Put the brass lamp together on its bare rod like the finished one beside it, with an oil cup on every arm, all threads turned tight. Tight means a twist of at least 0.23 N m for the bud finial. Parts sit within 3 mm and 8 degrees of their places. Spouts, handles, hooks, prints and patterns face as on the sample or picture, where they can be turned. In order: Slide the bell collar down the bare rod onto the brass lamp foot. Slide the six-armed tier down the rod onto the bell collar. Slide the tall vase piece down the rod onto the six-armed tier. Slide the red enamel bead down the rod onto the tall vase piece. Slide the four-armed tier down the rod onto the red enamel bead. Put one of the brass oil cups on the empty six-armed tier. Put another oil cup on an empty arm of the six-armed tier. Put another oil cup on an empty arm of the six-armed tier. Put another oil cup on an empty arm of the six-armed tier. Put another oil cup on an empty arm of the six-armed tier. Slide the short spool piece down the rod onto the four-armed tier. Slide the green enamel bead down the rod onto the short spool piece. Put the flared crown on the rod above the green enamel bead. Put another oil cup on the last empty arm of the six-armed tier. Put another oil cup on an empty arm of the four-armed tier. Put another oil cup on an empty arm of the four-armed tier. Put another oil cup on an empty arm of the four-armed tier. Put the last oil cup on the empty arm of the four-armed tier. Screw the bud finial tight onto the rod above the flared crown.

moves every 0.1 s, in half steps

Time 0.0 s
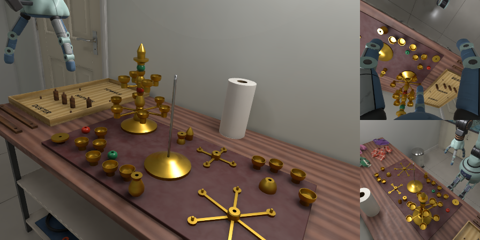C524 R428530391501600500419500559142t500418647i571541647m429541647e375480323

Rt500501500i499499500m501499500
Rt500504499i494497501m506497501
Ri478488506m522488506
Rt500505500i478488505m522488505
Rt500507500i478487503m522487503
Ri478487501m522487501
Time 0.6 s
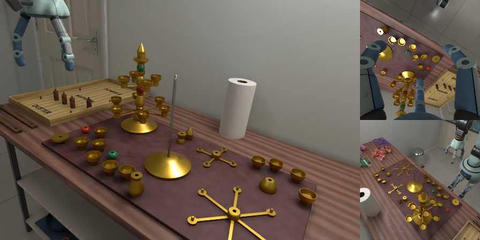C524 R428530391501600500419500559108t500425646i548528652m452528652e375480323

Rt500504500i479487499m521487499
Ri481489498m519489498
Ri482490497m518490497
Ri484491497m516491497
Ri485491496m515491496
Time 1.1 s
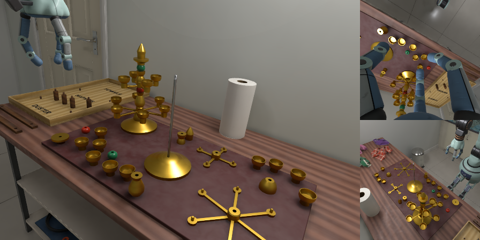C524 R428530391501600500419500559065t500429646i522513650m478513650e375480323

Rt500499500i489493497m511493497
Ri493496498m507496498
hold
R500494500
R500486500
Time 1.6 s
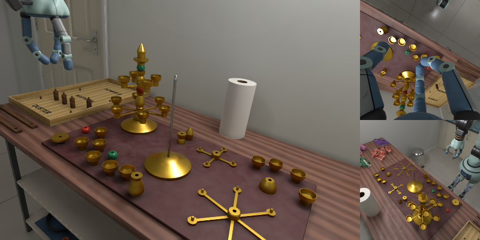C524 R428530391500600500419500559045t500428646i509505647m491505647e375480323

R500474500
R500460500
R500460500
R500472500
R500484500
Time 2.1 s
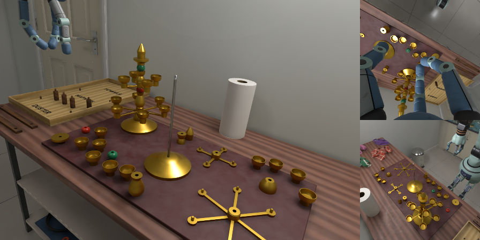C524 R427521391501600500419500559045t500428646i508505647m492505647e376481324

hold
R500498500
hold
hold
B501499500
B505495500
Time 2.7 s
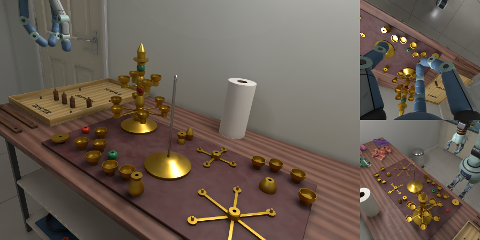C524 R428520391501600500419500559045t500428646i508505647m492505647e376481324

B510490501
R506502501 B516485501
B521481501
B525477501
B528474502
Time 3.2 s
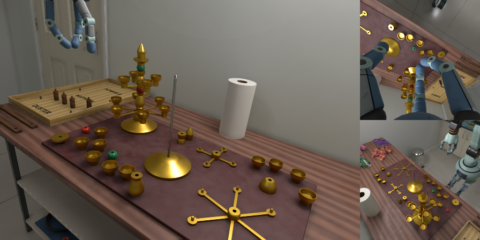C524 R440520394501600500419501559045t500428646i508505647m492505647e389481327

B531470502
B534468502
B537466502
B538464503
B539463503
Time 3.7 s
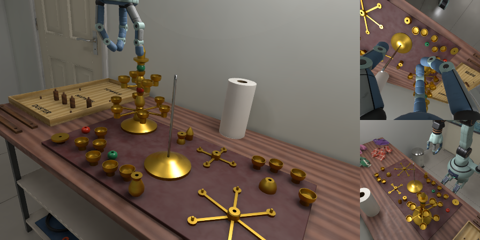C524 R468521400501600500419500558045t500428646i508505647m492505647e415481332

B538464502
B538464502
B537465502
B535467502
B533469502
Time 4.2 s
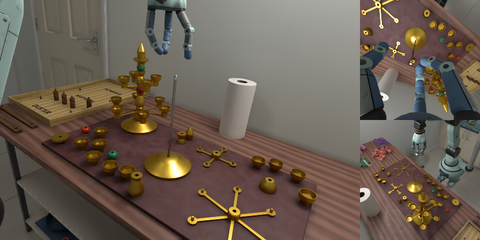C524 R495521406500600500418500557045t500428646i508505647m492505647e442481337

B530472502
B527475502
B522479501
B517484501
B513488501
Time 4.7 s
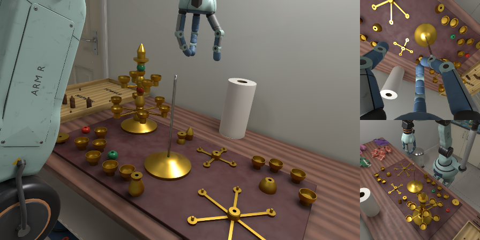C524 R511521409500600500418500557045t500428646i508505647m492505647e461481341

B508493501
hold
hold
hold
hold
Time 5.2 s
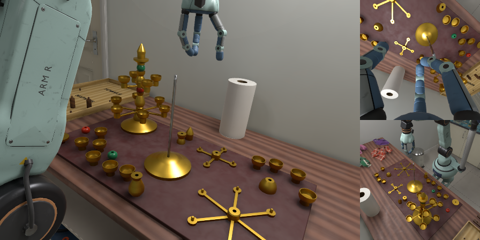C524 R512520410501600500418500557045t500428646i508505647m492505647e463481342

hold
hold
hold
R500484500502504499500
R506472499502506499500
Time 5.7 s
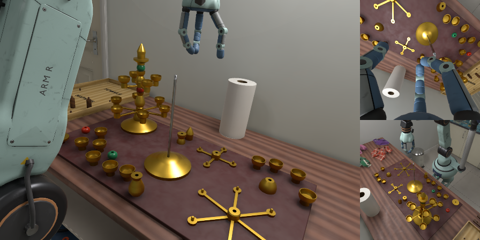C524 R513518410501600501419500558045t500428646i508505647m492505647e463481342

R519472498505510497500
R536482497505514495500
R555512495508520494500
R571544495510524492500
R578566493511528490500
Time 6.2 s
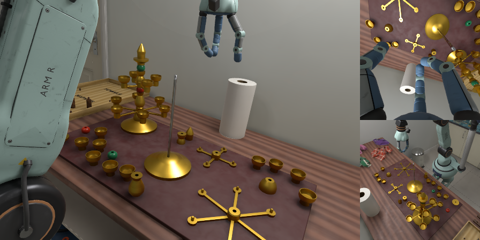C524 R527521409507599507430500572045t500428646i508505647m492505647e466482343

R574574493511528490500
R569580494511528488500
R571584495510530486500
R567584494510530486500
R567586494508530485500
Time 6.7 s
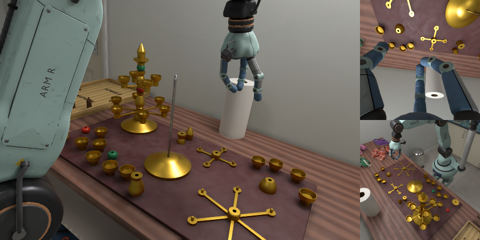C524 R547544408520597513452498588045t500428646i508505647m492505647e468482342

R567586494508530485500
R565588495508530485500
R563590495506530485500
R561592496506530485500
R558592498504530483500
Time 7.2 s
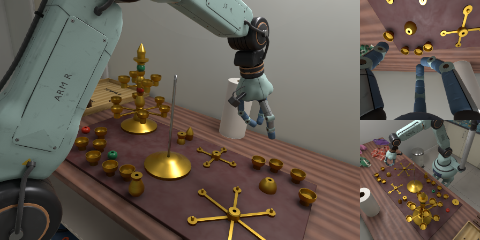C524 R563565406534593511476498597045t500428646i508505647m492505647e476486347

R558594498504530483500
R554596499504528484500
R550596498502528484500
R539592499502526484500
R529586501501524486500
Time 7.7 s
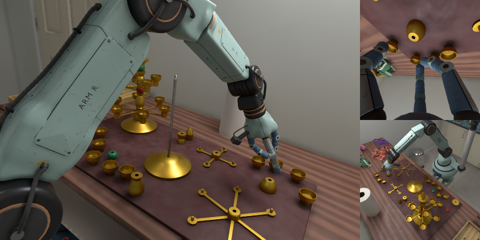C524 R578591405549587502502497600045t500428646i508505647m492505647e487496356

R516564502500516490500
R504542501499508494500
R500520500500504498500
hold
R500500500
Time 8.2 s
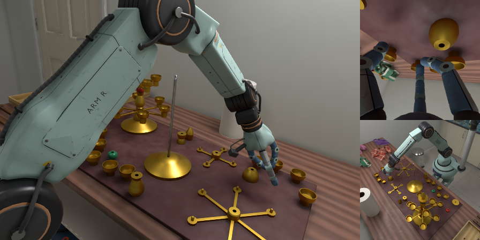C524 R580601405553585498511496599045t500428646i508505647m492505647e491500360

hold
R498500501
R492500506500496500500
R485498513500490500500
R474496522500482500500
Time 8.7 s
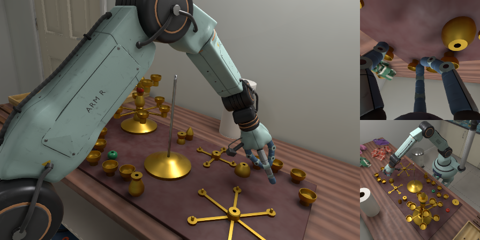C524 R578601407553585501505496600045t500428646i508505647m492505647e490500360

R464494530500474500500
R458492535500470500500
R458498535500470500500
R469518525500472500500
R482536514500478500500
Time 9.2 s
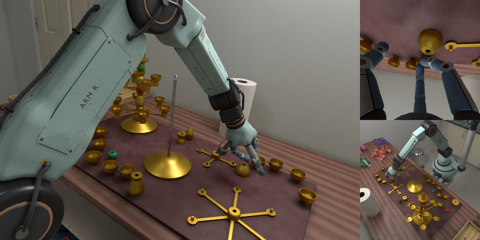C524 R568602416552584514479497598045t500428646i508505647m492505647e485496359

R492548506500488500500
R498548501
R500546498i508503504
R505542497i519505509
R507534498i524502511
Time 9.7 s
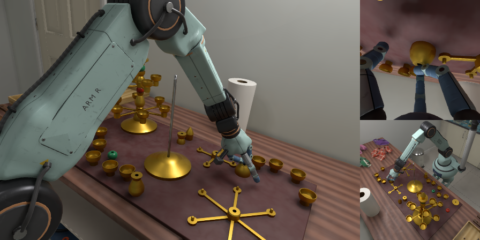C524 R566609417551584517475495597048t500428646i490500635m488508649e487499362

Ri526498511
Ri527497511
Ri526497511m505496497
R512528493t500498500i517498508m507495496
R516534492496502501500m510494494
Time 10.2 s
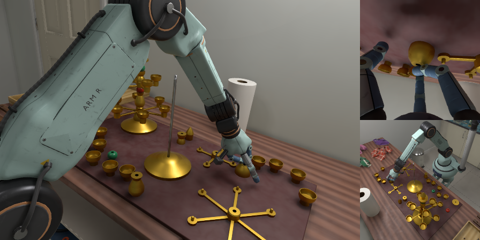C524 R566609417551584517475495597048t500427646i489497632m489506648e487499362

R521540491494504501500i516498508m512493493
R521544489i516498508m513495493
R520548486i516498509m514498494
R516546485i515498509
R512542486495502503500
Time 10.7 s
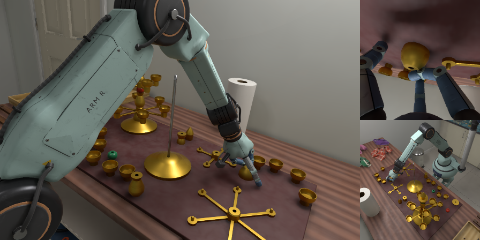C524 R569613416551585515476498597046t500426646i489494629m495504645e489501363

Ri513501510
Rt500498501i510507509
Rt500508501i510512513m496498504
Rt500512500
R507516498t500507500i507510509m496496503
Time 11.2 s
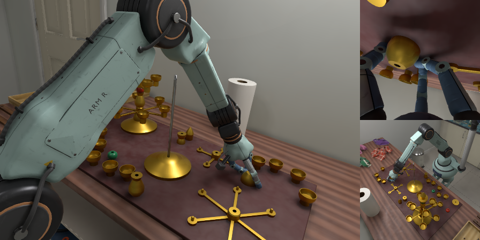C524 R569614415552585513477500597039t500430646i503496643m500508644e490502364

Ri502507505
Rt500519501i493502498m504490496
Rt500529500i484497491m513485489
Rt500537498i478494483m520481481
Rt500532498i482496486
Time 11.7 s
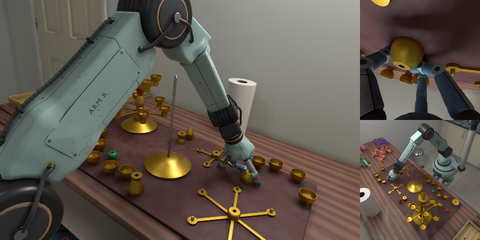C524 R569614414552585512477501597037t500443646i487488631m506501640e490502364

Rt500528498i491499495m517484484
Rt500526497i498503503
Rt500525497i499504505m514489488
Rm514489488
hold
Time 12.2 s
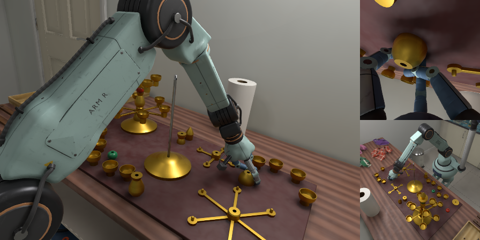C524 R570614414552585511477502597040t500450646i483484628m510497639e490502364

Ri499506503
hold
Ri500507503m510492489
R499514504t500509499
R499506504
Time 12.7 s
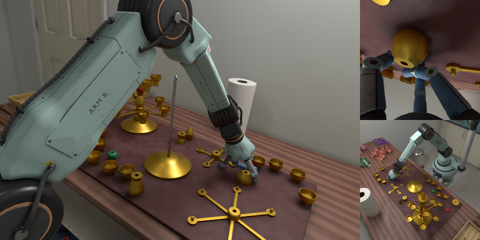C524 R570614415551585513476500597032t500463644i482482627m510495638e490502364

R499484504i501509505
R501464502i500508504m512492489
R502468499i501508504m509492489
R500488498
Rt500464503i521520519m485505509
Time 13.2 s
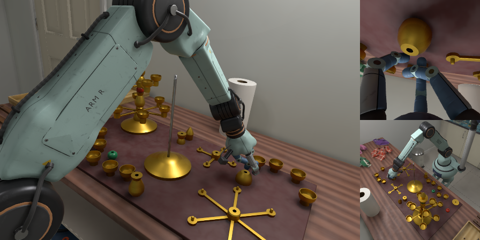C524 R569608415551585514477498597030t500468644i482483627m512497637e488500361

hold
Rt500470501
Rt500487499i511511509m495498501
Rt500494500
Rt500500499i507508504m492500501
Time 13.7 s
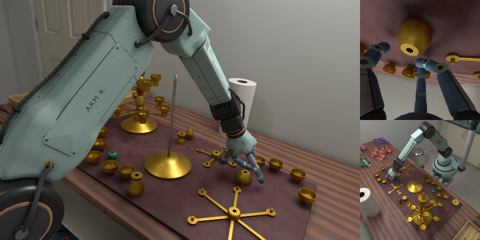C524 R570608415551585514477498597039t500430647i503498645m494506649e488500361

Rt500499500i504506501m493501500
Ri504506500m493502500
Ri505504500m497501499
Rt500497500i506504501m500500498
Rm501499498
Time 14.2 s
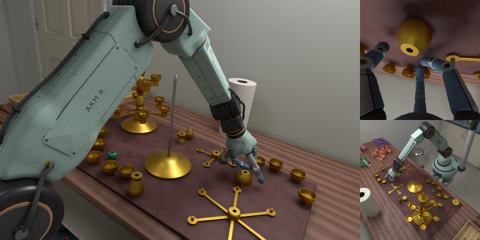C524 R570609415551585514477498597049t500428647i510506646m488507647e488500361

hold
Rt500499500
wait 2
R500486500t500525500i527516501m473516501
R500472500t500513500i541524500m459524500
R500464500499500504500t500503499i540523499m459523499
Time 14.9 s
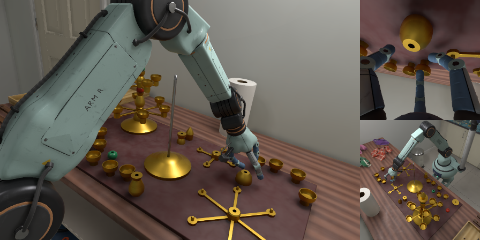C524 R569606415551585514477498597070t500442647i531518649m469518648e487498360

R500462498495500511500
R498470491493500519500
R494478484493500527500t500498500
R490486481492498531500i502501500
R489490479492498531500
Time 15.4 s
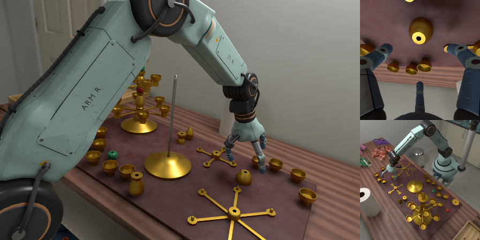C524 R568598412533594509477499597113t500435647i556532647m443532646e488497358

R487496476492498533500
R488500474490498533500
R491506479490500531500
R493512486493500527500
R496516493496500517500
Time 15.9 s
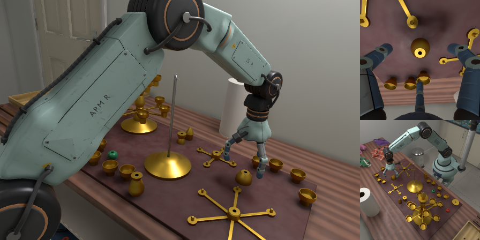C524 R564599406507600502476500597114t500435647i557533647m443532646e495503359

R499518496496500509500
R500512498
R500504500500500502500
R500500500
hold
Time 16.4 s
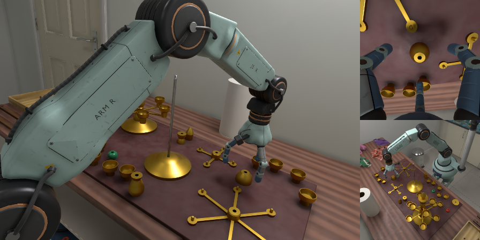C524 R563602405500600500476500597114t500435647i557533647m443532646e498505360

R500502500t500507500i495497500m506497500
R500514498500500498500t500513500i490494500m511494500
R500528498i490494500m511494500
R502540499t500507500i490494500m511494500
R500546500t500503500i490494500m511494500
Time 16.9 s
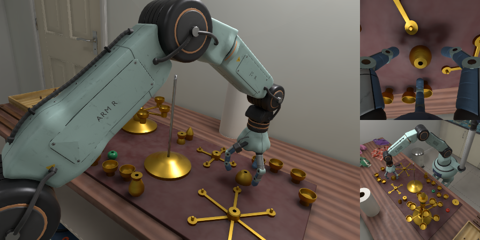C524 R564609405500600500476500597087t500448647i545526647m456525646e499507360

R500538500t500503500i490494500m511494500
R500524500t500505500i491495500m504498500
R500512500t500509500i496498500m504498500
Rt500502500i497499500m503498500
Rt500508498i488493497m513492497
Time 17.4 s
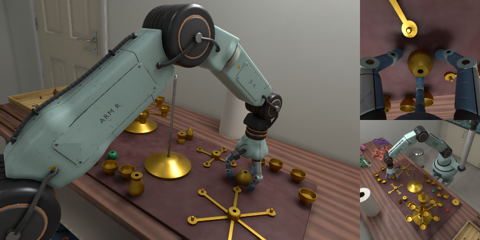C524 R564613405500600500476500597068t500454647i535520647m465520646e500509362

Rt500505500i498499500m502499500
hold
Rt500504501i502501501m502499502
Rt500505500m503498500
Rt500505500m504498500
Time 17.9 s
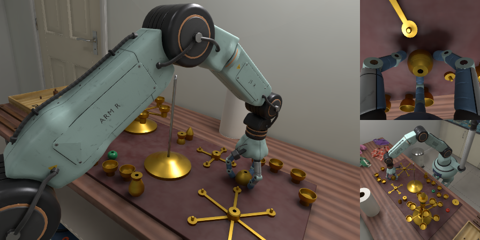C524 R564613405501600500476500597055t500463647i532519647m471517646e500509362

Rt500505500m504497500
Rt500505500m504498500
Rt500505500i501500500m504498500
Rt500505500m504498500
Rt500503499i496498499m504497499
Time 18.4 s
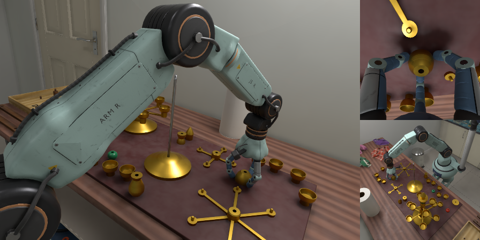C524 R564613405501600500476500597049t500469647i533518646m475515647e500509362

Rt500508497i488493497m511493496
Rt500513495i481489494m518489492
R500498500t500514494i481490493m519488490
R500486500t500514495
R499470496i483491494m518489491
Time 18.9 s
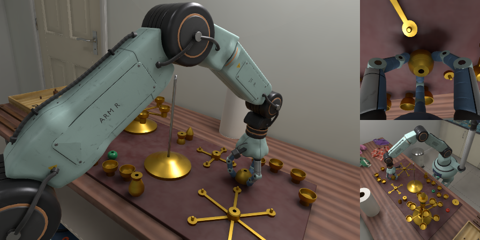C524 R564611405501600500476500597045t500470646i529516646m476514646e500509361

R493450480
R483436461
R473440436
R463452415
R460466404
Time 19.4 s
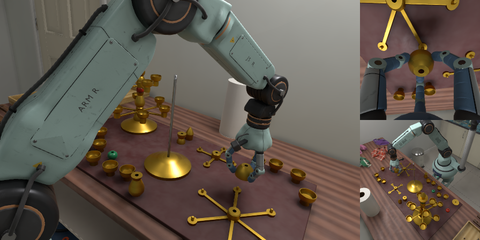C524 R558598392501600501476500597045t500470646i529516646m476514646e491496352

R458478401
R458492403i482492493m518488491
R460504410
R473522434
R485538461
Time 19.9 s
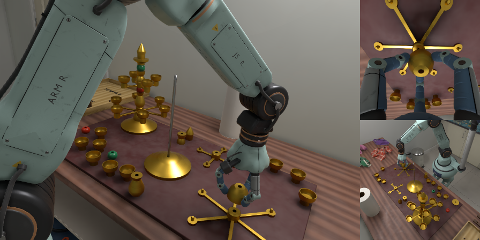C524 R548599366501600501476499597045t500470646i529516646m475514646e480486341

R494538484
R497526495
R498512500
R500502500
hold
hold
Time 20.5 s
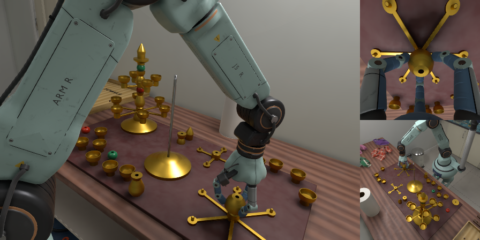C524 R547604365500600500476500597045t500470646i529516646m475514646e483487342

R502504500
R504512501
R504514501
R502512500i483492494m518487491
hold
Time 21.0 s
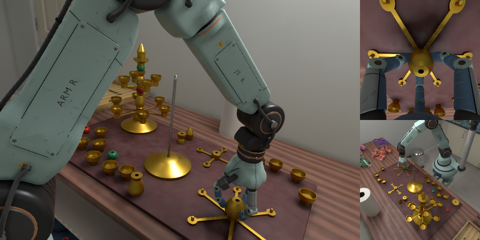C524 R548607365500600500476500597045t500470646i529517646m475514646e485489343

hold
R500502498t500510497i487494496m513491494
Rt500504499i496498499m505497498
Rt500499500i501500500m499500500
Rt500497500i503501500m498501500
Rt500495500i504502500m496502500
Rt500492500i507504500m492505500
Rt500494500i504502500
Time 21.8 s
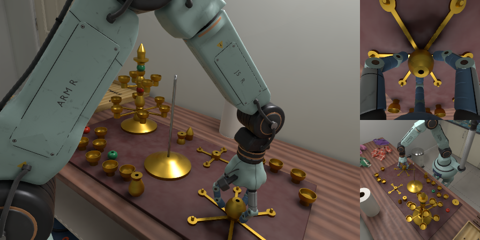C524 R548607365500600500476500597056t500464646i533519646m470516646e485489343

Ri501501500
R498500501500500498500i499500501m499501500
R498500501498500493500
R496500501495500486500
R494498501493500478500
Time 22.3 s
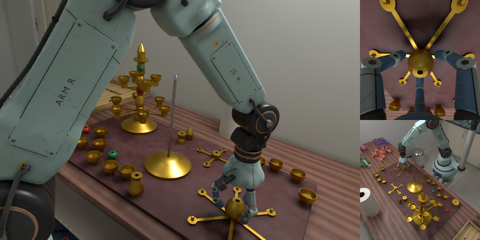C524 R547608365506600498476503597063t500461646i534520647m466519647e483488343

R494498501491502471500
R493500502491500469500
R493500502491500469500
R491498502491500469500
R491500502491500469500
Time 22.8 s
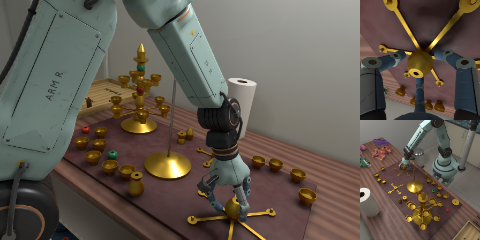C524 R546607365531595491479516596062t500461646i534520647m466519647e474484343

R493500502492500473500
R495500503493500478500
R498500501496502484500
R500500500497502489500
R500500500498500493500
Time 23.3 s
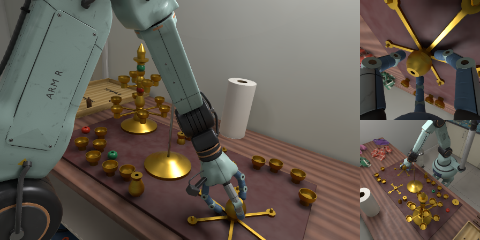C524 R546607366551585485484526595062t500461646i534520647m466519647e472484344

hold
hold
R502498500t500504500i495497500m504498500
R504496501
Rt500504500m504498500
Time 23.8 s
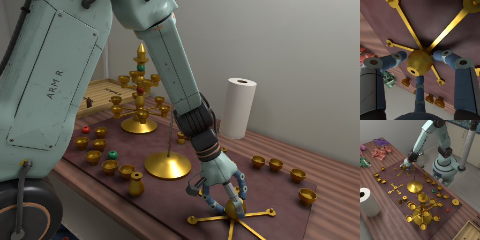C524 R546606366551584485484527595056t500463646i531518647m468518647e472484344

Rt500504500i495497500m504498500
Rt500504500i495497500m504498500
Rt500504500i495497500m504498500
Rt500504500i501500499m504498500
Rt500501500i497498499m502499499
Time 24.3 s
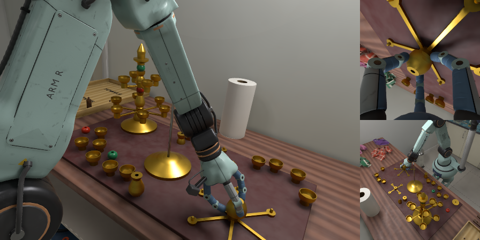C524 R546606366551584485484527595047t500468646i527516647m473516647e472484344

Rt500505498i490494496m508495497
Rt500510497i483491494m514492495
Rt500513495i481490492m517490493
Rt500512496i483491493
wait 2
R500494500
R500488500
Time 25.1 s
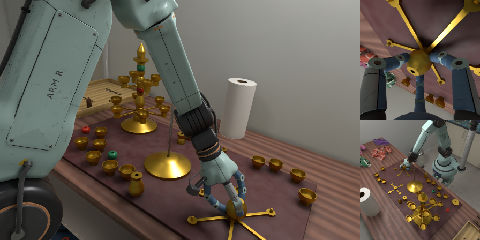C524 R546606366551584485484527595043t500470646i526514646m474515646e471484344

R500482500
R500482500
R500486500
hold
hold
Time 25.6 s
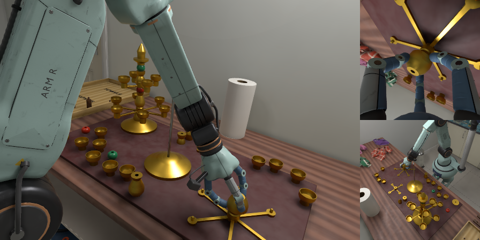C524 R546603366551584485484527595043t500470646i526514646m474515646e469483342

hold
R500486500
R497468503
R491446512
R482428522
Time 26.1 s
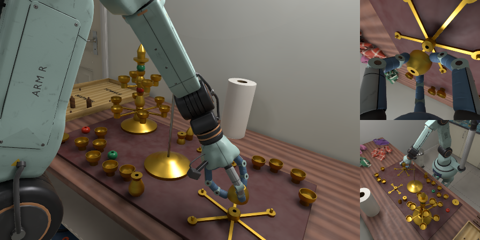C524 R545594368551584485484527595043t500470646i526514646m474515646e465481339

R471418534
R461414542
R454416544
R450420543
R448420545
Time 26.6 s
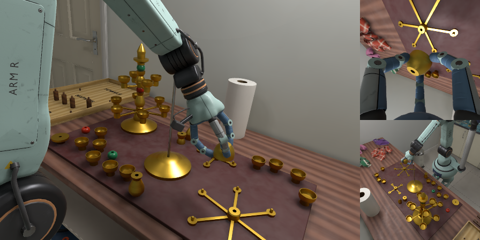C524 R533571379551584485484527595043t500470646i526514646m474515646e454477329

R445422546
R445422548
R445422548
R447424549
R446424551i483492493m517491493
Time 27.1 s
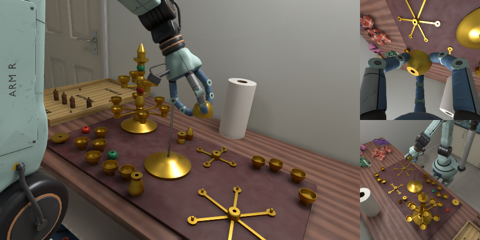C524 R519552391551585485484526595043t500470646i526514646m474515646e452476324

R447424555
R449426557
R450430560500498500500
R453434565
R459444566
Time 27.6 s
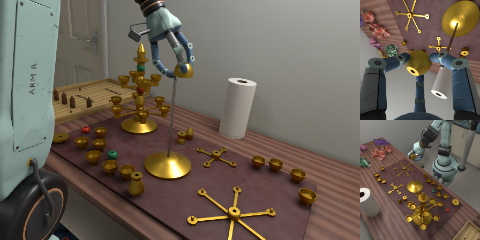C524 R503530408551585486483526595043t500470646i525515646m474515646e455477330

R468462564
R480494547
R491518529
R497526514
R499522504
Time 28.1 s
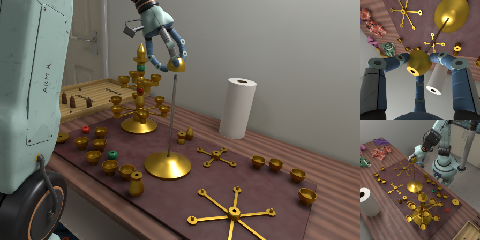C524 R499532418551585485483526595043t500470646i525515646m474515646e456479340

R500512500
hold
hold
hold
R500502498
R500506498
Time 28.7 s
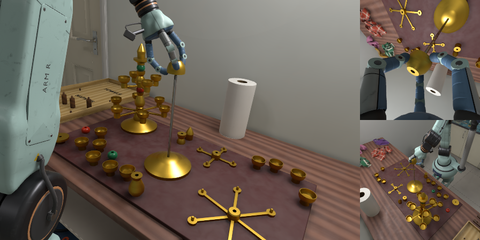C524 R499533417551585486483526595043t500470646i525515646m474515646e456479340

R500508500
R500508500
R498510500
R498510500
R500506500i483493494
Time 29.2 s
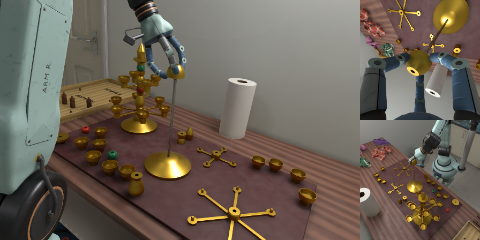C524 R499536417551585486483526595043t500470646i525515646m474515646e456479340

R500502500
hold
hold
R500512500
R500530500
R500552500
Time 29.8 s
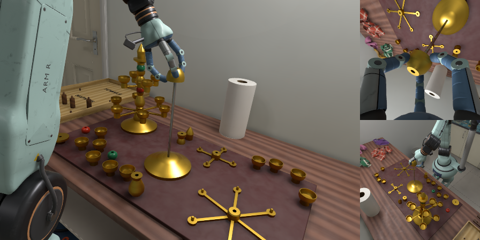C524 R499538417551585486483526595043t500470646i525515646m474515646e456479341

R498570500
R498580500
R500582500
R498582500
R498582500
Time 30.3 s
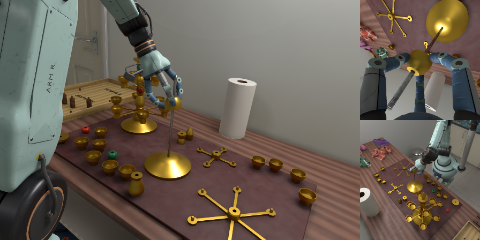C524 R499559418551585486483527595043t500470646i525515646m474515646e456481345

R498582500
R498582500
R498582500
R498582500
R499580498
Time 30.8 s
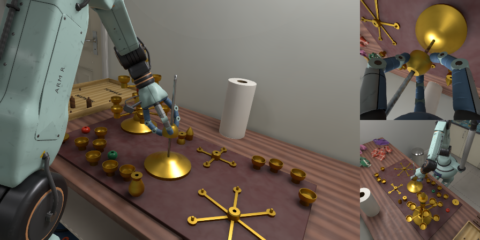C524 R499585418551585486483527595043t500470646i525515646m474515646e458485354

R499578498
R498562500
R498544500
R498526500
R498514500
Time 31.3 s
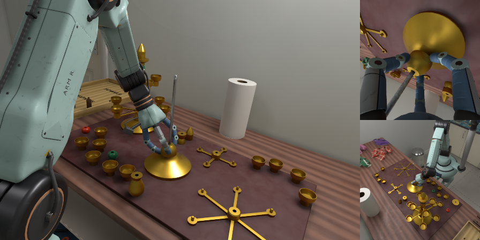C524 R499600418551585486483526595043t500470646i525515646m473515646e460489362

R500506500
hold
Rm518492493
hold
Rt500508497i488494496m514494495
Rt500503499i496498499m505498499
Rt500499500i501501500m499500500
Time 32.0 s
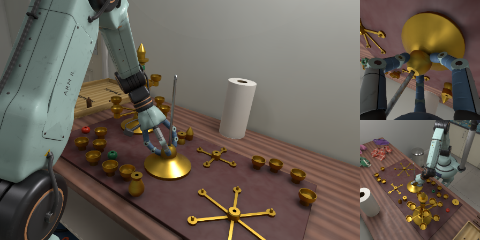C524 R499601418551585486483526595045t500470646i525515646m473516647e460489363

Rt500497500i503502500m497501500
Rt500495500i505503500m496502500
R500498500t500493500i510505500m494504500
R500496500t500494501i511505501
R500486500i511505501
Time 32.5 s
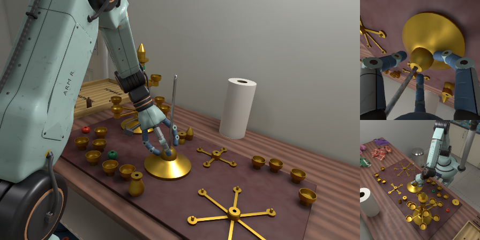C524 R499600418551585486483526595058t500463646i532519646m467519647e460489362

R500468500i508504501
R498438500t500499500i501500500
R498412501500502500500i497498500
R493400504
R488396507502502500500
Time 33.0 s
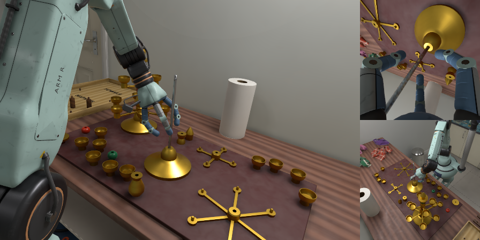C524 R498582418551585486484526595063t500461647i536520647m466520647e458484353

R486392507504506501500
R484390506506510499500
R482394506506510499500
R482392506506510499500
R485394502506510499500
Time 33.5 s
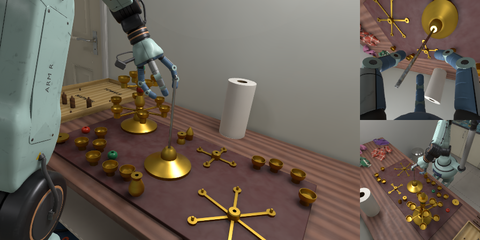C524 R493549420550586487492519598063t500461647i535520647m466520647e456480343

R489396495506510499500
R499400485507510498500
R511412474507510498500
R531446456507510498500
R549484444507510498500
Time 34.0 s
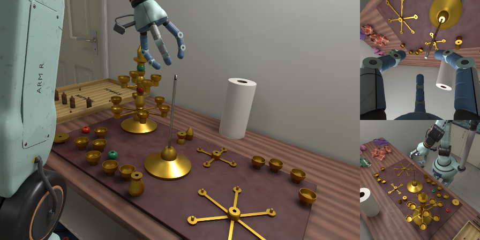C524 R497528412549586489501513599063t500461647i535520647m466520647e455478334

R563516437507510498500
R568540434507510498500
R567556438507510498500
R564566442507510498500
R563572445507510498500
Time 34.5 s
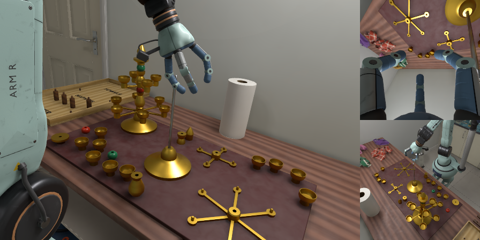C524 R515541395550586490510506599063t500461647i535520647m466520647e451476322

R562572447507510498500
R560576449507508498500
R559578453507508498500
R559580455505506497500
R556584456
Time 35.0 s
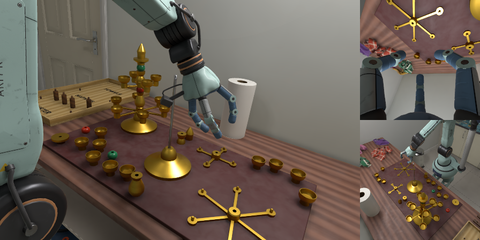C524 R532562381551586491517500598063t500461647i535520647m466520647e449476323

R553588460
R553590462
R547594466
R540596471
R532598477
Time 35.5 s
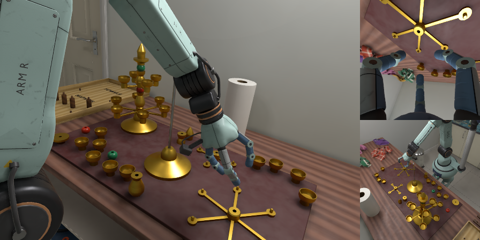C524 R544585373551586491517500598063t500461647i535520647m466520647e459478334

R522594485
R510574492
R502546499
R500522500
hold
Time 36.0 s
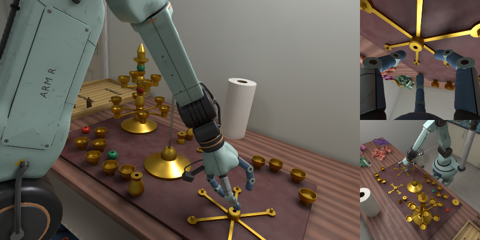C524 R547602370551585491517500599063t500461647i535520647m466520647e469483342

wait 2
Rt500489500i496498501m503498501
hold
Ri496498501m503498501
Ri496498501m503498501
Ri496498501m503498501
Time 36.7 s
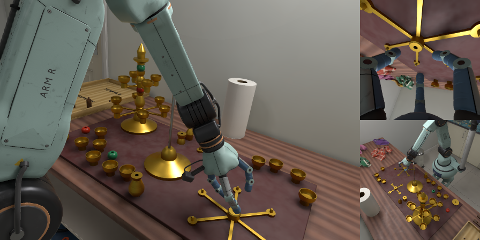C524 R547602370551585491517500599064t500450647i530517648m469518648e469483342

Rm503498501
Ri496498501m504498501
Ri496498501
Rm504498501
Ri496498501m504498501
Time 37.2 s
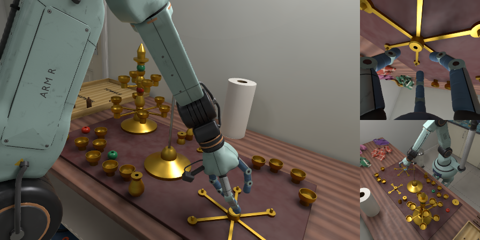C524 R547602370551585491517500599057t500450647i526515650m474515649e469483342

Ri495497500m504498501
Ri495497500m505497500
R500502500i490494498m509494498
R502514500i490494498m510494498
R501528502i490494497m510494497
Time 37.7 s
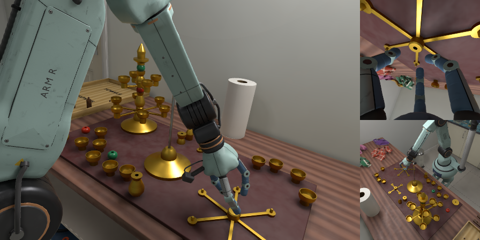C524 R547603370551585491517500599042t500450647i515509649m483509649e470483343

R502536500i493496498m508495498
R500538498
R499530498
R499520498
hold
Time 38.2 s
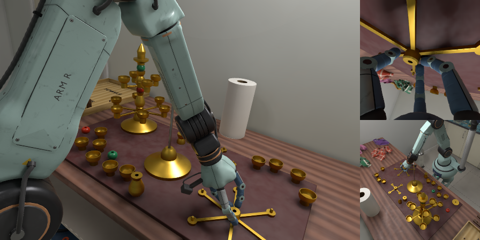C524 R547611370551585491517500599030t500450647i508505647m491505647e475486347

hold
Ri502500501
Ri504500501
Rt500505500i497497500m505498500
hold
Rt500505500i495498500
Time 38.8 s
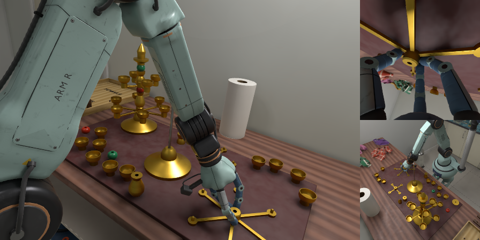C524 R547612370551585491517500599025t500454647i508504648m494503648e475486347

Rt500505500i499501499
Rt500505500m502499499
Rt500505500
Rt500501500m502499499
Rt500508499i488494494m512493493
Rt500516496i479488486m521488485
Rt500520494i475487482m524486481
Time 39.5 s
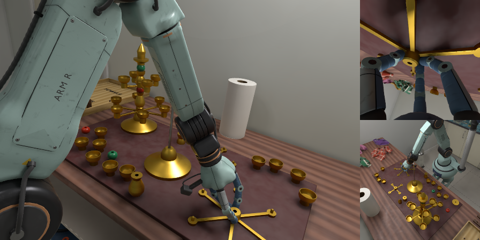C524 R547612370551585491517500599019t500459647i508502647m497502647e475486347

Rt500521493i474487480m525486479
Rt500522493i473487479m526486478
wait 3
R500500500
Rt500515496i482491487m519488485
Rt500516495i480490485m520488483
Rt500519495i478489483m522486481
Rt500514497i482491488m518489486
R500496500
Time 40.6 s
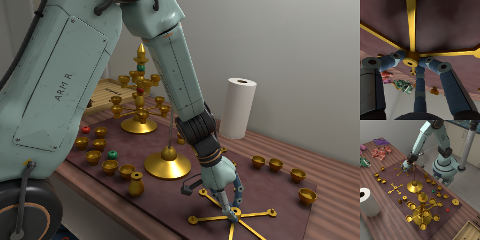C524 R547612370551585491517500599016t500460646i505502645m497502646e475486347

R500490500
R500468500t500516496i481491487m519488485
R500450500t500518495i479490484m521487482
R498460500t500520494i476488482m523485480
Rt500521493i475488480m524485478
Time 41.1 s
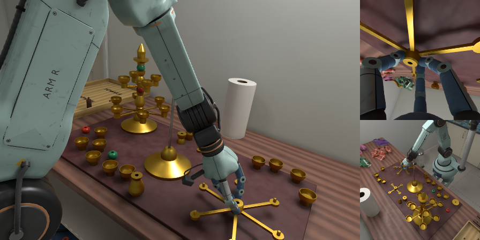C524 R547604370551585491517500599016t500460646i506501646m498502646e471483343

hold
hold
R498486501
R499472504
R500454516
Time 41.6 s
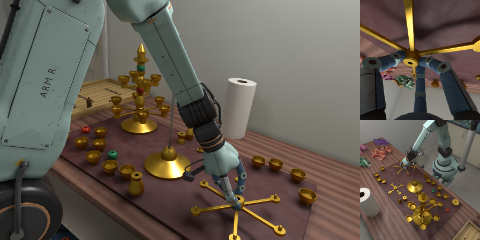C524 R547600371551586491517500599016t500461646i506501646m498503646e469482342

R500440533
R497430553498498500500
R496430567500496500500
R492428574500494500500
R490430576500494502500m523485479
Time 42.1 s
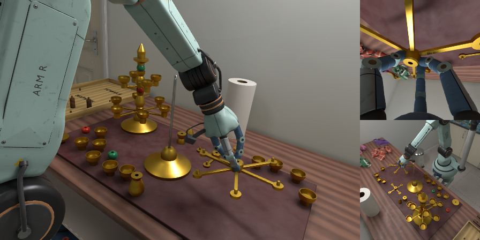C524 R546582387551586493514500599016t500461646i506501646m499503646e463480339

R484428574500494502500
R478428571502492500500
R473428568502492500500
R468426564500492500500
R463424559500492502500
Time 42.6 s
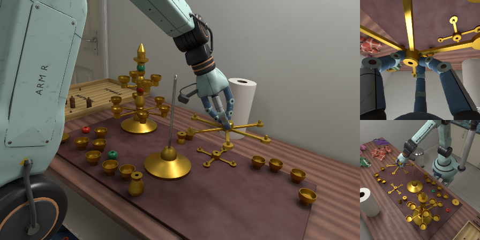C524 R539564405550586496508500600016t500461646i506501646m499503646e461480340

R456424553501492502500
R450424545502492500500
R445424540500492500500
R440426535500492502500
R435428529500494502500
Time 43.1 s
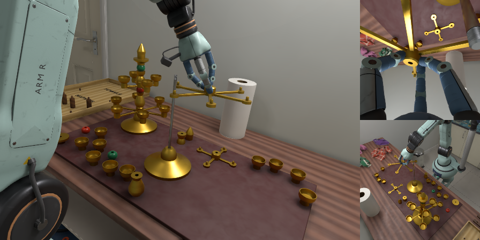C524 R525544417549587500501499600016t500461646i506500646m499503645e458479338

R428430523500494500500
R423436518500496500500t500520494
R422448514
R428460509
R445482505
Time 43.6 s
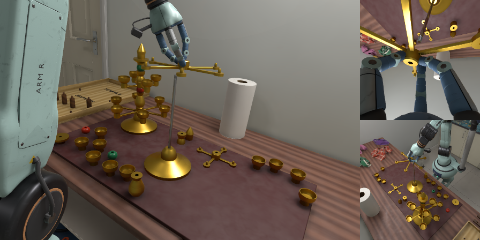C524 R503528422549587502498498600016t500461646i507500646m500503645e456478335

R465504502
R482516500
R494518499t500520494i472490480m523484480
R502516499t500509497i486502494m515488485
R500510500t500504499i496505504m513490488
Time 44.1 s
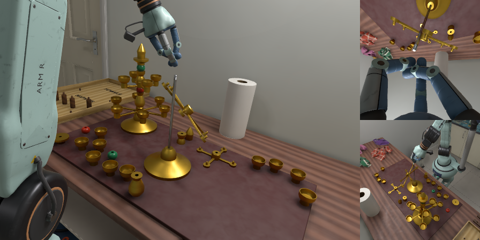C524 R500532422549587502498499600020t500483639i481483625m512496637e455478335

R498502500t500504500i502508509m508492491
Rt500503500i503508507
Rt500498507i522520520m483505510
Rt500464510m483505510
Rt500443505
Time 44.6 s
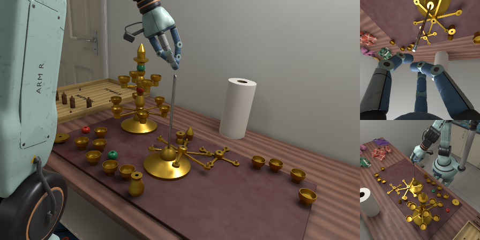C524 R500532422549587502498499600016t500466649i495493640m499506646e455478335

Rt500450500
Rt500472496
Rt500489498
Rt500498499
Rt500503500
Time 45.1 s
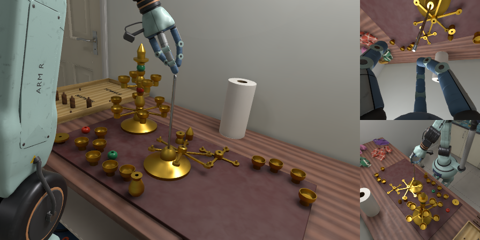C524 R500532422549587502498499600041t500426647i505499646m494505648e455478335

Rt500508500
Rt500512500
Rt500513500
Rt500512500i498502500
Rt500509500
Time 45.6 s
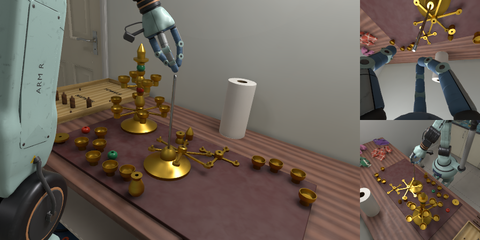C524 R500532422549587502498499600030t500444647i506501647m493504648e455478335

Rt500507500
Rt500505500
Rt500505500
Rt500505500
Rt500505500
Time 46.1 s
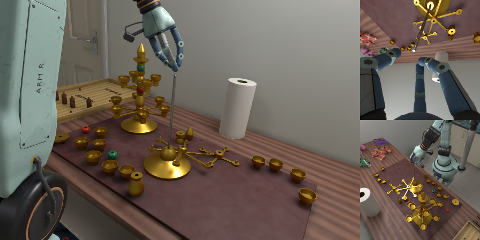C524 R500532422549587502498499600025t500452647i506501647m493504648e455478335

Rt500505499
Rt500505499
Rt500505500
Rt500504500
Rt500504500
Rt500504500
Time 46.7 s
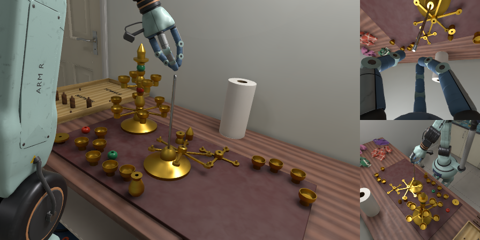C524 R500532422549587502498499600019t500460646i506501647m493504648e455478335

Rt500504500
Rt500504500
Rt500504500
Rt500504500
Rt500504500
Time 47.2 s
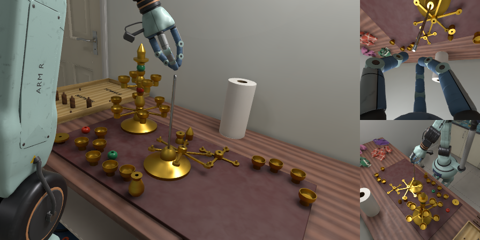C524 R500532422549587502498499600015t500466646i506501647m493504648e455478335

Rt500504500
Rt500504500
Rt500504500
Rt500504500
Rt500504500
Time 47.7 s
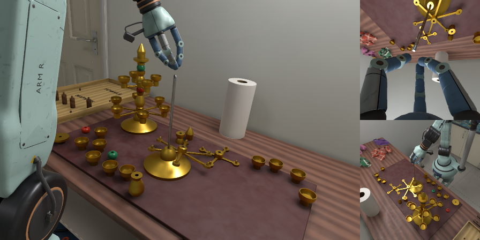C524 R500532422549587502498499600011t500473646i506501647m493504648e455478335

Rt500504500
Rt500504500
Rt500504500
Rt500504500
Rt500504500
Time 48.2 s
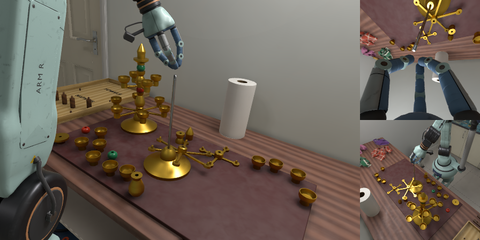C524 R500532422549587502498499600007t500479646i506501647m493504648e455478335

Rt500504500
Rt500504500
Rt500504500
Rt500504500
Rt500504500
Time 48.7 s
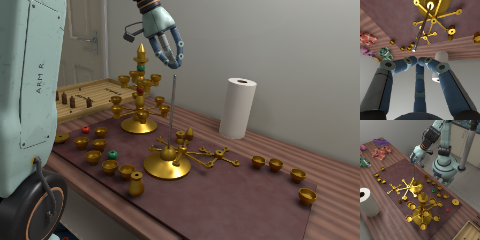C524 R500532422549587502498499600003t500485646i506501647m493504648e455478335

R500496498t500496500i511509499m491506498
R504484491t500483500i521514499m480512498
R511476480500504500500t500482500i521514499m480512499
R521480458500514500500t500488500i514509500
R528490443499524498500
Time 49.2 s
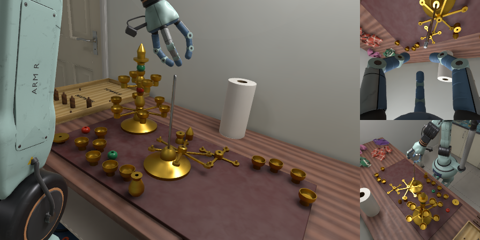C524 R503528415549587499505499600045t500469646i526515646m474515646e455477332

R530498444497530497500
R529504449497534497500m499500500
R530510454497538497500
R530512454497538497500
R530514454496538499500
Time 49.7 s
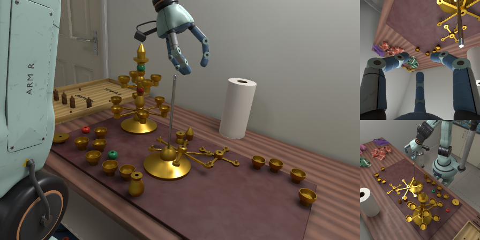C524 R511530401547586480538501592047t500468646i527516646m472516647e455477330

R529516456496536499500
R531518458497536497500
R533522459497538497500
R532526461496538499500
R532528463496536499500
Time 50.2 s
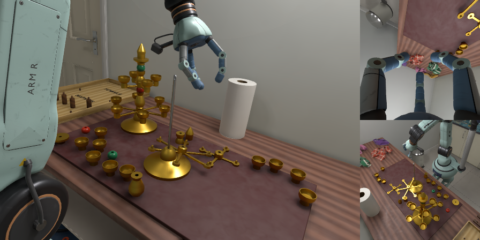C524 R520536389537585462568502573047t500468646i527516646m472516647e456478334

R531530465496536499500
R533532467496538501500
R532536471496536501500
R533540475496536499500
R530544481496536499500
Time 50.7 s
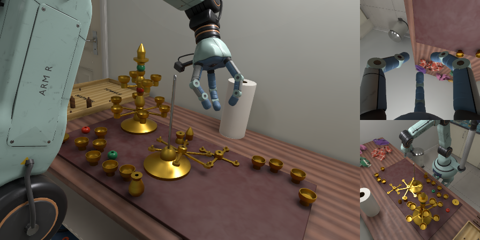C524 R528546380521583449589505545047t500468646i527516646m472516647e463481342

R528548488496536501500
R527552498496536501500
R523552506496536501500
R517552515498536501500
R513550522498536500500
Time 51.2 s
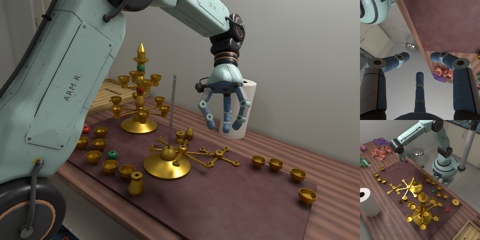C524 R534560381501581442599507511047t500468646i527516646m472516647e475489353

R507550529498536501500
R504546534498536501500
R501544537498538501500
R496542540498538501500
R494538542497536503500
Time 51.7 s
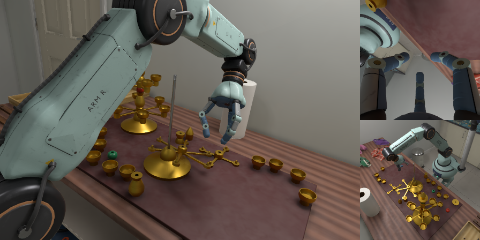C524 R533572391479580443597508476047t500468646i527516646m472516647e487501364

R493536544499536504500
R491534545500536502500
R489532545500536502500
R487530544499538504500
R487528546499538504500
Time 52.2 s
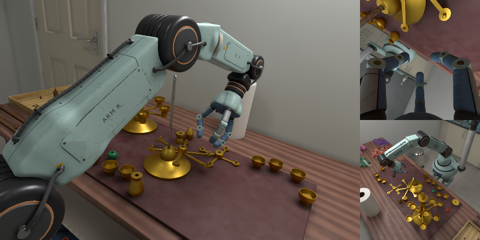C524 R530581404458578453582510444047t500468646i527516646m472516647e496514372

R487528546499536504500
R484526548499538504500
R482526547501538502500
R481526545501536502500
R481524545501538504500
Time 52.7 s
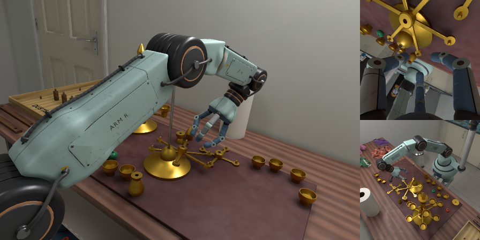C524 R525588417442576470557512419047t500468646i527516646m472516647e501522375

R481524545501538504500
R479526544501538502500
R477524542501536502500
R479524536501532502500
R483524529501526502500
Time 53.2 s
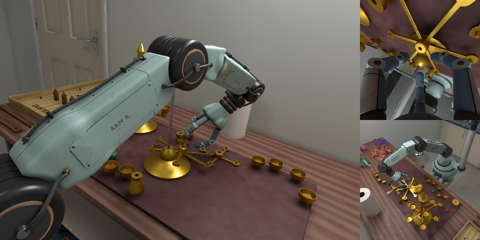C524 R519595429434574491528514405047t500468646i527516646m472516647e501524375

R485524517501518502500
R491520504502510500500
R496510499
hold
R500500500
hold
R498502500t500501500i499499500m502499500
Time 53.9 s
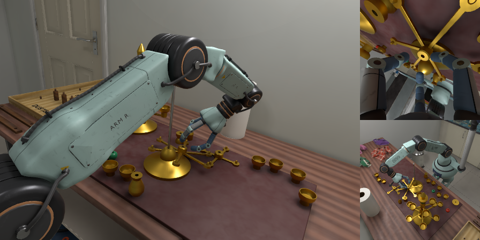C524 R517598430433574496521514403047t500468646i527516646m472516647e501522375

R496512499t500507498i491495497m509495497
R492520498t500502499i498498499m503499499
R491526496t500500501i501500501m499501501
R491528496
R493522496
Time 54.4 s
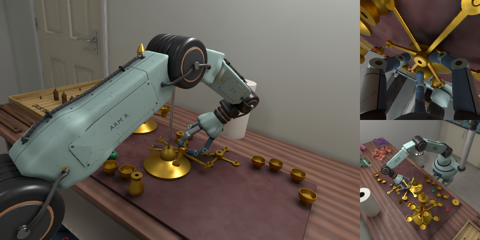C524 R515603430433574496521515403041t500470646i525514646m475514646e501523375

R494516499
R496512499
R496510499
R498506500
hold
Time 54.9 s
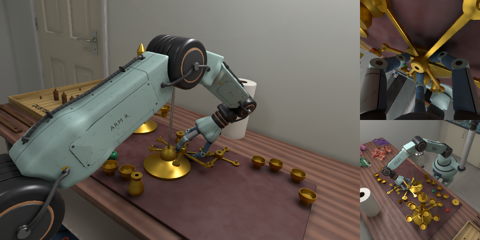C524 R514607429433574496522515403043t500470647i526515647m474515647e501523376

hold
R499502498t500506500i496498500m505497500
R499504498
Rt500506500i496498500m505497500
Rt500506499i496498500m505497499
Rt500501499i496498500m505497499
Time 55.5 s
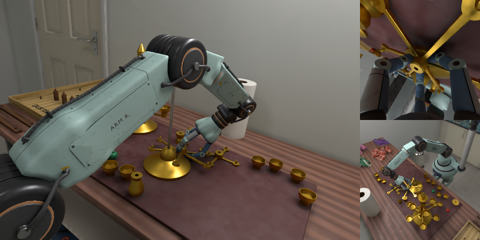C524 R514607429433574496522515403032t500476647i522512647m480512647e501523376

Rt500502499i499500500m501499499
Rt500507497i493497497m506496497
Rt500512495i488494494m512493494
Rt500515494i483491492m516490492
R500500500
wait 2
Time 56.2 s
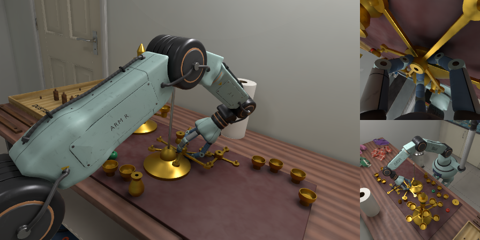C524 R514607429433574496522515403029t500478646i520512646m482512646e501523376

R502494500500502500500i485491493
R502490500500504500500
R504482501500506500500
R504478501
R504484501500502500500
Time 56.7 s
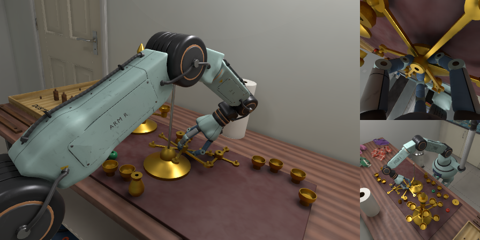C524 R514604429433574498519514403029t500478646i521512646m482512646e500522375

R502490500
Ri484491492m514489493
hold
R502496499
R502488500
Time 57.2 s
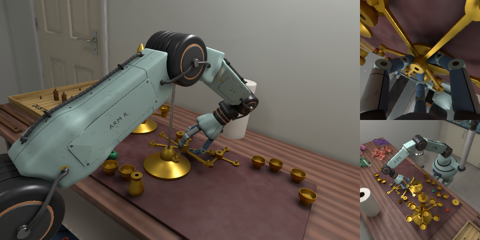C524 R515604429433574498518514403029t500478646i521512646m482512646e500521375

R502476500
R502458500503500497500
R502444500506502491500m514488492
R503430497510506486500
R506420493513512483500
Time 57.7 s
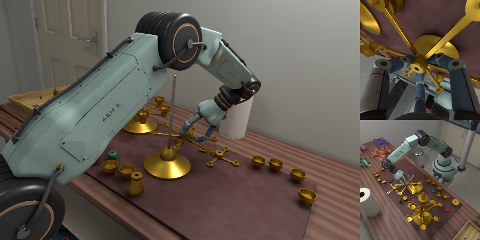C524 R515590430439579505516519403029t500478646i521512646m482512646e496512370

R509414490513518483500
R510418486510524484500
R513420483507530487500
R514420479504534493500
R514420477500534498500
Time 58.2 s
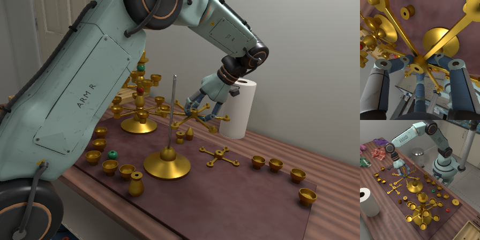C524 R519570426453585524496525403029t500478646i520512646m482512646e485495356

R512424476500536500500
R509426473500538500500
R505426470500536500500
R498424473500534502500
R494422474500536502500
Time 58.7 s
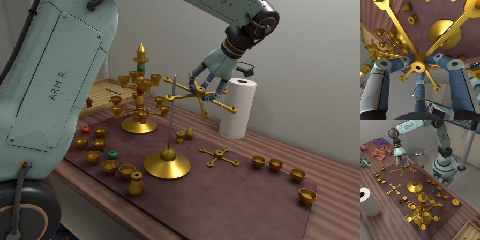C524 R520548419465585540460524412026t500478646i518511645m482511646e474485344

R487422476500534500500i488491494m513488492
R479424478500528500500
R466430486500522500500
R457440491500516500500
R447458497500508500500
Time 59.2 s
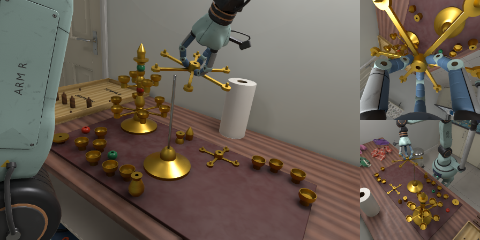C524 R512530415475585547441525423026t500478646i518511645m482511646e460478334

R444478503500504500500m512487492
R450500504
R460516503
R477520501
R490518500
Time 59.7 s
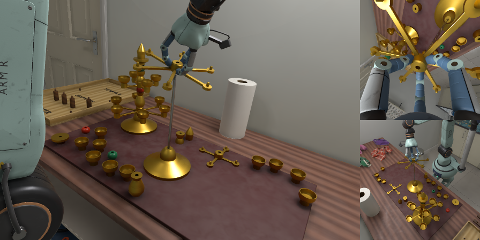C524 R501532416475585547440525424026t500478646i518510645m482511646e452477328

R498508500
hold
hold
R498496500487496495500
R498496501476494488500
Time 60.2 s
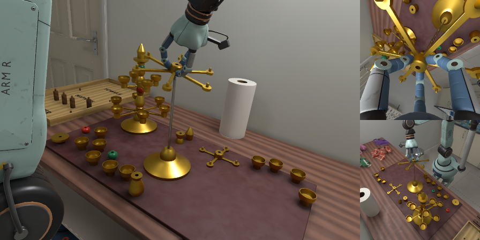C524 R501533416477588541443521421026t500478646i518511645m482510646e453477329

R497496505473494485500
R497494503475494486500i489491494m512487492
R500494500484496490500
hold
hold
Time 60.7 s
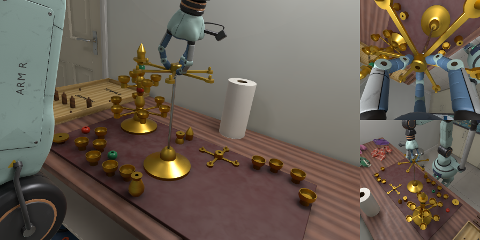C524 R501533416484595526447514417026t500478646i518510645m482510646e456478332

hold
R498500500
R498502500i490491494
R498504500
R500506500
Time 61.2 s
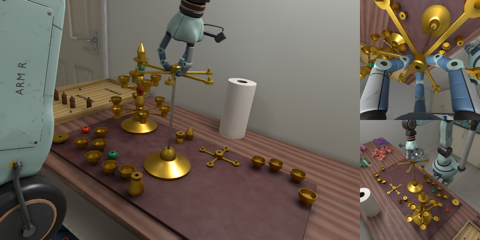C524 R501534416484595526447514417026t500478646i518510645m482510646e456478332

R500506500
R500506500
R500504498i491491494
hold
hold
hold
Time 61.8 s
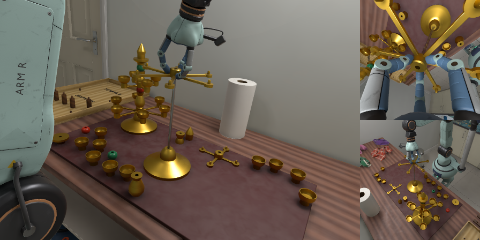C524 R501536416484595526447514417026t500478647i518510645m482510646e456478332

R500506500
R500514500
R500518500i492491495
R500520498502500500500
R500520498506500501500
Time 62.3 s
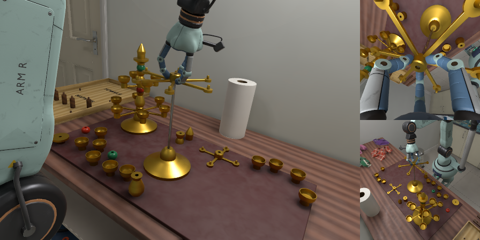C524 R501540416484595527447514417026t500478647i518510645m482510646e456478332

R500520498511500505500
R501520496517500508500
R501522496518500509500
R501522496518502509500
R502522499520500509500
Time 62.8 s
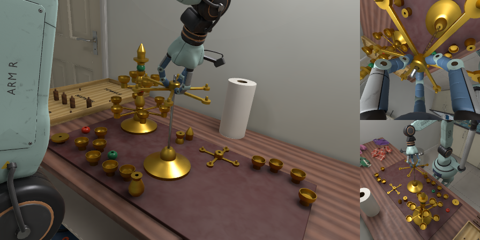C524 R501547416478589540445523419026t500477647i518509644m481509646e454477330

R502524499520500511500i493492497
R502524499518500511500
R502524499515500508500i495492498
R500520500511500505500
R500514500t500516493i497491499
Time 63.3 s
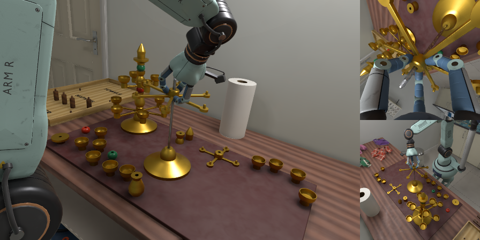C524 R501552415471580552444530423027t500476647i517509643m480508646e455477330

hold
hold
hold
R500510502500494500500
R500526502497490497500
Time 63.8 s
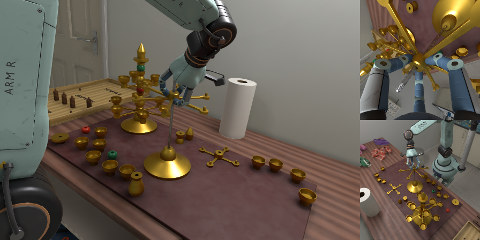C524 R501554415470581551445529422027t500475647i517509644m481508646e456477331

R500542502495492497500i498491499
R500554500496494499500
R500562500500496500500
R500564500
R500558500
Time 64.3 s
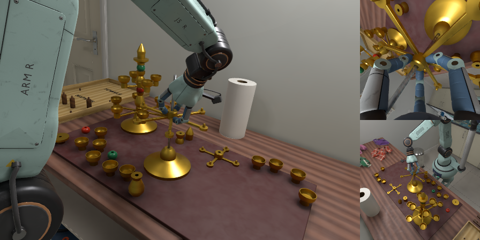C524 R501570416469583547450528418028t500475647i520509645m483510646e461479336

R500556500i493492497m510487493
R500558500
R500560500
R500558500
R498558500
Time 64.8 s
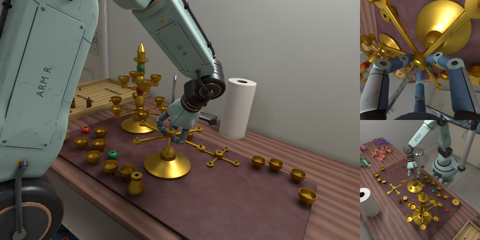C524 R501586416469582547450528418028t500475647i520509646m483510646e467482341

R500546502
R500534502
R500520500
R500514500t500517492i493493496m509487493
hold
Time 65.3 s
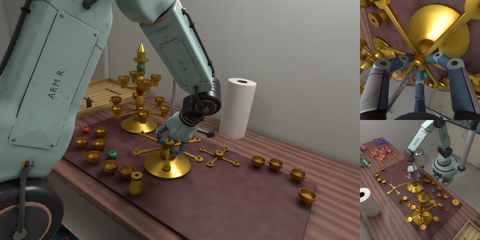C524 R501595416469582547450528418027t500475647i520508645m482509646e471484345

hold
R498502501
hold
Rt500514495i496495499m508492496
Rt500505499i499498500m502497499
R498500501t500499500i501500500m499500500
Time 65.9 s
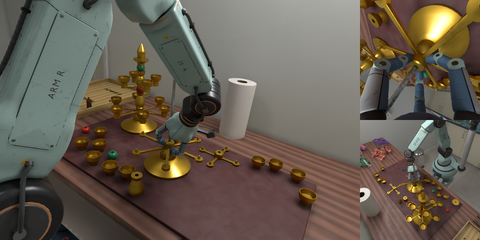C524 R501595416469582548449528418028t500475648i520509645m482509646e471484345

Rt500497500i503502500m497501500
Rt500496499i504503500m496502500
Rt500492499i510507502m490507500
R500498500t500494499i511509502
R500486500t500497500i511509502
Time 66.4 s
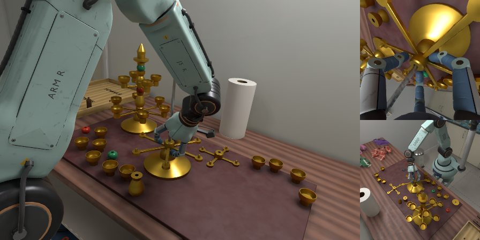C524 R501595416469582548449528418047t500466647i528515646m473515646e471484345

R500470500i503503501
R502458499498496500500t500501500i498499501
R507452496494490499500i496498500
R520456486490482500500
R535466476486474499500
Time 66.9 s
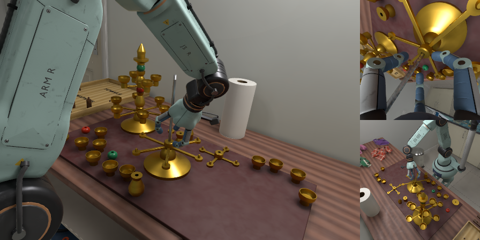C524 R503584414466584542456525414051t500467647i529517647m471517646e468482342

R543474467484470498500
R546478462484466496500
R545480460483466494500
R543482459483468494500
R544484455483468492500
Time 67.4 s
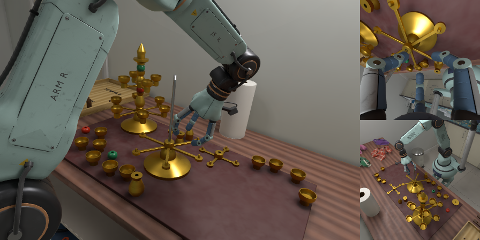C524 R515578403461591517485512402051t500467647i529517647m471517646e475486345

R540486454485466492500
R536488453485466492500
R535490451484468490500
R531490448486468488500
R526490445486466488500
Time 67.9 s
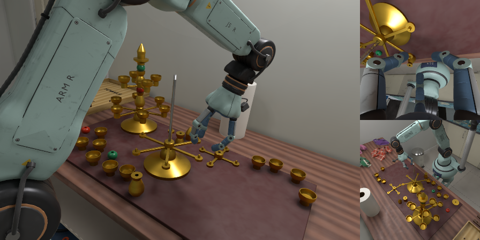C524 R525575389468594493516498401051t500467647i529517647m471517646e478487346

R514494442487466486500
R500498442487466486500
R475504451489466487500
R456510462489468485500
R444514476489468485500
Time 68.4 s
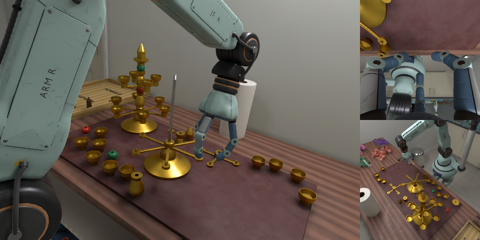C524 R523575374486596475545484412051t500467647i529517647m471517646e468482341

R437516489491466485500
R436518499493468486500
R435518505494468484500
R436520509494468484500
R436520511496468484500
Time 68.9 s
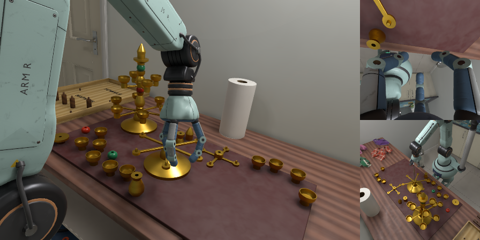C524 R506580374510594467567469432051t500467647i529517647m471517646e456478333

R437522513498468485500
R438522516498468485500
R438524516498468485500
R440526516500468484500
R440528518502468484500
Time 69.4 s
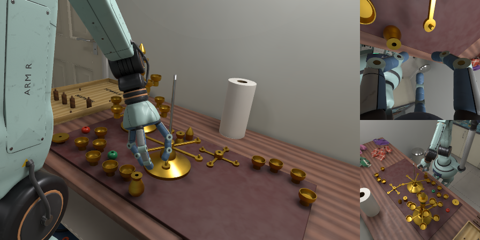C524 R491585378532590471577457454051t500467647i529517647m471517646e454477328

R444530519501468486500
R451532517501470486500
R462532513503476488500
R478530507504482493500
R491524502501490496500
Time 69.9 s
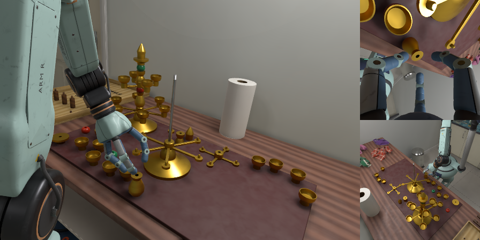C524 R478594383552584484580446475051t500467647i529517647m471517646e454478334

R498514500
hold
R500500500
hold
R500502500t500502500i498499500m503499501
R502510499t500506499i493496498m506497499
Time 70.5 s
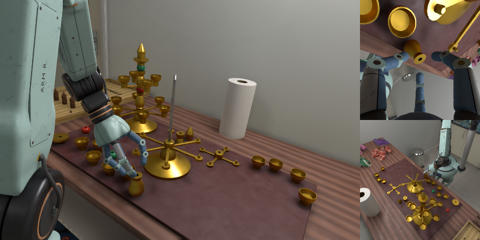C524 R478596383552584485580446476050t500467647i529517647m471517646e454478336

R502518499t500502500i498499500m502499500
R500526498
R500530498
R500526500
R500518500
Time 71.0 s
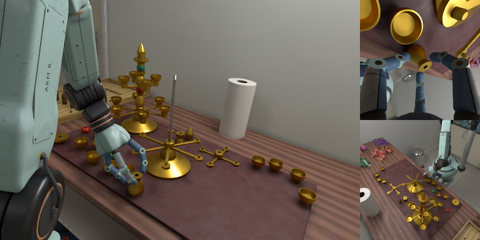C524 R478602382552584485580445476045t500469647i526515647m473515646e454480342

hold
R500502500
hold
hold
Ri495497502m506497502
hold
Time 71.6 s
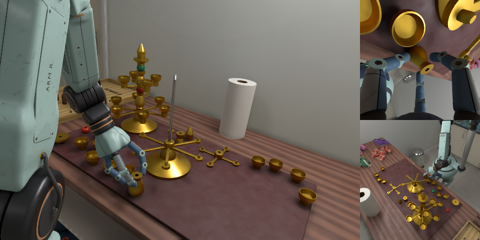C524 R478604382552584485581446476042t500469647i525515648m475514647e454480343

Ri494497502
Ri492495500m507496500
Ri491495498m508495499
Ri491495498m508495499
Ri490494497m508495498
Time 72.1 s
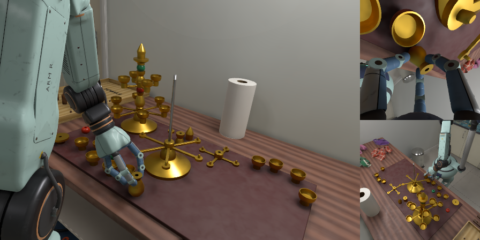C524 R478604382552584485581446476031t500469647i517510649m483510648e454480343

Ri489494496m510495497
hold
hold
R500488500i490497496
R500470502m510496496
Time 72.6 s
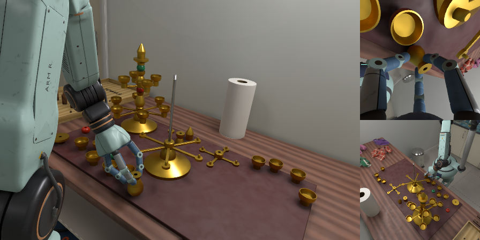C524 R478602382552584485581446476028t500469647i516506648m483506649e454480342

R503444505i490500497m510499497
R506418510
R510402517
R514396526
R514398534500500498500
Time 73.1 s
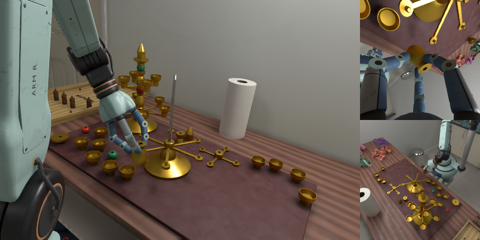C524 R481578387552584485581446476028t500469647i516506648m483506649e455477326

R511398540
R510396544
R509398546
R511402546
R511402548
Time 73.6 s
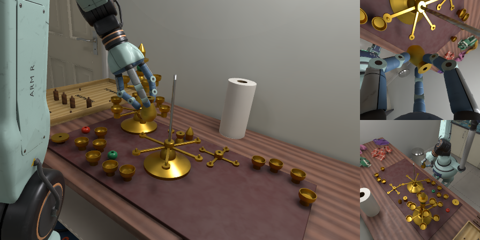C524 R484550399552584486581446476028t500469647i516506648m483506649e455476323

R512402550
R516404551
R523408549
R529410548
R540422547
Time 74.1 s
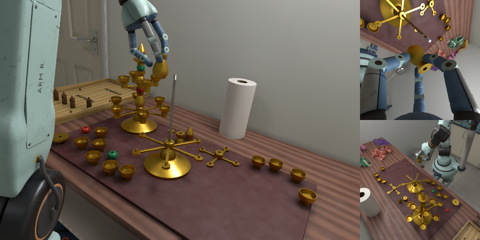C524 R490525412552584485581446476028t500469647i516506648m483506649e454478333

R549438543
R546472530
R534506514
R517522506
R504524501
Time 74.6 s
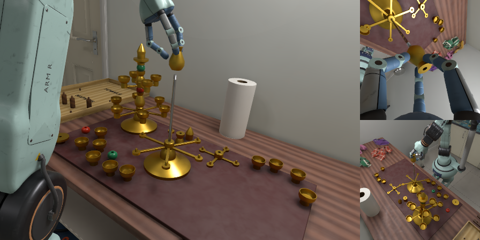C524 R499522418552584485580446476028t500469647i516506648m483507649e456480341

R498514500
hold
R500498500
hold
hold
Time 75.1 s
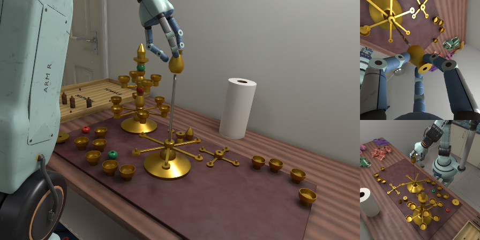C524 R499524418553584485580445476028t500469647i516506648m483507649e455480341

R500502502
R500506502
R500508500
R498508500
R498508500
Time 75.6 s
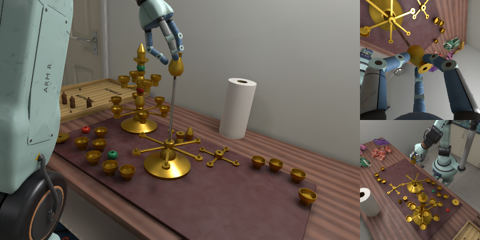C524 R499526418553584485580445476028t500469647i516506648m483507649e456480341

R498508500
R500504500
hold
hold
R498512500
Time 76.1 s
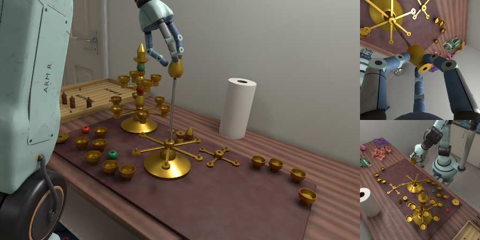C524 R499527418553584485580445476028t500469647i516506648m483507649e456480341

R498530500
R498550500
R499566498
R500576498
R500580500
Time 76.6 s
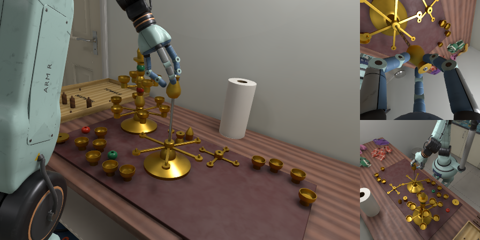C524 R499542418553584485580445476028t500469647i516506648m483507649e456480341

R498580500
R498580500
R498580500
R500580500
R500574500
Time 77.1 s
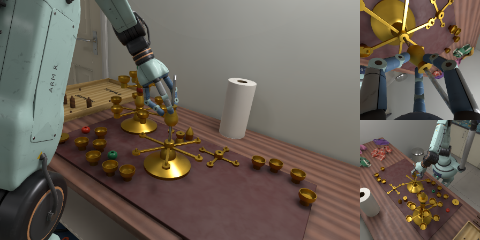C524 R499567418553584485580445476028t500469647i516506649m483507649e457481347

R498572500
R498554500
R498536500
R498520500
R500514500
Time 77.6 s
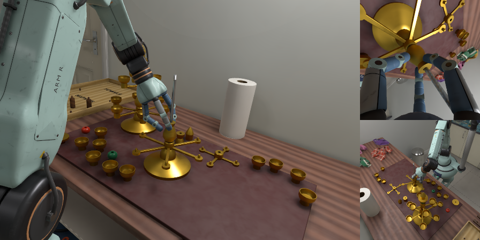C524 R499579418553584485580445476028t500469647i516506649m483507649e457484352

hold
R498500500
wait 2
R500498500i493500498m507499498
Ri497500499m503500499
Rt500499500i501501500m499501500
Rt500496500i503502500m497502500
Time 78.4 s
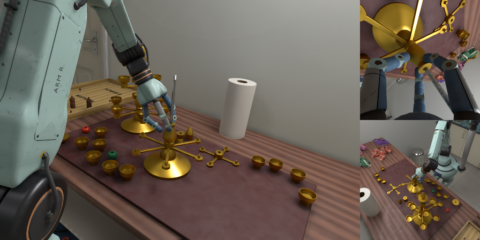C524 R499579418553584485580445476029t500469647i517506649m482507649e457484352

R500498500t500494500i504503499m496503499
R500496500t500490500i516512498m484511497
R500484500t500496500i512510498m488509498
R500472500t500502500i508507499m493506499
R496464499t500506499i501502499m499502499
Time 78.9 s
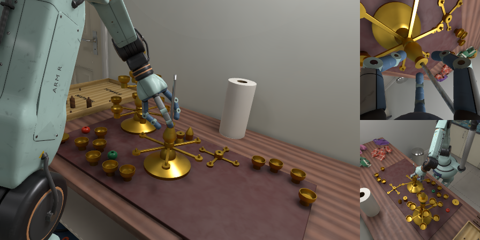C524 R499576418553584486580445476055t500462647i530516647m470516647e457483351

R490464500t500505500
R470484503500500502500m501500500
R449508508501500504500m501500500
R426526515502500509500
R411534519504500516500
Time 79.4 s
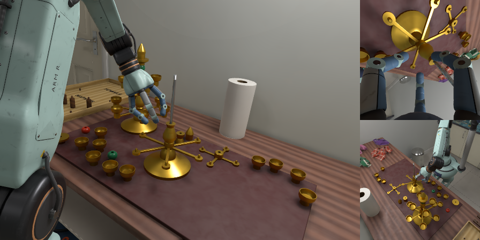C524 R485575421549586487583450476051t500467647i529516646m471517647e455483350

R405534526506500518500
R404532532505500520500
R403530536503500519500
R404524540505500520500
R405522544505500520500
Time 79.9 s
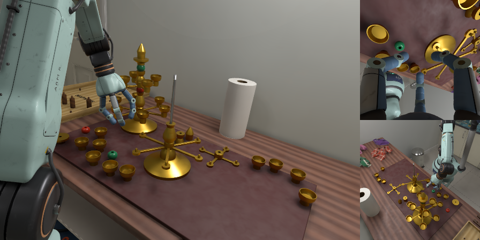C524 R458583430533594491590466474051t500467647i529516646m471517647e451486358

R408520547505500520500
R409518552505500520500
R410514556505500520500
R413514561505500520500
R418518564508500518500
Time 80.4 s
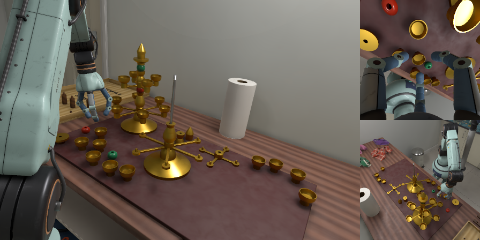C524 R432588445516599495595483473051t500467647i529516646m471517647e444492370

R421524569508500518500
R429532571505500520500
R445548563506500518500
R465560549506500516500
R483554529
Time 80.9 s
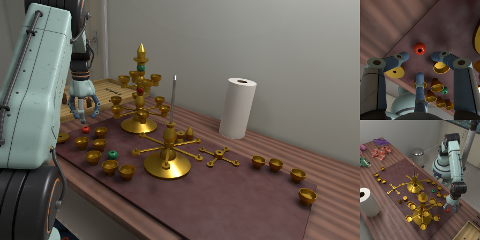C524 R417600461501600499596498473051t500467647i529516646m471517647e438504383

R495540511503500505500
R499522504
hold
hold
hold
R504510501t500505500i496498500m504497500
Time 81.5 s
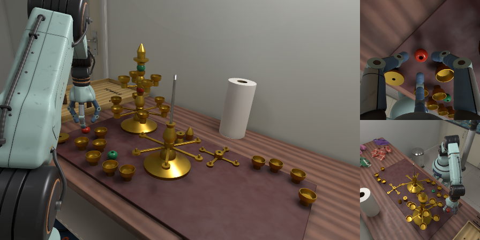C524 R416604462500600500596500472051t500467647i529516646m471517647e438506385

R503520503
R503528503t500501500i499500500m501499500
R501532502t500506498i492496498m508496497
R500528500t500501500i499499500m501500500
R500518500
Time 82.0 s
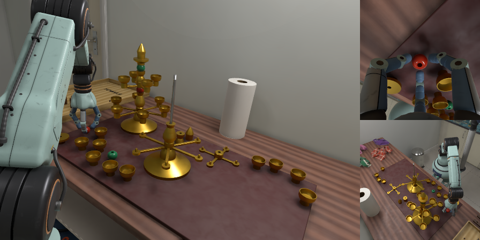C524 R417611462500600500596500472038t500473646i524514646m477513646e438509388

R500510500i502501501
hold
hold
hold
Rt500505500i496498500m504498500
hold
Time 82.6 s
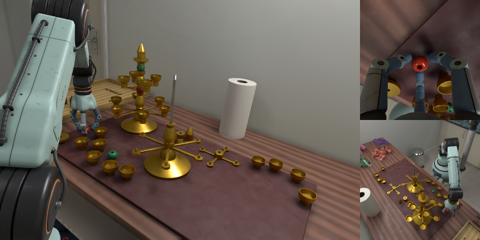C524 R417612462500600500596500472036t500474647i523513647m477513647e438509388

Rt500506500i496498500m504497500
Rt500506500i496498500m504497500
Rt500506500i496498500m504497500
Rt500501500i499500500m501500500
Rt500504498i495497498m505497498
Rt500507496i491494495m510494495
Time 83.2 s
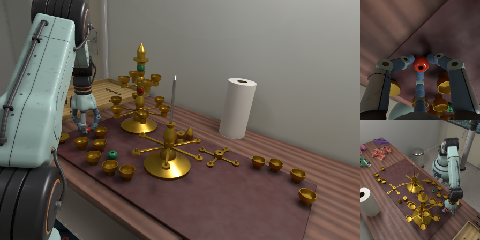C524 R417612462500600500596500472029t500479648i520512647m479512647e438509388

Rt500509495i488493494m512493494
Rt500509496
R500492500
R500480500t500508497
R505458497
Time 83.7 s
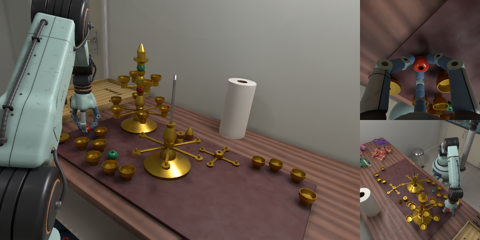C524 R417611462500600500596500472027t500480646i519511646m481511646e438509387

R514434493
R529418484
R541412477
R552412472
R560414467
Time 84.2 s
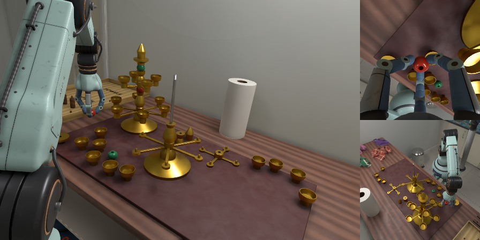C524 R426589457500600501596500472027t500480646i519511646m481511646e444498377

R564418466
R566422465
R569426463
R571428462
R571430462i489495496m511493495
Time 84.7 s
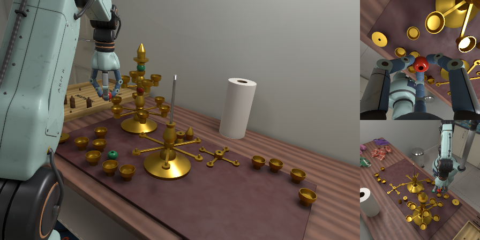C524 R444568447500600501596500472027t500480646i519511646m481511646e451488362

R571430462
R573432462
R573434462
R576434461
R576434459
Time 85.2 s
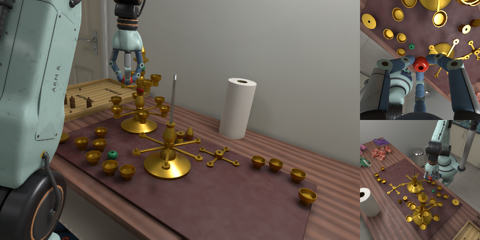C524 R463551438500600501596500472027t500480646i519511646m480511646e456482350

R576434459
R576438459
R578442460
R580444458
R580452458
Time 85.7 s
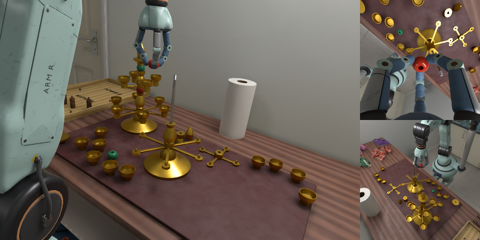C524 R486532425500600501596500472027t500480646i519511646m480511646e458480343

R578464460
R563484468
R543512478
R521528489
R507528496
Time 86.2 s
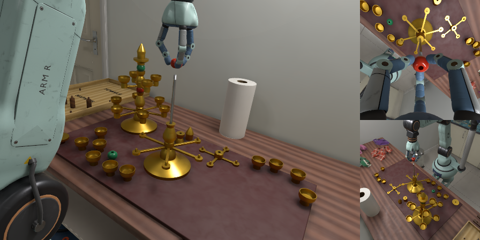C524 R501530417500600500596500472027t500480646i519511646m480511646e460480341

R500520498
R500508500
R500500500500502500500
Ri489496495
hold
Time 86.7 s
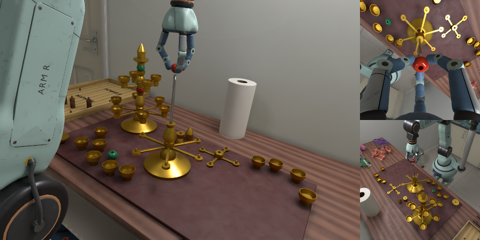C524 R501533417500600500596500472027t500480646i519511646m480511646e460480341

R498502501
R497504505500498498500
R497506505499498496500
R497508503
R498510501
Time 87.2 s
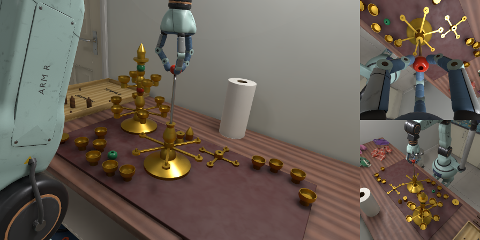C524 R501534418502600500596498472027t500480646i519511646m480511647e460480341

R500510500
R500508500
hold
hold
hold
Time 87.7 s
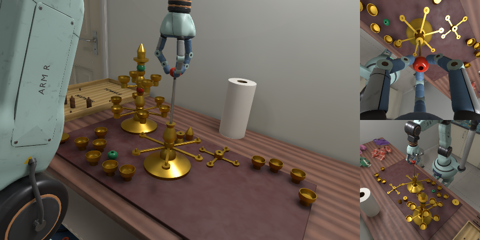C524 R500536418502600500596498472027t500480646i519511646m480511647e460480341

R500514500t500506498i490495496m511494495
R500530500500500498500i491496496m510495495
R498540500497500487500t500505498i492496496m509495496
R496542501492500473500i492497497
R493538502492500467500i493497497
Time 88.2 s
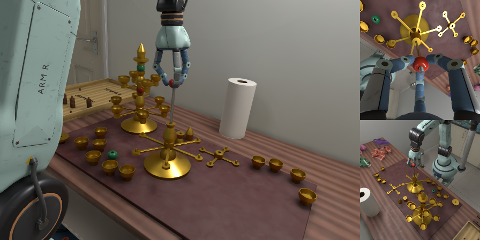C524 R500545418515599496595484473027t500479646i519511646m480511647e459480340

R493534502490500467500m509496496
R494532501490500467500t500504499
R496534501490500465500m508495496
R496534501490500465500
R495538503492500467500i493498497
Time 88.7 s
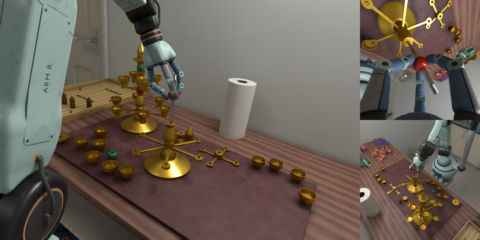C524 R500553418543589488586455475027t500480646i519511646m480511646e457480342

R496556501494500476500
R498570500497500487500
R500564500
R500550500499500498500
R500534500
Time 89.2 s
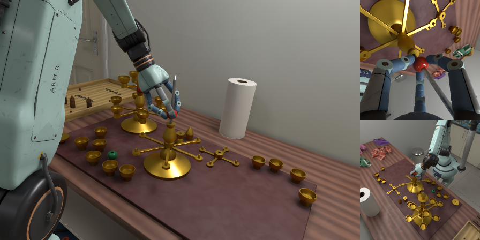C524 R500569418554583485579444476027t500480647i518511646m480511646e457482348

R500522500500500500500
hold
Rt500502499i497498499m506497498
hold
Rt500503499m507497497
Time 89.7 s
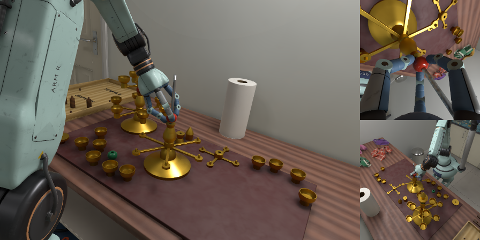C524 R500572418554583485579444476028t500479647i519511646m480511647e457483349

Rt500502499i497499499m505497498
Rt500501500i499500500m502499500
R500498500t500499500i501501500m499501500
Rt500497500i503502500m497502500
Rt500495500i504503500m495503500
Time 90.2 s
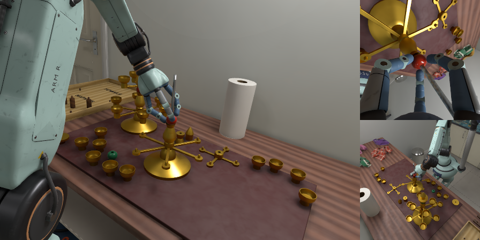C524 R500571418554583485579444476032t500476647i521512646m478513647e457483349

Rt500491499i506503500m494503500
R500498500m496502500
R500486500t500496500i504502500
R500468500
R503444503
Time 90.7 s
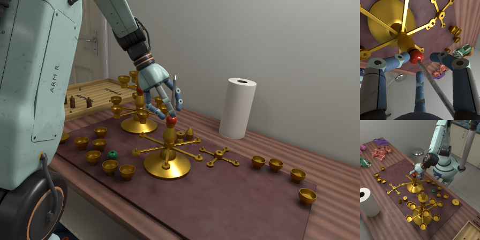C524 R500568418554583485579444476045t500469647i526515646m473515647e457482348

R512424509
R526414521
R538412530
R549414535499504504500
R554416538500508508500
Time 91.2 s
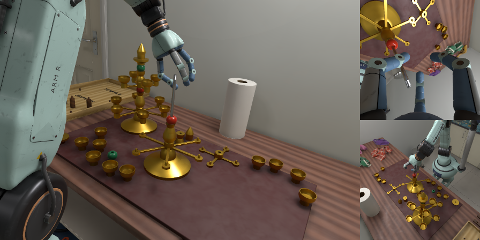C524 R509543425551584484580446475046t500469647i527516646m473515647e458483349

R561422538501512513500
R565428537502516515500
R568448533502516515500
R571470528502514515500
R571504520502514515500
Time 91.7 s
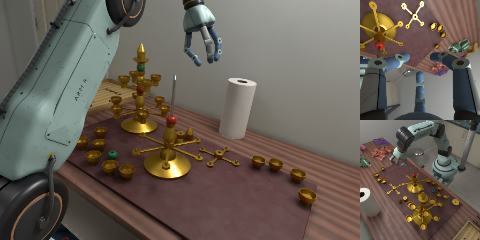C524 R526528433535591480583460462046t500469647i527516646m473515647e469495368

R569542513502514515500
R560572507504516517500
R549590504506518518500
R539598501506518518500
R533602502506516518500
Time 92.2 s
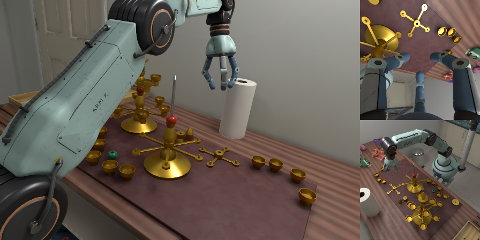C524 R540551435516597480582476448046t500469647i527516646m473515647e483507376

R528604503508518518500
R524604502508518518500
R522604501510518519500
R522606501510518519500
R518604502510516517500
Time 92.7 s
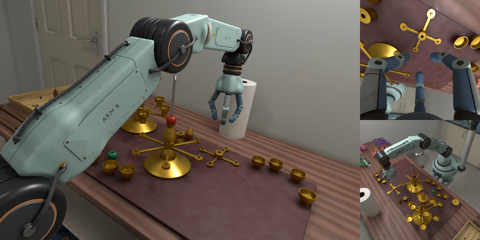C524 R545577435498599486576492435046t500469647i527516646m473515647e492516377

R514606503510516517500
R512598501511516515500
R508592500509514515500
R504566501508510510500
R502538500505506505500
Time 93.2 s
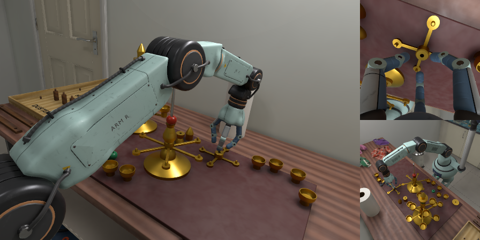C524 R547603436482598495566509425046t500469647i527516646m473515647e500524377

R500516500
hold
R500500500
hold
R500502500t500503500i497498500m503499500
R500508500t500506498i494496498m508496497
R500518500t500503500i498499500m502499500
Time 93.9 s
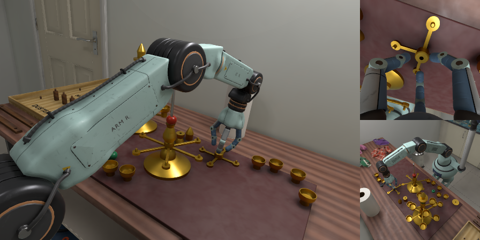C524 R547605436482598496565509425040t500472646i524514646m476514646e501525377

R500524500500502498500t500508498i491495497m509495497
R500528500t500499501i501500501m499500501
R500524500500500500500i502501501m497501501
R500518500
R500508500m497502501
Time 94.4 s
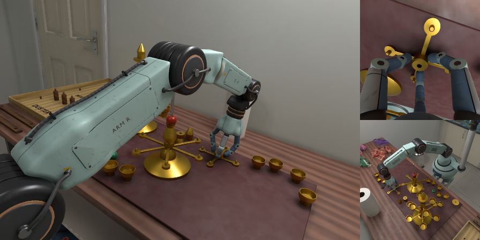C524 R548612436482598496565509425037t500473647i523513646m477513646e501527378

R500502500
hold
hold
Rt500505500i496498500m505497500
hold
Rt500505500
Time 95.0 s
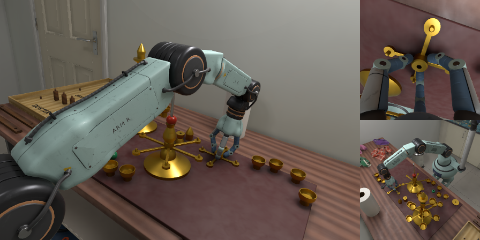C524 R548612436482598496565509425031t500477647i521512646m480512647e501527378

Rt500505500i496498500m505497500
Rt500503500i496498500m505497500
Rt500503499i497498499m503498499
Rt500507497i491495496m509495495
Rt500512494i486491492m515491491
R500494500t500514494i484491492m517491491
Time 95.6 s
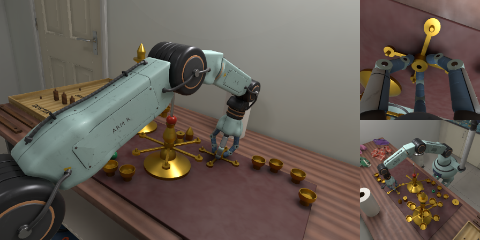C524 R548612436482598496565509425026t500479646i519511646m482510646e501527378

R500482500t500513494m516491491
R496460499
R490438498i485491492
R481420495m515490492
R467408492
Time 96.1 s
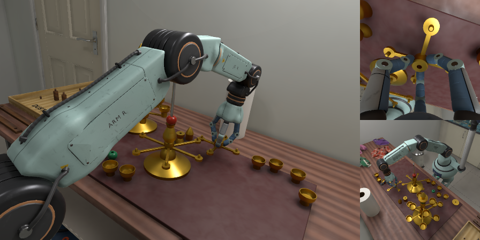C524 R544597436482598496565509425026t500479646i519511646m482511646e498521376

R458406486
R456408479500504500500
R455410472500510502500
R455412466500520502500
R456416462500528500500
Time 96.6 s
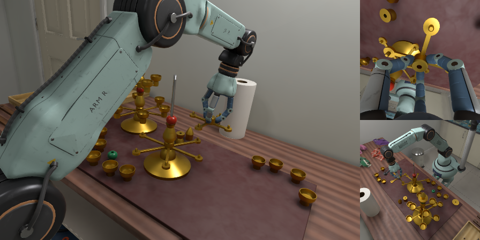C524 R532572428482598499556509418026t500479646i519511646m482511646e487502366

R457414458500530500500
R459414459500530502500
R459416459500532502500
R456416460500532502500
R454414462500530502500
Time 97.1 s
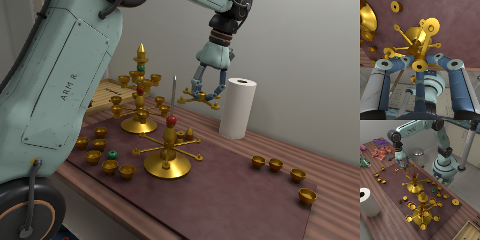C524 R520549417482598505529510405026t500479646i519511646m482511646e474487351

R452414470498530500500
R446414478498530500500
R442422492500528502500
R443436506500526502500i484492492m514489492
R449460514500522502500
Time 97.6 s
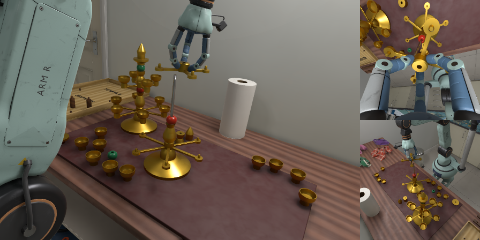C524 R505529415484598509503510401026t500479646i519511646m482510646e463481341

R463488516500516500500
R478510513500510500500
R492518506
R500514500
R500506498
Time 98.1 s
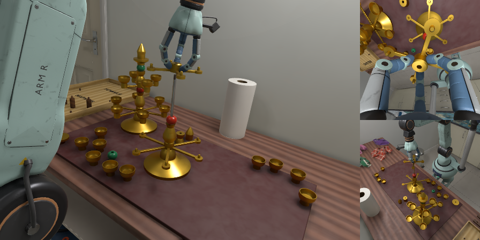C524 R501532417485598510497509401026t500479646i519511646m482510646e461480340

R500500500
hold
hold
R500500500
R500504502499500498500
R501508502i485490492
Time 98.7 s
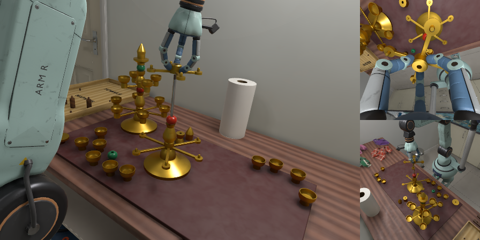C524 R501533417485598510497509400026t500479646i519511646m482510646e461480340

R502508500
R500508498
R500508500
R500506500
hold
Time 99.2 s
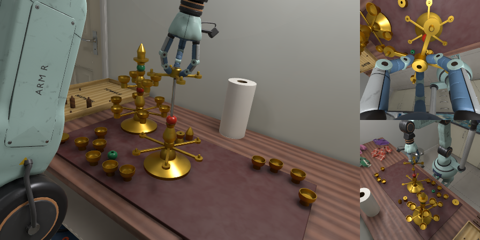C524 R501535417485599509497509400026t500479646i519511646m482510646e461480340

hold
hold
R500506500
R500516500
R500520500
R500520498
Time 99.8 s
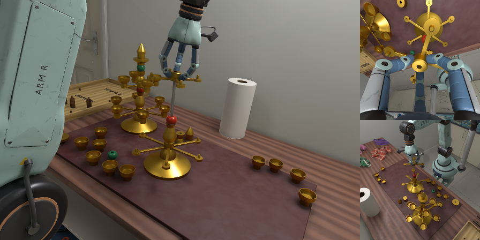C524 R501539417485598509497509400026t500479646i519511646m482510646e461480340

R500522498504502507500
R502522499511502515500
R505522497516500520500
R503524497517498525500
R502524499517500525500
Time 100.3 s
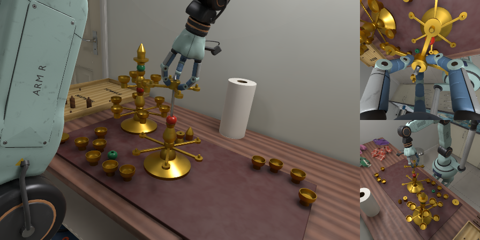C524 R501545417471594519495518402026t500479647i518511645m481510646e463480339

R504524499517500525500
R502526499517500525500i487492494m516491491
R502528500515500524500
R500526500512500519500i488493495m518492491
R500520500511500515500
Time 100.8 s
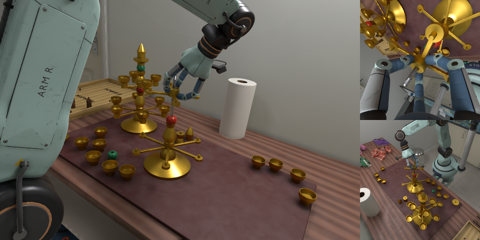C524 R502551417454583530490529405026t500479647i517510644m479510647e467482341

R500512500506500510500
Ri489494497
hold
hold
R498508501499496498500i489495497m520491490
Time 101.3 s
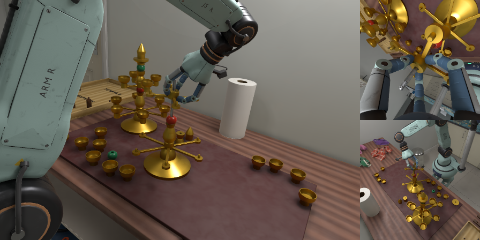C524 R502553417450581532489531406027t500479647i518509644m479510647e469482342

R498518501497492495500
R497536503495490495500
R498552501493490494500
R498552501497492497500i487496495m519489489
R498542500
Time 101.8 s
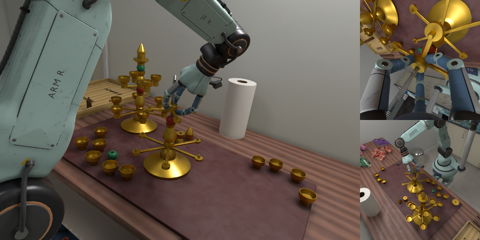C524 R502563417452584525498528404027t500479646i519509645m480512647e471484345

R500528498500500500500
R500516500
R500508500
Ri486497495m518489490
hold
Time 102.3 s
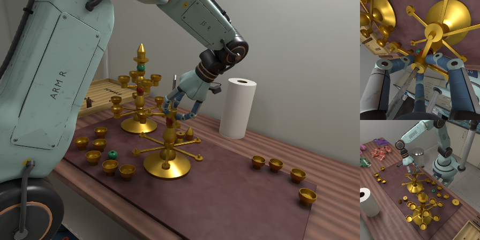C524 R502567417452584525498528404026t500479646i518509645m480511647e472485346

Ri486498496
R498504500t500509496i490498497m514492493
R498502500t500503499i497499499m505497498
Rt500499500i501500500m499501500
Rt500497500i503501500m498502500
Rt500495500i504503500m496502500
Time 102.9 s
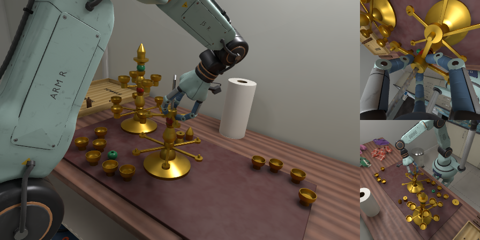C524 R502567417452584525498528404031t500477647i520509645m477512647e472485346

Rt500484499i514510501m488507499
R500498500t500486500i516511501m490506499
R500484500t500491500i509506501m494505499
R502470500i502502501
R507462498m500501500
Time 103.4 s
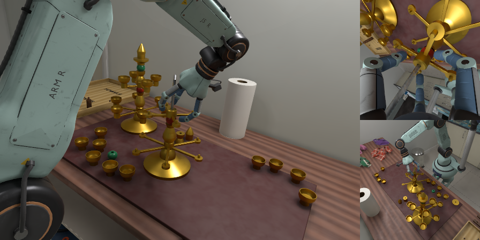C524 R502564417452584525498528404059t500463646i534519646m468519646e471484345

R514462495500498500500
R529476491500490500500
R542494488498480500500
R542502490499472498500
R533506492499466498500
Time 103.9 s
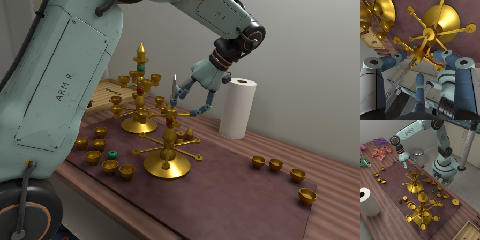C524 R510559414450585518512527404059t500463646i533519647m468519646e476487348

R527508492499462498500
R528508495501462496500
R528508495501462496500
R526508494499464498500
R526508496499464498500
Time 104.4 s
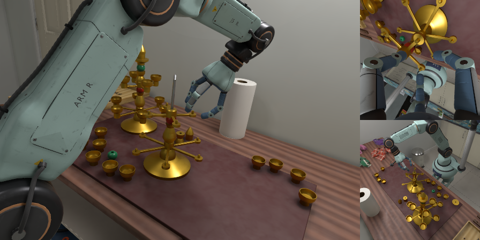C524 R518561412450586500545526414059t500463646i533519647m468519646e485494356

R528510497501462496500
R526510494501462496500
R526508494501464496500
R526510496501464496500
R526510496501462496500
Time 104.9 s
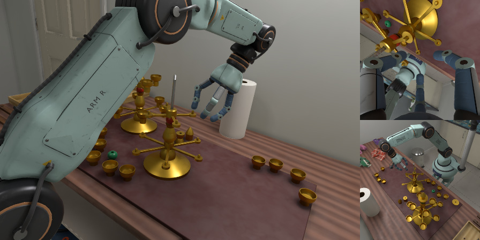C524 R525563410455588485570524433059t500463646i533519647m468519646e490501362

R526510496500462498500
R526510496500464498500
R526510496501464496500
R526510496501464496500
R526510496503462497500
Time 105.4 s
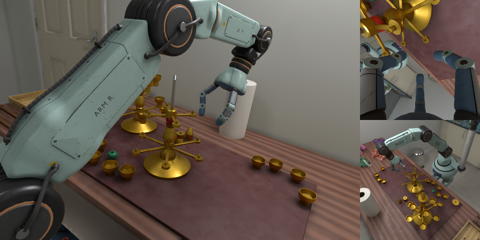C524 R533566409466589470591523465059t500463646i533519647m468519646e492506366

R525510498503462497500
R525510498502462499500
R525510498502464499500
R527510498503464497500
R525510498503464497500
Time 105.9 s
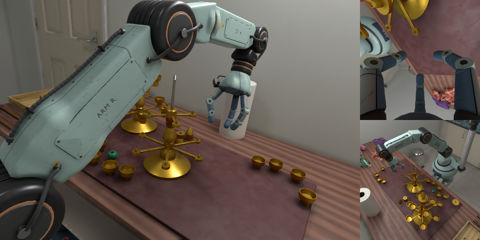C524 R540569408479590463598522497059t500463646i533519647m468519646e493508368

R525510498502464499500
R525510498502462499500
R527510500502462499500
R525510500504464499500
R527510500504464499500
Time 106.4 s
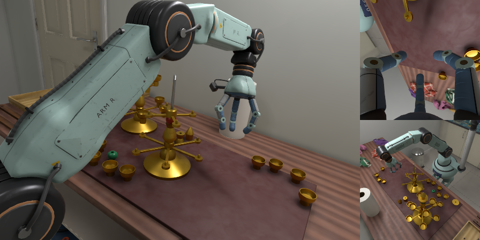C524 R548572407495592461592520535059t500463646i533519647m468519646e492508369

R527508498502462499500
R527508500502462499500
R524510502504464499500
R524510502504464501500
R526508502504464501500
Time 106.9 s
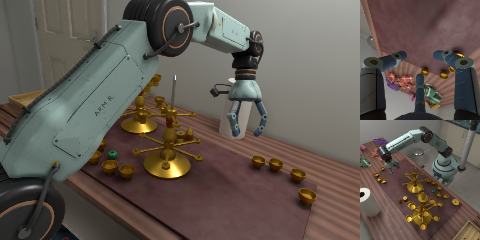C524 R556574408508593464574519565059t500463646i533519647m468519646e491506368

R526510502504462501500
R526510502504462501500
R526510504502464500500
R526510504502464500500
R528510505504462501500
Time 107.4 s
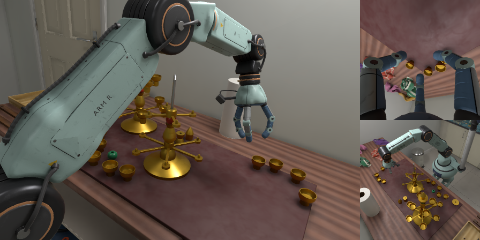C524 R562577409517594470549518585059t500463646i533519647m468519646e491505366

R528508505504462501500
R525510506504464501500
R525510506503464503500
R525510506501462502500
R527510507502462500500
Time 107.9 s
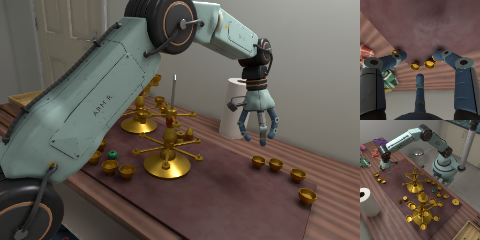C524 R571580411525595481512516598059t500463646i533519647m468519646e493505364

R525510508501464502500
R525510508501464502500
R525510508503464503500
R524510510503462503500
R526510511501462502500
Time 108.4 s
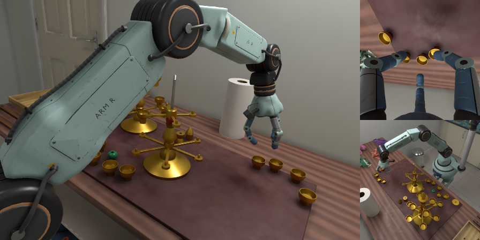C524 R577582413527596491481514597059t500463646i533519647m468519646e496506363

R526512511500464502500
R524512510501464502500
R524512510501462502500
R524514510500462502500
R524514512499464504500
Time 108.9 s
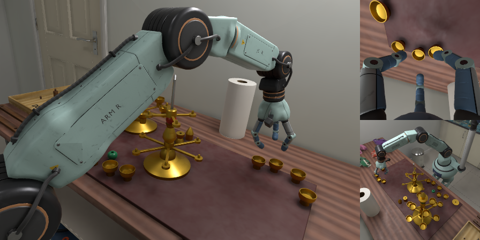C524 R585586417525597502444513582059t500463646i533519647m468519646e501511364

R522514512501464504500
R522516512501462502500
R520518511500462502500
R520518511500464502500
R520520511500464502500
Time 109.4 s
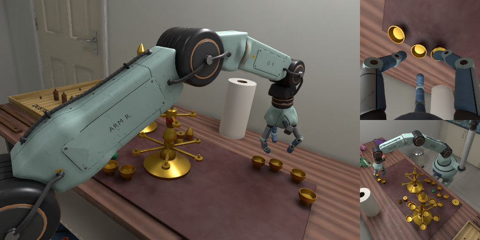C524 R590591420520598509419511557059t500463646i533519647m468519646e507519365

R518522509499464504500
R515526508497464503500
R511528507500468502500
R507532504500478500500
R503530503500488500500
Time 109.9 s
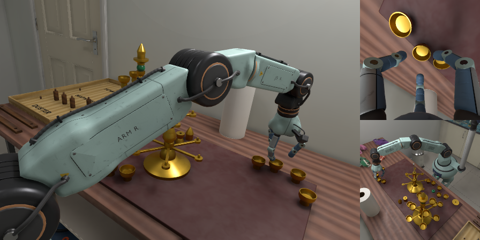C524 R594597422514598513406510532059t500463646i533519647m468519646e513528366

R501520502
hold
hold
hold
R500508500t500502499i496498499m503498499
R502518500t500510498i488493497m512493497
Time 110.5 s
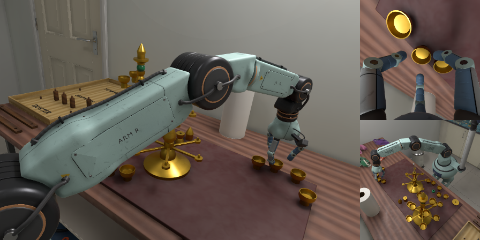C524 R594601422514598513405510529057t500463646i532518646m468519646e513529366

R502526500t500504499i495497499m505497499
R502528500t500511498i487492496m513492496
R500526500t500496502i505503502m495503502
R500520500i507504502
Rt500493502i509506503m491505504
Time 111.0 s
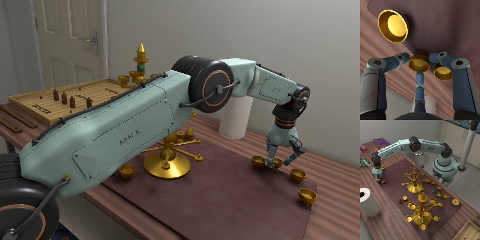C524 R594606423514598514405510529043t500469646i525514645m474514645e514531366

R502510499498500500500i504502501m496503502
Ri501501500
Rt500500499m501500500
Rm502499499
R500498500t500501500
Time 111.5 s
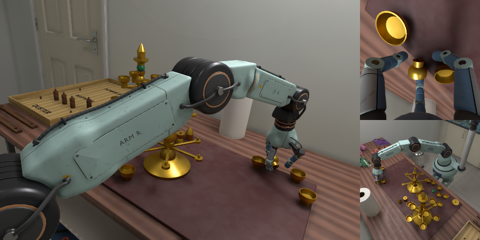C524 R594608422514598513405510529055t500465646i531518647m468519647e514532367

Rm502499499
hold
hold
hold
hold
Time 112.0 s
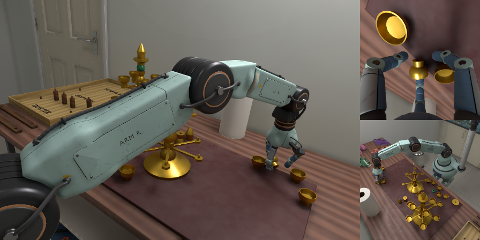C524 R594608422514598513405510529054t500466647i531518647m469518647e514532367

hold
hold
hold
Rt500504500i497498500m503498500
Rt500505500i496497500m504497500
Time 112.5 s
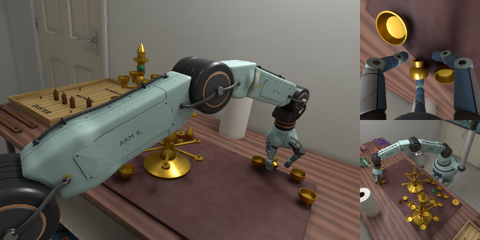C524 R594608422514598513405510529052t500467647i530517647m470518646e514532367

Rt500505500i496497500
Rt500505500i495497500m504498500
Rt500505500i495498500m504498500
Rt500505500i495498500m504498500
Rt500505500i495498500m504497500
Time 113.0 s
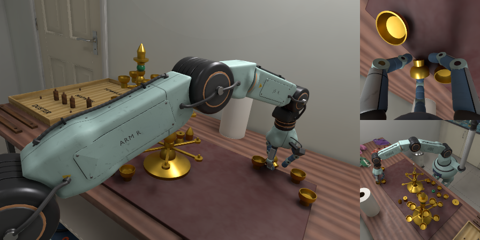C524 R594608422514598513405510529037t500475647i523514647m476514647e514532367

Rt500505500i496497500m504497500
Rt500505500i496497500m504497500
Rt500505500i496497500m505498500
Rt500505500i495497500m505498500
Rt500505500i495497500m505497500
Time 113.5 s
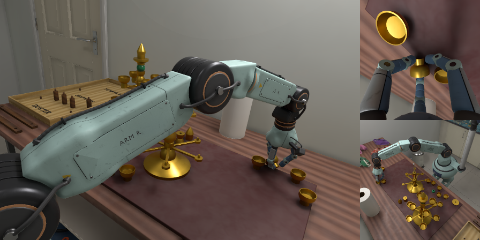C524 R594608422514598513405510529024t500482647i518510647m480511647e514532367

Rt500505500i495497500m500500499
Rt500505500i495497500m499501500
Rt500505500i495497500
Rt500505500i495497500
Rt500505500i495497500
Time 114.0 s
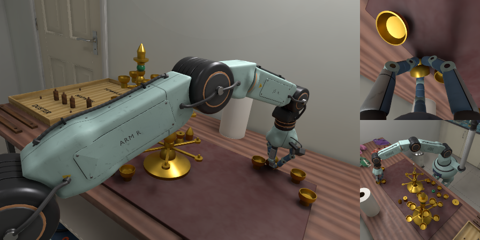C524 R594608422514598513405510529013t500490647i511506647m481511647e514532367

Rt500505500i495497500
Rt500501499i498499499m502498499
Rt500504497i495497496m506496497
hold
R500490500
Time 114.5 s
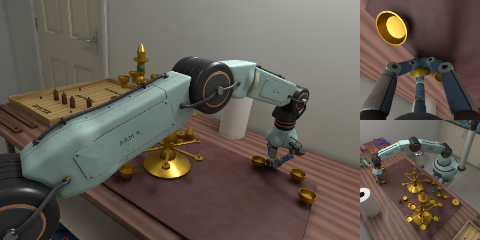C524 R594608422514598513405510529006t500493646i506504646m484510646e514532367

R499476498i495497497
R491454485t500504498i494496497m504497499
R482436473t500503498i496497497m502498499
R468428455t500504498i495496497m503498499
R457428440t500505498i494495496m504497498
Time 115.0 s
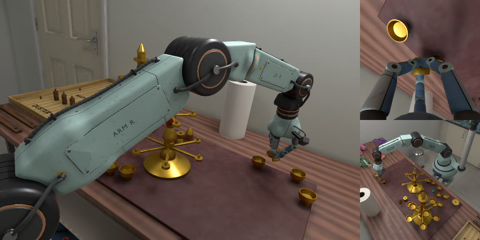C524 R590595417515598513405510529004t500494646i506504646m486508645e509519362

R450432434t500506497i493495495m505497497
R447436431i491494495m506496497
R441442430t500507496i490494494m507496496
R439446429
R435446430i491493494
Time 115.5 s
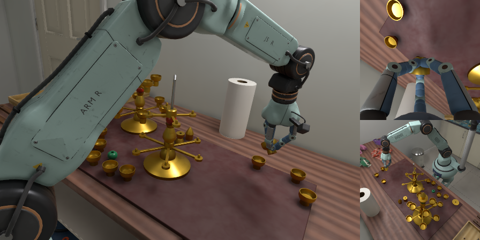C524 R575578398515598513405511528003t500494646i505504646m486508645e492495349

R434448434
R433450438
R430448440
R426448441
R423446444
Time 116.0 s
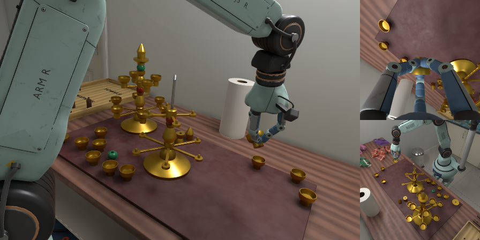C524 R556564380515598513405511529003t500494646i506504646m486508645e470481337

R423444452
R422440458
R420438464
R420436472
R438448485
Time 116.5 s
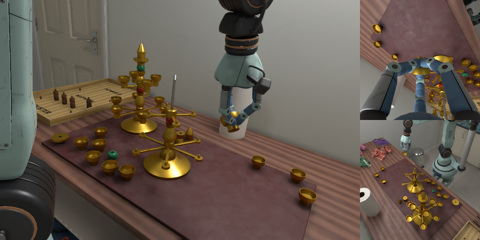C524 R534548369515598513405511529003t500494646i506504646m487508645e446476326

R470472495
hold
hold
hold
hold
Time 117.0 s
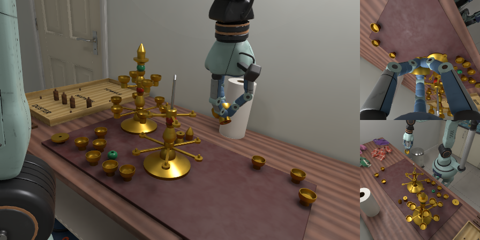C524 R530544368514598513405510529003t500494646i506504646m487508645e442476325

R498500508500504500500
R494502515500508500500
R486504525500514498500
R477506534501522496500
R469508544503528495500
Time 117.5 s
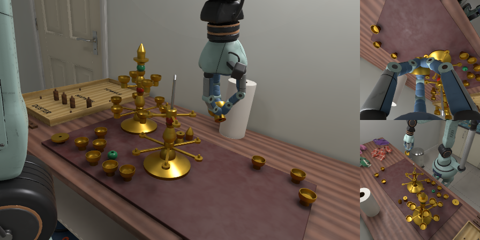C524 R527545374517598511409512539003t500494646i506504646m487508645e442476323

R461508548506530493500
R456508547506530491500
R450510545509528490500
R444512542511526490500
R442514535511524490500
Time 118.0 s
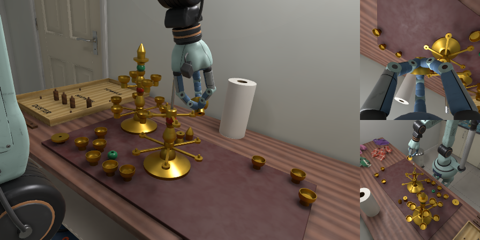C524 R515548386529595511424516563003t500494646i506504646m487508645e441476314

R441516531513524491500
R440520524515522491500
R440524518515520491500
R441526514515518491500
R444530511514518493500
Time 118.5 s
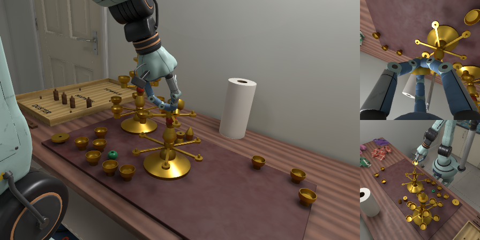C524 R500553393540590515438514577003t500494646i506504646m487508645e445476304

R447534507514518493500t500506497i492494495m505496498
R450538504514520493500t500504498i494495496m503497499
R454538501514522495500
R460538503512524495500
R464538503512526493500m504498498
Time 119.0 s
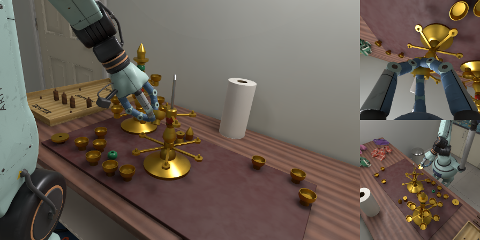C524 R486564395551584518457507590003t500494646i506504646m486508645e453477303

R470538505514528493500
R474536506514530493500
R475532508515530491500
R479528511517530490500
R481526512517530488500
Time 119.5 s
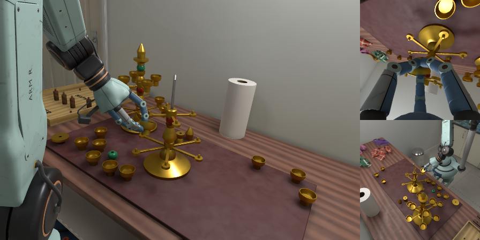C524 R479573397562577514483496598003t500494646i506504646m486508645e456476317

R482524514517530488500
R482524516519528488500t500505497i493495496m504497498
R484524517520526486500t500506497i492495495m505496497
R484522517522526487500t500507496i491494494m507496496
R484522517522526487500i490494494
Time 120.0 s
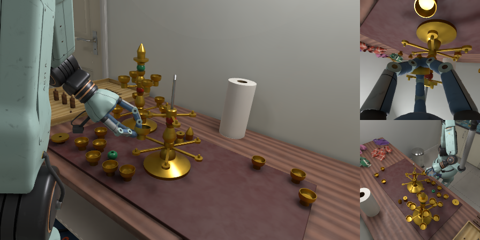C524 R475579401573568510505480598003t500494646i506504646m486508645e453478336

R484524515521522489500
R484522515519520488500t500507496
R487520511517516490500
R492518508512510493500
R495516505507506496500
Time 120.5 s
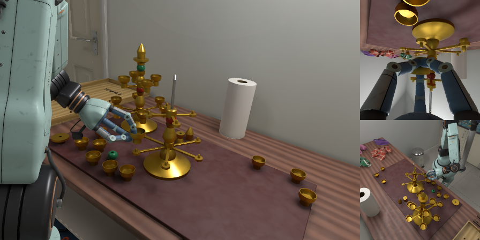C524 R471584404581558506520462590003t500494645i506504646m487508645e447482351

R495514503505506497500
R498508501
R500502500502500500500
R500500500
hold
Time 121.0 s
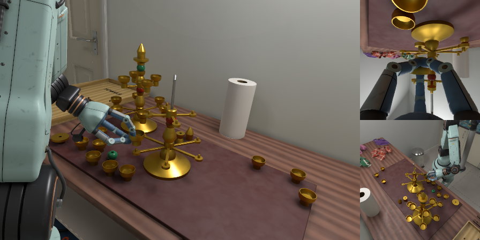C524 R470587405582556506522458588003t500494645i506504646m487508645e445483354

hold
R500504498498500500500
R500508498496500501500
R500510498496500501500
R500508500496500501500
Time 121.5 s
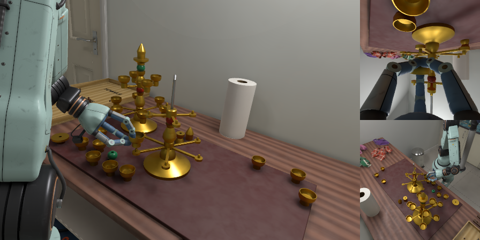C524 R470588405582557505523460589003t500494645i506504646m487508645e445484355

R500508500
R500510500
R500510500
R500510500
R500510500
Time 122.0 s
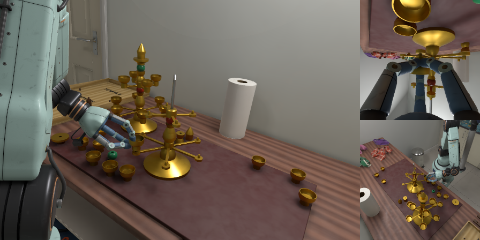C524 R470591405582557504523461589003t500494645i506504646m487508645e444485357

R500510500
R500508500
R500508500
hold
hold
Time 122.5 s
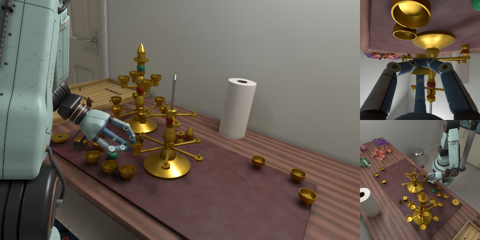C524 R470593405582557504523461589003t500494645i505504646m487508645e444486359

hold
Rt500504498i495497497m503498498
R498500500t500501500i499500500m500500501
Rt500498500i502501500m498501500
Rt500496500i504502500m496502500
Rt500487500i511506500m490506500
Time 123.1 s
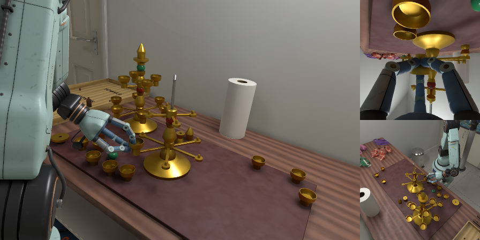C524 R470593405582557504523461589007t500492646i508506646m485509645e444486359

Rt500475500i521511500m479512501
Rt500475501i522512501
Rm489506501
Rm499500500
R500498500t500497500
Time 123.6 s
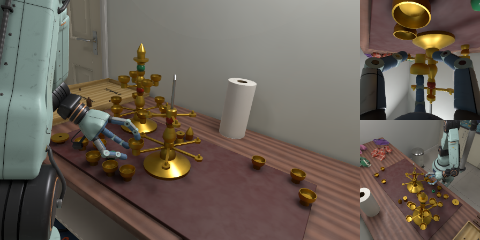C524 R470593405582557504523461589058t500464647i531519647m466520646e444486359

R496486499
R490472500
R486462499500500502500
R484460500497500505500
R484482504492500515500
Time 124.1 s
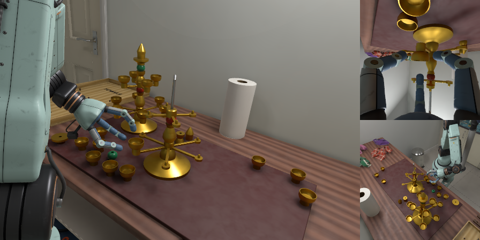C524 R467585404580560503524464590058t500463647i532519647m467519646e445483353

R483508510490498524500
R484524515487496530500
R484528517486496532500
R480526514484498533500
R479524509484498533500
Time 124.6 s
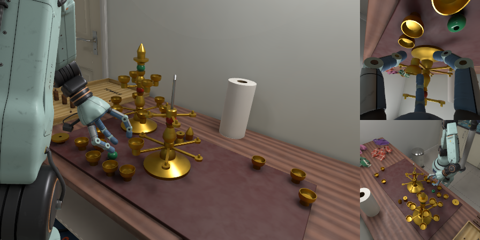C524 R462591408562578496529482594058t500463647i532519647m468519646e448483352

R484528504485496529500
R492530498485496527500
R499526498489498520500
R502520500495500511500
R500512500499500506500
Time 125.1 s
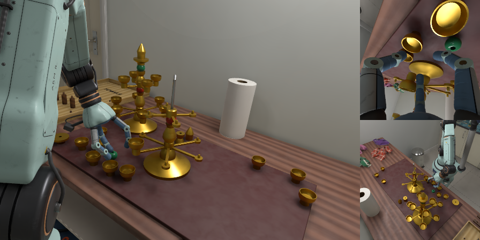C524 R459599408544589488528499596058t500463647i532519647m468519646e450484354

hold
hold
hold
Rt500493500i497497500m502499501
Rt500492501i498498501
Rt500492501i498498501m502499501
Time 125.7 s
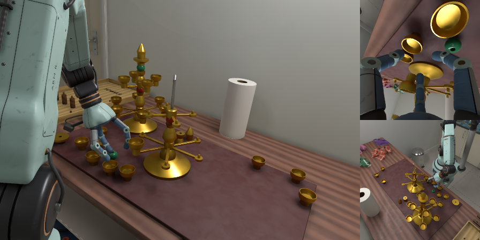C524 R459599408544589488528499596060t500456647i530517647m469518647e450484354

Rt500491500i497499501m502499501
Rt500491500m502499501
Rt500491500i497499501m502499501
Rt500491500i498498501m502499501
Rt500491499i498498501m502499501
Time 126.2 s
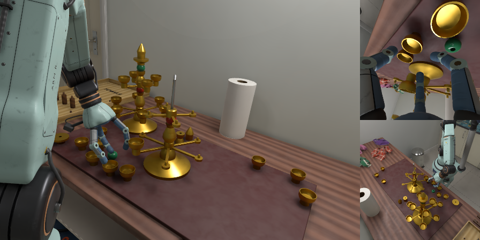C524 R459599408544589488528499596065t500443647i527515649m471517649e450484354

Rt500492499i498498501m502499501
Rt500494500i497499501m502499501
Rt500496500i497499501m503499501
Rt500496500i497498500m503499501
R500502500t500499500i491495499m508495500
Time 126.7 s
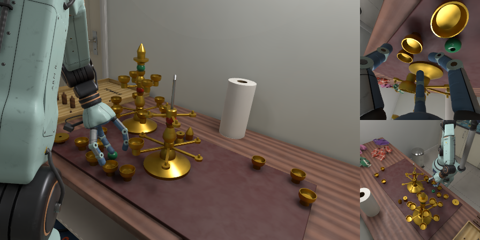C524 R459599408544589488528499596065t500435647i523514650m474515650e450484354

R502512500498500500500t500499500i491494498m509495499
R502522499i491495498m509494498
R500530500i491495498m509494498
R499534498500498500500i493496498m509494498
R499530498m507496498
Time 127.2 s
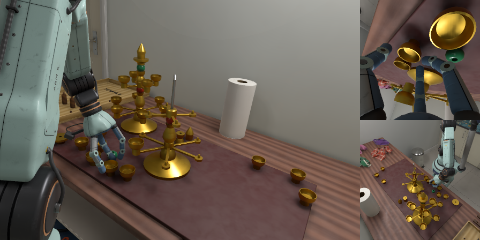C524 R459606407544589487528500596046t500434647i511506648m487507648e449486359

R500520498
R500510498
hold
hold
Rt500512500i495497500m505497500
hold
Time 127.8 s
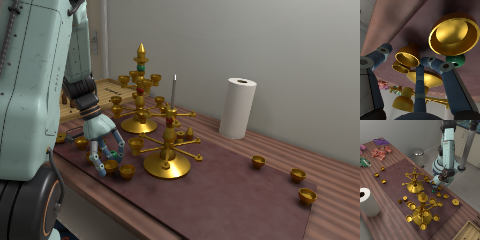C524 R459608407544589488527500596041t500434647i509505647m491505647e449487360

Rt500510500m505497500
Rt500506500
Rt500501500i496499498m504499498
Rt500506499i490495494m510495494
Rt500511499i484492490m516492490
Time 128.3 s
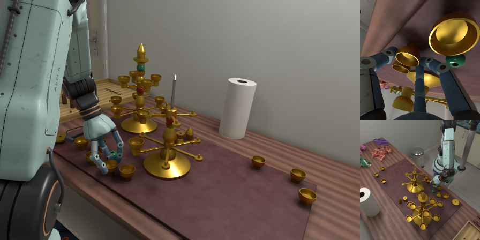C524 R459608407544589488527500596029t500446647i506503648m494503648e449487360

Rt500515499i481490487m519490487
Rt500514499
Rt500515498i481490487m519490487
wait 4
R500496500
R500488500
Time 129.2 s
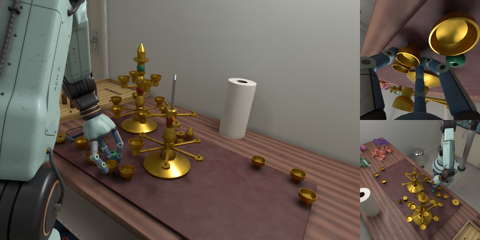C524 R459608407544589488527500596026t500447646i505502647m495502647e449487360

R500470500
R500454500
R500466500
R500488500
hold
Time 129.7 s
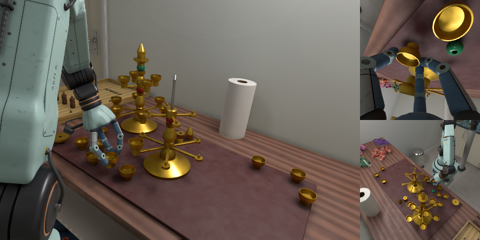C524 R459601407544589488527500596026t500447646i505502647m495502647e450484355

hold
R500488500500498500500
R500476498500494500500
R501458494500486500500
R504438491500478500500
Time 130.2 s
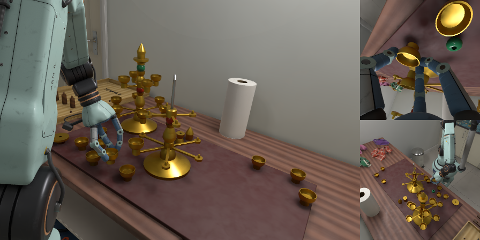C524 R460595407545589490522500598026t500447646i505502647m495502647e450482350

R510422486500470500500
R517416482500466500500
R526416478500466500500
R539424475498466500500
R558442475498466500500
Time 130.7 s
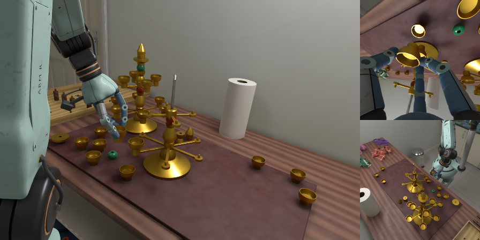C524 R466573402545589504491500600026t500447646i505502647m495502647e456477324

R574464475500466500500
R584494477500466500500
R587516482500466498500
R584532486500466498500
R575544488500466500500
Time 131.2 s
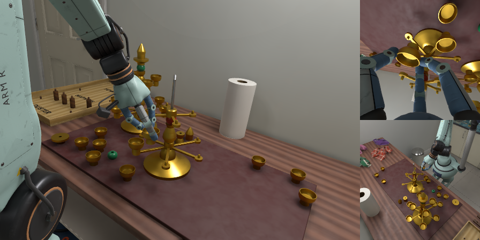C524 R488573396541589519459499591026t500447646i505502647m495502647e450476309

R553548493498472500500
R534546496499480498500
R517538498500490498500
R504526499500496500500
R498514500
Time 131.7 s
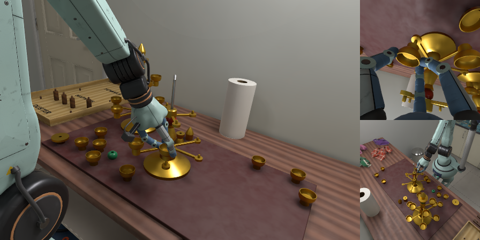C524 R497584395538589525445500583026t500447646i505502647m495502647e448476315

hold
hold
hold
R500502500
R502506500
R502508500
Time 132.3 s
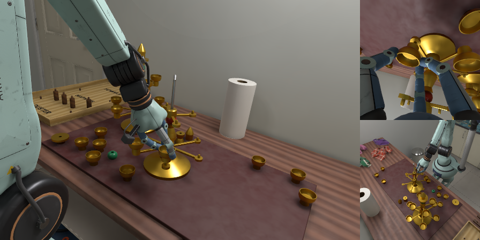C524 R496585395538589525445500583026t500447646i505502647m495502647e448476316

R501510502
R500510502
R500510500
R498510500
R496508499
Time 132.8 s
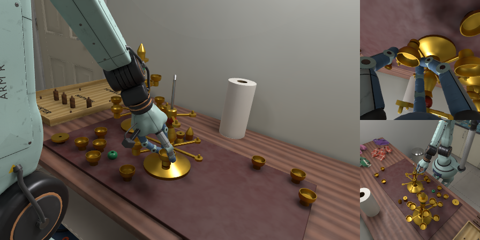C524 R497588396538589525445500583026t500447646i505502647m495502647e449476318

R494506499
R492506500
hold
hold
R498500500
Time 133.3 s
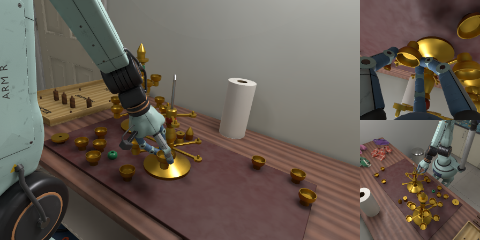C524 R495589396538589525445500583026t500447646i505502647m495502647e450476318

hold
R500500500
Rt500494500i494498496m505498496
Rt500488499i503503500m497503500
Rt500488498
Rt500489498i503503500m497503500
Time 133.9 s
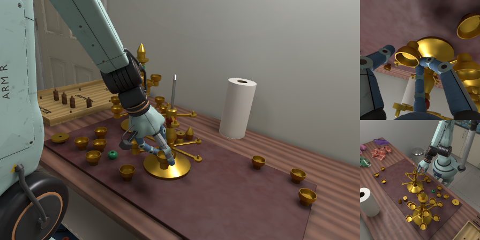C524 R495589396538589525445500583037t500437646i507504647m492504647e450476318

Rt500496500i503503500m497503500
Rt500501502i504502500m496502500
Rt500502502i503502500
Rt500500501
hold
hold
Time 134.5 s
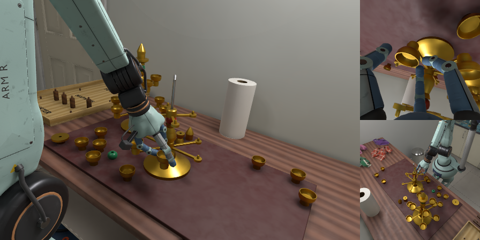C524 R495589396538589525445500583046t500434647i512507647m488506647e450476318

R494486501t500499500
R488468499
R482444498
R481424495
R496412493500502500500
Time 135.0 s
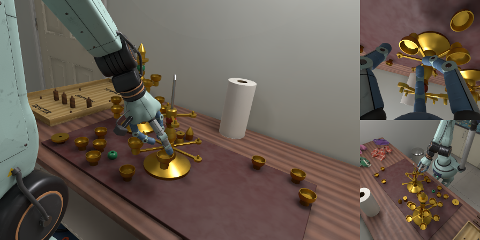C524 R492577395538589525445500583047t500433647i512507647m488507647e447476308

R521414489500504500500
R552434490500510500500
R580456491500516500500
R597484497500518500500
R604504503500518500500
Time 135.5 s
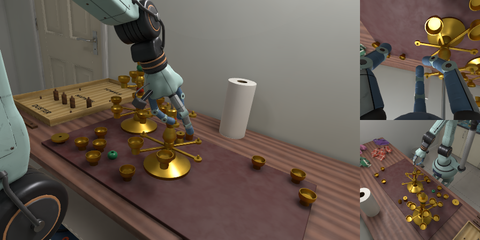C524 R507562392540589521453500589047t500433647i512507647m488507647e442476308

R605518509500518498500
R601528515500518498500
R600534519500518498500
R600536523500518498500
R597538524500518498500
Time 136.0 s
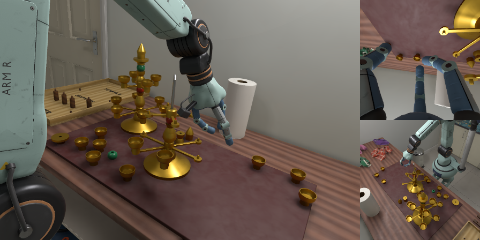C524 R535569396542590514469499595047t500433647i512507647m488507647e454477330

R595540525499518498500
R594540529500518498500
R595540532501518496500
R596540530501518496500
R593540531500518498500
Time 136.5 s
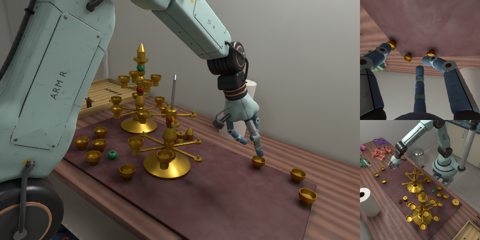C524 R562579403545589507485500599047t500433647i512507647m488507647e474486348

R593540531500518498500
R595540532500518498500
R595538532500516498500
R596538530500516498500
R596538528500518498500
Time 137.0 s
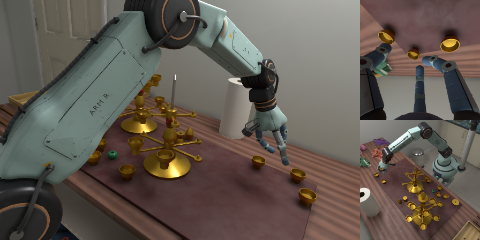C524 R588589411545589499502500600047t500433647i512507647m488507647e495504361

R594540527500516498500
R584542525501510496500
R569542519501506496500
R542536512
R517528506
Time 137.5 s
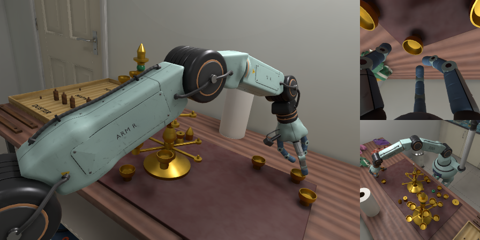C524 R608600416545589495511500599047t500433647i512507647m488507647e511528369

R503514503
R500506500
hold
hold
R500512502t500501500
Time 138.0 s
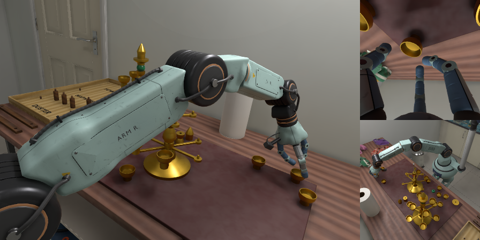C524 R608602416546589495511500599047t500433647i512507647m488507647e511529369

R500526502500500502500
R500530500
R501526496
R501514496
hold
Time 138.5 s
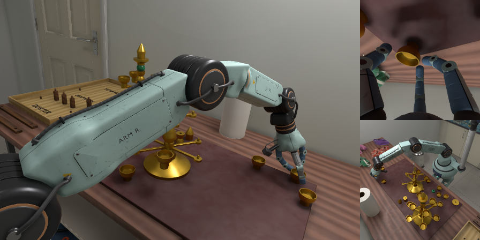C524 R608608416545589495511500599046t500433647i512507647m488507647e512531369

hold
Rt500512500i496497500m505497500
hold
Rt500511500i495497500m506497500
Rt500506500i495497500m506497499
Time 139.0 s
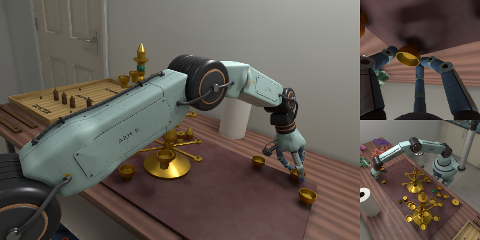C524 R608608416545589495511500599031t500445647i508504647m493504647e512531369

Rt500501500i497499499m503499499
Rt500506500i493497496m507496496
Rt500511499i488493491m513493491
Rt500515499i484491489m517491488
Ri485492489
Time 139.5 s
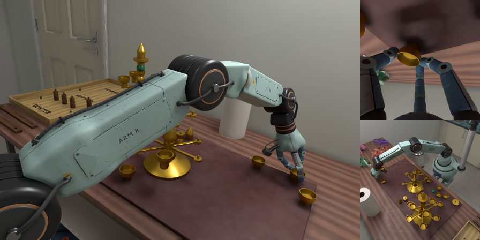C524 R608608416545589495511500599027t500447647i506503646m495503646e512531369

Rt500515498i484491489m517491488
R500498500
R498486500m517491489
R494472499
R473460491500502500500
R446454487500508500500
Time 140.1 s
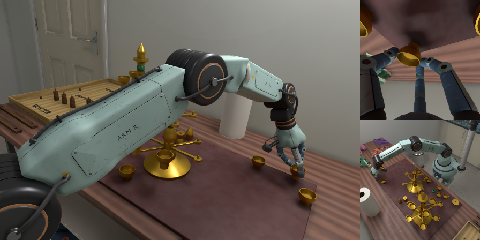C524 R607604416545589495511500599026t500448646i506503646m495503646e510526368

R420458499498518500500
R405470516498528500500
R400480531500534502500
R399484541500534502500
R402486548498534501500
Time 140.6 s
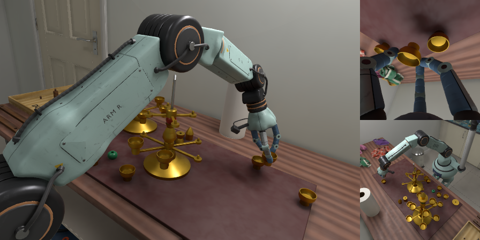C524 R581594420543589484535500594026t500448646i506503646m495503646e496513371

R403488552498536501500
R406488555500534500500
R406486557500534500500
R406482557500534502500
R407480553500534502500
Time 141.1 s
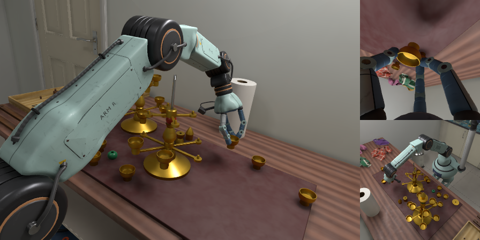C524 R555590434536589471563500577026t500448646i506503646m495503646e487516381

R407476543500534502500
R410470531500532502500
R422466506500528502500
R441466479500522500500
R466480463500512500500
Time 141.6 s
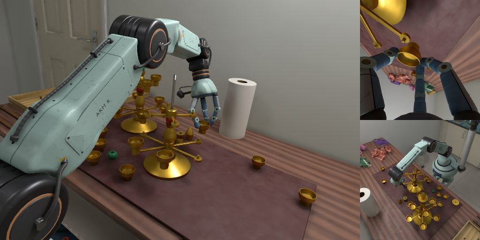C524 R533582439526589463582500557026t500448646i506503646m495503646e479515384

R487496462500504502500
R498510477
R500518492
R500514500
hold
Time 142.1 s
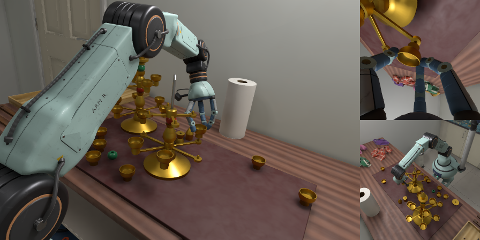C524 R531584434525589462583500556026t500448646i506503646m495503646e478510381

hold
hold
R500504500
R500508498
R500508498
R500508500
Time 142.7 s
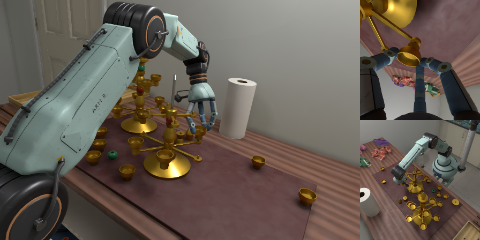C524 R531585433525589462583501556026t500448646i506503646m495503646e478510381

R500510500
R500510500
R500510500
R500508500
R500504500
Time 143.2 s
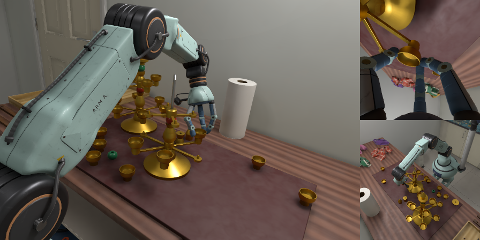C524 R531588433525589462583500556026t500448646i506503646m495503646e479511381

hold
R500500500
hold
Rt500491500i501501499m499500499
Rt500488499i503503500m496502500
Rt500488499i503503500
Rt500490499i504504501m497503500
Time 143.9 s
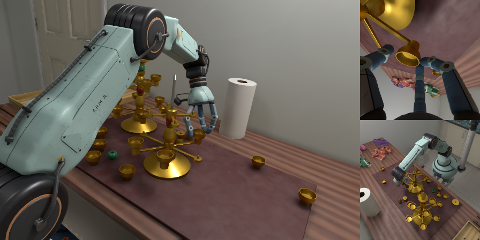C524 R531588433525589462583501556038t500437646i508505646m492504646e479511381

Rt500496500m496503500
Rt500499501
Rt500499501i501500500
Rt500499501
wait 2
R501488504t500519500i531518500m470517500
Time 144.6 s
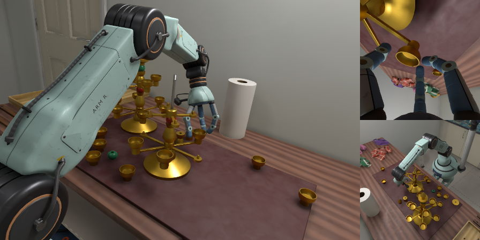C524 R531588433525589462583501556047t500432647i511506646m488507646e479511381

R500472510t500509500i540523500m461523500
R500456516
R505450520
R521468514500498500500m493504499
R538494503502496500500
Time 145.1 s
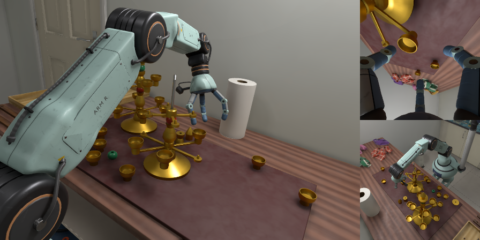C524 R533579437525589463583500556100t500442647i550529647m450529646e479513383

R560516484505486503500
R576528467511476507500
R583532455512472509500
R583530448512470511500
R582526442512470511500
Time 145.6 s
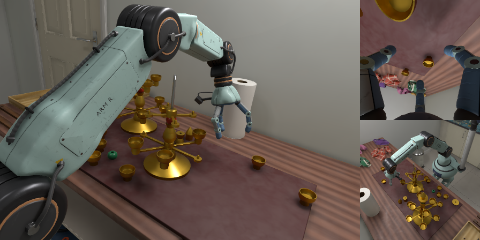C524 R551585430525593473571501570101t500441647i551529646m449530646e487510375

R581522438512470511500
R580518435511470513500
R580516435509470513500
R580516433509470513500
R578514433507470514500
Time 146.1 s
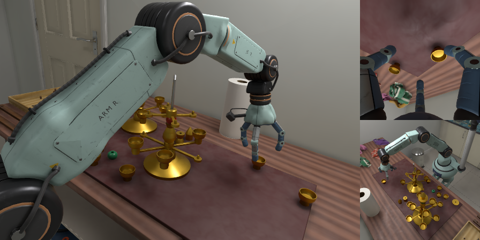C524 R575591411518598491546500589101t500441647i551529646m449530646e498509364

R579512429507468514500
R579512429507468514500
R575514430504470516500
R573516431502470515500
R567522438503476511500
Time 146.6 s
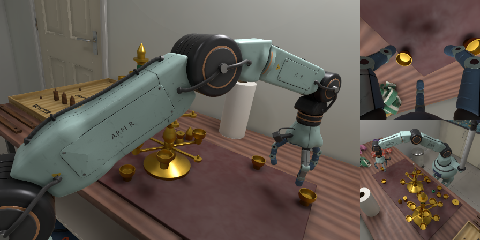C524 R594594394505600498521500598101t500441647i551529646m449530646e515521355

R554526447502484507500
R533528467
R513526489500498500500
R503516497
hold
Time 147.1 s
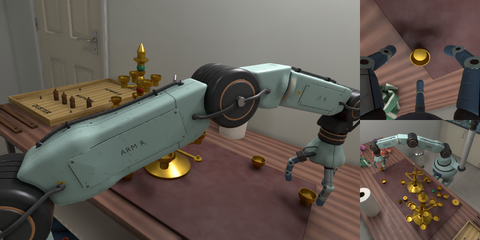C524 R603601384501600500510500599101t500441647i551529646m449530646e523531352

hold
hold
R500508502t500507500i494497500m505497500
R500518502498500501500t500513500i489494500m511493500
R500526502i489494500
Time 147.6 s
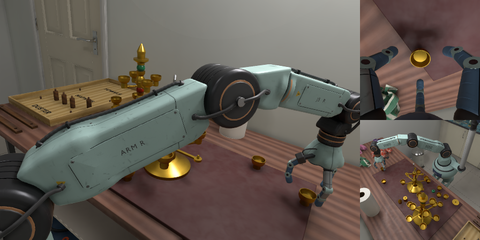C524 R603602384501600500511500599095t500445647i548528646m452528646e523532352

R500528502i489494500m511494500
R500522500t500507500i490494500m510494500
R500516500t500502500i498498500m502499500
Rt500510498i489494498m511494498
Rt500505500i496498500m504498500
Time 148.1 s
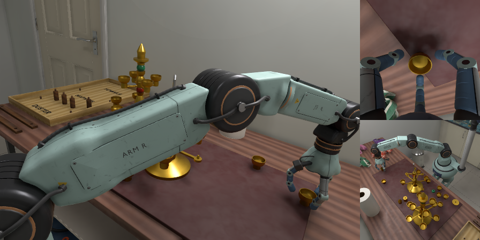C524 R603608384500600499511501599064t500458646i534520646m466520646e523534353

R500500500t500505500
Rt500505499i494497499m506497499
Rt500504500i497498500m503498500
Rt500504501i497498501m503498501
Rt500503501i498498501m502498501
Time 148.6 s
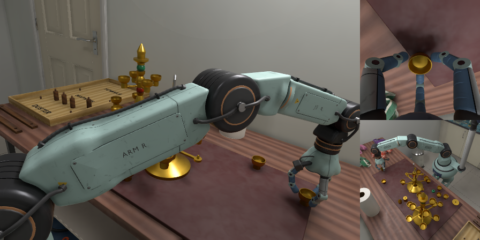C524 R603608384500600499511501599049t500466646i527516646m472516646e523534353

Rt500504500i497498500m503498500
Rt500505500i496497500m504497500
Rt500505500i496498500m504498500
Rt500501500i499500500m501500500
Rt500503498i495497498m505498498
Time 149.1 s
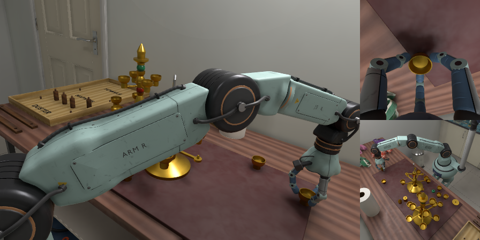C524 R603608384500600499511501599042t500470647i525515647m475514647e523534353

Rt500507497i491494496m509495496
Rt500509497i488493495m511493495
R500498500
R500488500
R498472501
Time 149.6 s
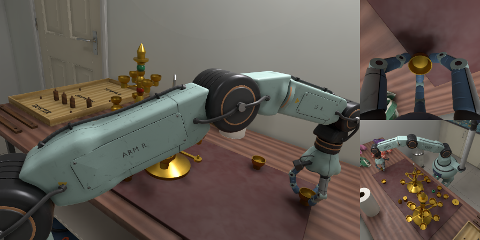C524 R603608384500600499511501599040t500471646i524514646m476513646e523533353

R489448503500498500500m511495497
R474428504500496500500
R452424509500496500500
R430428516500496500500
R417438521500494500500
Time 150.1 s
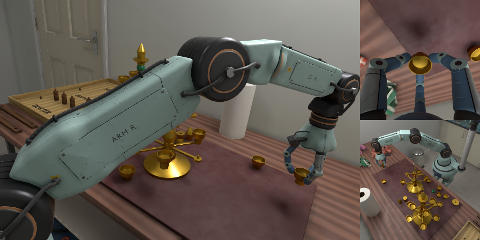C524 R593590387501600499508501600040t500471646i524514646m476513647e514517352

R408448521500494500500
R404458520500494502500
R400464521500494502500
R402470521500494502500
R400472523500494502500
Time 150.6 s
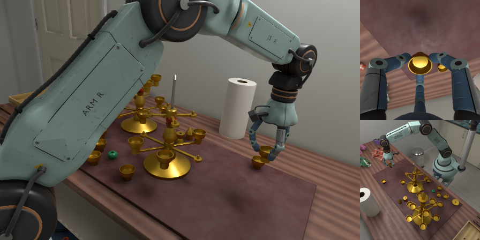C524 R567579392501600500502500600040t500471646i524514646m476513647e493497351

R400476523500496502500
R398480522500496502500
R398484522500494502500
R397490524500494502500i490493496m511495496
R402504523500494502500
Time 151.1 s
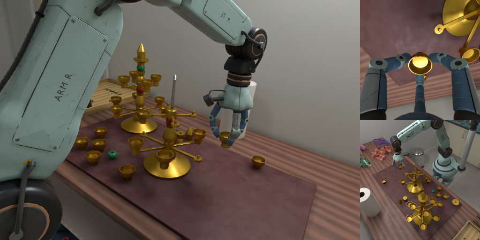C524 R542574398501600499497501600040t500471646i524514646m476513647e474486346

R411520519
R437534513500496500500
R465544508
R484540504501498502500
R498526501
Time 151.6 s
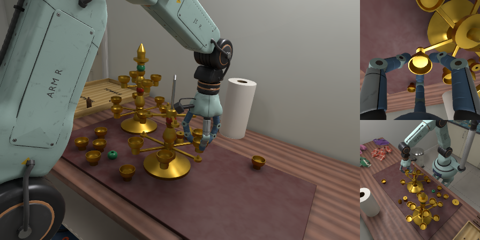C524 R524583402501600499493501600040t500471646i525514646m476514647e469484345

R500512500
R500504500
hold
hold
hold
R502504500
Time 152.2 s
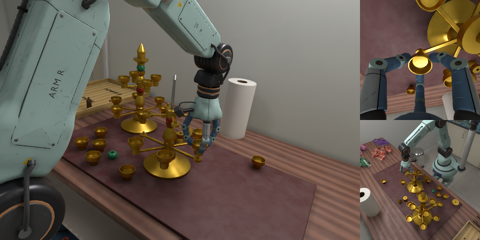C524 R524585402500600500493500600040t500471646i525514646m476514647e470484346

R502508500
R502510500
R500508500
R500508500
R500510500
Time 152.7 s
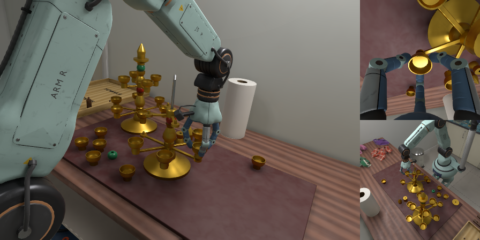C524 R524588402500600500493500600040t500471646i525514646m476514647e471485347

R500510500
R500508500
hold
R500502498
hold
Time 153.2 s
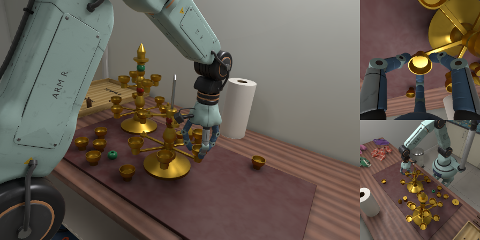C524 R524589402500600500493500600040t500471646i525514646m476514646e471485347

R500500500
Rt500506498i492495497m508496496
Rt500502499i497498499m503499499
R500498500t500499500i501501500m499501500
Rt500497500i503502500m497502500
Rt500495500i504502500m496502500
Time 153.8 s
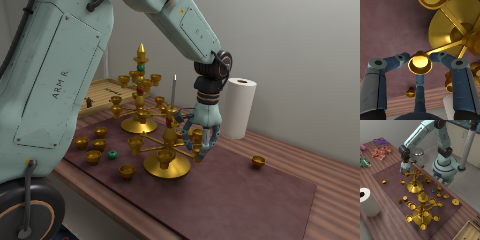C524 R524589402500600500493500600043t500470646i526515647m475514646e471485347

Rt500492500i506504500m492504500
R500498500t500495500i505503500m494503500
R500486500i503502500
R500470500
R505450503500494500500
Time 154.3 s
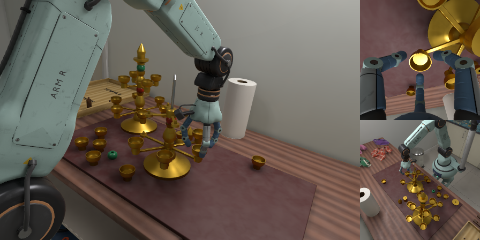C524 R524586402500600500493500600058t500463646i532518647m468518646e470484346

R517436508500486500500
R541448516500482500500
R566468526500478500500
R586494536500474500500
R595512540500472500500
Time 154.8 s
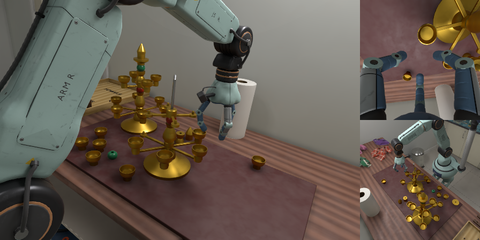C524 R538575408500600500475500597058t500463646i532518647m468518646e477488351

R593524540500472500500
R591530539500472498500
R591536539500472498500
R590540537500472498500
R588548536500472498500
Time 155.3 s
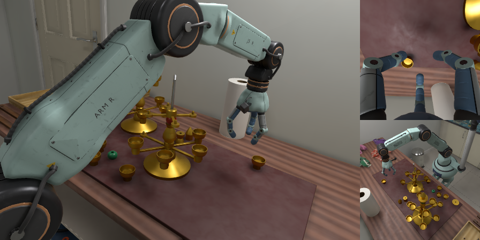C524 R563583418500600499450501586058t500463646i532518647m468518646e497508364

R584554535500474498500
R571564530502474499500
R554568524502476499500
R530556513500484498500
R511540505500492498500
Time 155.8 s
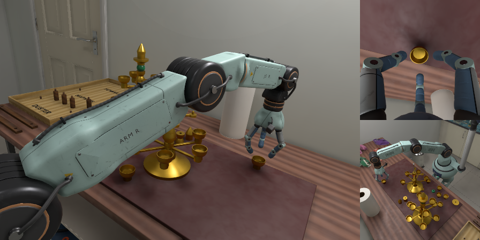C524 R580599425500600499432501573058t500463646i532518647m468518646e511533371

R502520500500496498500
hold
hold
hold
R500508500
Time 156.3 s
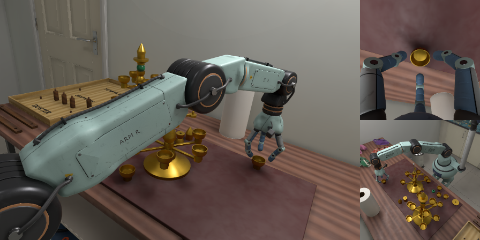C524 R580601425501600499431501572058t500463646i532518647m468518646e512534372

R500518500502500500500t500506499i492496498m507496498
R500524502t500503500i498499500m502499500
R500526500t500508498i490494497m510494497
R500524500t500499501i502501501m498501501
R500516500t500498501
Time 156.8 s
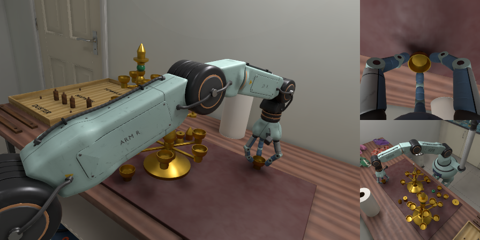C524 R580607425500600500431500572044t500469645i526515645m474515645e512535372

R500508500i505503502
Rm498501501
hold
hold
Rt500505500i495497500m505498500
hold
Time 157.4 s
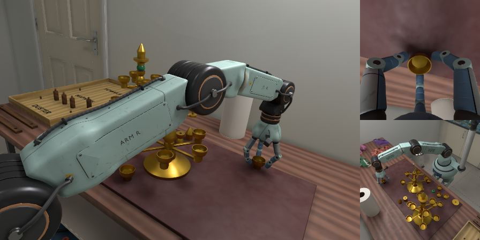C524 R580608425500600500431500572048t500468647i528516647m472516647e512535372

Rt500505500i495497500m505497500
Rt500505500i495497500m505497500
Rt500501500i495497500m504497500
Rt500502499i497498499m502499499
Rt500505498i494496497m506497497
Rt500509497i490494495m510494496
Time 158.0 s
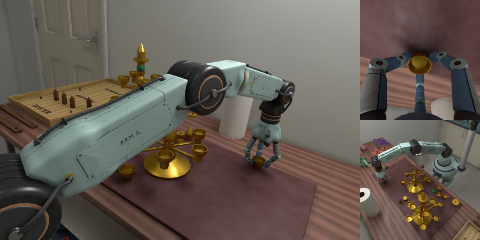C524 R580608425500600500431500572041t500471647i525514647m476514647e512535372

Rt500510497i488493495m511493496
hold
R500492500
R500480500
R485464501
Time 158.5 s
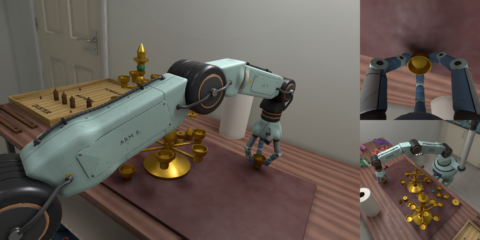C524 R580606425500600500431500572040t500471647i524514647m476514646e512534372

R461450501
R437442505
R419440511
R411442517
R410442523
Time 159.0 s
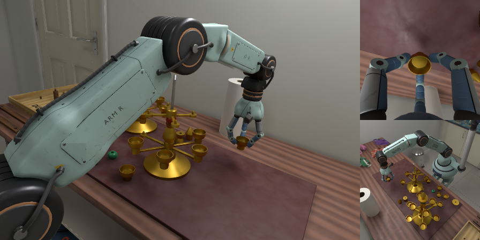C524 R560590428501600500431500572039t500471647i524514647m476514646e499514369

R411442527
R414444530
R413442534
R413442536
R413444536
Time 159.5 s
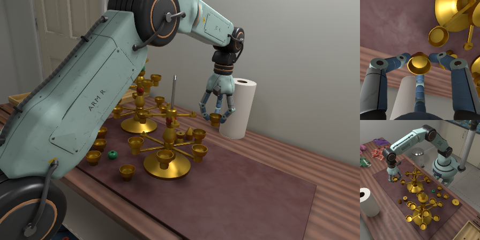C524 R538576436501600500431501572039t500471647i524514647m476514646e485502368

R413444536
R413446534i490492496m510493496
R410446531
R406452522
R403458511
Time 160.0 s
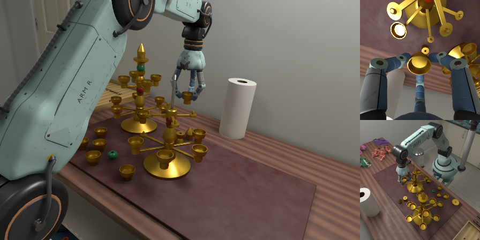C524 R513561445501600500431501572039t500471647i524514647m476514646e473496367

R400470498
R399488483
R404512470
R414536458
R430560458
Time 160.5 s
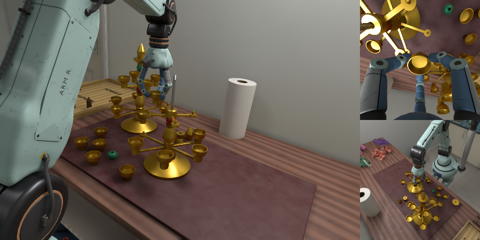C524 R485563438501600501431500572039t500471647i524514647m476514646e462486356

R448580462
R467584473
R485576486
R495560495
R499540498
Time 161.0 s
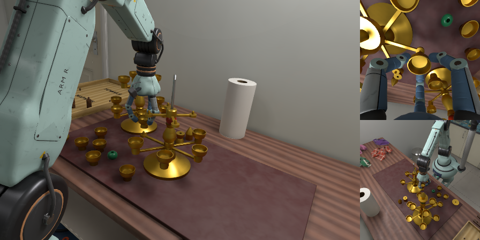C524 R478583433501600500431500572039t500471647i524514647m477514646e460485355

R500520498
hold
hold
hold
R500502502
R497506503499500498500
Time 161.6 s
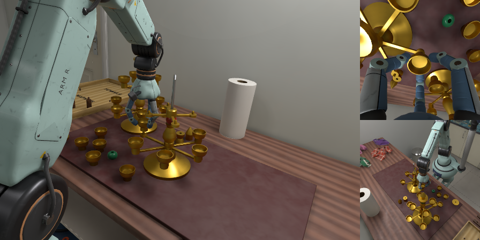C524 R478585433500600500431500572039t500471647i524514647m477514646e461486356

R497508503m509492496
R500510502
R500510500
R500510500
R500510500
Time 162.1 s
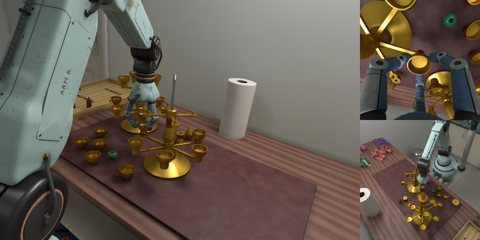C524 R478588434502600500431501572039t500471647i524513647m476513646e461487357

R500512500
R500508500
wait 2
Rt500505498i495496498m505496498
Rt500501500i499500500m501500500
Rt500498500i502501500m498501500
Rt500496500i504502500m496502500
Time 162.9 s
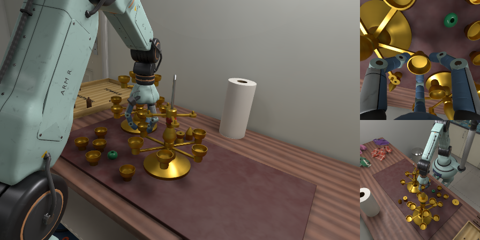C524 R478589434502600500431501572041t500470647i525514647m476514647e461487358

Rt500492500i508504500m492504500
R500498500m493504500
R500486500t500496500i504503500
R498474500
R498468501
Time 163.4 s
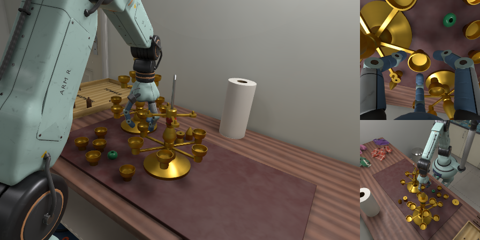C524 R478586434502600500431501572058t500462647i532518647m468518647e461486357

R493468502t500501500
R478482507
R460496511
R449496500
R443488480
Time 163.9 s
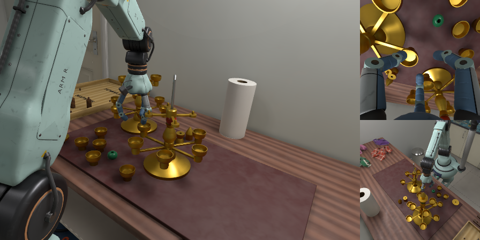C524 R470582435502600500431501572058t500463647i532519647m467518647e458485355

R447490454
R455496441
R463496456
R473494477
R486496490
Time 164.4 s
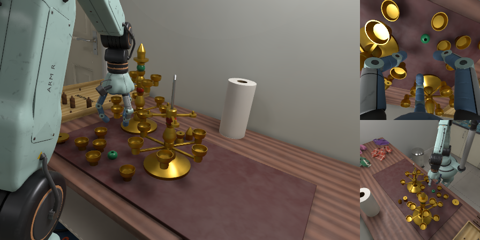C524 R459580424502600500431501572058t500463647i532519647m467518647e455481345

hold
R500498500
hold
hold
B500502500
B500506500
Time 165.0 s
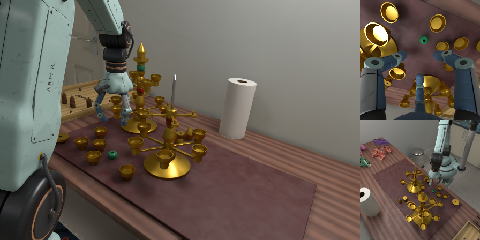C524 R458579424501600500431501572058t500463647i532519647m467518647e455481345

B500511500
R498502501 B500515500
B501519500
B501522500
B501526500
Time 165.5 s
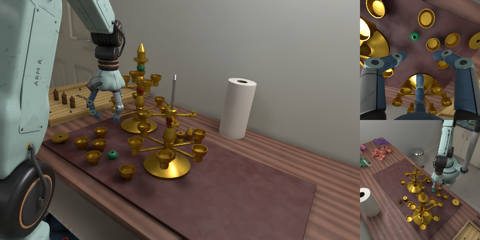C524 R450579430501600500431501572058t500463647i532519647m467518647e448481350

B501528500
B501531500
B501534499
B501536499
B501537500
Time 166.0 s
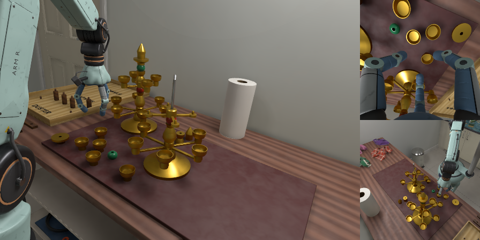C524 R437579439501600500431501572058t500463647i532519647m467518647e434481360

B501537500
B501537500
B501537500
B500536500
B500535499
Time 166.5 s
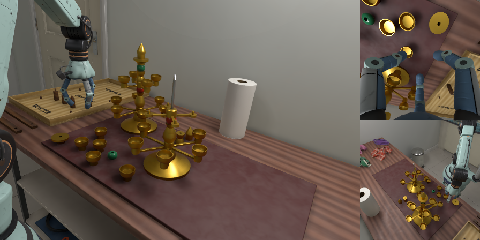C524 R419579453501600500431501572058t500463647i532519647m467518647e417481372

B501533499
B501531500
B501528500
B501526500
B501522500
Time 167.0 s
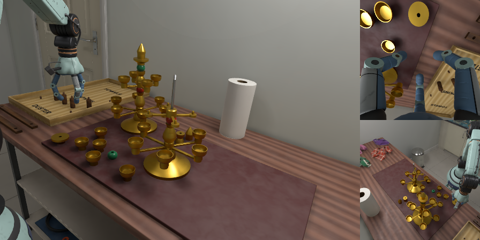C524 R406579462502600500431501572058t500463647i532519647m467518647e404481382

B500518500
B500514500
B500510500
B500506500
hold
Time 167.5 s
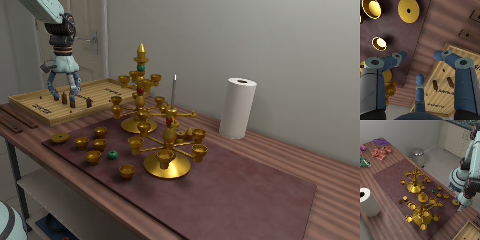C524 R401580466502600500431501572058t500463647i532519647m467518647e398481386

hold
R507486498t500503500i497499500m502499500
R514474493t500505500i495497500m505498500
R537468482
R562466472t500503499i497498499m503499499
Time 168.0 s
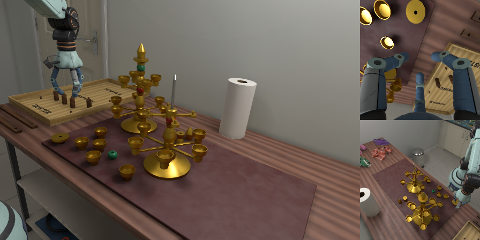C524 R407574463501600500431501572049t500468647i528516647m471517647e398480383

R580468466500496500500t500507498i493496498m507496498
R587472464500494500500t500501500i499500500m501499500
R594476463500494500500t500499501
R595478464499494498500t500497501i503501501
R597480466499494498500
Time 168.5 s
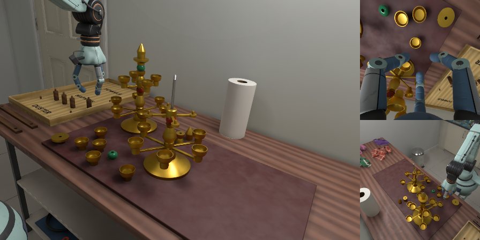C524 R429567454501600500428500569045t500469647i526516647m473515646e399478376

R598482471500494500500i501500500
R597484474500494500500
R600486477499492498500
R601488482499492498500
R601494490498494500500
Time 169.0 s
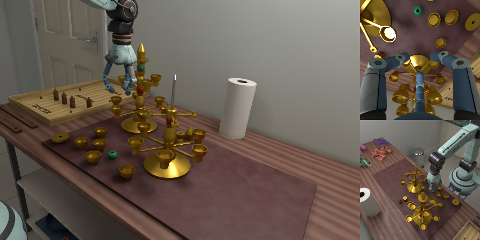C524 R457563447500600500423500564046t500469647i527515647m473516646e404480380

R604498497500494500500
R602504503500494498500
R600512510500494498500
R599522518500494498500
R593534523
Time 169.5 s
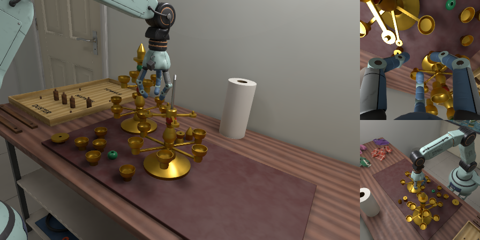C524 R487566449500600500419500559046t500469647i527515647m473516646e420488392

R588544528
R579554532
R572566532
R560576531
R549584528
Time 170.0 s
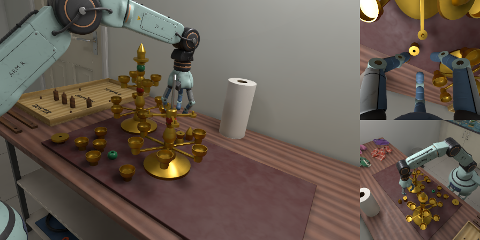C524 R506581456500600500419500559046t500469647i527515647m473516646e438504403

R536588521
R523584514
R510562509
R501540504
R498520500
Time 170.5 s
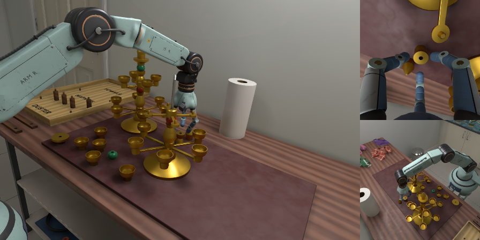C524 R512600459500600500419500559046t500469647i527515647m473516646e445514408

hold
hold
hold
R500512502t500501500i499500500m501500500
R499524504498498500500t500507498i492496498m507496498
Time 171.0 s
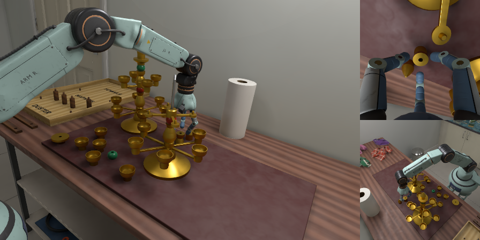C524 R512601459500600500419500559046t500469647i527516647m473516646e445515408

R499534504t500501500i499500500m501500500
R500540502500500500500t500508498i490494497m509495497
R498534500t500498501i502501501m498501501
R498522500
R500510500
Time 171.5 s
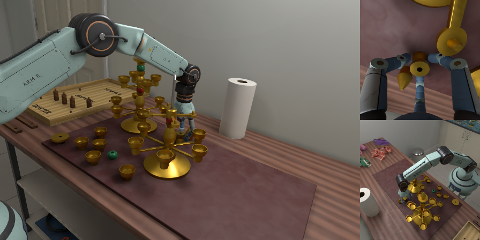C524 R511610459500600500419501559038t500472646i523513646m477514646e447518409

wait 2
R500500500
Rt500505500i496497500m504498500
hold
Rt500506500i495497500m504498500
Rt500505500i495498500m504497500
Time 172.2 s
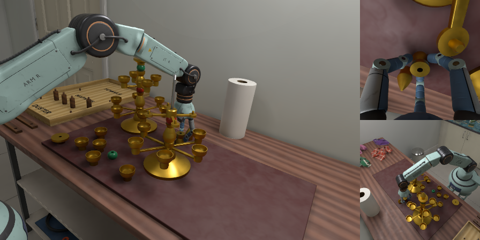C524 R511610459500600500419501559033t500476647i521512647m478513646e447518409

Rt500505500i495498500m504497500
Rt500505500i495497500m504497500
Rt500505500i495497500m504498500
Rt500501500i495497500m504498500
Ri500500499m504498500
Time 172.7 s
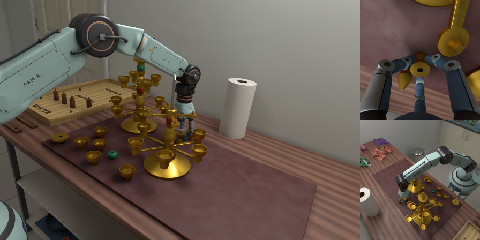C524 R511610459500600500419501559021t500481647i516510648m483510647e447518409

Rt500505498i495496497m504498498
Rt500512495i488493493m511494494
Rt500514494i485491492m513493492
R500498500
R500486500t500511495
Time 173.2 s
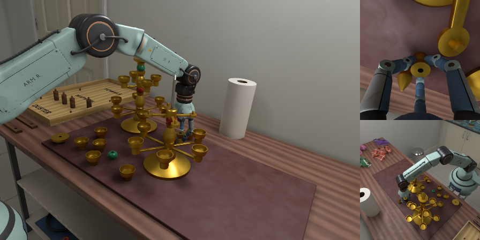C524 R511610459500600500419501559018t500483646i515509647m485509646e447518409

R500468500m512492493
R500442498
R501418494t500511495i485490492
R501402488t500513494i483489491m514491492
R500394482t500514493i481488489m516490490
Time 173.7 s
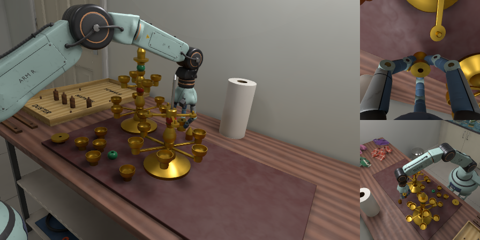C524 R512593458501600500419501559018t500483646i515509647m485509646e444512406

R500394473t500515492i481488488m517489489
R500396467
R496400460t500515493
R491402454
R483404451
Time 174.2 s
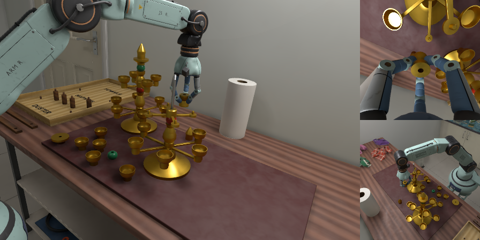C524 R511565448501600500419501559018t500484646i515509647m485509646e439502399

R478406447
R473410444
R471410443
R471412441
R476416438
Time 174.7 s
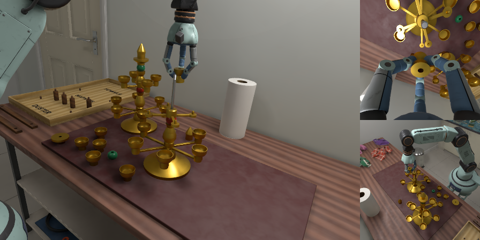C524 R503540433501600500419501559018t500484646i515509647m485509646e429491389

R483426434
R492440434
R498468448
R501496463
R502514482
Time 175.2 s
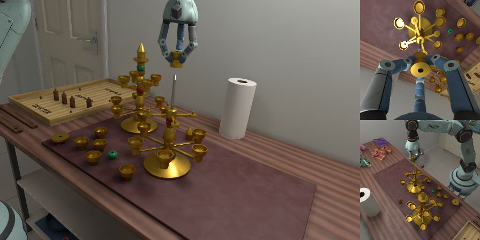C524 R501527419501600500419501559018t500484646i515509647m485509646e424487383

R501520494
R500514500
hold
hold
Rt500514493i481487488m518490490
R500504502499500504500
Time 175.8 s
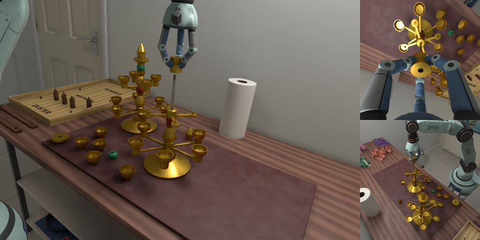C524 R501530417500600499419501559018t500484646i515509647m485509646e423486382

R500508502501502506500
R500510502501502504500
R500510500500500502500
R500510500
R500510500
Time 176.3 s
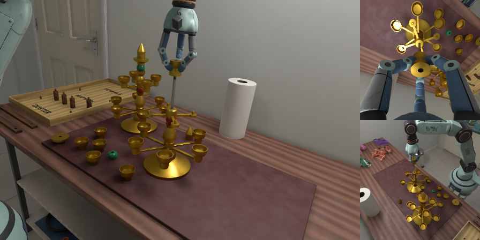C524 R501533417497600499420498559018t500484646i515509647m485509646e425487383

hold
hold
hold
R500512500
R500528500
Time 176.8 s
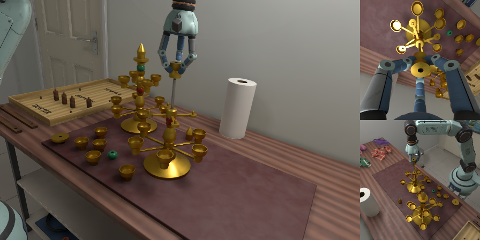C524 R501535417497600499420498559018t500484646i515509647m485509646e425487383

R498546500
R499560498
R499568498
R500568500
R500556500
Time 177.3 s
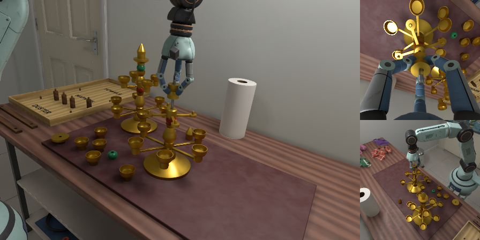C524 R501552417497600499419498559018t500484646i515509647m485509646e423486383

R500542500
R500526500
R500516500
hold
hold
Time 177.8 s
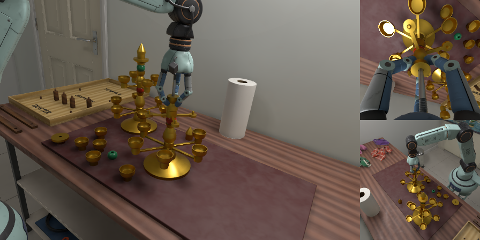C524 R501559417497600499419498559018t500484646i515509647m485509646e424486383

Ri480489487
hold
R498500500t500511495i485491491m513492492
Rt500504499i495497498m505497498
R500498500t500499500i501500500m499501500
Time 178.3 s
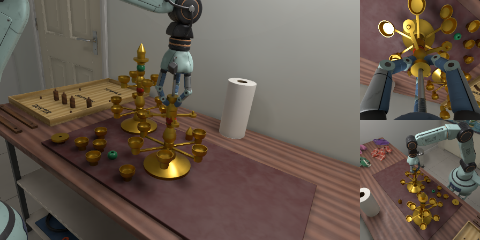C524 R501559417497600499419498559018t500483647i515509647m485509646e424486383

Rt500497500i503501500m497502500
Rt500495500i504502500m496502500
Rt500485499i512507499m487507500
R500498500t500488499m490506500
R500486500t500492500i508504500m493504500
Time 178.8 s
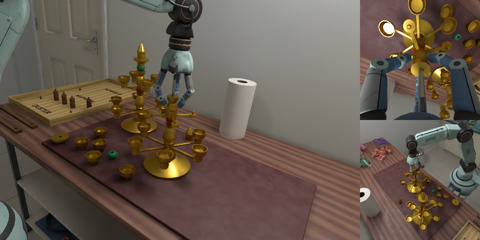C524 R501558417497600499419498559042t500470646i525515646m475515646e424486383

R500470500i503501500
R500454500
R494448499500502500500
R478468497500506500500
R456496493500510500500
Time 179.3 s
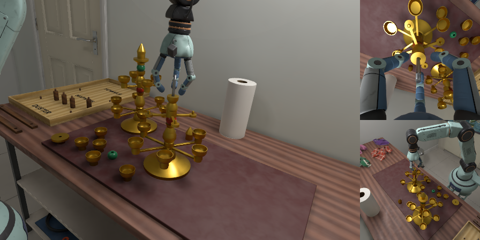C524 R499548417497600499421498561047t500468647i528516647m473516646e421485382

R435524488500514500500
R419544484500518498500
R413556485500522498500
R414562489500522498500
R416568498498522500500
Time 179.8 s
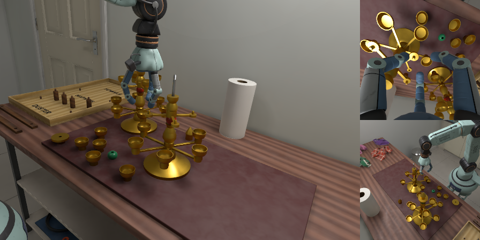C524 R478561414499600500433499574047t500468647i528516647m473516646e403478375

R420570507498522500500
R428578517500518500500
R437584522500514500500
R449588524
R457592524
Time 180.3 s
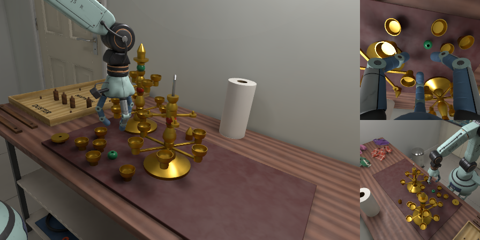C524 R459583418500600499444501583047t500468647i528516647m473516646e399477373

R468594521
R480588514
R490568506
R497544503
R500520500
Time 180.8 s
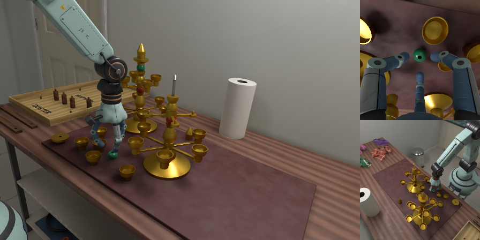C524 R454604422500600499444500583047t500468647i528516647m473516646e407481381

hold
R500500500
R500500500
R500502500t500503500i497498500m503498500
R500510500t500506498i493496498m507496498
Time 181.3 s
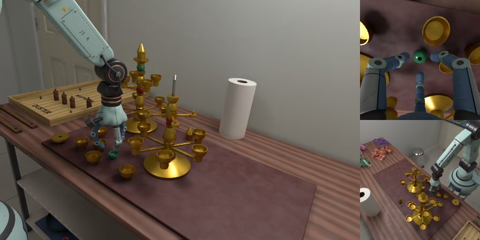C524 R454605422500600500444500583044t500470647i527515646m474515646e408481381

R502520500500502498500t500503500i497499500m502499500
R502528500t500508498i491495497m509495497
R502532500t500498501i501501501m499501501
R500528500t500498501m498501501
R500518500
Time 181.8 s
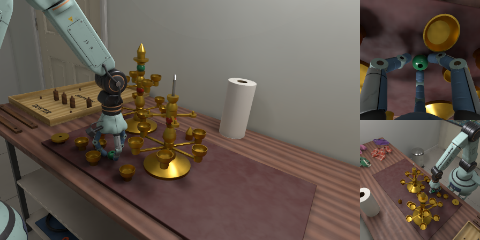C524 R455612422501600500445500583038t500472646i523513646m477513646e411483385

R500510500
hold
R500500500
hold
Rt500505500i496498500m504498500
hold
Rt500505500i496497500m504498500
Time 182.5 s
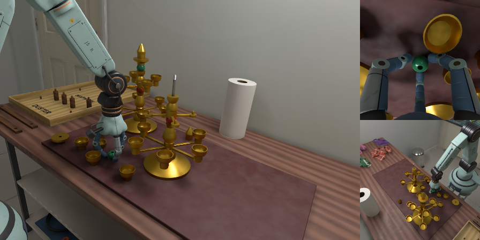C524 R455613422501600500445500583036t500474647i523513647m477513646e412483386

Rt500505500i496497500m504498500
Rt500505500i496497500m504498500
Rt500501500i499499500m501499500
Rt500506497i492496496m508495496
Rt500512494i484492492m515491492
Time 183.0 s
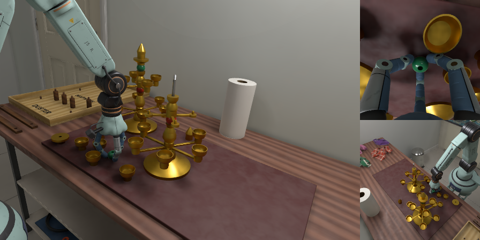C524 R455613422501600500445500583028t500478647i520511647m481512647e412483386

R500498500t500515492i480489489m519489489
R500488500t500514493i481490490
R500474500
R504452501t500513494m518489490
R510430500
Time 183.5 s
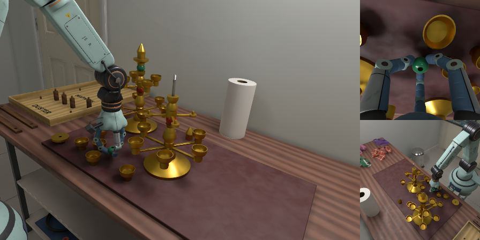C524 R455607422501600500445500583025t500480646i518510646m481511646e409481383

R516414500
R523406499
R529402501
R533404500
R539406499
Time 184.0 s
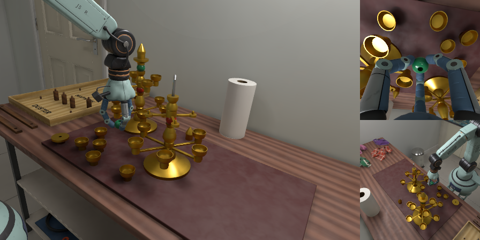C524 R461581422501600500445500583025t500480646i518510646m481511646e400478374

R541410500500498500500
R544412498
R548412497
R554414497
R557416495
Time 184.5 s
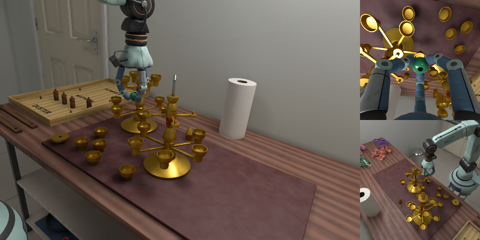C524 R472559421501600500444500583025t500480646i518510646m481511646e402478375

R559420494i481492490
R563422495
R568424492
R566430492
R564440491
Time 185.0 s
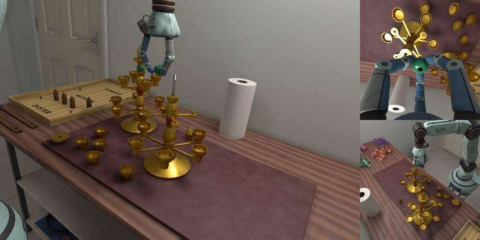C524 R490537419501600500444500583025t500480646i518511646m481511646e414482380

R556458491
R541484494
R523506498
R511518499
R502520499
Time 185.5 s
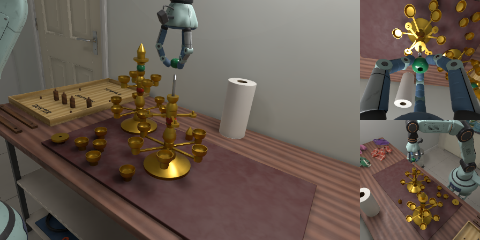C524 R501531417501600500444500583025t500480646i518511646m481511646e423486382

R500512500
hold
hold
R500500500
R500504500
R498508500
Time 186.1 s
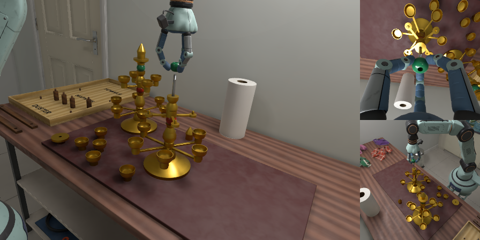C524 R501533417501600500444500583025t500480646i518511646m481511646e422486382

R498508500
R500508500t500512495m519490490
R500508500
R500510500
R500508500m520490489
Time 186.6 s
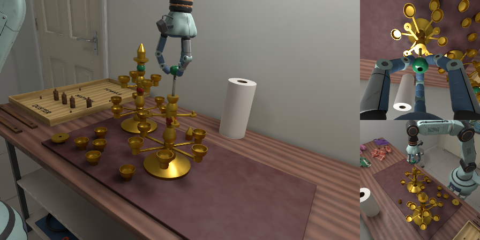C524 R501536417501600500444500583025t500480646i518511646m481511646e422485382

R500508500
hold
hold
hold
R500510498
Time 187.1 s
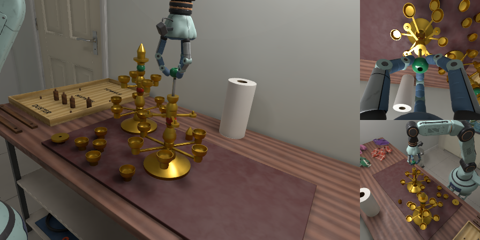C524 R501537417501600500444500583025t500480646i518511646m481511646e422485382

R499524498
R498540500
R500550500
R500546500
R500536500
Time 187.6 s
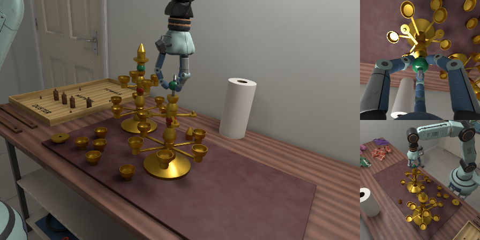C524 R501548417501600500444500583025t500480646i518511646m481511646e421485382

R500524500
R500516500
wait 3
Rt499509496i486494493m515492492
R500498500t500503499i495498498m505497498
Rt500499500i501500500m499500500
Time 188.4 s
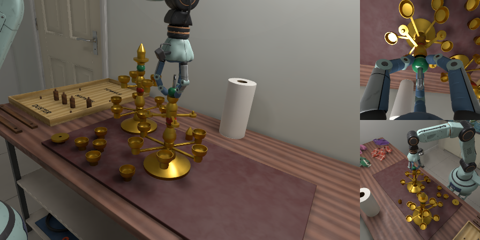C524 R501551417501600500444500583026t500480646i518511646m481511646e421485382

Rt500497500i503501500m498501500
Rt500495500i504502500m496502500
R500498500t500482500i515509500m485509500
R500484500t500479500i517510500m483510500
R500470500t500485500
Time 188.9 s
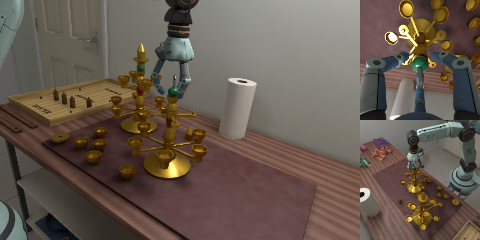C524 R501550417501600500444500583057t500463647i531518646m468518647e421485382

R496460499i507504500m494504500
R490462500m498501500
R468484503
R445512507
R423536510
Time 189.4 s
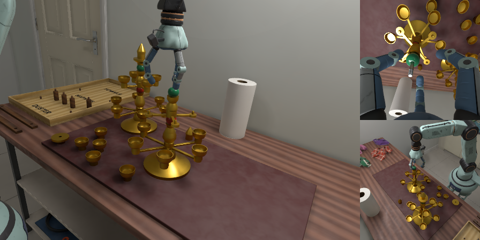C524 R494545418501600500444501583070t500457646i537522646m462522646e415482380

R412552513
R409560517
R413560518
R413562518
R411562519
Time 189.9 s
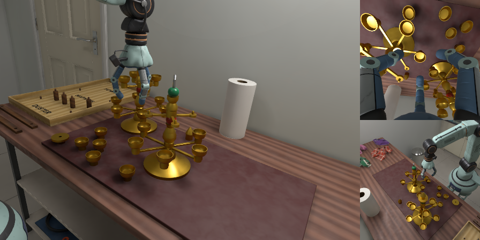C524 R470561422501600500444501583070t500457646i538522646m462522646e400478374

R410560521
R412558522
R410558521
R408556523
R407554525
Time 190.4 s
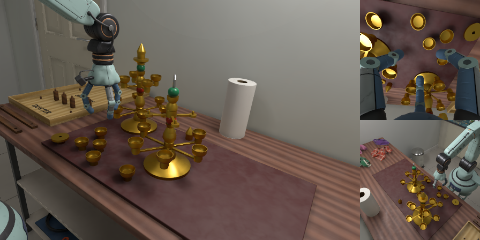C524 R445577428502600500444501583070t500457646i538522646m462522646e394476368

R407552526
R407552526
R407550526499500504500
R405548526
R407546526501500502500
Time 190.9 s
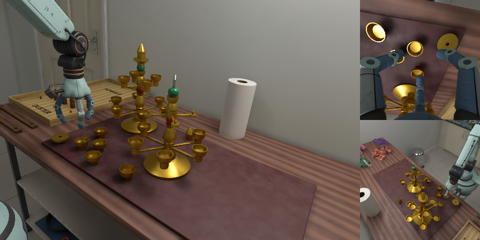C524 R419591435501600499444501583070t500457646i538522646m462522646e397477370

R411548525
R422550522
R449546514
R478536505
R496520501
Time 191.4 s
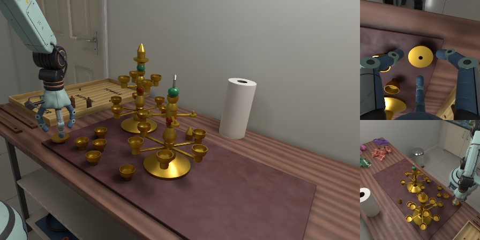C524 R402603440501600500444501583070t500457646i538522646m462522646e398479379

R500506502
hold
hold
R501506502i499500500m501500500
R503516503t500506499i492495499m508495499
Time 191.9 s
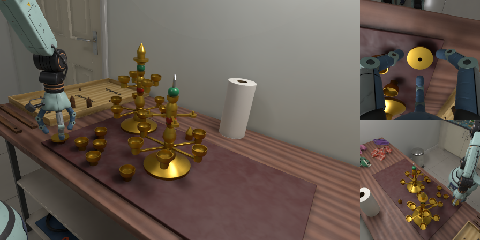C524 R402605440500600500444500583070t500457646i537522646m463522646e399479381

R501522502t500501500i499499500m501499500
R500524502t500509499i489494498m511493498
R500522500t500499501i502501501m498501501
R502516500
R500508500i506503501
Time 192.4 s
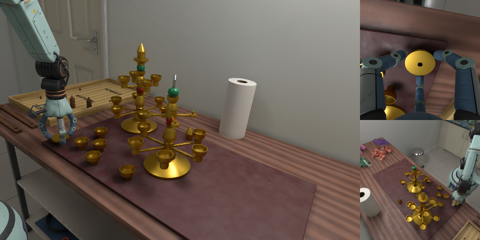C524 R402611441500600500444500583063t500460647i534519647m466519647e399481386

Rt500498500i503502500
hold
hold
Rt500505500i495497500m505497500
Ri496497500
Rt500505500i495497500m505497500
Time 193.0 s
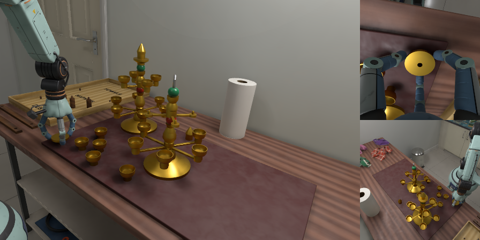C524 R402611441500600500444500583059t500462647i533519647m468518647e399481386

Rt500505500i495497500m505497500
Rt500501500i495498500m505497500
Ri498499500m501500500
Rt500507498i493496497m508496497
Rt500514496i485492495m515492494
Rt500518494i480489492m521488491
R500488500t500516495
R502472499i480488492m520489492
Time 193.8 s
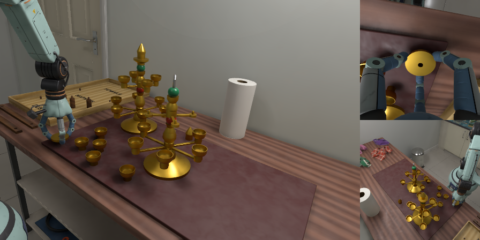C524 R402611441500600500444500583050t500467646i529517646m472516646e399480385

R509450498
R519430497
R535418492
R550416488
R561416486
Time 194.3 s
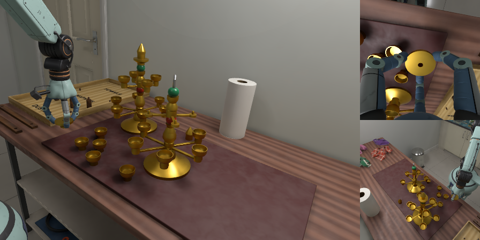C524 R410591439500600500444500583050t500467646i530517646m472516646e397477370

R565422485
R568426484
R572428483
R576428484
R576432484499502498500
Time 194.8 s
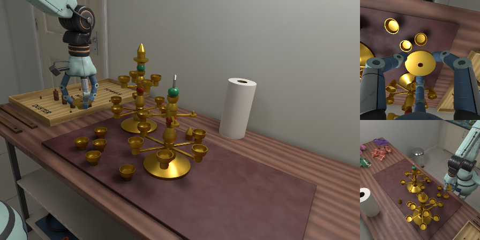C524 R429570434499600500444499583050t500467646i530517646m472516646e392476362

R577434482
R579436482
R580436483
R582436483
R581438481
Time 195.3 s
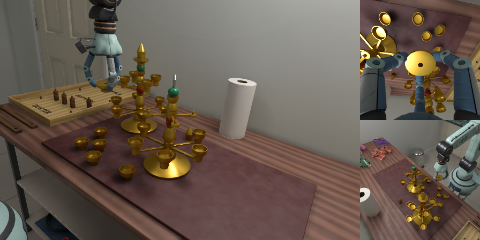C524 R451552429500600500445500583050t500467646i530517646m472516646e392476366

R581440481
R581442481
R583440481
R585442482
R585446480
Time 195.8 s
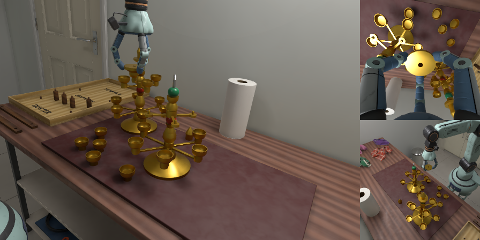C524 R473536423500600500445500583050t500467646i530517646m472516646e402478375

R587450480
R587452480
R583464481
R577480482
R555504487
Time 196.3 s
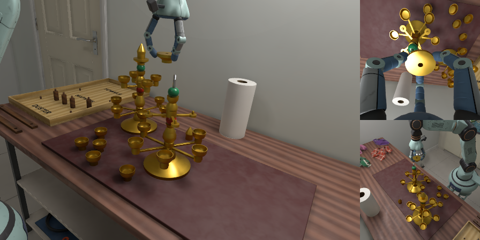C524 R496525418500600499445500583050t500467646i530517646m472516646e421485382

R531524493
R511528497
R502522500i480487492m520490492
R500512500
hold
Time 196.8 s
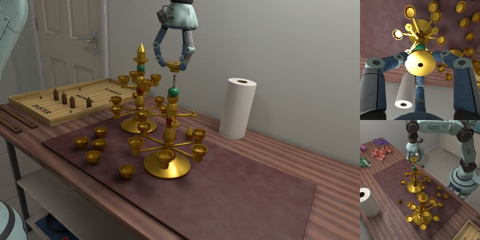C524 R501531417500600499445501583050t500467646i530517646m472516646e423486382

hold
hold
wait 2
R500502502
R501504504
R501506506
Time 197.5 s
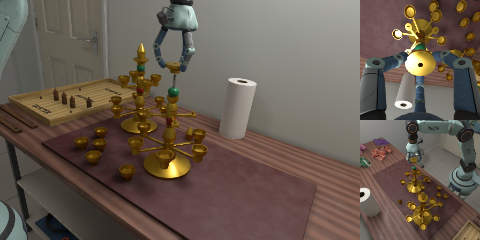C524 R501531417500600499445501583050t500467646i530517646m473516646e423486382

R501506504
R500508502
R500508500
R500508500
R500506500
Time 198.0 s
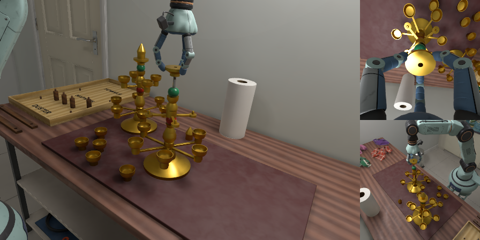C524 R501534418500600499445501583050t500467646i530517646m473516646e423486382

hold
R500500500
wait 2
R500512498i479489491m519490492
R499524498
R500530498
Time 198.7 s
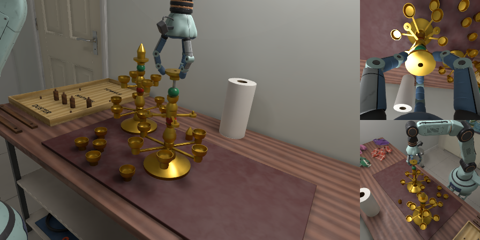C524 R501537417500600499445501583050t500467646i530517646m472516646e422486382

R500532498
R500526500
R500516500
hold
hold
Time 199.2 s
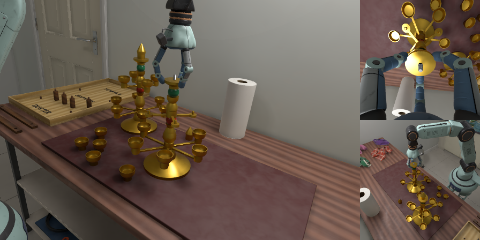C524 R501543417500600499445501583050t500467646i529517646m472516646e422485382

R500500500
hold
Rt500511497i485491495m515492495
Rt500504499i495497499m505497499
R500498500t500499500i501500500m499501500
Rt500497500i502502500m497502500
Rt500495500i504502500m496502500
Rt500490500i508505500m490506500
R500498500t500493500i506504500m493504500
R500486500i504502500
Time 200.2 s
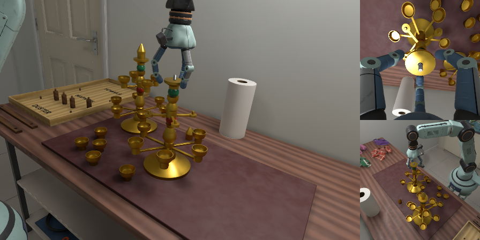C524 R501543417500600499445501583069t500457647i537521647m464521647e422485382

R500470500
R494452501502506499500
R486442505503512495500
R467460510504514493500
R446492518504516493500
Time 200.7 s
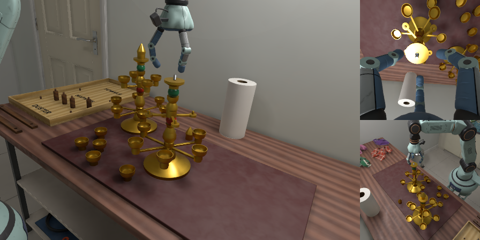C524 R497532418504600501451501587071t500456646i538522647m462522647e418483381

R430524524504520491500
R423550526505524489500
R421564526505526487500
R421570526505526487500
R423574526505526487500
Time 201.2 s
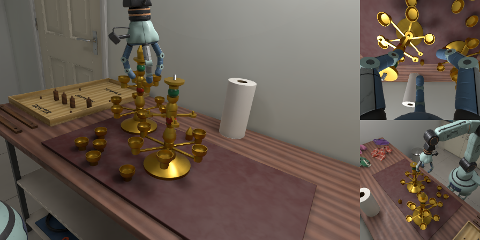C524 R478545426516599504472501596071t500456646i538522647m462522647e397477372

R428574525505526487500
R433574523503526486500
R435574523503524488500
R439570522502522490500
R444568519500524490500
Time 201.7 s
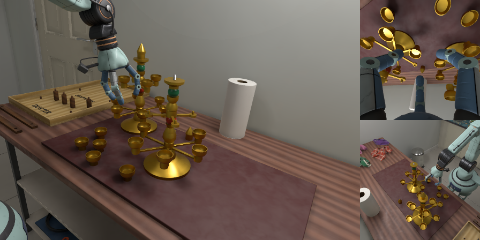C524 R459565432529596501495500600071t500456646i538522647m462522647e393476365

R448568518500522490500
R450570519500522490500
R453572517500522490500
R455574516499522489500
R462578513499522489500
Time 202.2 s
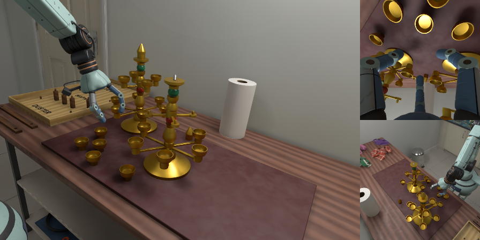C524 R446585437539592493516500599071t500456646i538522647m462522647e398478374

R470576511499520489500
R482560508499516494500
R493542502501510496500
R500520500
hold
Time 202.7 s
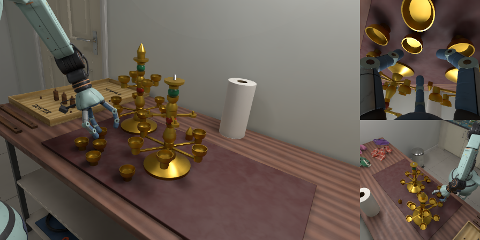C524 R442599439544589488528500596071t500456646i538522647m462522647e401481387

R500500500
hold
Rt500488500i493496500m507496500
Rt500486500i496498502m504498502
Rt500486500i496498502m504498502
Rt500491500i496498502m504498502
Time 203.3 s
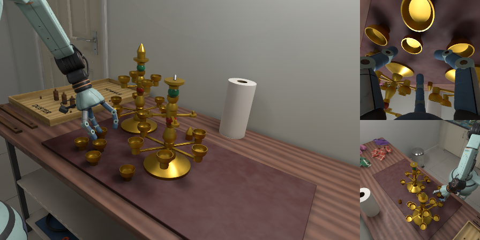C524 R442599439544589488528499596073t500445647i534519648m466519648e401481387

Rt500493500
Rt500494500i496498501m504498501
Rt500495500i496498501m504498501
Ri496498501m504498501
Rt500498500i495497501m505497501
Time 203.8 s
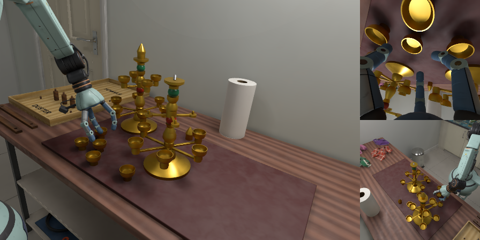C524 R442599439544589488528499596072t500434647i529517650m471517650e401481387

Ri495497500m506496500
Ri494496500m507496499
Ri493496499m507496499
Ri493496499m507496499
R500502500t500501500i490495498m509495498
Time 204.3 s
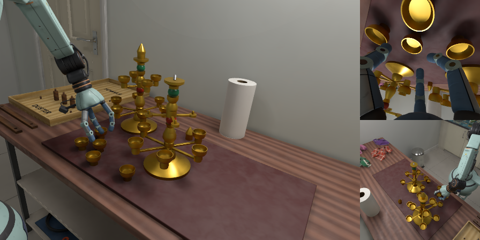C524 R442599439544589488528499596060t500433647i521512650m480512650e401481387

R500510500i490495498m510494498
R500520498498500500500i491495498m508495498
R500530498m505497498
R499536498i497498499
R499530498
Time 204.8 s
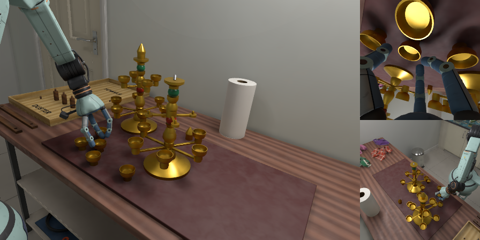C524 R442604439544589487528500596042t500434647i509506647m491505647e403483392

R499520498
hold
hold
R500500500
hold
Rt500512500i495497500m504498500
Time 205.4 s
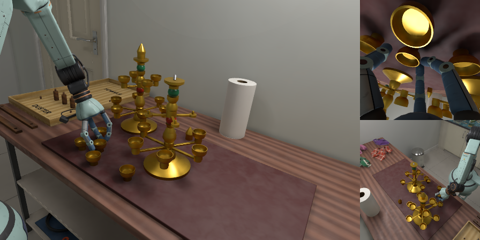C524 R442608438544589487528500596041t500434647i509505647m491505646e403484394

hold
Rt500510500m504498500
Rt500506500i497498499
Ri492495495m507496496
Rt500510499i486492490m513493491
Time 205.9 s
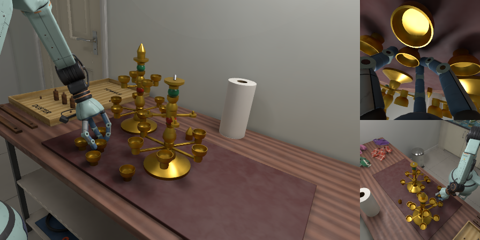C524 R442608438544589487528500596030t500445647i506504648m493503648e403484393

Rt500515498i481489486m518490487
Ri482490487m517491488
Rt500515499i483490489
hold
hold
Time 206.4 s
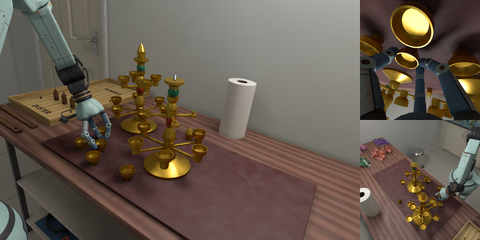C524 R442608438544589487528500596025t500446646i503502646m496502646e403484394

hold
R500486500
R502470500500502500500
R506446501500506500500
R514424503500510500500
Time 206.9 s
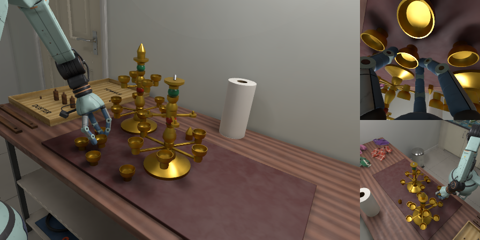C524 R442601438544589486530500595025t500446647i503502647m496502646e402482389

R525412506500520502500i483491488
R539406510499530504500
R552408515499534504500
R562412517500536502500
R571420520501536502500
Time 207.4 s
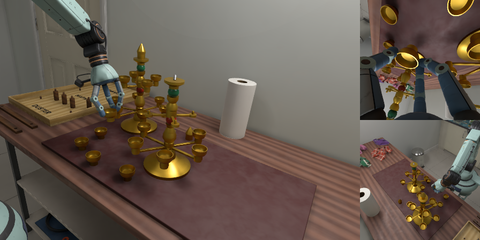C524 R454576441536590476554501584025t500446647i503502647m496502646e402480384

R579428522501536502500
R585440521500536502500
R591448523500536502500
R597460524502534500500
R601472523502534500500
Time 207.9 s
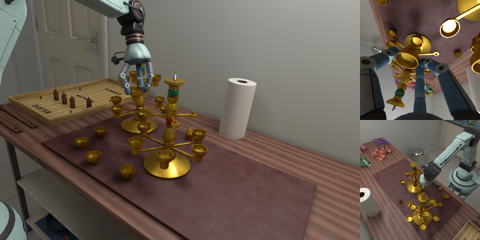C524 R477560446522592467579502561025t500446647i503502647m496502646e414488396

R606486522502536500500
R606502522502536500500
R601526517502534500500
R593548508502532500500
R571572497502526500500
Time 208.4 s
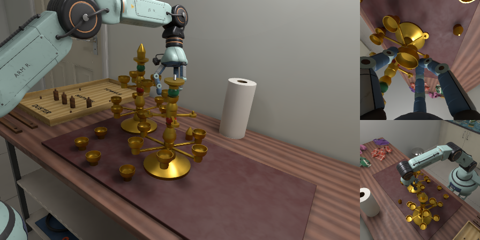C524 R501562451510593464594504535025t500446647i503502647m496502646e438511411

R545586486502518500500
R518580486500510498500
R503566488
R497546495
R499528498
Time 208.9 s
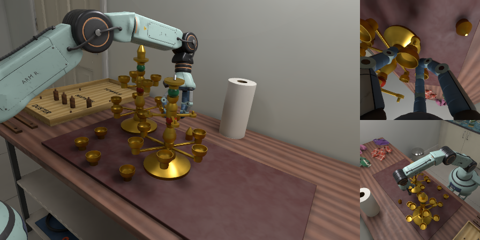C524 R509583448505593463597504523025t500446647i503502647m496502646e443516412

R500514500
hold
hold
hold
R498500500502498500500
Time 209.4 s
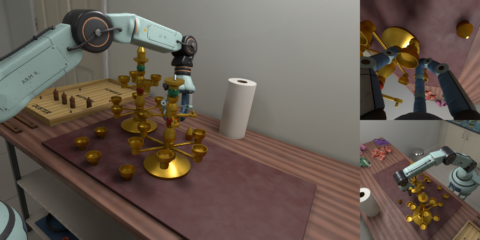C524 R509585448506593464597503523025t500446647i503502647m496502646e443516412

R498504501
R498508501502500500500
R500510502501500502500
R500510500
R500510500
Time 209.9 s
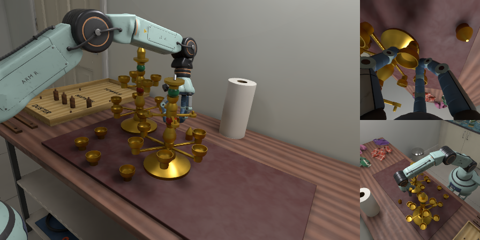C524 R509587448505594465597504524025t500446647i503502647m496502646e443516412

R500510500
R500510500
R500508500
hold
hold
Rt500492499i502501499m499501499
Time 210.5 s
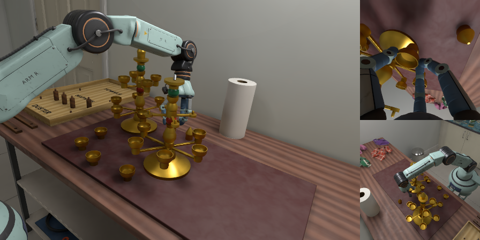C524 R509589448505594465597504524025t500446647i503502647m496502646e443516412

Rt500488498i503502500m497502500
Rt500488498i503502500m497503500
Rt500493499i504502500m496503500
Rt500499501i504502500m495503501
Rt500501502i504502500
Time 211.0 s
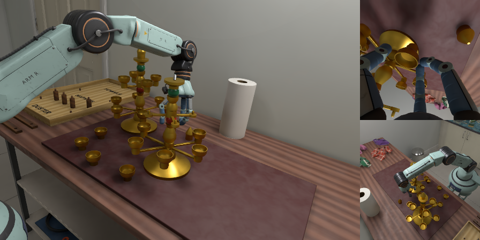C524 R509589448505594465597504524041t500434645i508504646m491505646e443516412

Ri504503500
Rt500498501
hold
hold
hold
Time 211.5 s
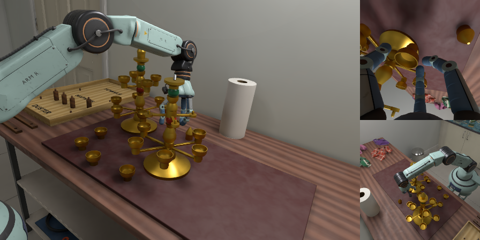C524 R509589448505594465597504524046t500432647i511507646m488507646e443516412

R501486504t500522500i515508501m486508501
R502468509t500513500i536521500m464521500
R501454511t500504499i537521500m463521500
R496442509
R471432499
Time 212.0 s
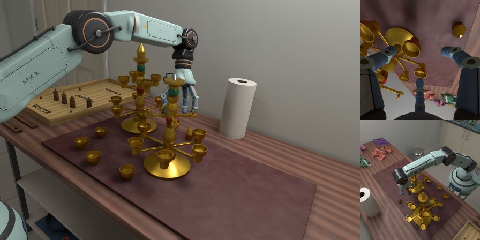C524 R509579450505594465597504524093t500443647i547527647m454527647e443516412

R446430487
R425434479504496499500
R412446480510490500500
R403458482514486503500
R401472484515484506500
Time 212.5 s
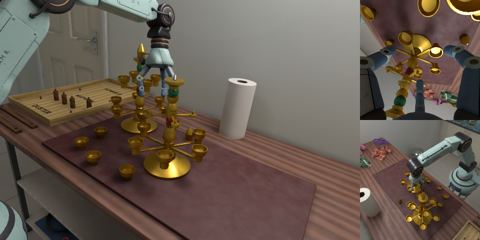C524 R486563445507596474594502533100t500442646i551529646m449529647e425494400

R398486489517484506500
R396498495517484506500
R395512499517484506500
R400524504517486506500
R405536509517484508500
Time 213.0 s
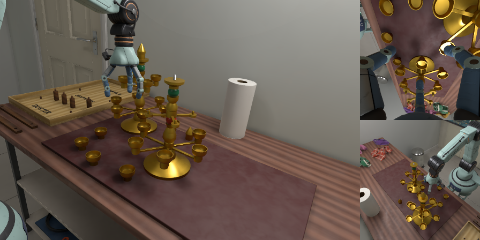C524 R457566446506599490588500547101t500441646i551529646m449529647e406481384

R412546513517484508500
R417558519515486508500
R424566523511490507500
R436576527505494505500
R448584528
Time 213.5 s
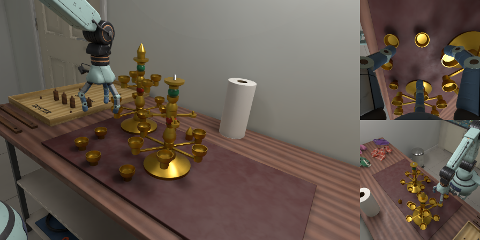C524 R438582451501600500583499556101t500441646i551529646m449529647e402480382

R472586522
R492584515502500500500
R501566506
R501542502
R502520499
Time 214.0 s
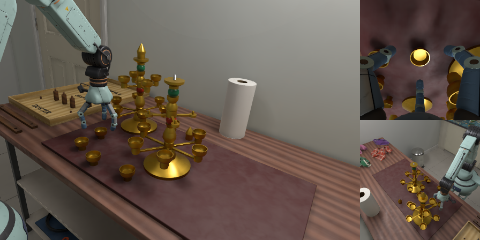C524 R434602455501600500583499556101t500441646i551529646m449529647e407484392

hold
hold
hold
hold
R500508502t500508500i495497500m505497500
R500516502t500514500i489494500m510494500
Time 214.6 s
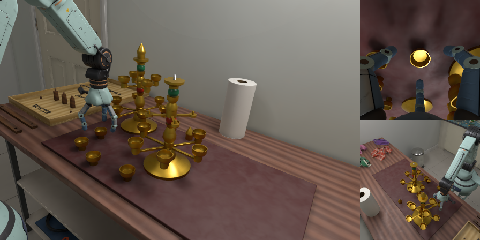C524 R435603455501600500583499556094t500446646i548528646m452528647e407485393

R500522500m510494500
R500524500i489494500m510494500
R500522500t500511500i490494500m510494500
R500516500t500502500i497498500m503499500
Rt500510498i489493497m512493497
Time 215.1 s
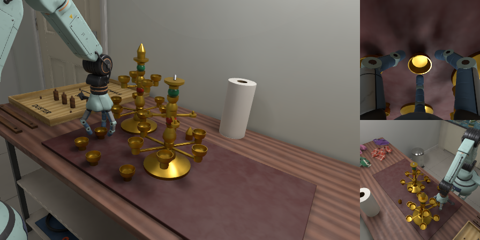C524 R435608455501600500583499556065t500460646i535520647m464520647e409486396

R500502500t500502499i497498499m504498499
Rt500511498i487493497m513493497
Rt500500501i501501501m499501501
Rt500504500i494497499m506497499
Rt500502502i499499502m501499502
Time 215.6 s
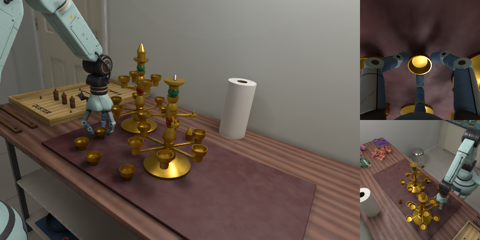C524 R435608455501600500583499556047t500467646i527515645m473516645e409486396

hold
Rt500503501i503502501m502499501
Rt500505500m504498500
Rt500506500m504497500
Rt500502499i498499500m502499499
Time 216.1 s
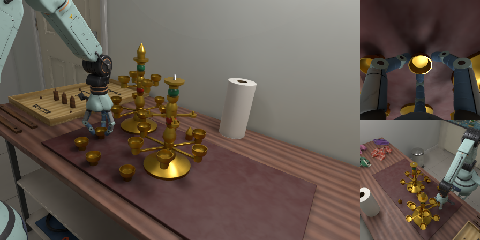C524 R435608455501600500583499556043t500472647i529517646m476515647e409486396

Rt500504498i492496498m506496497
Rt500507497i488493497m510493495
Rt500508497m511493495
R500498500
R500488500
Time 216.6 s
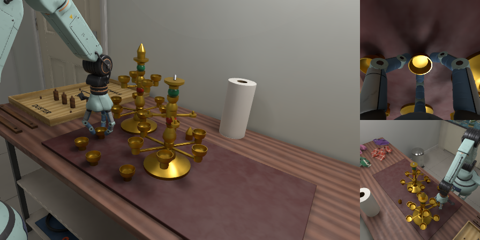C524 R435608455501600500583499556040t500472646i526515646m476514646e409486396

R500472500
R499446496m510493496
R500424492
R511412482
R527410476
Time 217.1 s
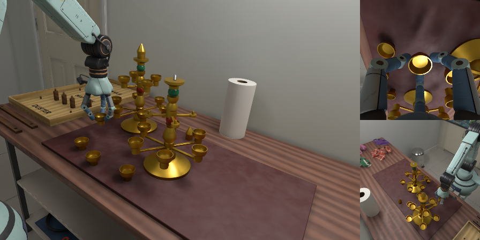C524 R436590452501600501583499556040t500472646i526515646m476513646e404482387

R552420474
R574434477
R587444480
R593448484
R594452486
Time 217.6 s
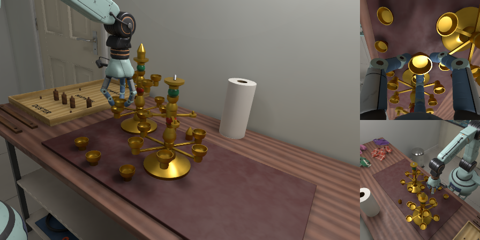C524 R458572446500600501583499556040t500472646i526515646m476513646e405480382

R594452486
R593452484
R593450482
R592450479
R589452475i490496496m510493496
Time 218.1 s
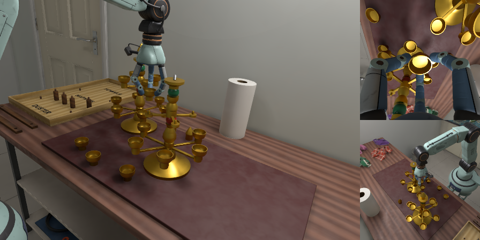C524 R483559441500600500583500556040t500472646i526515646m476513646e415484386

R581456473
R571464470
R549486475
R530506481
R513518489
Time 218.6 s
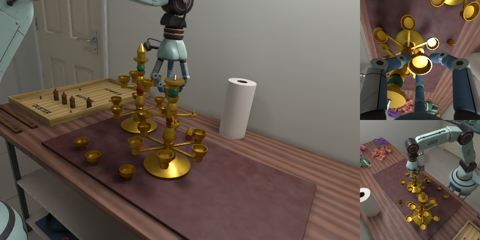C524 R497554434500600500583500556040t500472646i525515646m476513646e423488388

R503520497
R498514500
hold
hold
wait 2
R500504502i492494497
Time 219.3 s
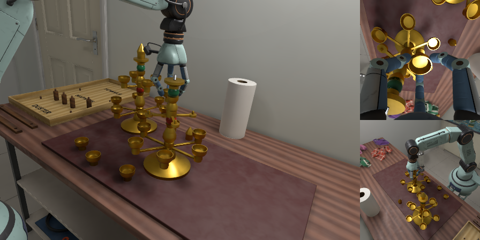C524 R497557434501600500583499556040t500472646i525515646m476513646e424488388

R497508503
R498510501
R500508500
R500510500
R500510500
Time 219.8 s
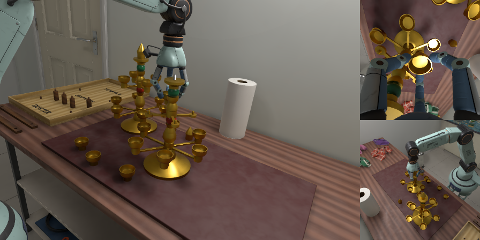C524 R497559434501600500583499556040t500472646i525515646m476513646e424488388

R502508500
R504508501
hold
hold
hold
Rt500504499i496498499m506496498
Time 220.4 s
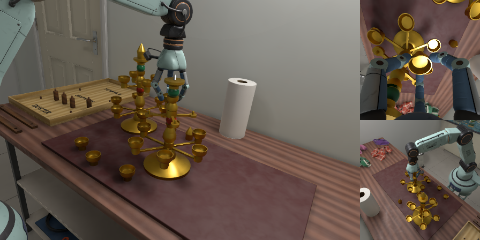C524 R498561434501600500583499556040t500472646i526515646m476513646e424488388

R500498500t500499500i499500500m501500500
Rt500498500i502501500m498501500
Rt500496500i503502500m496502500
Rt500493500i506504500m493504500
R500498500m494504500
R500486500i503502500
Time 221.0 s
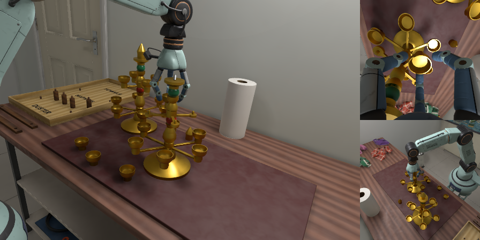C524 R498561434501600500583499556055t500464647i531518646m469517646e424488388

R500470500
R497450505500498500500
R487432511500496502500
R467430508500490502500
R447436499500486500500
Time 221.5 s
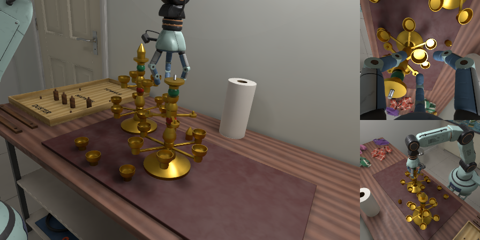C524 R496548436500600500582500558057t500463647i532519646m468518646e422487387

R432448475500484500500
R430462448500482500500
R440486427500482500500
R446508417500482502500
R459532418500484502500
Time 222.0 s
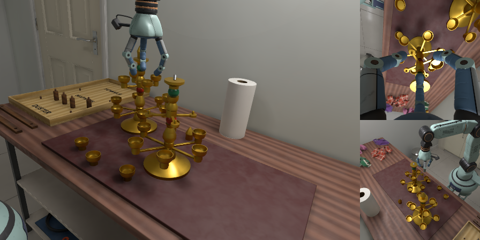C524 R477539421501600501570499571057t500463647i532519646m468518646e403478375

R470550422498484501500
R480568431498482501500
R486580439498482500500
R492588451498482500500
R496592460498482500500
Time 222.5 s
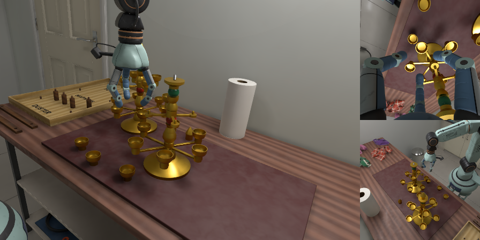C524 R472559403500600500557500582057t500463647i532519646m468518646e393477370

R500596467500484500500
R502598474500484500500
R502598482498486500500
R501600488498490500500
R500594492500494500500
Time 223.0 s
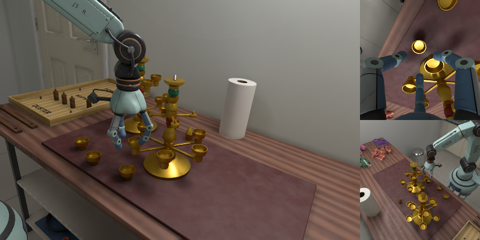C524 R472586397500600499545501589057t500463647i532519646m468518646e402478374

R499584494
R501562496
R500540500
R500520500
hold
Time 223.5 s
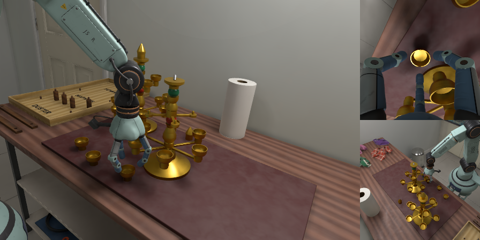C524 R472601396500600500544501590057t500463647i532519646m468518646e410480377

R500500500
hold
hold
R502508500t500506499i493496499m507496499
R502518500500500498500t500502500i498499500m502499500
R501524502t500508498i490494498m510495497
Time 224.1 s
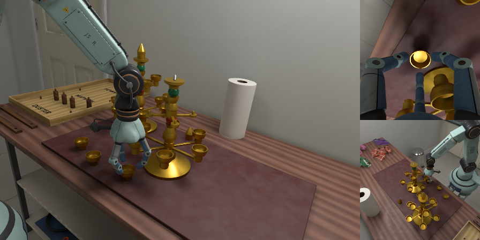C524 R472603396500600500544500590050t500467646i529517646m471516646e412481378

R500526502t500499501i502501501m499501501
R500524500
R500518500t500496501
hold
R500502500m499501500
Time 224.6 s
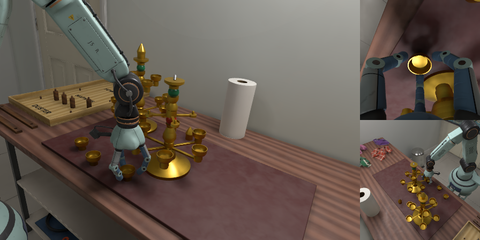C524 R472609396501600500544500590053t500465647i530518647m470517647e415482379

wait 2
Rt500505500i496497500m505497500
hold
Rt500505500i495497500m505497500
Rt500505500i495498500m505497500
Rt500505500i495498500m505497500
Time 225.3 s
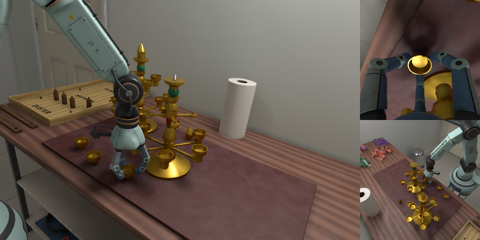C524 R472609396501600500544500590042t500471647i526515647m475515647e415482379

Rt500502499i497498499m503498499
Rt500505498i493495497m507496497
Rt500508497i489493495m511493495
R500494500t500509497m512493495
R500482500
R499464487500496500500m511494496
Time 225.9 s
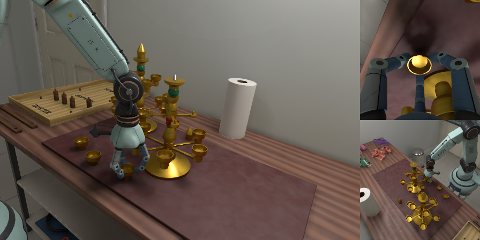C524 R472607396501600500544500590040t500471647i525514646m477514647e414482378

R495446470500488500500
R494432451500478500500t500509497
R493426436500472500500
R502422441500470500500
R519420457498470501500
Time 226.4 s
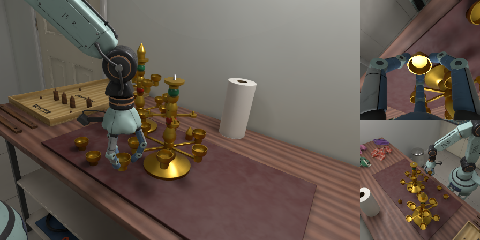C524 R471591384501600501528499596040t500471647i525514646m477514647e399477372

R537420484498470501500
R552422515498468500500
R561428538498470500500
R564434549500474500500
R566438551500482500500m510493496
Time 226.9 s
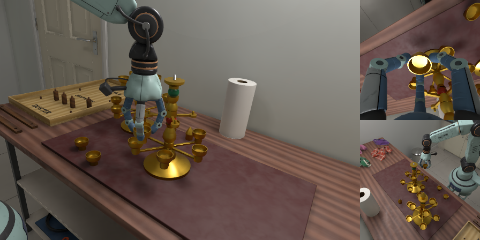C524 R485568388501600500497500600040t500471647i525514646m477514647e403478373

R566440551500490500500
R565442547
R560450540
R550468531
R534492519
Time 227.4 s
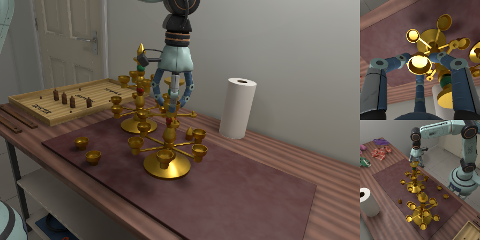C524 R501554399500600499493501600040t500471647i525514646m476513647e418483377

R520508509
R507518504
R500516500
R498508500
hold
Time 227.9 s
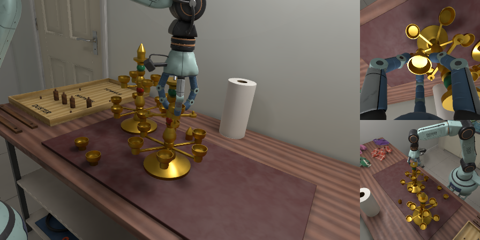C524 R504557400501600500493500600040t500471647i525514646m476513647e420484378

hold
R500502500
R501506502
R501508504
R500510502
R498510500i491493496
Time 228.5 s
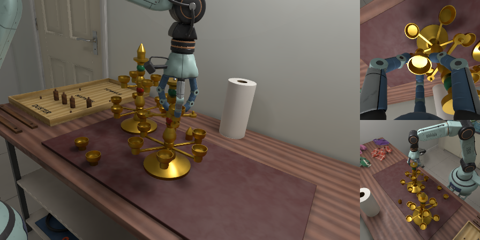C524 R504558401501600500493500600040t500471647i525514646m476513647e421484378

R498510500
R500510500
R502510500
R500508500
hold
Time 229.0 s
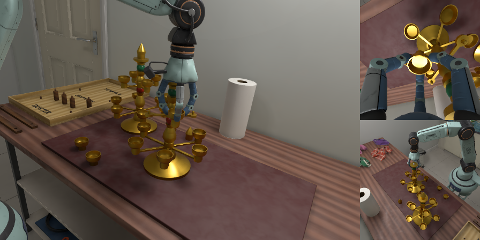C524 R504561401501600500493500600040t500471647i525513646m477513647e421484378

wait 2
Rt500508497i492495497m508494496
R500498500t500503499i497498499m503498499
Rt500499500i501500500m499500500
Rt500497500i503501500m497502500
Rt500495500i504502500m496502500
R500498500t500492500i507504500m492505500
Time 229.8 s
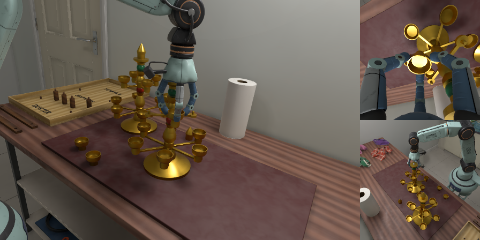C524 R504561401501600500493500600046t500468647i528515647m474515647e421484378

R500486500t500495500i505504500m494504500
R500468498
R497440495
R488420491
R465414485500494500500
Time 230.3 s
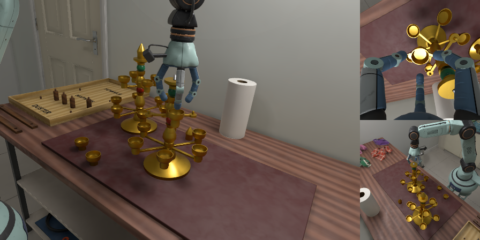C524 R503549400501600500493500600058t500463647i532518647m468519647e418483377

R442426484500486500500
R426450500500480500500
R417480521500478502500
R417508543500478502500
R420530556500476502500
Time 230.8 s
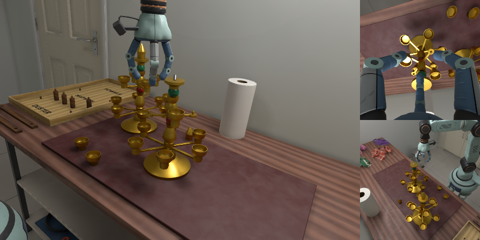C524 R483539403501600500476500597058t500463647i532519647m468519647e401478373

R424548557500476502500
R429560553500476502500
R434570543501476502500
R436576534502476500500
R439582522502478500500
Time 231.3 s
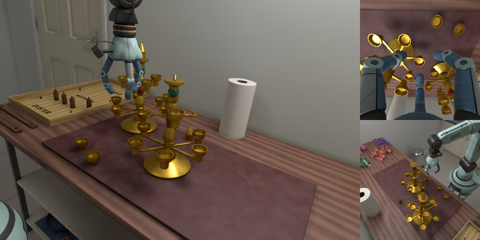C524 R464556416501600499454501589058t500463647i532519647m468519647e393476369

R439586512501480502500
R442588500500486502500
R447590491500494500500
R450592484
R454592478
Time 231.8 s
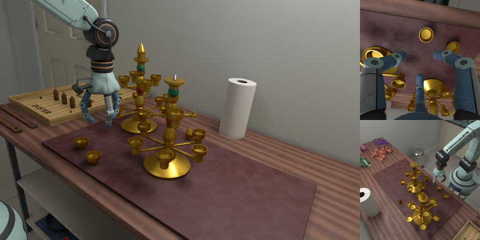C524 R448581416500600499445501583058t500463647i532519647m468519647e391476366

R463588476
R472582479
R484566488
R493544494
R499520498
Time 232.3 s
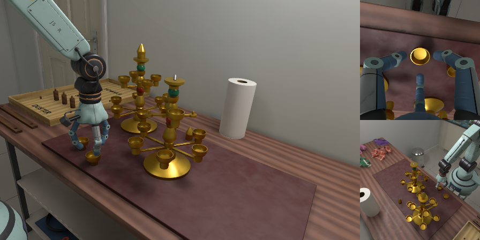C524 R442600412500600500445500583058t500463647i532519647m468519647e396477371

R500506500
hold
hold
R500508500t500501500m501499500
R500516500t500506498i492496498m508495498
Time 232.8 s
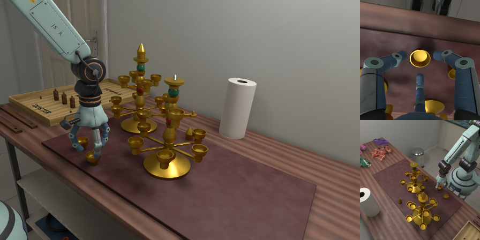C524 R442602412500600500445500583058t500463647i532519647m468519647e397477372

R500522500t500502500i498499500m502499500
R500524500t500508498i490494497m509494497
R500522500500498500500t500499501i502501501m498501501
R500518500
hold
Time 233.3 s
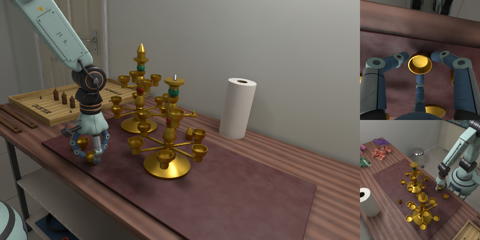C524 R442608412500600500444500583050t500466647i529517646m471516646e401478375

hold
R500500500
hold
Rt500505500i496498500m505497500
hold
Rt500505500i496497500
Ri496497500m505497500
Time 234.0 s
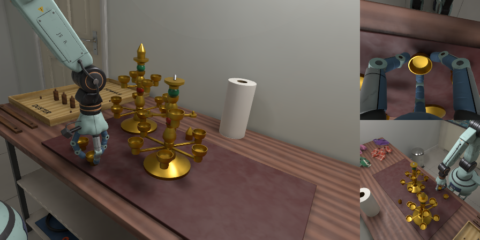C524 R442608412500600500444500583044t500470647i527515647m474515647e401478375

Rt500500499i496498500m501500500
Rt500502499i499500499m502499499
Rt500506499i495498498m506497498
Rt500509498i491495497m510494496
R500498500t500510497i488493496m512493495
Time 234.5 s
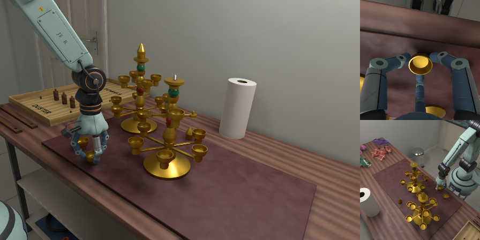C524 R442609412500600500444500583041t500472647i525515646m476514647e401478375

R500488500
R502474500
R506452499
R514430501
R526416502
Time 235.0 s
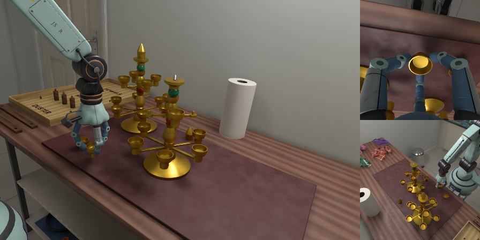C524 R443601412500600500444500583040t500472647i525514646m476514646e395477370

R539410501
R547412501
R553414503
R559418504500502500500
R563420505
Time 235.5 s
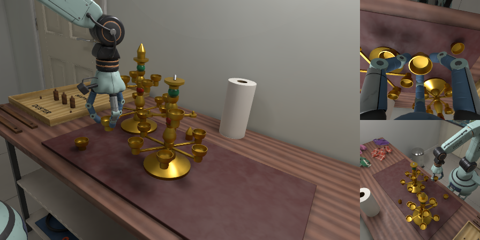C524 R457574412500600500444500583040t500472647i525514646m476514646e391476367

R565424504
R567426504
R571428505
R571436505
R565454504
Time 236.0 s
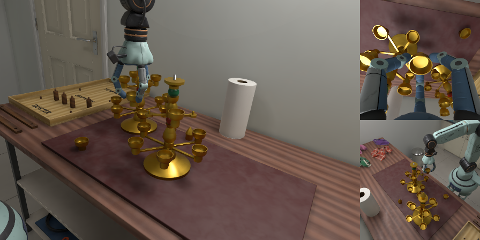C524 R475554413500600500445500583040t500472647i525514646m476514646e399478373

R557474504
R538504503
R520526501
R506530499
R502524500
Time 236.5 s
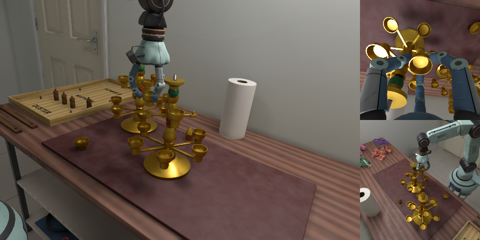C524 R484555414500600500445500583040t500472647i525514646m476514646e407479376

R500514502
hold
hold
hold
R500502500
R500506500
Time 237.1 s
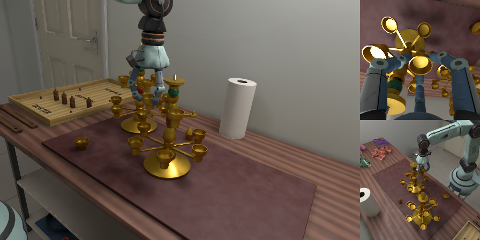C524 R484557414500600500445500583040t500472647i525514646m476514646e407480377

R500510500
R500510500
R500510500
R500510500
R498510500
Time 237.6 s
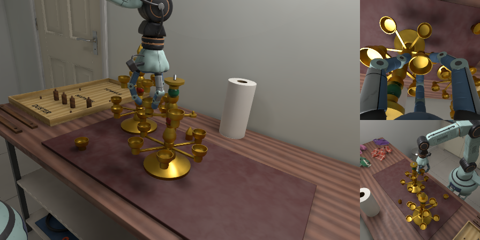C524 R484560414500600500445500583040t500472647i525514646m476514646e408480377

R498510500
R500506500
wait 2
R500500500
hold
Rt500504499i494497498m506496498
R500498500t500499500i499500500m501500500
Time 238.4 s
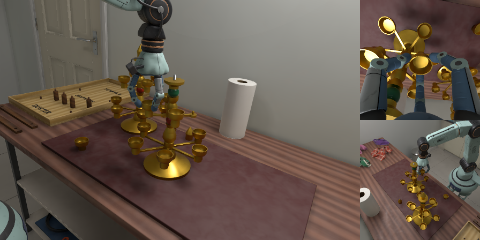C524 R484561414500600500445500583040t500472647i525514646m476514646e408480377

Rt500498500i502501500m498501500
Rt500496500i504502500m497502500
Rt500492500i507504500m493504500
Rt500493500m493504500
R500492500t500496500m495503500
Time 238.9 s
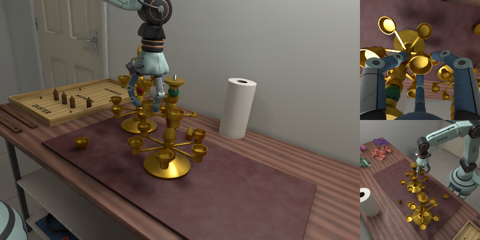C524 R484561414500600500445500583053t500465647i530517647m471517647e408480377

R500480500i501501500m498501500
R498462501500498500500
R493444502500492500500
R482444506500488500500
R462460511500488500500
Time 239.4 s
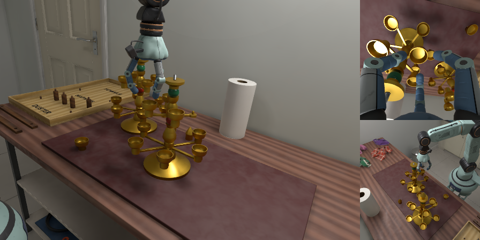C524 R482550415501600500441500580058t500463647i532519647m468519647e405479376

R442490517500484500500
R425518521500480502500
R418540525500478502500
R418552525500478500500
R420556524500478500500
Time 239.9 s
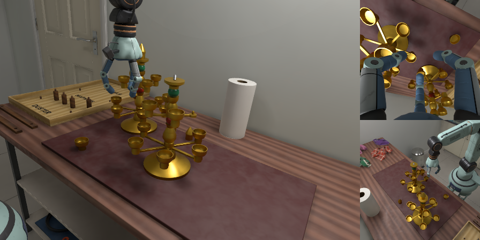C524 R463556421501600500427501568058t500463647i532519647m468519647e394476369

R422558522501478502500
R424562523501478502500
R426566523500478500500
R429566522500478500500
R431568520501478502500
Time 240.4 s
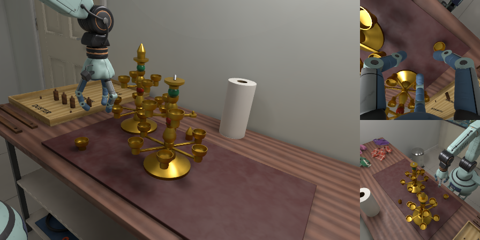C524 R442573427501600499414501551058t500463647i532519647m468519647e392476365

R433574521501478502500
R437578520502478500500
R449578516502478500500
R460578511500480502500
R474566506500486502500
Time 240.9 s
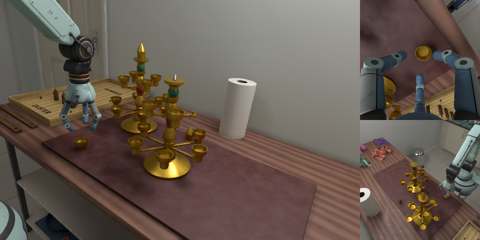C524 R426595432500600500405501532058t500463647i532519647m468519647e397477371

R489548503502490500500
R496528501
hold
R500502500500500500500
hold
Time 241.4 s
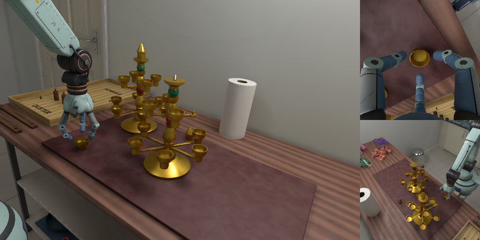C524 R425602432500600500404500528058t500463647i532519647m468519647e399478376

hold
R502506500t500504499i496497499m504498499
R502516500t500511497i487492496m513493496
R501522502t500505499i494496499m506496499
R500526500t500498501i502501501m498501501
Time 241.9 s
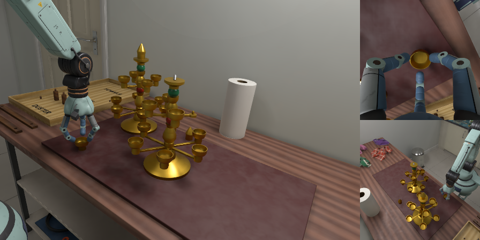C524 R425605433500600500404500528040t500470645i524514645m476514645e400479378

R500522500
R502520500i505503502
R501514502i501501501
hold
Ri499500500
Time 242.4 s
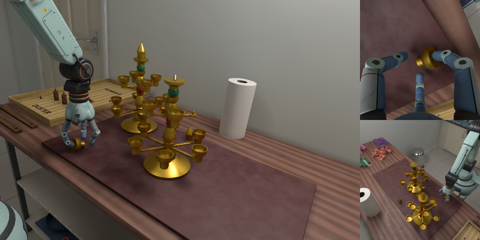C524 R425609433500600500404500528054t500465647i531518647m470517647e402480381

hold
hold
Rt500505500i495497500m504498500
hold
Rt500505500i495497500m504498500
Rt500505500i495497500m504497500
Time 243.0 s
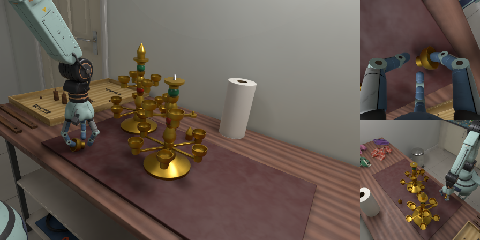C524 R425608433500600500404500528044t500470647i526515647m474515647e402480381

Rt500505500i495497500m504497500
Rt500505500i495497500m504498500
Rt500505500i495497500m505498500
Rt500505500i495497500m505498500
Rt500505500i495497500m504497500
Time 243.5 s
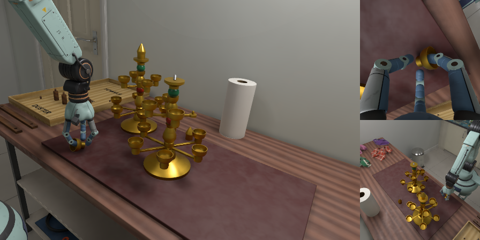C524 R425608433500600500404500528029t500478647i519511647m480512647e402480381

Rt500505500i495497500m504497500
Rt500505500i495497500m504497500
Rt500505500i495497500m505498500
Rt500505500i497498500m505498500
Rt500505500i500500499m501500500
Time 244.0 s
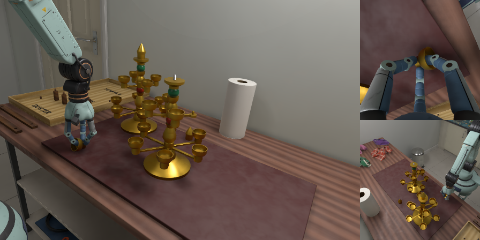C524 R425608433500600500404500528015t500486647i514507648m485508647e402480381

Rt500505500
Rt500505500
Rt500501499i497499499m503498499
Rt500503498i492496497m507496497
Rt500506496i488493494m511494494
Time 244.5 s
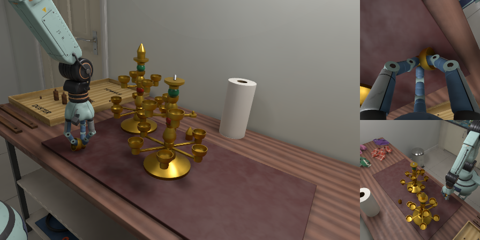C524 R425608433500600500404500528010t500490646i513508646m487507646e402480381

Rm509495496
R500496500t500505497i493495496m506497497
R500484500t500504498i492495496m506498498
R501464504i493495496m504500498
R503438513
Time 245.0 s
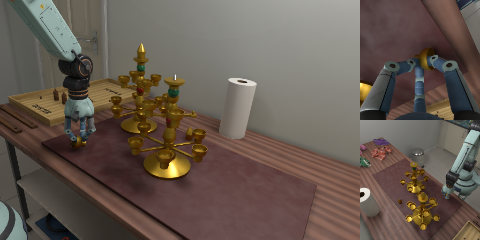C524 R425606433500600500404500528006t500492645i512507646m490505645e400479378

R516422520500498500500
R537414524500494500500t500504498i491493495m505500498
R558416525500492500500t500505497i490493494m506499497
R571420522500492500500t500506497i490492494m507499497
R578426517498490500500
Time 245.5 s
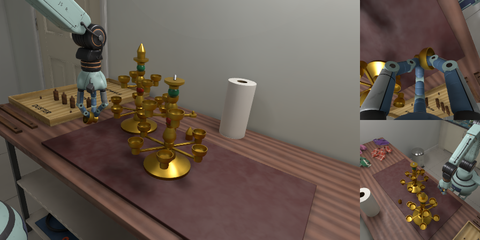C524 R437582439500600500403500523005t500492645i512506646m491505644e398477373

R583428514498490500500m506500498
R586432511500492500500
R588436509500492498500
R591436506500490498500
R590440504500490500500
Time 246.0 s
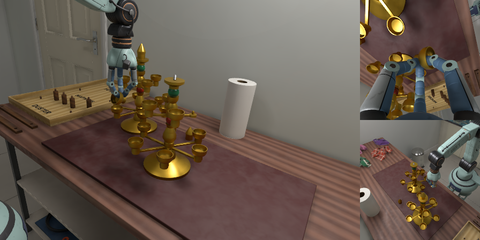C524 R458565441500600500401500515005t500492645i513506646m492505644e403479379

R592442502500492500500
R595442501499492498500
R594444496499492498500t501505497m504501499
R594448494500492498500
R595450491500492498500
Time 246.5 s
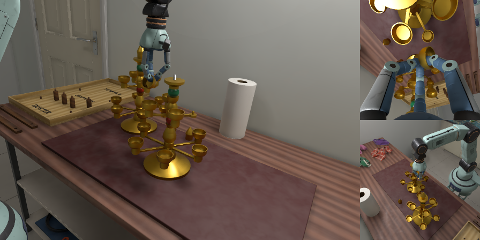C524 R483548441500600500400500507005t500492645i513506646m492505645e417485387

R598454487500490500500
R597458481500490500500
R599464473500492498500
R594476463500492498500
R576498453500492500500t501505497i490492494m503501499
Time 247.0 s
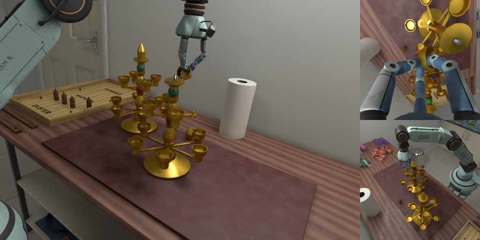C524 R510537435500600500400500498005t500492645i513506646m492505645e440500393

R552522447498494500500
R522550446499496498500
R497568454500498498500
R487570468
R489560485
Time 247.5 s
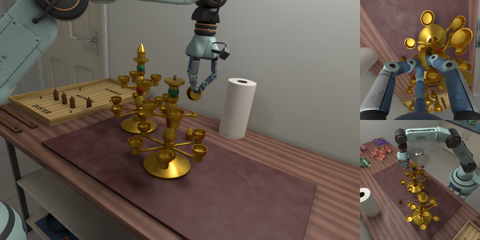C524 R518548421500600500400500494005t500492645i513505646m492505645e439496387

R495542495
R498524500
R498510500
hold
hold
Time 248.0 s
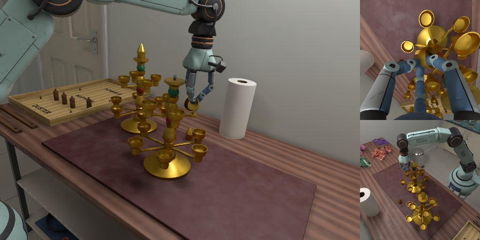C524 R517557420501600500400501494005t500492645i513505646m492505645e437495387

R502498500500504502500t501505497i489491493m502502499
R502498499499508504500
R505498497501514506500
R507496498501520511500
R507496496501528513500
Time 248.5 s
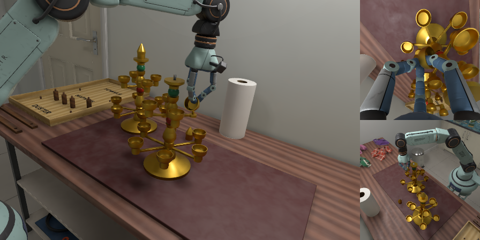C524 R518556420496600500400496504005t500492645i513505646m491505644e441498387

R509496496501532515500
R509496496502534515500
R507498496502534515500
R507498496502534515500
R507498498502532515500
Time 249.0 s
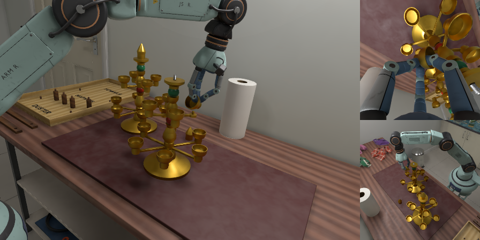C524 R520555419483598506408482535005t500492645i513505646m491506644e450505386

R507500498502532515500
R506502499502534515500
R506502499504534516500
R507502498504532517500
R507502498504534517500t501505498m502502500
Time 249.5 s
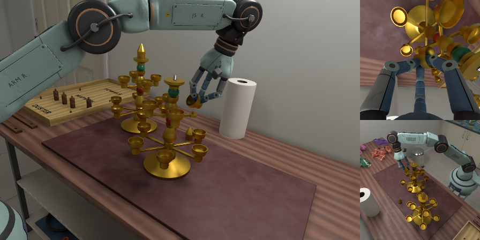C524 R521555419471595516427468561005t500492645i513505646m491506644e458513384

R506502499504532517500
R504502499504532517500
R502504500503532519500t501506497i488492493m502501500
R502504500505532520500
R504504499505530520500
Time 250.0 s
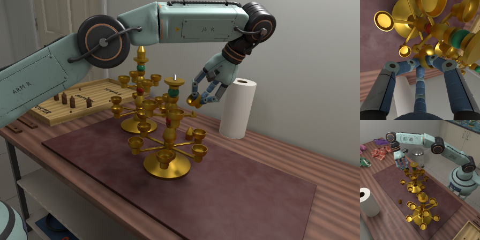C524 R522556419463588529456455578005t500492645i513505646m491506645e463518381

R504504499505530520500
R502504499505530522500
R500504498505530522500
R502502499505530522500
R502500499504528524500
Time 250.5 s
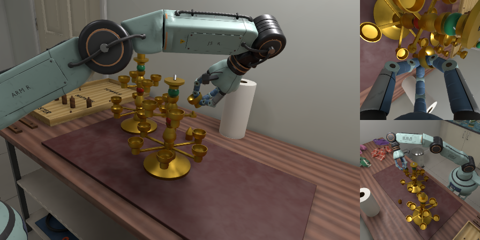C524 R523557419457579543486447583005t500492645i513505646m491506645e465520376

R500502498506528524500
R499502496506528524500
R499500496506526524500
R499502496506526526500t501505497
R498504493506526526500t501505497
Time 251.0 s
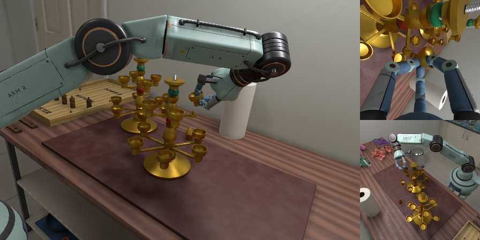C524 R523557419453566559521443580005t500492645i513505646m491506645e465519372

R496502493506526526500t501505497m502500499
R494502492506524526500t501506497
R494504492506522526500t501506497
R492504492504522524500t501506498i488493493
R492506492503518519500t501506498
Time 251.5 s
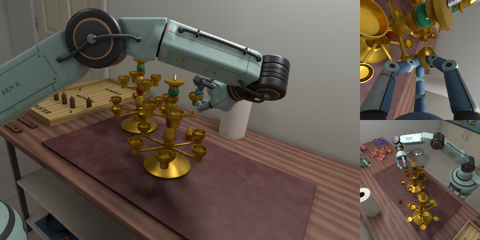C524 R521557418455549574554449567005t500492645i513505646m491505645e463515369

R492506492502512515500t501506497
R495508495501508511500
R497510497502506507500
hold
hold
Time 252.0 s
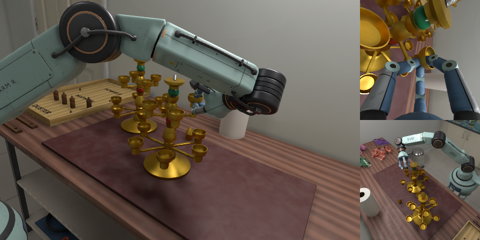C524 R520559416457544579564453561005t500492645i512505646m491506645e462513368

hold
hold
R500504500
R499508498
R499510498
R500510498
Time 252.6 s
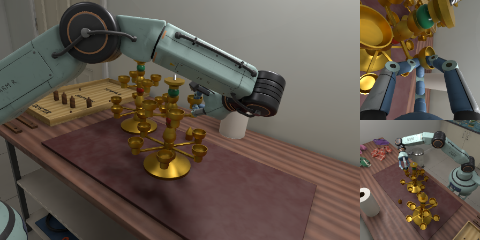C524 R520561416457544579564453561005t500492645i512505646m491506645e462513368

R500510500
R500508500
R500508500
R500510500
R500510500
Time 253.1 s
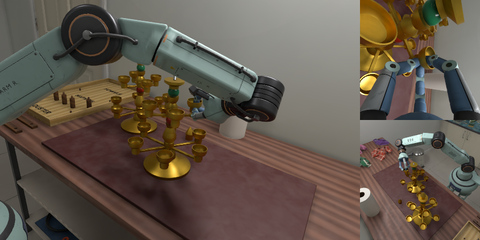C524 R520564416457544579564453561005t500492645i512505646m491506645e463514368

R500508500
R500508500
R500508500
R500506500
hold
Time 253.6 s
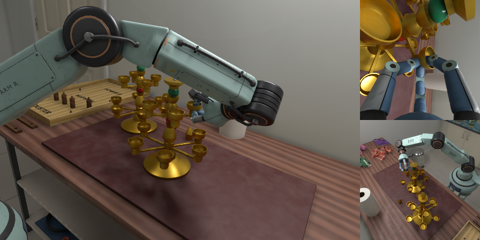C524 R520566416457544579564453561005t500492645i512505646m491506645e463515368

hold
Rt501504498i491494495
R500498498t500501499i497498498m501500500
Rt500499500i501501500m499501500
Rt500497500i503502500m497502500
Rt500495500i504502500m495503500
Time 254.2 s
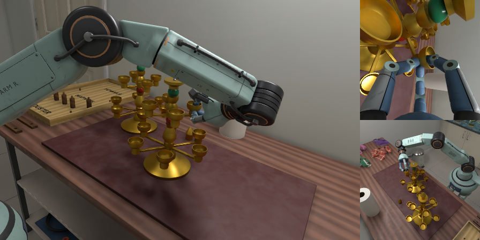C524 R520565416457544579564453561008t500490645i514507646m490506645e463515368

Rt500479500i515509500m484509501
Rt500477500i514509500
Rt500485501i509506501
Rm495503501
R500498500
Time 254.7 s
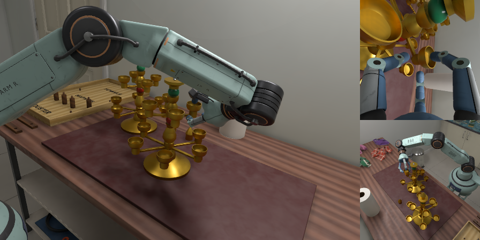C524 R520565416457544579564453561045t500468646i528515647m475515646e463515368

R503488495i499501500
R507474489m499500500
R510458486496500499500
R511448490493498496500
R508448518485496492500
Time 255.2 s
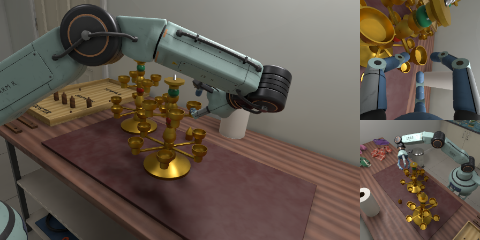C524 R522557413457547577563454563046t500468647i527516647m473515646e463514367

R504456552477494486500
R497470578473492483500
R492484591471492483500
R492502593469494482500
R490518590470494480500
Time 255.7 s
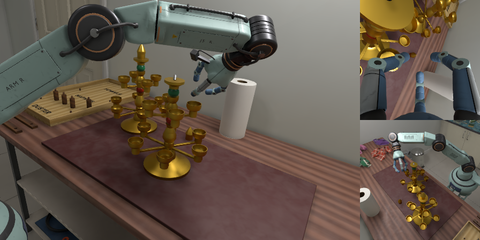C524 R521551433461571559552464577046t500468647i527516647m473515646e460514379

R490534584472492479500
R491548580470492478500
R494558573470492480500
R496566565472492479500
R500572560473492477500
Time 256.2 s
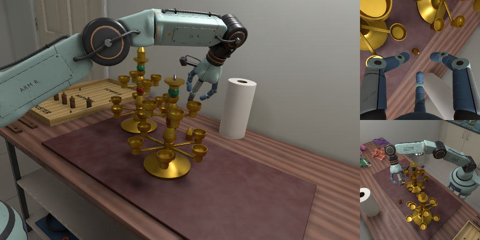C524 R519566453474590534540478589046t500468647i527516647m473515646e458520395

R499574553473494477500
R503580548473494477500
R504582542473492477500
R503580536475492477500
R501574529476494480500
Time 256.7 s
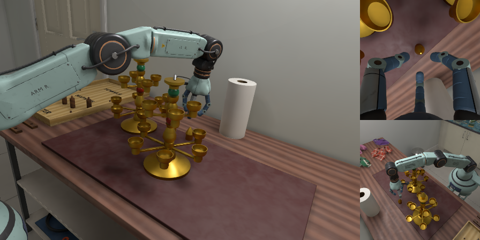C524 R521588465493599508530495595046t500468647i527516647m473515646e455529409

R500558516483496485500
R501540506492498492500
R500520500497498495500
hold
hold
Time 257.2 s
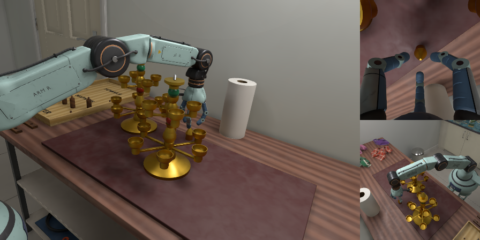C524 R521597467500600499528500596046t500468647i527516647m473515646e453531413

hold
R502510500i499499500
R502522500500502500500t500506499i492495498m507496498
R500540500t500503500i498498500m502499500
R500550500t500508498i490494497m510495497
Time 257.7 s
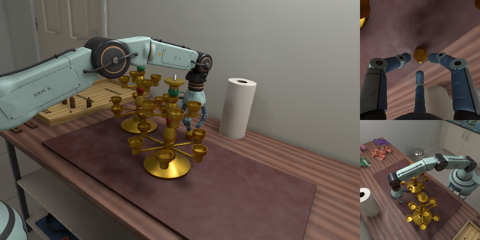C524 R521602467500600499528501596037t500472646i523513646m477513646e453532414

R500546500t500499501i502501501m499501501
R500540500
R500530500t500497501
R500522500
Rm499501500
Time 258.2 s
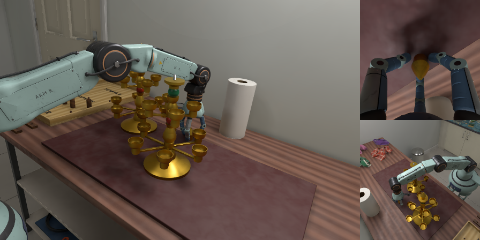C524 R521612467500600499528501596039t500472647i524514647m476514646e454534414

hold
hold
R500500500
Rt500505500i495497500m504497500
hold
Rt500505500i495497500
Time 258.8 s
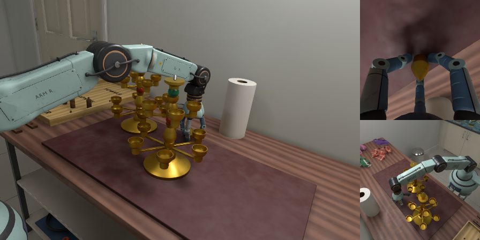C524 R521612468500600499528500596036t500474647i522513647m477513646e454534414

Rt500505500i495497500m504498500
Rt500505500i495497500m504498500
Rt500505500i499500499m504498500
Rt500506497i492495496m507496497
Rt500518491i476486485m522487487
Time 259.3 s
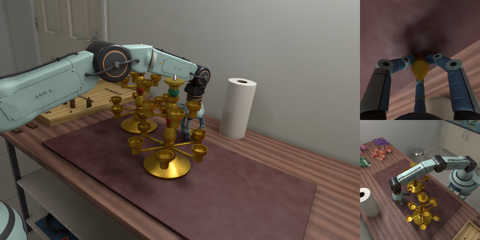C524 R521612467500600499528500596025t500480647i518511647m482511647e454534414

Rt500524486i469482478m529483480
Rt500523487i470483479
R500496500i471483480
R500486500500498500500t500522488
R500472498500496500500i472482480
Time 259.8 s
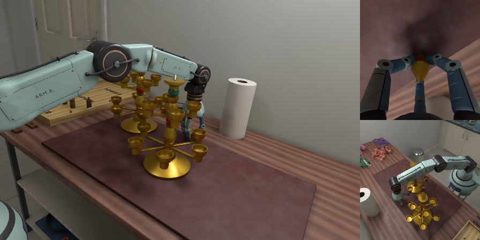C524 R521611468500600499528500596023t500481646i517511646m483510646e454534414

R499448494500488500500
R499426487500478500500t500523487i470481478m529483479
R497410479500470500500t500526484i467479474m532482475
R497404470500466500500t500529482i464478470m535480471
R495400464500464500500t500530481i462477468m536479470
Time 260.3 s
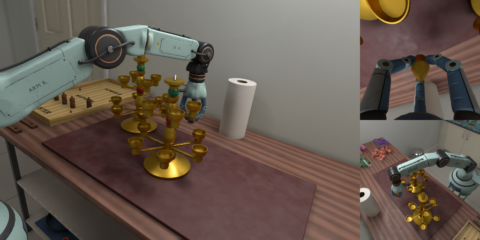C524 R521588462501600500503500600022t500482646i517510646m483510645e451525410

R491402461500464500500
R485404459500466500500i463477468
R484406457500466502500
R480406454498464501500
R477408451498464500500
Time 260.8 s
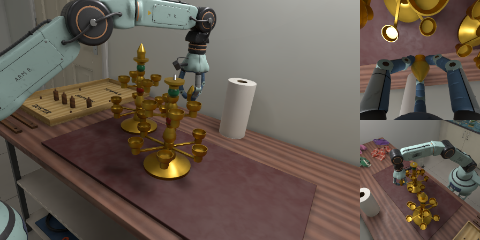C524 R517565451501600500472500596022t500482646i516510646m483510645e445510402

R474412448500466500500
R472416448500466500500
R471418443500464500500
R467420440498464501500
R468424437498466501500
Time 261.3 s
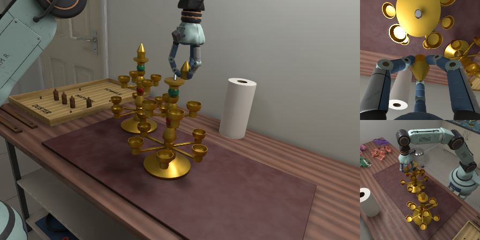C524 R508540434501600500439501580022t500482646i516510646m483510645e435496392

R467430432500466500500
R470440431500468500500
R473456436498472500500
R481484452498478501500
R489508469500484502500
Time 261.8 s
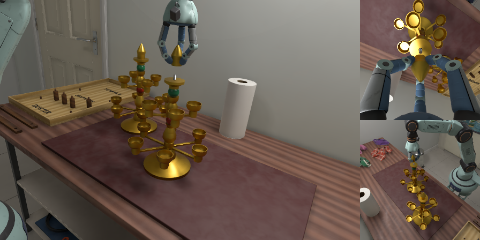C524 R501529418501600500421501561022t500482646i516510646m483510645e424487383

R496520484
R499520496500498500500
R500514500
hold
R500498500498500500500
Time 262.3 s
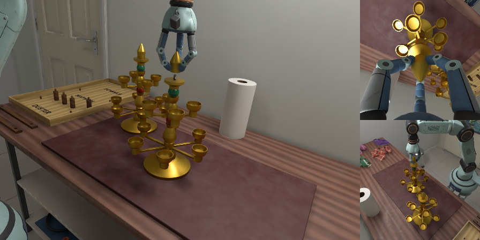C524 R501533417500600500420500559022t500482646i516510646m483510645e422486382

hold
hold
R500500500i464476468
R500504502
R501506502
R501508502
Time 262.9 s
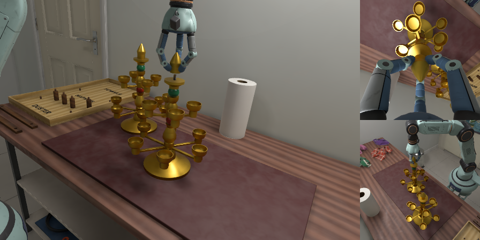C524 R501533417501600499419501559022t500482646i517510646m483510645e423486382

R500508502
R500508500
R500508500
R500508500
R500508500
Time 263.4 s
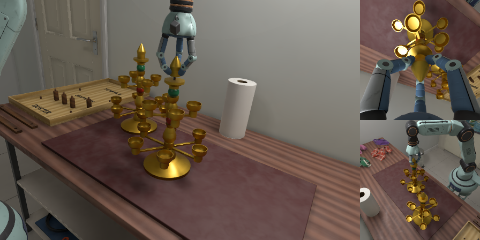C524 R501536417501600499419501559022t500482646i517510646m483510645e422486382

R500508500
R500508500
R500500500
hold
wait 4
R500500502500542500500
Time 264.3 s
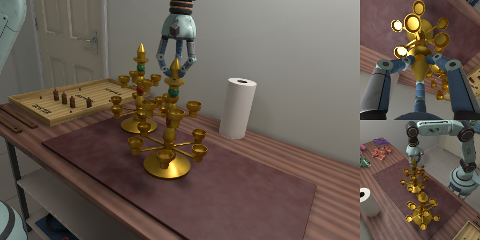C524 R501537417501600499419501559022t500481646i517510646m484510645e422485382

R500500502500586498500t500526485i469479476m530481477
R500500500500602498500t500522488i473482481m525483482
R500500500502602500500t500519490i476484484m522485485
R500500500502602500500t500517491i478485486m520487487
R500500500500602500500t500516492i480486488m518488489
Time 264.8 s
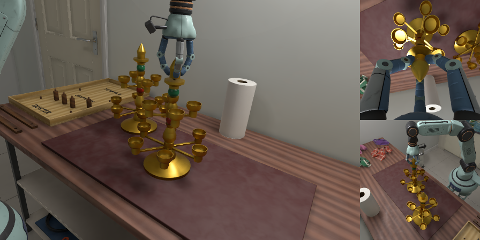C524 R501537417501600500497500600023t500480646i517509646m483510646e422485382

R500500500500602500500t500516493i481487489m517489490
R500500500500602500500t500515493i482488490m516490490
R500500500500602500500i483489490m516490491
R500500500500602500500t500514494i483489491m515491492
R498500500500602500500i484489491
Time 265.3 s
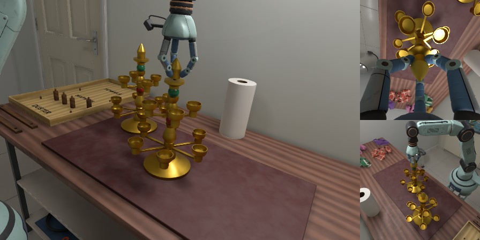C524 R501537417501600500581500559023t500480646i517509646m483509646e422486382

R498500500500602500500
R500500502500602500500
R500500502500602498500m514491492
R498500501500602498500i485490492
R500500502502602500500
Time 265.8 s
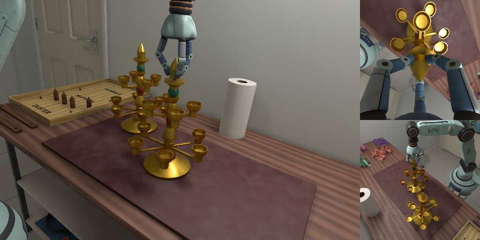C524 R501537417501600499597499476023t500480646i517509646m483510646e422485382

R500500502502600500500
R500500502500602500500
R500500502500602500500
R500500502500602500500
R500500502500602500500
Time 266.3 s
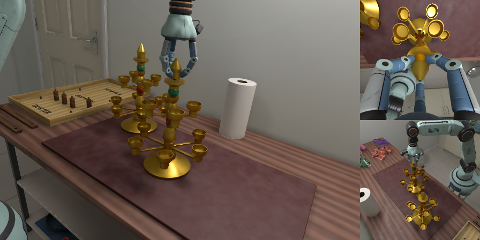C524 R501537417501600500526500403023t500480646i517509647m482510646e422485382

R501500502500604500500
R501500502500602500500
R500500502500602498500
R501500502500602498500
R501500502500596500500
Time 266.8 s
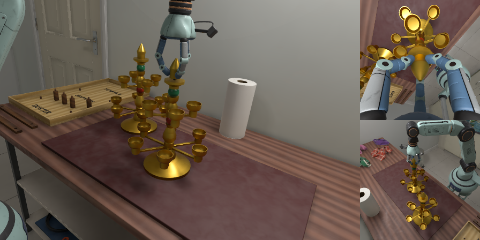C524 R501537417501600499435500424023t500480646i518509647m483510646e422485382

R502500500500560500500
hold
hold
hold
R500502500502498500500t500506497i492494496m507495496
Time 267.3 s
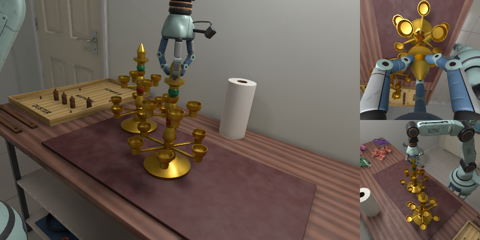C524 R501537417501600499417500444023t500480646i518509647m483510646e422485382

R500502500502496500500t500499500i500499500m501500500
R502502500500494500500t500498500i502501500m498501500
R501502502500488500500t500496500i503502500m497502500
R502500500500454500500t500493500i507504500m494504500
R500500500500416500500i507504499m493504500
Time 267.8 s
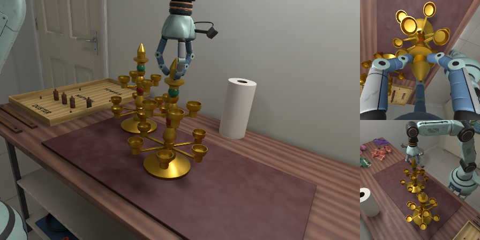C524 R501537418501600500428500430033t500475646i522512647m479512646e422485382

R500500500500400500500i505503499m496502500
R500500500500396500500i501501500m498501501
R500500500500398500500
R500500500500396500500
R500500500500396500500
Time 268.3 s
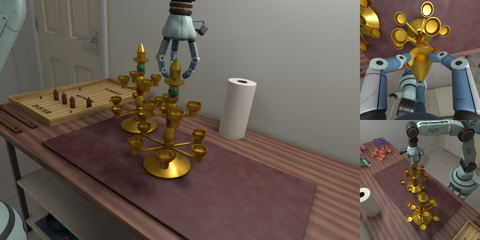C524 R501537418501600500517500401042t500472646i526514647m475515647e422485382

R500500500500396500500
R500500500500396500500
R500498500500396500500
R500498500500396500500
R500500500500396500500
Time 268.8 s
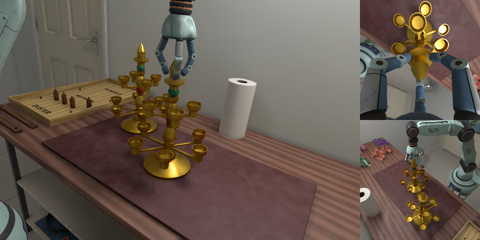C524 R501537418501600500595499469042t500472646i525514647m475515647e422485382

R500500500498396500500
R500500500498396500500
R500500500500398500500
R500500500500396500500
R500500500500396500500
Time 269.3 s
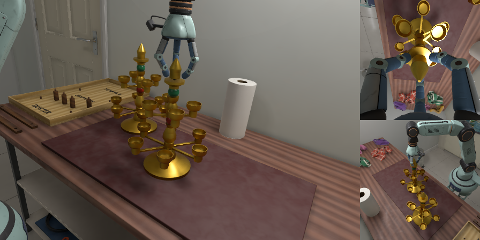C524 R501537418501600500579499562042t500472646i525514647m475515647e422485382

R500500500500398500500
R500500500500396500500
R500500500498396500500
R500500500498398500500
R500500500500396500500
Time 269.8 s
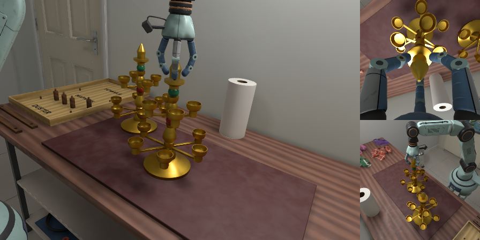C524 R501537418501600500493500600042t500472646i525514647m475515647e422485382

R500500500500396500500
R500498500498396500500
R500498500498396500500
R500500500500398500500
R500500498500398500500
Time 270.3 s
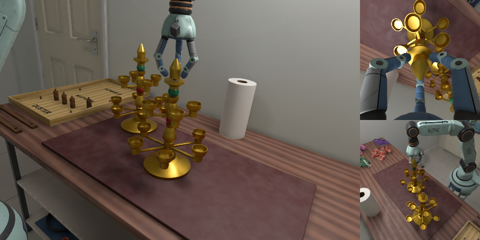C524 R501537417501600500413501549042t500472646i525514647m475515647e422485382

R500500500500396500500
R500500500500398500500
R500500500498404500500
R500500500498440500500
hold
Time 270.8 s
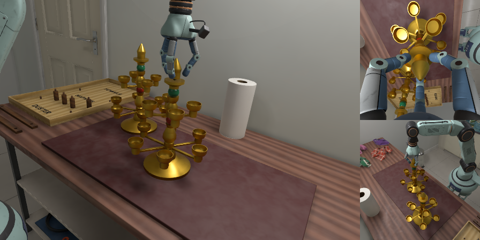C524 R501537417501600499403501476042t500472646i525514647m475515647e422485382

hold
hold
R500500500500502500500t500504500i496498500m505497500
R500500500500504500500
R500500500500506500500t500504500i495498500m505497500
R500500500500506500500t500504500i495497500m505497500
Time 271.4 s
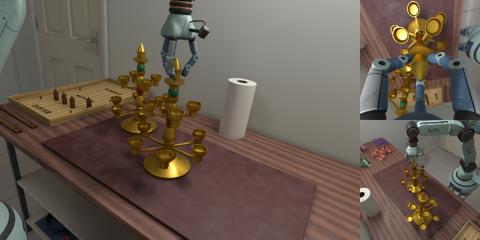C524 R501537417501600499402501478033t500475646i522513647m479512647e422485382

R500500500500506500500t500504500i496497500m505497500
R500500500500512500500t500504500i496497500m505497500
R502500500502546500500t500505500i500500499m503498499
R502500500502582500500t500504499i493497497m507496497
R502502500500600500500t500508496i486493493m512492493
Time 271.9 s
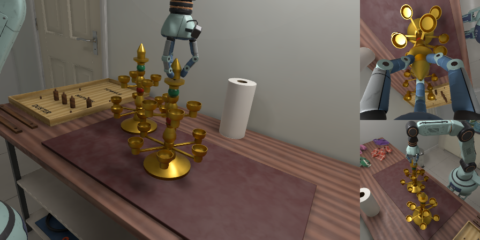C524 R501537417501600500401501514026t500480647i520511647m483511647e422485382

R500500500500602500500t500512494i480490491m517488490
R500500500500602500500t500511494
R502500500500604500500i482492491
R502500500500604500500m516490491
R502500500500602500500i482493491
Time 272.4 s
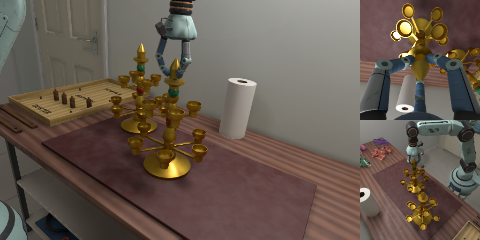C524 R501537417501600500456501590023t500480646i519509646m484510647e422485382

R502500499500602500500
R502500499500604500500
R502498500500604498500
R502498500500604498500
R500500498502602500500
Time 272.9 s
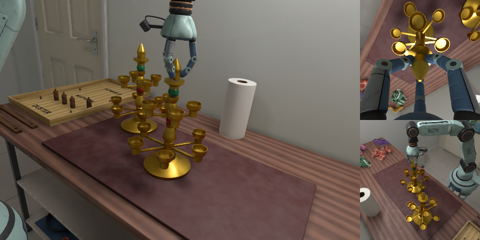C524 R501537417501600499550500587024t500480646i518509646m483509647e422485382

R502500499502604500500
R502498499500604500500
R500498500500604500500
R500500500500604500500
R500498498500602500500i482495492
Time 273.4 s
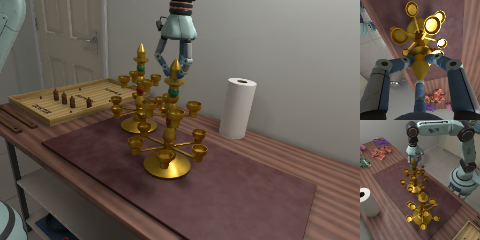C524 R501537417501600500599499516023t500480646i518509646m483509647e422485382

R500498500500604500500
R500500500500604500500
R500498500500602498500
R500498500500602498500
R500500500500604500500
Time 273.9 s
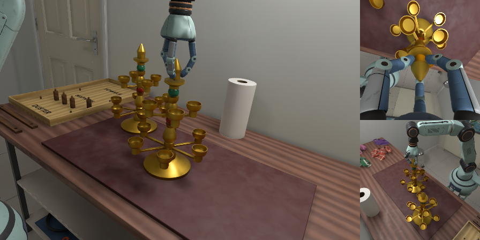C524 R501537417501600500561499421023t500480646i518510646m483509647e422485382

R500498500500604500500
R500498500500602500500
R500500500502602500500
R500498500502602500500
R500498500500602500500
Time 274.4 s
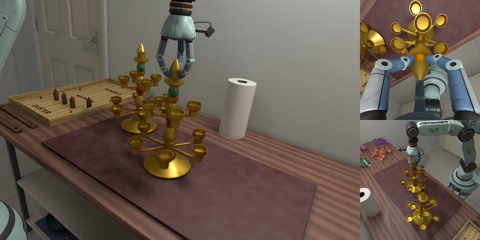C524 R501537417500600500468500405023t500480646i517510646m483509647e422485382

R500500500500604500500
R500498500500596498500
R500498500500560500500i484493492m518492490
R500498502500522500500
Rt500509496i486494493m516493492
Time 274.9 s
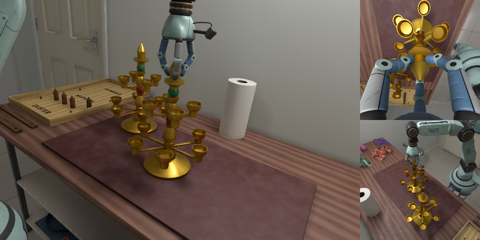C524 R501537417500600500417500444023t500480646i518510646m483509647e422485382

R500498500t500507497i488496495m513494494
Rt500506498i490496496m510495495
R500498500500498500500t500502500i496499499m504498499
R500500500500496500500t500499500i501500500m499500500
R500500500500494500500t500497500i503501500m498502500
R500500500500488500500t500495499i504502499m496503499
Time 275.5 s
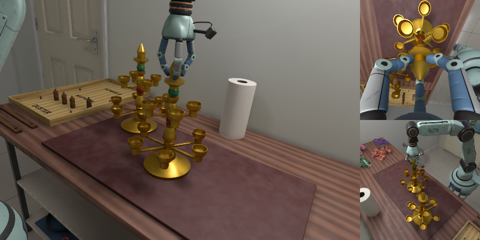C524 R501537417501600500418501443027t500479646i519511647m481510647e422485382

R500500500500454500500t500492500i506504500m493505500
R500500500500416500500t500495500i504503500m494503500
R500500500500400500500m497502500
R500500500500396500500
R500500500498396500500
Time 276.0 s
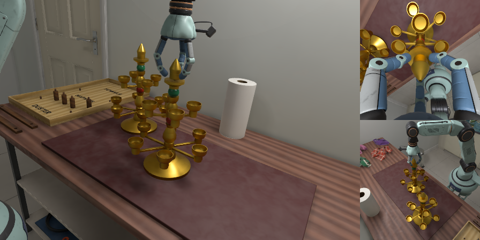C524 R501537417501600500478500403041t500472646i524514646m475515647e422485382

R500500500498396500500t500500501
R500500500500398500500
R500500500500396500500
R500500500500396500500
R500500500500396500500
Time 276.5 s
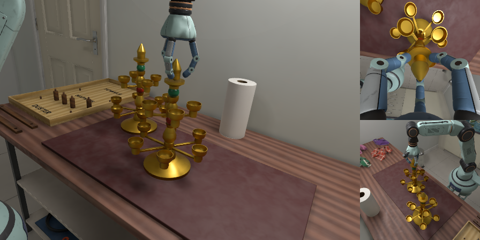C524 R501537417501600500568499427041t500472647i525514646m475515647e422485382

R500498500500396500500
R500498500500396502500
R500500500498398501500
R500502500500396500500
R500500500500398500500
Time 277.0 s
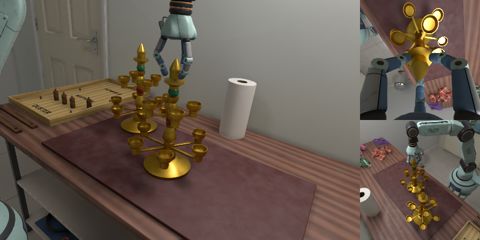C524 R501537417501600500599499517041t500472647i525514646m475515647e422485382

R500498500500396500500
R500500500500396500500
R500500500500396500500
R500500500498398500500
R500500500498398500500
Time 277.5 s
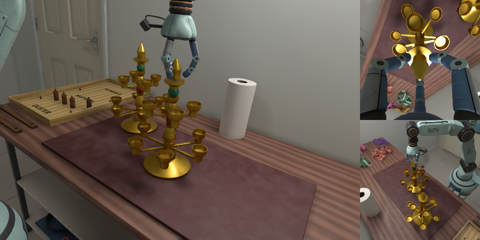C524 R501537417501600500541500591041t500472647i525514646m475515647e422485382

R500500500500396500500
R500500500500396500500
R500500500500396500500
R500500500500396500500
R500500500498396500500
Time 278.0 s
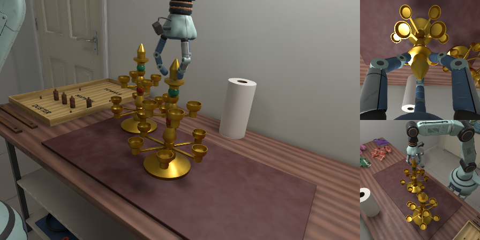C524 R501537417501600500455500589041t500472647i525514646m475515647e422485382

R500500500498396500500
R500500500500396500500
R500500500500396500500
R500498500500398500500
R500498500500404500500
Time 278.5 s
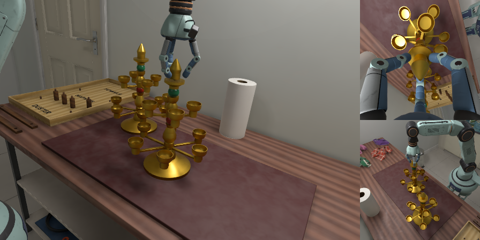C524 R501537417501600500400501502041t500472647i525514646m475515647e422485382

R500500500500440500500
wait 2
R500500500500500500500
hold
Rt500506500i496497500m504497500
R500500500500502500500
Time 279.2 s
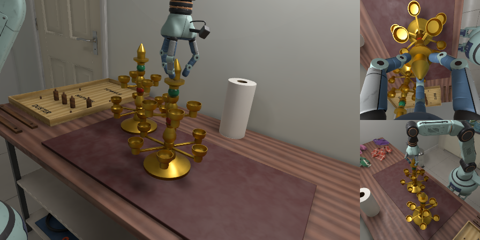C524 R501537417501600500403501476039t500473647i524514646m476514647e422485382

R500500500500504500500t500506500m504497500
R500500500500506500500t500506500i496498500m504497500
R500500500500506500500t500506500i496498500m504498500
R500500500500506500500t500501499i496498500m505498500
R500500500500512500500t500504498i497498499m503498499
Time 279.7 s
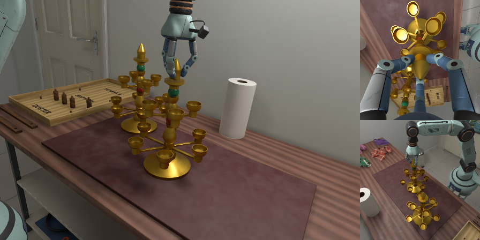C524 R501537417501600500402501480027t500480648i519511647m481511647e422485382

R500500500500546500500t500509496i491495496m509495496
R500500500500584500500t500514494i485492492m514491492
R500500500500600500500t500515493i483491491m516490491
R500500500500602500500
R500498500500602500500m514491492
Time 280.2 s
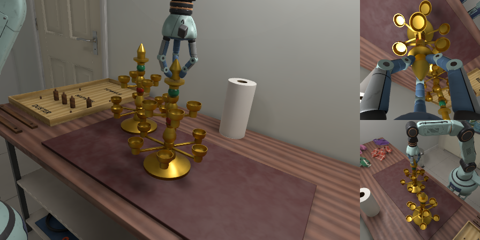C524 R501537417501600500413501550023t500481646i519510646m483510646e422485382

R500498500500604500500
R500498500500604500500t500513494
R500498500500604500500
R500498500500604500500
R500498500500602500500
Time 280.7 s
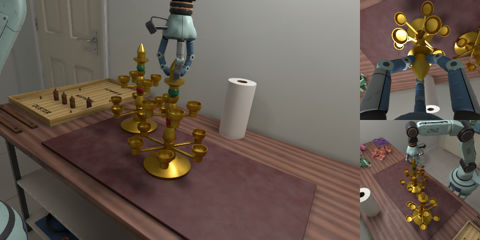C524 R501537417501600499494501600023t500481646i519510646m483510646e422486382

R500498502500604500500
R500498502502602499500
R500498500502602499500
R500498500500604500500
R501498502500604500500
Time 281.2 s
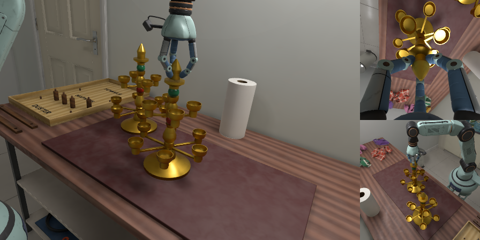C524 R501537417501600499579500561023t500481646i519510646m483510646e422485382

R502498500500604500500
R502498500502604500500
R502498500500604498500
R502498500500602498500
R502498500500602498500
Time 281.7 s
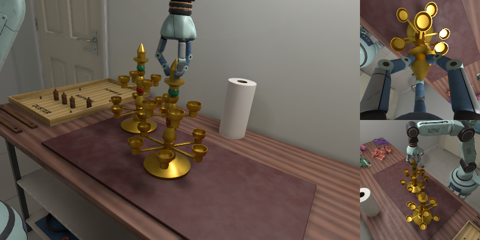C524 R501537417501600499595499468023t500481646i518510646m483509646e422485382

R502498500500604500500
R502498500500604500500
R502498499500604498500
R502498499500604498500
R502498499500602500500
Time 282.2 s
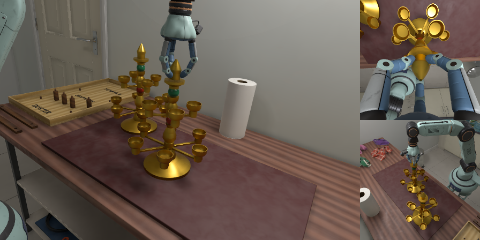C524 R501537417501600499536499407023t500481646i518510646m483509646e422485382

R502498499500604500500
R500498498500604498500
R500498498500606498500
R500498498500604500500
R500498498500596500500
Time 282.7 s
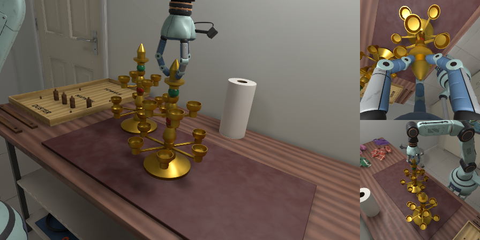C524 R501537417501600500434500425023t500481646i518510646m482509646e422485382

R500498498500558500500
R500498498500522500500
hold
hold
R500498498500496500500t500510496i488493494m511493495
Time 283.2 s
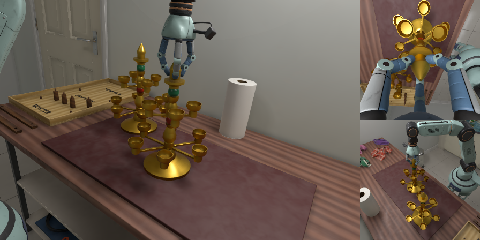C524 R501537417501600500416501445023t500481646i518510646m482510646e422485382

R500498498500494500500t500503498i496498498m504498498
R500498498500494500500t500499500i501500500m499501500
R500498500498488500500t500497500i503501500m498502500
R500498500498452500500t500495500i504502500m497503500
R500500500500416500500t500491500i507504500m494505500
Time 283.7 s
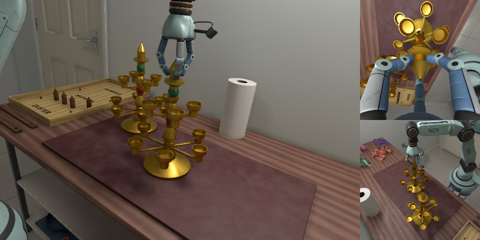C524 R501537417501600499423500437029t500478647i520512647m480511646e422485382

R500500500500400500500t500493500i505503500
R498500500500396500500t500497500i503502500m497502500
R498500500500396500500
R500500500500396500500
R500500500500396500500
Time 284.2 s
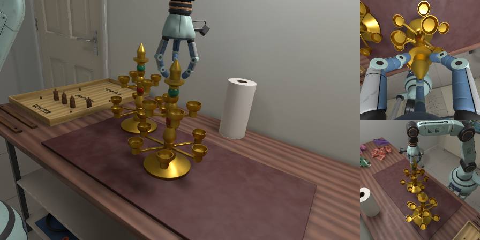C524 R501537417501600500517500401042t500471647i525515647m475515646e422485382

R500500500500396500500
R500500500500396500500
R500500500500398500500
R500500500498398500500
R500500500498396500500
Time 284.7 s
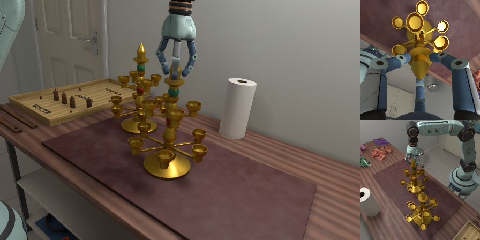C524 R501537417501600500587499450042t500471647i525515647m475515646e421485382

R500500500500394502500
R500500498500398502500
R502500499500398500500
R500500500500396500500
R500500502500396500500
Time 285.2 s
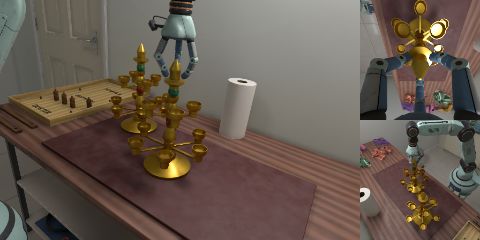C524 R501537417501600500590499545042t500471647i525515647m475515646e422485382

R500500500500396500500
R500500500498396500500
R500500500498396500500
R500500500500398500500
R500500500500398500500
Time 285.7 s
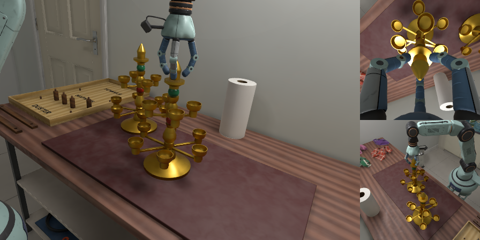C524 R501537417501600500503500600042t500471647i525515647m475515646e422485382

R500500500500396500500
R500500500500396500500
R500500500500396500500
R500500500500396500500
R500500500498396500500
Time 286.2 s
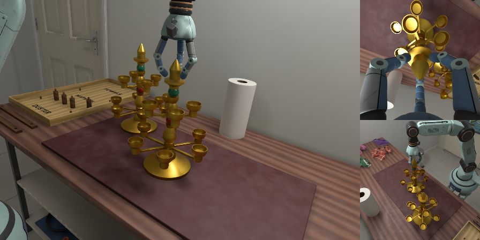C524 R501537417501600500424500565042t500471647i525515647m475515646e422485382

R500500500498396500500
R500500500500398500500
R500500500500404500500
R500500500500440500500
R500500500500478500500
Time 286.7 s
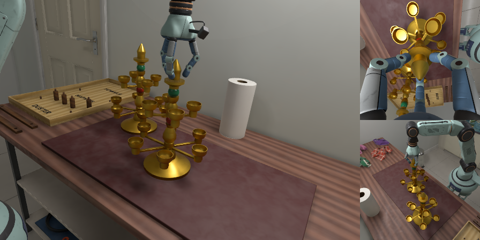C524 R501537417501600499403501477042t500471647i525515647m475515646e422485382

hold
hold
R500500500500504500500t500505500i496498500m504498500
R500500500500506500500
R500500500500506500500t500505500i496498500m504498500
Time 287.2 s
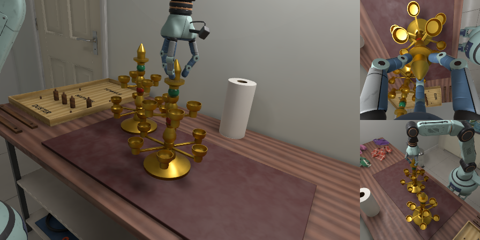C524 R501537417501600499403501477036t500475647i523513647m477513646e422485382

R500500500500506500500t500505500i496497500m504497500
R500500500500504500500t500505500i496497500m504497500
R500500500500512500500t500505500i496497500m504498500
R500500500500546500500t500500499i496498500m502499500
R498500500500584500500t500504498i496498498m504498498
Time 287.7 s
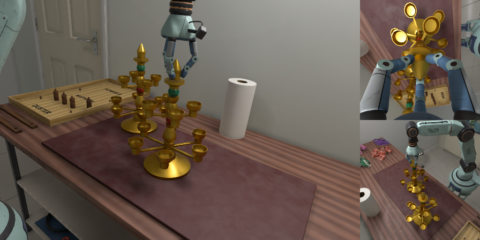C524 R501537417501600499400501495027t500479647i519510647m481512647e422485382

R498500500500600500500t500509496i490496495m509493495
R500500502500602500500t500514494i485493492m515490492
R500498502500604498500t500514494i484493492m516490492
R500498502500602498500
R500498502502602500500m515490492
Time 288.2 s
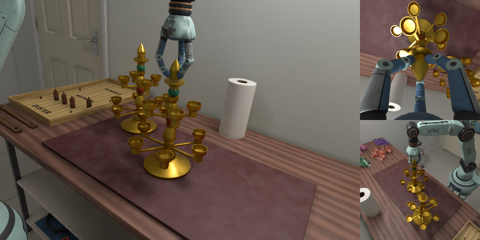C524 R501537417501600499439501579024t500481646i518509646m482511646e421485382

R500498502502604500500
R501498502500604500500i484493492
R501498502500604500500
R502498500500604498500
R502498500500604498500
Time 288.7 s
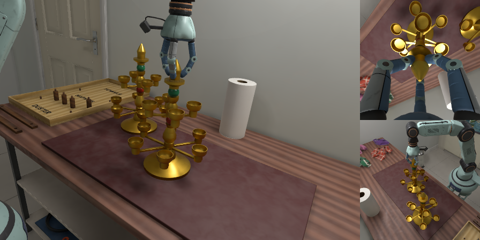C524 R501538417500600499522500597024t500481646i518509646m482511646e422485382

R502498500502604500500
R502498500502604500500
R502498500500602500500
R502498500500604500500
R502498499500604498500i484494492m515489491
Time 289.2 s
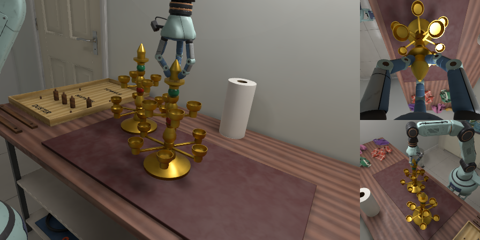C524 R501538417500600500597500526023t500481646i518509646m482510646e422485382

R502498499500604498500
R502498499500602500500
R502498499500602500500
R500498498500604500500
R500498498500604500500
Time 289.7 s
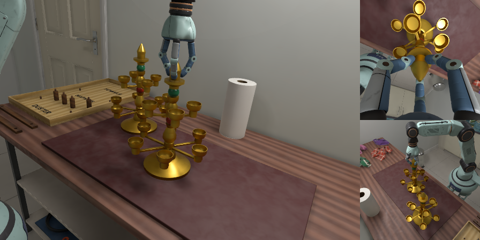C524 R501538417501600500575499434023t500481646i517509646m482510646e422485382

R500498498500602500500
R500498498500602498500
R499498498500602498500
R499498498500606500500
R499498498500604500500
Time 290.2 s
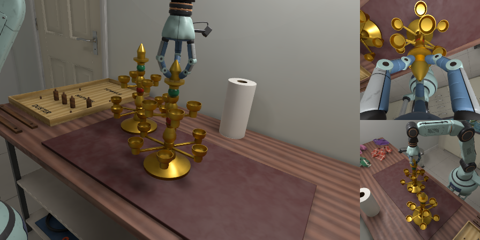C524 R501538417501600500496500400023t500481646i517509646m482510646e422485382

R498498500500602500500
R498498500500602500500
R498498500500596500500
R498498500500560500500
R498498500500522500500
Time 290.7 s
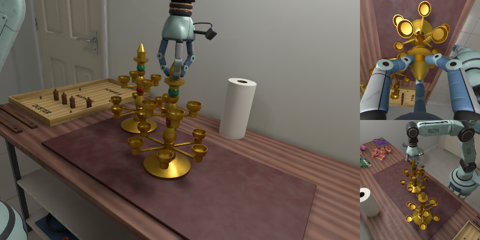C524 R501538417501600499417501444023t500481646i517509646m482510646e422485382

hold
hold
R500496500500496500500t500510496i488496495m512492494
R500496500500494500500t500503499i496499499m504497499
R498498500500494500500t500499500i501500500m499500500
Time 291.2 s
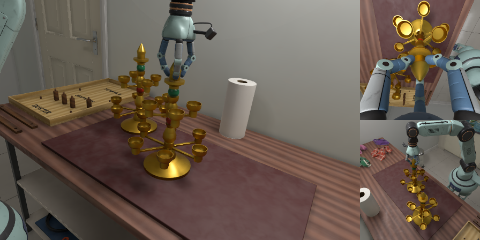C524 R501538417501600499417500444024t500481646i517510646m481510646e422485382

R498498500500488500500t500497500i503501500m498501500
R500498502500454500500t500495499i504502499m496503499
R500500502500416500500t500492499i507504500m494505499
R500500500500400500500m496504500
R500500500500396500500t500497501i503502501m498502501
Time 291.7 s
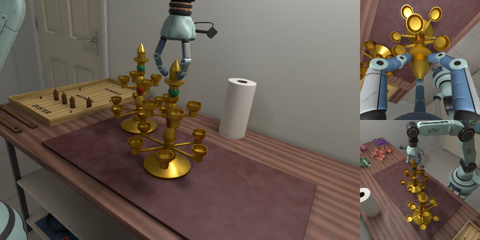C524 R501537417501600500458500409040t500471646i524513646m475514646e422485382

R500500500500396500500
R500500500500396500500
R500500500500396500500
R500500500498396500500
R500500500498398500500
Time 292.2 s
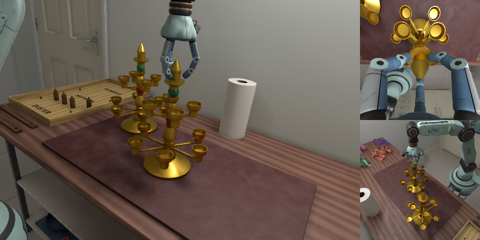C524 R501537417501600500553499415041t500471647i525514647m475515647e421485382

R500500500500398502500
R500500500500396502500
R500500500500396500500
R500500500500398500500
R500500500500398500500
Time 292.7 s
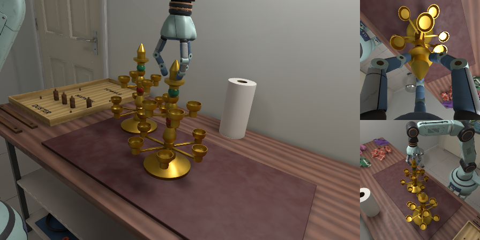C524 R501537417501600500599499487041t500471647i525514647m475515647e422485382

R500500500500396500500
R500500500500396500500
R500500500500396500500
R500500500498396500500
R500500500498398500500
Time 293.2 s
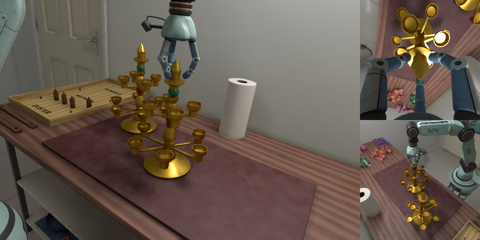C524 R501537417501600500558500582041t500471647i525514647m475515647e422485382

R500500500500398500500
R500500500500396500500
R500500500500396500500
R500500500498396500500
R500500500498396500500
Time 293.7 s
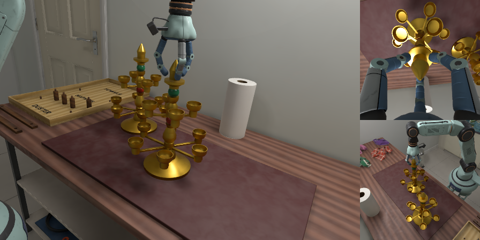C524 R501537417501600500474500596041t500471647i525514647m475515647e422485382

R500500502500396500500
R500500500500396500500
R500500500500396500500
R500498500500398500500
R500500500498396500500
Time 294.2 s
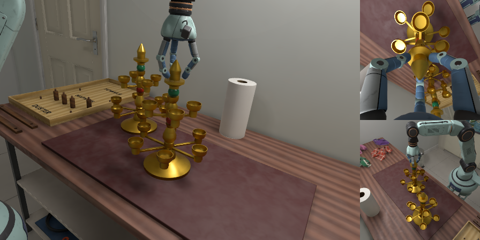C524 R501537417501600500402501522041t500471647i525514647m475515647e422485382

R500500500498402500500
R500500500500440500500
R500500500
R500500500500498500500
hold
Rt500506500i495498500m505497500
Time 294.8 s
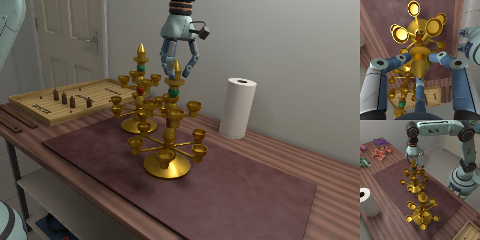C524 R501537417501600499403501475041t500471647i525514647m475515647e422485382

R500500500500502500500
R500500500500504500500t500506500i495497500m505497500
R500500500500506500500t500506500i496497500m505497500
R500500500500506500500t500506500i496497500m505497500
R500500500500506500500t500501500i499500500m505497500
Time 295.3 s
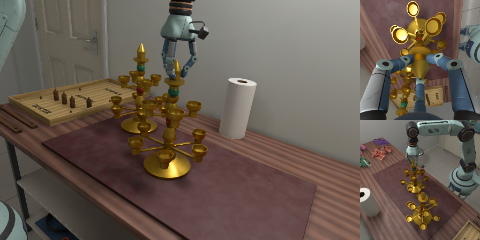C524 R501537417501600499402501479028t500479648i520511647m481511647e422485382

R500500500500512500500t500505497i495497497m505497497
R500500500500546500500t500510495i488493494m511493494
R500500500500584500500t500512495i487493494m512493493
R500498500500598500500i486493493m512492493
R500498500500602500500t500512495i485492493m513491493
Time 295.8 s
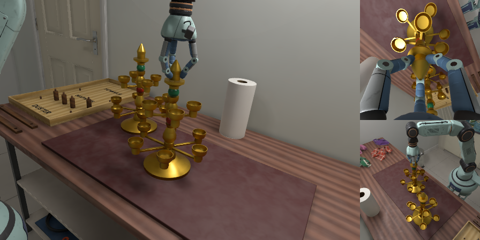C524 R501538417501600499405501532024t500480647i519510646m483510647e422485382

R498498500500604500500t500513494i484491492m515490492
R498498500500604498500t500514493i483491491m515490491
R500498500500604498500
R500498500502604500500t500514494
R500498500502604500500
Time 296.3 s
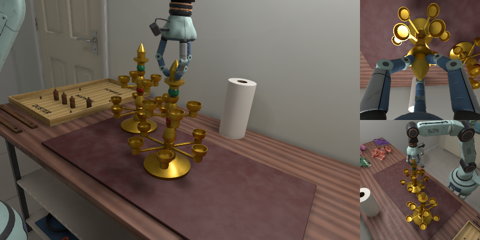C524 R501538417501600500474501597024t500480646i518510646m483510646e422485382

R500498500500604500500
R500498502500604500500
R500498502502604500500
R500498500502602500500
R500498500500604500500
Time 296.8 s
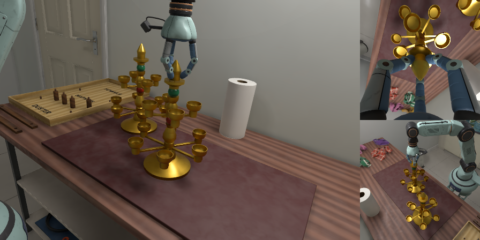C524 R501538417501600500558500581024t500480647i518510646m483510646e422485382

R500498502500604500500
R500498502500604498500
R500498500502604499500
R500498500502602500500
R500498500500604500500
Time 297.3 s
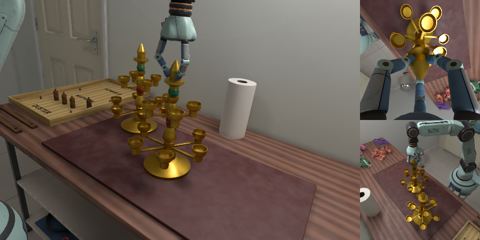C524 R501538417501600500600499496024t500480647i518510646m483510646e422485382

R502498500500602500500
R500498500500604498500
R500498500500604498500
R500498500500604500500
R500498500500602500500
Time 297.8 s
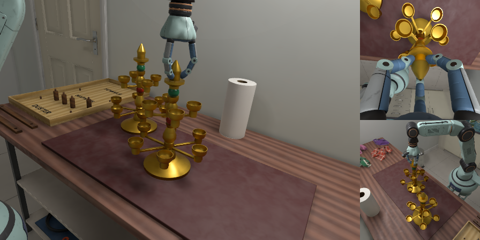C524 R501538417500600500544500410024t500480647i518510646m483510646e422485382

R500498500500602498500
R500498500500604498500i484490492
R500498500500604500500
R500498500500604500500
R500498500500604500500
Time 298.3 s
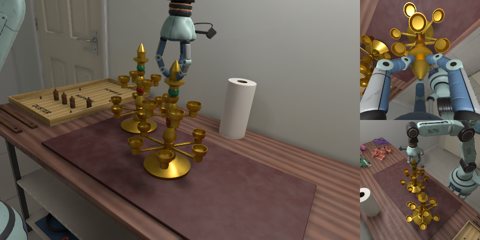C524 R501538417501600500450500413024t500481647i518510646m483510646e421485382

R500498500500596500500
R500498498500560500500
hold
Rt500512495i486491493m513492494
Rt500510496i488492494m511493495
Rt500507497i492494496m508495496
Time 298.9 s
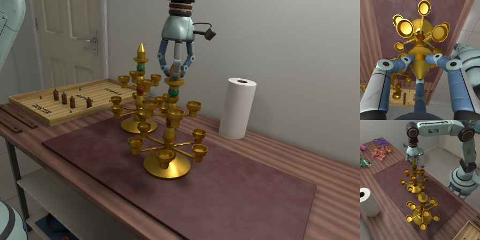C524 R501538417501600500417501444024t500480647i518510646m483510647e421485382

R500498500500498500500t500503499i497498499m503498499
R500498500500496500500t500499500i501501500m499500500
R500498500500494500500t500497500i502501500m498502500
R500498500500488500500t500495499i504502499m496502499
R500500500500454500500t500492499i507504499m493504499
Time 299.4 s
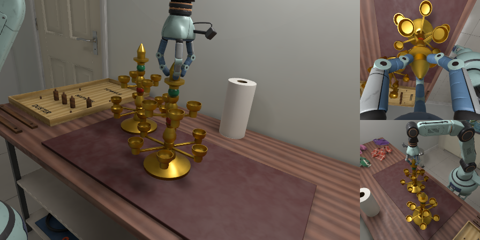C524 R501538417501600500423501436032t500476647i521512646m479512646e422485382

R500500500500416500500t500494500i505503500m495503500
R500500500500400500500t500497500
R500500500498398500500
R500500500498396500500
R500500500500398500500i499500500
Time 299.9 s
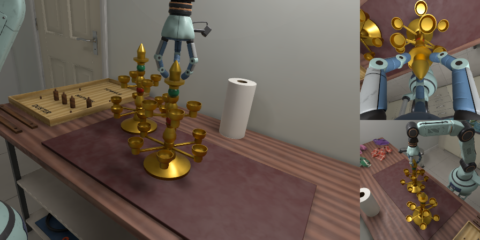C524 R501538417501600499497499400041t500471646i525515647m475514647e422485382

R500500498500396500500
R500500498500396500500
R500500500500396500500
R500500500500398502500
R500500500500396502500
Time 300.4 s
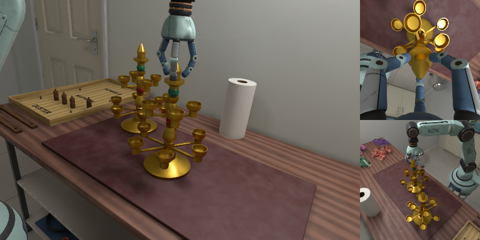C524 R501538417500600500587500450041t500471646i525515646m475514647e422485382

R500500500500398500500
R500500500500396500500
R500500500500398500500
R500500500500396500500
R500500500500396500500
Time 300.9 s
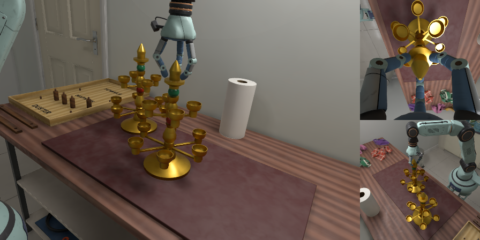C524 R501538417501600500589500545041t500471646i525515646m475514647e422485382

R500500500498396500500
R500500500498398500500
R500500500500396500500
R500500500500396500500
R500500500500398500500
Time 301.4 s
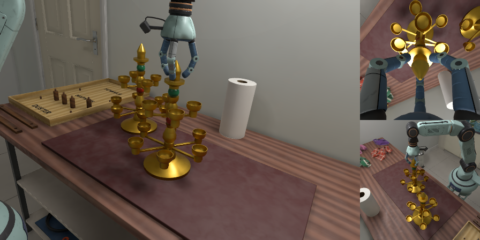C524 R501538417501600500522500598041t500471646i525515646m475514647e422485382

R500500500500396500500
R500500500500398500500
R500500500498398500500
R500500500498396500500
R500500500500396500500
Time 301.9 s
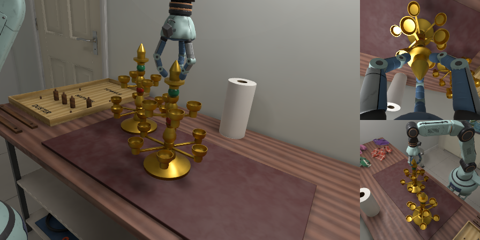C524 R501538417501600500424501565041t500471646i525515646m475514647e422485382

R500500500500396500500
R500500500500396500500
R500500500500398500500
R500500500500404500500
R500500500500440500500
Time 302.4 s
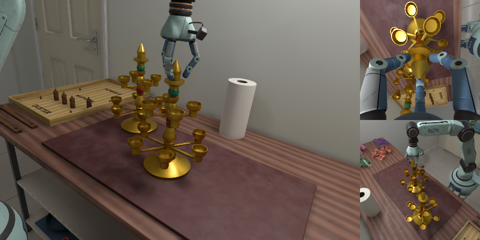C524 R501538417501600500401501485041t500471646i525515646m475514647e422485382

hold
hold
hold
R500500500500502500500t500504500i496497500m504498500
R500500500500504500500
R500500500500506500500t500504500i496497500m504497500
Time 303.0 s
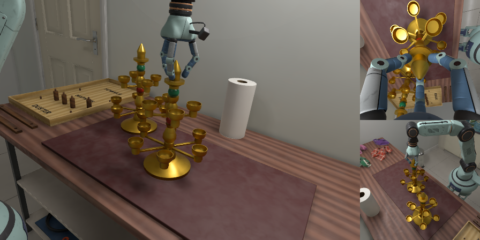C524 R501538417501600500403501477035t500474646i522513647m478513647e422485382

R500500500500506500500t500504500i496497500m504497500
R500500500500506500500t500504500i496498500m504497500
R500500500500512500500t500504500i496498500m504498500
R500500500500546500500t500502500i499500500m501500500
R500500500500582500500t500511495i484491492m516491492
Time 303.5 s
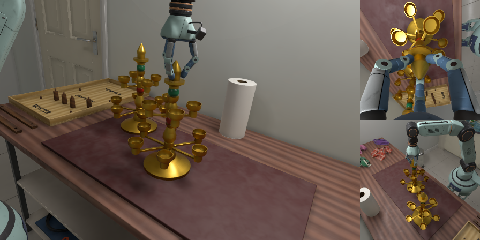C524 R501538417501600500400501496028t500478647i519511647m481511647e422485382

R500500502500600500500t500523487i470483479m529482479
R500500502500604500500t500531480i462478467m538477467
R500498500500604500500i463480469m536477469
R500496500500602500500m534477470
R500496500500602500500
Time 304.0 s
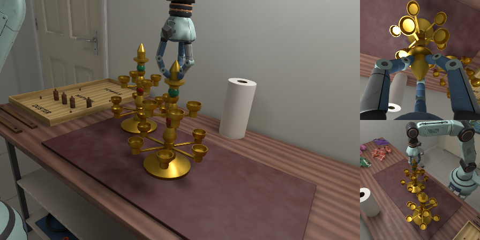C524 R501538417501600500432501573022t500481645i517509646m485511645e422485382

R500496500500604500500
R500496500500604500500
R500496500500604500500
R500496500500604500500
R500496500500598500500i461483469m531474471
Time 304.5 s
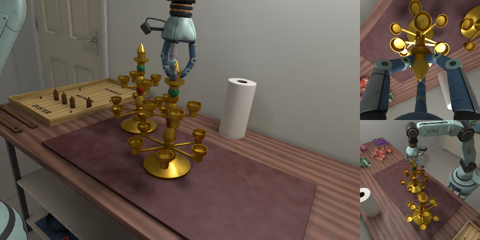C524 R501538417500600500532500595022t500481645i519507646m487512645e422485382

R498496501500576500500
R498500501500468500500
Ri460486470m528472472
hold
Ri464481470m534476470
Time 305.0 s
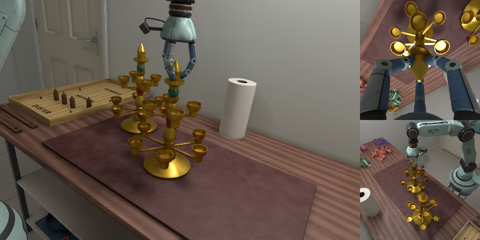C524 R501538417501600500535500594022t500480645i515510645m483509645e422485382

hold
R502498499500508500500
R502498499500522500500
R502500499500532500500
R502500500500536500500
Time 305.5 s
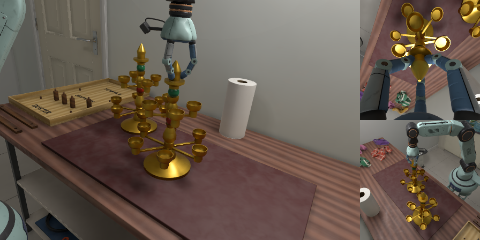C524 R501538417501600500548500588022t500480645i517508645m485511645e422485382

R502498500500538500500m532473470
R502498500500538500500i461484470m530472471
R500500502500532500500
R500500502500524500500i459487469m527471472
R500500500500492500500
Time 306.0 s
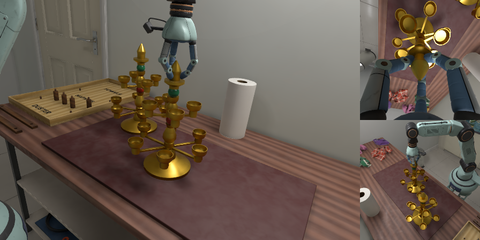C524 R501538417501600499571500570022t500480645i519506645m488512645e422486382

Rt501530481m526470472
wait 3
R500498500t500518491i476490486m517481487
Rt500502499i497499499m502498499
R500498500t500498500i501501500m499501500
Rt500497500i502502500m497502500
Rt500491500i507506500m490504500
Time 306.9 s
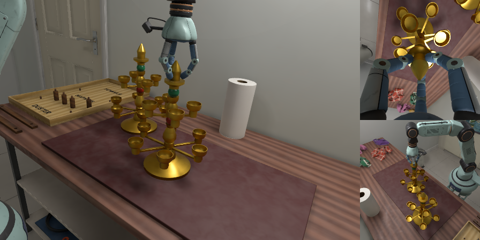C524 R501538417501600499566500575028t500477646i521508646m485513646e422485382

Rt500479500i517513500m478509500
Rt500483500i515512500
R500498500t500491500i509508500m488505500
R500488500
R500474500m500500501
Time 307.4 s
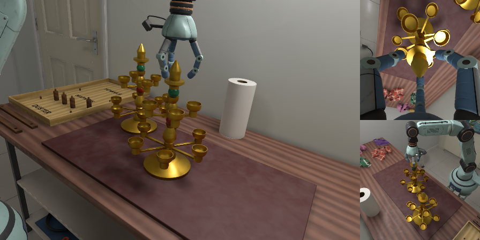C524 R501536417501600499566500575066t500459646i536521646m465521646e422486382

R500452500
R500436500
R498442500m500499500
R493454496
R472474487
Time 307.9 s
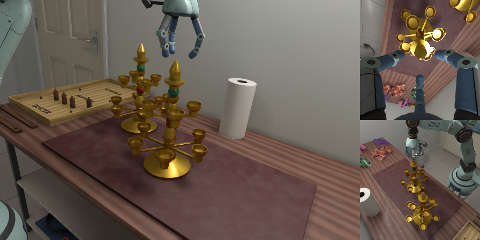C524 R500522417501600499566500575066t500459646i536521646m465520647e425487383

R454488476
R443496472
R445500472
R450504475
R458506477
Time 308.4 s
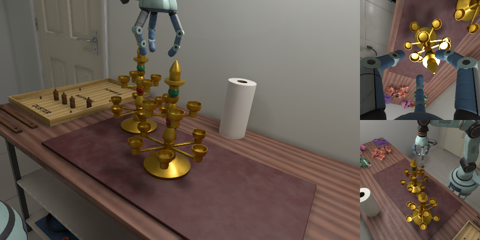C524 R486522409501600500566500575066t500459646i536521646m465520647e409480376

R467498482
R475490486
R487492493
hold
hold
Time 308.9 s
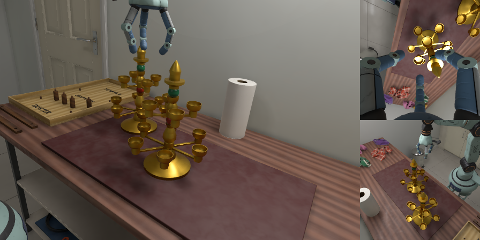C524 R481521407501600499566500575066t500459646i536521646m465520647e403478374

R500500500
hold
hold
hold
hold
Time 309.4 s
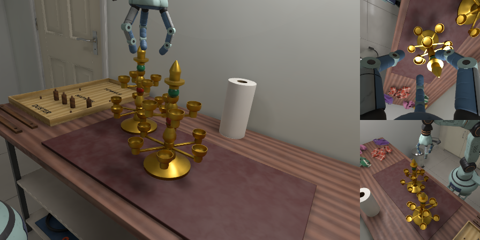C524 R481521407501600499566500575066t500459646i536521646m465520647e403478374

hold
hold
hold
hold
hold
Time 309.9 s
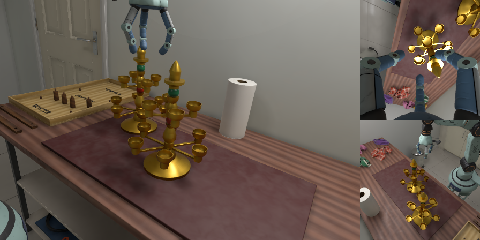C524 R481521407501600499566500575066t500459646i536521646m465520647e403478374

done
